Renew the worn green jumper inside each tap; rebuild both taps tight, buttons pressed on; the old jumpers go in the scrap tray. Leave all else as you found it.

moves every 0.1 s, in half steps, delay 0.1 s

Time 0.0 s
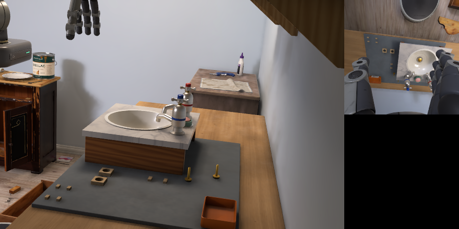C516 R431531592500600500510500600152t500408676i530590678m500590678r470590678e353437648

hold
B500500498
B500500491
B500500482
B500500473
R499500497 B500500465
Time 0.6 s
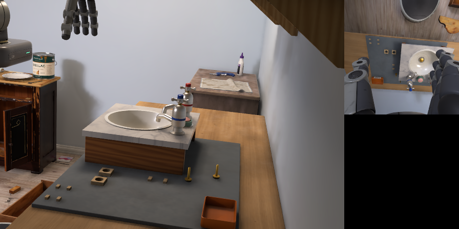C516 R428531588500600500513500599152t500408676i530590678m500590678r470590678e353437647

B500500457
R498500499 B500500450
B500500443
B500500437
R498500499 B500500432
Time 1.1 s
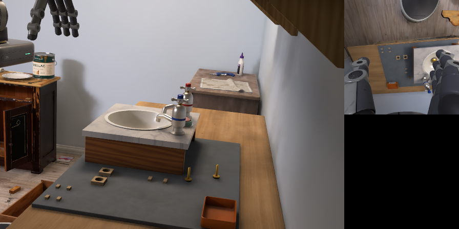C516 R409531566500600500534500594152t500408676i530590678m500590678r470590678e348437639

B500500428
B500500424
B500500422
B500500420
B500500420
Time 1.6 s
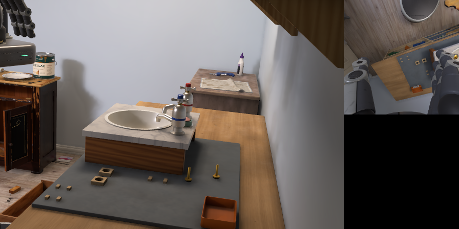C516 R380531545500600500557500582152t500408676i530590678m500590678r470590678e341437632

B500500420
B500500421
B500500423
B500500427
B500500431
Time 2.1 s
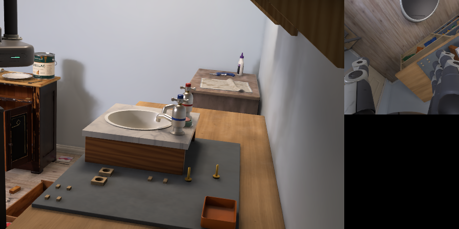C516 R341531531500600500579500561152t500408676i530590678m500590678r470590678e330437626

B500500436
B500500442
B500500448
B500500456
B500500463
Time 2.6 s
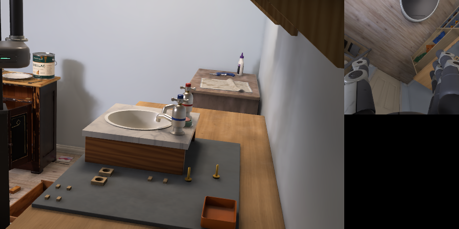C516 R310531529500600500591500541152t500408676i530590678m500590678r470590678e320437624

R503500499 B500500471
B500500480
B500500489
R503498499 B502500496
B509500500
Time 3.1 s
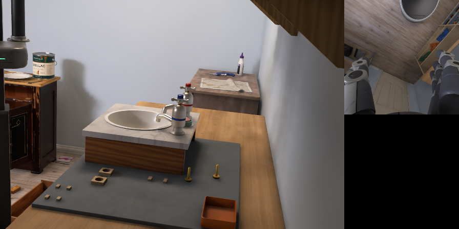C516 R299531529500600500594500534152t500408676i530590678m500590678r470590678e316437623

B521500501
B533500501
R502504494 B544500501
B553500501
B559500501
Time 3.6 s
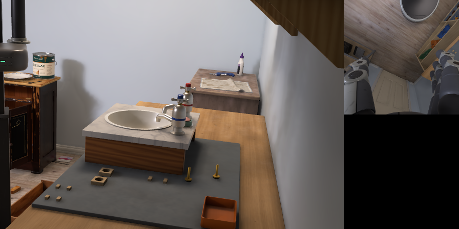C516 R305531514500600500594500534152t500408676i530590678m500590678r470590678e321437611

B562500500
B563500500
B561500500
B557500501
B551500501
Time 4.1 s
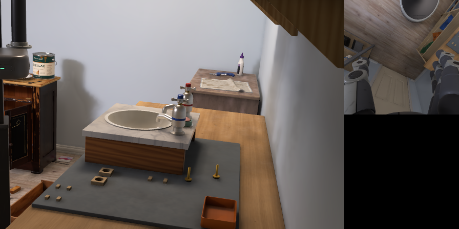C516 R317531482500600500594500534152t500408676i530590678m500590678r470590678e332437579

B542500500
B532500500
B520500500
hold
B501500505
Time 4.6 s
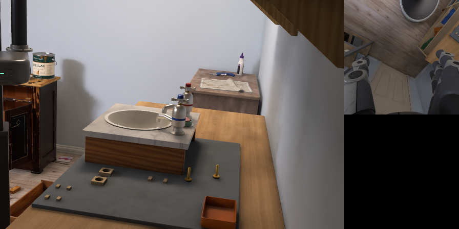C516 R323531464500600500594500534152t500408676i530590678m500590678r470590678e340437559

B500500513
B500500522
R505502496 B500500531
B500500540
B500500548
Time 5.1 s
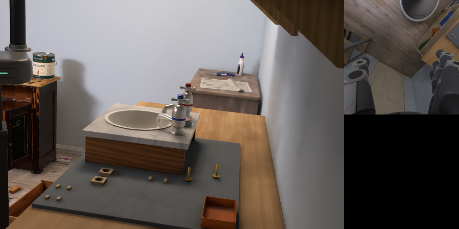C516 R334531464500600500591500541152t500408676i530590678m500590678r470590678e342437559

R502500501 B500500555
R503500499 B500500562
B500500567
B500500571
B500500575
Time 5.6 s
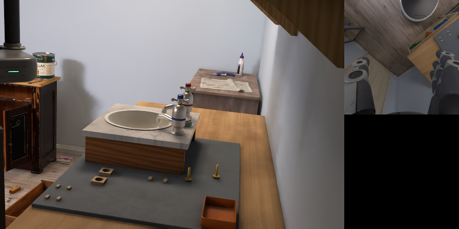C516 R366531466500600500579500561152t500408676i530590678m500590678r470590678e351437561

B500500578
B500500579
B500500580
B500500579
B500500577
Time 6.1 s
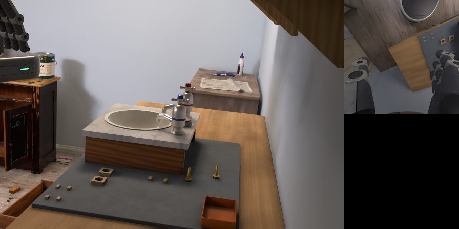C516 R405531481500600500557500582152t500408676i530590678m500590678r470590678e363437566

B500500575
B500500572
B500500566
B500500561
B500500554
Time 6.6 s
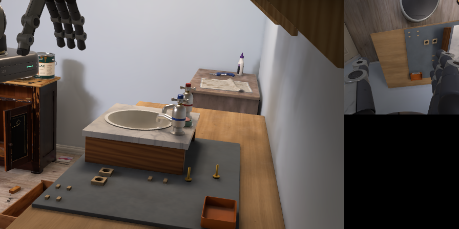C516 R435531503500600500533500595152t500408676i530590678m500590678r470590678e371437574

B500500547
B500500539
R498500499 B500500531
B500500522
B500500513
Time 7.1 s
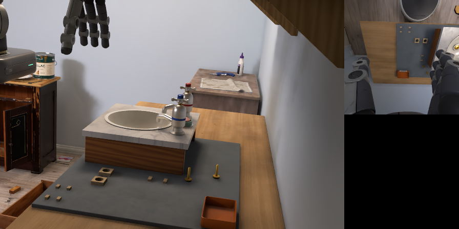C516 R449531519500600500517500598152t500408676i530590678m500590678r470590678e375437580

R499500497
hold
R498500499
hold
hold
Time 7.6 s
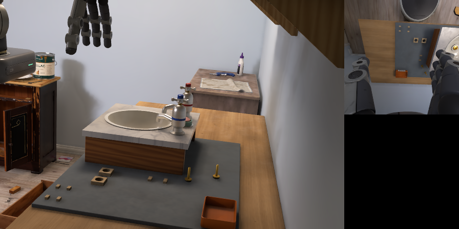C516 R450531520500600500516500599152t500408676i530590678m500590678r470590678e375437581

hold
R500502500
R500512500e500512500
R500528500e500528500
R500542500e500540500
R500550500e501542498
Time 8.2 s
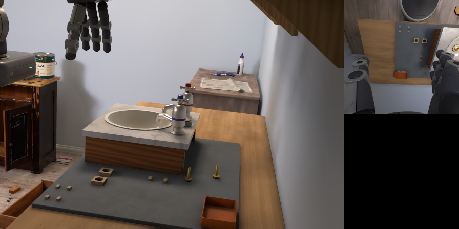C516 R449536520500600500516500599152t500408676i530590678m500590678r470590678e376439581

R500546500e501540498
R500540500e500538500
R500538500e500538500
R500536500e500538500
R500530500e499538502
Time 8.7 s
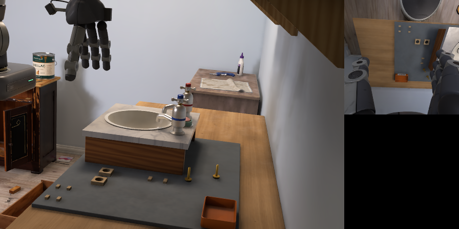C516 R449548520500600500516500599152t500408676i530590678m500590678r470590678e376451580

R500518500e498530503
hold
hold
hold
hold
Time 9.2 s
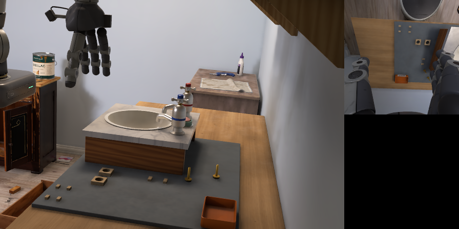C516 R450551520500600500516500599152t500408676i530590678m500590678r470590678e375456581

hold
Ri500503499r500503499
Ri500513494r500513494
Ri500521490r500521490
Ri500528482r500528482
Ri500521485r500521485
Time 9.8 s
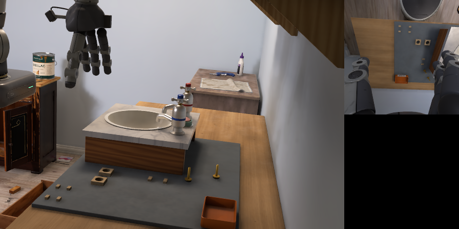C516 R450551520500600500516500599152t500408676i530606671m500590678r470606671e376456581

Ri500512490r500512490
hold
Ri500508494r500508494
Rt500501500i500507494m500499500r500507494
R505502513t500509500m500491500
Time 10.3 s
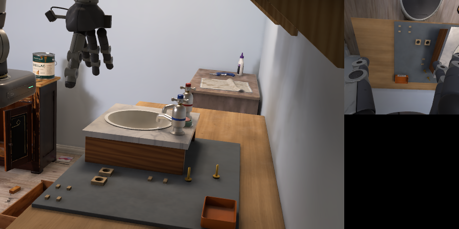C516 R450551520500600500516500599152t500407676i530621661m500590678r470621661e376456581

R516504533500502500500t500512500m500488500
R532506559500504500500t500511500m500489500
R548510582500506500500t500509499m500490499
R555512596500508500500t500508499m500489499
R557512600500510500500t500507500m500489500
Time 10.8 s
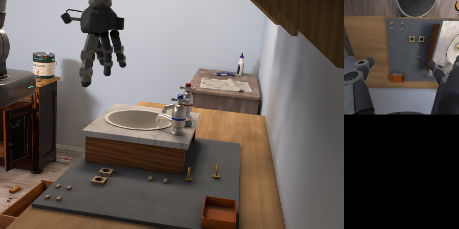C516 R458553535500600500520500598130t500421676i530624657m500574678r470624657e376456583

R556512602500512500500t500507500m500488500
R558512603500512500500t500507500m500488500
R559512601501512498500t500507500m500488500
R559512601501512498500t500508500m500488500
R558514603501512498500t500508500m500488500
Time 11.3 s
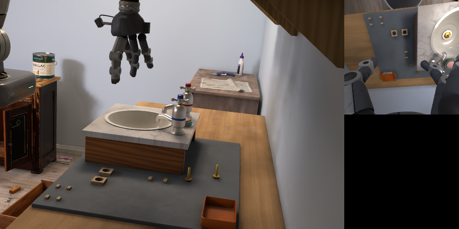C516 R474556564500600499531501595103t500431676i530624657m500557678r470624657e382457587

R558512603501514498500t500509500m500488495
R558512603503514499500t500510500m500488490
R558512603503514499500t500510499m500487483
R559512601500514500500t500510499m500489486
R557512600498514499500t500509500m500490492
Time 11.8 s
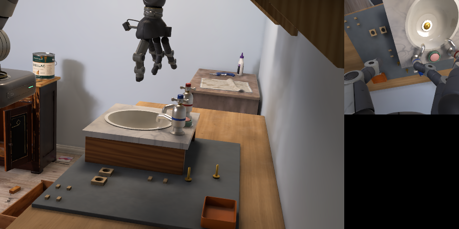C516 R490560592499600500544500590070t500443676i530624657m500536665r470624657e394461591

R556512602501514498500t500511494m500496497
R559512601501512498500t500512489m500495499
R559514601501512498500t500512485m500496499
R558514603501512498500t500513486m500496500
R556512602501512498500t500510491
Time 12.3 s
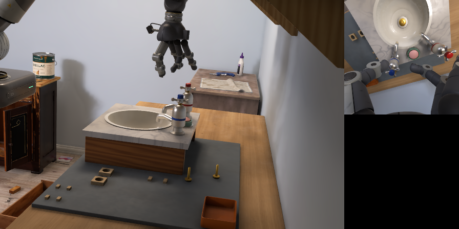C516 R506563621499600500556501583045t500460664i530624657m500528660r470624657e410471600

R557512600501510498500t500508495
R555512593501508498500t500504500
R550512586501506498500t500499503i500499501m500491496r500498501
R538508568501504498500t500495502i500500499m500501500r500500499
R528506548t500503499m500499499r500501499
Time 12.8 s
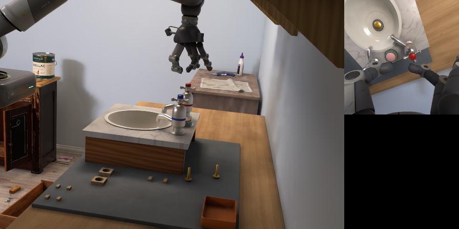C516 R520567647499600500563501578031t500468659i530624657m500523659r470623658e426487614

R515502527501502498500t500504499i500501499m500504502
R506500509i500505496
Rt500502500i500505496m500502501
Ri500503497
R501500498
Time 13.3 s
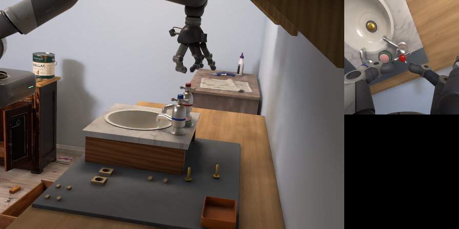C516 R523567652499600500564500577032t500471658i530625657m500526660r470625657e430493618

R504512501
R509530501i500503498
R509542501
R506544499i500502498
R500534500
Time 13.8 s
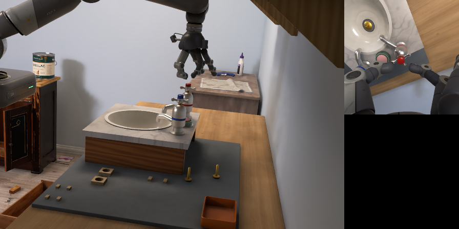C516 R524574653499600500564501577032t500471658i530624657m500526660r470625657e432496619

R498522499
R500512500
hold
hold
Rt500501500m500499500
Rt500505500m500495500
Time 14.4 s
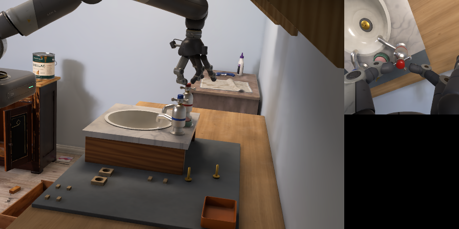C516 R524579653499600500564500577032t500471658i530625657m500526660r470625657e433497618

hold
Rt500505500m500495500
Rm500495500
Rt500503500m500495500
Rt500503500m500495500
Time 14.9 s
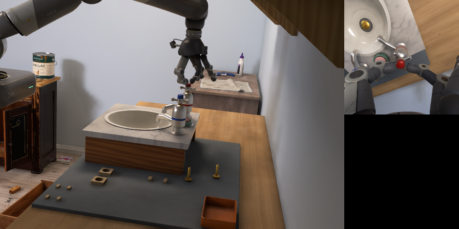C516 R524578653500600500564500577020t500476658i530625657m500520660r470625657e433497618

Rt500504499m500495500
Rt500504499m500495500
Rt500499499m500495500
Rt500500499m500499499
Rt500507496i500496503m500488493r500496504
Rt500515492i500493506m500479486r500493506
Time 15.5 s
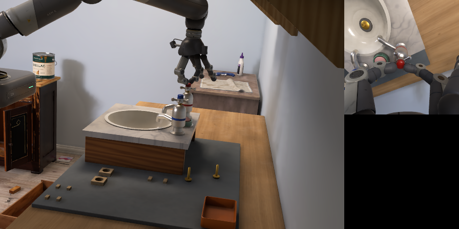C516 R524578653500600500564500577013t500478658i530625657m500515660r470625657e433497618

Rt500519489i500493506m500473481r500493506
Ri500492506r500492506
Rt500520489i500492506m500471480r500492506
R500498500i500492506r500492506
R500496500i500492505r500492505
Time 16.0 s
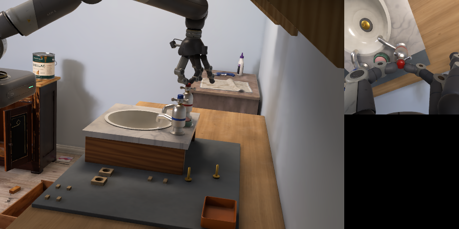C516 R524578653499600500564500577013t500479658i530614666m500515661r470614666e433497618

R500494500t500519488i500492505m500470479r500492505
R500492500i500492505m500470478r500492505
R500488500i500492505r500492505
Ri500492504r500492504
hold
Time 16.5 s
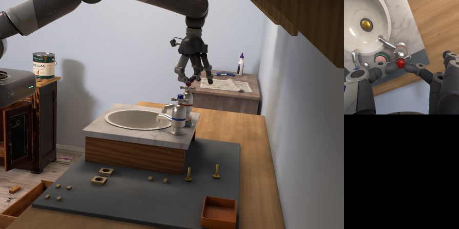C516 R524576653500600500563500577012t500479659i530602673m500515661r470602673e433497618

hold
Ri500496501r500496501
hold
R500496500t500516490i500497501m500475483r500497501
R500490500t500514492m500478486
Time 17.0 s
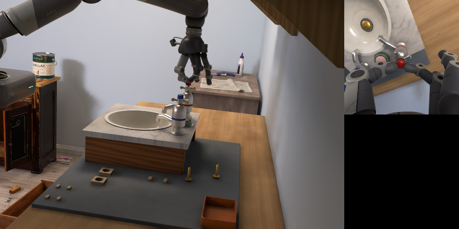C516 R524577653500600500564500577012t500479659i530594676m500515661r470595676e433497618

R488486506t500512493m500481488
R471486521t500510493m500483489
R447498541t500510494m500485491
R424520557498500499500t500509494m500486491
R416544561t500509495m500487492
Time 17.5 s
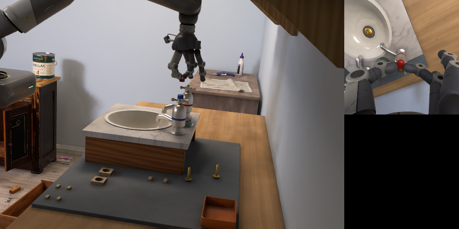C516 R513576661500600500564500577012t500479659i530594676m500514661r470594676e425488620

R420564559t500508495m500488493
R435584548499500502500
R449598538
R466598525
R481586514m500489493
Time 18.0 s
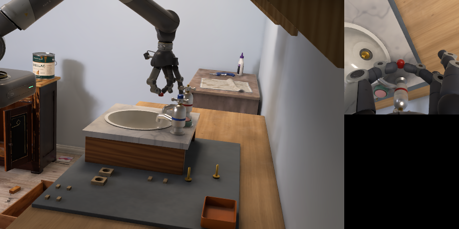C516 R498597673500600499563501577013t500479659i530594676m500514661r470594676e422486625

R492564504
R497542501
R500520500t500507496m500489494
R500506500
hold
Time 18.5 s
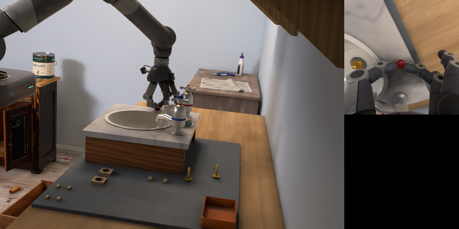C516 R496610674500600499563501577013t500479659i530594676m500515661r470594676e425491627

hold
R500500500500498500500t500505497m500492496
Rt500502499m500498499
Rt500499500m500501500
R501498498t500497500m500502500
R501490498t500496500m500504500
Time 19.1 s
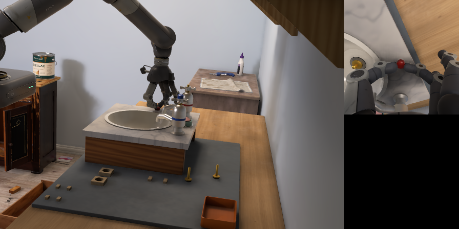C516 R496610674500600499563501578013t500479659i530594676m500515661r470594676e425491627

R502476497500502500500t500492500i500509496m500509500r500509496
R512450489500504500500i500516491m500510500r500516491
R528430478501508498500i500522488r500517491
R547420464501514498500t500498499i500520488r500516490
R559418453502518497500i500515489r500513491
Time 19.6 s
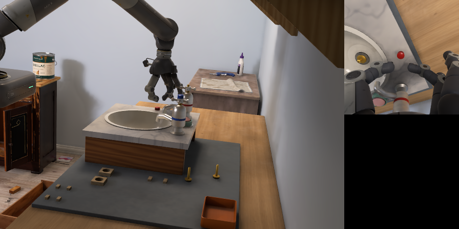C516 R499600671500600499565500576030t500471659i530608669m500525661r470607669e423487625

R567424449504520498500i500508493m500501499r500512491
R569430446504522498500r500509493
R567444449502520497500
R559462453501516498500r500502498
R543486466501510498500i500505496
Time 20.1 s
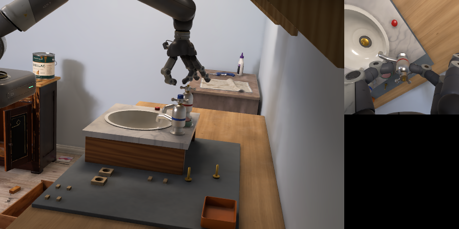C516 R517580658503600502578496562033t500471658i530620661m500527660r470624658e426488619

R529510479t500501500
R515526489500502500500i500505496
R505532496i500502498
R500522500
Ri500501499
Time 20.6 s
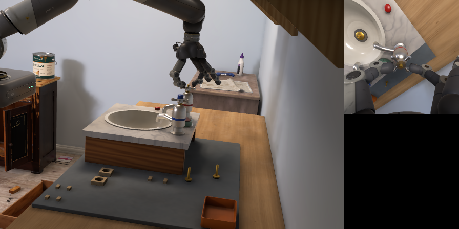C516 R525583652503600502582496558032t500471658i530624658m500527660r470624657e431494618

hold
hold
Rt500504500i500502498m500496500
Rt500505500m500495500
hold
Rt500503500m500495500
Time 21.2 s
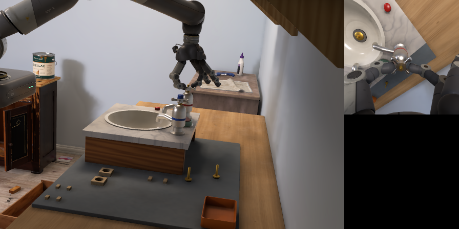C516 R524583652503600502581496558027t500474658i530623659m500524660r470624657e431494618

Rt500503500m500495500
Rm500495500
Rt500498500m500499500
Rt500500499i500502498m500498499r500499501
Rt500502498i500498502m500495497r500493506
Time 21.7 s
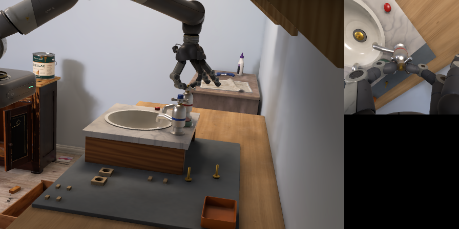C516 R524583652503600502581496558020t500476658i530622659m500519660r470624657e431494618

Ri500493505
Rt500504499i500491507m500494498r500492506
R500494500i500491506r500492506
R500486500i500496503r500492506
R498470499t500504498i500499501r500492505
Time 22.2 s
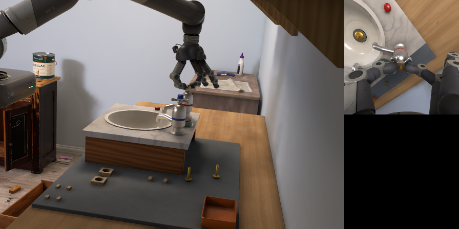C516 R524583652503600502581496558018t500476658i530610669m500518659r470616664e431494618

R497460501r500492505
R485460507r500492505
R469470517500498500500r500492505
R441494532500494500500i500499500r500492505
R419518544500490500500m500496498r500493504
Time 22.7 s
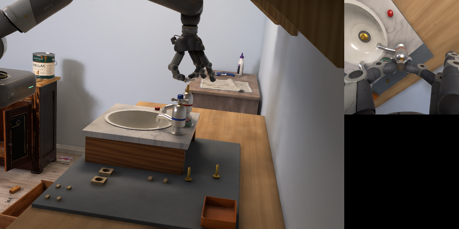C516 R521574654504600502581496558018t500476658i530609670m500518660r470604672e427489618

R410540550500488500500
R411552548499488502500i500495503
R416564544499490502500i500493504
R422572543502490501500
R430578539502490501500
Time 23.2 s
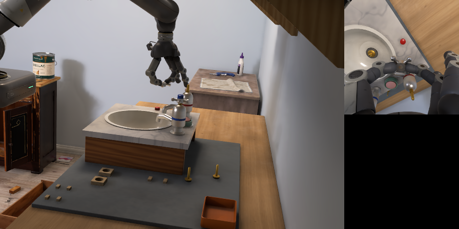C516 R498586667503600502575496566018t500476658i530604672m500518659r470598676e416478620

R440582531500490500500
R461578522i500498501r500499500
R477566513500496500500
R489548505
R497530501i500498501m500496499r500498500
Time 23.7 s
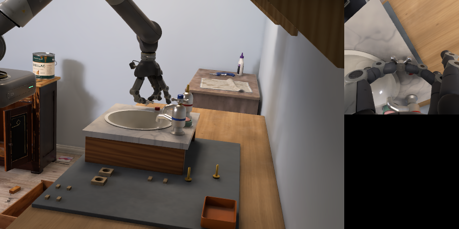C516 R484607674503600502570496572018t500476658i530600675m500518659r470596676e417481625

R500512500
hold
R498500499
hold
Rt500503499m500497499
Rt500501500m500499500
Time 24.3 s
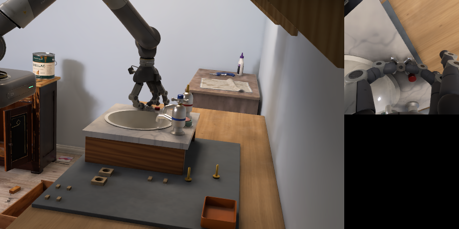C516 R483611674503600503569496572018t500476658i530598675m500518660r470594676e418482626

Rt500499500m500501500
Rt500498500m500502500
R500498500t500496500m500503500
R500486500t500495500m500504500
R501466498500502500500i500513492m500506500r500514493
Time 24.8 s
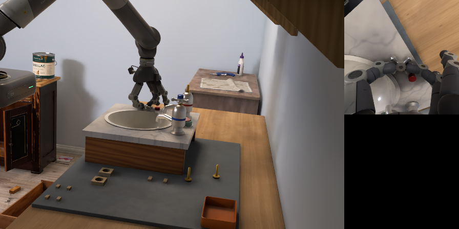C516 R483611674503600503569496572022t500475658i530598675m500520660r470594676e418482626

R502434494500506500500i500520488m500505500r500520489
R505410486502514501500t500499500i500520487
R512400472501530503500i500515489r500518488
R519402455501546503500i500509492
R527412436501562503500i500506495r500509493
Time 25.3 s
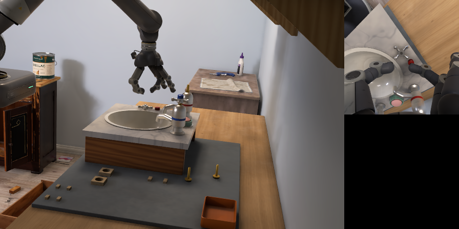C516 R485592671503600503578496562032t500471658i530618663m500526660r470615665e411475622

R533426421499574504500i500504497r500504496
R540444411499584504500
R543460403501590503500r500503497
R543470399501594503500i500501499r500503497
R544480397501594503500r500503497
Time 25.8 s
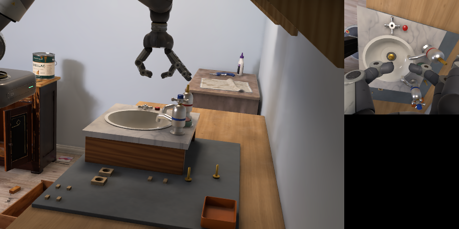C516 R494574649502600502600498494032t500471658i530623658m500526660r470620661e406470616

R544490397501592503500r500503497
R545498395501590503500r500503497
R544504394499586502500r500503497
R543508396497578501500
R539510405499564502500r500503497
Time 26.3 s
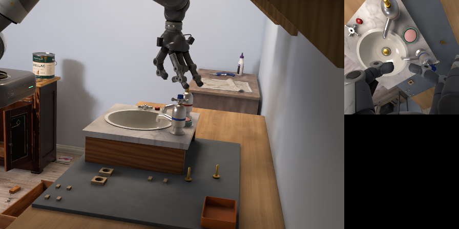C516 R507571620501600501558501419032t500471658i530623658m500526660r470619662e412473612

R534512419499550502500r500506494
R526510438498532499500r500507494
R518508459498518499500
R509504480
hold
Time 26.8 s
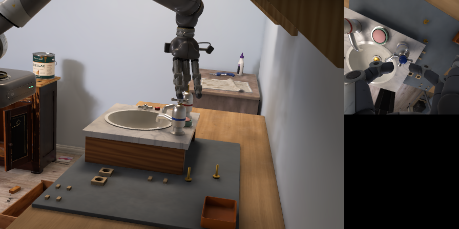C516 R515574600500600500519500402032t500471658i530623658m500526660r470622660e420479608

hold
hold
hold
R500512500
R502522501
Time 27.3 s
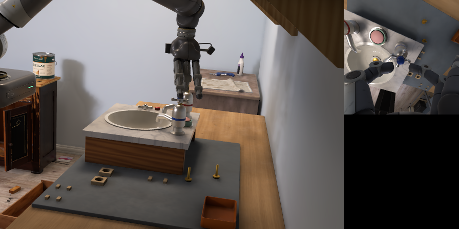C516 R516574600500600500519500402032t500471658i530623658m500526660r470624657e420480608

R502522501
R500516500
hold
hold
hold
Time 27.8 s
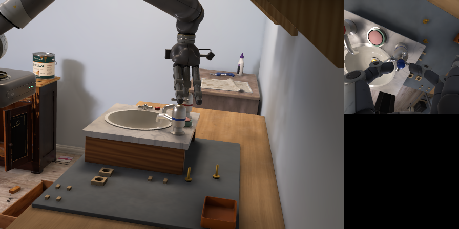C516 R516579600500600500519500402032t500471658i530623658m500526660r470624657e422481608

hold
Rt500504500m500495500
Rt500505500
Rt500505500m500495500
Rt500504500m500495500
Rt500503500m500495500
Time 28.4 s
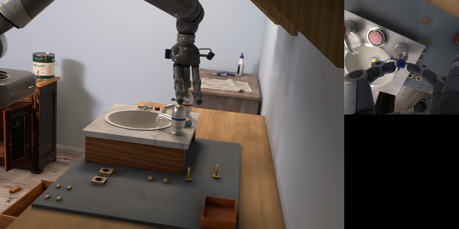C516 R516578600500600500519500402023t500475658i530623658m500521660r470624657e422481608

Rt500503500m500495500
Rt500503500m500495500
Rt500504500m500495500
Rt500504500m500495500
Rt500505500m500499500
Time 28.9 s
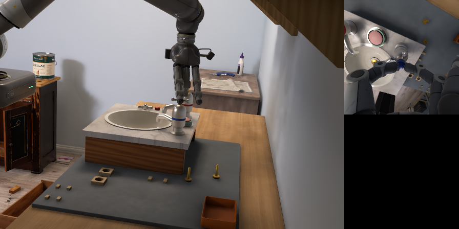C516 R516578600500600500519500402013t500479658i530623658m500515661r470624657e422481608

Rt500506496i500499500m500489494r500499501
Rt500512492i500496503m500479486r500495504
R501502498t500517488i500493506m500470478r500491507
R501500498i500493505r500492507
R500498500t500519488i500494504m500469478r500492506
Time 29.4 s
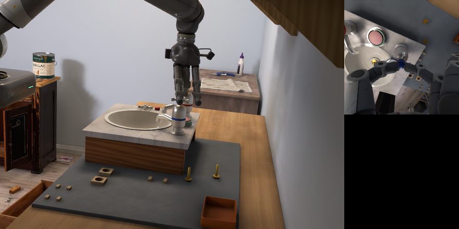C516 R516578600500600500519500402012t500480659i530615665m500515661r470618662e422481608

R500496500i500495504r500492506
R500492500i500492505r500492505
R500490500i500492505r500492505
R500488500i500495503r500492505
Ri500495503r500492505
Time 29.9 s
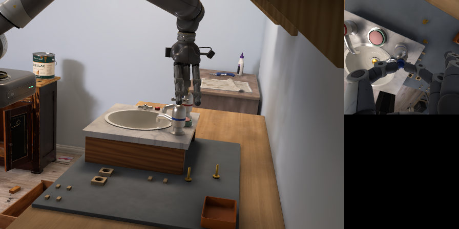C516 R516577600500600500519500402012t500479659i530605672m500515661r470607670e421481608

hold
hold
hold
R500494500t500518488i500499500m500472480r500499500
R498488499500502500500t500515490m500476484
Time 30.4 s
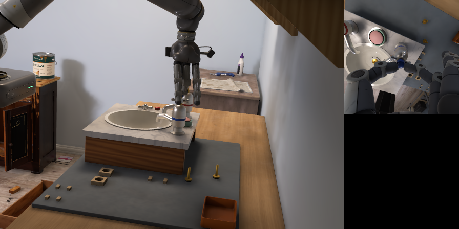C516 R516577600500600500519500402012t500479659i530601674m500515661r470600674e421480608

R482484495500506500500t500513492i500498500m500479487r500499500
R461486490500512500500t500511493i500497501m500482489r500497501
R434496483500526500500t500510494i500496502m500483490
R411512478500540500500t500509494i500495502m500485491r500496501
R402530476500550500500m500486491r500497501
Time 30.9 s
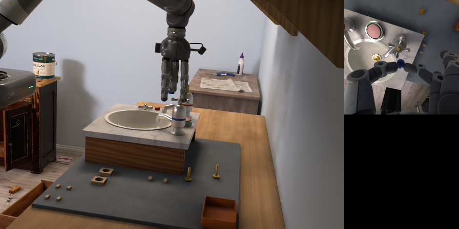C516 R502575596500600500499500400012t500479659i530597676m500515662r470596676e410471608

R403544475500554500500t500508495m500486492
R415562478499554502500m500487492
R428578482499550502500
R444588486499540502500
R460590487500532500500m500488493
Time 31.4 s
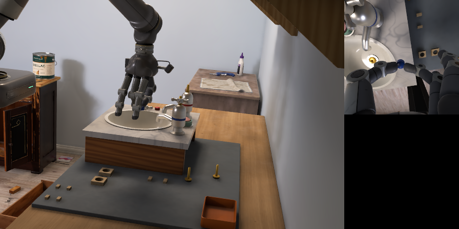C516 R482591591501600500456500410012t500479659i530594676m500514661r470594676e402466609

R477580494500520500500
R489566498500510500500
R496546499t500507496
R498526499
R500512500
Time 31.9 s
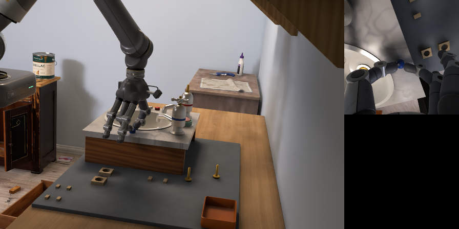C516 R477609589500600500444500417012t500479659i530594676m500514661r470594676e409471611

hold
R500502500
hold
R500500500
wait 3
Rt500506496m500490494
R500502500500498500500t500503499m500496498
Rt500499500m500501500
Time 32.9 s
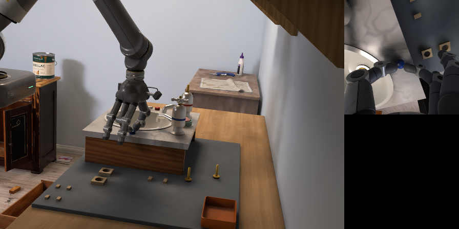C516 R477610589501600500445500417012t500479659i530594676m500515661r470594676e410471611

R500500500499500502500t500498500m500502500
R500492500499502502500t500496500m500504500
R500476500t500493500i500507497m500509500r500507497
R503448502500502500500t500492499i500516491m500511499r500516491
R511424502500504500500t500495499i500517491r500517491
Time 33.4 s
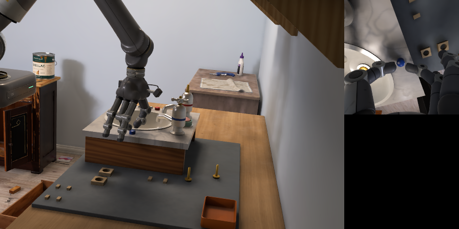C516 R477606589500600499444499417022t500475659i530597675m500520661r470597675e409471611

R524412507500508500500i500516490r500516490
R538408512499514502500i500514491m500502500r500514490
R557414515499520502500i500513491r500513490
R571426520499522502500i500510492
R585442522499524504500
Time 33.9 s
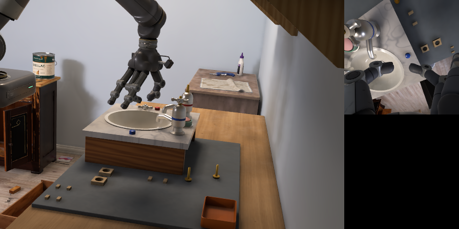C516 R488582592500600499434499425033t500471658i530621660m500527660r470621660e402466612

R594458526499524504500r500502498
R596480527499522502500i500503497
R588500524499520502500r500501499
R566520517500514500500
R544536511501508498500i500504496
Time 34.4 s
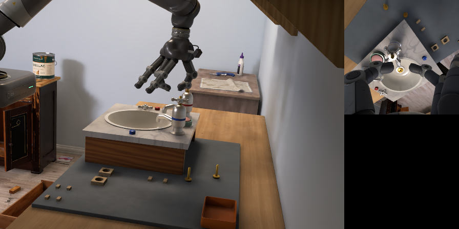C516 R511575599496600497420495440033t500471658i530622660m500527660r470624657e418479617

R521540505
R506536502
R502522501
R500508500
hold
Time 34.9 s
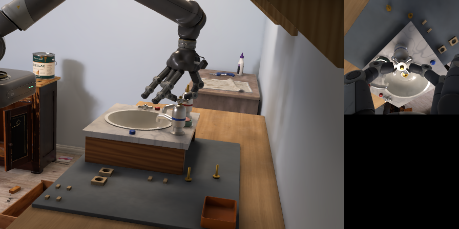C516 R516583600497600498419496442033t500471658i530622659m500527660r470625657e424486618

hold
R499500497
hold
R499500497
hold
hold
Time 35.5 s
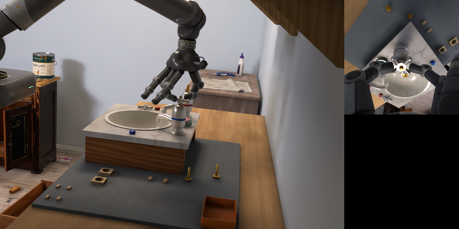C516 R516583600497600498419497442033t500471658i530622659m500527660r470625657e424486618

hold
Rt500505500i500503497m500495500
hold
Rm500495500
Rt500503500i500503497m500495500
Rt500503500m500495500
Rm500495500
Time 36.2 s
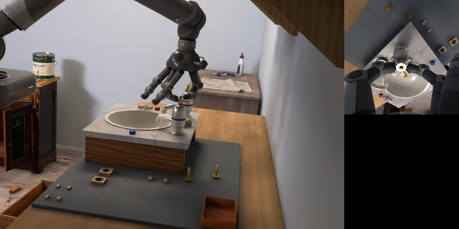C516 R516583600497600498419497442022t500475658i530621660m500521660r470625657e424486618

Rt500504500m500498500
Rt500500499i500503497m500497498r500499501
Rt500502498i500500499m500495497r500494505
Ri500495504m500494497r500493506
R500496500t500504498i500493505m500493497r500492506
R500488500i500494505r500492506
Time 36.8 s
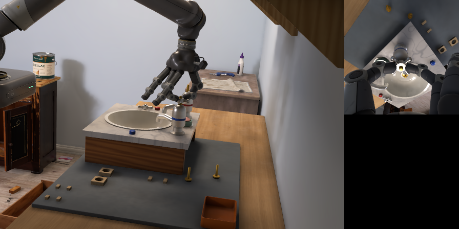C516 R515583600497600498419497442019t500476658i530617664m500518660r470621660e424486618

R500476500i500496503m500494498r500492506
R500466500i500499501r500492505
R487464498r500492505
R465468495500498500500r500492505
R434480491500494500500i500499501r500492505
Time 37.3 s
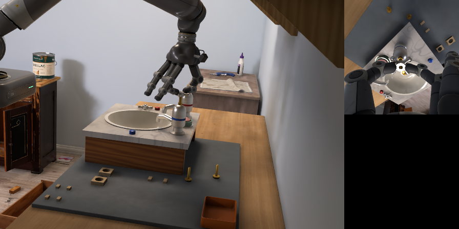C516 R514577600497600498419497442018t500476658i530609670m500518660r470609668e422483618

R403494486500492500500r500492505
R385510484499490502500r500491504
R380524483499488502500
R385544484499488502500r500495502
R394562485499488502500
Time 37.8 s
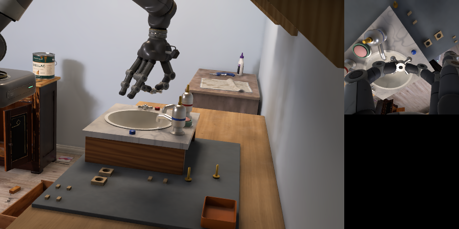C516 R489577596498600498424497435018t500476658i530606671m500518660r470597675e402467615

R409580488501490503500
R429594490501492503500
R451598493500494500500
R472588495500496500500
R485568497
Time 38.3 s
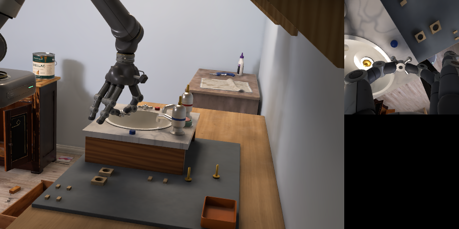C516 R466600593498600498430497429018t500476658i530606672m500518660r470595676e397464613

R496546499
R500524500
hold
R500500500
hold
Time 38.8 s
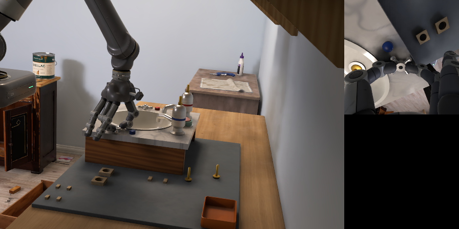C516 R464611592498600498431497428018t500477658i530606672m500518660r470595676e404468614

hold
R500500500500498500500t500502499i500501499m500497499
Rt500499500i500501500m500499500
Rt500498500m500502500
R500496500t500497500i500501499m500503500
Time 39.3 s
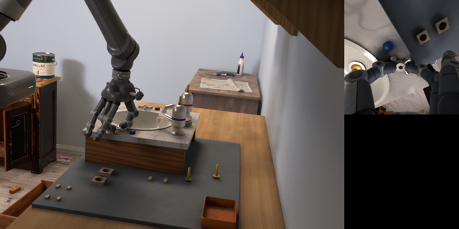C516 R464611592498600498431497428018t500476658i530605672m500518660r470595676e404468614

R500478500t500496500m500504500
R500458500t500494500i500505497m500507500r500509496
R498452499t500497500i500512492r500519490
R498458499i500513491r500520489
R500476500i500512491r500517488
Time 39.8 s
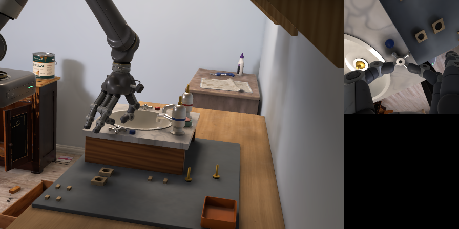C516 R464604592498600498431497428030t500471658i530611668m500524660r470603673e399465613

Ri500509492r500512491
Rr500509492
Ri500504496
R500500500i500505496m500501500r500502498
Rt500493508m500508507r500505496
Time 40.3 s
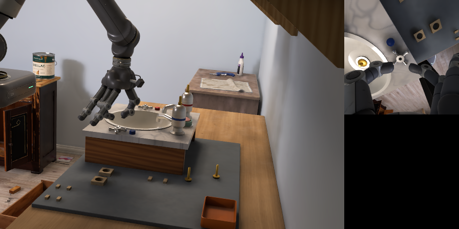C516 R464601592498600498431497428032t500471658i530620661m500526660r470621660e397464613

Rt500475518m500527517r500505496
Rt500452520m500550519r500504496
Rt500446512m500555511
Rt500458502r500501499
Rt500476497m500519497r500504496
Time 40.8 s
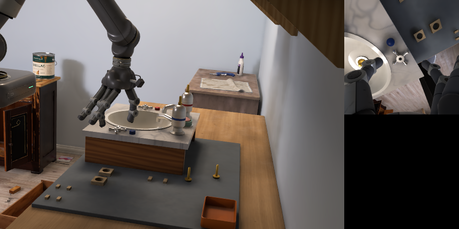C516 R464601592498600498431497428117t500431679i530625657m500572681r470622659e397464613

Rt500490497
Rr500504496
R500498500t500503500m500497500r500503498
R502484501500502500500t500511500m500488500
R507466500
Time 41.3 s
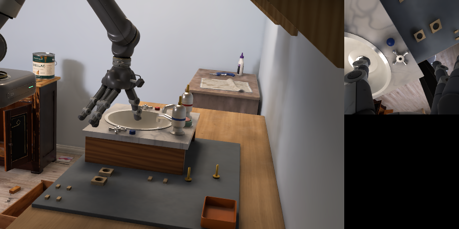C516 R464600592498600498431497428152t500410677i530625657m500588678r470623658e397464613

R520448502500502500500t500510499m500489499
R535436505t500508499m500490499
R550436508500504500500t500507499m500489500
R564438510501508498500t500506500m500488500
R574444509501508498500t500507500m500487500
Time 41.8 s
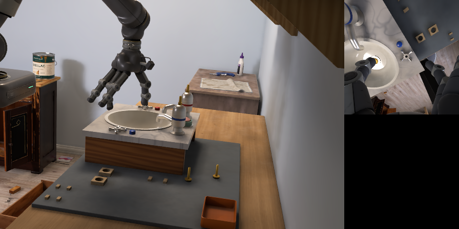C516 R473585594498600498429497430122t500424676i530625657m500570678r470625657e393462612

R578452510501508498500t500507500m500488500
R584462512501508498500t500508500m500488500
R587468511501510498500t500508499m500488500
R589478512501508498500t500509499m500488500
R589490512501508498500t500509500m500488500
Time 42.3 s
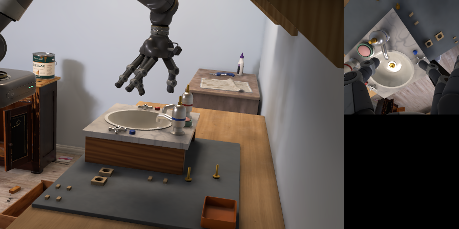C516 R496573597499600499423498437094t500434676i530625657m500552678r470625657e404468616

R581508512502508497500t500510500m500495500
R571522510502506497500t500510500m500495500
R549538507t500510500m500497500
R529554503501502498500t500509500
R512560501t500512500m500498500
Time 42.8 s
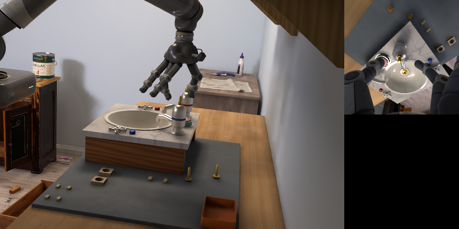C516 R515579600499600500420499441072t500447676i530625657m500542678r470625657e421482617

R503556499t500502500i500498502m500494499r500498501
R498544499t500502500i500499500m500499500r500501500
R498530499t500501500m500498500
R498514499t500505500i500498501m500495500r500498502
Rt500501500i500503497m500501500r500500501
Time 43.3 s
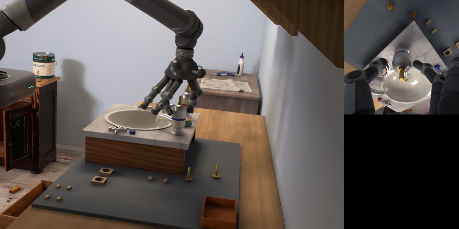C516 R516591600500600500419500441063t500453676i530621661m500539678r470625656e425487618

Rt500504499i500504497m500497499r500498502
R500500500t500502500i500508493m500504500r500501499
Rt500504500i500505495m500496500r500501499
Rt500505501
Rt500505500
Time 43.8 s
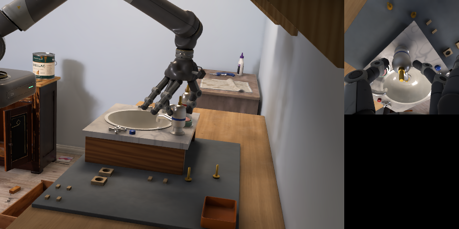C516 R516591600500600500419500441056t500457676i530624657m500537678r470624657e425487618

Rt500505500m500496500
Rt500505500m500496501
Rt500505500m500496501
Rt500505500m500500501
Rt500505500m500501500
Rt500504499i500499501m500493498r500499501
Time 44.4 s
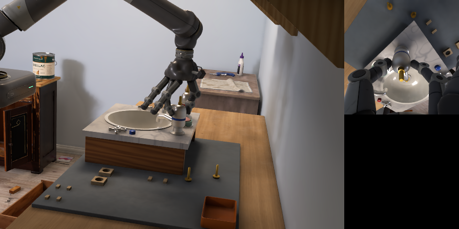C516 R516591600500600500419500441044t500465676i530625657m500532679r470624657e425487618

Rt500509497i500496504m500481494r500494505
Rt500515495i500493506m500471490r500493506
Rt500516495i500492506m500472490r500492506
R500498500t500517495i500492506r500492506
R500490500i500492506r500492506
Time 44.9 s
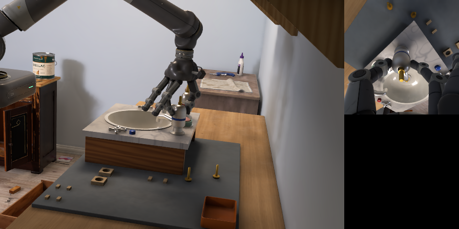C516 R516591600500600500419500441040t500466675i530617663m500529678r470617663e425487618

R500478500i500492505r500492505
R500456500i500492505r500492505
R500434500i500492505r500492505
R500424500i500492505r500492505
R496426499i500492505r500492505
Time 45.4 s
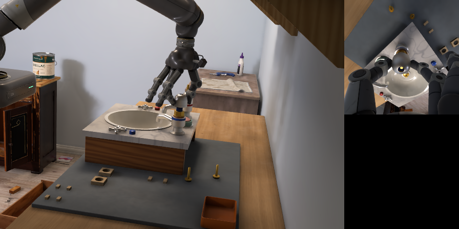C516 R516580600500600500419500441040t500466675i530606670m500529678r470606671e423484618

R486444493500498500500i500491504r500491504
R470466484500496500500i500492504
R443500473500492500500
R424534462500488500500
R421564463499486502500
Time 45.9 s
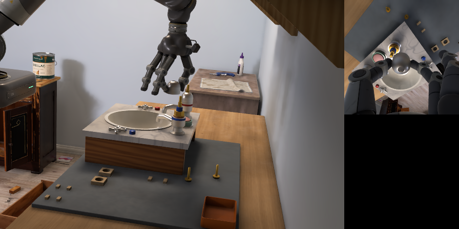C516 R506572596501600500422501437040t500466675i530595676m500529678r470595676e414476616

R432582468499486502500
R451598476502488501500
R462602481500490500500
R476590489499494502500
R489570495499496502500
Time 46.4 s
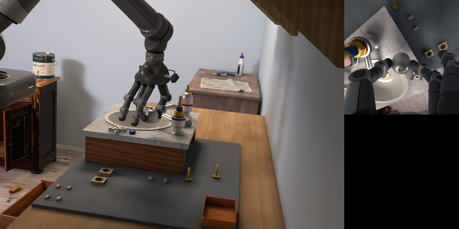C516 R491596588500600500430500429040t500466675i530595676m500529678r470595675e411473613

R496550499500498500500
R498532499
R499514497
hold
hold
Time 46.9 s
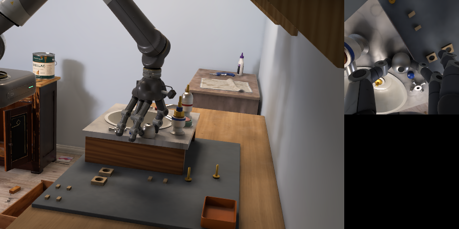C516 R491607588500600500431500428040t500466675i530595676m500529678r470595675e417477613

Rt500513497m500480494r500499501
R500498500500498500500t500504499m500493498r500499500
Rt500499500m500501500r500500499
R500494500500502500500t500498500m500502500r500501500
R499464502t500497500m500503500r500501500
R496430502t500496500m500503500
R482416505500504500500t500493500i500515492m500509500r500514493
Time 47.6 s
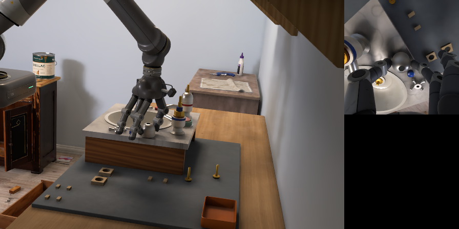C516 R491603588500600500431500428045t500464676i530595676m500532678r470596675e415476613

R469420510500510500500i500520489r500517491
R468424519500516500500i500520488m500506500r500517490
R476426527499522502500i500516489r500515489
R507436532499526502500i500512491r500513490
R544448531501528503500i500508493r500510492
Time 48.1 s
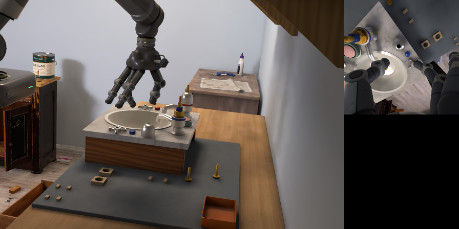C516 R484581592501600500422501437059t500458676i530616664m500540678r470614665e399465613

R580464528501530503500i500504496
R601476523500530500500i500503497
R601490516500524500500i500503497r500501499
R591500512500516500500i500503497r500501499
R569510509501510498500i500503497
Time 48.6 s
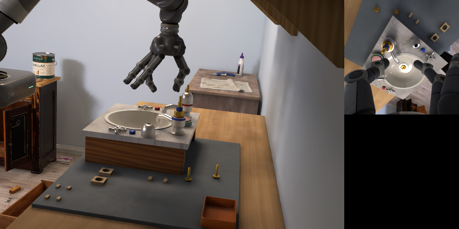C516 R504571599500600500409500459060t500458676i530621661m500540678r470624658e412475619

R545520505i500503497
R522536500501502498500i500503497
R507554500
R503564499i500506494
R500564500i500507494
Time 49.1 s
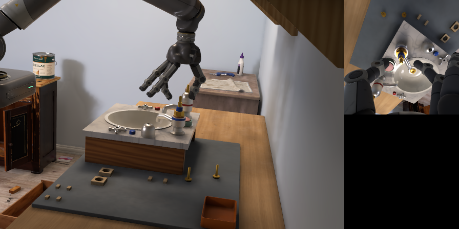C516 R515579600499600500407499464060t500457676i530618663m500540678r470625657e422484620

R498550499
R498534499i500503497
R500514500i500503497
R498504499
Ri500505496
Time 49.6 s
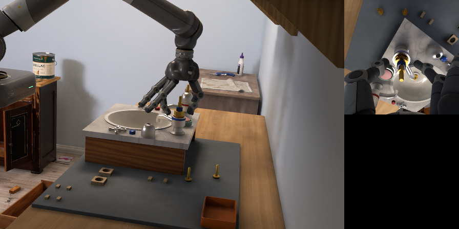C516 R516591600500600500407500464060t500457676i530621661m500540678r470625657e425488621

hold
Rt500504500i500503497m500496500
Rt500505500m500495500
hold
Rt500505500m500495500
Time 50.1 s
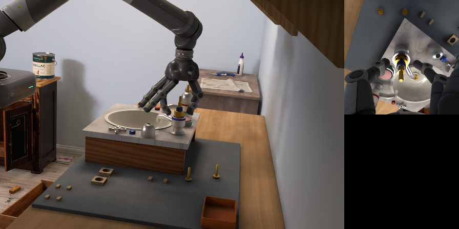C516 R515591600500600500407500464055t500459676i530624657m500538678r470625657e425488621

Rt500505500m500495500
Rm500495500
Rt500505500m500495500
Rt500505500m500495500
Rm500495500
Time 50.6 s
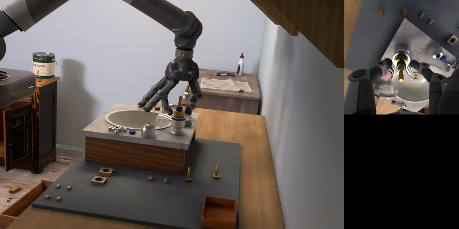C516 R515591600500600500407500464042t500465676i530624657m500531678r470625657e425488621

Rt500505500m500495500
Rt500504500m500495500
Rt500504500m500495500
Rt500504500m500495500
Rt500504500m500495500
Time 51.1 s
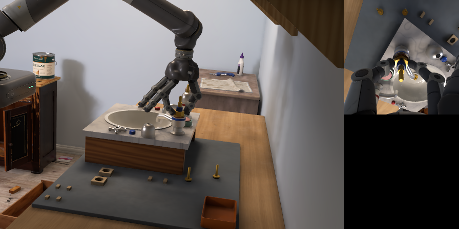C516 R515591600500600500407500464029t500472676i530624657m500524678r470625657e425488621

Rt500505498i500499501m500492497r500499501
Rt500517494i500494505m500473488r500494505
Rt500528487i500493506m500457476r500493506
Rt500532485i500492506m500453472r500492506
R500498500500498500500t500532485i500492506r500492506
R500498500500484500500i500492506r500492506
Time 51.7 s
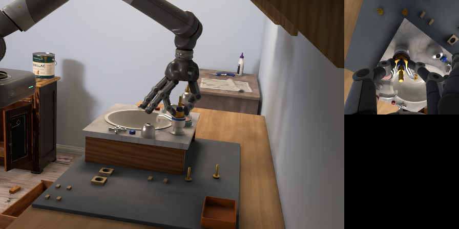C516 R515591600500600500407500464023t500475675i530617663m500521677r470617663e425488621

R500498500500470500500i500492505r500492505
R500498500501460498500i500492505r500492505
R500498500501450498500i500492505r500492505
R500498500500428500500i500492505r500492505
R501498498500406500500i500492505r500492505
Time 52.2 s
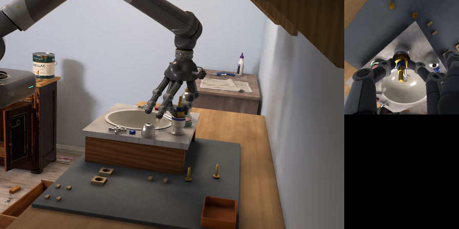C516 R515591600500600500427500432023t500475675i530606671m500521677r470606671e425487618

R499498497501396498500i500492504r500491504
R501498498501392498500
R501498498500392500500
R501498498500394500500i500497501r500498501
R501498498500394500500
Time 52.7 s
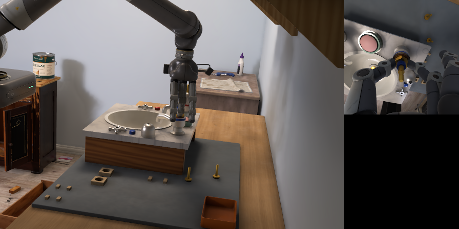C516 R516591600500600500519500402023t500475675i530596676m500521677r470595675e425484609

R501498498500394500500
R501498498500396500500
R501498498502396501500
R501498498502394501500
R503498499500394500500
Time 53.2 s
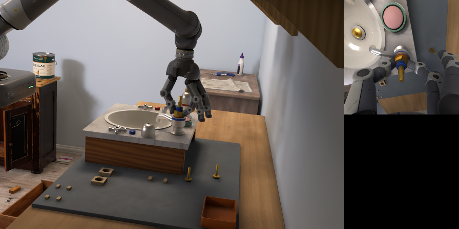C516 R516591600500600500597500474023t500475675i530595676m500521677r470595676e425483599

R503498499500396500500
R503498499502396501500
R503498499502396501500
R503498499500396500500
R503498499500394500500
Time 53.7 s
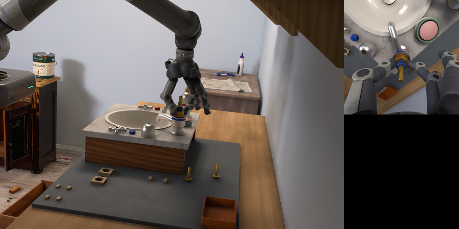C516 R516591600500600500580500560023t500475675i530595676m500521677r470595676e425484593

R503498499500394500500
R502498501500396500500
R502498501500394500500
R502498501500400500500
R502498501500418500500
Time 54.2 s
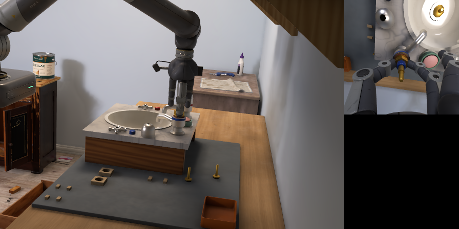C516 R516591600500600500491500600023t500475675i530594676m500521677r470595676e425485586

R502498501500442500500
R502498501500472500500
hold
R502498501498500499500
hold
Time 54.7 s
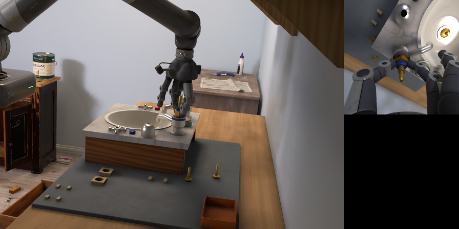C516 R516591600500600500456500590023t500475675i530594676m500521677r470595676e425486583

hold
R500500500500500500500
hold
hold
hold
R500500500500500500500
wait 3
R500498500t500525489m500461480
R502498501t500510497m500484495
Rt500499500m500501500
R502498501500506500500t500498500m500502500
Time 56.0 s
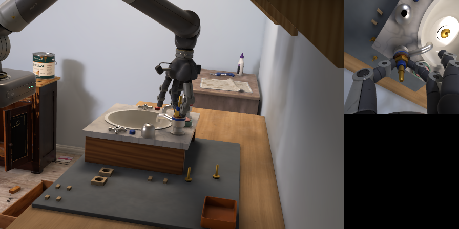C516 R516591600500600500456500590023t500475675i530594676m500522677r470595676e425485583

R503498499500530500500t500497500m500502500
R503500499500558500500t500496500m500503500
R500500500500582500500t500493500i500514493m500507500r500514493
R498500499500596500500i500517491m500508500r500520489
R499500497500602500500t500496501i500517490r500520488
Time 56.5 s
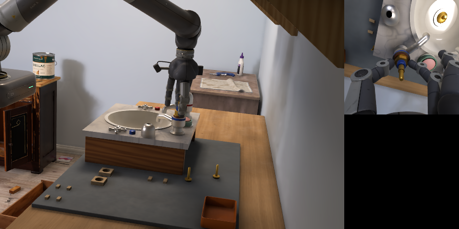C516 R516591601500600500495500600034t500470675i530596675m500527678r470597675e425485586

R501500498500604500500i500516489m500502500r500516489
R501500498500606500500i500514489r500512491
R500500500500606500500i500511492r500509493
R498500499500606500500i500506495
R498498499500606500500
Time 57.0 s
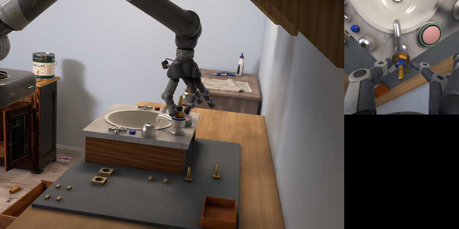C516 R516591600500600500587500549043t500466676i530623658m500532678r470624658e425483595

R498498499500604500500i500501499
R498500499500606500500
R498500499500606500500
R498500499500606500500
R498500499500606500500
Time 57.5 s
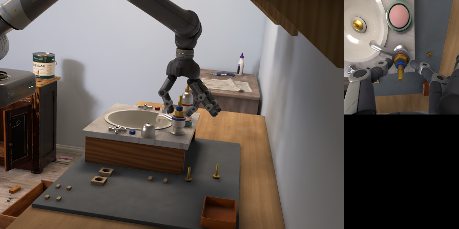C516 R516591600500600500592500460043t500466676i530624657m500532678r470624658e425483601

R497500501500606500500
R499500502500604500500
R499500502500606500500
R500500500500606500500
R499500502500604500500
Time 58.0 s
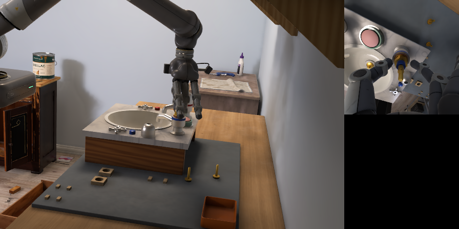C516 R516591600500600500513500401043t500466676i530624657m500532678r470624658e425484609

R499500502500606500500
R499500502500608500500
R500500500500610500500
R500500500500608500500
R499502502500604500500
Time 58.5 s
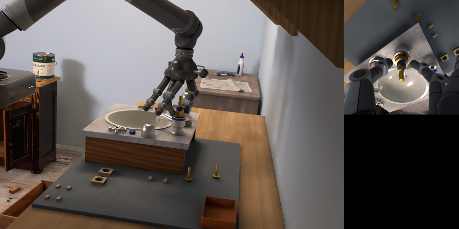C516 R515591600500600501421500439043t500466676i530624657m500532678r470624658e425486618

R501500503498588499500
R502500501499566502500
R500500500499538502500
hold
R498500499
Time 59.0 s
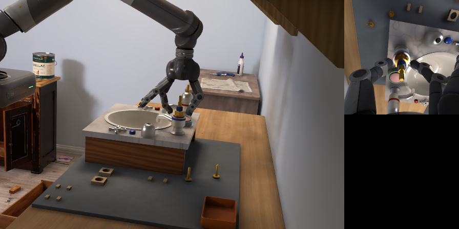C516 R516591601500600500400500507043t500466676i530624657m500532678r470624658e425490625

hold
Rt500505500m500496500
Rt500506500m500495500
Rm500495500
Rt500506500m500495500
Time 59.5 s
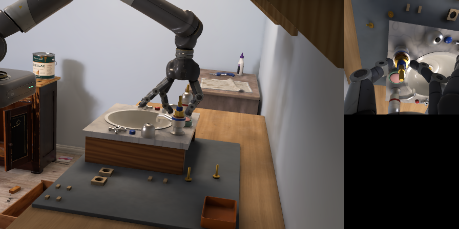C516 R516591600500600500400500507037t500469676i530624657m500529678r470624658e425490625

Rt500506500m500495500
Rt500506500m500495500
Rt500501500m500495500
Rt500504498m500495498
Rt500511496i500495505m500485495r500497502
Rt500517493i500493506m500477490r500493506
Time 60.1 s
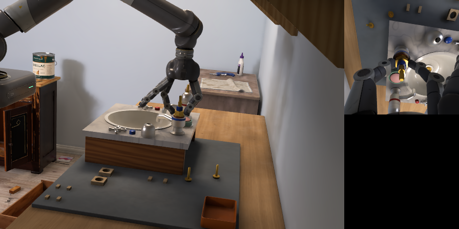C516 R516591600500600500400500507027t500474677i530624657m500524678r470624658e425490625

R500500500500496500500t500519493i500493506m500475489r500492507
R498498499500472500500i500492506m500475489r500492506
R498498499501442498500i500492506m500475490r500492506
R498498499501414498500i500492506r500492506
R498498499500396500500i500492505
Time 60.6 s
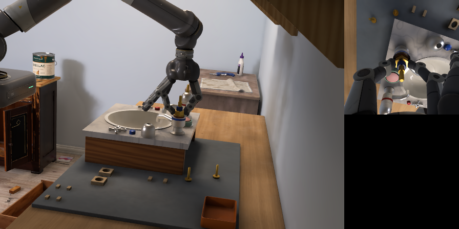C516 R516591600500600500401500485024t500475676i530615665m500522677r470612668e425489623

R499498497500390500500i500492505
R499498497500390500500i500493504
R499498497500392500500i500492504r500499500
R501498496500392500500
R501498496500394500500i500494503
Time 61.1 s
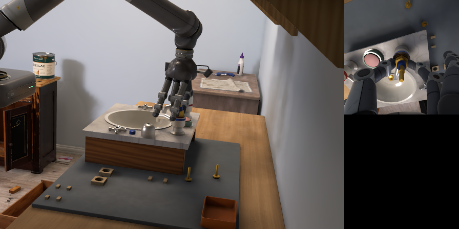C516 R515591600500600500463500407024t500475676i530603672m500522677r470608670e425485614

R501498496500394500500i500494503r500496502
R502498497500394500500r500494504
R502498497501394498500
R502498497501394498500r500495503
R502498497500394500500r500499500
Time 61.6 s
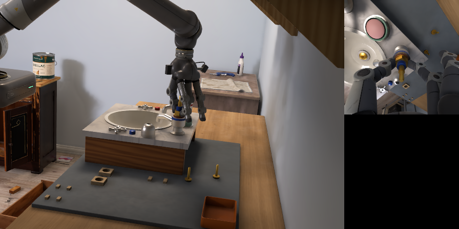C516 R516591600500600500560500420024t500475676i530596676m500522677r470603673e424483605

R504498498500394500500
R504498498500394500500r500500499
R504498498500394500500r500497501
R503498499500394500500
R503498499500394500500r500495502
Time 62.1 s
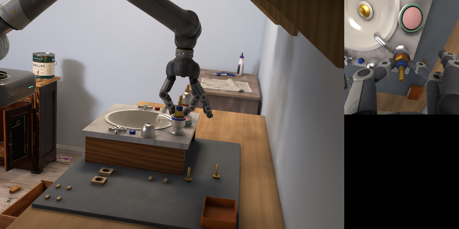C516 R516591600500600500599500510024t500475676i530595676m500522677r470600674e425483597

R503498499500394500500
R503498499500394500500
R502498501500394500500
R502498501500396500500
R502498501500396500500
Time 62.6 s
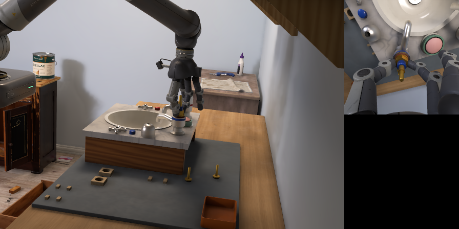C516 R516591600500600500543500590024t500475676i530595676m500522677r470595676e425484589

R502498501500400500500
R502498501500416500500
R502498501500436500500
R501498503500464500500
hold
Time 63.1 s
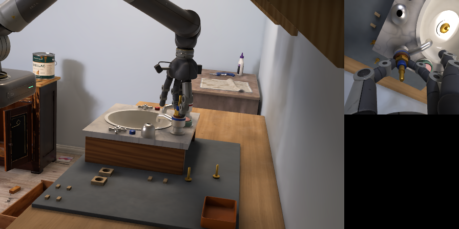C516 R516591600500600500460500592024t500476676i530595676m500523678r470595676e425485584

hold
Rt500517494m500476490
Rt500508497m500488496
R500498500500500500500t500499500m500500501
Rt500498500m500501500
R502500501500506500500t500497500m500502500
R502500501500532500500t500497500m500503499
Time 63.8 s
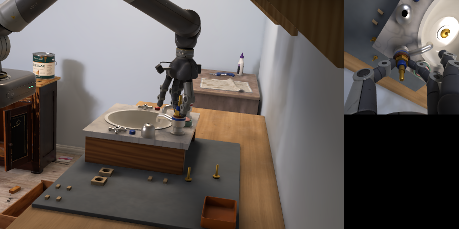C516 R516590600500600500455500589027t500474676i530595676m500524678r470595676e425485583

R500500500500558500500t500493500i500510495m500507500r500510495
R500500500500580500500i500517491r500519489
R500500500500596500500i500519489r500520488
R501500498500602500500i500516489m500502500r500519487
R500500500500604500500i500511491r500513491
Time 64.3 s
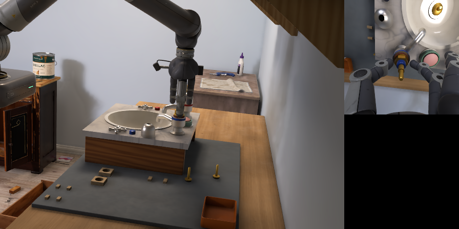C516 R516590600500600500514500599041t500467676i530610669m500531678r470610668e425485588

R498500499500606500500i500510492r500509493
R499500497500606500500i500507494
R499500497500606500500i500505496
R498500499500606500500r500501499
R498498499500606500500
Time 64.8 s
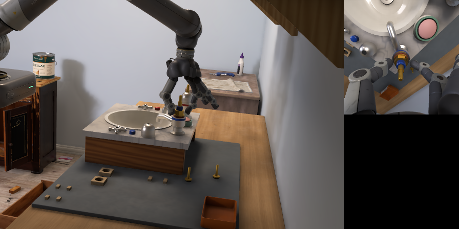C516 R516591600500600500592500540042t500466676i530623658m500532678r470624658e425484595

R498498499500606500500
R500500500500604500500
R498500499500606500500
R497500501500606500500
R497500501500606500500
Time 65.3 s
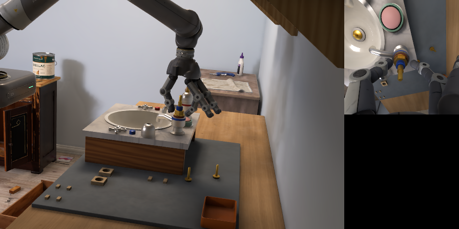C516 R516590600500600500581500442042t500466676i530625657m500532678r470624657e425483602

R499500502500606500500
R499500502500604500500
R497500501500604500500
R497500501500606500500
R500502500500606500500
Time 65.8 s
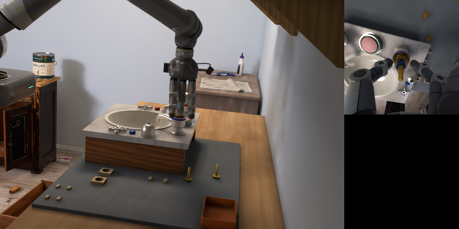C516 R515590600500600500493500400042t500466676i530625657m500532678r470624657e424484611

R502502501500606500500
R501500503500606500500
R499498502499606502500
R499500502499604502500
R502500501498588499500
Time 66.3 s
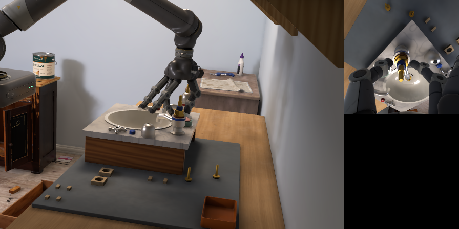C516 R515590600500600500411500455042t500466676i530625657m500532678r470624657e425487620

R500500500500570500500e500508517
R500500500500540500500
R501500498
hold
R498500499500500500500
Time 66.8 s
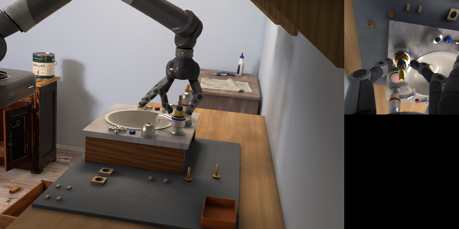C516 R516590601500600500400500507042t500466676i530625657m500532678r470624657e425489625

hold
Rt500503500m500497500
Rt500505500m500495500
Rt500505500
Rt500505500m500495500
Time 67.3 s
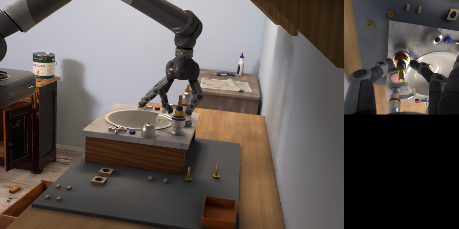C516 R515590600500600500400500507038t500468676i530625657m500530678r470624657e425489625

Rt500505500m500495500
Rt500505500m500495500
Rt500505500m500495500
Rt500501500m500499500
Rt500506498i500498501m500490497r500497502
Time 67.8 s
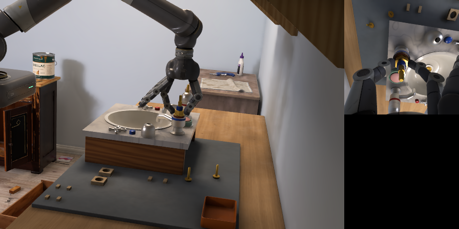C516 R516590600500600500400500507027t500473676i530625657m500524679r470624657e425489625

R500500500t500513495i500495505m500481492r500493506
R500500500500496500500t500518493i500493506m500474489r500493506
R500500500500474500500i500492506r500492506
R500498500500446500500t500517494i500492506m500474490r500492506
R498498499500418500500i500492506r500492506
R498498499500398500500i500492505r500492505
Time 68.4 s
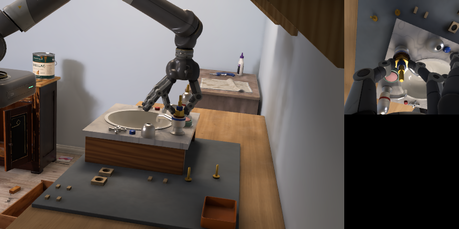C516 R516591600500600500402500478024t500475675i530614665m500522678r470614666e425488623

R499498497500392500500i500492505r500492505
R499498497500392500500i500492505r500492505
R499498497500392500500i500492505r500492505
R499498497500394500500i500492505r500492505
R499498497501394498500
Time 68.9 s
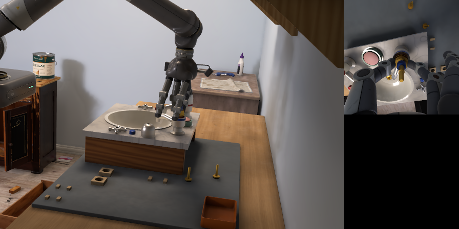C516 R516590600500600500469500405024t500475676i530603673m500522678r470602673e425485614

R499498497501394498500
R502498497500394500500
R502498497500394500500
R501498498500396500500
R501498498500394500500
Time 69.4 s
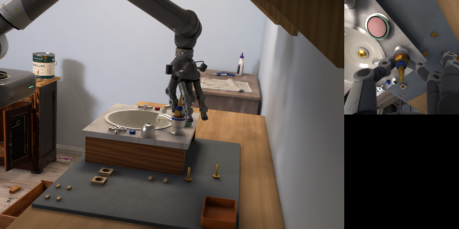C516 R516590600500600500565500424024t500475676i530599675m500522678r470598676e424483605

R501498498500394500500
R503498499500394500500
R503498499500394500500
R503498499500394500500
R503498499500394500500
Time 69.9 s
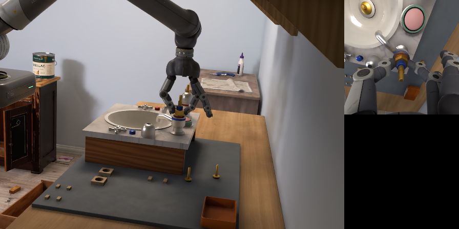C516 R516590600501600500599500517024t500475676i530599675m500522678r470598676e424483597

R503498499500394500500
R503498499500394500500
R503498499500396500500
R502498501500398500500
R502498501500400500500
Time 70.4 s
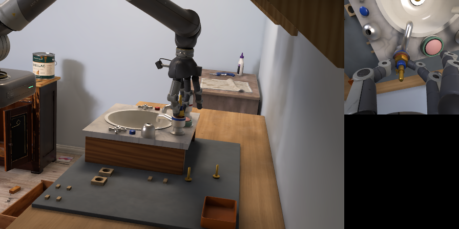C516 R516590600500600500538500593024t500475676i530598675m500522678r470598676e425484589

R502498501500400500500
R500498500500412500500
R500498500500428500500
R502498501500456500500
R502498501500484500500
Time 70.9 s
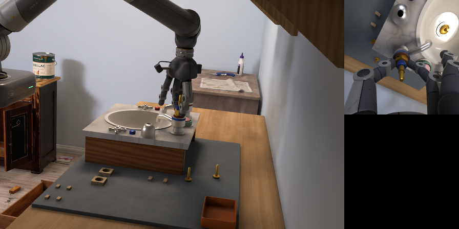C516 R516590600500600500459500591024t500475676i530598675m500522678r470598676e425485584

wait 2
Rt500511496m500484494
R502498501500500500500t500502499m500497499
Rt500499500m500501500
R502500501500508500500t500497500m500502500
R500500500500532500500t500496500m500503500
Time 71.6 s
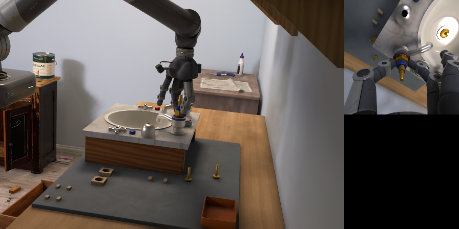C516 R516590600500600500456500590027t500474676i530598675m500524678r470598676e425485583

R500500500500558500500t500493500i500505497m500506500r500505497
R500500500500580500500i500514491m500508500r500514491
R500500500500596500500i500520487m500505500r500520487
R500500500500602500500i500519487r500519487
R500500500500604500500i500513490r500514489
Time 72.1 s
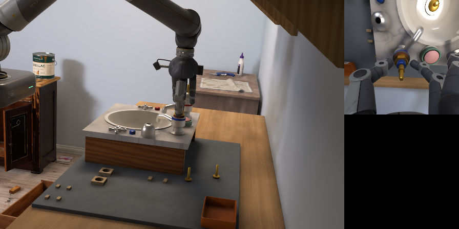C516 R516590600500600500523500597041t500467676i530613666m500532678r470612667e425484587

R499500497500606500500i500507494r500508493
R499500497500606500500i500503497r500505496
R498500499500606500500i500505496
R500500500500606500500
R500500500500606500500
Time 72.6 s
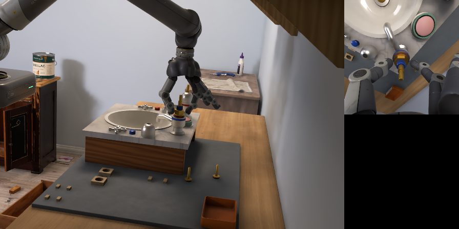C516 R516590600500600500595500531042t500466676i530622659m500532678r470625657e425483594

R498500499500606500500
R498498499500606500500
R498498499500606500500r500500499
R498500499500606500500
R498502499500606500500r500501499
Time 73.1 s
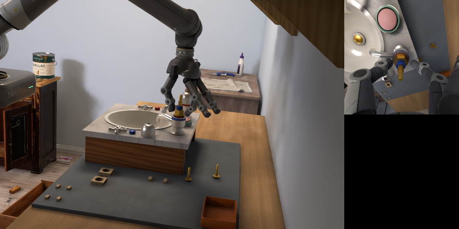C516 R516590600500600500575500434042t500466676i530625657m500532678r470623658e425483602

R497500501500606500500r500505496
R499500502500606500500r500505496
R499500502500606500500r500503497
R499500502500606500500
R499500502500604500500
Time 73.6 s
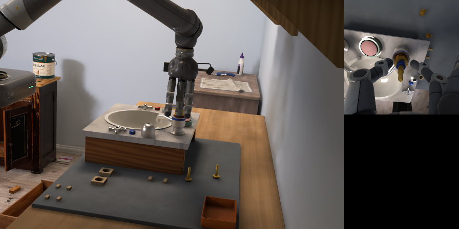C516 R516590600500600500482500402042t500466676i530625657m500532678r470624658e425484611

R499500502500604500500r500503497
R499500502500606500500
R499500502500606500500
R500500500500604500500
R502500501500590500500r500503497
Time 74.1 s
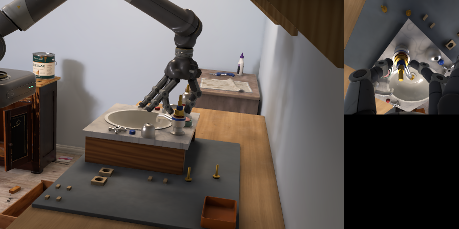C516 R515590600500600501407500464042t500466676i530625657m500532678r470623659e425487620

R502500501499570502500
R500500500499540502500
R500500500500514500500
hold
hold
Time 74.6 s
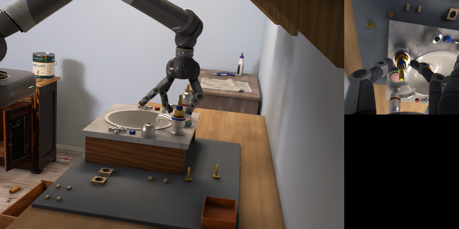C516 R516590601500600500400500508042t500466676i530625657m500532678r470622659e425490625

Rt500503500m500496500r500502498
Rt500505500m500494500
hold
Rt500505500m500494500r500503497
Rt500505500m500494500
Rt500505500m500494500
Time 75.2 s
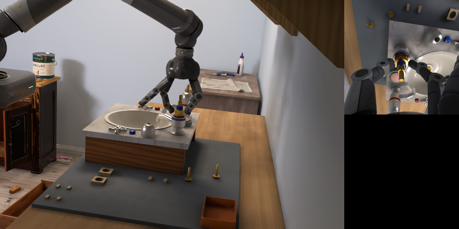C516 R516590600500600500400500507032t500471676i530625657m500526678r470621660e425490625

Rt500505500m500499499
Rt500505499i500498502m500491497r500503497
Rt500511496i500494505m500481493r500499500
Rt500516493i500493506m500472488r500496504
R500500500500496500500i500492506r500493505
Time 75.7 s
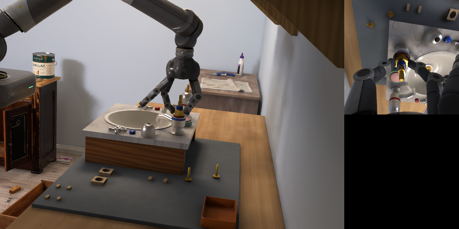C516 R516590600500600500400500507025t500474676i530622660m500522678r470618663e425490625

R500500500500474500500t500517494i500492506m500472489r500494504
R498498499498446499500i500492506m500473489r500493505
R499498497500418500500i500492505r500492505
R499498497500398500500t500517494i500492505r500492505
R499498497500392500500i500492505
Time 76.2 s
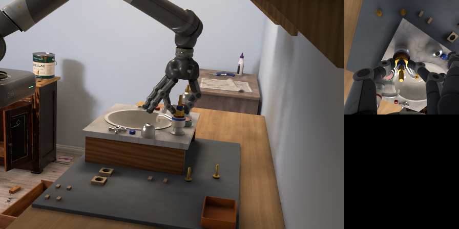C516 R515590600500600500409500459024t500475675i530610668m500522678r470608670e425488621

R499498497501394498500i500492505r500494503
R499498497501394498500i500492505r500495503
R499498497500394500500
R501498498500394500500i500495502r500496502
R502498497500394500500
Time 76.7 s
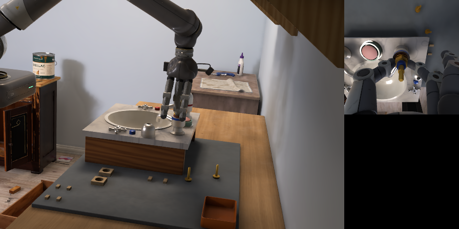C516 R515590600500600500488500401024t500475676i530600675m500522678r470600674e424484612

R502498497500394500500
R501498498500394500500i500497501r500498500
R501498498500394500500
R501498498500394500500r500498501
R503498499500394500500
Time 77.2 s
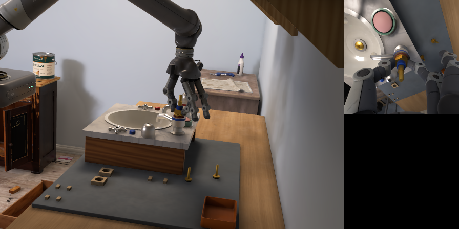C516 R516590600500600499579500439024t500474676i530595676m500521678r470596676e424483604

R503498499500394500500
R503498499502394501500
R503498499502394501500
R503498499500394500500
R502498501500394500500
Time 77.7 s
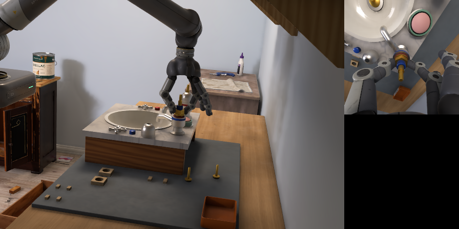C516 R516590600500600500593500536024t500474676i530595676m500521678r470595676e425483596

R500498500500400500500
R500500500500416500500
R500498500500438500500
R500492500500468500500
R500490500
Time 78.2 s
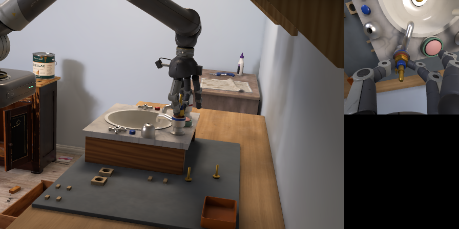C516 R516589600500600500541500591024t500475676i530595676m500522678r470595676e425484590

R500492500500500500500
hold
hold
R500482500
R496468499
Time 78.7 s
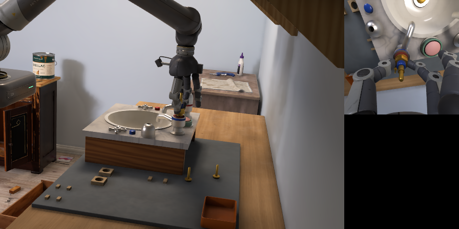C516 R516588600500600500540500591024t500475676i530595676m500522678r470595676e424483590

R476470500500496500500
R450486499500492500500
R417502497500484500500
R390516494500476500500
R377524495502468501500
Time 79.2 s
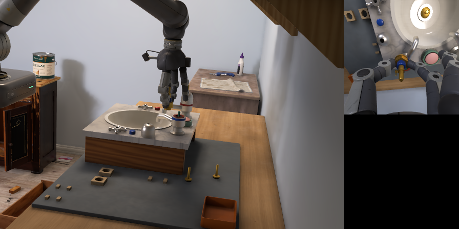C516 R502585600501600500532500595024t500475676i530595676m500522678r470595676e415475589

R376528497502464501500
R377534498502464501500
R377536495499464502500
R380538495499466502500
R385540498501468503500
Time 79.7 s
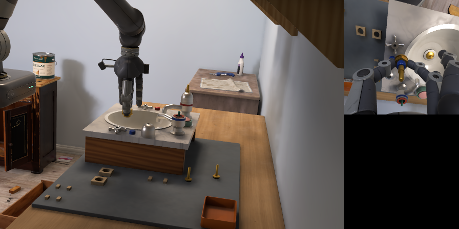C516 R468594598501600500498500600024t500475676i530595676m500522678r470595676e394462588

R402540498502476501500
R425538497502484501500
R453532497501492503500
R478524500
R493514500
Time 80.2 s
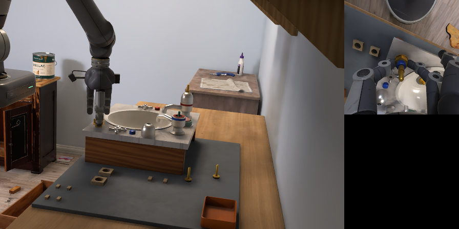C516 R447604597501600501481499598024t500475676i530595676m500522678r470595676e385458588

R500504500500500500500
hold
hold
R500500500500498500500t500509497m500486496
R500500500t500499500m500499500
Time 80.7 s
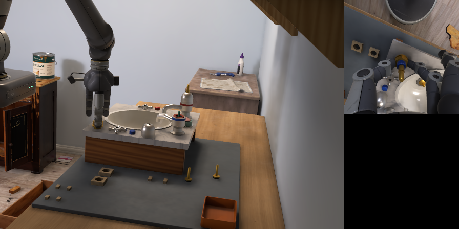C516 R447605598501600501481499598024t500475676i530595676m500522678r470595676e386458588

Rt500498500m500501500
R500498500500502500500t500497500m500502500
R500482500t500497500m500503500
R500464500t500492500i500509496m500509500r500508496
R500446500t500485500i500517491m500517500r500517491
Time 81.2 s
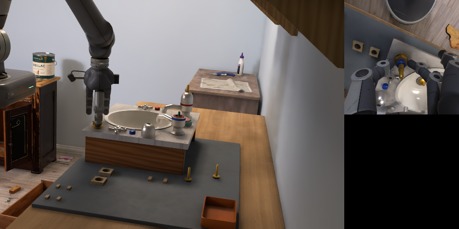C516 R447602598501600501481499598031t500471676i530595676m500525679r470595676e384458589

R500438500t500487500i500517491m500515500r500517490
R500442500i500516489r500515490
R502452501499502502500i500514489r500508494
R518464510499510502500i500512491r500508494
R535472524500522500500i500508493r500507494
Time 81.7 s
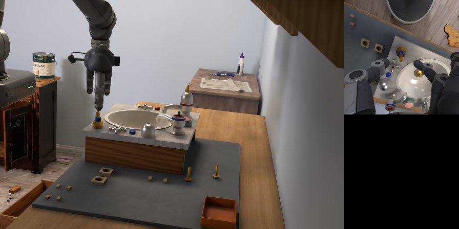C516 R448587598501600501482500598060t500458676i530618662m500541679r470613666e372454594

R556476539502544501500i500504497r500505496
R571480549502562501500r500505496
R576484552500572500500i500501499
R572488550500578500500r500505496
R568488547500580500500r500505496
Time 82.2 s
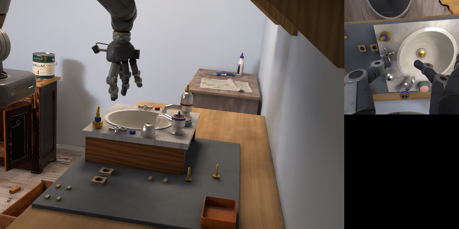C516 R467581611500600500542500591060t500457676i530624657m500541679r470621660e386458593

R566490545500584500500
R566492545500586500500
R566494548501588498500r500502498
R566494548501590498500
R568494547501594498500
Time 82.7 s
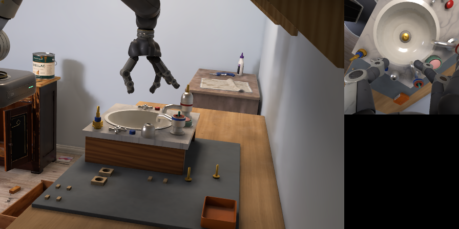C516 R483579623500600500593500538060t500457676i530624657m500541679r470623659e398463597

R571496549501596498500
R572496550500594500500
R574498551500594500500
R579500554499596497500
R582500557499594497500e559560545
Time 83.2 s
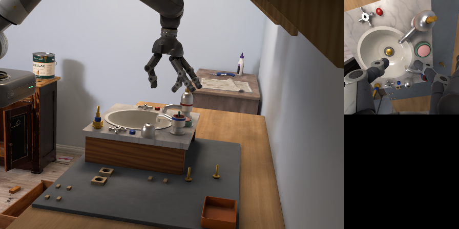C516 R503578637499600500586501449060t500457676i530624657m500541679r470623659e414474608

R581504558501582498500
R576510552501568498500
R558514540499546497500
R538520526499526497500
R519532511
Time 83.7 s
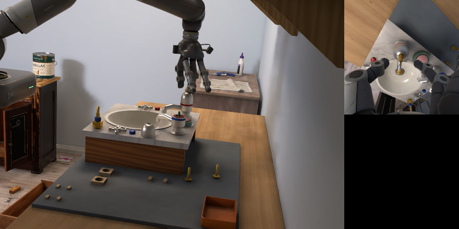C516 R522581651499600499539500408060t500457676i530624657m500541679r470623659e429493621

R506546502501502498500
R500544500
R500532500
R500516500r500503497
hold
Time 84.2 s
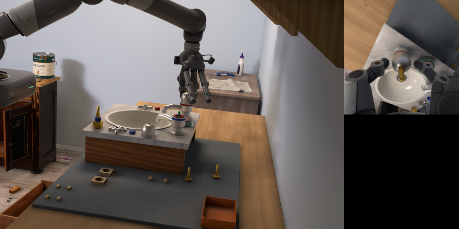C516 R524591652500600500536500407060t500457676i530624657m500541679r470623659e433498622

hold
hold
Rt500504500m500495499r500502498
Rt500505500m500494499
hold
Rt500505500m500495500
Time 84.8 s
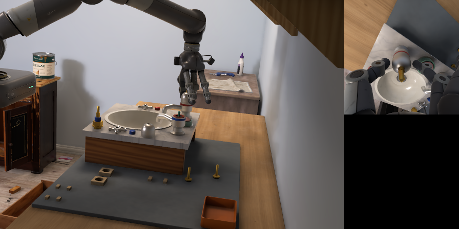C516 R524591652500600500536500407054t500460676i530624657m500537678r470622660e433498622

Rt500505500m500496500
Rt500505500m500496500
Rt500505500m500496500
Rt500501500m500499500
Rt500506498i500497503m500490497r500501499
Rt500513496i500494505m500480494r500498502
Rt500518495i500493506m500473491r500494505
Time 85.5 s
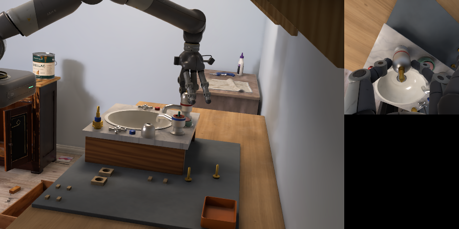C516 R524591652500600500536500407044t500465676i530624657m500533678r470621660e433498622

R500492500i500492506r500492506
R498478499t500518495i500492506m500474492r500491506
R498454499t500517495i500492506r500493505
R500434500i500492505r500492505
R500424500i500492505r500492505
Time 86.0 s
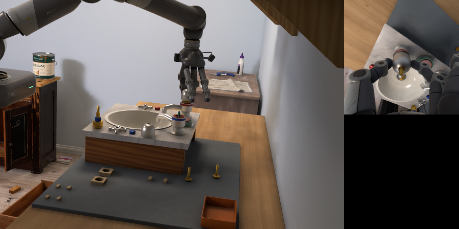C516 R524586652500600500536500407041t500466675i530613666m500531677r470611668e431497622

R497426501i500492505
R481444506500508500500i500492505r500494503
R464468514500520500500i500492505r500495502
R436494526499542502500i500493504r500496502e448448523
R414518533499564502500r500495502e432440531
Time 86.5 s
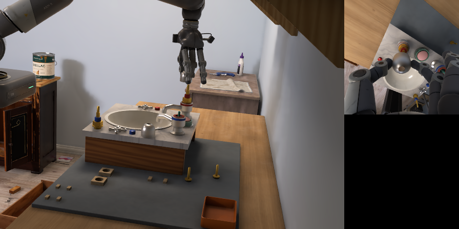C516 R518570654501600500525500403041t500466675i530600674m500531677r470600674e423487624

R410532535500576500500e432446528
R415536531500580500500
R419538529500580500500i500499500r500497501
R421542530500582500500
R422544532499584502500
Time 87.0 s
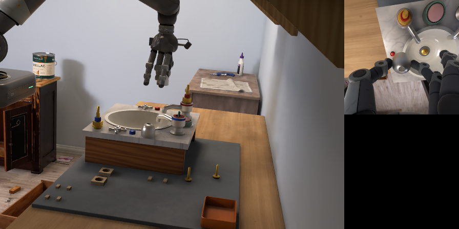C516 R497578662501600500460500408041t500466675i530597676m500531677r470596676e409476630

R424546530499584502500i500498500
R424548530500584500500
R434540525500570500500
R454528517499546502500
R469524510499530502500
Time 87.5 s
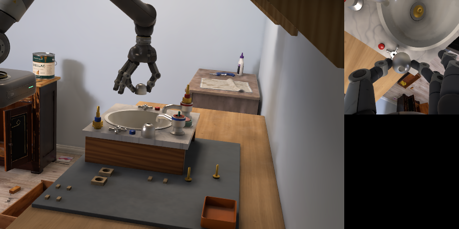C516 R475591671501600500406501465041t500466675i530594676m500531677r470594676e395472639

R472524510500526500500e484502520
R470522511500524500500e471508543
R468522512499526502500e459518564
R465526515500528500500e449526574
R460536516500528500500e440536583
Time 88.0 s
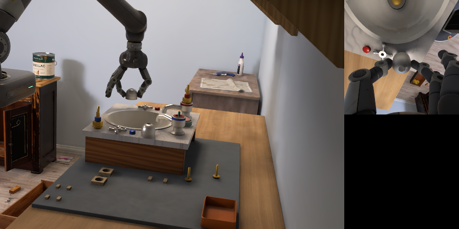C516 R467597673500600500401500488041t500466675i530594676m500531677r470594676e389474648

R458538515500526500500e443542580
R473534511500516500500e464534555
R489524505e486522527
R498512499
R499502497500500500500
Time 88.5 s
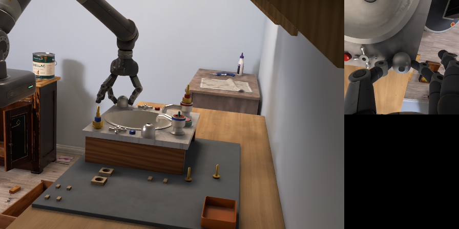C516 R459606677500600500400500507041t500466675i530594676m500531677r470594676e378483664

R498500499
hold
Rt500511497m500482495
Rt500503499m500496499e497504508
R500502500500498500500t500499500m500501500
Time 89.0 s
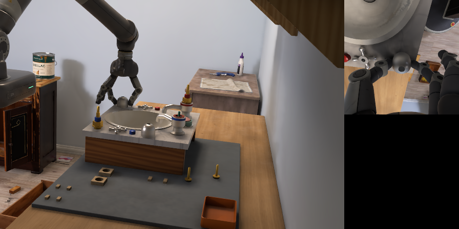C516 R459607677500600500400500507042t500466675i530594676m500531678r470594676e378483664

R500502500500500500500t500498500m500502500e492510512
R500496500t500497500m500503500e487512515
R500480500t500494500i500504498m500505500r500504498e481506514
R500464500t500492500i500515493m500507500r500515492e476502510
R498458499t500494500i500522488r500517491e474502509
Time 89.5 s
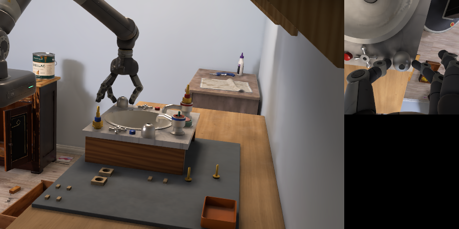C516 R459604677500600500400500507051t500462675i530596675m500536678r470596675e375485667

R504458498i500520488m500503500r500521488e481502506
R523460491500498500500i500516489r500517488e502498497
R546460483500494500500i500510492r500513490
R571456471500488500500i500507494
R591454463500484500500
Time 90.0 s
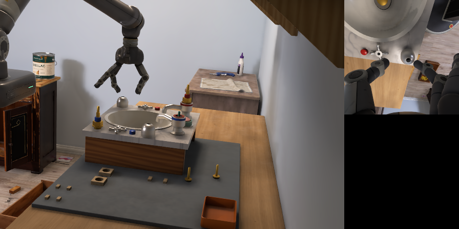C516 R466592674500600500400500503059t500457675i530622660m500540678r470622659e374485667

R600454460500480500500
R603458459500476500500i500501499r500501499
R604460458500476500500
R604462458501476498500
R606464459501476498500
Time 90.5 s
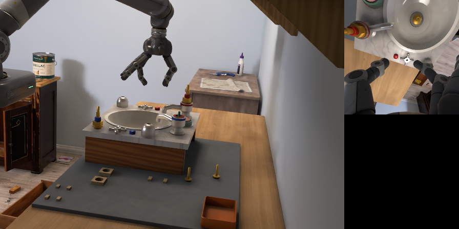C516 R494580663499600499402499482059t500457675i530624657m500540678r470624657e396488660

R603470459501478498500
R597476462501482498500
R582482466501486498500
R560494476501492498500
R539510486502496497500
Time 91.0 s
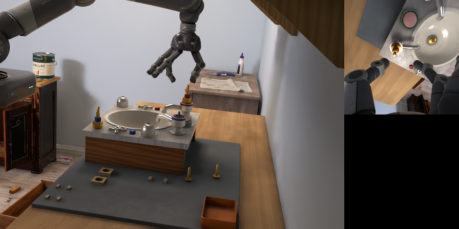C516 R520573653499600499406499465059t500457675i530624657m500540678r470624657e420499647

R519534494
R504552501
R499562502
R500562500
R500548500
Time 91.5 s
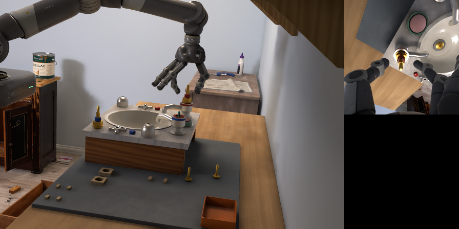C516 R524585652500600500407500464060t500457675i530624657m500540678r470624657e425505646

R500530500
R497512501
hold
R500500500
hold
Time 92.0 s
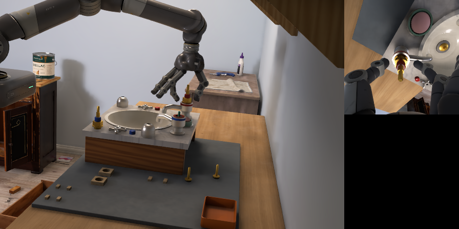C516 R524591652500600500407500464060t500457675i530624657m500540678r470624657e426507647

Rt500505500m500496500
hold
Rm500496500
Rt500504500m500496500
Rt500504500m500496500
Rt500504500m500496500
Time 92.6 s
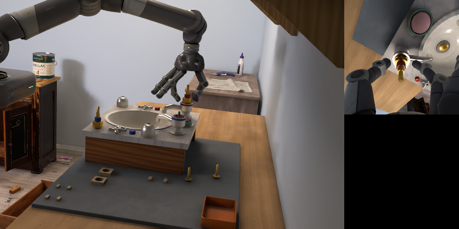C516 R524591652500600500407500464051t500462676i530624657m500536678r470624657e426507647

Rt500504500m500496500
Rt500504500m500496500
Rt500504500m500496500
Rt500504500m500496500
Rt500504500m500496500
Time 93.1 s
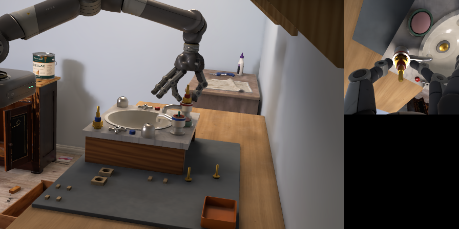C516 R524591652500600500407500464040t500467676i530624657m500530678r470624657e426507647

Rt500504500m500496500
Rt500504500m500496500
Rt500504500m500496500
Rt500504500m500496500
Rt500499500m500496500
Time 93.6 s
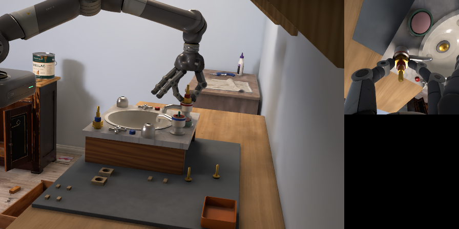C516 R524591652500600500407500464029t500472676i530624657m500525678r470624657e426507647

Rt500501500m500498500
Rt500514495i500496504m500479492r500496503
Rt500527489i500493506m500463481r500493506
Rt500533484i500493506m500454473r500493506
R500498500500496500500t500532485i500492506r500492506
R498498499500482500500t500532485i500492506r500492506
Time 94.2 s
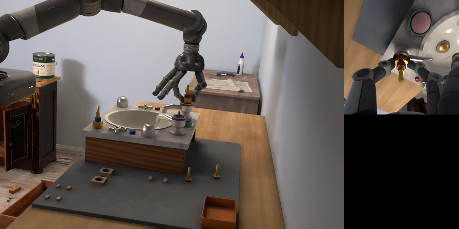C516 R524591652500600500407500464023t500475675i530618662m500521677r470618662e426507647

R498498499500468500500i500492506r500492506
R498498499500460500500i500492505r500492505
R498496499500450500500i500492505r500492505
R499496497500430500500i500492505r500492505
R499498497500410500500i500492505r500492505
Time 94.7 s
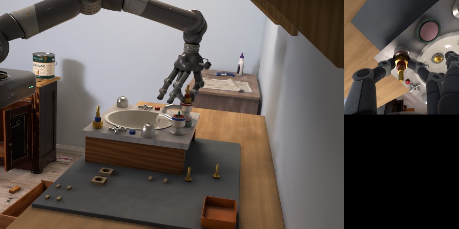C516 R524591652500600500427500432023t500475675i530607670m500521677r470606670e426506645

R499498497500398500500i500493504r500492504
R499496497500394500500
R499496497501394498500
R499498497501394498500i500498500r500496501
R499498497500396500500
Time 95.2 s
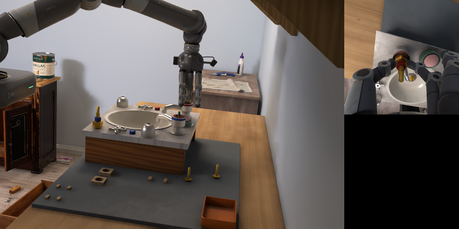C516 R524591652500600500516500401023t500475675i530599675m500521677r470597675e428502639

R499496497500396500500i500498501
R499496497500396500500i500497501
R501496498500398500500
R501498498500398500500
R501498498500396500500
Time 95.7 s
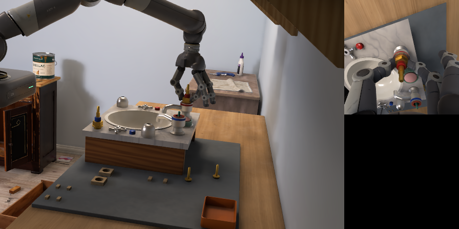C516 R524591652501600500592499460023t500475675i530595676m500521677r470594676e430499632

R501496498500396500500
R501496498500396500500
R501498498500398500500
R501498498500398500500
R501496498499396502500
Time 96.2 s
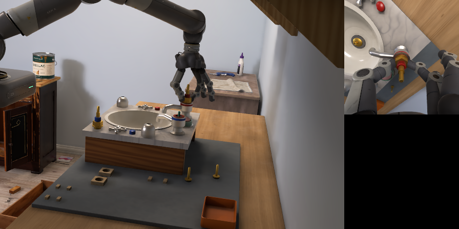C516 R524591652501600500583499556023t500475675i530594676m500521677r470594676e432498626

R500496500499396502500
R500496500500396500500
R500496500500396500500
R500498500500398500500
R500496500500398500500
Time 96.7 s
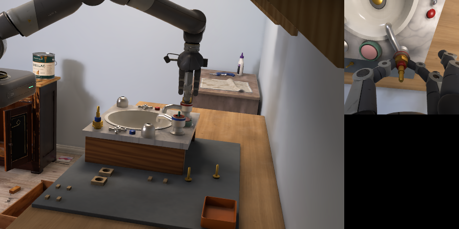C516 R524591652500600500498500600023t500475675i530594676m500521677r470594676e434499620

R500496500500404500500
R500498500500420500500
R500498500500446500500
R500496500500476500500
hold
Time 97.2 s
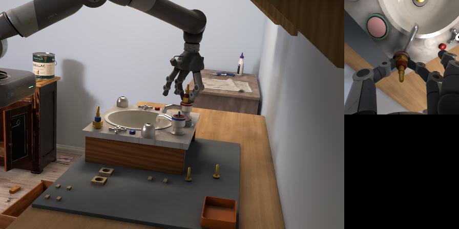C516 R524591652500600500433500574023t500475675i530594676m500521677r470594676e435499616

hold
R500498500500500500500t500525489m500462480
Rt500510497m500484495
Rt500499500m500501500
R500498500498506499500t500498500m500502500
R500498500498530499500t500497500m500502500
R500500500500558500500t500496500m500503500
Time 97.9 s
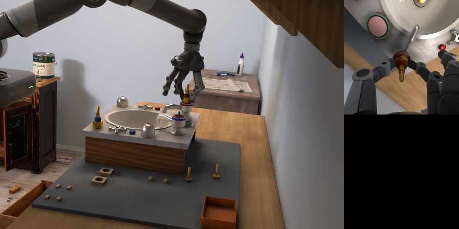C516 R524591652500600500433500574027t500473675i530594676m500524678r470594676e435499616

R500500500500580500500t500493500i500513493m500507500r500513494
R501500498500594500500t500492500i500520489m500508500r500520489
R500500500500600500500t500496500
R500500500500602500500i500515490m500502500r500518487
R500500500500602500500i500512491r500513490
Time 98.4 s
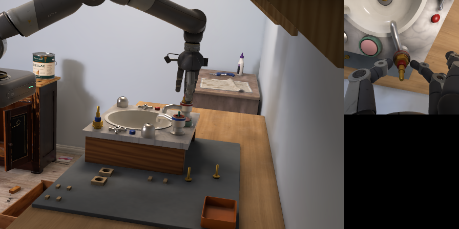C516 R524591652500600500504500600043t500466675i530611667m500532678r470610668e434499620

R499500497500602500500i500510492r500510492
R499500497500600500500i500507494r500505497e491500523
R499500497500600500500r500503498
R500500500500602500500
R498500499500604500500
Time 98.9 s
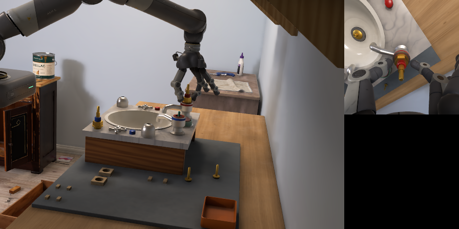C516 R524591652500600500585500552043t500466675i530624657m500532678r470624657e432499626

R498500499500604500500
R498500499501606498500
R498500499501606498500
R499498497500606500500
R498500499500606500500
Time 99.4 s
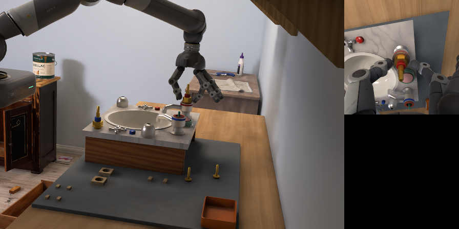C516 R524591652500600500589500455043t500466675i530624657m500532678r470625657e430499631

R499500502500604500500
R499500502500604500500
R500500500500606500500
R498500499500606500500e491512530
R497500501500606500500
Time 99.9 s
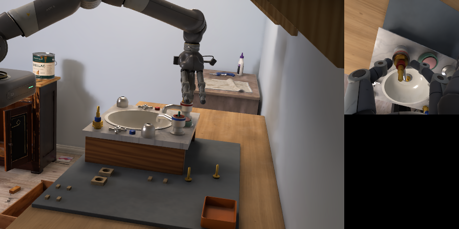C516 R524591652500600500508500400043t500466675i530624657m500532678r470625657e428501637

R499500502500606500500
R500500500500606500500
R500500500500604500500
R499500502500594500500
R499500502500578500500
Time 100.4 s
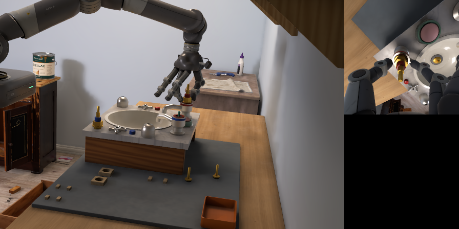C516 R524591652500600500419500442043t500466675i530624657m500532678r470625657e426505645

R501500498500550500500
R501500498500520500500
hold
hold
Rt500504500m500496500
hold
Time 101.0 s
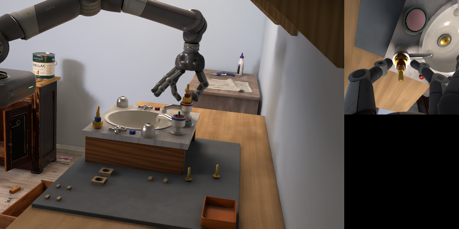C516 R524591652500600500402500478043t500466675i530624657m500532678r470625657e426507647

Rm500496500
Rt500504500m500496500
Rm500496500
Rt500504500m500496500
Rm500496500
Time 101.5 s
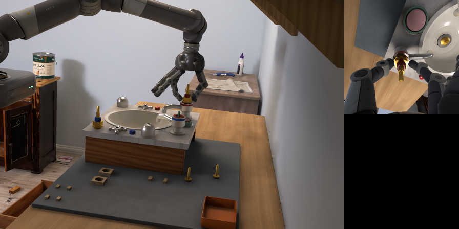C516 R524591652500600500402500478032t500471675i530624657m500527678r470625657e426507647

Rt500503501m500496501
Rt500499500m500496500
Rt500502499i500500501m500495498r500499501
Rt500509497i500497503m500486494r500495504
R500500500t500516494i500493506m500477490r500493506
R500498500500494500500t500517494i500493506m500476490r500493506
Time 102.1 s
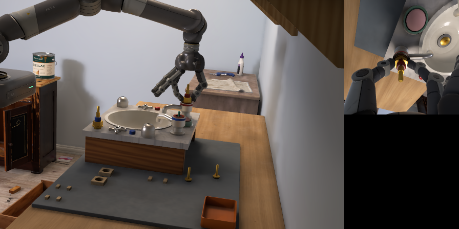C516 R524591652500600500402500478025t500473675i530623658m500522677r470622659e426507647

R500498500500468500500i500492506m500476490r500492506
R498498499500440500500t500516495i500492506r500492506
R498498499500416500500i500492506r500492506
R499498497500400500500i500492505r500492505
R499498497500394500500i500492505r500492505
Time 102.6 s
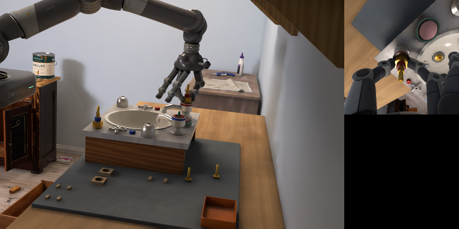C516 R524591652500600500427500432024t500474675i530612667m500521677r470611668e426505644

R499498497500394500500i500492505r500493504
R499498497500394500500i500492505r500492504
R499498497500394500500i500492505
R499498497500394500500i500494503r500494503
R499498497500394500500r500494503
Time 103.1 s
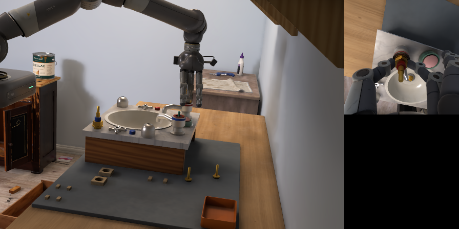C516 R524591652500600500520500402024t500474675i530600674m500521677r470600674e428501637

R499498497500394500500
R499498497500394500500i500498501
R499498497500394500500
R501498498500394500500
R501498498500394500500
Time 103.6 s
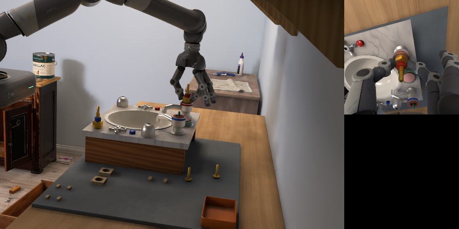C516 R524591652500600500594500466024t500474675i530596676m500522677r470595676e430499631

R501498498500394500500e504496483
R501498498500394500500
R501498498500396500500
R501498498500398500500
R501498498500400500500
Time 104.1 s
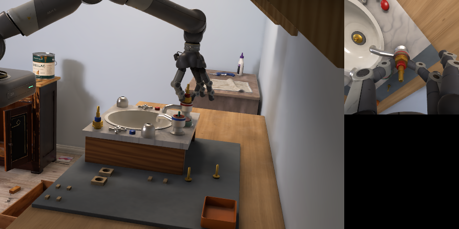C516 R524591652500600500578500562024t500474675i530596676m500521677r470595676e432499625

R501498498500400500500
R501498498500400500500
R501498498500398500500
R500498500500398500500
R500498500500398500500
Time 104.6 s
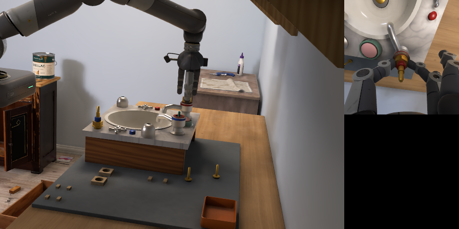C516 R524591652500600500492500600024t500474675i530596676m500522677r470595676e434499620

R500498500500410500500
R500498500500426500500
R500498500500452500500
hold
hold
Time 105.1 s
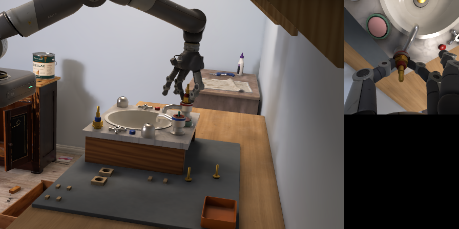C516 R524591652500600500432500573024t500475675i530596676m500522677r470595676e435499616

R500498500500500500500t500514495i500499500m500478492
Rt500506498m500490497
Rt500499500i500501500m500501500
R500498500500506500500t500498500i500501500m500501500
R500498500500530500500t500497500m500503500
R500500500500558500500t500496500m500503500
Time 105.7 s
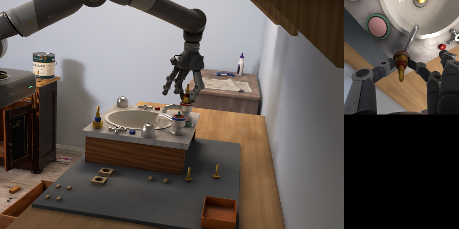C516 R524590652500600500439500580029t500472675i530596676m500524678r470595676e435499616

R500500500500580500500t500494500i500510494m500507500r500511494
R501500498500594500500i500519488r500517491
R501500498500600500500i500520487m500505500r500523485
R501500498500602500500i500516489m500502500r500516489
R500500500500602500500i500512491r500513490
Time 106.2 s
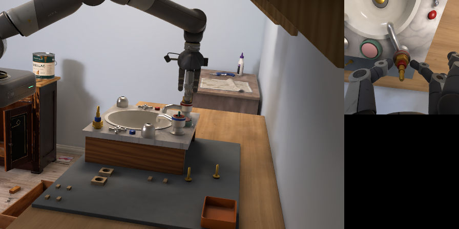C516 R524590652500600500514500599041t500467675i530614665m500531678r470613666e434499620

R500500500500600500500i500508493r500508493
R498500499500600500500i500506496r500506495
R499500497500602500500
R499500497500602500500e490500525
R498500499500600500500
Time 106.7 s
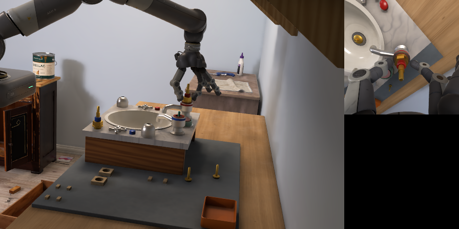C516 R524590652500600500590500543042t500466675i530624657m500531678r470625657e432499625

R498500499500600500500
R499500497500602500500
R500500500500604500500
R500500500500606500500
R497500501500606500500
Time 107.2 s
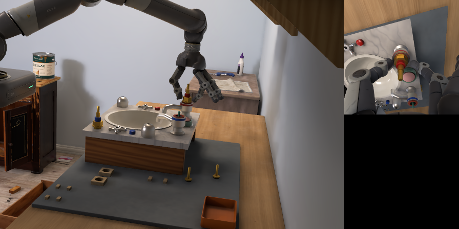C516 R524590652500600500585500448042t500466675i530624657m500531678r470625657e430500631

R498498499500606500500
R498498499498606499500
R499500502498606499500
R499500502500606500500
R500500500500606500500
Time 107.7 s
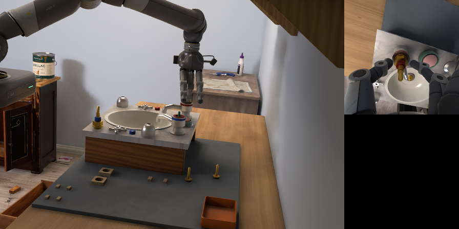C516 R524590652500600500499500400042t500466675i530624657m500531678r470625657e428501637

R500500500500604500500
R499500502500606500500
R499500502500606500500
R500500500500596500500e492520529
R500500500500580500500
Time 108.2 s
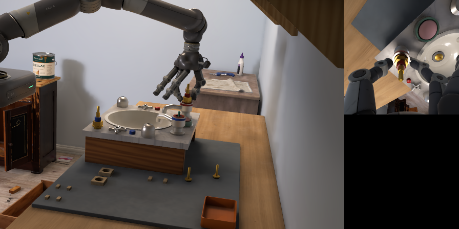C516 R524590652500600501415500448042t500466675i530624657m500531678r470625657e427504644

R499502502500552500500
R501500498498522499500
hold
hold
hold
Rt500504500m500495500
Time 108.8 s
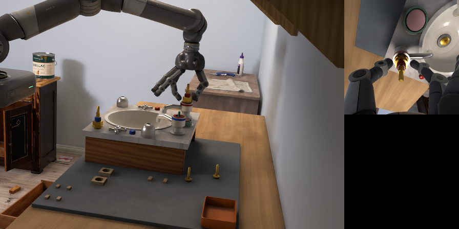C516 R524590652501600500402500478042t500466675i530624657m500531678r470625657e426507648

hold
Rm500495500
Rt500504501m500495500
Rt500504501m500495500
Rt500504500m500495500
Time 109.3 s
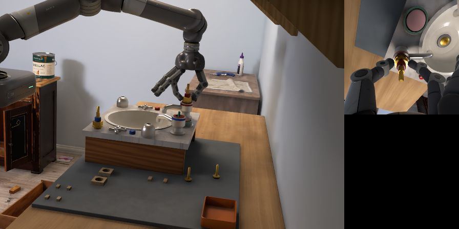C516 R524590652501600500403500478031t500471676i530624657m500525678r470625657e426507648

Rt500505500m500495500
Rt500501500m500499500
Rt500507498i500497503m500489496r500497503
Rt500513495i500494505m500480492r500493506
Rt500518493i500493506m500473488r500493506
Ri500492506m500474489r500492506
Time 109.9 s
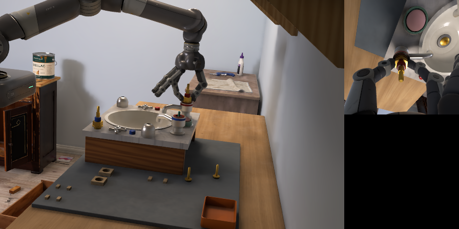C516 R524591652500600500403500478025t500474676i530621660m500522678r470621660e426507648

R498498499500484500500i500492506m500474489r500492506
R498498499500458500500i500492506r500492506
R498498499500430500500i500492505r500492505
R498498499500408500500i500492505r500492505
R498498499500396500500i500492505r500492505
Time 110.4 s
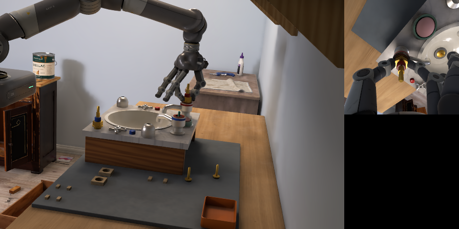C516 R524591652500600500419500441024t500475675i530609669m500522678r470609669e426506646

R498498499500394500500i500492505r500492505
R499498497500394500500i500492505r500492505
R499498497500394500500
R499498497500394500500
R499498497500394500500
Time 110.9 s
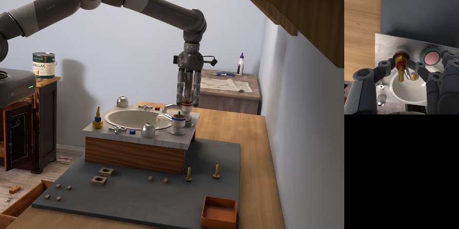C516 R524591652500600500508500400024t500474675i530599675m500522678r470599675e428501639

R499498497500394500500
R499498497500394500500
R499498497500394500500
R499498497499394502500
R501498498499394502500
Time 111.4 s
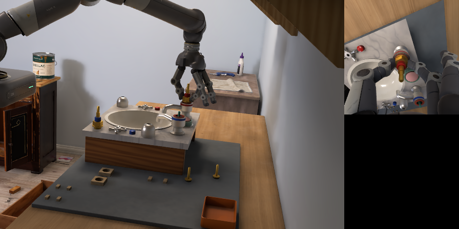C516 R524590652501600500589500455024t500475675i530598675m500522678r470598676e430499632

R501498498500396500500
R501498498500398500500
R501498498500398500500
R501498498500398500500
R501498498500400500500
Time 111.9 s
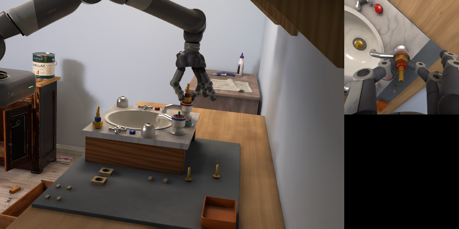C516 R524590652500600500581500559024t500475675i530598675m500522678r470598676e432498624

R501498498500398500500
R501498498500398500500
R501498498500398500500
R501498498500400500500
R500498500500400500500
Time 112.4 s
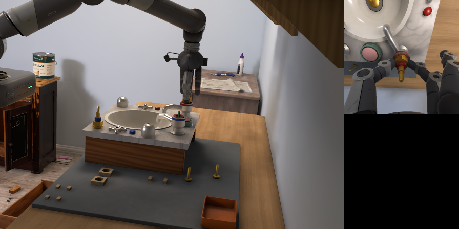C516 R524590652500600500506500600024t500475675i530598675m500522678r470598676e433498620

R500498500500402500500
R500498500500414500500
R500498500500432500500
R500498500500462500500
R500498500500488500500
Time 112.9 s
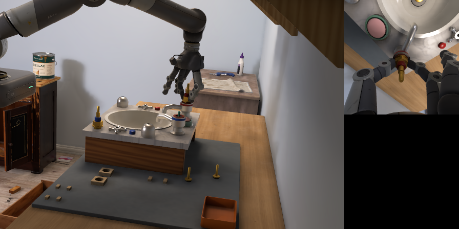C516 R524590652500600500434500575024t500475675i530598675m500522678r470598676e435499615

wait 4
R500496500
hold
hold
Rt500509497m500487495
R500496500500498500500t500499500m500499500
Rt500498500m500501500
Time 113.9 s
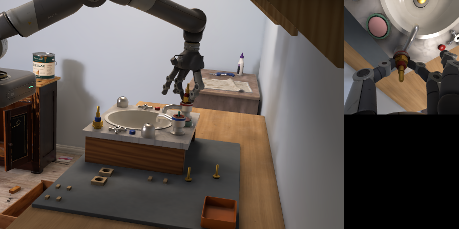C516 R524590652500600500432500573025t500474675i530598675m500522678r470598676e435499615

R500496500500506500500t500497500m500502500
R500498500500530500500t500497500m500503500
R500500500500554500500t500493500i500508496m500507500r500508496
R500502500500578500500t500494500i500515491m500507500r500514491
R501500498500594500500t500496500i500519487r500518488
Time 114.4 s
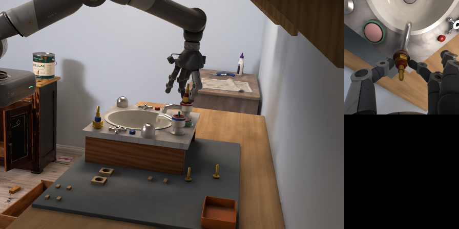C516 R524590652500600500456500590036t500469676i530602674m500528678r470602674e434499616

R501500498500600500500i500515489e492498526
R501500498500602500500i500512491r500512490
R500500500500602500500i500508493r500509492
R498498499500602500500i500505495r500507494
R499498497500602500500i500503497
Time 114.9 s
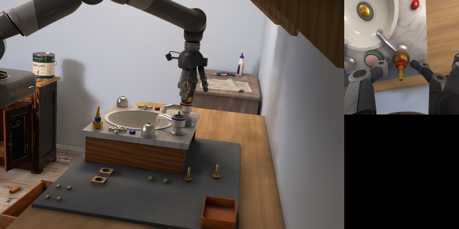C516 R524590652500600500550500587042t500466676i530622659m500532678r470621659e433498622

R500500500500602500500
R501500498500602500500
R499500497500600500500
R498500499500600500500
R498500499500602500500
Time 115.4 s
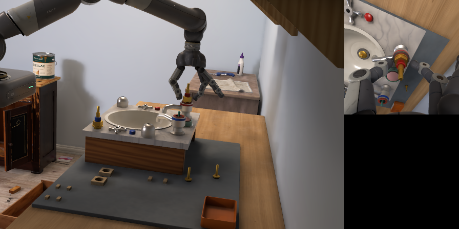C516 R524590652500600500600500497042t500466676i530625657m500532678r470624657e431499629

R498500499500602500500
R498502499500602500500
R498500499500602500500
R498500499500604500500
R498500499500604500500
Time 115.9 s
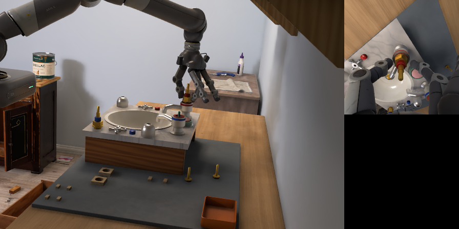C516 R524590652500600500560500420042t500466676i530625657m500532678r470624657e429500633

R499500502500604500500
R500498500500596500500
R500500500500578500500
R498500499500556500500
R500500500500528500500
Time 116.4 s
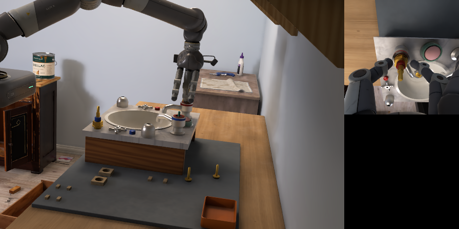C516 R524590652500600500477500403042t500466676i530625657m500532678r470624657e428502638

hold
hold
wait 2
Rt500505500m500495500
hold
Rm500495500
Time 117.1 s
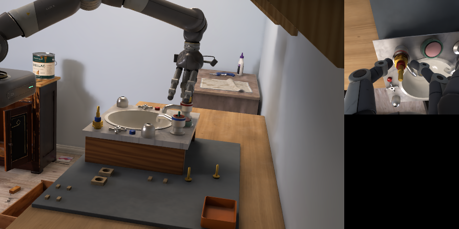C516 R524590652500600500470500405041t500467676i530625657m500531678r470624657e428502639

Rt500505500m500495500
Rt500505500m500495500
Rm500495500
R498500499t500499500m500495500
Rt500502499m500497499
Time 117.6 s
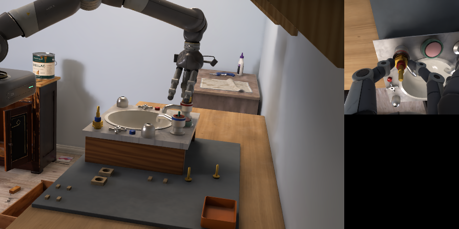C516 R524590652500600500470500405028t500473676i530625657m500524678r470624657e428502639

Rt500509497i500496504m500488495r500496504
Rt500517494i500493506m500479491r500493506
R500500500500490500500t500519494i500493506m500476490r500493506
R500498500498466499500t500518494i500492506r500492506
R498498499500440500500i500492506m500476490r500492506
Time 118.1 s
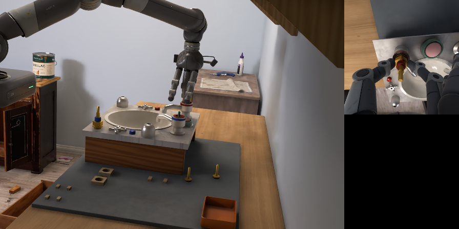C516 R524590652500600500473500404024t500474675i530619662m500521677r470619662e428502639

R499498497500416500500i500492506r500492506
R501498498500400500500i500492505r500492505
R499498497500396500500i500492505r500492505
R501498498500396500500i500492505r500493505
R501498498500396500500i500492505r500492505e504496483
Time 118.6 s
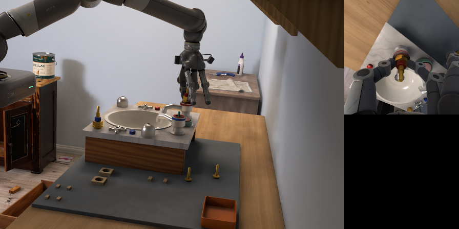C516 R524590652500600500551500414024t500474675i530608670m500521677r470607670e429500634

R501498498500394500500i500492504r500495503
R501498498500394500500i500495502r500501499
R501498498500396500500i500497501r500501499
R501498498500396500500i500496502r500499500
R500498500500396500500
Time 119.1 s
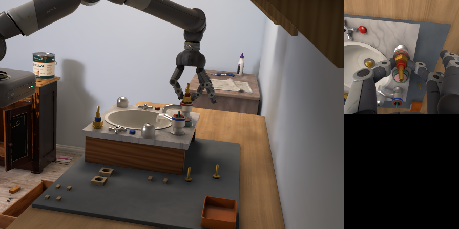C516 R524590652500600500600500497024t500474675i530598675m500521677r470603673e431499629

R501498498500396500500r500497501
R500498500500396500500r500497501
R500498500500396500500r500496502
R500498500500396500500r500496502
R500498500500396500500
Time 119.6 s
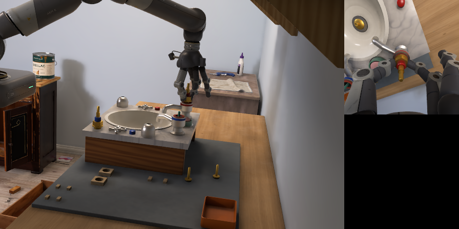C516 R524590652500600500556500583024t500474675i530595677m500521677r470598675e432498623

R500498500500396500500
R500498500500398500500
R500498500500408500500
R498498499500424500500
R498496499500446500500
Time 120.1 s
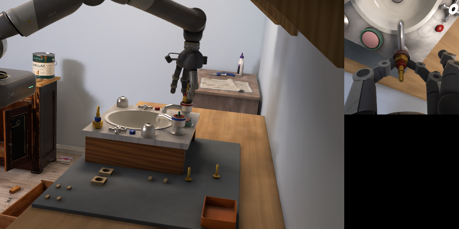C516 R524590652500600500463500593024t500474675i530595677m500522677r470595676e434498617

R500492500500474500500
R500490500
hold
hold
R500498500
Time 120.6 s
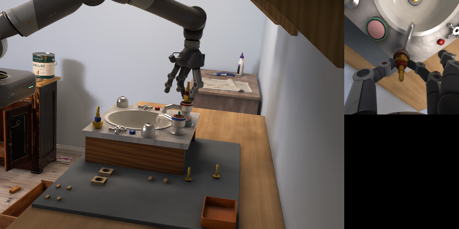C516 R524588652500600500441500581024t500474675i530595677m500522677r470595676e434498616

hold
R500492500
R498476499
R495466504
R484470516
R470488533499502502500
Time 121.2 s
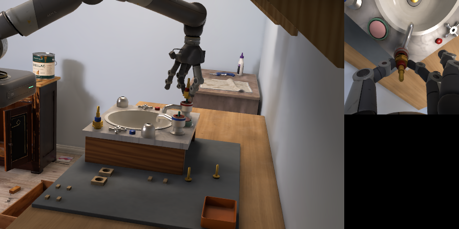C516 R524584653501600500441500581024t500474675i530595677m500522677r470595676e433497616

R454514553499506502500
R442540567500508500500
R441562564500510500500
R452568552500508500500
R468570536502506501500
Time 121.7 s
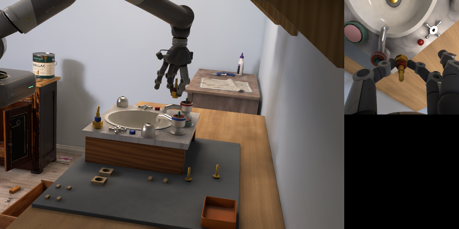C516 R511590667500600500446500584024t500474675i530595677m500522677r470595676e428492621

R482558519
R493540507
R497524501
hold
R500500500
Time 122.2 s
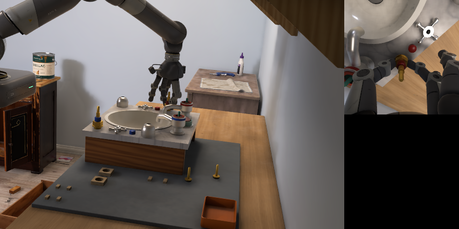C516 R506605672500600500449499586024t500474675i530595677m500522677r470595676e430495624

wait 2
Rt500510497m500485495
R500498500501498498500t500502499m500497499
Rt500499500m500501500
R500496500500502500500t500497500m500502500
R500476500t500496500m500503500
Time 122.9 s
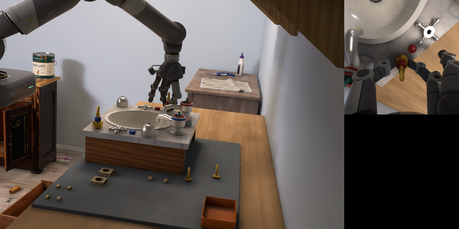C516 R506605672500600501448499585027t500473676i530595677m500523678r470595676e430495624

R500452500t500493500i500505497m500506500r500505497
R498428499i500517491m500507500r500517491
R498420499t500496500i500519489r500520488
R500432500i500519488r500519487
R500452500i500513490r500514489
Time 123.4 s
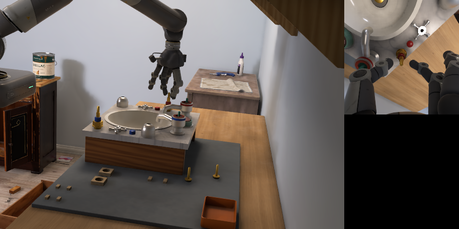C516 R506590672500600501449499586040t500467676i530608670m500530678r470609669e426489623

R500476500i500511491r500510492
Ri500508494r500507495
Ri500505496
hold
hold
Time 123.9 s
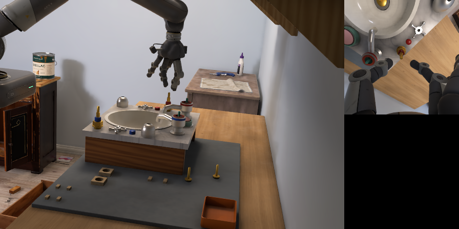C516 R506584672500600501449499586042t500466676i530624658m500531678r470624657e425488623

Rr500502498
hold
R501502498
hold
R498500499
hold
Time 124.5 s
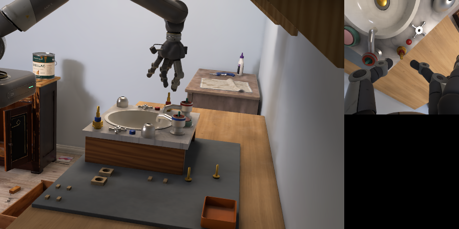C516 R506584672500600501449499586042t500466676i530625657m500531678r470623659e425488623

hold
Rt500497501m500503501
Rt500483505m500517504
Rt500461506m500538505
Rt500447500m500549500
Rt500458497m500544496
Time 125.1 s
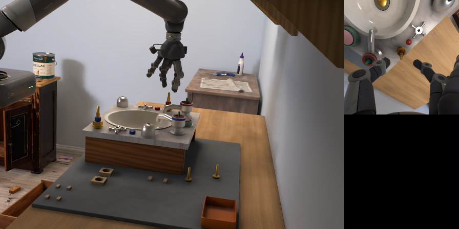C516 R506584672500600501449499586070t500453680i530625657m500547682r470623659e425488622

hold
Rt500486496
Rt500492497
hold
R502500497t500506499m500492500r500502498
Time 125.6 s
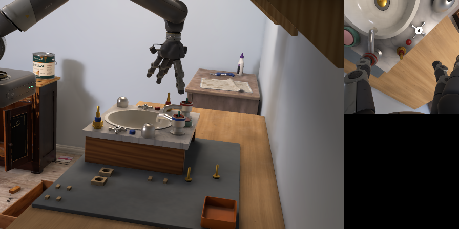C516 R506584672500600501449499586152t500410677i530625657m500590679r470623659e425488622

R506500495t500510499m500488499
R508502491500502500500t500511499
R510504490500504500500t500510499m500490499
R509504487500506500500t500508500m500489500
R511504484502508501500t500507500m500488500
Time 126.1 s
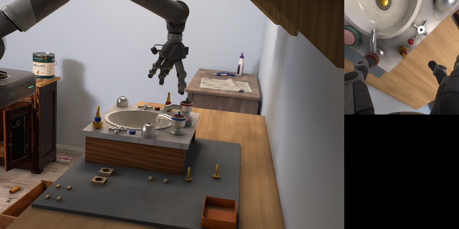C516 R508585670500600501450499587134t500420676i530625657m500577678r470622659e425489622

R516504480502510501500t500506500m500488500
R520506478503512499500t500507500m500488500
R520508478503514499500t500507500m500488500
R521506476502516501500t500508500m500488500
R523506474503516502500t500508500m500488500
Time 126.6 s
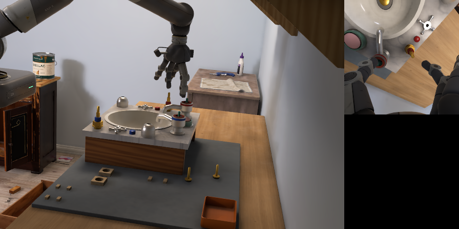C516 R512586665500600503459498591106t500430676i530625657m500559678r470622659e428491620

R523508474504518501500t500509500m500488496
R521508476503516499500t500509500m500488491
R518506478502514501500t500510499m500487484
R516504480502512501500t500510500m500488486
R516506480502510501500t500510500m500489491
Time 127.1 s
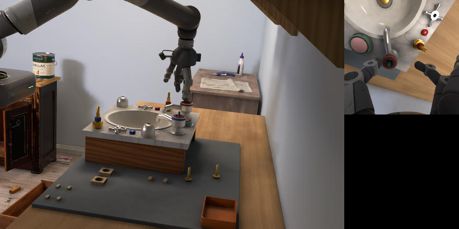C516 R518588659499600505474495596075t500441676i530625657m500540669r470622659e431494617

R514506483502510501500t500511494m500490496
R514504487501508498500t500512490m500490499
R511502488501506498500t500512485m500494499
R508502488t500513486m500495500
R508502488500502500500t500510490m500496500
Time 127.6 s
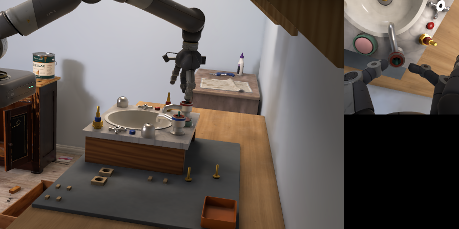C516 R522589654499600507482493598043t500458668i530625657m500525660r470622659e433496616

R507502493t500508495
R505502496500502500500t500506499
R501500498t500505501
Rt500507501
hold
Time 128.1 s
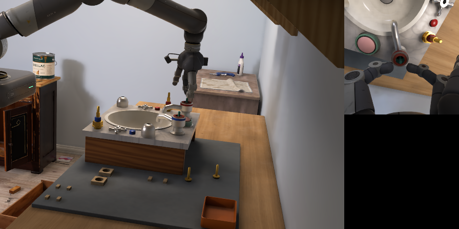C516 R524590653499600507484493599027t500471658i530625657m500521660r470622659e434498615

Rt500505500
R500508500t500501499i500499501m500496498r500502498
R498522499t500502500i500500499m500499500r500503497e503506507
R498528499t500502499i500498501m500495498r500502498e504508508
R500522500t500501500i500501499m500502501r500504496
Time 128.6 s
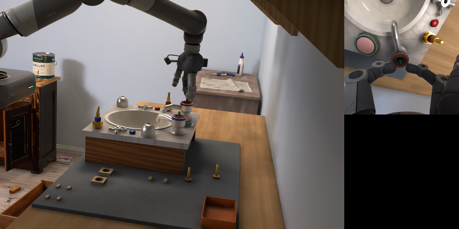C516 R524592653499600507484493599019t500476658i530624658m500519659r470621660e434498616

R500512500
hold
Rr500503497
R500500500
hold
Rt500505500m500495500
hold
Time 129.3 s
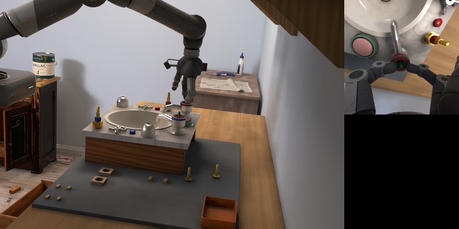C516 R524595653499600507484493599020t500477658i530625657m500520660r470620661e435499616

Rt500505500m500495500
Rt500504500m500495500
Rt500503500m500495500
Rt500503500m500495500
Rt500504500m500495500
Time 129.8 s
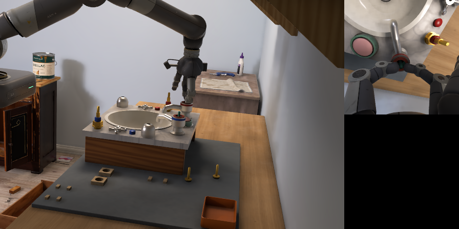C516 R524595653499600507484493599007t500483658i530625657m500513660r470620661e435499616

Rt500500499m500499499
Rt500501498i500496504m500497497r500502498
Ri500493506m500496497r500498501
R500496500t500503499i500493506m500495498r500496503
R500490500i500492506r500496503
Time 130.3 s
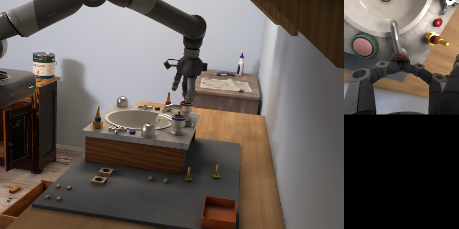C516 R524595653499600507484493599004t500483657i530621660m500511659r470617664e435499616

R500482500i500492506r500499501
R500478500i500492506
R500476500i500492505r500501499
R500474500
R498474499i500496503
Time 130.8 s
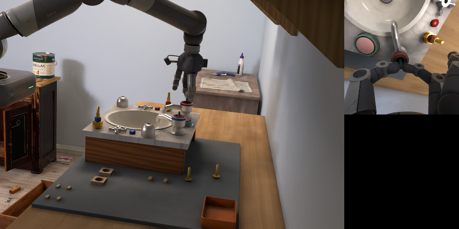C516 R524590653499600507484493599004t500484658i530609669m500511660r470612667e434497616

R498476499i500495503r500498501
R500484500r500496502
R500492500i500498501r500496503
Ri500499500r500495503
hold
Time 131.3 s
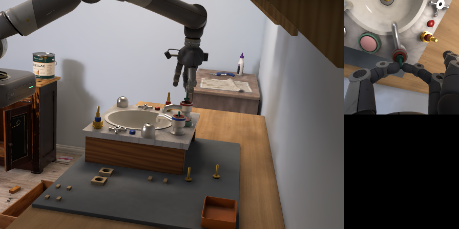C516 R524586653499600507484493598004t500484658i530604672m500511660r470609669e433496616

Ri500499500r500499500
R497494491r500499501
R489480478r500498501
R476472450500502500500
R467472417499504497500r500499500
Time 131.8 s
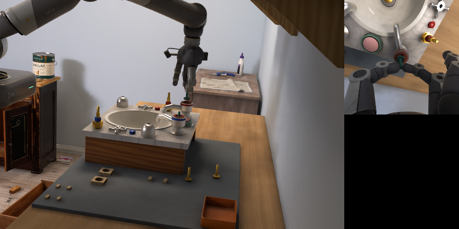C516 R523584651499600507484493598004t500484658i530603672m500511660r470606671e432494614

R464480393499506497500r500499500
R468488384499508497500
R475494381499510494500
R482498381499510494500
R489500378499510494500
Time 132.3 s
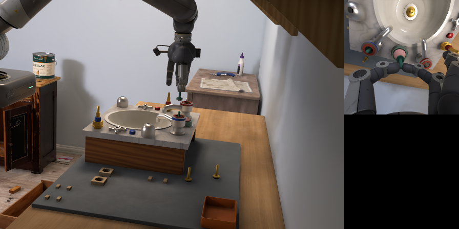C516 R515580622504600506490494599004t500484658i530603672m500511660r470603672e420479601

R496504378497510493500
R501510379496512495500
R507512381499512494500
R515514379500510493500
R520518380498512492500
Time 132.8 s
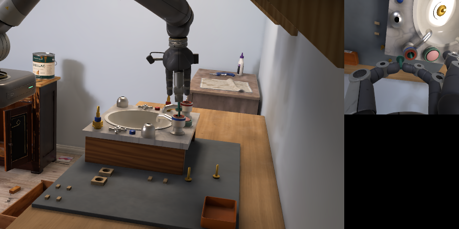C516 R515582585511599504501495600004t500484658i530603672m500511660r470603672e416476585

R523522382497512493500
R528526386497510493500
R534530387500510493500
R537536390500510493500e531546456
R541542395498510492500e535554456
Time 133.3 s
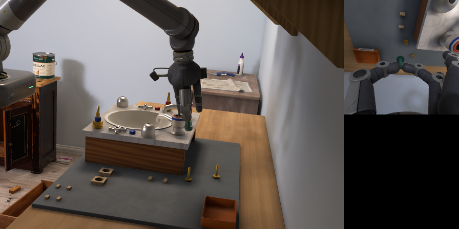C516 R522588556517599503510496599004t500484658i530603672m500511660r470603672e421483575

R544548401498510492500e536564452
R547558404500508493500e538578451
R548570412500506493500
R544578429499506494500
R535582449499504494500
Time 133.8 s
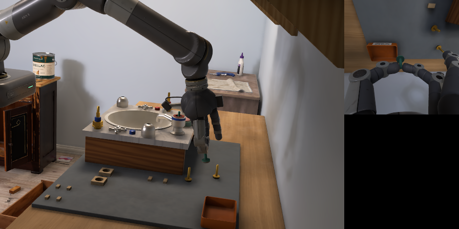C516 R535603529522597502518494598004t500484658i530603672m500511660r470603672e432504562

R522574471
R511560488
R504536498
R502514501
hold
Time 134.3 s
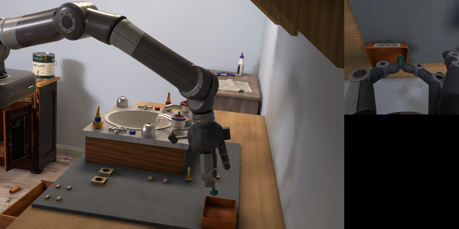C516 R540620521524597501520494598004t500484658i530603672m500511660r470603672e437521557

hold
hold
hold
R501514496500502500500
R503532492497502501500
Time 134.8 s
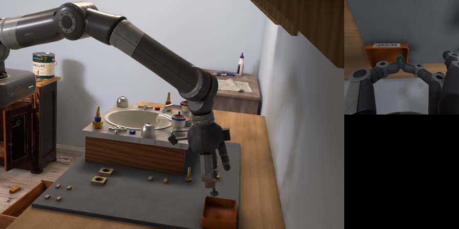C516 R540621521525597501520494598004t500484658i530603672m500511660r470603672e437521557

R502542494
R501538498
R500526500
R500516500
hold
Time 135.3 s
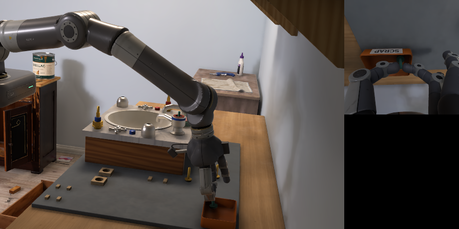C516 R541630519524597499521495598004t500484658i530603672m500511660r470603672e439527556

hold
R500500500
hold
hold
hold
Rt500501499m500498499
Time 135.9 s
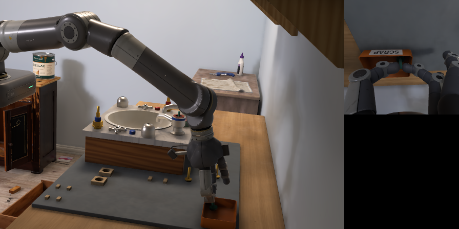C516 R541631520524597499521495598004t500484658i530603672m500511660r470603672e439528556

R500498500500498500500t500499500m500499500
R500500500500500500500t500498500m500502500
R500498500t500497500m500503500
R499482502t500496500m500504500
R498466503502504501500t500494500i500506497m500508500r500506496
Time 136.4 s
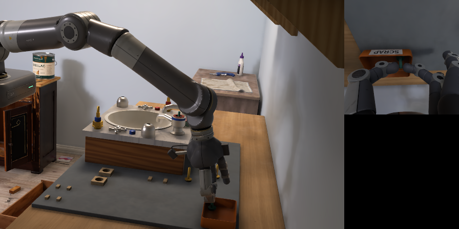C516 R541630520524597499521495598008t500482658i530603672m500513660r470603672e439528556

R494464515506520502500t500496500i500513492r500513492
R491470530511540502500i500515490r500515490
R489476541514564505500i500514489r500513491
R487478547517582507500i500510492r500510492
R487482547517590507500i500507494r500507494
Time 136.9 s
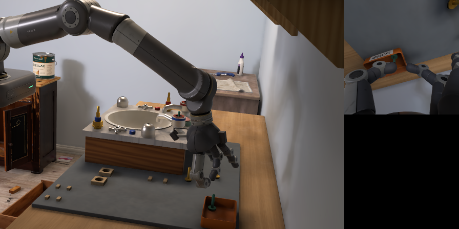C516 R538622527522598499556488582020t500477658i530619662m500520660r470618662e438518561

R488486543516594509500r500505496
R488488543516596509500
R489488541515596506500i500501499
R487490540513598506500
R487492540513600506500e512498557
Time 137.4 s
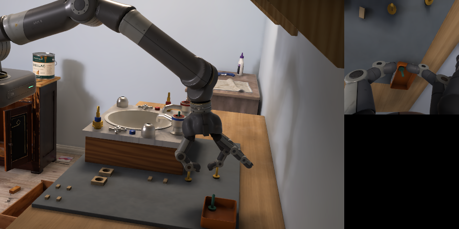C516 R535618538514599498599486503020t500477658i530624657m500520660r470625657e441512575

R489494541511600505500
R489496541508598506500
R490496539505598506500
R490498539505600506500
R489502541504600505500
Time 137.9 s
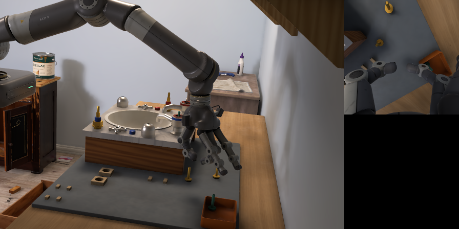C516 R531617549506600496559493419020t500477658i530624657m500520660r470625657e443512590

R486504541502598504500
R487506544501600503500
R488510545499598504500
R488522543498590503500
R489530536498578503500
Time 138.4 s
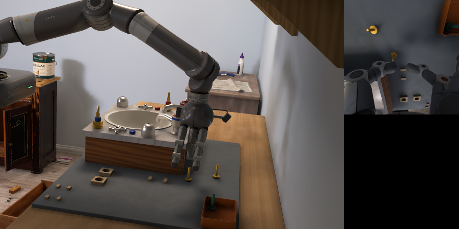C516 R528619561499600495468495405020t500477658i530624657m500520660r470625657e445515604

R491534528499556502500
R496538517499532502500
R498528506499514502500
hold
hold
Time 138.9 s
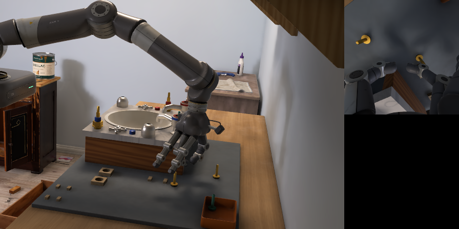C516 R526627567495600495435493424020t500477658i530624657m500520660r470625657e446522611

hold
hold
R498476496
R493452493500502500500
R483444486500508500500e487466508
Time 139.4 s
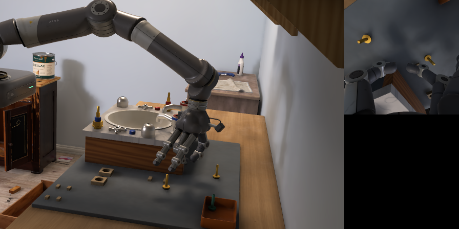C516 R526623566495600495436493424020t500477658i530624657m500520660r470625657e446521611

R474452475500512500500e487468508
R463478462500514500500e488472499
R456508455500516500500
R458534459500516500500
R467548467499512502500
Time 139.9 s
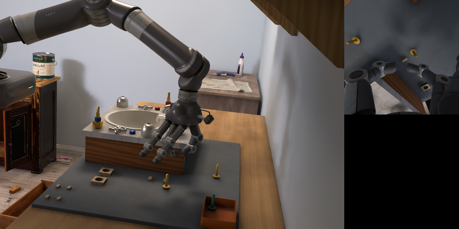C516 R516618557496600495426494433020t500477658i530624657m500520660r470625657e443513611

R479546481499508502500
R491534492
R498518496
hold
hold
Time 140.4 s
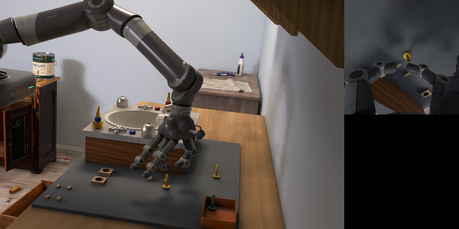C516 R513627553495600495423493436020t500477658i530624657m500520660r470625657e444516610

hold
R490500490500502500500
R481500482500504500500
R479500481500504500500
R484498484500504500500
R491498492
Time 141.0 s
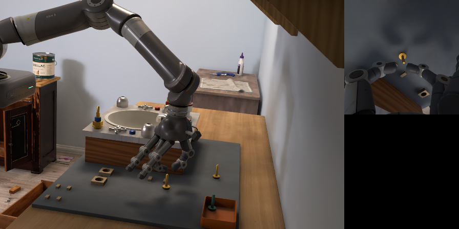C516 R510627550495600495422493438020t500477658i530624657m500520660r470625657e444515609

hold
R500500500
hold
R500502500
R500514500
R500528500
R500528500
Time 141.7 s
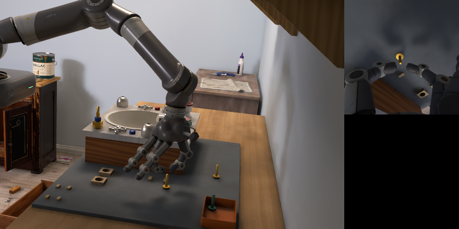C516 R508628549494600495421493439020t500477658i530624657m500520660r470625657e444515609

R498518499
hold
R500502500
hold
hold
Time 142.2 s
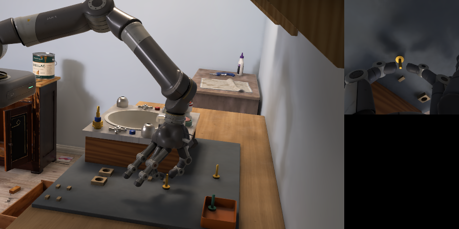C516 R508632549494600495421493439020t500477658i530624657m500520660r470625657e445517608

Rt500504500m500495500
Rt500505500
Rt500505500m500495500
Rt500504500m500495500
Rt500504500m500495500
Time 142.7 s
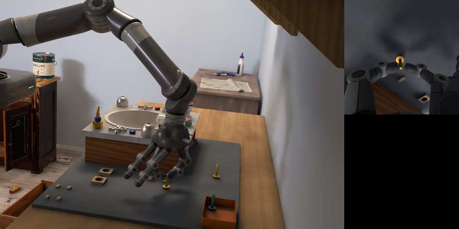C516 R508632549494600495421493439011t500481658i530624657m500516660r470625657e445517608

Rm500495500
Rt500504500m500494500
Rt500500499m500498499
Rt500501498i500497503m500496497r500496503
Ri500495505r500493506
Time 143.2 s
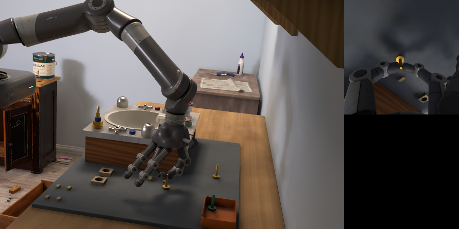C516 R508632549494600495421493439005t500483658i530624657m500511661r470624658e445517608

R500498500t500504498i500493506m500495497r500493506
R500492500i500492506r500492506
R499480502i500492506r500492506
R500452507500496500500i500492506r500492506
R503424517500490500500i500492505r500492505
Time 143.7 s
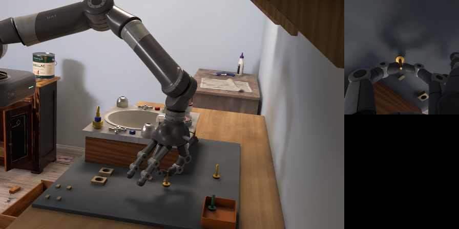C516 R508629550494600495421493439003t500484658i530614665m500511660r470613666e444516608

R507404536503480499500i500492505r500494504
R508398559503468499500i500493504
R511400576502456501500i500495503r500496502
R515408588502448501500
R516416593503440499500
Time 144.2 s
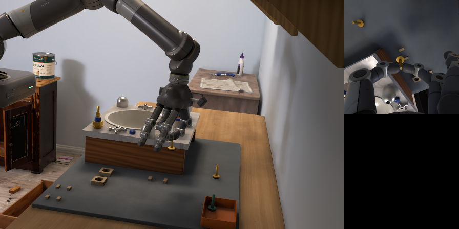C516 R511603564497600496443495418003t500484658i530604671m500511660r470605671e435500614

R515422598503436499500
R516430603502432501500
R518436607502430501500
R519442610503428499500e474476521
R518448612501426498500
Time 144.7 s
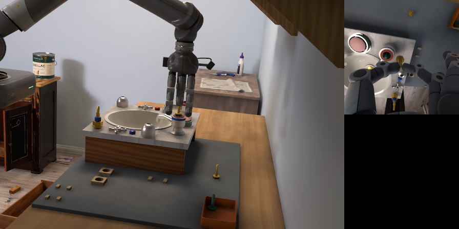C516 R515583592500600496503496400003t500484658i530603672m500511660r470604672e424487620

R519454617501426498500
R520460618500428500500
R520468618498430499500
R520480623498432499500
R520498623498436499500
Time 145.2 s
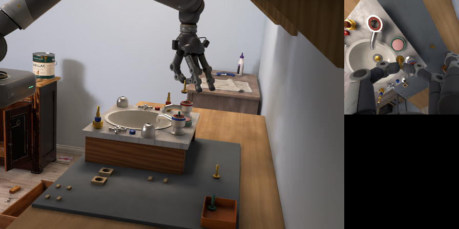C516 R520572625504600497567495426003t500484658i530603672m500511660r470604672e420485626

R520518616498442499500
R516544593499456497500
R511562568501470498500
R506562538501486498500
R504550512501496498500
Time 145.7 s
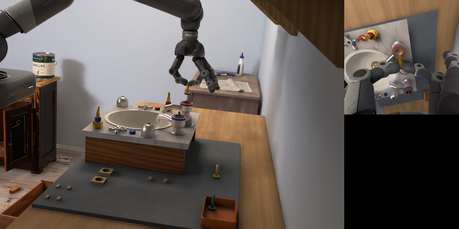C516 R524581651506600497592493462003t500484658i530603672m500511660r470604672e424493634

R500526500
hold
hold
R500500500500500500500
R500500500
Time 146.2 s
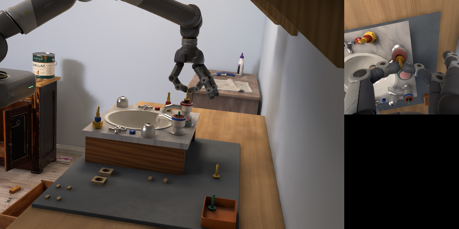C516 R525586652507600498592493462003t500484658i530603672m500511660r470604672e425495635

hold
R498504499
R498508499502500501500
R500510500
R501510498
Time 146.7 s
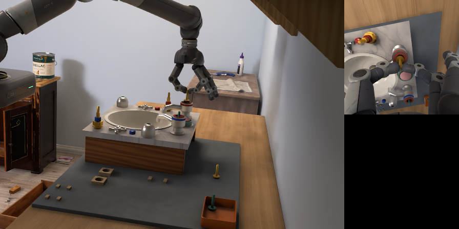C516 R524588652506600498592494462003t500484658i530603672m500511660r470604672e426496635

R501508498
R500506500
R500508500
R498512499
R498518499
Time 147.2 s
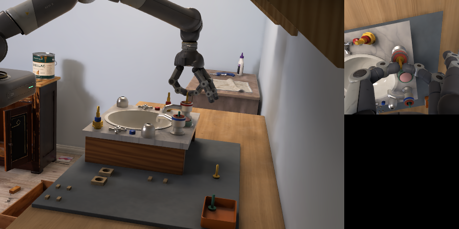C516 R525590652506600498592494462003t500484658i530603672m500511660r470604672e426497635

R500522500
R500522500
R500516500
hold
hold
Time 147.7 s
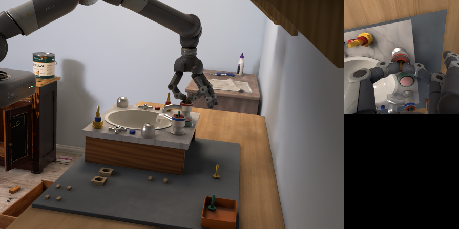C516 R524595652506600498592494462003t500484658i530603672m500511660r470604672e427498635

R501500498
hold
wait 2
R500498500500498500500t500501500m500497499
Rt500500501m500499500
Rt500498500m500501500
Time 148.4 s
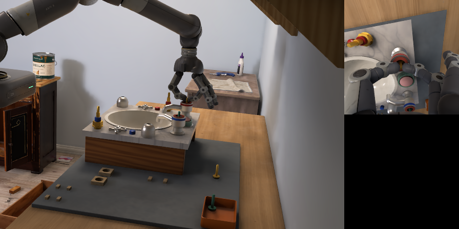C516 R525595652506600498593494463004t500484658i530603672m500511660r470604672e427498635

R498498499500502500500t500497499m500503499
R498482499t500496499m500504499
R499468497t500493500i500506496m500509500r500506497
R495468482500506500500t500496500i500513491m500507500r500513492
R493480461500514500500i500515490r500515490e490482493
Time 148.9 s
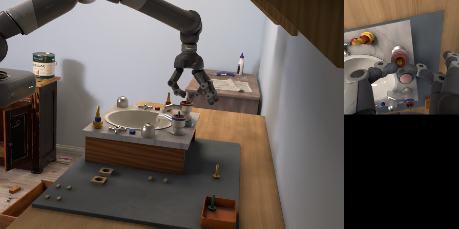C516 R524591651506600498592493462015t500479658i530606671m500517660r470607670e427497635

R489488432501526503500i500512492r500513490e489480488
R484494411501540503500i500508494r500509492
R483498398500554500500i500507495r500506495
R481500394500560500500r500504497
R481502394499560502500
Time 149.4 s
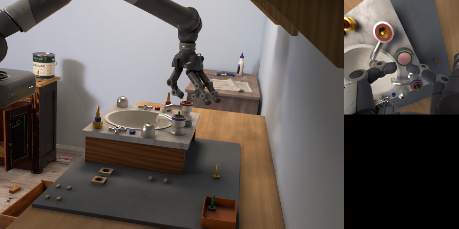C516 R521589629505600497572494431020t500477658i530622659m500520660r470623658e424491631

R482504395497558501500i500501499r500501499
R484504407497548501500
R485504419497536501500
R489504442498524499500r500502498
R493502461498514499500
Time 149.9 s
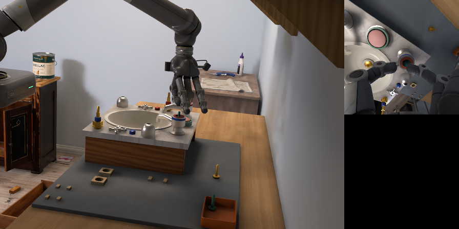C516 R516590604502600494534493406020t500477658i530624657m500520660r470622659e423488625

R496500478
hold
hold
hold
hold
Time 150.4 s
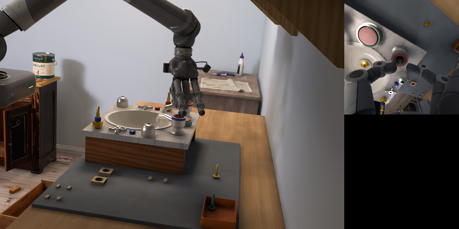C516 R516590600503600493530493405020t500477658i530624657m500520660r470622659e423487624

R500514500
R500528500
R500528500
R500518500
R500508500
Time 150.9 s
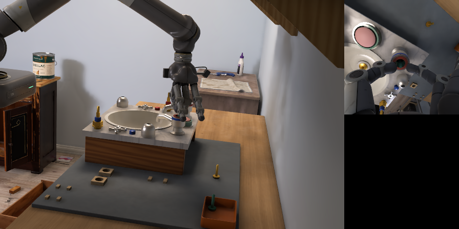C516 R516595600502600493530493405020t500477658i530624657m500520660r470622659e425489624

hold
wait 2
Rt500504500m500496500
Rt500505500m500495500
hold
Rt500504500m500495500
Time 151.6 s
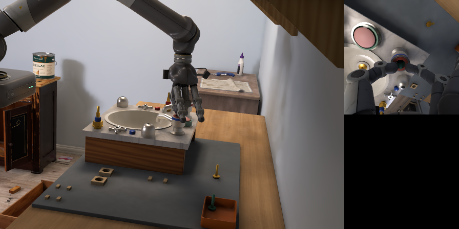C516 R516596600502600493530493405013t500480658i530624657m500517660r470622659e425489624

Rt500503500m500495500
Rt500503500m500495500
Rt500504500m500495500
Rt500499500m500499500r500502498
Rt500501499i500497503m500497498r500500499
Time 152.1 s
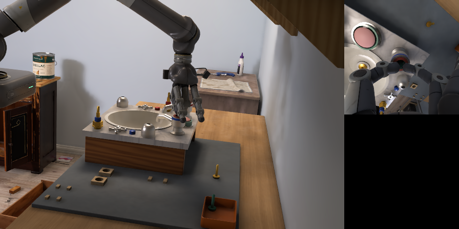C516 R516595600503600493530493405005t500484658i530624657m500512660r470622659e425489624

Rt500501498i500493506m500496497r500496503
Rt500503498m500495497r500495504
R500492500i500492506m500496498r500496503
R500484500i500492506r500498501
R498480499i500492506
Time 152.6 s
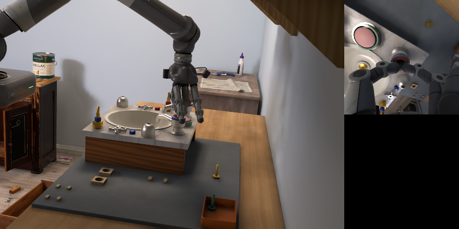C516 R516594600503600493530493405004t500484657i530616664m500511659r470612667e425489624

R498478499i500492505r500502499
R500476500
R500476500i500496502r500504497
R500476500i500495503
R500478500
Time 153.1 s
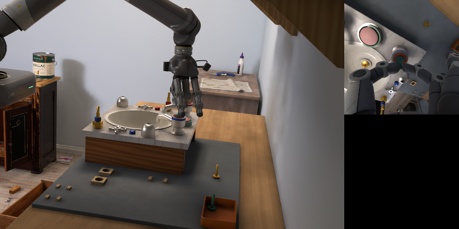C516 R516588600503600493530493405004t500484657i530607670m500511659r470610669e423487624

R500486500
hold
hold
hold
R501494484500502500500
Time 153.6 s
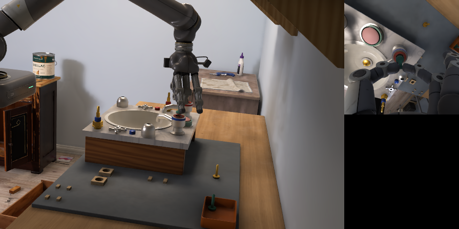C516 R516586600503600493530493405004t500484657i530603672m500511659r470608670e422486624

R507488466500504500500
R514498434499510497500
R519512409499518494500
R521522395496524492500
R520528390495528489500e531528473
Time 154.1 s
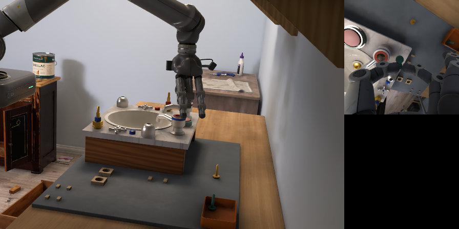C516 R520586583504600492520491402004t500484657i530603672m500511659r470608670e426488618

R520532390496530488500
R523534389496532488500
R523536389496534488500
R523538389496534485500
R522538391496534485500
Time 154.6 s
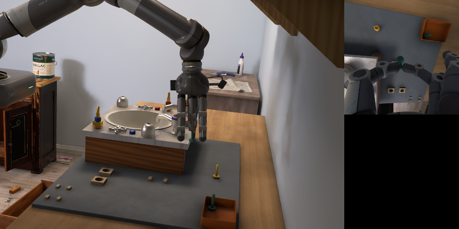C516 R527597550512598485486487402004t500484657i530603672m500511659r470608670e436499606

R522540391496534485500
R520542393499532484500
R520544393499530484500
R522546394499528484500
R523548397499526484500
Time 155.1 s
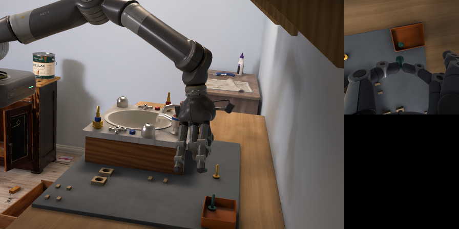C516 R532607523518596480458489410004t500484657i530603672m500511659r470608670e443510594

R519548409499520487500
R515544425498514492500
R511538452499508494500
R507532476
R503518492
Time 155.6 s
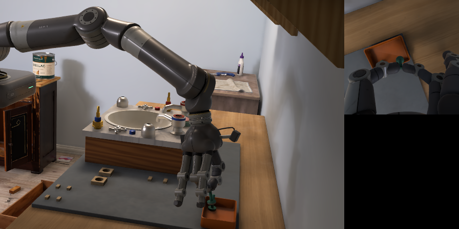C516 R537620503522595477445493417004t500484657i530603672m500511659r470608670e446528577

hold
hold
hold
R503518499
R506534499
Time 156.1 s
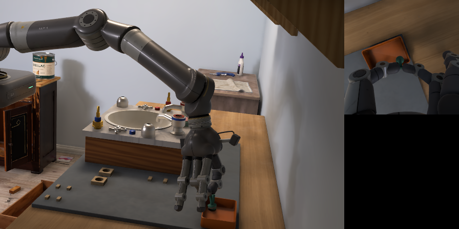C516 R537621502522595477445493417004t500484657i530603672m500511659r470608670e446528577

R504540498
R503534499
R499524502
R499514502
R500508500
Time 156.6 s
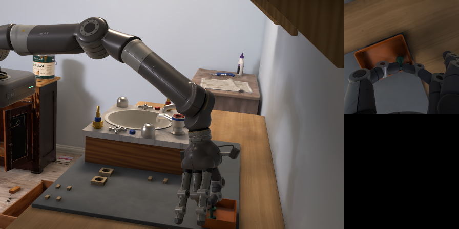C516 R537630502522595477445493417004t500484657i530603672m500511659r470608670e447534575

hold
hold
hold
Rt500501499m500498499r500502499
Rt500500501m500499500r500501500
Rt500498500m500502500
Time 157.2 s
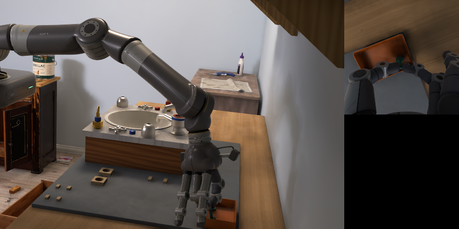C516 R538631502522595477445493417004t500484657i530603672m500511660r470608670e447535575

R500496500t500497500m500503500
R500482500t500496500m500504500
R499468504t500494500i500506496m500507500r500505497
R502468521498490503500t500496500i500514491r500511492
R509476540495476507500i500516489m500505500r500511492
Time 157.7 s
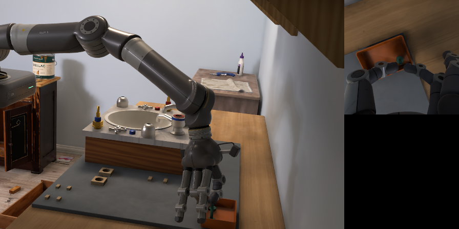C516 R537627503522595477445493417012t500480658i530604672m500515660r470608670e447532576

R514488568491452513500i500514490r500512491
R518492587489430519500i500509493r500506495
R517496592487418523500i500506495r500506495
R516498586487412523500
R515502581489410524500i500502498r500502498e501496523
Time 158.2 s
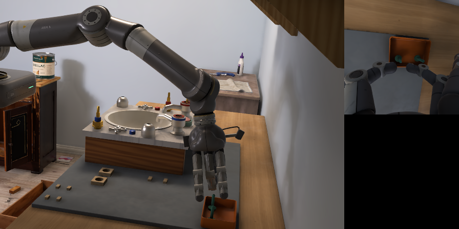C516 R541624522521596479495480402020t500477657i530622659m500520660r470622659e447525585

R516502579490410522500
R514504578491410520500i500501499r500502498
R514502575491408520500
R514504575492408519500
R516506579493408517500
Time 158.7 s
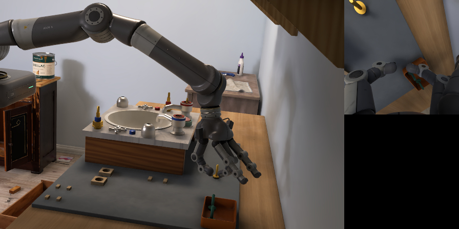C516 R545624544516597485575478438020t500477658i530624657m500520660r470622659e447524589

R517504582491408516500
R516506586493412514500
R516506586496420512500
R514506578496432509500
R511506561497454508500
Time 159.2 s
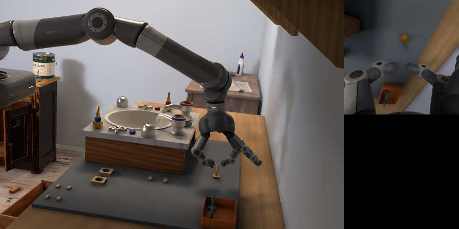C516 R549626567513599491598489518020t500477658i530624657m500520660r470623659e448527593

R508504545499476504500
R505502521500490500500
R499500504
hold
hold
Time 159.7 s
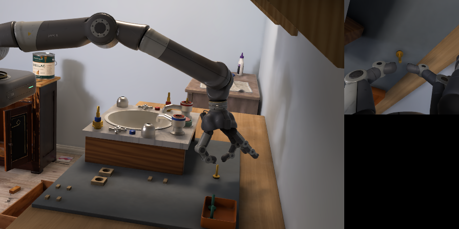C516 R551627577512599492591493541020t500477658i530624657m500520660r470623659e449530596

R501514498
R499528497
R498528499
R500516500
R500508500
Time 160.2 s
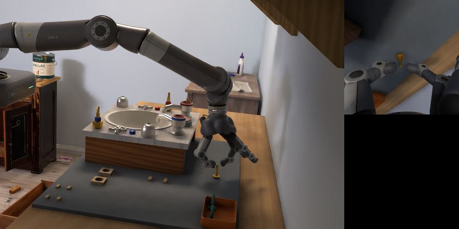C516 R551631577512599492591493541020t500477658i530624657m500520660r470623659e449533596

hold
hold
hold
Rt500504500m500496500r500502498
Rt500505500m500495500
hold
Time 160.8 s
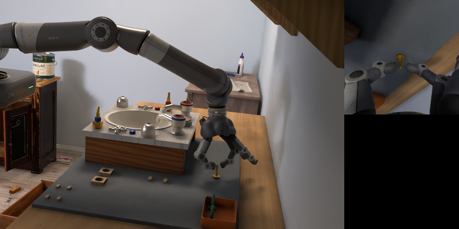C516 R551632577512599492591493541017t500478658i530624657m500519660r470622659e450533596

Rt500504500m500495500
Rt500503500m500495500
Rt500503500m500495500
Rt500504500m500495500
Rt500499500m500499500
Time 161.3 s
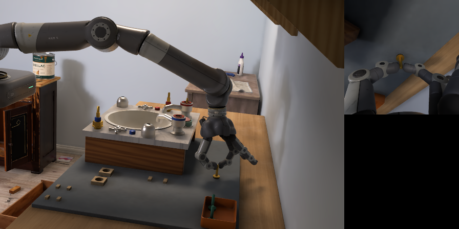C516 R551632577512599492591493541006t500483658i530624657m500512660r470622660e450533596

Rt500501499i500498502m500497498r500501499
Rt500501498i500493506m500496497r500497502
R500498500t500503498m500495497r500495504
R500492500i500492506r500495504
R499480502i500492506r500498502
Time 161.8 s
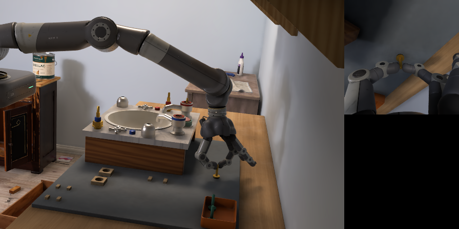C516 R551632577512599492591493541004t500484657i530619662m500511660r470615665e450533596

R495458504502496501500i500492506r500499500
R490432508502490501500i500492505
R474412516499476502500i500492505r500499500
R462404527501464503500m500496499r500494504
R451402536501454503500i500495503r500492505e457390514
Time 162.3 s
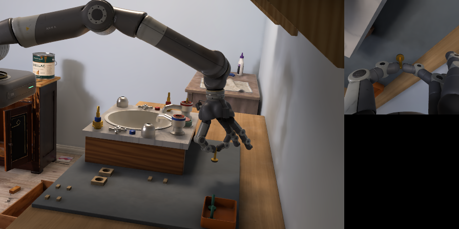C516 R547616580512599493585493553004t500484657i530607670m500511660r470612667e446520597

R444408539501446503500e449394511
R438414545502440501500e442398504
R433420544502438501500m500496498r500497501
R429428546502440501500
R430440549500446500500
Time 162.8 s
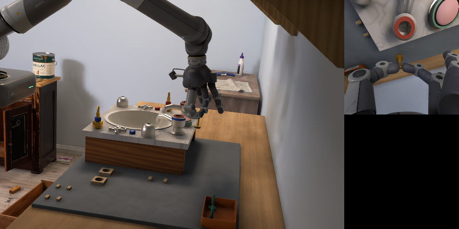C516 R530592591514599501545493589004t500484657i530603672m500511660r470603672e431490599

R437458546500458500500
R448478537499470502500
R467502523501482503500
R484518513502492501500
R494516505502496501500
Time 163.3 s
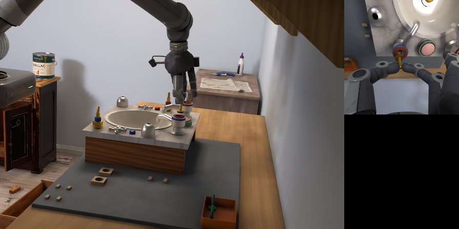C516 R517585601514599505516493598004t500484657i530603672m500511660r470603672e417476598

hold
R500500500
hold
hold
hold
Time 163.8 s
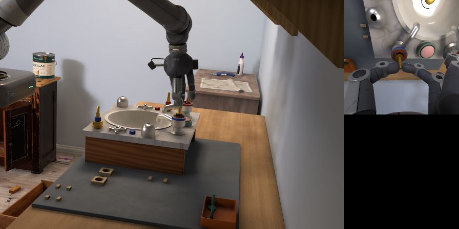C516 R516587601513599506515492599004t500484657i530603672m500511660r470603672e418476598

R498500499504500501500
R501502498509500501500
R501508498
R500512500503500502500
R499510502
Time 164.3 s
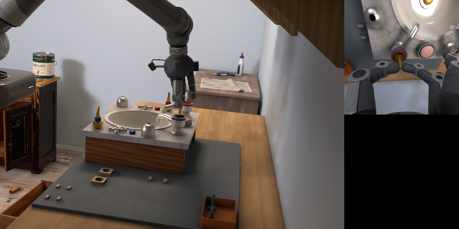C516 R516588601512599510515489598004t500484657i530603672m500511660r470603672e418477596

R500508500
R498508499
R500510500
R500516500
R500524500
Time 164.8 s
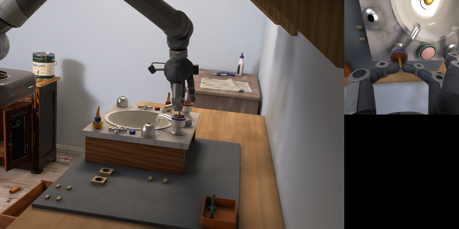C516 R516591601512599510515488598004t500484657i530603672m500511660r470603672e420478596

R500524500
R500518500
R500510500
hold
hold
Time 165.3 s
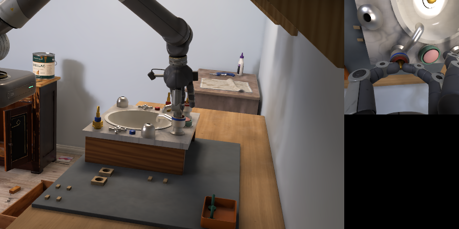C516 R516596601512599510515488598004t500484657i530603672m500511660r470603672e421480595

Rt500502500m500497498
R500500500498498499500t500501500m500499499
Rt500499500m500501500
R500496500500502500500t500498500m500502500
R500476500t500496500m500503500
R500456500t500495500m500504500
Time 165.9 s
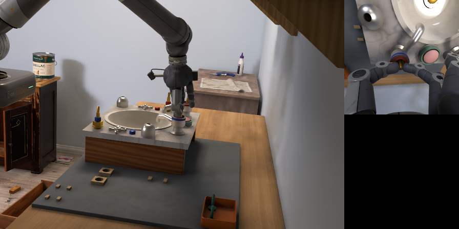C516 R516595601512599510515489598006t500483658i530603672m500512660r470603672e421480596

R497448501t500492500i500510494m500510500r500511494
R497456501t500494500i500515490r500514491
R501474498i500516489r500515490
Ri500512490r500512491
R500502500i500508494r500509493
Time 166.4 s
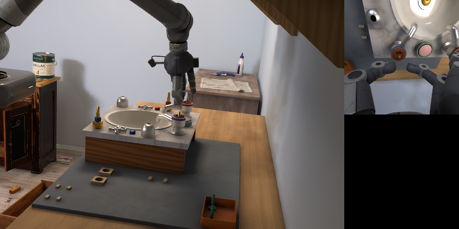C516 R516584601512599510515489598023t500475658i530616664m500522660r470615665e417476596

Ri500505496r500506495
Ri500503498
hold
Rt500498503i500501499m500503502r500501499
Rt500485514m500517513
Rt500462521m500542520
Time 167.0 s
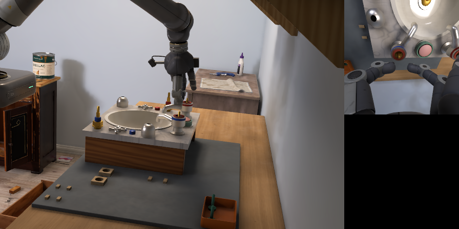C516 R516585601512599510515489598026t500474658i530624658m500523661r470624657e417476596

Rt500445517m500553516
Rt500446506m500547506
Rt500467499m500532498
Rt500481496
hold
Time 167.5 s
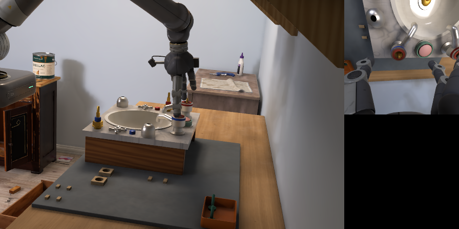C516 R516585601512599510515489598145t500415678i530625657m500583680r470624657e417476596

hold
R488500499500498500500t500507500m500491500
R477500499t500511500m500488500
R462500498500496500500t500511500m500488500
R452500499499494502500t500510499m500489499
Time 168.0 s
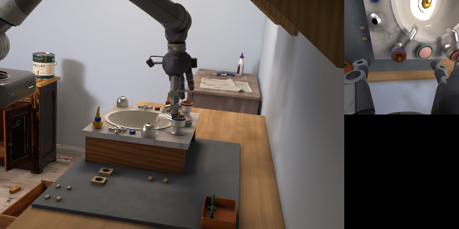C516 R514585601512599510515489598145t500414677i530625657m500582679r470624657e416475595

R441500498496494502500t500508499m500489499
R433500495496492502500t500507500m500489500
R429500497495490504500t500506500m500488500
R429502497495488504500t500507500m500487501
R428504499497488505500t500508499m500488500
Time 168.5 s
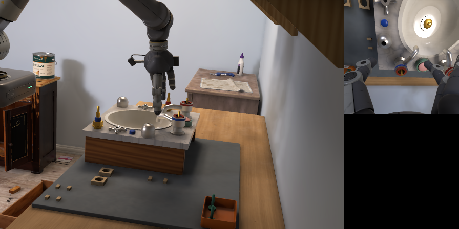C516 R497585600510599508507492599116t500426676i530625657m500566678r470624657e405467595

R427502496495488507500t500508499m500488500
R427500496495486507500t500508500m500488500
R429502497497486505500t500509500m500488500
R429502497495488504500t500510500m500488500
R429502497494488505500t500510500m500488500
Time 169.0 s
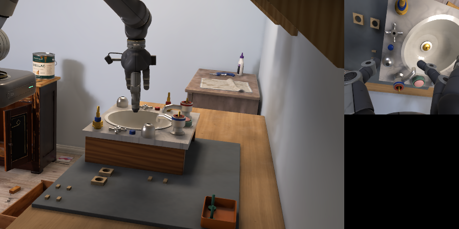C516 R477586599506600505495496600088t500436676i530625657m500548678r470624657e392460596

R428502499495488507500t500510500m500488500
R431502498497490505500t500510500m500495500
R436502497497490505500t500511500m500495500
R441502498499492504500t500512500m500497500
R451502498499496504500t500512500
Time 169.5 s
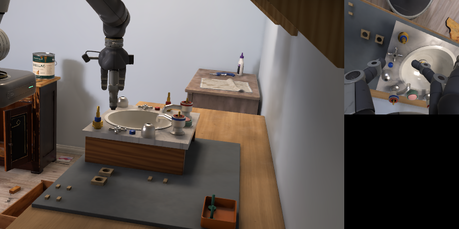C516 R457586598502600501484500599061t500450676i530625657m500535678r470624657e379456597

R461500497498496503500t500512500
R470500498t500501499i500499501m500496499r500499501
R478500500t500503499i500496504m500493498r500495505
R490500500t500501500i500499500m500499500r500501500
Rt500505500i500499501m500497500r500499501
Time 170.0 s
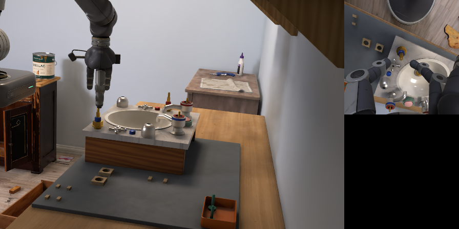C516 R447586598501600500481500598045t500461676i530624658m500529677r470624658e371454597

Rt500502500i500503497m500504501r500502498
Ri500504496m500501500
R498504499t500502500m500503500r500504496
R501530498500498500500i500504496
R501558498i500503497
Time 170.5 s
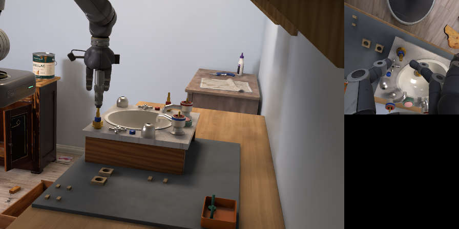C516 R447587598500600500481500598043t500464676i530621660m500530678r470622660e371454597

R501570498i500503497r500504496
R500566500
R499548502i500503497
R500530500i500503497
R500514500i500503497
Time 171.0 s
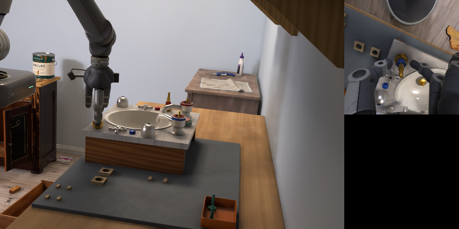C516 R447604598500600500480500598042t500466675i530619662m500531678r470622660e386458596

Ri500503497
Ri500503497
hold
Rt500503500i500508493m500497500r500503497
Rt500504500m500496500
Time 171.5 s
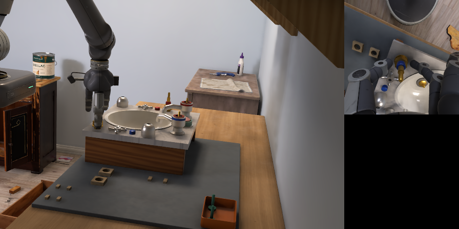C516 R447605598500600500480500598042t500466675i530616665m500531678r470622660e386458596

Rt500504500
Rt500504500m500496500
Rt500504500m500496500
Rt500504500m500496500
Rt500504500m500496500
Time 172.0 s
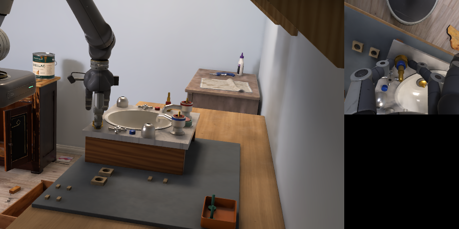C516 R447605597500600500480500598031t500471675i530621660m500525678r470621660e386458596

Rt500504500m500496500
Rt500499500m500500501
Rt500505498i500502498m500492497r500502498
Rt500511496i500498501m500482493r500499501
Rt500517494i500494505m500475489r500495504
R500498500i500493506r500493506
R500490500t500516494i500494504r500492506
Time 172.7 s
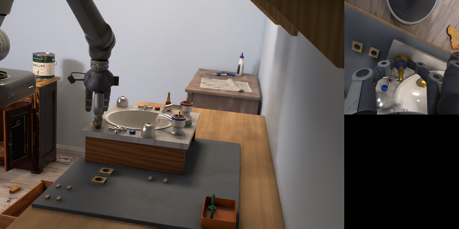C516 R447605598500600500480500598024t500474675i530615665m500521677r470618663e386458596

R503482499i500495503r500493505
R520474499500498500500t500516495i500496503r500495504
R543464501500496500500i500493504r500498501
R574458502500494500500e523508506
R599458505500492500500i500497502e543516505
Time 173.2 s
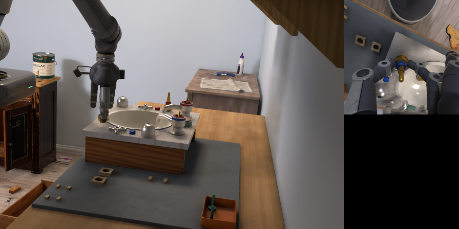C516 R454598598500600500478500598024t500475675i530607671m500522677r470608670e384457596

R610460506500488500500i500496502m500476490r500497502e556522500
R614462503500486500500i500495502r500495503e562528499
R614464503500486500500i500497501
R616466505500486500500i500497501r500498501
R616468505501486498500i500495502r500498501
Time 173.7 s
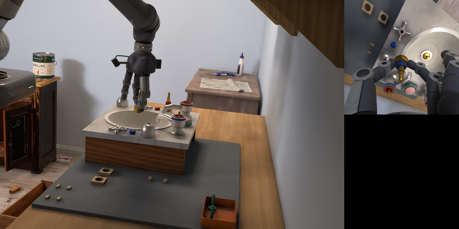C516 R484587599499600500466500594024t500474675i530600674m500522677r470603673e400464597

R614472503499486497500
R603480503499488497500
R587488504499492497500i500498501r500498501
R564498503
R538506502499498497500
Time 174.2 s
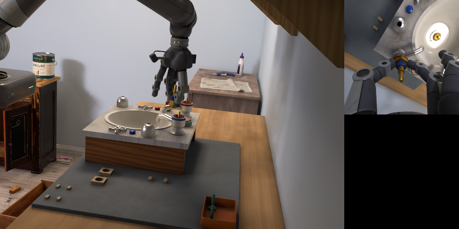C516 R512582600499600500457500590024t500474675i530595676m500522677r470602674e419477596

R514506500
R503502499501500498500r500498501
hold
hold
R500504500499500497500
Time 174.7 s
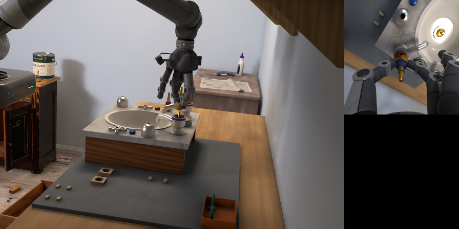C516 R515583601500600500456500590024t500474675i530595676m500522677r470600675e423481596

R500510500
R498516499501500498500
R499518497
R501518498
R500516500
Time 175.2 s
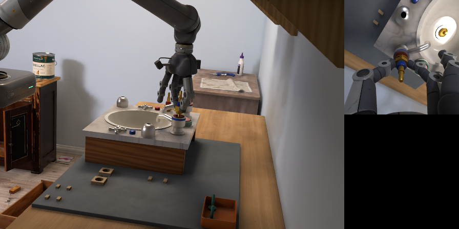C516 R515587600501600501456500590024t500474675i530595676m500522677r470599675e423481596

R499514502
R500510500
R500504500
hold
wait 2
R500500500500526500500
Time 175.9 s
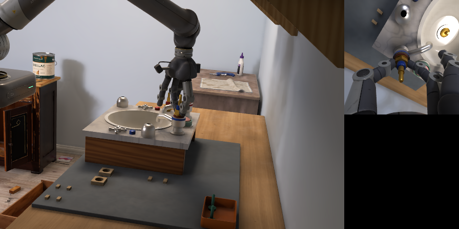C516 R515590600501600501456500590024t500475675i530595676m500522677r470599675e424482595

R500500500500556500500
R500502500500580500500
R500502500500598500500e503502534
R500500500500604500500
R500500500500606500500
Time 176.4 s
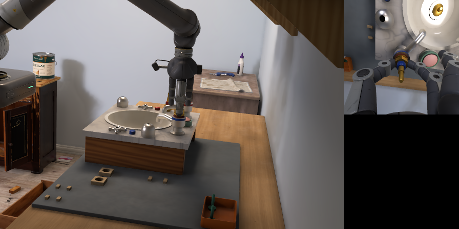C516 R516590600501600500513500599024t500475675i530595676m500522677r470599675e424482601

R501502498500606500500
R501502498500606500500
R501500498500606500500
R501500498500606500500
R501502498500606500500e505512535
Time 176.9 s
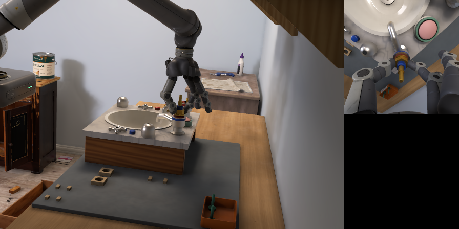C516 R516590600501600499591500541024t500475675i530595676m500522677r470599675e424484609

R501502498500606500500
R499502497500604500500
R499502497500604500500
R499502497500606500500
R498502499500606500500
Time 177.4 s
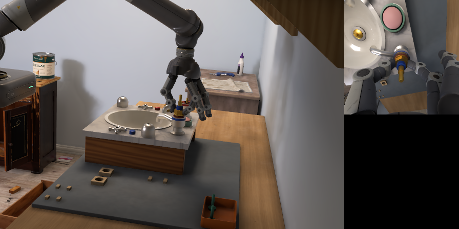C516 R516590600499600499576500436024t500475675i530595676m500522677r470599675e425487619

R498502499500606500500e503518538
R498502499500606500500
R498500499500604500500
R498502499500604500500
R498502499500606500500
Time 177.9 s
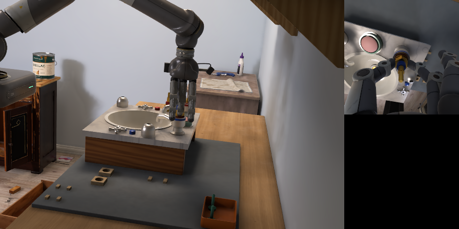C516 R516590600499600500495500400024t500475675i530595676m500522677r470599675e426491627

R498502499500606500500
R498502499499606502500e506532538
R498502499499606502500
R500502500500606500500
R498502499500604500500
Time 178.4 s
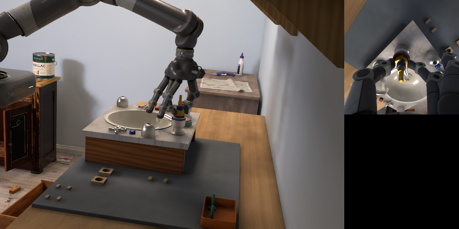C516 R516590600500600501412500453024t500474675i530595676m500522677r470599675e427499637

R500502500500602500500
R500502500500598500500
R500500500500582500500e506538526
R500500500500564500500
R500502500500536500500
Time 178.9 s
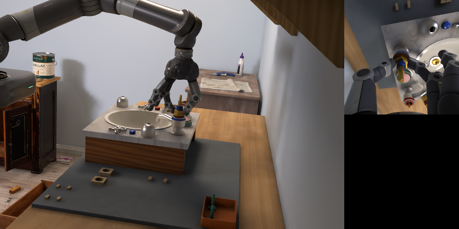C516 R515590600501600501409500542024t500475675i530595676m500522677r470599675e428508645

hold
hold
Rt500512496m500482494r500499500
R500502500500498500500t500504499m500494498
Rt500499500m500501500r500501500
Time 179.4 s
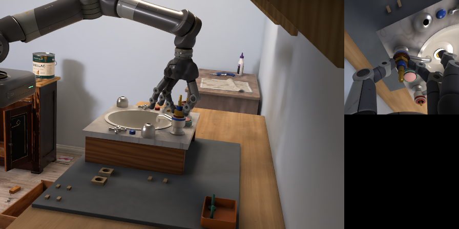C516 R515590600501600501417501556024t500475675i530595676m500522677r470599675e428510646

R500502500500496500500t500498500m500502500r500501500
R500502500500472500500t500497500m500503500
R500502500500442500500t500496500m500503500
R498500499500414500500t500493500i500514492m500507500r500512493
R499498497500396500500i500517491r500514491
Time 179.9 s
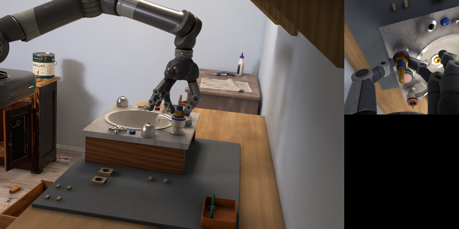C516 R515591600501600501404500528032t500471676i530595676m500526677r470600675e428505643

R501498498500390500500i500517490r500513491
R500498500500390500500t500499500i500515490r500513489
R500500500500390500500i500514490r500514489
R501500498500388500500
R501498498500388500500i500507495e497476469
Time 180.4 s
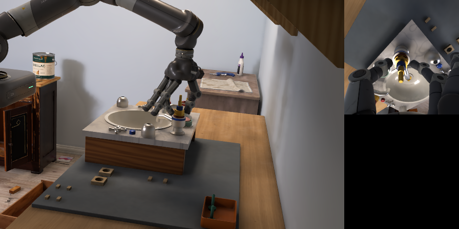C516 R515591600499600501422500438042t500466676i530618663m500531678r470614666e427497634

R500498500500390500500r500505496
R499500502500390500500
R500500500500390500500
R501500498500388500500i500501499r500502498
R502498501500388500500
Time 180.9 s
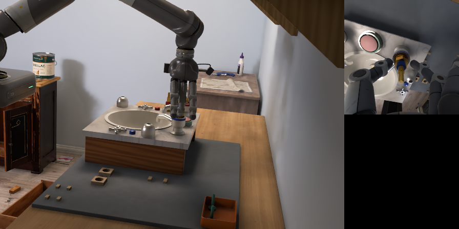C516 R516591600499600499518500402042t500466676i530623658m500531678r470623659e426490625

R501498503500390500500i500502498
R500500500502390501500
R498500499502390501500
R500500500500390500500r500503497e495488472
R499500502500392500500
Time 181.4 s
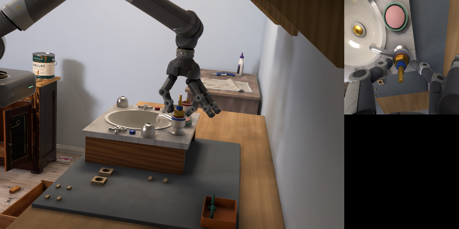C516 R516591600499600499595500469042t500466676i530623659m500532678r470623659e425486614

R499500502500392500500
R498500499500394500500
R498500499500396500500
R500498500500394500500
R500498500500394500500e498496474
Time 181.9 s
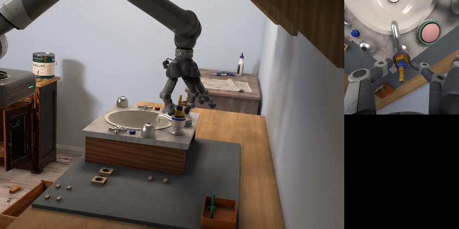C516 R516591600501600499575500567042t500466676i530623659m500532678r470622659e424483606

R498500499500408500500
R497502501500428500500
R500500500500458500500
R500500500500484500500
R500500500
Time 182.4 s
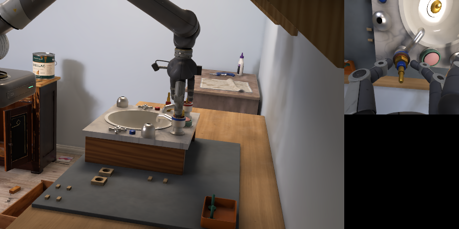C516 R515591600501600500508500600042t500466676i530623659m500532678r470622659e424482600

hold
Rt500502500i500502498m500499500r500502498
Rt500504500m500496500
Rt500504500
Rt500504500
Rt500504500m500496500
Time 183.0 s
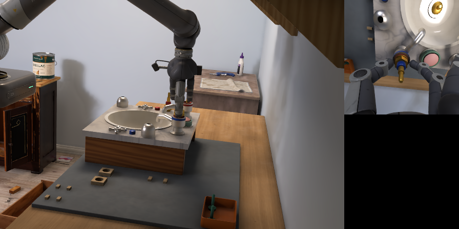C516 R516591600501600500507500600037t500469676i530622659m500529678r470622660e424482600

Rt500504500
Rt500504500m500496500
Rt500504500m500496500
Rt500499500
Rt500501500m500499500
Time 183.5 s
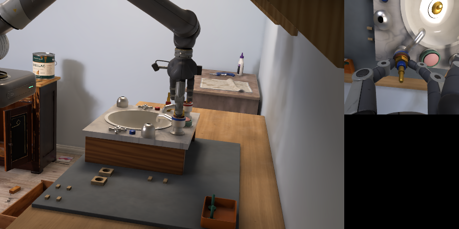C516 R516591600501600500507500600028t500473676i530622660m500524678r470621660e424482600

Rt500507498i500500499m500490497r500501499
Rt500515495i500497503m500480493r500497502
R500500500500502500500t500518494i500493505m500476490r500493505
R500500500500524500500i500493506r500492506
R500500500500552500500t500517494i500493506m500476490r500495504
R502500501500578500500i500492505r500498501
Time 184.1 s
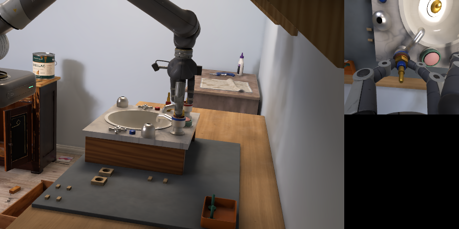C516 R516591600501600500514500599024t500475675i530615665m500522677r470611668e424482601

R502500501500596500500
R500500500500604500500i500497502
R501500498500606500500r500502499
R501500498500608500500e504510537
R501500498500606500500
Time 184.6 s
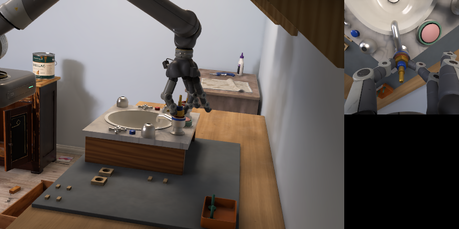C516 R516591600501600499586500551024t500475675i530604673m500522677r470604673e424483608

R501500498500606500500
R501500498500610500500
R501500498500612500500
R499500497500612500500
R499500497500612500500
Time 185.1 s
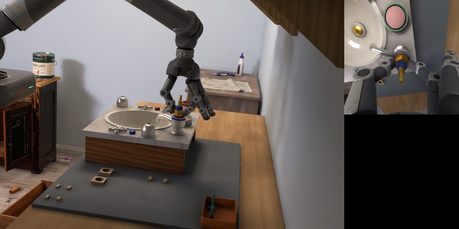C516 R516591600499600499587500450024t500475675i530606672m500522677r470607671e425487617

R499500497500612500500e504518539
R499500497500610500500
R498500499500610500500
R498500499500612500500
R498500499500612500500
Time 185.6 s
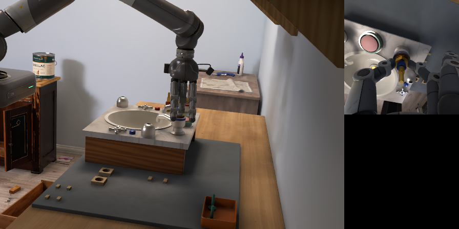C516 R516591600499600500497500400024t500475675i530606672m500522677r470607671e426491627

R498500499499612502500
R498500499500612500500e504532539
R498500499500610500500
R497500501500610500500
R498500499500610500500
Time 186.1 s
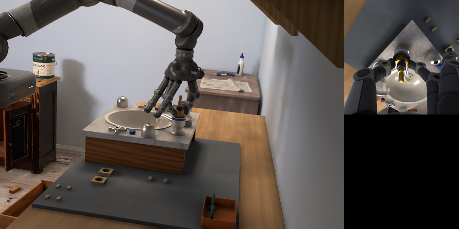C516 R516591600500600501411500455024t500475675i530606672m500522677r470607671e427499637

R497500501500610500500
R497500501500598500500
R499500502500580500500e506538526
R499500502500552500500
R500500500500522500500
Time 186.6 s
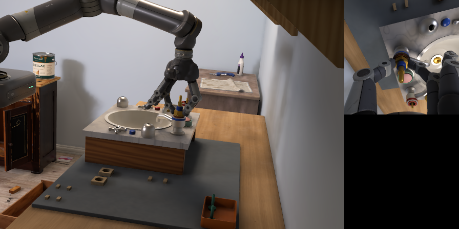C516 R515591600501600501414500552024t500475675i530606672m500522677r470607671e428510646

hold
hold
Rt500513495i500501499m500481493
R499500502500498500500t500504499i500501500m500493498
Rt500499500m500501500
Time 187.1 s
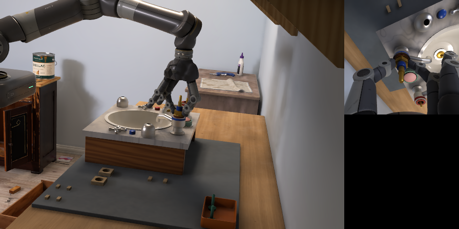C516 R515591600501600501417500556024t500475675i530605672m500522677r470607671e428511646

R500500500500496500500t500498500i500502499m500502500
R500500500500472500500t500497500m500503500
R500500500500442500500t500496500i500499501m500504500
R498500499500416500500t500494500i500508494m500507500r500508494
R499498497500398500500t500493500i500509493r500511492
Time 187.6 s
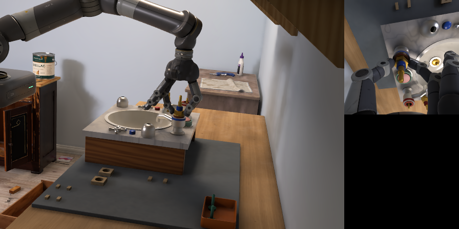C516 R515591600500600501404500527033t500470676i530606671m500526678r470607671e428508644

R499498497500390500500t500495500i500508494r500509493
R501498498500388500500t500498500i500514489
R500500500500390500500i500514489r500510492
R500500500500390500500t500501500
R500500500500390500500i500508493e497476469
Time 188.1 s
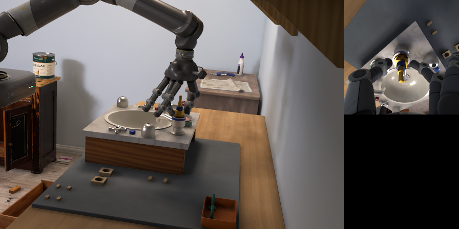C516 R515591600499600501429500429043t500465676i530619662m500531678r470619661e427497634

R501498498500388500500r500503497
R500498500500388500500
R500498500500390500500
R500500500500390500500
R502500501502390501500
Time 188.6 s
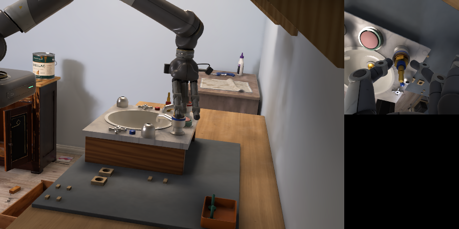C516 R516591600499600499529499404042t500466676i530623659m500531678r470624657e426490625

R500500500502388501500
R500500500500388500500e496486471
R500500500501390498500
R499500502500390500500
R498500499500392500500
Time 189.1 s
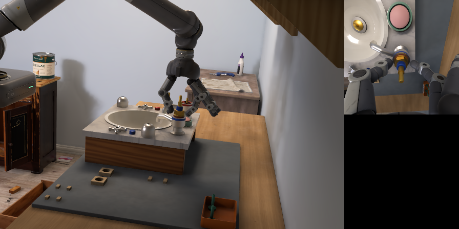C516 R516591600500600499598500480042t500466676i530623659m500531678r470624657e425486615

R500498500500394500500
R499498502500394500500
R499500502500394500500
R498500499500396500500e500496476
R498500499500396500500
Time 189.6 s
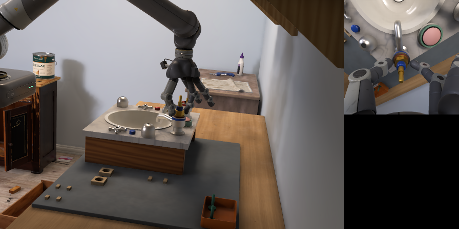C516 R516591601501600499567500574042t500466676i530623659m500531678r470624657e424483606

R500500500500408500500
R500500500500426500500
R500500500500456500500
hold
hold
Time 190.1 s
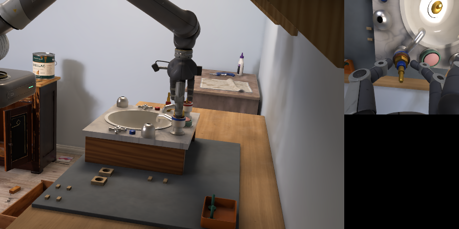C516 R516591600501600500507500600042t500466676i530623659m500531678r470624657e424482600

Rt500503500m500499501
R500500500500500500500t500505500m500496501
Rt500505500
Rt500505500m500495500
Rt500505500m500494500
Rt500505500m500494500
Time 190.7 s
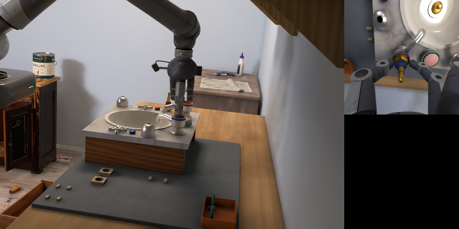C516 R516591601501600500507500600034t500471676i530623659m500528678r470624657e424482600

Rt500501500m500494500
Rt500499500m500494500
Rt500506498i500501499m500491497r500499501
Rt500513496i500498502m500483493r500494505
R499500497500502500500t500520493i500494505m500475488r500493506
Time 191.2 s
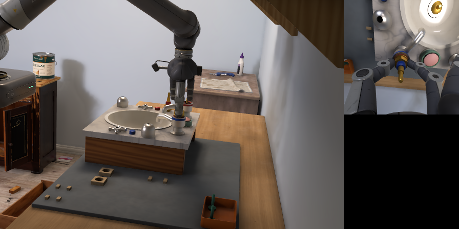C516 R516591601501600500507500600027t500472676i530623659m500522679r470624657e424482600

R499500497500524500500i500491507r500492506
R500500500500552500500i500491507m500474489r500492506
R500500500500578500500i500493505r500492506
R500500500500596500500r500492505
R500500500500604500500i500498501r500492505
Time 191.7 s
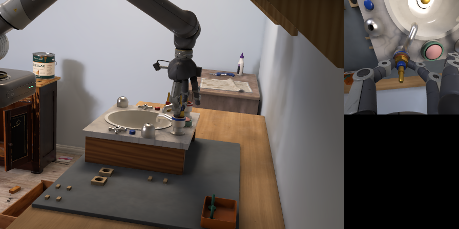C516 R516591600501600500542500591024t500475676i530610669m500522678r470614665e424483603

R501500498500606500500r500492505
R501500498500606500500r500492505e504510537
R501500498500608500500r500492505
R501500498499608502500r500491504
R499500497500610500500
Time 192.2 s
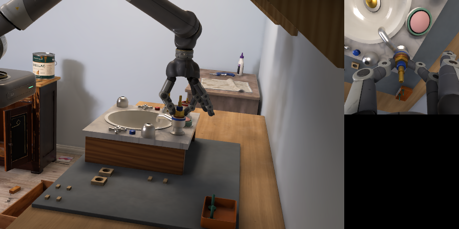C516 R516591600501600499599500511024t500475676i530603673m500522678r470602673e425485612

R499500497500610500500
R498500499500610500500
R498500499500612500500e504518539
R498500499500612500500r500499501
R498500499500612500500
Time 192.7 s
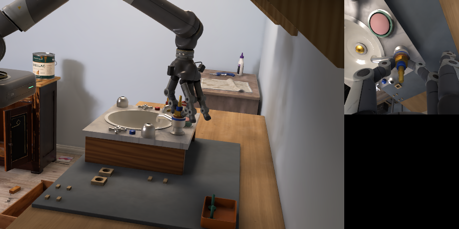C516 R516591600500600499558500418024t500475676i530603673m500522678r470595675e425488621

R498500499502612501500
R498500499502610501500
R498500499500610500500
R498500499500612500500
R498500499500612500500e505532542
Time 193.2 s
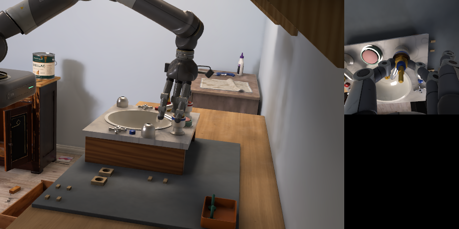C516 R516591600499600501456500410024t500475676i530603673m500522678r470594676e426494630

R498500499500612500500
R498500499500612500500
R498500499500610500500
R500500500500608500500
R500500500500596500500
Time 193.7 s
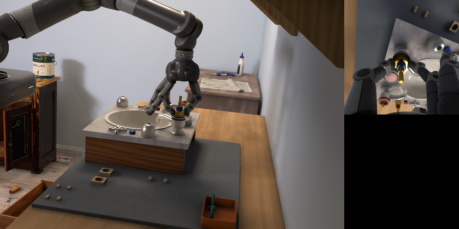C516 R515591600500600501400500497024t500475676i530603673m500522678r470594676e428503641

R500500500500580500500
R500500500500554500500
R500500500500522500500
R500500500500504500500
hold
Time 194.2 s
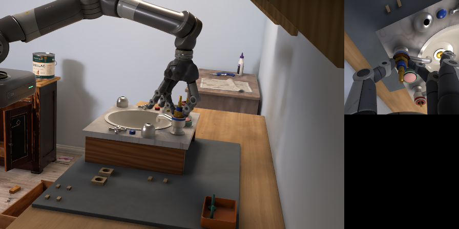C516 R515591600500600501417500556024t500475676i530603673m500522678r470594676e429510646

hold
Rt500509497i500503498m500486495
R498500499500498500500t500500501i500501500m500499500
Rt500498500m500501500
R500500500498496499500t500497500m500503500
R500500500498474499500t500497499m500503499
R498500499500446500500t500493500i500506496m500508500r500509496
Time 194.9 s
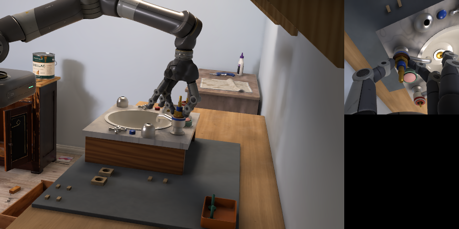C516 R515591600501600501416500554028t500472676i530603673m500524678r470594676e428510646

R499500497500420500500i500513491r500519490
R501498498500402500500i500513491r500523486e497468473
R500498500500394500500t500498500i500512491r500519487
R500500500500394500500i500510491
R501498498500394500500i500508493r500508493
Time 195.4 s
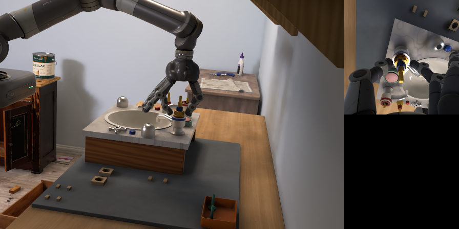C516 R515592600500600501405500470042t500466676i530617663m500531678r470618663e427500637

R501498498500394500500
R500500500502394501500r500504497
R500500500500392500500
R501498498500392500500i500501499
R500498500500394500500e496480471
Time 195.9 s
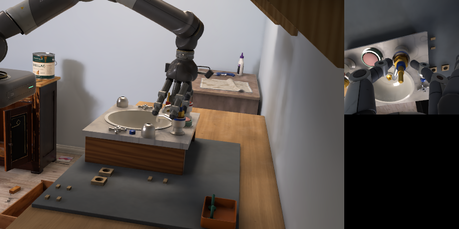C516 R516591600499600500468500405042t500466676i530624657m500532678r470625657e426493629

R500500500500394500500
R499500502500394500500
R500500500502394501500
R500498500502394501500
R500500500500394500500
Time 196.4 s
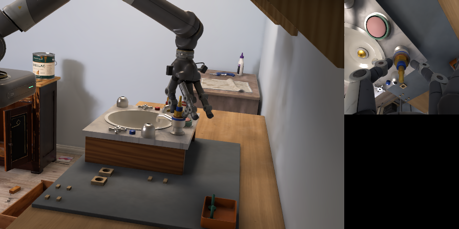C516 R516591600499600499565500424042t500466676i530625657m500532678r470625657e426488620

R500500500500394500500
R499500502500396500500e498490474
R500500500500400500500
R500498500500416500500
R498498499500436500500
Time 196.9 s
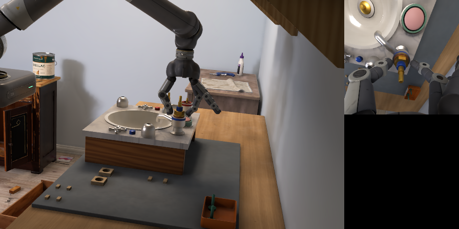C516 R516591600500600499599500515042t500466676i530625657m500532678r470625657e425485611

R498500499500466500500
R500502500502490501500
hold
R500500500
Rt500504500m500495500
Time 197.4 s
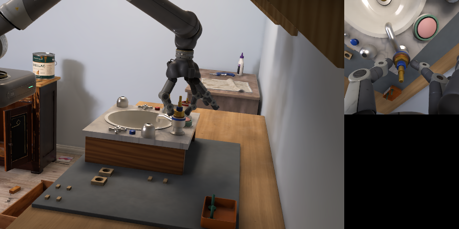C516 R516591600500600499590500544042t500466676i530625657m500532678r470625657e425484608

Rt500505500
Rt500505500m500495500
Rt500505500m500495500
Rt500505500m500495500
Rt500505500m500495500
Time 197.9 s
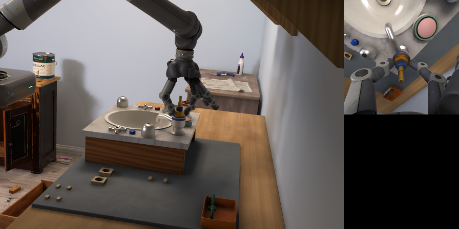C516 R516591600500600499590500544032t500471676i530625657m500526678r470625657e425484608

Rt500505500m500495500
Rt500506498i500499501m500490497r500499501
Rt500518493i500494505m500472487r500496504
Rt500529486i500493506m500456475r500493506
R500500500500504500500t500532484i500492506m500453471r500491507
R500498500498528499500t500532484i500492506m500453472r500490508
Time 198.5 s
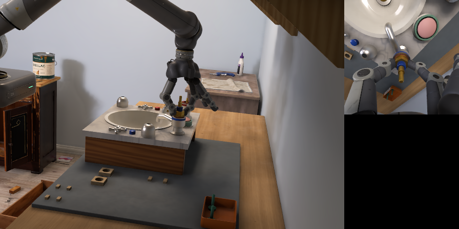C516 R516591600500600499590500543022t500475675i530620661m500521677r470619662e425484608

R500498500500558500500i500492506m500454473r500493505
R500498500500584500500i500492505r500497502
R500500500500602500500i500492505r500498501
R498500499500610500500i500492505r500497502e503514538
R499498497500612500500i500492505m500454474r500495503
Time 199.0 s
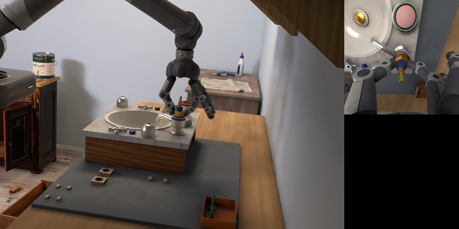C516 R516592600500600499596500473023t500475675i530608669m500521677r470609669e425485613

R499500497499610502500i500492505r500495503
R498500499499610502500i500491504r500497502
R498500499500610500500i500493503r500497501
R498500499500610500500
R498500499500612500500e506522538
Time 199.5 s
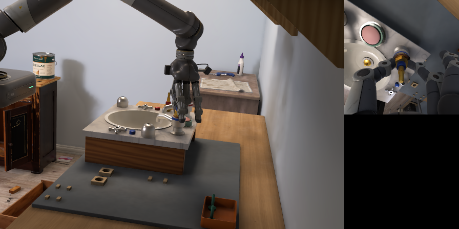C516 R516592600499600500523500403023t500475675i530596675m500521677r470603673e426490623

R498500499500610500500i500498501r500496502
R498500499500600500500r500494503
R498500499502588501500
R498498499500570500500
R498498499500552500500r500497501
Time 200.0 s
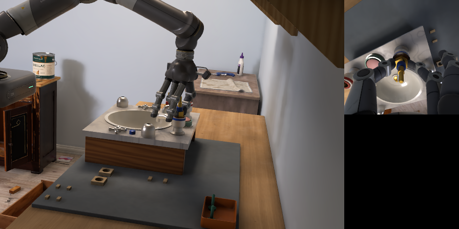C516 R516592600499600501434500425023t500475675i530595676m500521677r470597676e427495632

R498498499501542498500
R498498499501538498500
R498498499500538500500e503516517
R498498499500538500500
R498498499500538500500
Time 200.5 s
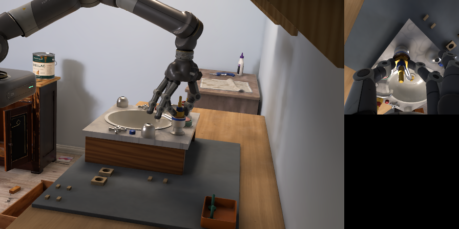C516 R515592600499600501410500457023t500475675i530594676m500521677r470594676e427499637

R498498499501540498500
R498498499500540500500
R498498499500538500500
R500500500500486500500
hold
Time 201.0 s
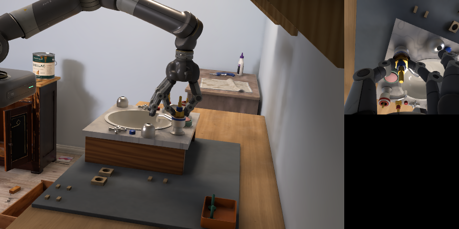C516 R515592600499600500402500478023t500475675i530594676m500521677r470594676e428502639

R500500500501490498500
hold
hold
R500500500500498500500t500517494m500475490
Rt500501500m500499500
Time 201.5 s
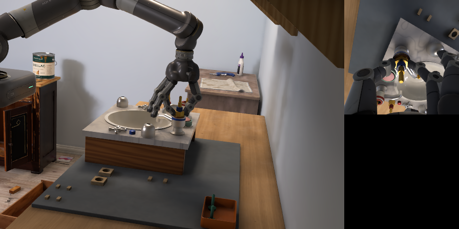C516 R515592600500600501403500475023t500475675i530594676m500521677r470594676e428501639

Rt500498500m500501500
Rt500497500m500502500
Rt500497500m500503500
Rt500492500i500509496m500508500r500509496
Rt500484500i500519490m500518500r500519490
R498494499t500487500i500520489m500515500r500520489
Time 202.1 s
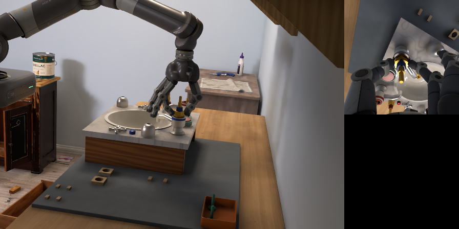C516 R515592600500600501404500474036t500469676i530598675m500528678r470598675e428501639

R498468499i500518488m500510500r500516489
R500440500i500513490r500510492
R500424500i500510492
R496422499r500506495
R480438498500498500500i500503497
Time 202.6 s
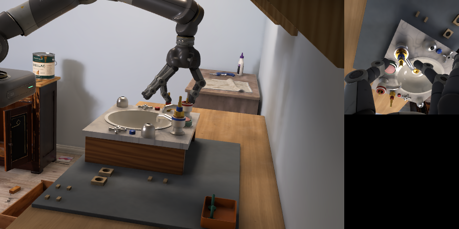C516 R515578600500600501404500474059t500458676i530623659m500540678r470615665e425497637

R460460494500494500500
R430484493500486500500r500505496
R404506487500476500500i500504496r500505496
R394528481499468502500i500505496r500505496
R401544475499462502500r500505495e444456500
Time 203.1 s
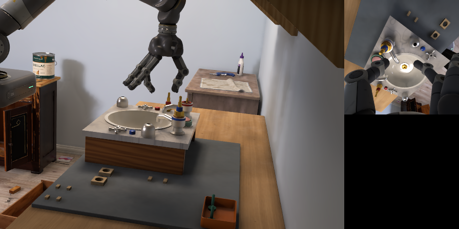C516 R498573598501600501408501460059t500458676i530620661m500540678r470620661e412483638

R427562472499462502500
R456572469499464502500r500504496
R493572471499468502500
R522566471499474502500r500505496
R534550479500484500500r500505496
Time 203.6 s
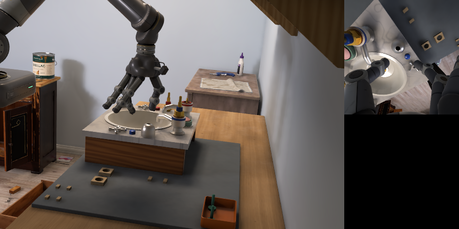C516 R485590590500600501427500432059t500458676i530625657m500540678r470621660e407478635

R530530489498492499500
R518510495r500501499
R506502499r500501499
R500500500
hold
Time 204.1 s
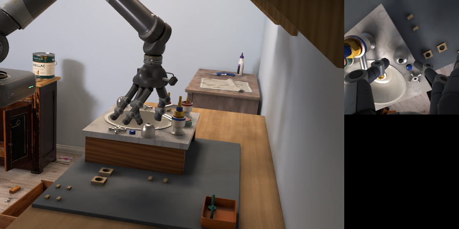C516 R491596587500600500431500428059t500458676i530625657m500540678r470623658e415483634

R499502502
R501518503
R499534504
R501540503
R500536500
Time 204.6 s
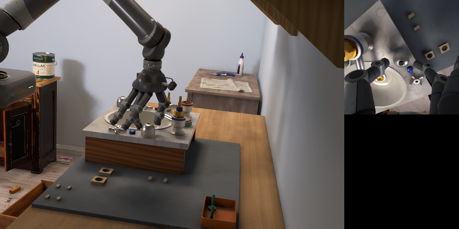C516 R490601588500600500431500428059t500458676i530625657m500540678r470623658e416485634

R498524499
R498516499
hold
R500502500
hold
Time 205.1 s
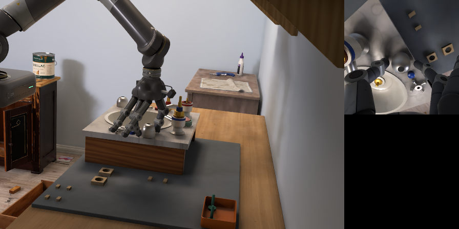C516 R490607588500600500431500428059t500458676i530625657m500540678r470623658e419487635

hold
Rt500505500m500495500r500501499
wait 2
Rt500505500m500495500r500502498
Rt500505500m500495500
Rt500505500
Rt500505500m500496500
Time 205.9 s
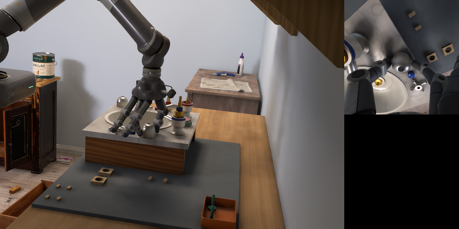C516 R490607588500600500431500428047t500464676i530625657m500534678r470622659e419487635

Rt500501500m500500501
Rt500506499i500498502m500490498r500501499
Rt500512496i500494505m500480494r500497502
Rt500517494i500493506m500473490r500493505
Ri500492506r500492506
R500494500t500518495i500492506m500473491r500494504
R500488500i500492506r500498502
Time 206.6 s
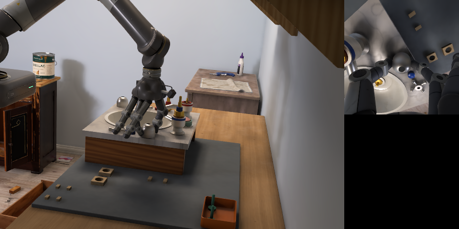C516 R490607588500600500431500428040t500467675i530619662m500531678r470612668e419487635

R500468500i500492505
R504442501i500492505r500502499
R513418506i500492505
R525398513i500492505
R541394518i500492505r500499501
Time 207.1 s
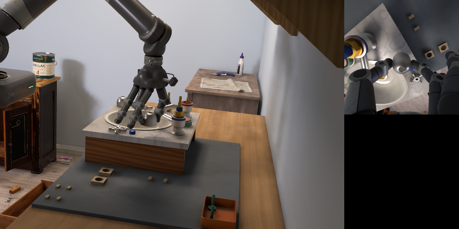C516 R492594589501600500431500428040t500468675i530607670m500531678r470609670e414483634

R558400525
R571418532
R576442538
R569474533
R553508525
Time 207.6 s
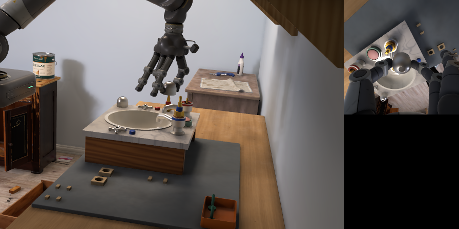C516 R508570596500600499431500428040t500468675i530599675m500531678r470608670e417483631

R531534514
R511548505
R502548501
R500540500
R500526500
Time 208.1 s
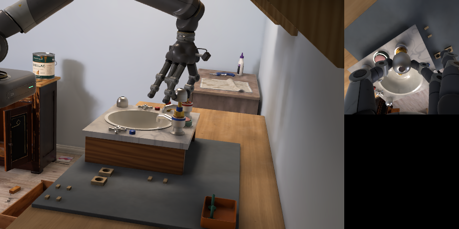C516 R515578600500600500431500428040t500468675i530599675m500531678r470608670e423491632

hold
hold
hold
hold
R500510500e503510509
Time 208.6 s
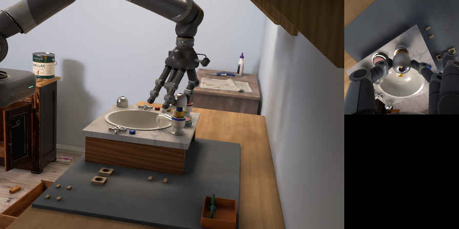C516 R515581600500600500431500428040t500468675i530599675m500531678r470608670e424492632

R500522500e506514512
R502528501499502502500e507512505
R500526500e505510503
R498520499
R500514500
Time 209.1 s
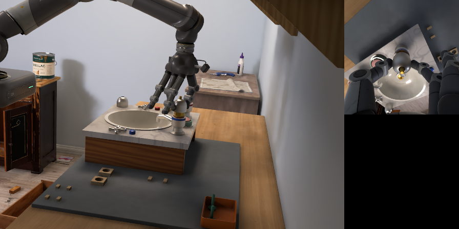C516 R516587600500600499430499428040t500468675i530599675m500531678r470608670e426495634

R500516500
R500516500
R500510500
hold
hold
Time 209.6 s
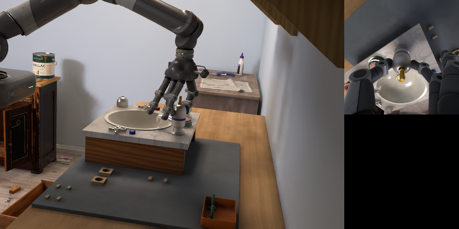C516 R516591601500600499430499428040t500468675i530599675m500531678r470608670e426496634

hold
R498500499500498500500t500509498m500486496
Rt500499500m500499500
R500498500t500498500m500501500
R500492500t500497500m500503500
R500464500t500497500m500503500
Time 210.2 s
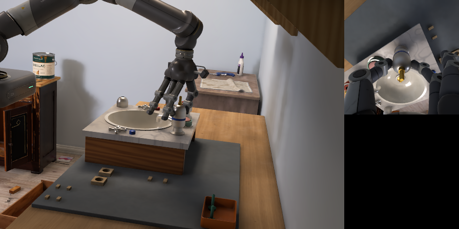C516 R515591600500600499431499428043t500466676i530599675m500532678r470608670e426496634

R499432502500498500500t500492500i500507496m500508500r500505497
R496422512500482500500i500515491m500507500r500509493
R496430527500460500500i500516490r500512491
R497452544500434500500i500514490
R494470554500414500500i500511491
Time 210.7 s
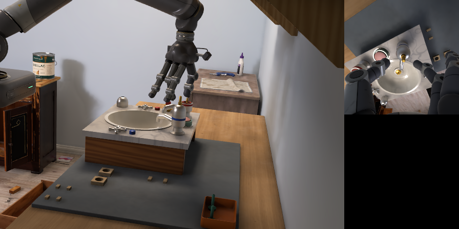C516 R515575603500600499443499418058t500459676i530611668m500540678r470613667e422489632

R492484558502404501500i500510492r500505496
R492494558501400503500r500505495
R494500554499400502500
R495502553500402500500i500501499r500504496
R492506550502402501500r500503497e493490495
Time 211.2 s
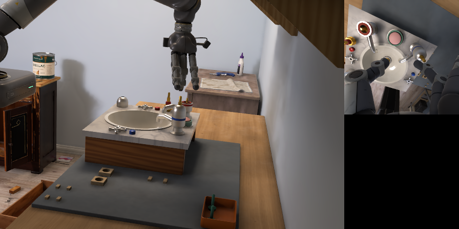C516 R513571619500600499529499404060t500458676i530624657m500540678r470620661e417482629

R492506548502402501500r500503497e495494497
R493510549502400501500i500502498
R494510547500400500500r500503497
R495508545500402500500r500506494
R494510544502402501500
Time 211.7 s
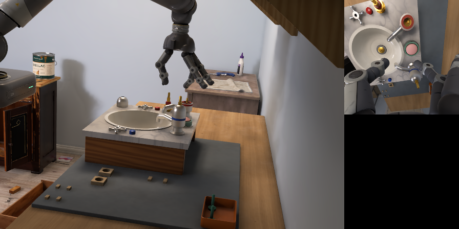C516 R511573632500600499595500470060t500458676i530623659m500540678r470618663e415480627

R494512544502402501500r500507494
R494514547500400500500
R493514549500400500500r500503497
R493514549500402500500r500503497
R495516550500402500500
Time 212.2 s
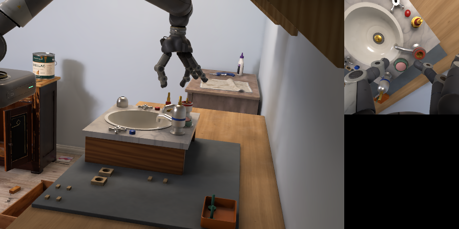C516 R509577646500600499579500561060t500458676i530623659m500540678r470623658e417481625

R494518551502400501500r500505496e509510504
R493518553502402501500
R492520558501402498500
R494522559501410498500r500501499
R493520556500422500500
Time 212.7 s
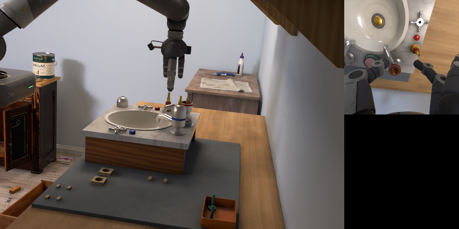C516 R507582660500600500496500600060t500458676i530623659m500540678r470625657e420483625

R493520549500442500500
R496516538500460500500
R498508520500480500500
hold
hold
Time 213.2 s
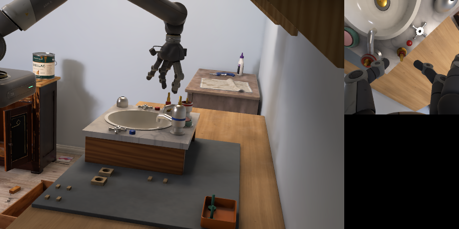C516 R506587672500600499448501586060t500458676i530623659m500540678r470625657e423488628

R498498499
R500504500t500504500i500502498m500496500
R502530501t500505500m500495500
R502556501502498501500
R502570501t500505500m500495500
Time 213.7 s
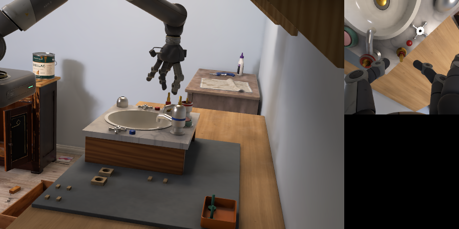C516 R506589672500600500449500586055t500460676i530622659m500538678r470625657e423489628

R500568500t500505500m500495500
R500550500t500501500m500498500
R500530500t500507499i500501499m500489498r500496503
R498514499t500502499i500503498m500496499r500499501
Rt500509498i500500499m500487497r500495504
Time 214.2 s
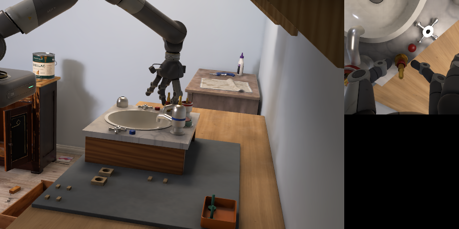C516 R506604672499600500448500585044t500464676i530622660m500532678r470624657e428494629

Rt500500501i500503497m500504501r500502498
Rt500499501
Rt500501501m500500502
Rt500504501m500497501
hold
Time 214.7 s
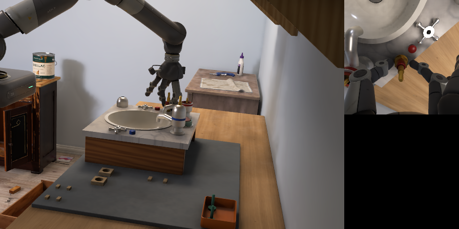C516 R506605672500600500448500585038t500468676i530624657m500530678r470624657e427494629

Rt500505500m500495500
Rt500505500m500495500
Rt500501500m500495500
Rt500501499m500498499
Rt500507497i500497503m500489496r500497503
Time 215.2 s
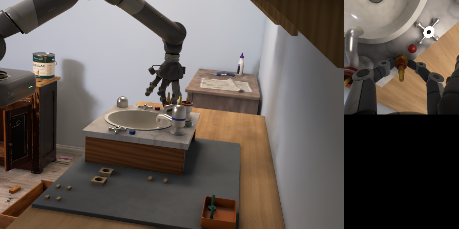C516 R506605672500600500448500585027t500473676i530625657m500523679r470625657e427494629

Rt500515495i500493506m500480492r500494505
Rt500519493i500493506m500474489r500493506
R500496500i500492506r500492506
R500490500t500517494i500492506r500492506
R502480497i500492506r500492506
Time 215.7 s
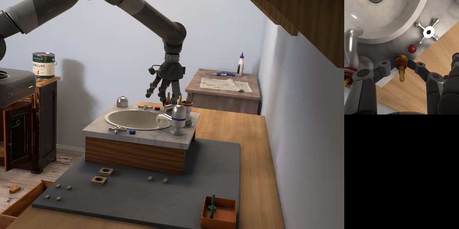C516 R506605672500600500448500585024t500475675i530617664m500522678r470617663e427494629

R513456485500496500500i500492505m500474489r500492505
R526432469500492500500i500492505r500492505
R542418449500484500500i500492505r500492505
R554420435500480500500i500492505r500492505
R558438433500482500500i500492505r500492505
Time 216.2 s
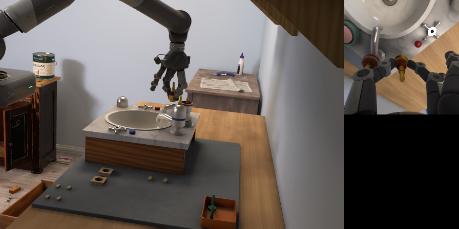C516 R512591666500600500442500581024t500475675i530606671m500522678r470606670e427492625

R551458440500484500500i500494503r500492504
R536486459500490500500
R519508479500496500500
R508512491i500498500r500497501
hold
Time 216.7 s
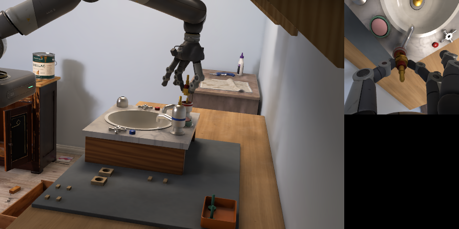C516 R523583653499600501432499574024t500475675i530598675m500522678r470596676e432496619

Ri500497501
hold
R500500500
R499504497502500501500
R499510497505500503500
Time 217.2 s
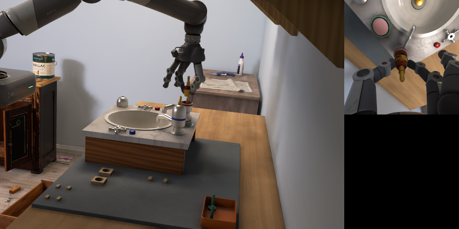C516 R524583652500600501432499574024t500475675i530595676m500522678r470594676e433497619

R501516498
R500518500
R499518502
R498516499
R501514498
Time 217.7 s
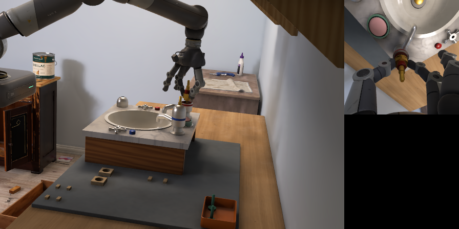C516 R524587652498600503433497574024t500475675i530594676m500522678r470594676e434498618

R500510500
R498506499
Re497498505
R500500500
hold
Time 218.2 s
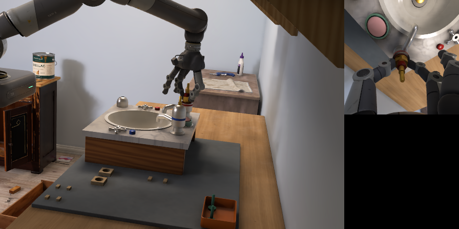C516 R524590652498600503432497574024t500475675i530594676m500522678r470594676e434499618

R500500500500504500500
R500500500500526500500
R500500500500552500500
R500500500500576500500
R500500500500594500500
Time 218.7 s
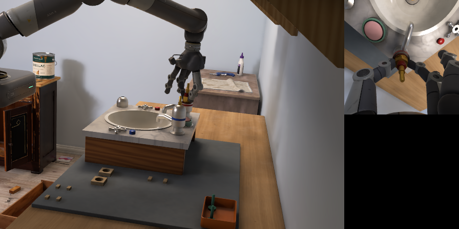C516 R524590652499600503449497586024t500475675i530594676m500522678r470594676e434498620

R500500500500600500500
R500500500500600500500
R500500500500600500500
R500500500500600500500
R500500500500600500500
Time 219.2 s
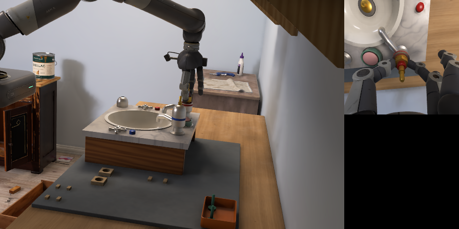C516 R524590652502600503539497592024t500475675i530594676m500522678r470594676e431496624

R500500500500602500500e487500533
R500500500500604500500
R500500500500604500500
R500500500500604500500
R500500500500606500500
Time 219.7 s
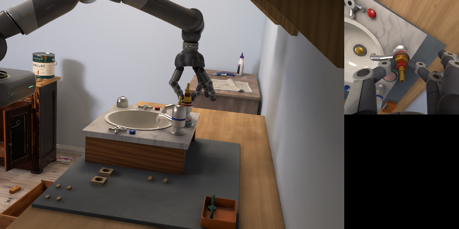C516 R524590652503600500598497518024t500475675i530594676m500522678r470594676e428497632

R500500500500606500500
R500500500500606500500
R500500500500604500500
R500500500500604500500
R498500499500606500500e500526529
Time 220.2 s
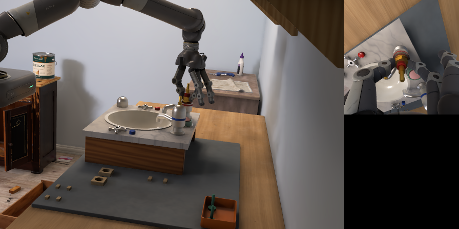C516 R524590652502600498567497426024t500475675i530594676m500522678r470594676e427501639

R500500500500606500500
R500500500500606500500
R499500497500606500500
R498500499500606500500
R500500500500606500500
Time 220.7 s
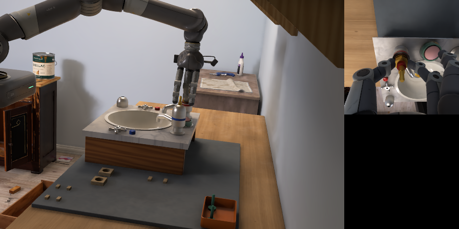C516 R524590652499600497472497404024t500475675i530594676m500522678r470594676e427507646

R500500500502606501500
R500502500502604501500
R500500500500604500500
R498500499500602500500
R500500500500590500500
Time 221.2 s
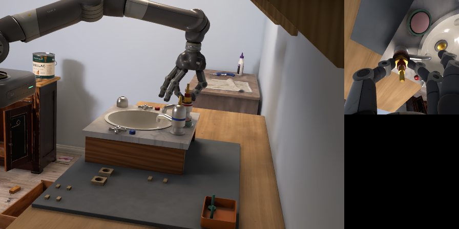C516 R524590652497600500404497474024t500475675i530594676m500522678r470594676e427513649

R500500500499572502500
R500500500500546500500
hold
R500500500500502500500e499506504
hold
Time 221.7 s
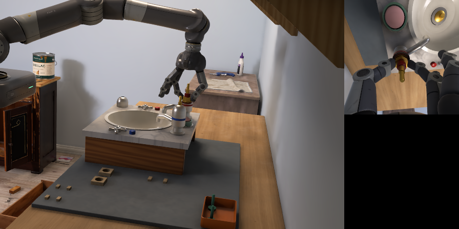C516 R524590652498600502405497530024t500475675i530594676m500522678r470594676e427516652

hold
Rt500515495m500475489
Rt500507498m500487496
R500500500500498500500t500499500m500500501
Rt500498500m500502500
R500502500500496500500t500497500m500503500
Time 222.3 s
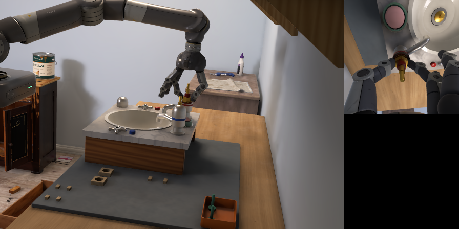C516 R524590652497600501404497529026t500473676i530594676m500523678r470594676e427516652

R500502500500474500500t500497500m500503499
R498500499500444500500t500493500i500510495m500508500r500510495
R499498497500416500500i500519489m500507500r500519489
R501498498500398500500t500496500i500520489m500505500r500520489
R500500500500392500500i500519487r500519487
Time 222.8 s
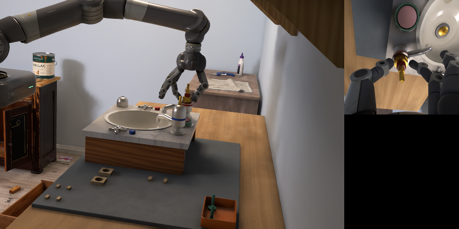C516 R524590652497600500401497489039t500468676i530602673m500530678r470602673e427514650

R500500500500392500500i500512491r500514490
R500500500500392500500i500509493
R500498500500390500500i500506495r500505496
R498500499500388500500r500502498e495478489
R498498499500390500500
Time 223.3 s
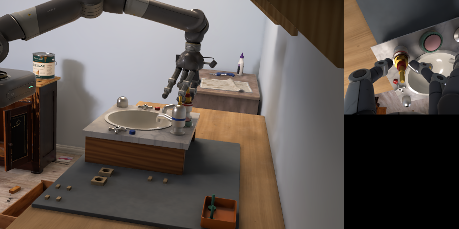C516 R524591652498600497460497408042t500466676i530624658m500531678r470624658e428508645

R500500500500392500500i500503497r500502498
R500498500501394498500r500503497
R498500499500394500500
R500498500500394500500
R500500500500394500500
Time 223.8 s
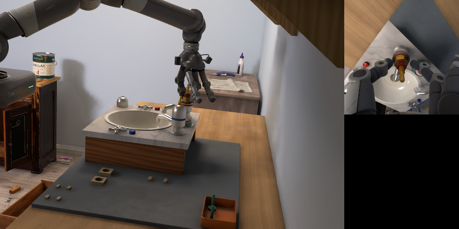C516 R524591652502600497560497420042t500466676i530622659m500531678r470622659e427502641

R500500500500396500500
R500498500500396500500
R498498499500394500500e504490476
R499500497500394500500
R500500500500398500500
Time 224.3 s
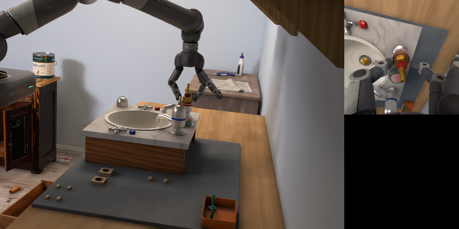C516 R524591652504600500599496510042t500466676i530623659m500531678r470622659e428497633

R500500500500400500500
R500500500500400500500
R501498498500398500500
R500498500500398500500
R500500500500402500500
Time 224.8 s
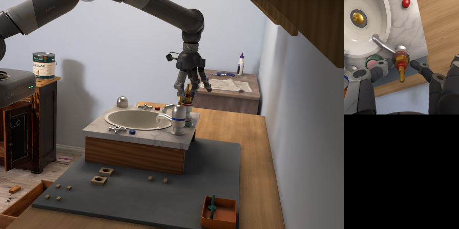C516 R524590652502600503546497589042t500466676i530623659m500531678r470622659e430496625

R498502499500416500500
R498500499500434500500
R500500500500462500500
hold
hold
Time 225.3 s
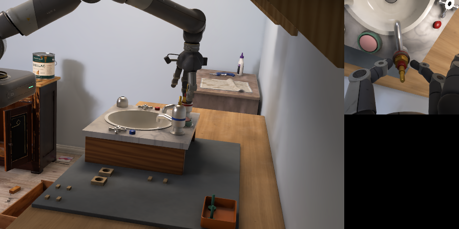C516 R524590652500600503478497598042t500466676i530623659m500531678r470622659e432497620

hold
Rt500504500i500502498m500496500r500503498
Rm500495500
Rt500504500
Rt500504500m500495500
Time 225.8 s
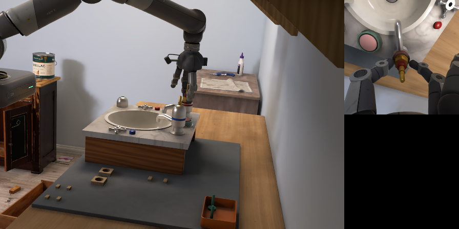C516 R524591652500600503478497598035t500470676i530622660m500527678r470624657e433497620

Rt500504500m500495500
Rt500504500
Rt500504500m500495500
Rt500501500m500499500
Rt500506498i500501499m500490496r500497503
Rt500512496i500498502m500480492r500493506
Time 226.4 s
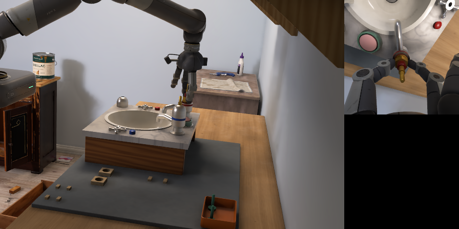C516 R524591652500600503478497598027t500473676i530621660m500523678r470624657e433497620

R500500500500504500500t500517494i500494505m500474489r500493506
R500498500500528500500t500516494i500492506r500492506
R500498500500556500500t500516494i500491506m500475490r500492506
R500498500500580500500i500493505r500492506
R500498500500596500500t500516494i500492505r500492505e488494528
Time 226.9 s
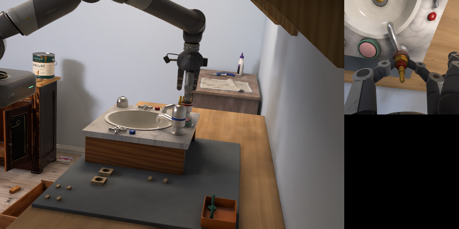C516 R524591652501600503508497600024t500474675i530611668m500522677r470614665e432497622

R500498500500600500500i500492505r500492505
R500498500500602500500r500492505
R498498499500602500500i500494503r500492505
R498498499500602500500i500495502r500492505
R500498500500602500500
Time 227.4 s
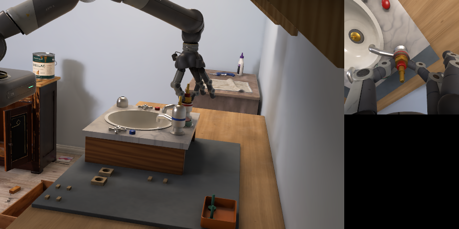C516 R524591652503600501587497549024t500474675i530602673m500522677r470602673e429496629

R500498500500604500500i500495502
R498498499500606500500i500495502r500499500
R498498499500606500500e495516533
R500498500500606500500
R500498500500606500500r500498501
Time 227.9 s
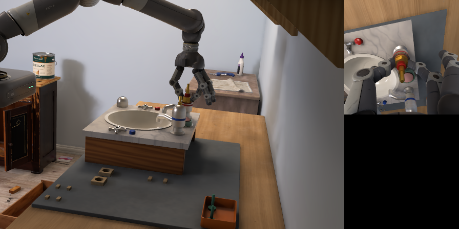C516 R524591652502600498588497452024t500475675i530595676m500522677r470598675e427499637

R498498499500606500500
R498498499500606500500
R500498500500606500500
R500498500500608500500
R500498500500610500500
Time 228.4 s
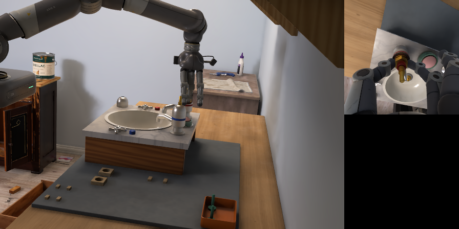C516 R524591652500600497504497400024t500474675i530595676m500522677r470596676e427505643

R500498500500610500500
R500498500500610500500
R498498499500612500500e502526521
R500500500500612500500
R500498500500608500500
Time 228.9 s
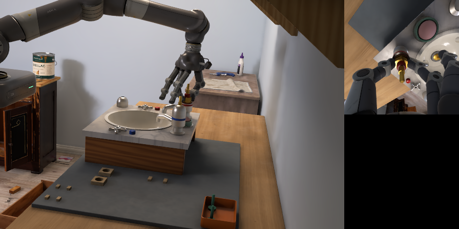C516 R524591652497600499414497449024t500475675i530595676m500522677r470596676e428511648

R498498499500604500500
R500498500500590500500
R500498500500568500500
R500498500500538500500
hold
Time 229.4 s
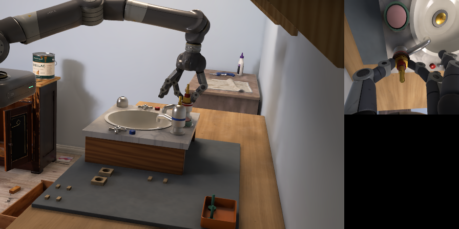C516 R524591652497600502404497528024t500475675i530595676m500522677r470596676e427516652

hold
Rt500512496m500481493
R500498500500498500500t500504499m500493498
Rt500499500m500501500
R500498500500496500500t500498500m500502500
R498500499500472500500t500497500m500503500
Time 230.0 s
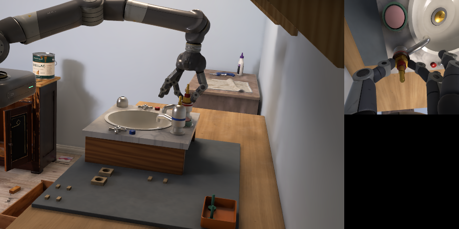C516 R524591652497600501404497529026t500474676i530595676m500523678r470596676e427517652

R498500499500442500500t500496500m500503500
R499500497500416500500t500493500i500514493m500507500r500514492
R501500498500398500500t500492500i500517491r500517490
R500500500500390500500t500495500i500517490r500517490
R500498500501388498500t500499500i500516489r500516489
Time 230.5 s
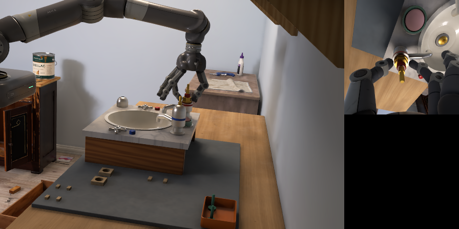C516 R524591652497600499405497468039t500467676i530605671m500529678r470605671e428513649

R500498500501388498500i500514490r500513490e497480491
R498498499500390500500i500511492r500509492
R500500500500390500500t500501500i500506495
R500500500500390500500r500504496
R498500499500390500500
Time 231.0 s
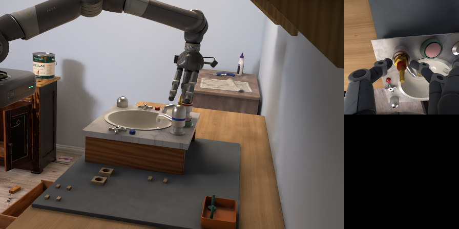C516 R524591652499600497483497402042t500465676i530624658m500531678r470620661e427507645

R500498500500392500500r500505496
R500498500500394500500i500502498r500505496
R500500500500396500500
R500500500500396500500
R498500499500394500500
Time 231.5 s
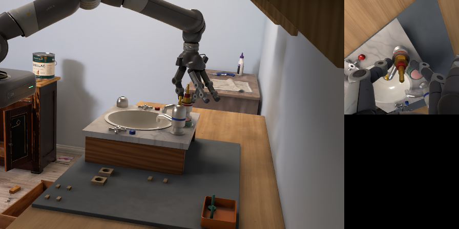C516 R524591652502600498576497435042t500466676i530623658m500531678r470624658e427501639

R498498499500394500500
R500498500500394500500e503488478
R501500498500396500500
R500500500500398500500
R498500499500398500500
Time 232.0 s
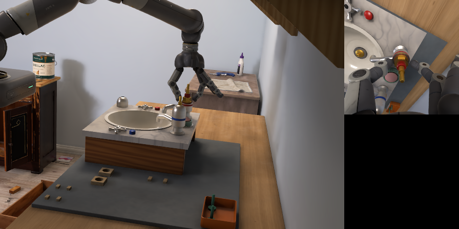C516 R524591652503600501591497541042t500466676i530623659m500531678r470624658e429496630

R498498499500400500500
R500500500500400500500
R500500500500398500500
R500500500500402500500
R501500498500416500500
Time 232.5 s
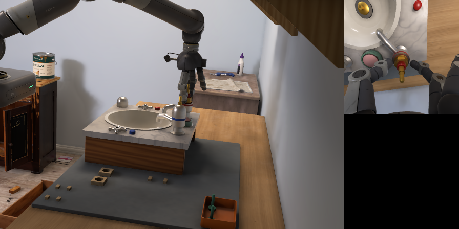C516 R524591652502600503526497596042t500466676i530623659m500531678r470624658e431496624

R500500500500436500500
R500500500500466500500
hold
hold
Rt500505500i500502498m500495500r500501499
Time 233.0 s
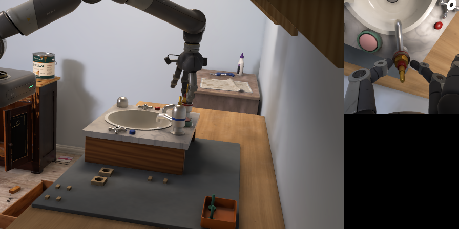C516 R524591652501600503478497597042t500466676i530623659m500531678r470624658e433497620

hold
hold
Rt500505500m500495500
Rt500505500m500495500
Rm500495500
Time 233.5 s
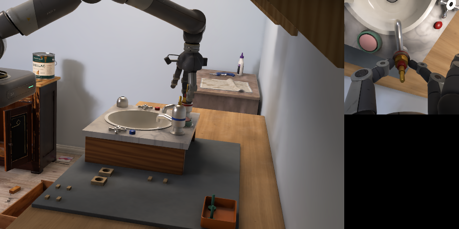C516 R524591652501600503478497598031t500471676i530622659m500525678r470623659e433497620

Rt500504500m500495500
Rt500503499i500502498m500494498
Rt500510497i500499501m500484494r500498501
Rt500516494i500495504m500475489r500494505
R500500500500506500500t500516494i500492506m500475489r500491507
R500498500500532500500t500517494i500491507m500474490r500493505
R500498500502560501500i500492506r500495504
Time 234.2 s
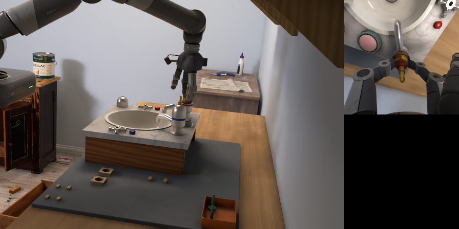C516 R524591652500600503480497598024t500475675i530617663m500522677r470615665e433497621

R500498500502582501500i500492505r500498501e489496524
R500498500500596500500
R500498500498600499500i500496503m500474489
R500500500500600500500i500493504r500496502
R500500500500602500500i500494503r500494504
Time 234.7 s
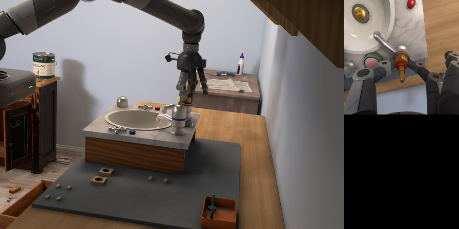C516 R524591652503600502555497584024t500475675i530607670m500522678r470608670e430496627

R500498500500602500500i500501499m500475489r500493504
R498498499500602500500
R498500499500604500500
R500500500500606500500r500498501
R500498500500606500500
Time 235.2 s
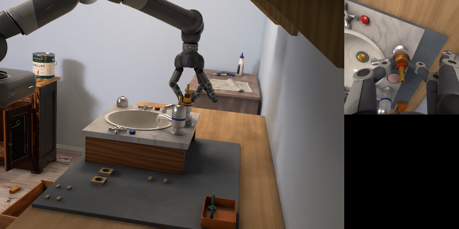C516 R524591652503600499599497490024t500475675i530603674m500522678r470601674e428498635

R500500500500606500500
R500500500500608500500
R500498500500606500500e500524529
R500500500500606500500
R500500500500606500500
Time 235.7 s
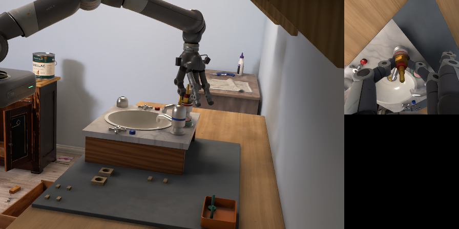C516 R524591652501600497552497414024t500475675i530603673m500522678r470600675e427503641

R500498500500608500500
R500500500500612500500
R500500500500612500500
R498498499500610500500
R498498499500608500500
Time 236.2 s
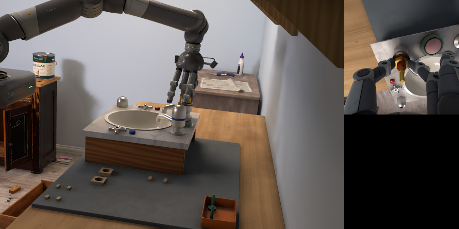C516 R524591652498600498442497419024t500475675i530603673m500522678r470600675e428510647

R500500500500608500500
R500500500500606500500e499524519
R498500499500602500500
R500498500500588500500
R500498500500570500500
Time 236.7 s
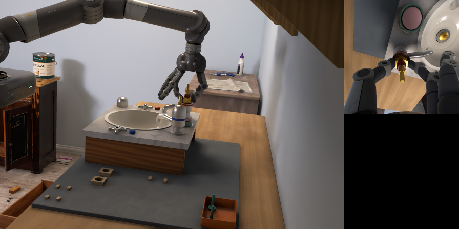C516 R524591652497600501400497506024t500475675i530603673m500522678r470600675e427516652

R498498499500538500500
R500498500500512500500
hold
hold
R498498499500498500500t500513496i500504498m500481493r500499500
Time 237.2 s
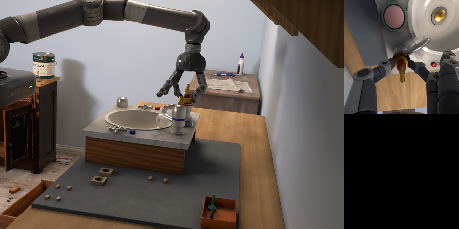C516 R524591652497600502405497530024t500475675i530603673m500522678r470600675e427516652

Rt500504499i500501499m500493498
Rt500499500i500501500m500501500r500501500
R500500500500496500500t500498500i500499501m500502500r500501500
R500500500500474500500t500497500m500503500
R498500499500446500500t500496500m500504500
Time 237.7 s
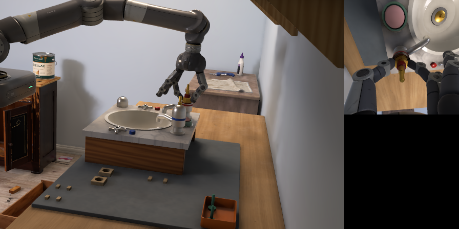C516 R524591652497600502404497528028t500473676i530604673m500524678r470600674e427516652

R499500497500420500500t500493500i500510494m500508500r500512493
R501498498500402500500i500511492r500514491
R500498500500394500500t500496500m500504500r500513492
R500500500500392500500t500499500i500512490r500514489
R500500500500392500500i500511491r500514489e498484489
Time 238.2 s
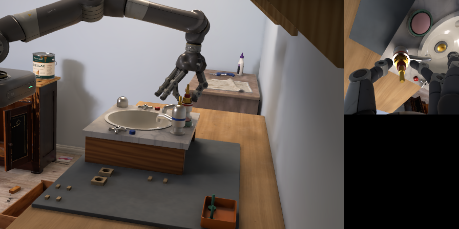C516 R524591652497600499412497453042t500466676i530613666m500531678r470611668e428512648

R500498500500394500500r500511491
R498500499500394500500i500505496
R498500499500394500500r500503497
R500498500500394500500i500501499
R500498500502394501500
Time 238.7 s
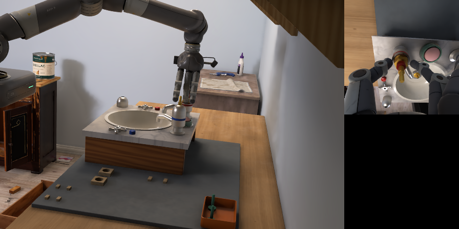C516 R524591652499600496496496400042t500466676i530624657m500531678r470623658e427506644

R500500500502394501500r500503497
R500500500501394498500r500504496
R500500500501392498500
R498498499500392500500e500484478
R500498500500394500500r500503497
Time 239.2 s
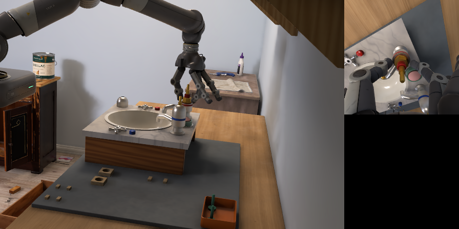C516 R524591652503600498584497446042t500466676i530624657m500531678r470622660e427500637

R500500500500394500500
R498500499500396500500
R499500497500400500500
R501498498500416500500r500503497
R500500500500436500500
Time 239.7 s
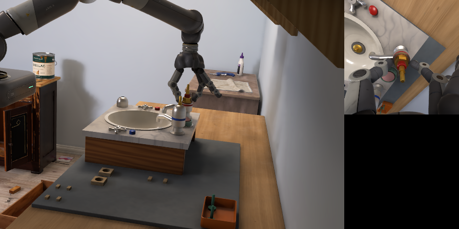C516 R524591652503600501590497543042t500466676i530624657m500531678r470621660e429497630

R500500500500466500500
R500500500500490500500r500503497
hold
Rr500503497
Rt500505500m500495500r500506495
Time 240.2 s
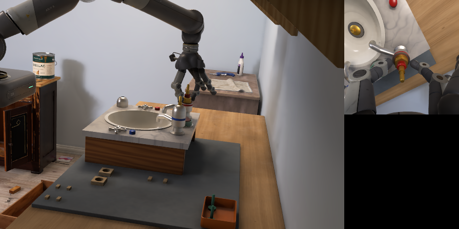C516 R524591652503600502573497568042t500466676i530624657m500531678r470619662e430496628

hold
Rt500505500m500495500
Rt500505500m500495500
Rt500505500m500495500
Rt500505500m500495500
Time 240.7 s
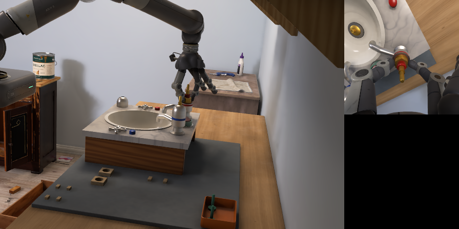C516 R524591652503600502573497568030t500472676i530624657m500525678r470624658e430496628

Rt500502500m500495500
Rt500506498i500499501m500490497r500499500
Rt500519492i500494505m500471487r500497503
Rt500530486i500493506m500456475r500494505
R500498500500504500500t500533484i500492506m500453472r500492506
R500498500500528500500i500492506m500453472r500491507
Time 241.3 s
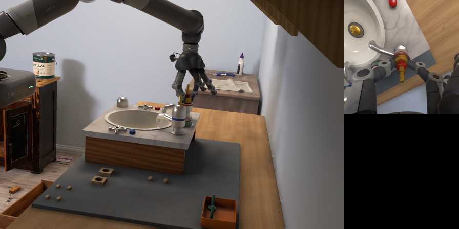C516 R524592652503600502573497568023t500475675i530620660m500521678r470620661e430497628

R500498500500558500500i500492506r500492506
R500498500500582500500i500492505r500492505
R500498500500598500500i500492505
R500498500500604500500i500492505r500495503e492512536
R500498500500606500500i500492505r500493504
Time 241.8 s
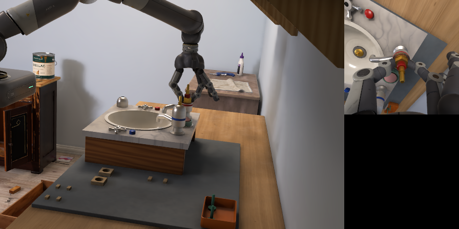C516 R524592652503600500599497514023t500475675i530609669m500521677r470607670e428497632

R500498500500606500500i500492505r500493504
R500498500500606500500i500491504
R500498500500606500500
R500498500500606500500i500495502r500497501
R498498499500606500500
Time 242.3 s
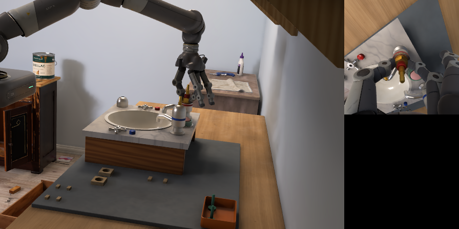C516 R524592652502600497564497423023t500475675i530596675m500521677r470600674e427502640

R499498497502608501500
R498498499502604501500r500496501
R498498499500594500500
R500498500500578500500
R500498500500558500500
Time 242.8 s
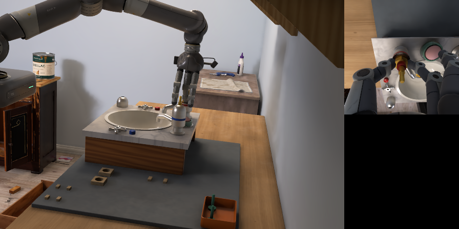C516 R524592652499600497471497404023t500475675i530595676m500521677r470595676e427507645

R498498499500544500500e501514513
R498498499500540500500
R498498499500538500500
R498496499502538501500
R498496499502540501500
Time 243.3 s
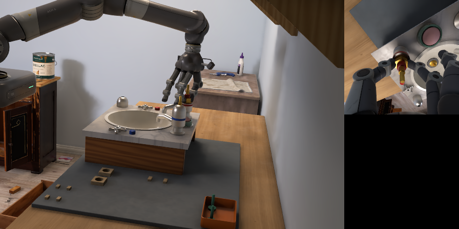C516 R524592652497600498431496428023t500475675i530595676m500521677r470594676e428511648

R498498499501538498500
R498496499499532497500
R498496499500522500500
R498500499500490500500
hold
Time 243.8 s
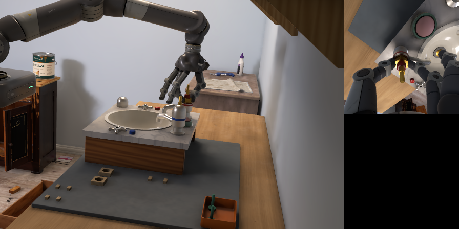C516 R524592652497600499414497450023t500475675i530595676m500521677r470594676e428512649

hold
hold
hold
R498498499500498500500t500517494m500474489
Rt500501500m500499500
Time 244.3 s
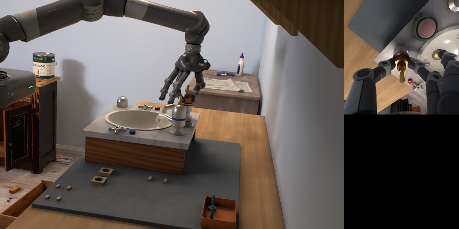C516 R524592652497600499417497445023t500475675i530595676m500521677r470594676e428512649

Rt500498500m500501500
R500500500500502500500t500498500m500502500
Rt500497499m500503499
R500500500502498501500t500492500i500509496m500509500r500509496
Rt500482500i500517491m500519500r500519490
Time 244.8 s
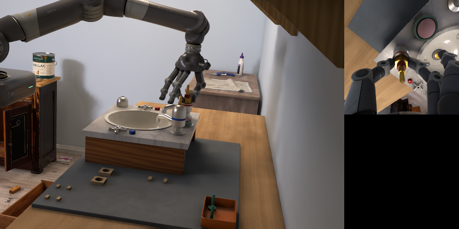C516 R524592652497600499417497445030t500472675i530595676m500525678r470594676e428512649

R498496499501502498500t500487500i500517491m500516500r500518490
R500482500t500491500i500516489m500510500r500516490
R500462500i500515489r500513490
R501446498i500512491r500511492
R498436499r500508494
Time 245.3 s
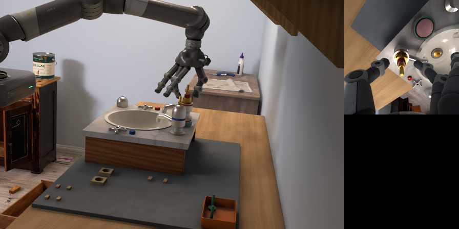C516 R524586652497600499417498445060t500458675i530619662m500541678r470618662e427510648

R497442501i500503497r500505496
R497454501
R481474506499504502500
R461492514499508502500i500504496r500502498
R432508528500514500500
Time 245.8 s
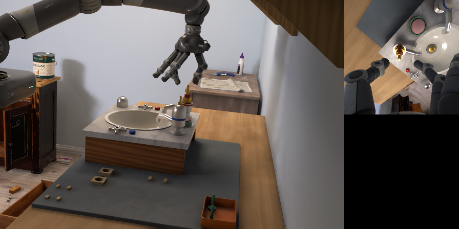C516 R521574653497600499416497447060t500458675i530621660m500541678r470622659e425505646

R410520535499522497500
R399530537498530499500e403462567
R395534539498534499500i500503497e405476563
R396538542500536500500
R394540541499538502500
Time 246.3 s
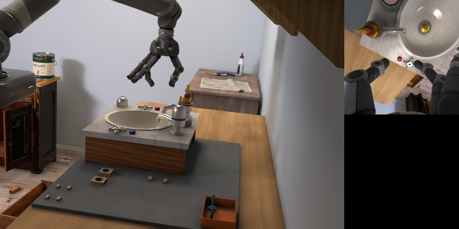C516 R495582663499600500405499470060t500458675i530621660m500541678r470622659e402494662

R395540539497536501500
R398540539498534499500i500503497
R405538536500530500500
R415534531499522502500
R436526522499514502500i500503497
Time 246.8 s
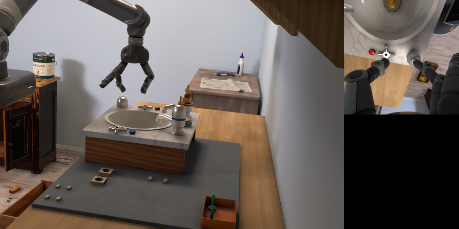C516 R467592673501600500400501502060t500458675i530620661m500541678r470622659e375492673

R457518517501508503500
R477510509i500503497
R493504503500500500500i500503497
R500500500i500506494
hold
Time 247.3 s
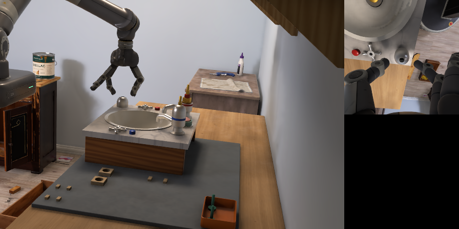C516 R459596676500600500400500507060t500458675i530617663m500541678r470622659e366493676

R500502500
R500516500
R497534501
R497540501
R500536500
R500528500
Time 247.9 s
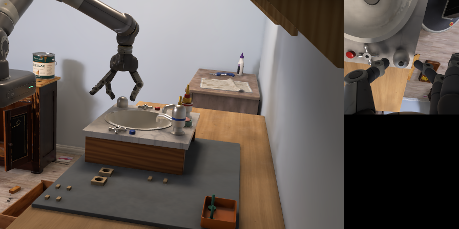C516 R459602677500600500400500507060t500458675i530619662m500541678r470622659e367496678

R501518498
R498508499
R498502499
hold
hold
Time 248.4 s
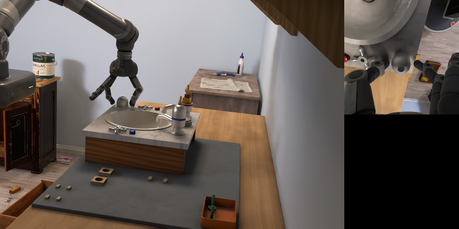C516 R459607676500600500400500507060t500458675i530619662m500541678r470622659e368498679

Rt500505500m500495500r500502498
hold
hold
Rt500504500m500495500
Rt500504500m500495500
Rt500504500
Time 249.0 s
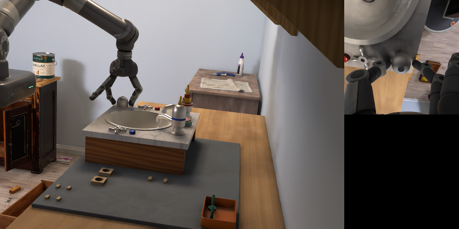C516 R459607676500600500400500507051t500462676i530619662m500536678r470621660e368498679

Rt500504500m500495500
Rt500501500m500497500
Rt500507499i500503497m500487497r500501499
Rt500514496i500499500m500478493r500497503
R500496500t500517495i500496503m500474491r500493506
R500488500t500517495i500495504r500492507
R507478497500496500500t500518495i500496503m500474491r500492506
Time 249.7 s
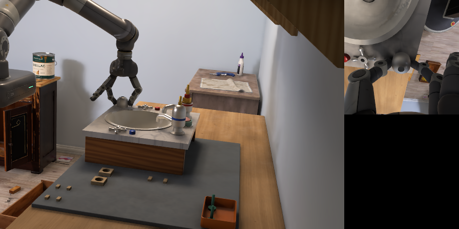C516 R459606677500600500400500507042t500465675i530614666m500531678r470618663e368498679

R521466490500488500500i500498502r500493505
R541454482500474500500i500498501
R564444474499454502500
R579438470500436500500
R587438465500422500500
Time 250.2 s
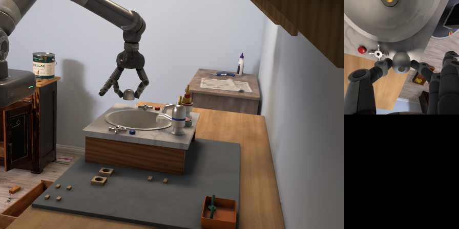C516 R467596673500600500401500486041t500466675i530606671m500531678r470607671e375492673

R585440464500412500500i500503498r500502499
R587444465501408498500
R586448467503408499500
R586452467502408501500
R590454465501410498500
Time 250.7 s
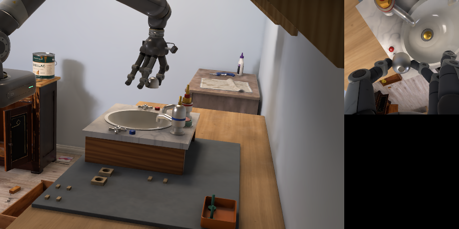C516 R492580664499600500444499417041t500466675i530604673m500531678r470608670e397485656

R593456464501410498500
R591462463501418498500
R585474464503432499500
R571490471503448499500
R550510481501468498500
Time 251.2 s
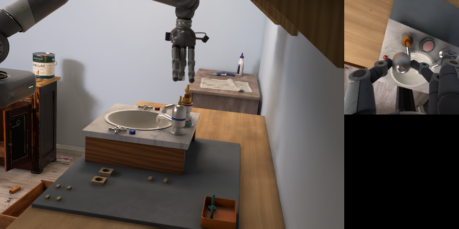C516 R516569655499600500520500402041t500466675i530604673m500531678r470608670e419493641

R528530490501484498500
R511546498
R503550499e501512516
R499540502e499508516
R499524502
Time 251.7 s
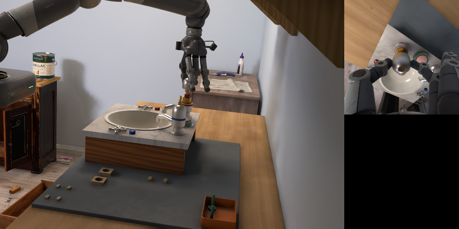C516 R524578652499600500536501407041t500466675i530604673m500531678r470608670e427501639

R499510502
hold
hold
R498510499
R498522499
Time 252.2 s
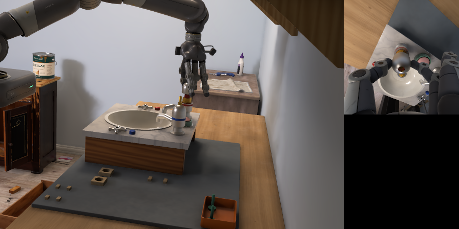C516 R524581652500600500535500406041t500466675i530604673m500531678r470608670e427501640

R500526500
R499524502
R500520500
R500516500
R499516497498500499500
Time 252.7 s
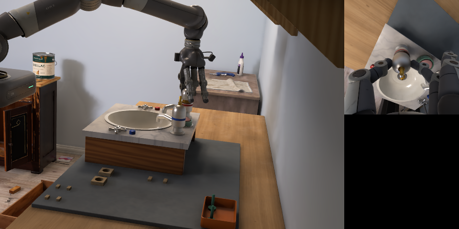C516 R524588652499600500535500406041t500466675i530604673m500531678r470608670e427503641

R498516499
R500510500
hold
hold
hold
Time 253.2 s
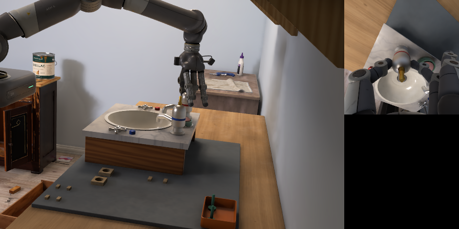C516 R524591652500600500535500406041t500466675i530604673m500531678r470608670e428504641

R500498500500498500500t500509498i500502499m500486497
Rt500499500i500501500m500499500
Rt500498500m500501500
R498496499t500497500m500502500
R498486499500502500500t500497500m500503500
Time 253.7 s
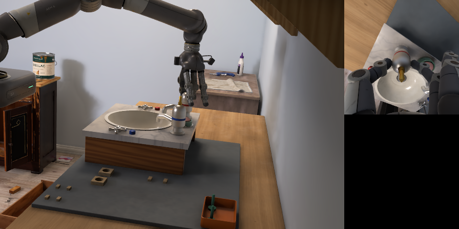C516 R524591652500600500536500407045t500464676i530605672m500533678r470608670e428503641

R500470500t500493500i500506496m500508500r500505497
R500456500t500494500i500512491r500509494
R499452497t500496500i500510493r500512491
R498458499i500514489m500502500
R500470500i500513490r500508493
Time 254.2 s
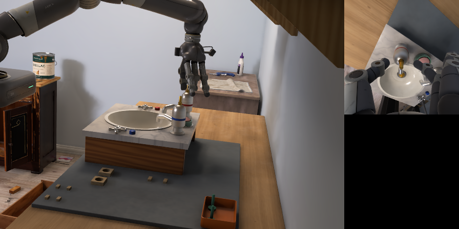C516 R524581652500600499535499406059t500458676i530610669m500540678r470617664e427501640

R500486500i500509493r500506495
R500496500
Ri500505495
Ri500505496r500501499
Rt500499500m500501500
Rt500492503m500507502
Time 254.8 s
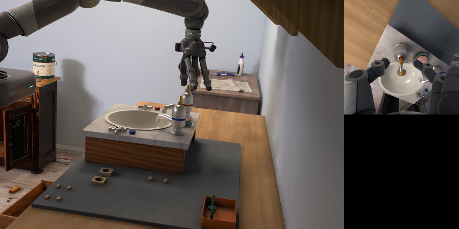C516 R524578652500600500535500406059t500458676i530621661m500540678r470624657e426500639

Rt500475505i500504496m500524504
Rt500460503i500503497m500539502
Rt500457498m500542498
Ri500504496m500529496
hold
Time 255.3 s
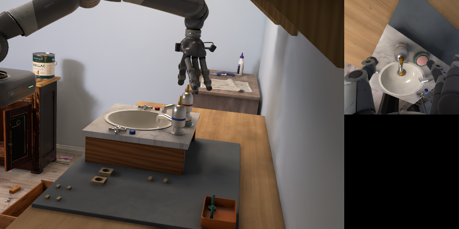C516 R524578652500600500535500406139t500419679i530622659m500581681r470624657e426500639

Rt500491497m500505498
hold
R500498500t500502499i500502498m500497499
R497486501500498500500t500511500m500488500
R493470503500492500500t500512500m500488500
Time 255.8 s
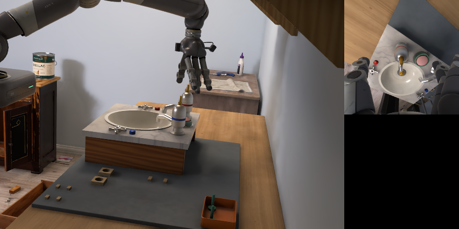C516 R524578652500600499535500407152t500410676i530622660m500588678r470624657e426500639

R483460510500482500500t500511500i500503497m500488500
R470458518502468501500t500509500m500489500
R456468525500452500500t500507500m500488500
R446480529501440498500t500506500m500488500
R441494532501434498500t500506499m500488500
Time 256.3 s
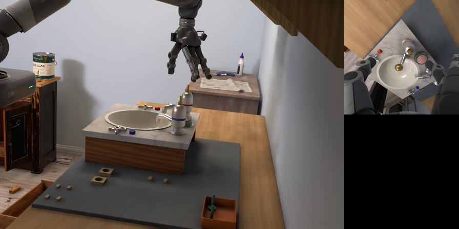C516 R516569657500600500562500422120t500425677i530621661m500568678r470625657e420492639

R442506531500430500500t500507499m500488500
R446516529500430500500t500508499m500488500
R449522528500430500500t500509500m500488500
R449528528500428500500t500509500m500488496
R452534528501428498500t500509500m500488491e473480496
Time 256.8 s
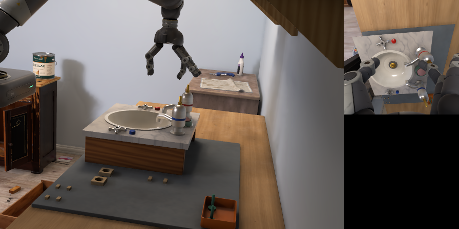C516 R501572665501600501598499479093t500435676i530621661m500551678r470625657e409480638

R456540525501430498500t500510500m500487485
R456548525499430497500t500510500m500488486
R458556522499432497500t500510500m500489490
R459566520499434497500t500510497m500491496
R468572519499444497500t500512490m500498498
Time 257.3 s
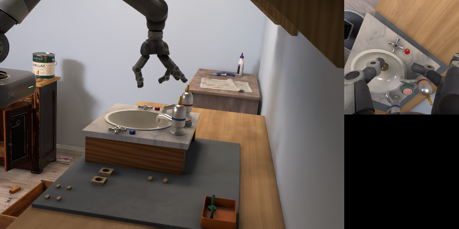C516 R488586672502600502589497545061t500447676i530621661m500531661r470625657e404475636

R475572515500456500500t500512486m500496499
R484564509500470500500t500511485m500498500
R492554504501484498500t500511489
R496540499501492498500t500509494
R498530499t500507498
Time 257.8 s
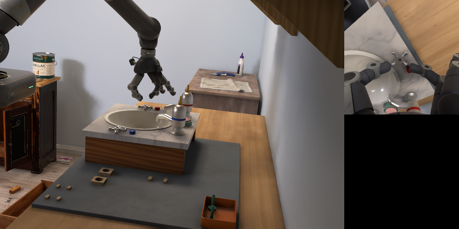C516 R483603675503600503570496571038t500466658i530621661m500527660r470625657e407479637

R500514500500500500500t500496504i500503497m500495498r500499501
Rt500494503i500504496m500499500r500500499
Rt500501500r500500499
Rt500505498m500502501r500501499
hold
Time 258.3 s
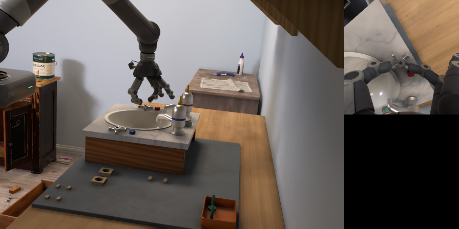C516 R483606675503600503570496572036t500466659i530620661m500525660r470624657e409480638

R500502500
R500512500
R499524497500502500500
R499524497
R500516500
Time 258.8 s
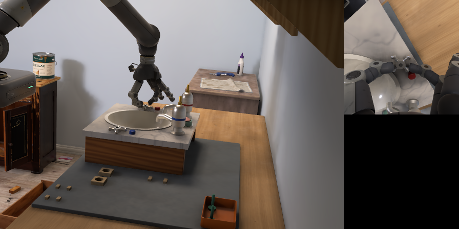C516 R483610674503600503570496571032t500471658i530620661m500526660r470625656e410481638

R500508500
hold
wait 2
Rt500504500m500495500
hold
Rt500504500m500495500
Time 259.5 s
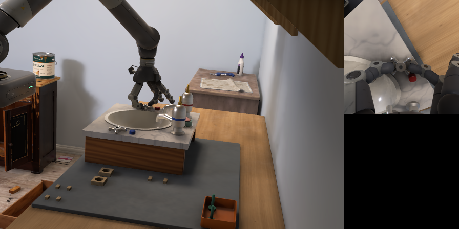C516 R483611674503600503570496571029t500472658i530620661m500524660r470625656e410482639

Rt500504500m500495500
Rm500495500
Rt500503500m500495500
Rt500499500m500499500
Rt500501499i500504497m500497498r500498502
Rt500502498i500499500m500494497r500493506
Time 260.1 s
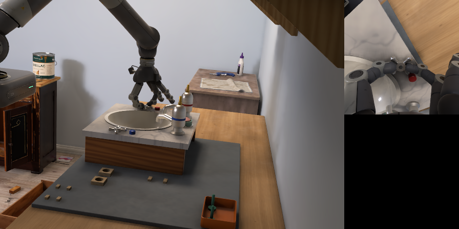C516 R483611674503600503570496571020t500476659i530620661m500519661r470625657e410482639

Rt500503498i500495504
R500494500t500504498i500492506m500494497r500493506
R500488500i500492506m500494498r500492506
R508470496i500492506r500492506
R521444488500502500500i500492505r500492506
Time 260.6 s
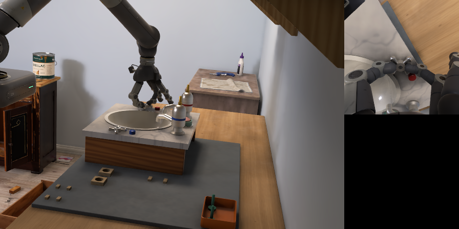C516 R483610674503600503570496571018t500476658i530613666m500517660r470615665e410482639

R540424477500506500500t500505498i500492505r500492505
R560416466500508500500i500493504r500492505
R576418457502510501500i500493504
R582422455502512501500t500504498i500493503r500493504e527514485
R586428452500512500500
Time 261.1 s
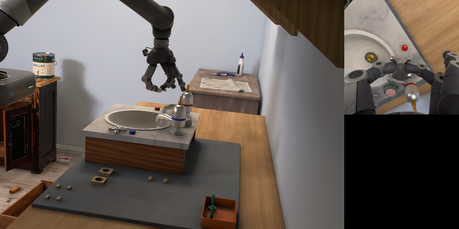C516 R499588666503600503575496566018t500476658i530602673m500517660r470605672e411479633

R588434454500512500500i500495502
R586448452500510500500i500496502r500497501
R576466457500508500500
R556488468500506500500r500498501
R534510482r500496501
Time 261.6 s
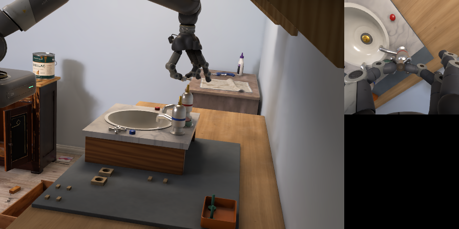C516 R521574654503600503581496559018t500476658i530595676m500517660r470598675e423489629

R518518491
hold
hold
hold
R500506500497500498500
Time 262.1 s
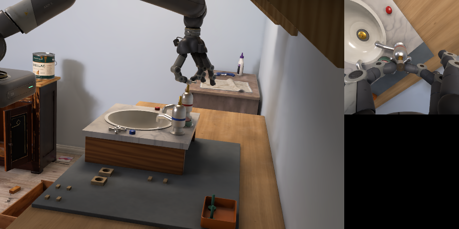C516 R524577652503600503581496558018t500476658i530595676m500517660r470594676e427494628

R502512501
R499516502
R500518500
R500524500498500499500
R500526500
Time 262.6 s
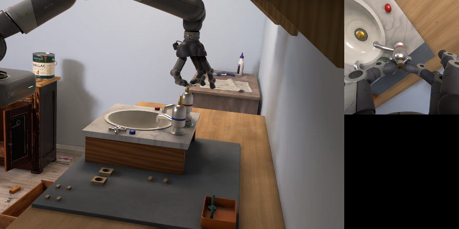C516 R525581652504600501581496558018t500476658i530595676m500517660r470594676e427494629

R500516500
hold
hold
hold
Rt500502499m500497499
R500502500500498500500t500501500m500499500
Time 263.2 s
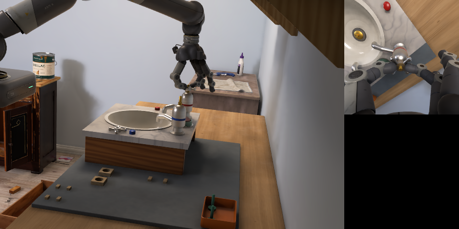C516 R525583652504600501581496558017t500476658i530595676m500517660r470594676e428495629

Rt500498500m500501500
R500498500500502500500t500497500m500503500
R500486500t500496500m500504500
R497472501t500493500i500509496m500509500r500509496
R487474508502498501500t500496500i500517491m500507500r500516492
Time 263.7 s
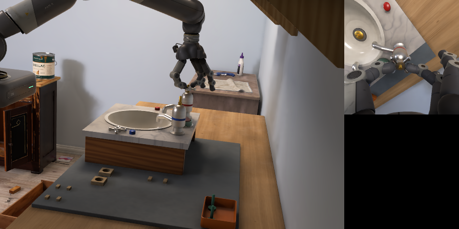C516 R525581653504600501581496558024t500473658i530595676m500520660r470594676e427494629

R472488520499494502500t500499500i500520488r500521488
R452520538499488502500i500519486r500519487
R433548551499482502500i500513490r500514490
R424568557498478503500i500510492r500510492
R425574555498478503500
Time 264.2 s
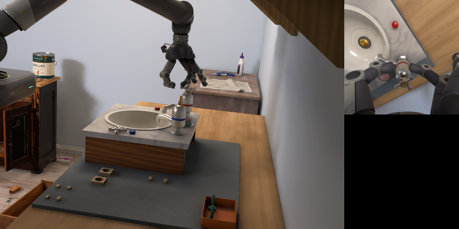C516 R512586662503600500575498567032t500471658i530620661m500526660r470620661e421488632

R433576551499480504500e482498529
R441572544501484503500i500502499r500502499
R457558531501488503500
R476540517
R490520508500498500500
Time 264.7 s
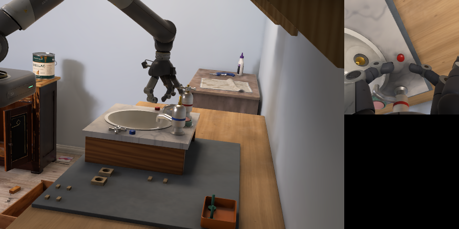C516 R497605673500600500563500577032t500471658i530624657m500526660r470625657e417488639

R496506502i500502498
hold
hold
R501508498
R501518498
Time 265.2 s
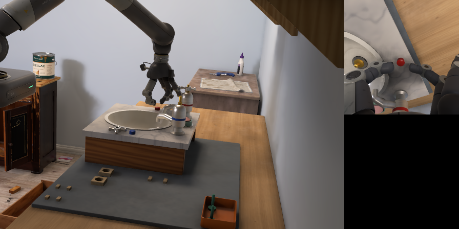C516 R496607674500600500563500578032t500471658i530623659m500526660r470625657e417489639

R501518498
R501512498
R501506498
hold
hold
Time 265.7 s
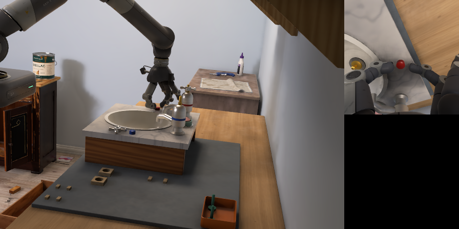C516 R496610674500600500563500578032t500471658i530623659m500526660r470625657e418490640

hold
Rt500505500i500502498m500495500
hold
Rm500495500
Rt500503500m500495500
Rt500503500m500495500
Rt500503500m500495500
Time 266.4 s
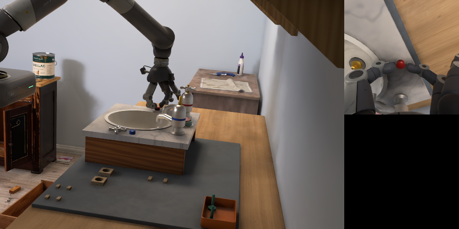C516 R496610674500600500563500578021t500476658i530622659m500520660r470625657e418490640

Rt500504500m500495500
Rt500504500m500495500
Rt500504500m500495500
Rt500500499m500499499
Rt500502498i500501499m500495497r500498502
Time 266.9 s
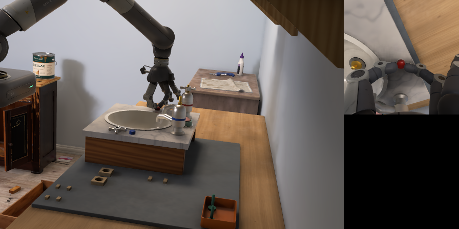C516 R496610674500600500563500578013t500479659i530622659m500516661r470625657e418490640

Rt500504497i500497502m500492495r500494505
Rt500506496i500493506m500490494r500493506
Ri500492506r500493506
R500496500t500507497i500494505m500489495r500492506
R500488500i500495504r500492506
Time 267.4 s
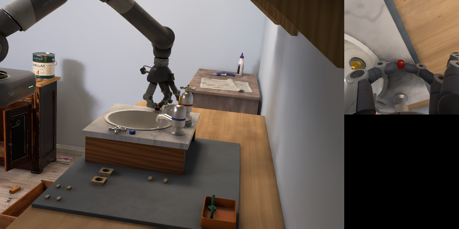C516 R496610674500600500563500578013t500479658i530615665m500515660r470619662e418490640

R500468500500502500500i500494504r500492506
R502446497500506500500t500507496i500496503r500492505
R511424491500514500500
R521406483500528500500
R536402472500544500500r500495503
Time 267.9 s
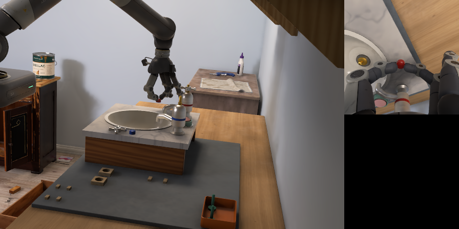C516 R497599673500600500567500574013t500479659i530606672m500515661r470606671e415486638

R552410460502556501500r500494503
R563426451501562503500
R573442443499566502500
R576462443500560500500m500489494r500496501
R570480448500548500500
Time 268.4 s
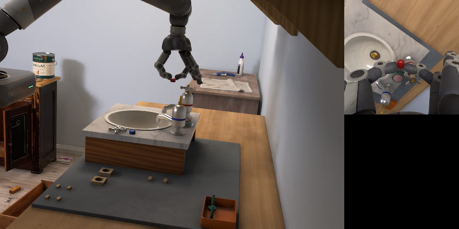C516 R512576662500600500596500530013t500479659i530608671m500515661r470599674e419487634

R554498457500534500500r500496502
R535512473500520500500
R516514487
R506506495
hold
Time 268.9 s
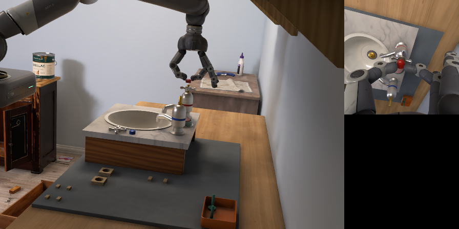C516 R525575652499600500600501502013t500479659i530608671m500515661r470595676e429497631

hold
hold
R500504500
R498508499
R498510499
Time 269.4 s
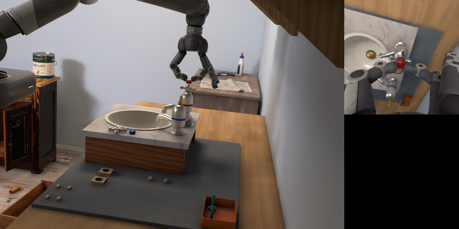C516 R525576652500600500600500502013t500479659i530608671m500515661r470595676e429497631

R500510500
R500510500
R500510500
R500506500500502500500
hold
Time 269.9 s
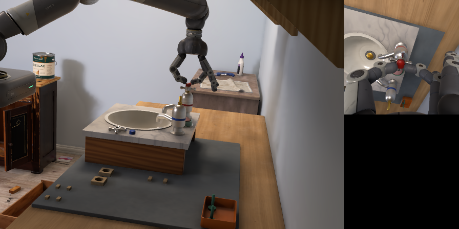C516 R525578652500600500600500502013t500479658i530608671m500515661r470595676e429498632

hold
R500504500
R500508500
R500514500
R500520500
R500526500
R501528498
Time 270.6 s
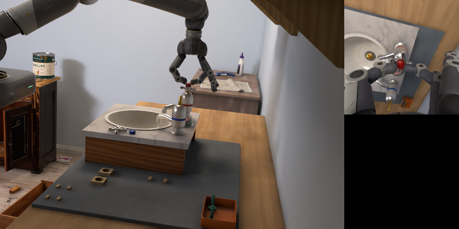C516 R525579652500600500600500501014t500479657i530608671m500515660r470595676e429498632

R501530498
R501530498
hold
R501528498
R501520498
R501514498
R501508498
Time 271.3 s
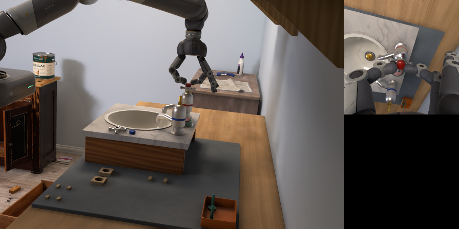C516 R525579652500600500600500501014t500478656i530608671m500516659r470595677e429498632

R501502498
hold
hold
R500500500
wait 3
R501504498500498500500t500506497m500491495
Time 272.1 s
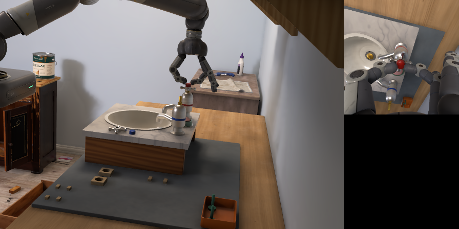C516 R525579652500600500600500501013t500479658i530608671m500515660r470595677e429498632

Rt500503499m500496498
Rt500499500m500501500
Rt500498500m500502500
R501494498500502500500t500496500m500504500
R498482496t500494500i500502499m500507500r500504498
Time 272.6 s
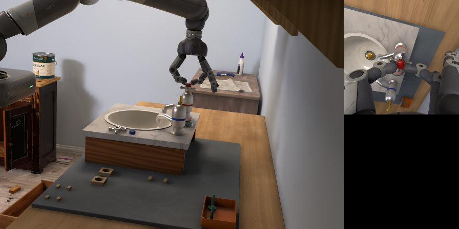C516 R525579652500600500600500502015t500478658i530608671m500516660r470595677e429498632

R484474484500508500500t500493500i500508494m500510500r500516491
R466476469500520500500t500495500i500507495r500520488
R444484447500542500500i500513490r500520487
R427492430497562501500t500499500r500515489
R418500422497578501500i500506495r500511492
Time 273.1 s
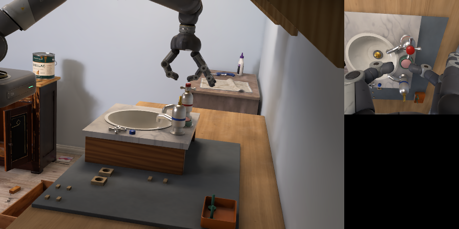C516 R516574643500600500597500477032t500471658i530616665m500526660r470615665e422488630

R416508418499590502500i500505496r500507494
R417514419498596503500i500505496
R421518421496598502500i500505496e448466505
R421522424496598502500i500505496r500501499e451472508
R422526427496598502500e458478508
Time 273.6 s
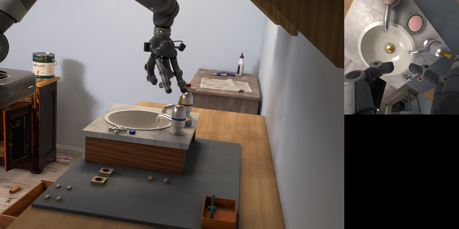C516 R493577621499600499544500410032t500471658i530623659m500526660r470624657e404472628

R423534425494598501500
R424542423496598499500
R426554427496592499500
R430562432497582501500
R444572444497564501500
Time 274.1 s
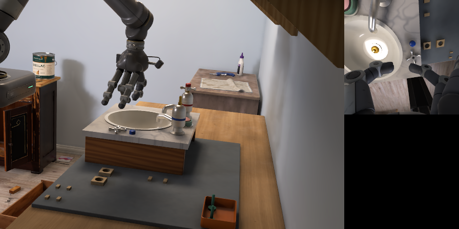C516 R472589600498600498455498411032t500471658i530625657m500526660r470624657e395467630

R460576460497544501500
R477564477497524501500
R490548490497510501500
R495526497
hold
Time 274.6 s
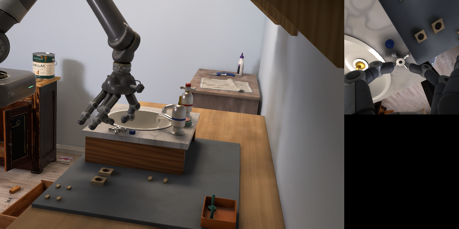C516 R464606592497600497430496428032t500471658i530625657m500526660r470624657e401472633

hold
hold
hold
R503500499
hold
R502500501
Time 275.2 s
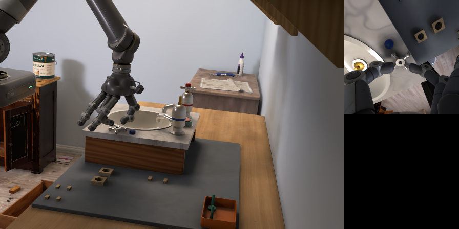C516 R464606592497600497431496428032t500471658i530625657m500526660r470624657e402473633

hold
hold
hold
R500514500
R499526502
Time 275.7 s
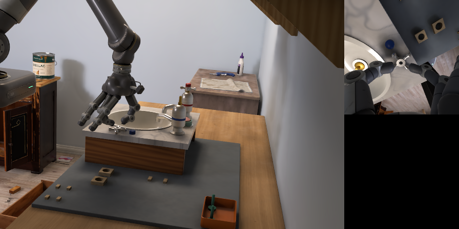C516 R464607592497600497431496428032t500471658i530625657m500526660r470624657e402473634

R500524500
R500514500
R498506499500498500500
hold
hold
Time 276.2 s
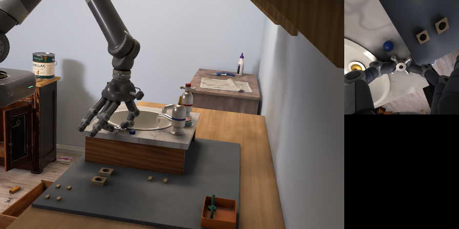C516 R464611593497600497431496427032t500471658i530625657m500526660r470624657e405475634

hold
R500500500t500505500m500495500
hold
Rm500495500
Rt500503500m500495500
Rt500503500m500495500
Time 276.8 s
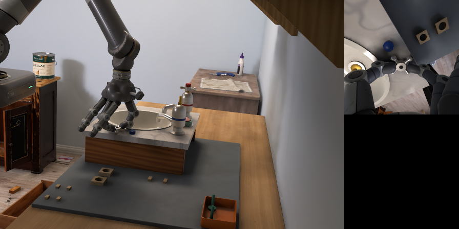C516 R464611593497600497431496427023t500475658i530625657m500522660r470624657e405475634

Rm500495500
Rt500499500m500499500
Rt500500499i500498502m500497498r500499502
Rt500502498i500493506m500495497r500494505
Rr500493506
R500496500t500504498i500492506m500494498r500492506
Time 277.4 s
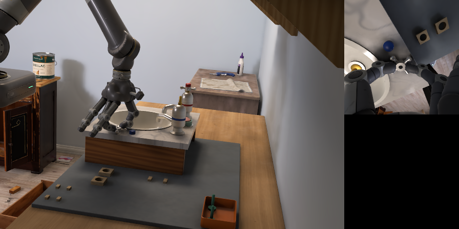C516 R464611593497600497431496427019t500475658i530623658m500518660r470623658e405475634

R500488500i500492506r500492506
R503468499i500492506r500492506
R504444501t500505498i500492505r500492505
R515422503500504500500i500492505r500492505
R531404504500506500500i500492505r500492505
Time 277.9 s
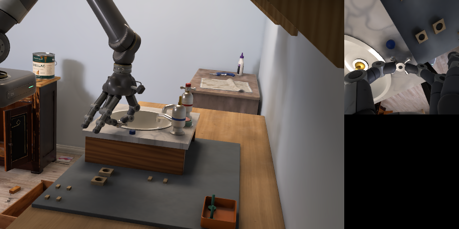C516 R465604593497600497431496427018t500476658i530611668m500517660r470611667e401472633

R551402506500506500500t500504498i500492505r500492505
R569412509501508503500i500492504r500492505
R587428511501510503500r500492504
R600444513500512500500
R608460516500512500500i500496502r500496502
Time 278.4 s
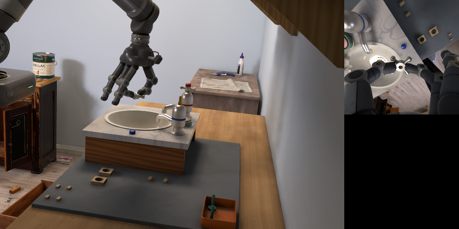C516 R480580595497600497426496433018t500476658i530599675m500517660r470600674e399471633

R611474516500512500500
R605488514501510498500
R594500511501508498500
R572510508501506498500
R547520506
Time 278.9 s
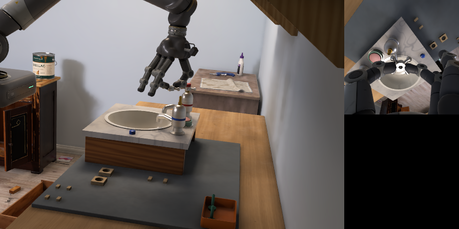C516 R509573599496600497419495441018t500476658i530595676m500517660r470596676e419486632

R522518503
R506508502
R500500500
hold
hold
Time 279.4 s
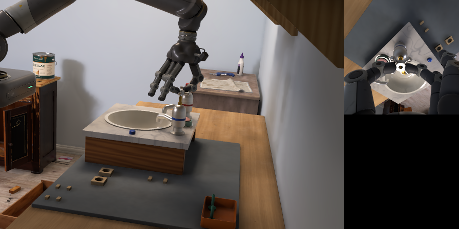C516 R515576600496600498419496442018t500476658i530595676m500517660r470596676e425492631

R498504499501500498500
R498508499499500497500
R499510497
R500512500
R500516500
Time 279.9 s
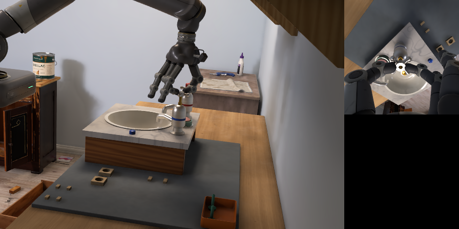C516 R515578600498600497419497442018t500476658i530595676m500517660r470596676e424491631

R500520500
R500520500e504512508
R500518500
R500510500
hold
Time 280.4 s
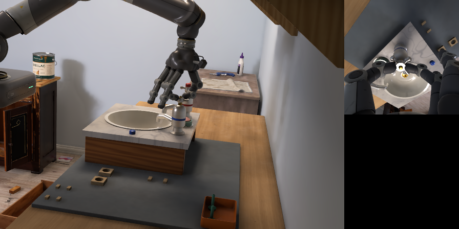C516 R515583600498600497419497442018t500476658i530595676m500517660r470596676e425494633

hold
hold
Rt500503499m500496499r500499500
R500500500500498500500t500501500m500499500
Rt500499500m500501500r500501500
R500498500500502500500t500498500m500502500r500501500
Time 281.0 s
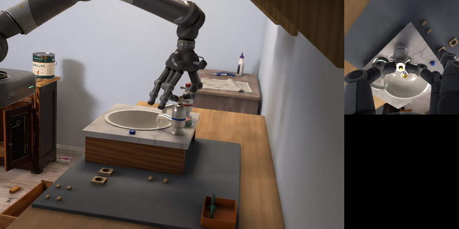C516 R515583600498600497419497441018t500476658i530595676m500518660r470594676e425494633

R500486500t500496500m500503500
R496472499t500495500m500504500
R480462494500496500500t500495500i500514492m500507500r500514492
R459462489503492499500t500498500i500517491r500520487
R429476480503486499500i500517490r500520487
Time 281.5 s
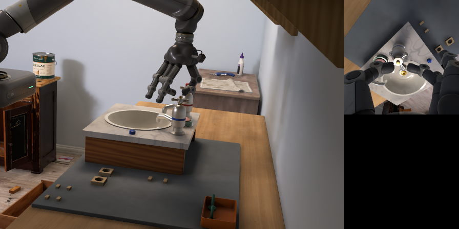C516 R512577599498600498420497440029t500471658i530600674m500523660r470602673e423491632

R404500473501478498500i500516489r500516489
R397526473500474500500i500513490r500510493
R400548472502472501500i500511491r500507494
R415572475502474501500
R432588480502478501500r500502498
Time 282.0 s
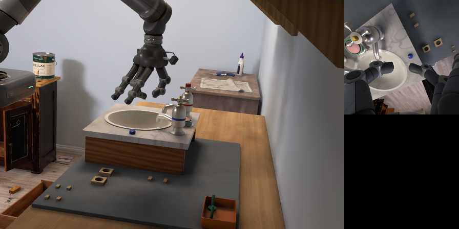C516 R487583592500600500435500424032t500471658i530622659m500526660r470622660e406474630

R453590487500484500500r500505496
R471582492500490500500i500501499r500505496
R486564495500494500500r500504496
R494546498r500501499
R498524499r500501499
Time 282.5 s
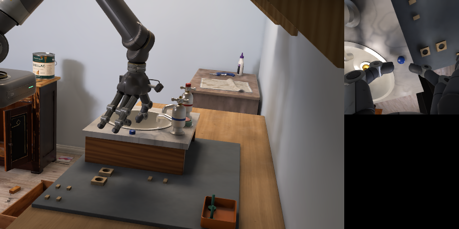C516 R478605589500600500445500417032t500471658i530624657m500526660r470623658e409476628

R500506500r500503497
hold
hold
R499508502
R497518501
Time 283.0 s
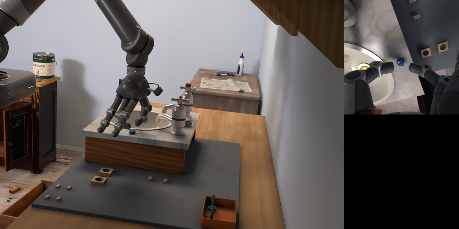C516 R478607589500600500445500417032t500471658i530625657m500526660r470622659e410477629

R498518499
R500512500
R500506500
hold
hold
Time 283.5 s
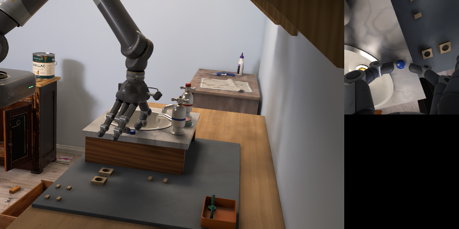C516 R477610589500600500445500417032t500471658i530625657m500526660r470622659e412478629

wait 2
Rt500505500m500495500r500503497
hold
Rt500505500m500495500
Rt500504500m500495500r500503497
Rm500495500
Rt500503500m500495500
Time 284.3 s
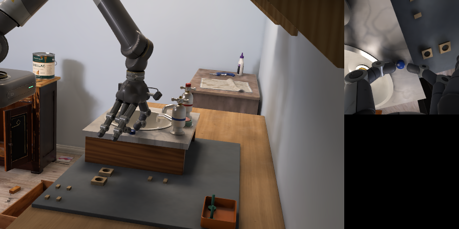C516 R477610589500600500445500417022t500476658i530625657m500521660r470621660e412478629

Rt500503500m500495500
Rt500504500m500495500
Rt500504500m500495500
Rt500501500m500498500
Rt500501498i500499501m500496497r500503497
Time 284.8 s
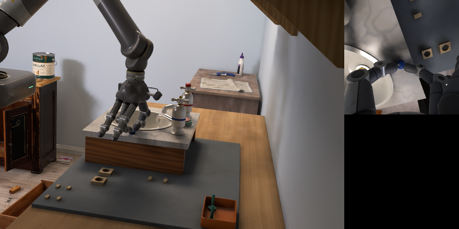C516 R477610589500600500445500417013t500479659i530625657m500515661r470621660e412478629

Rt500504497i500494505m500492495r500499500
Rt500506496i500493506m500490494r500495504
Ri500492506r500493505
R500496500t500507496i500492506m500489494r500494504
R500488500i500492506r500496503
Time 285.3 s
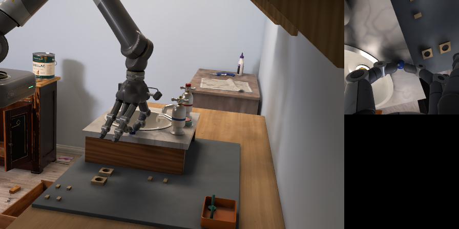C516 R477610589500600500445500417012t500479658i530618662m500514660r470613667e412478629

R504470501i500492505
R511444502i500492505r500502499
R526424508i500492505e477484506
R545412512i500492505
R566410517i500492505
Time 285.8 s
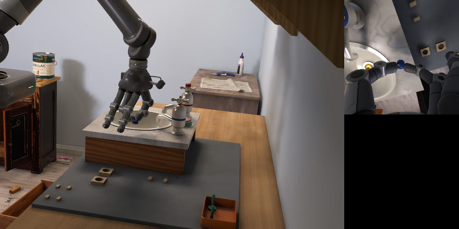C516 R480598590500600500444501417012t500479658i530607670m500514660r470608670e407475629

R577416519i500491504r500499500
R585426522
R592434525500502500500i500495502r500499500
R591450524r500495503
R580472521r500493504
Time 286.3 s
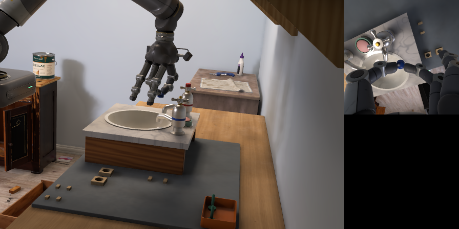C516 R501576596500600500444500417012t500479658i530596675m500514660r470607670e412479629

R560494515
R536514508
R517520504
R506510502m500489495r500498501
hold
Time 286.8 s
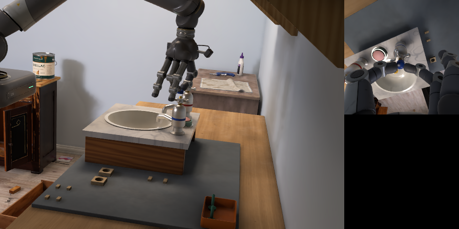C516 R515575600500600500444500417012t500479658i530595676m500514660r470600674e422487628

hold
hold
hold
R500504500
R500510500
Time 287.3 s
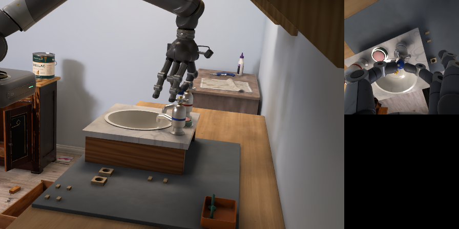C516 R515575600500600500444500417012t500479658i530595676m500514661r470599675e422487628

R500512500
R500510500
R500508500
R500508500
R500506500
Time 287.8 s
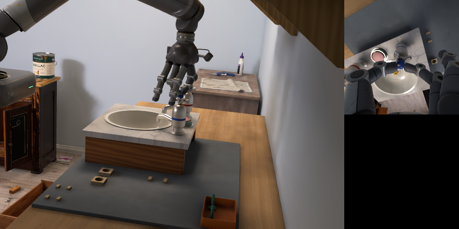C516 R515578600500600500444500417012t500479658i530595676m500514661r470599675e423488628

hold
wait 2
R500506500
R500510500
R500516500
R500522500
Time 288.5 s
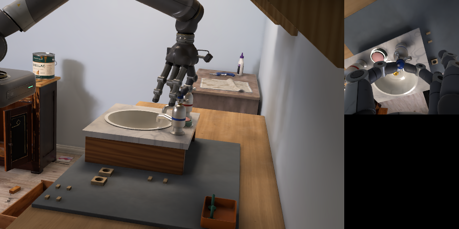C516 R515578600501600500444500417012t500479658i530595676m500515661r470599675e423488628

R500526500
R499528502
R499530502
R499530502
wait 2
R499522502
R499514502
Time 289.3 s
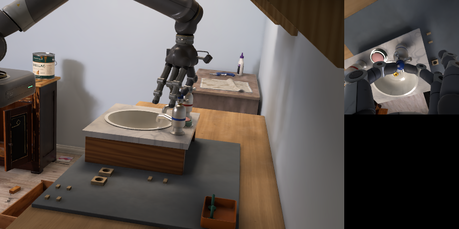C516 R515579600501600500444501417014t500478656i530595676m500515658r470599675e423488628

R499508502
R499504502
R499504502
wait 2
R500500500
hold
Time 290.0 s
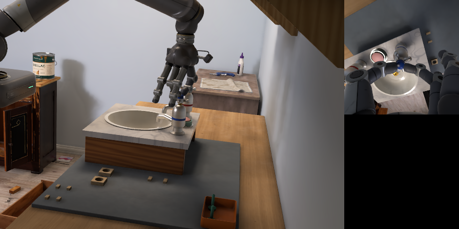C516 R515579600500600500444500417013t500479658i530595676m500514660r470599675e423488628

hold
hold
R499504502500498500500t500505498m500493497r500499500
R499506502t500501500m500499500r500499500
Rt500499500m500501500r500501500
R499504502t500497500m500503500r500501500
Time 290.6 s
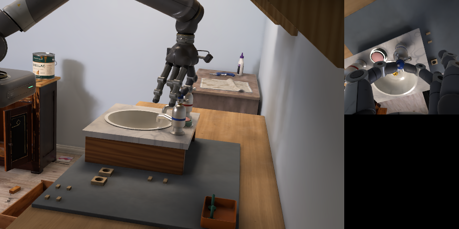C516 R515579600500600500444500417013t500478658i530595676m500514660r470598675e423488628

R499490502500502500500t500495500m500504500
R497470501t500493500i500505498m500509500r500504498
R484452501t500487501i500517491m500516500r500513492
R471442504t500485505i500520489m500522508r500519488
R458442508t500481515i500519488m500522516r500517488
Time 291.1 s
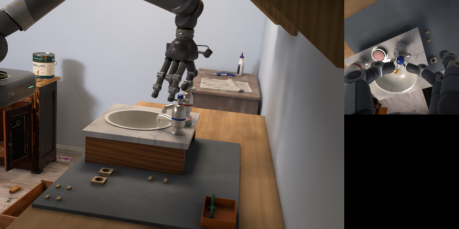C516 R514573600501600500444500417027t500472658i530600674m500523660r470603673e420485628

R454450510t500486515i500515489r500512491
R461464507i500510492m500508509r500508493
R471476504i500507494r500506495
R484490501
hold
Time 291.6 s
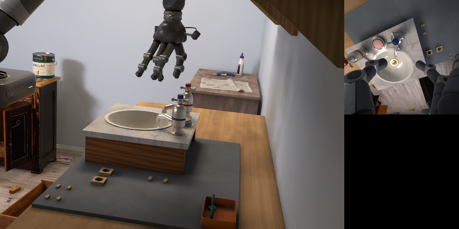C516 R503561602501600500444501417070t500452675i530623659m500546677r470622659e409475628

Rt500501499
hold
hold
hold
hold
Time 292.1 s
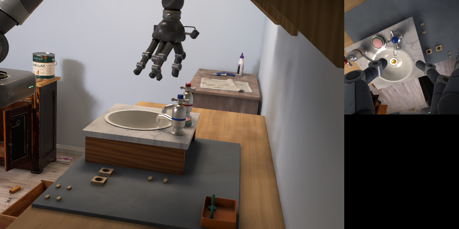C516 R503561602500600500444500417070t500453675i530624657m500546677r470625657e409475628

hold
hold
hold
hold
hold
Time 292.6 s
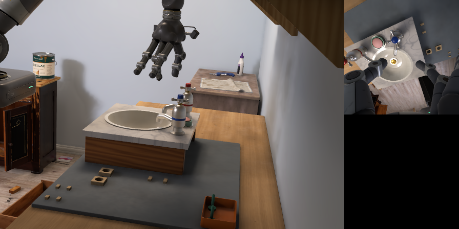C516 R503561602500600500444500417070t500453675i530624657m500546677r470625657e409475628

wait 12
R498498499
hold
hold
hold
hold
hold
R500500500
done
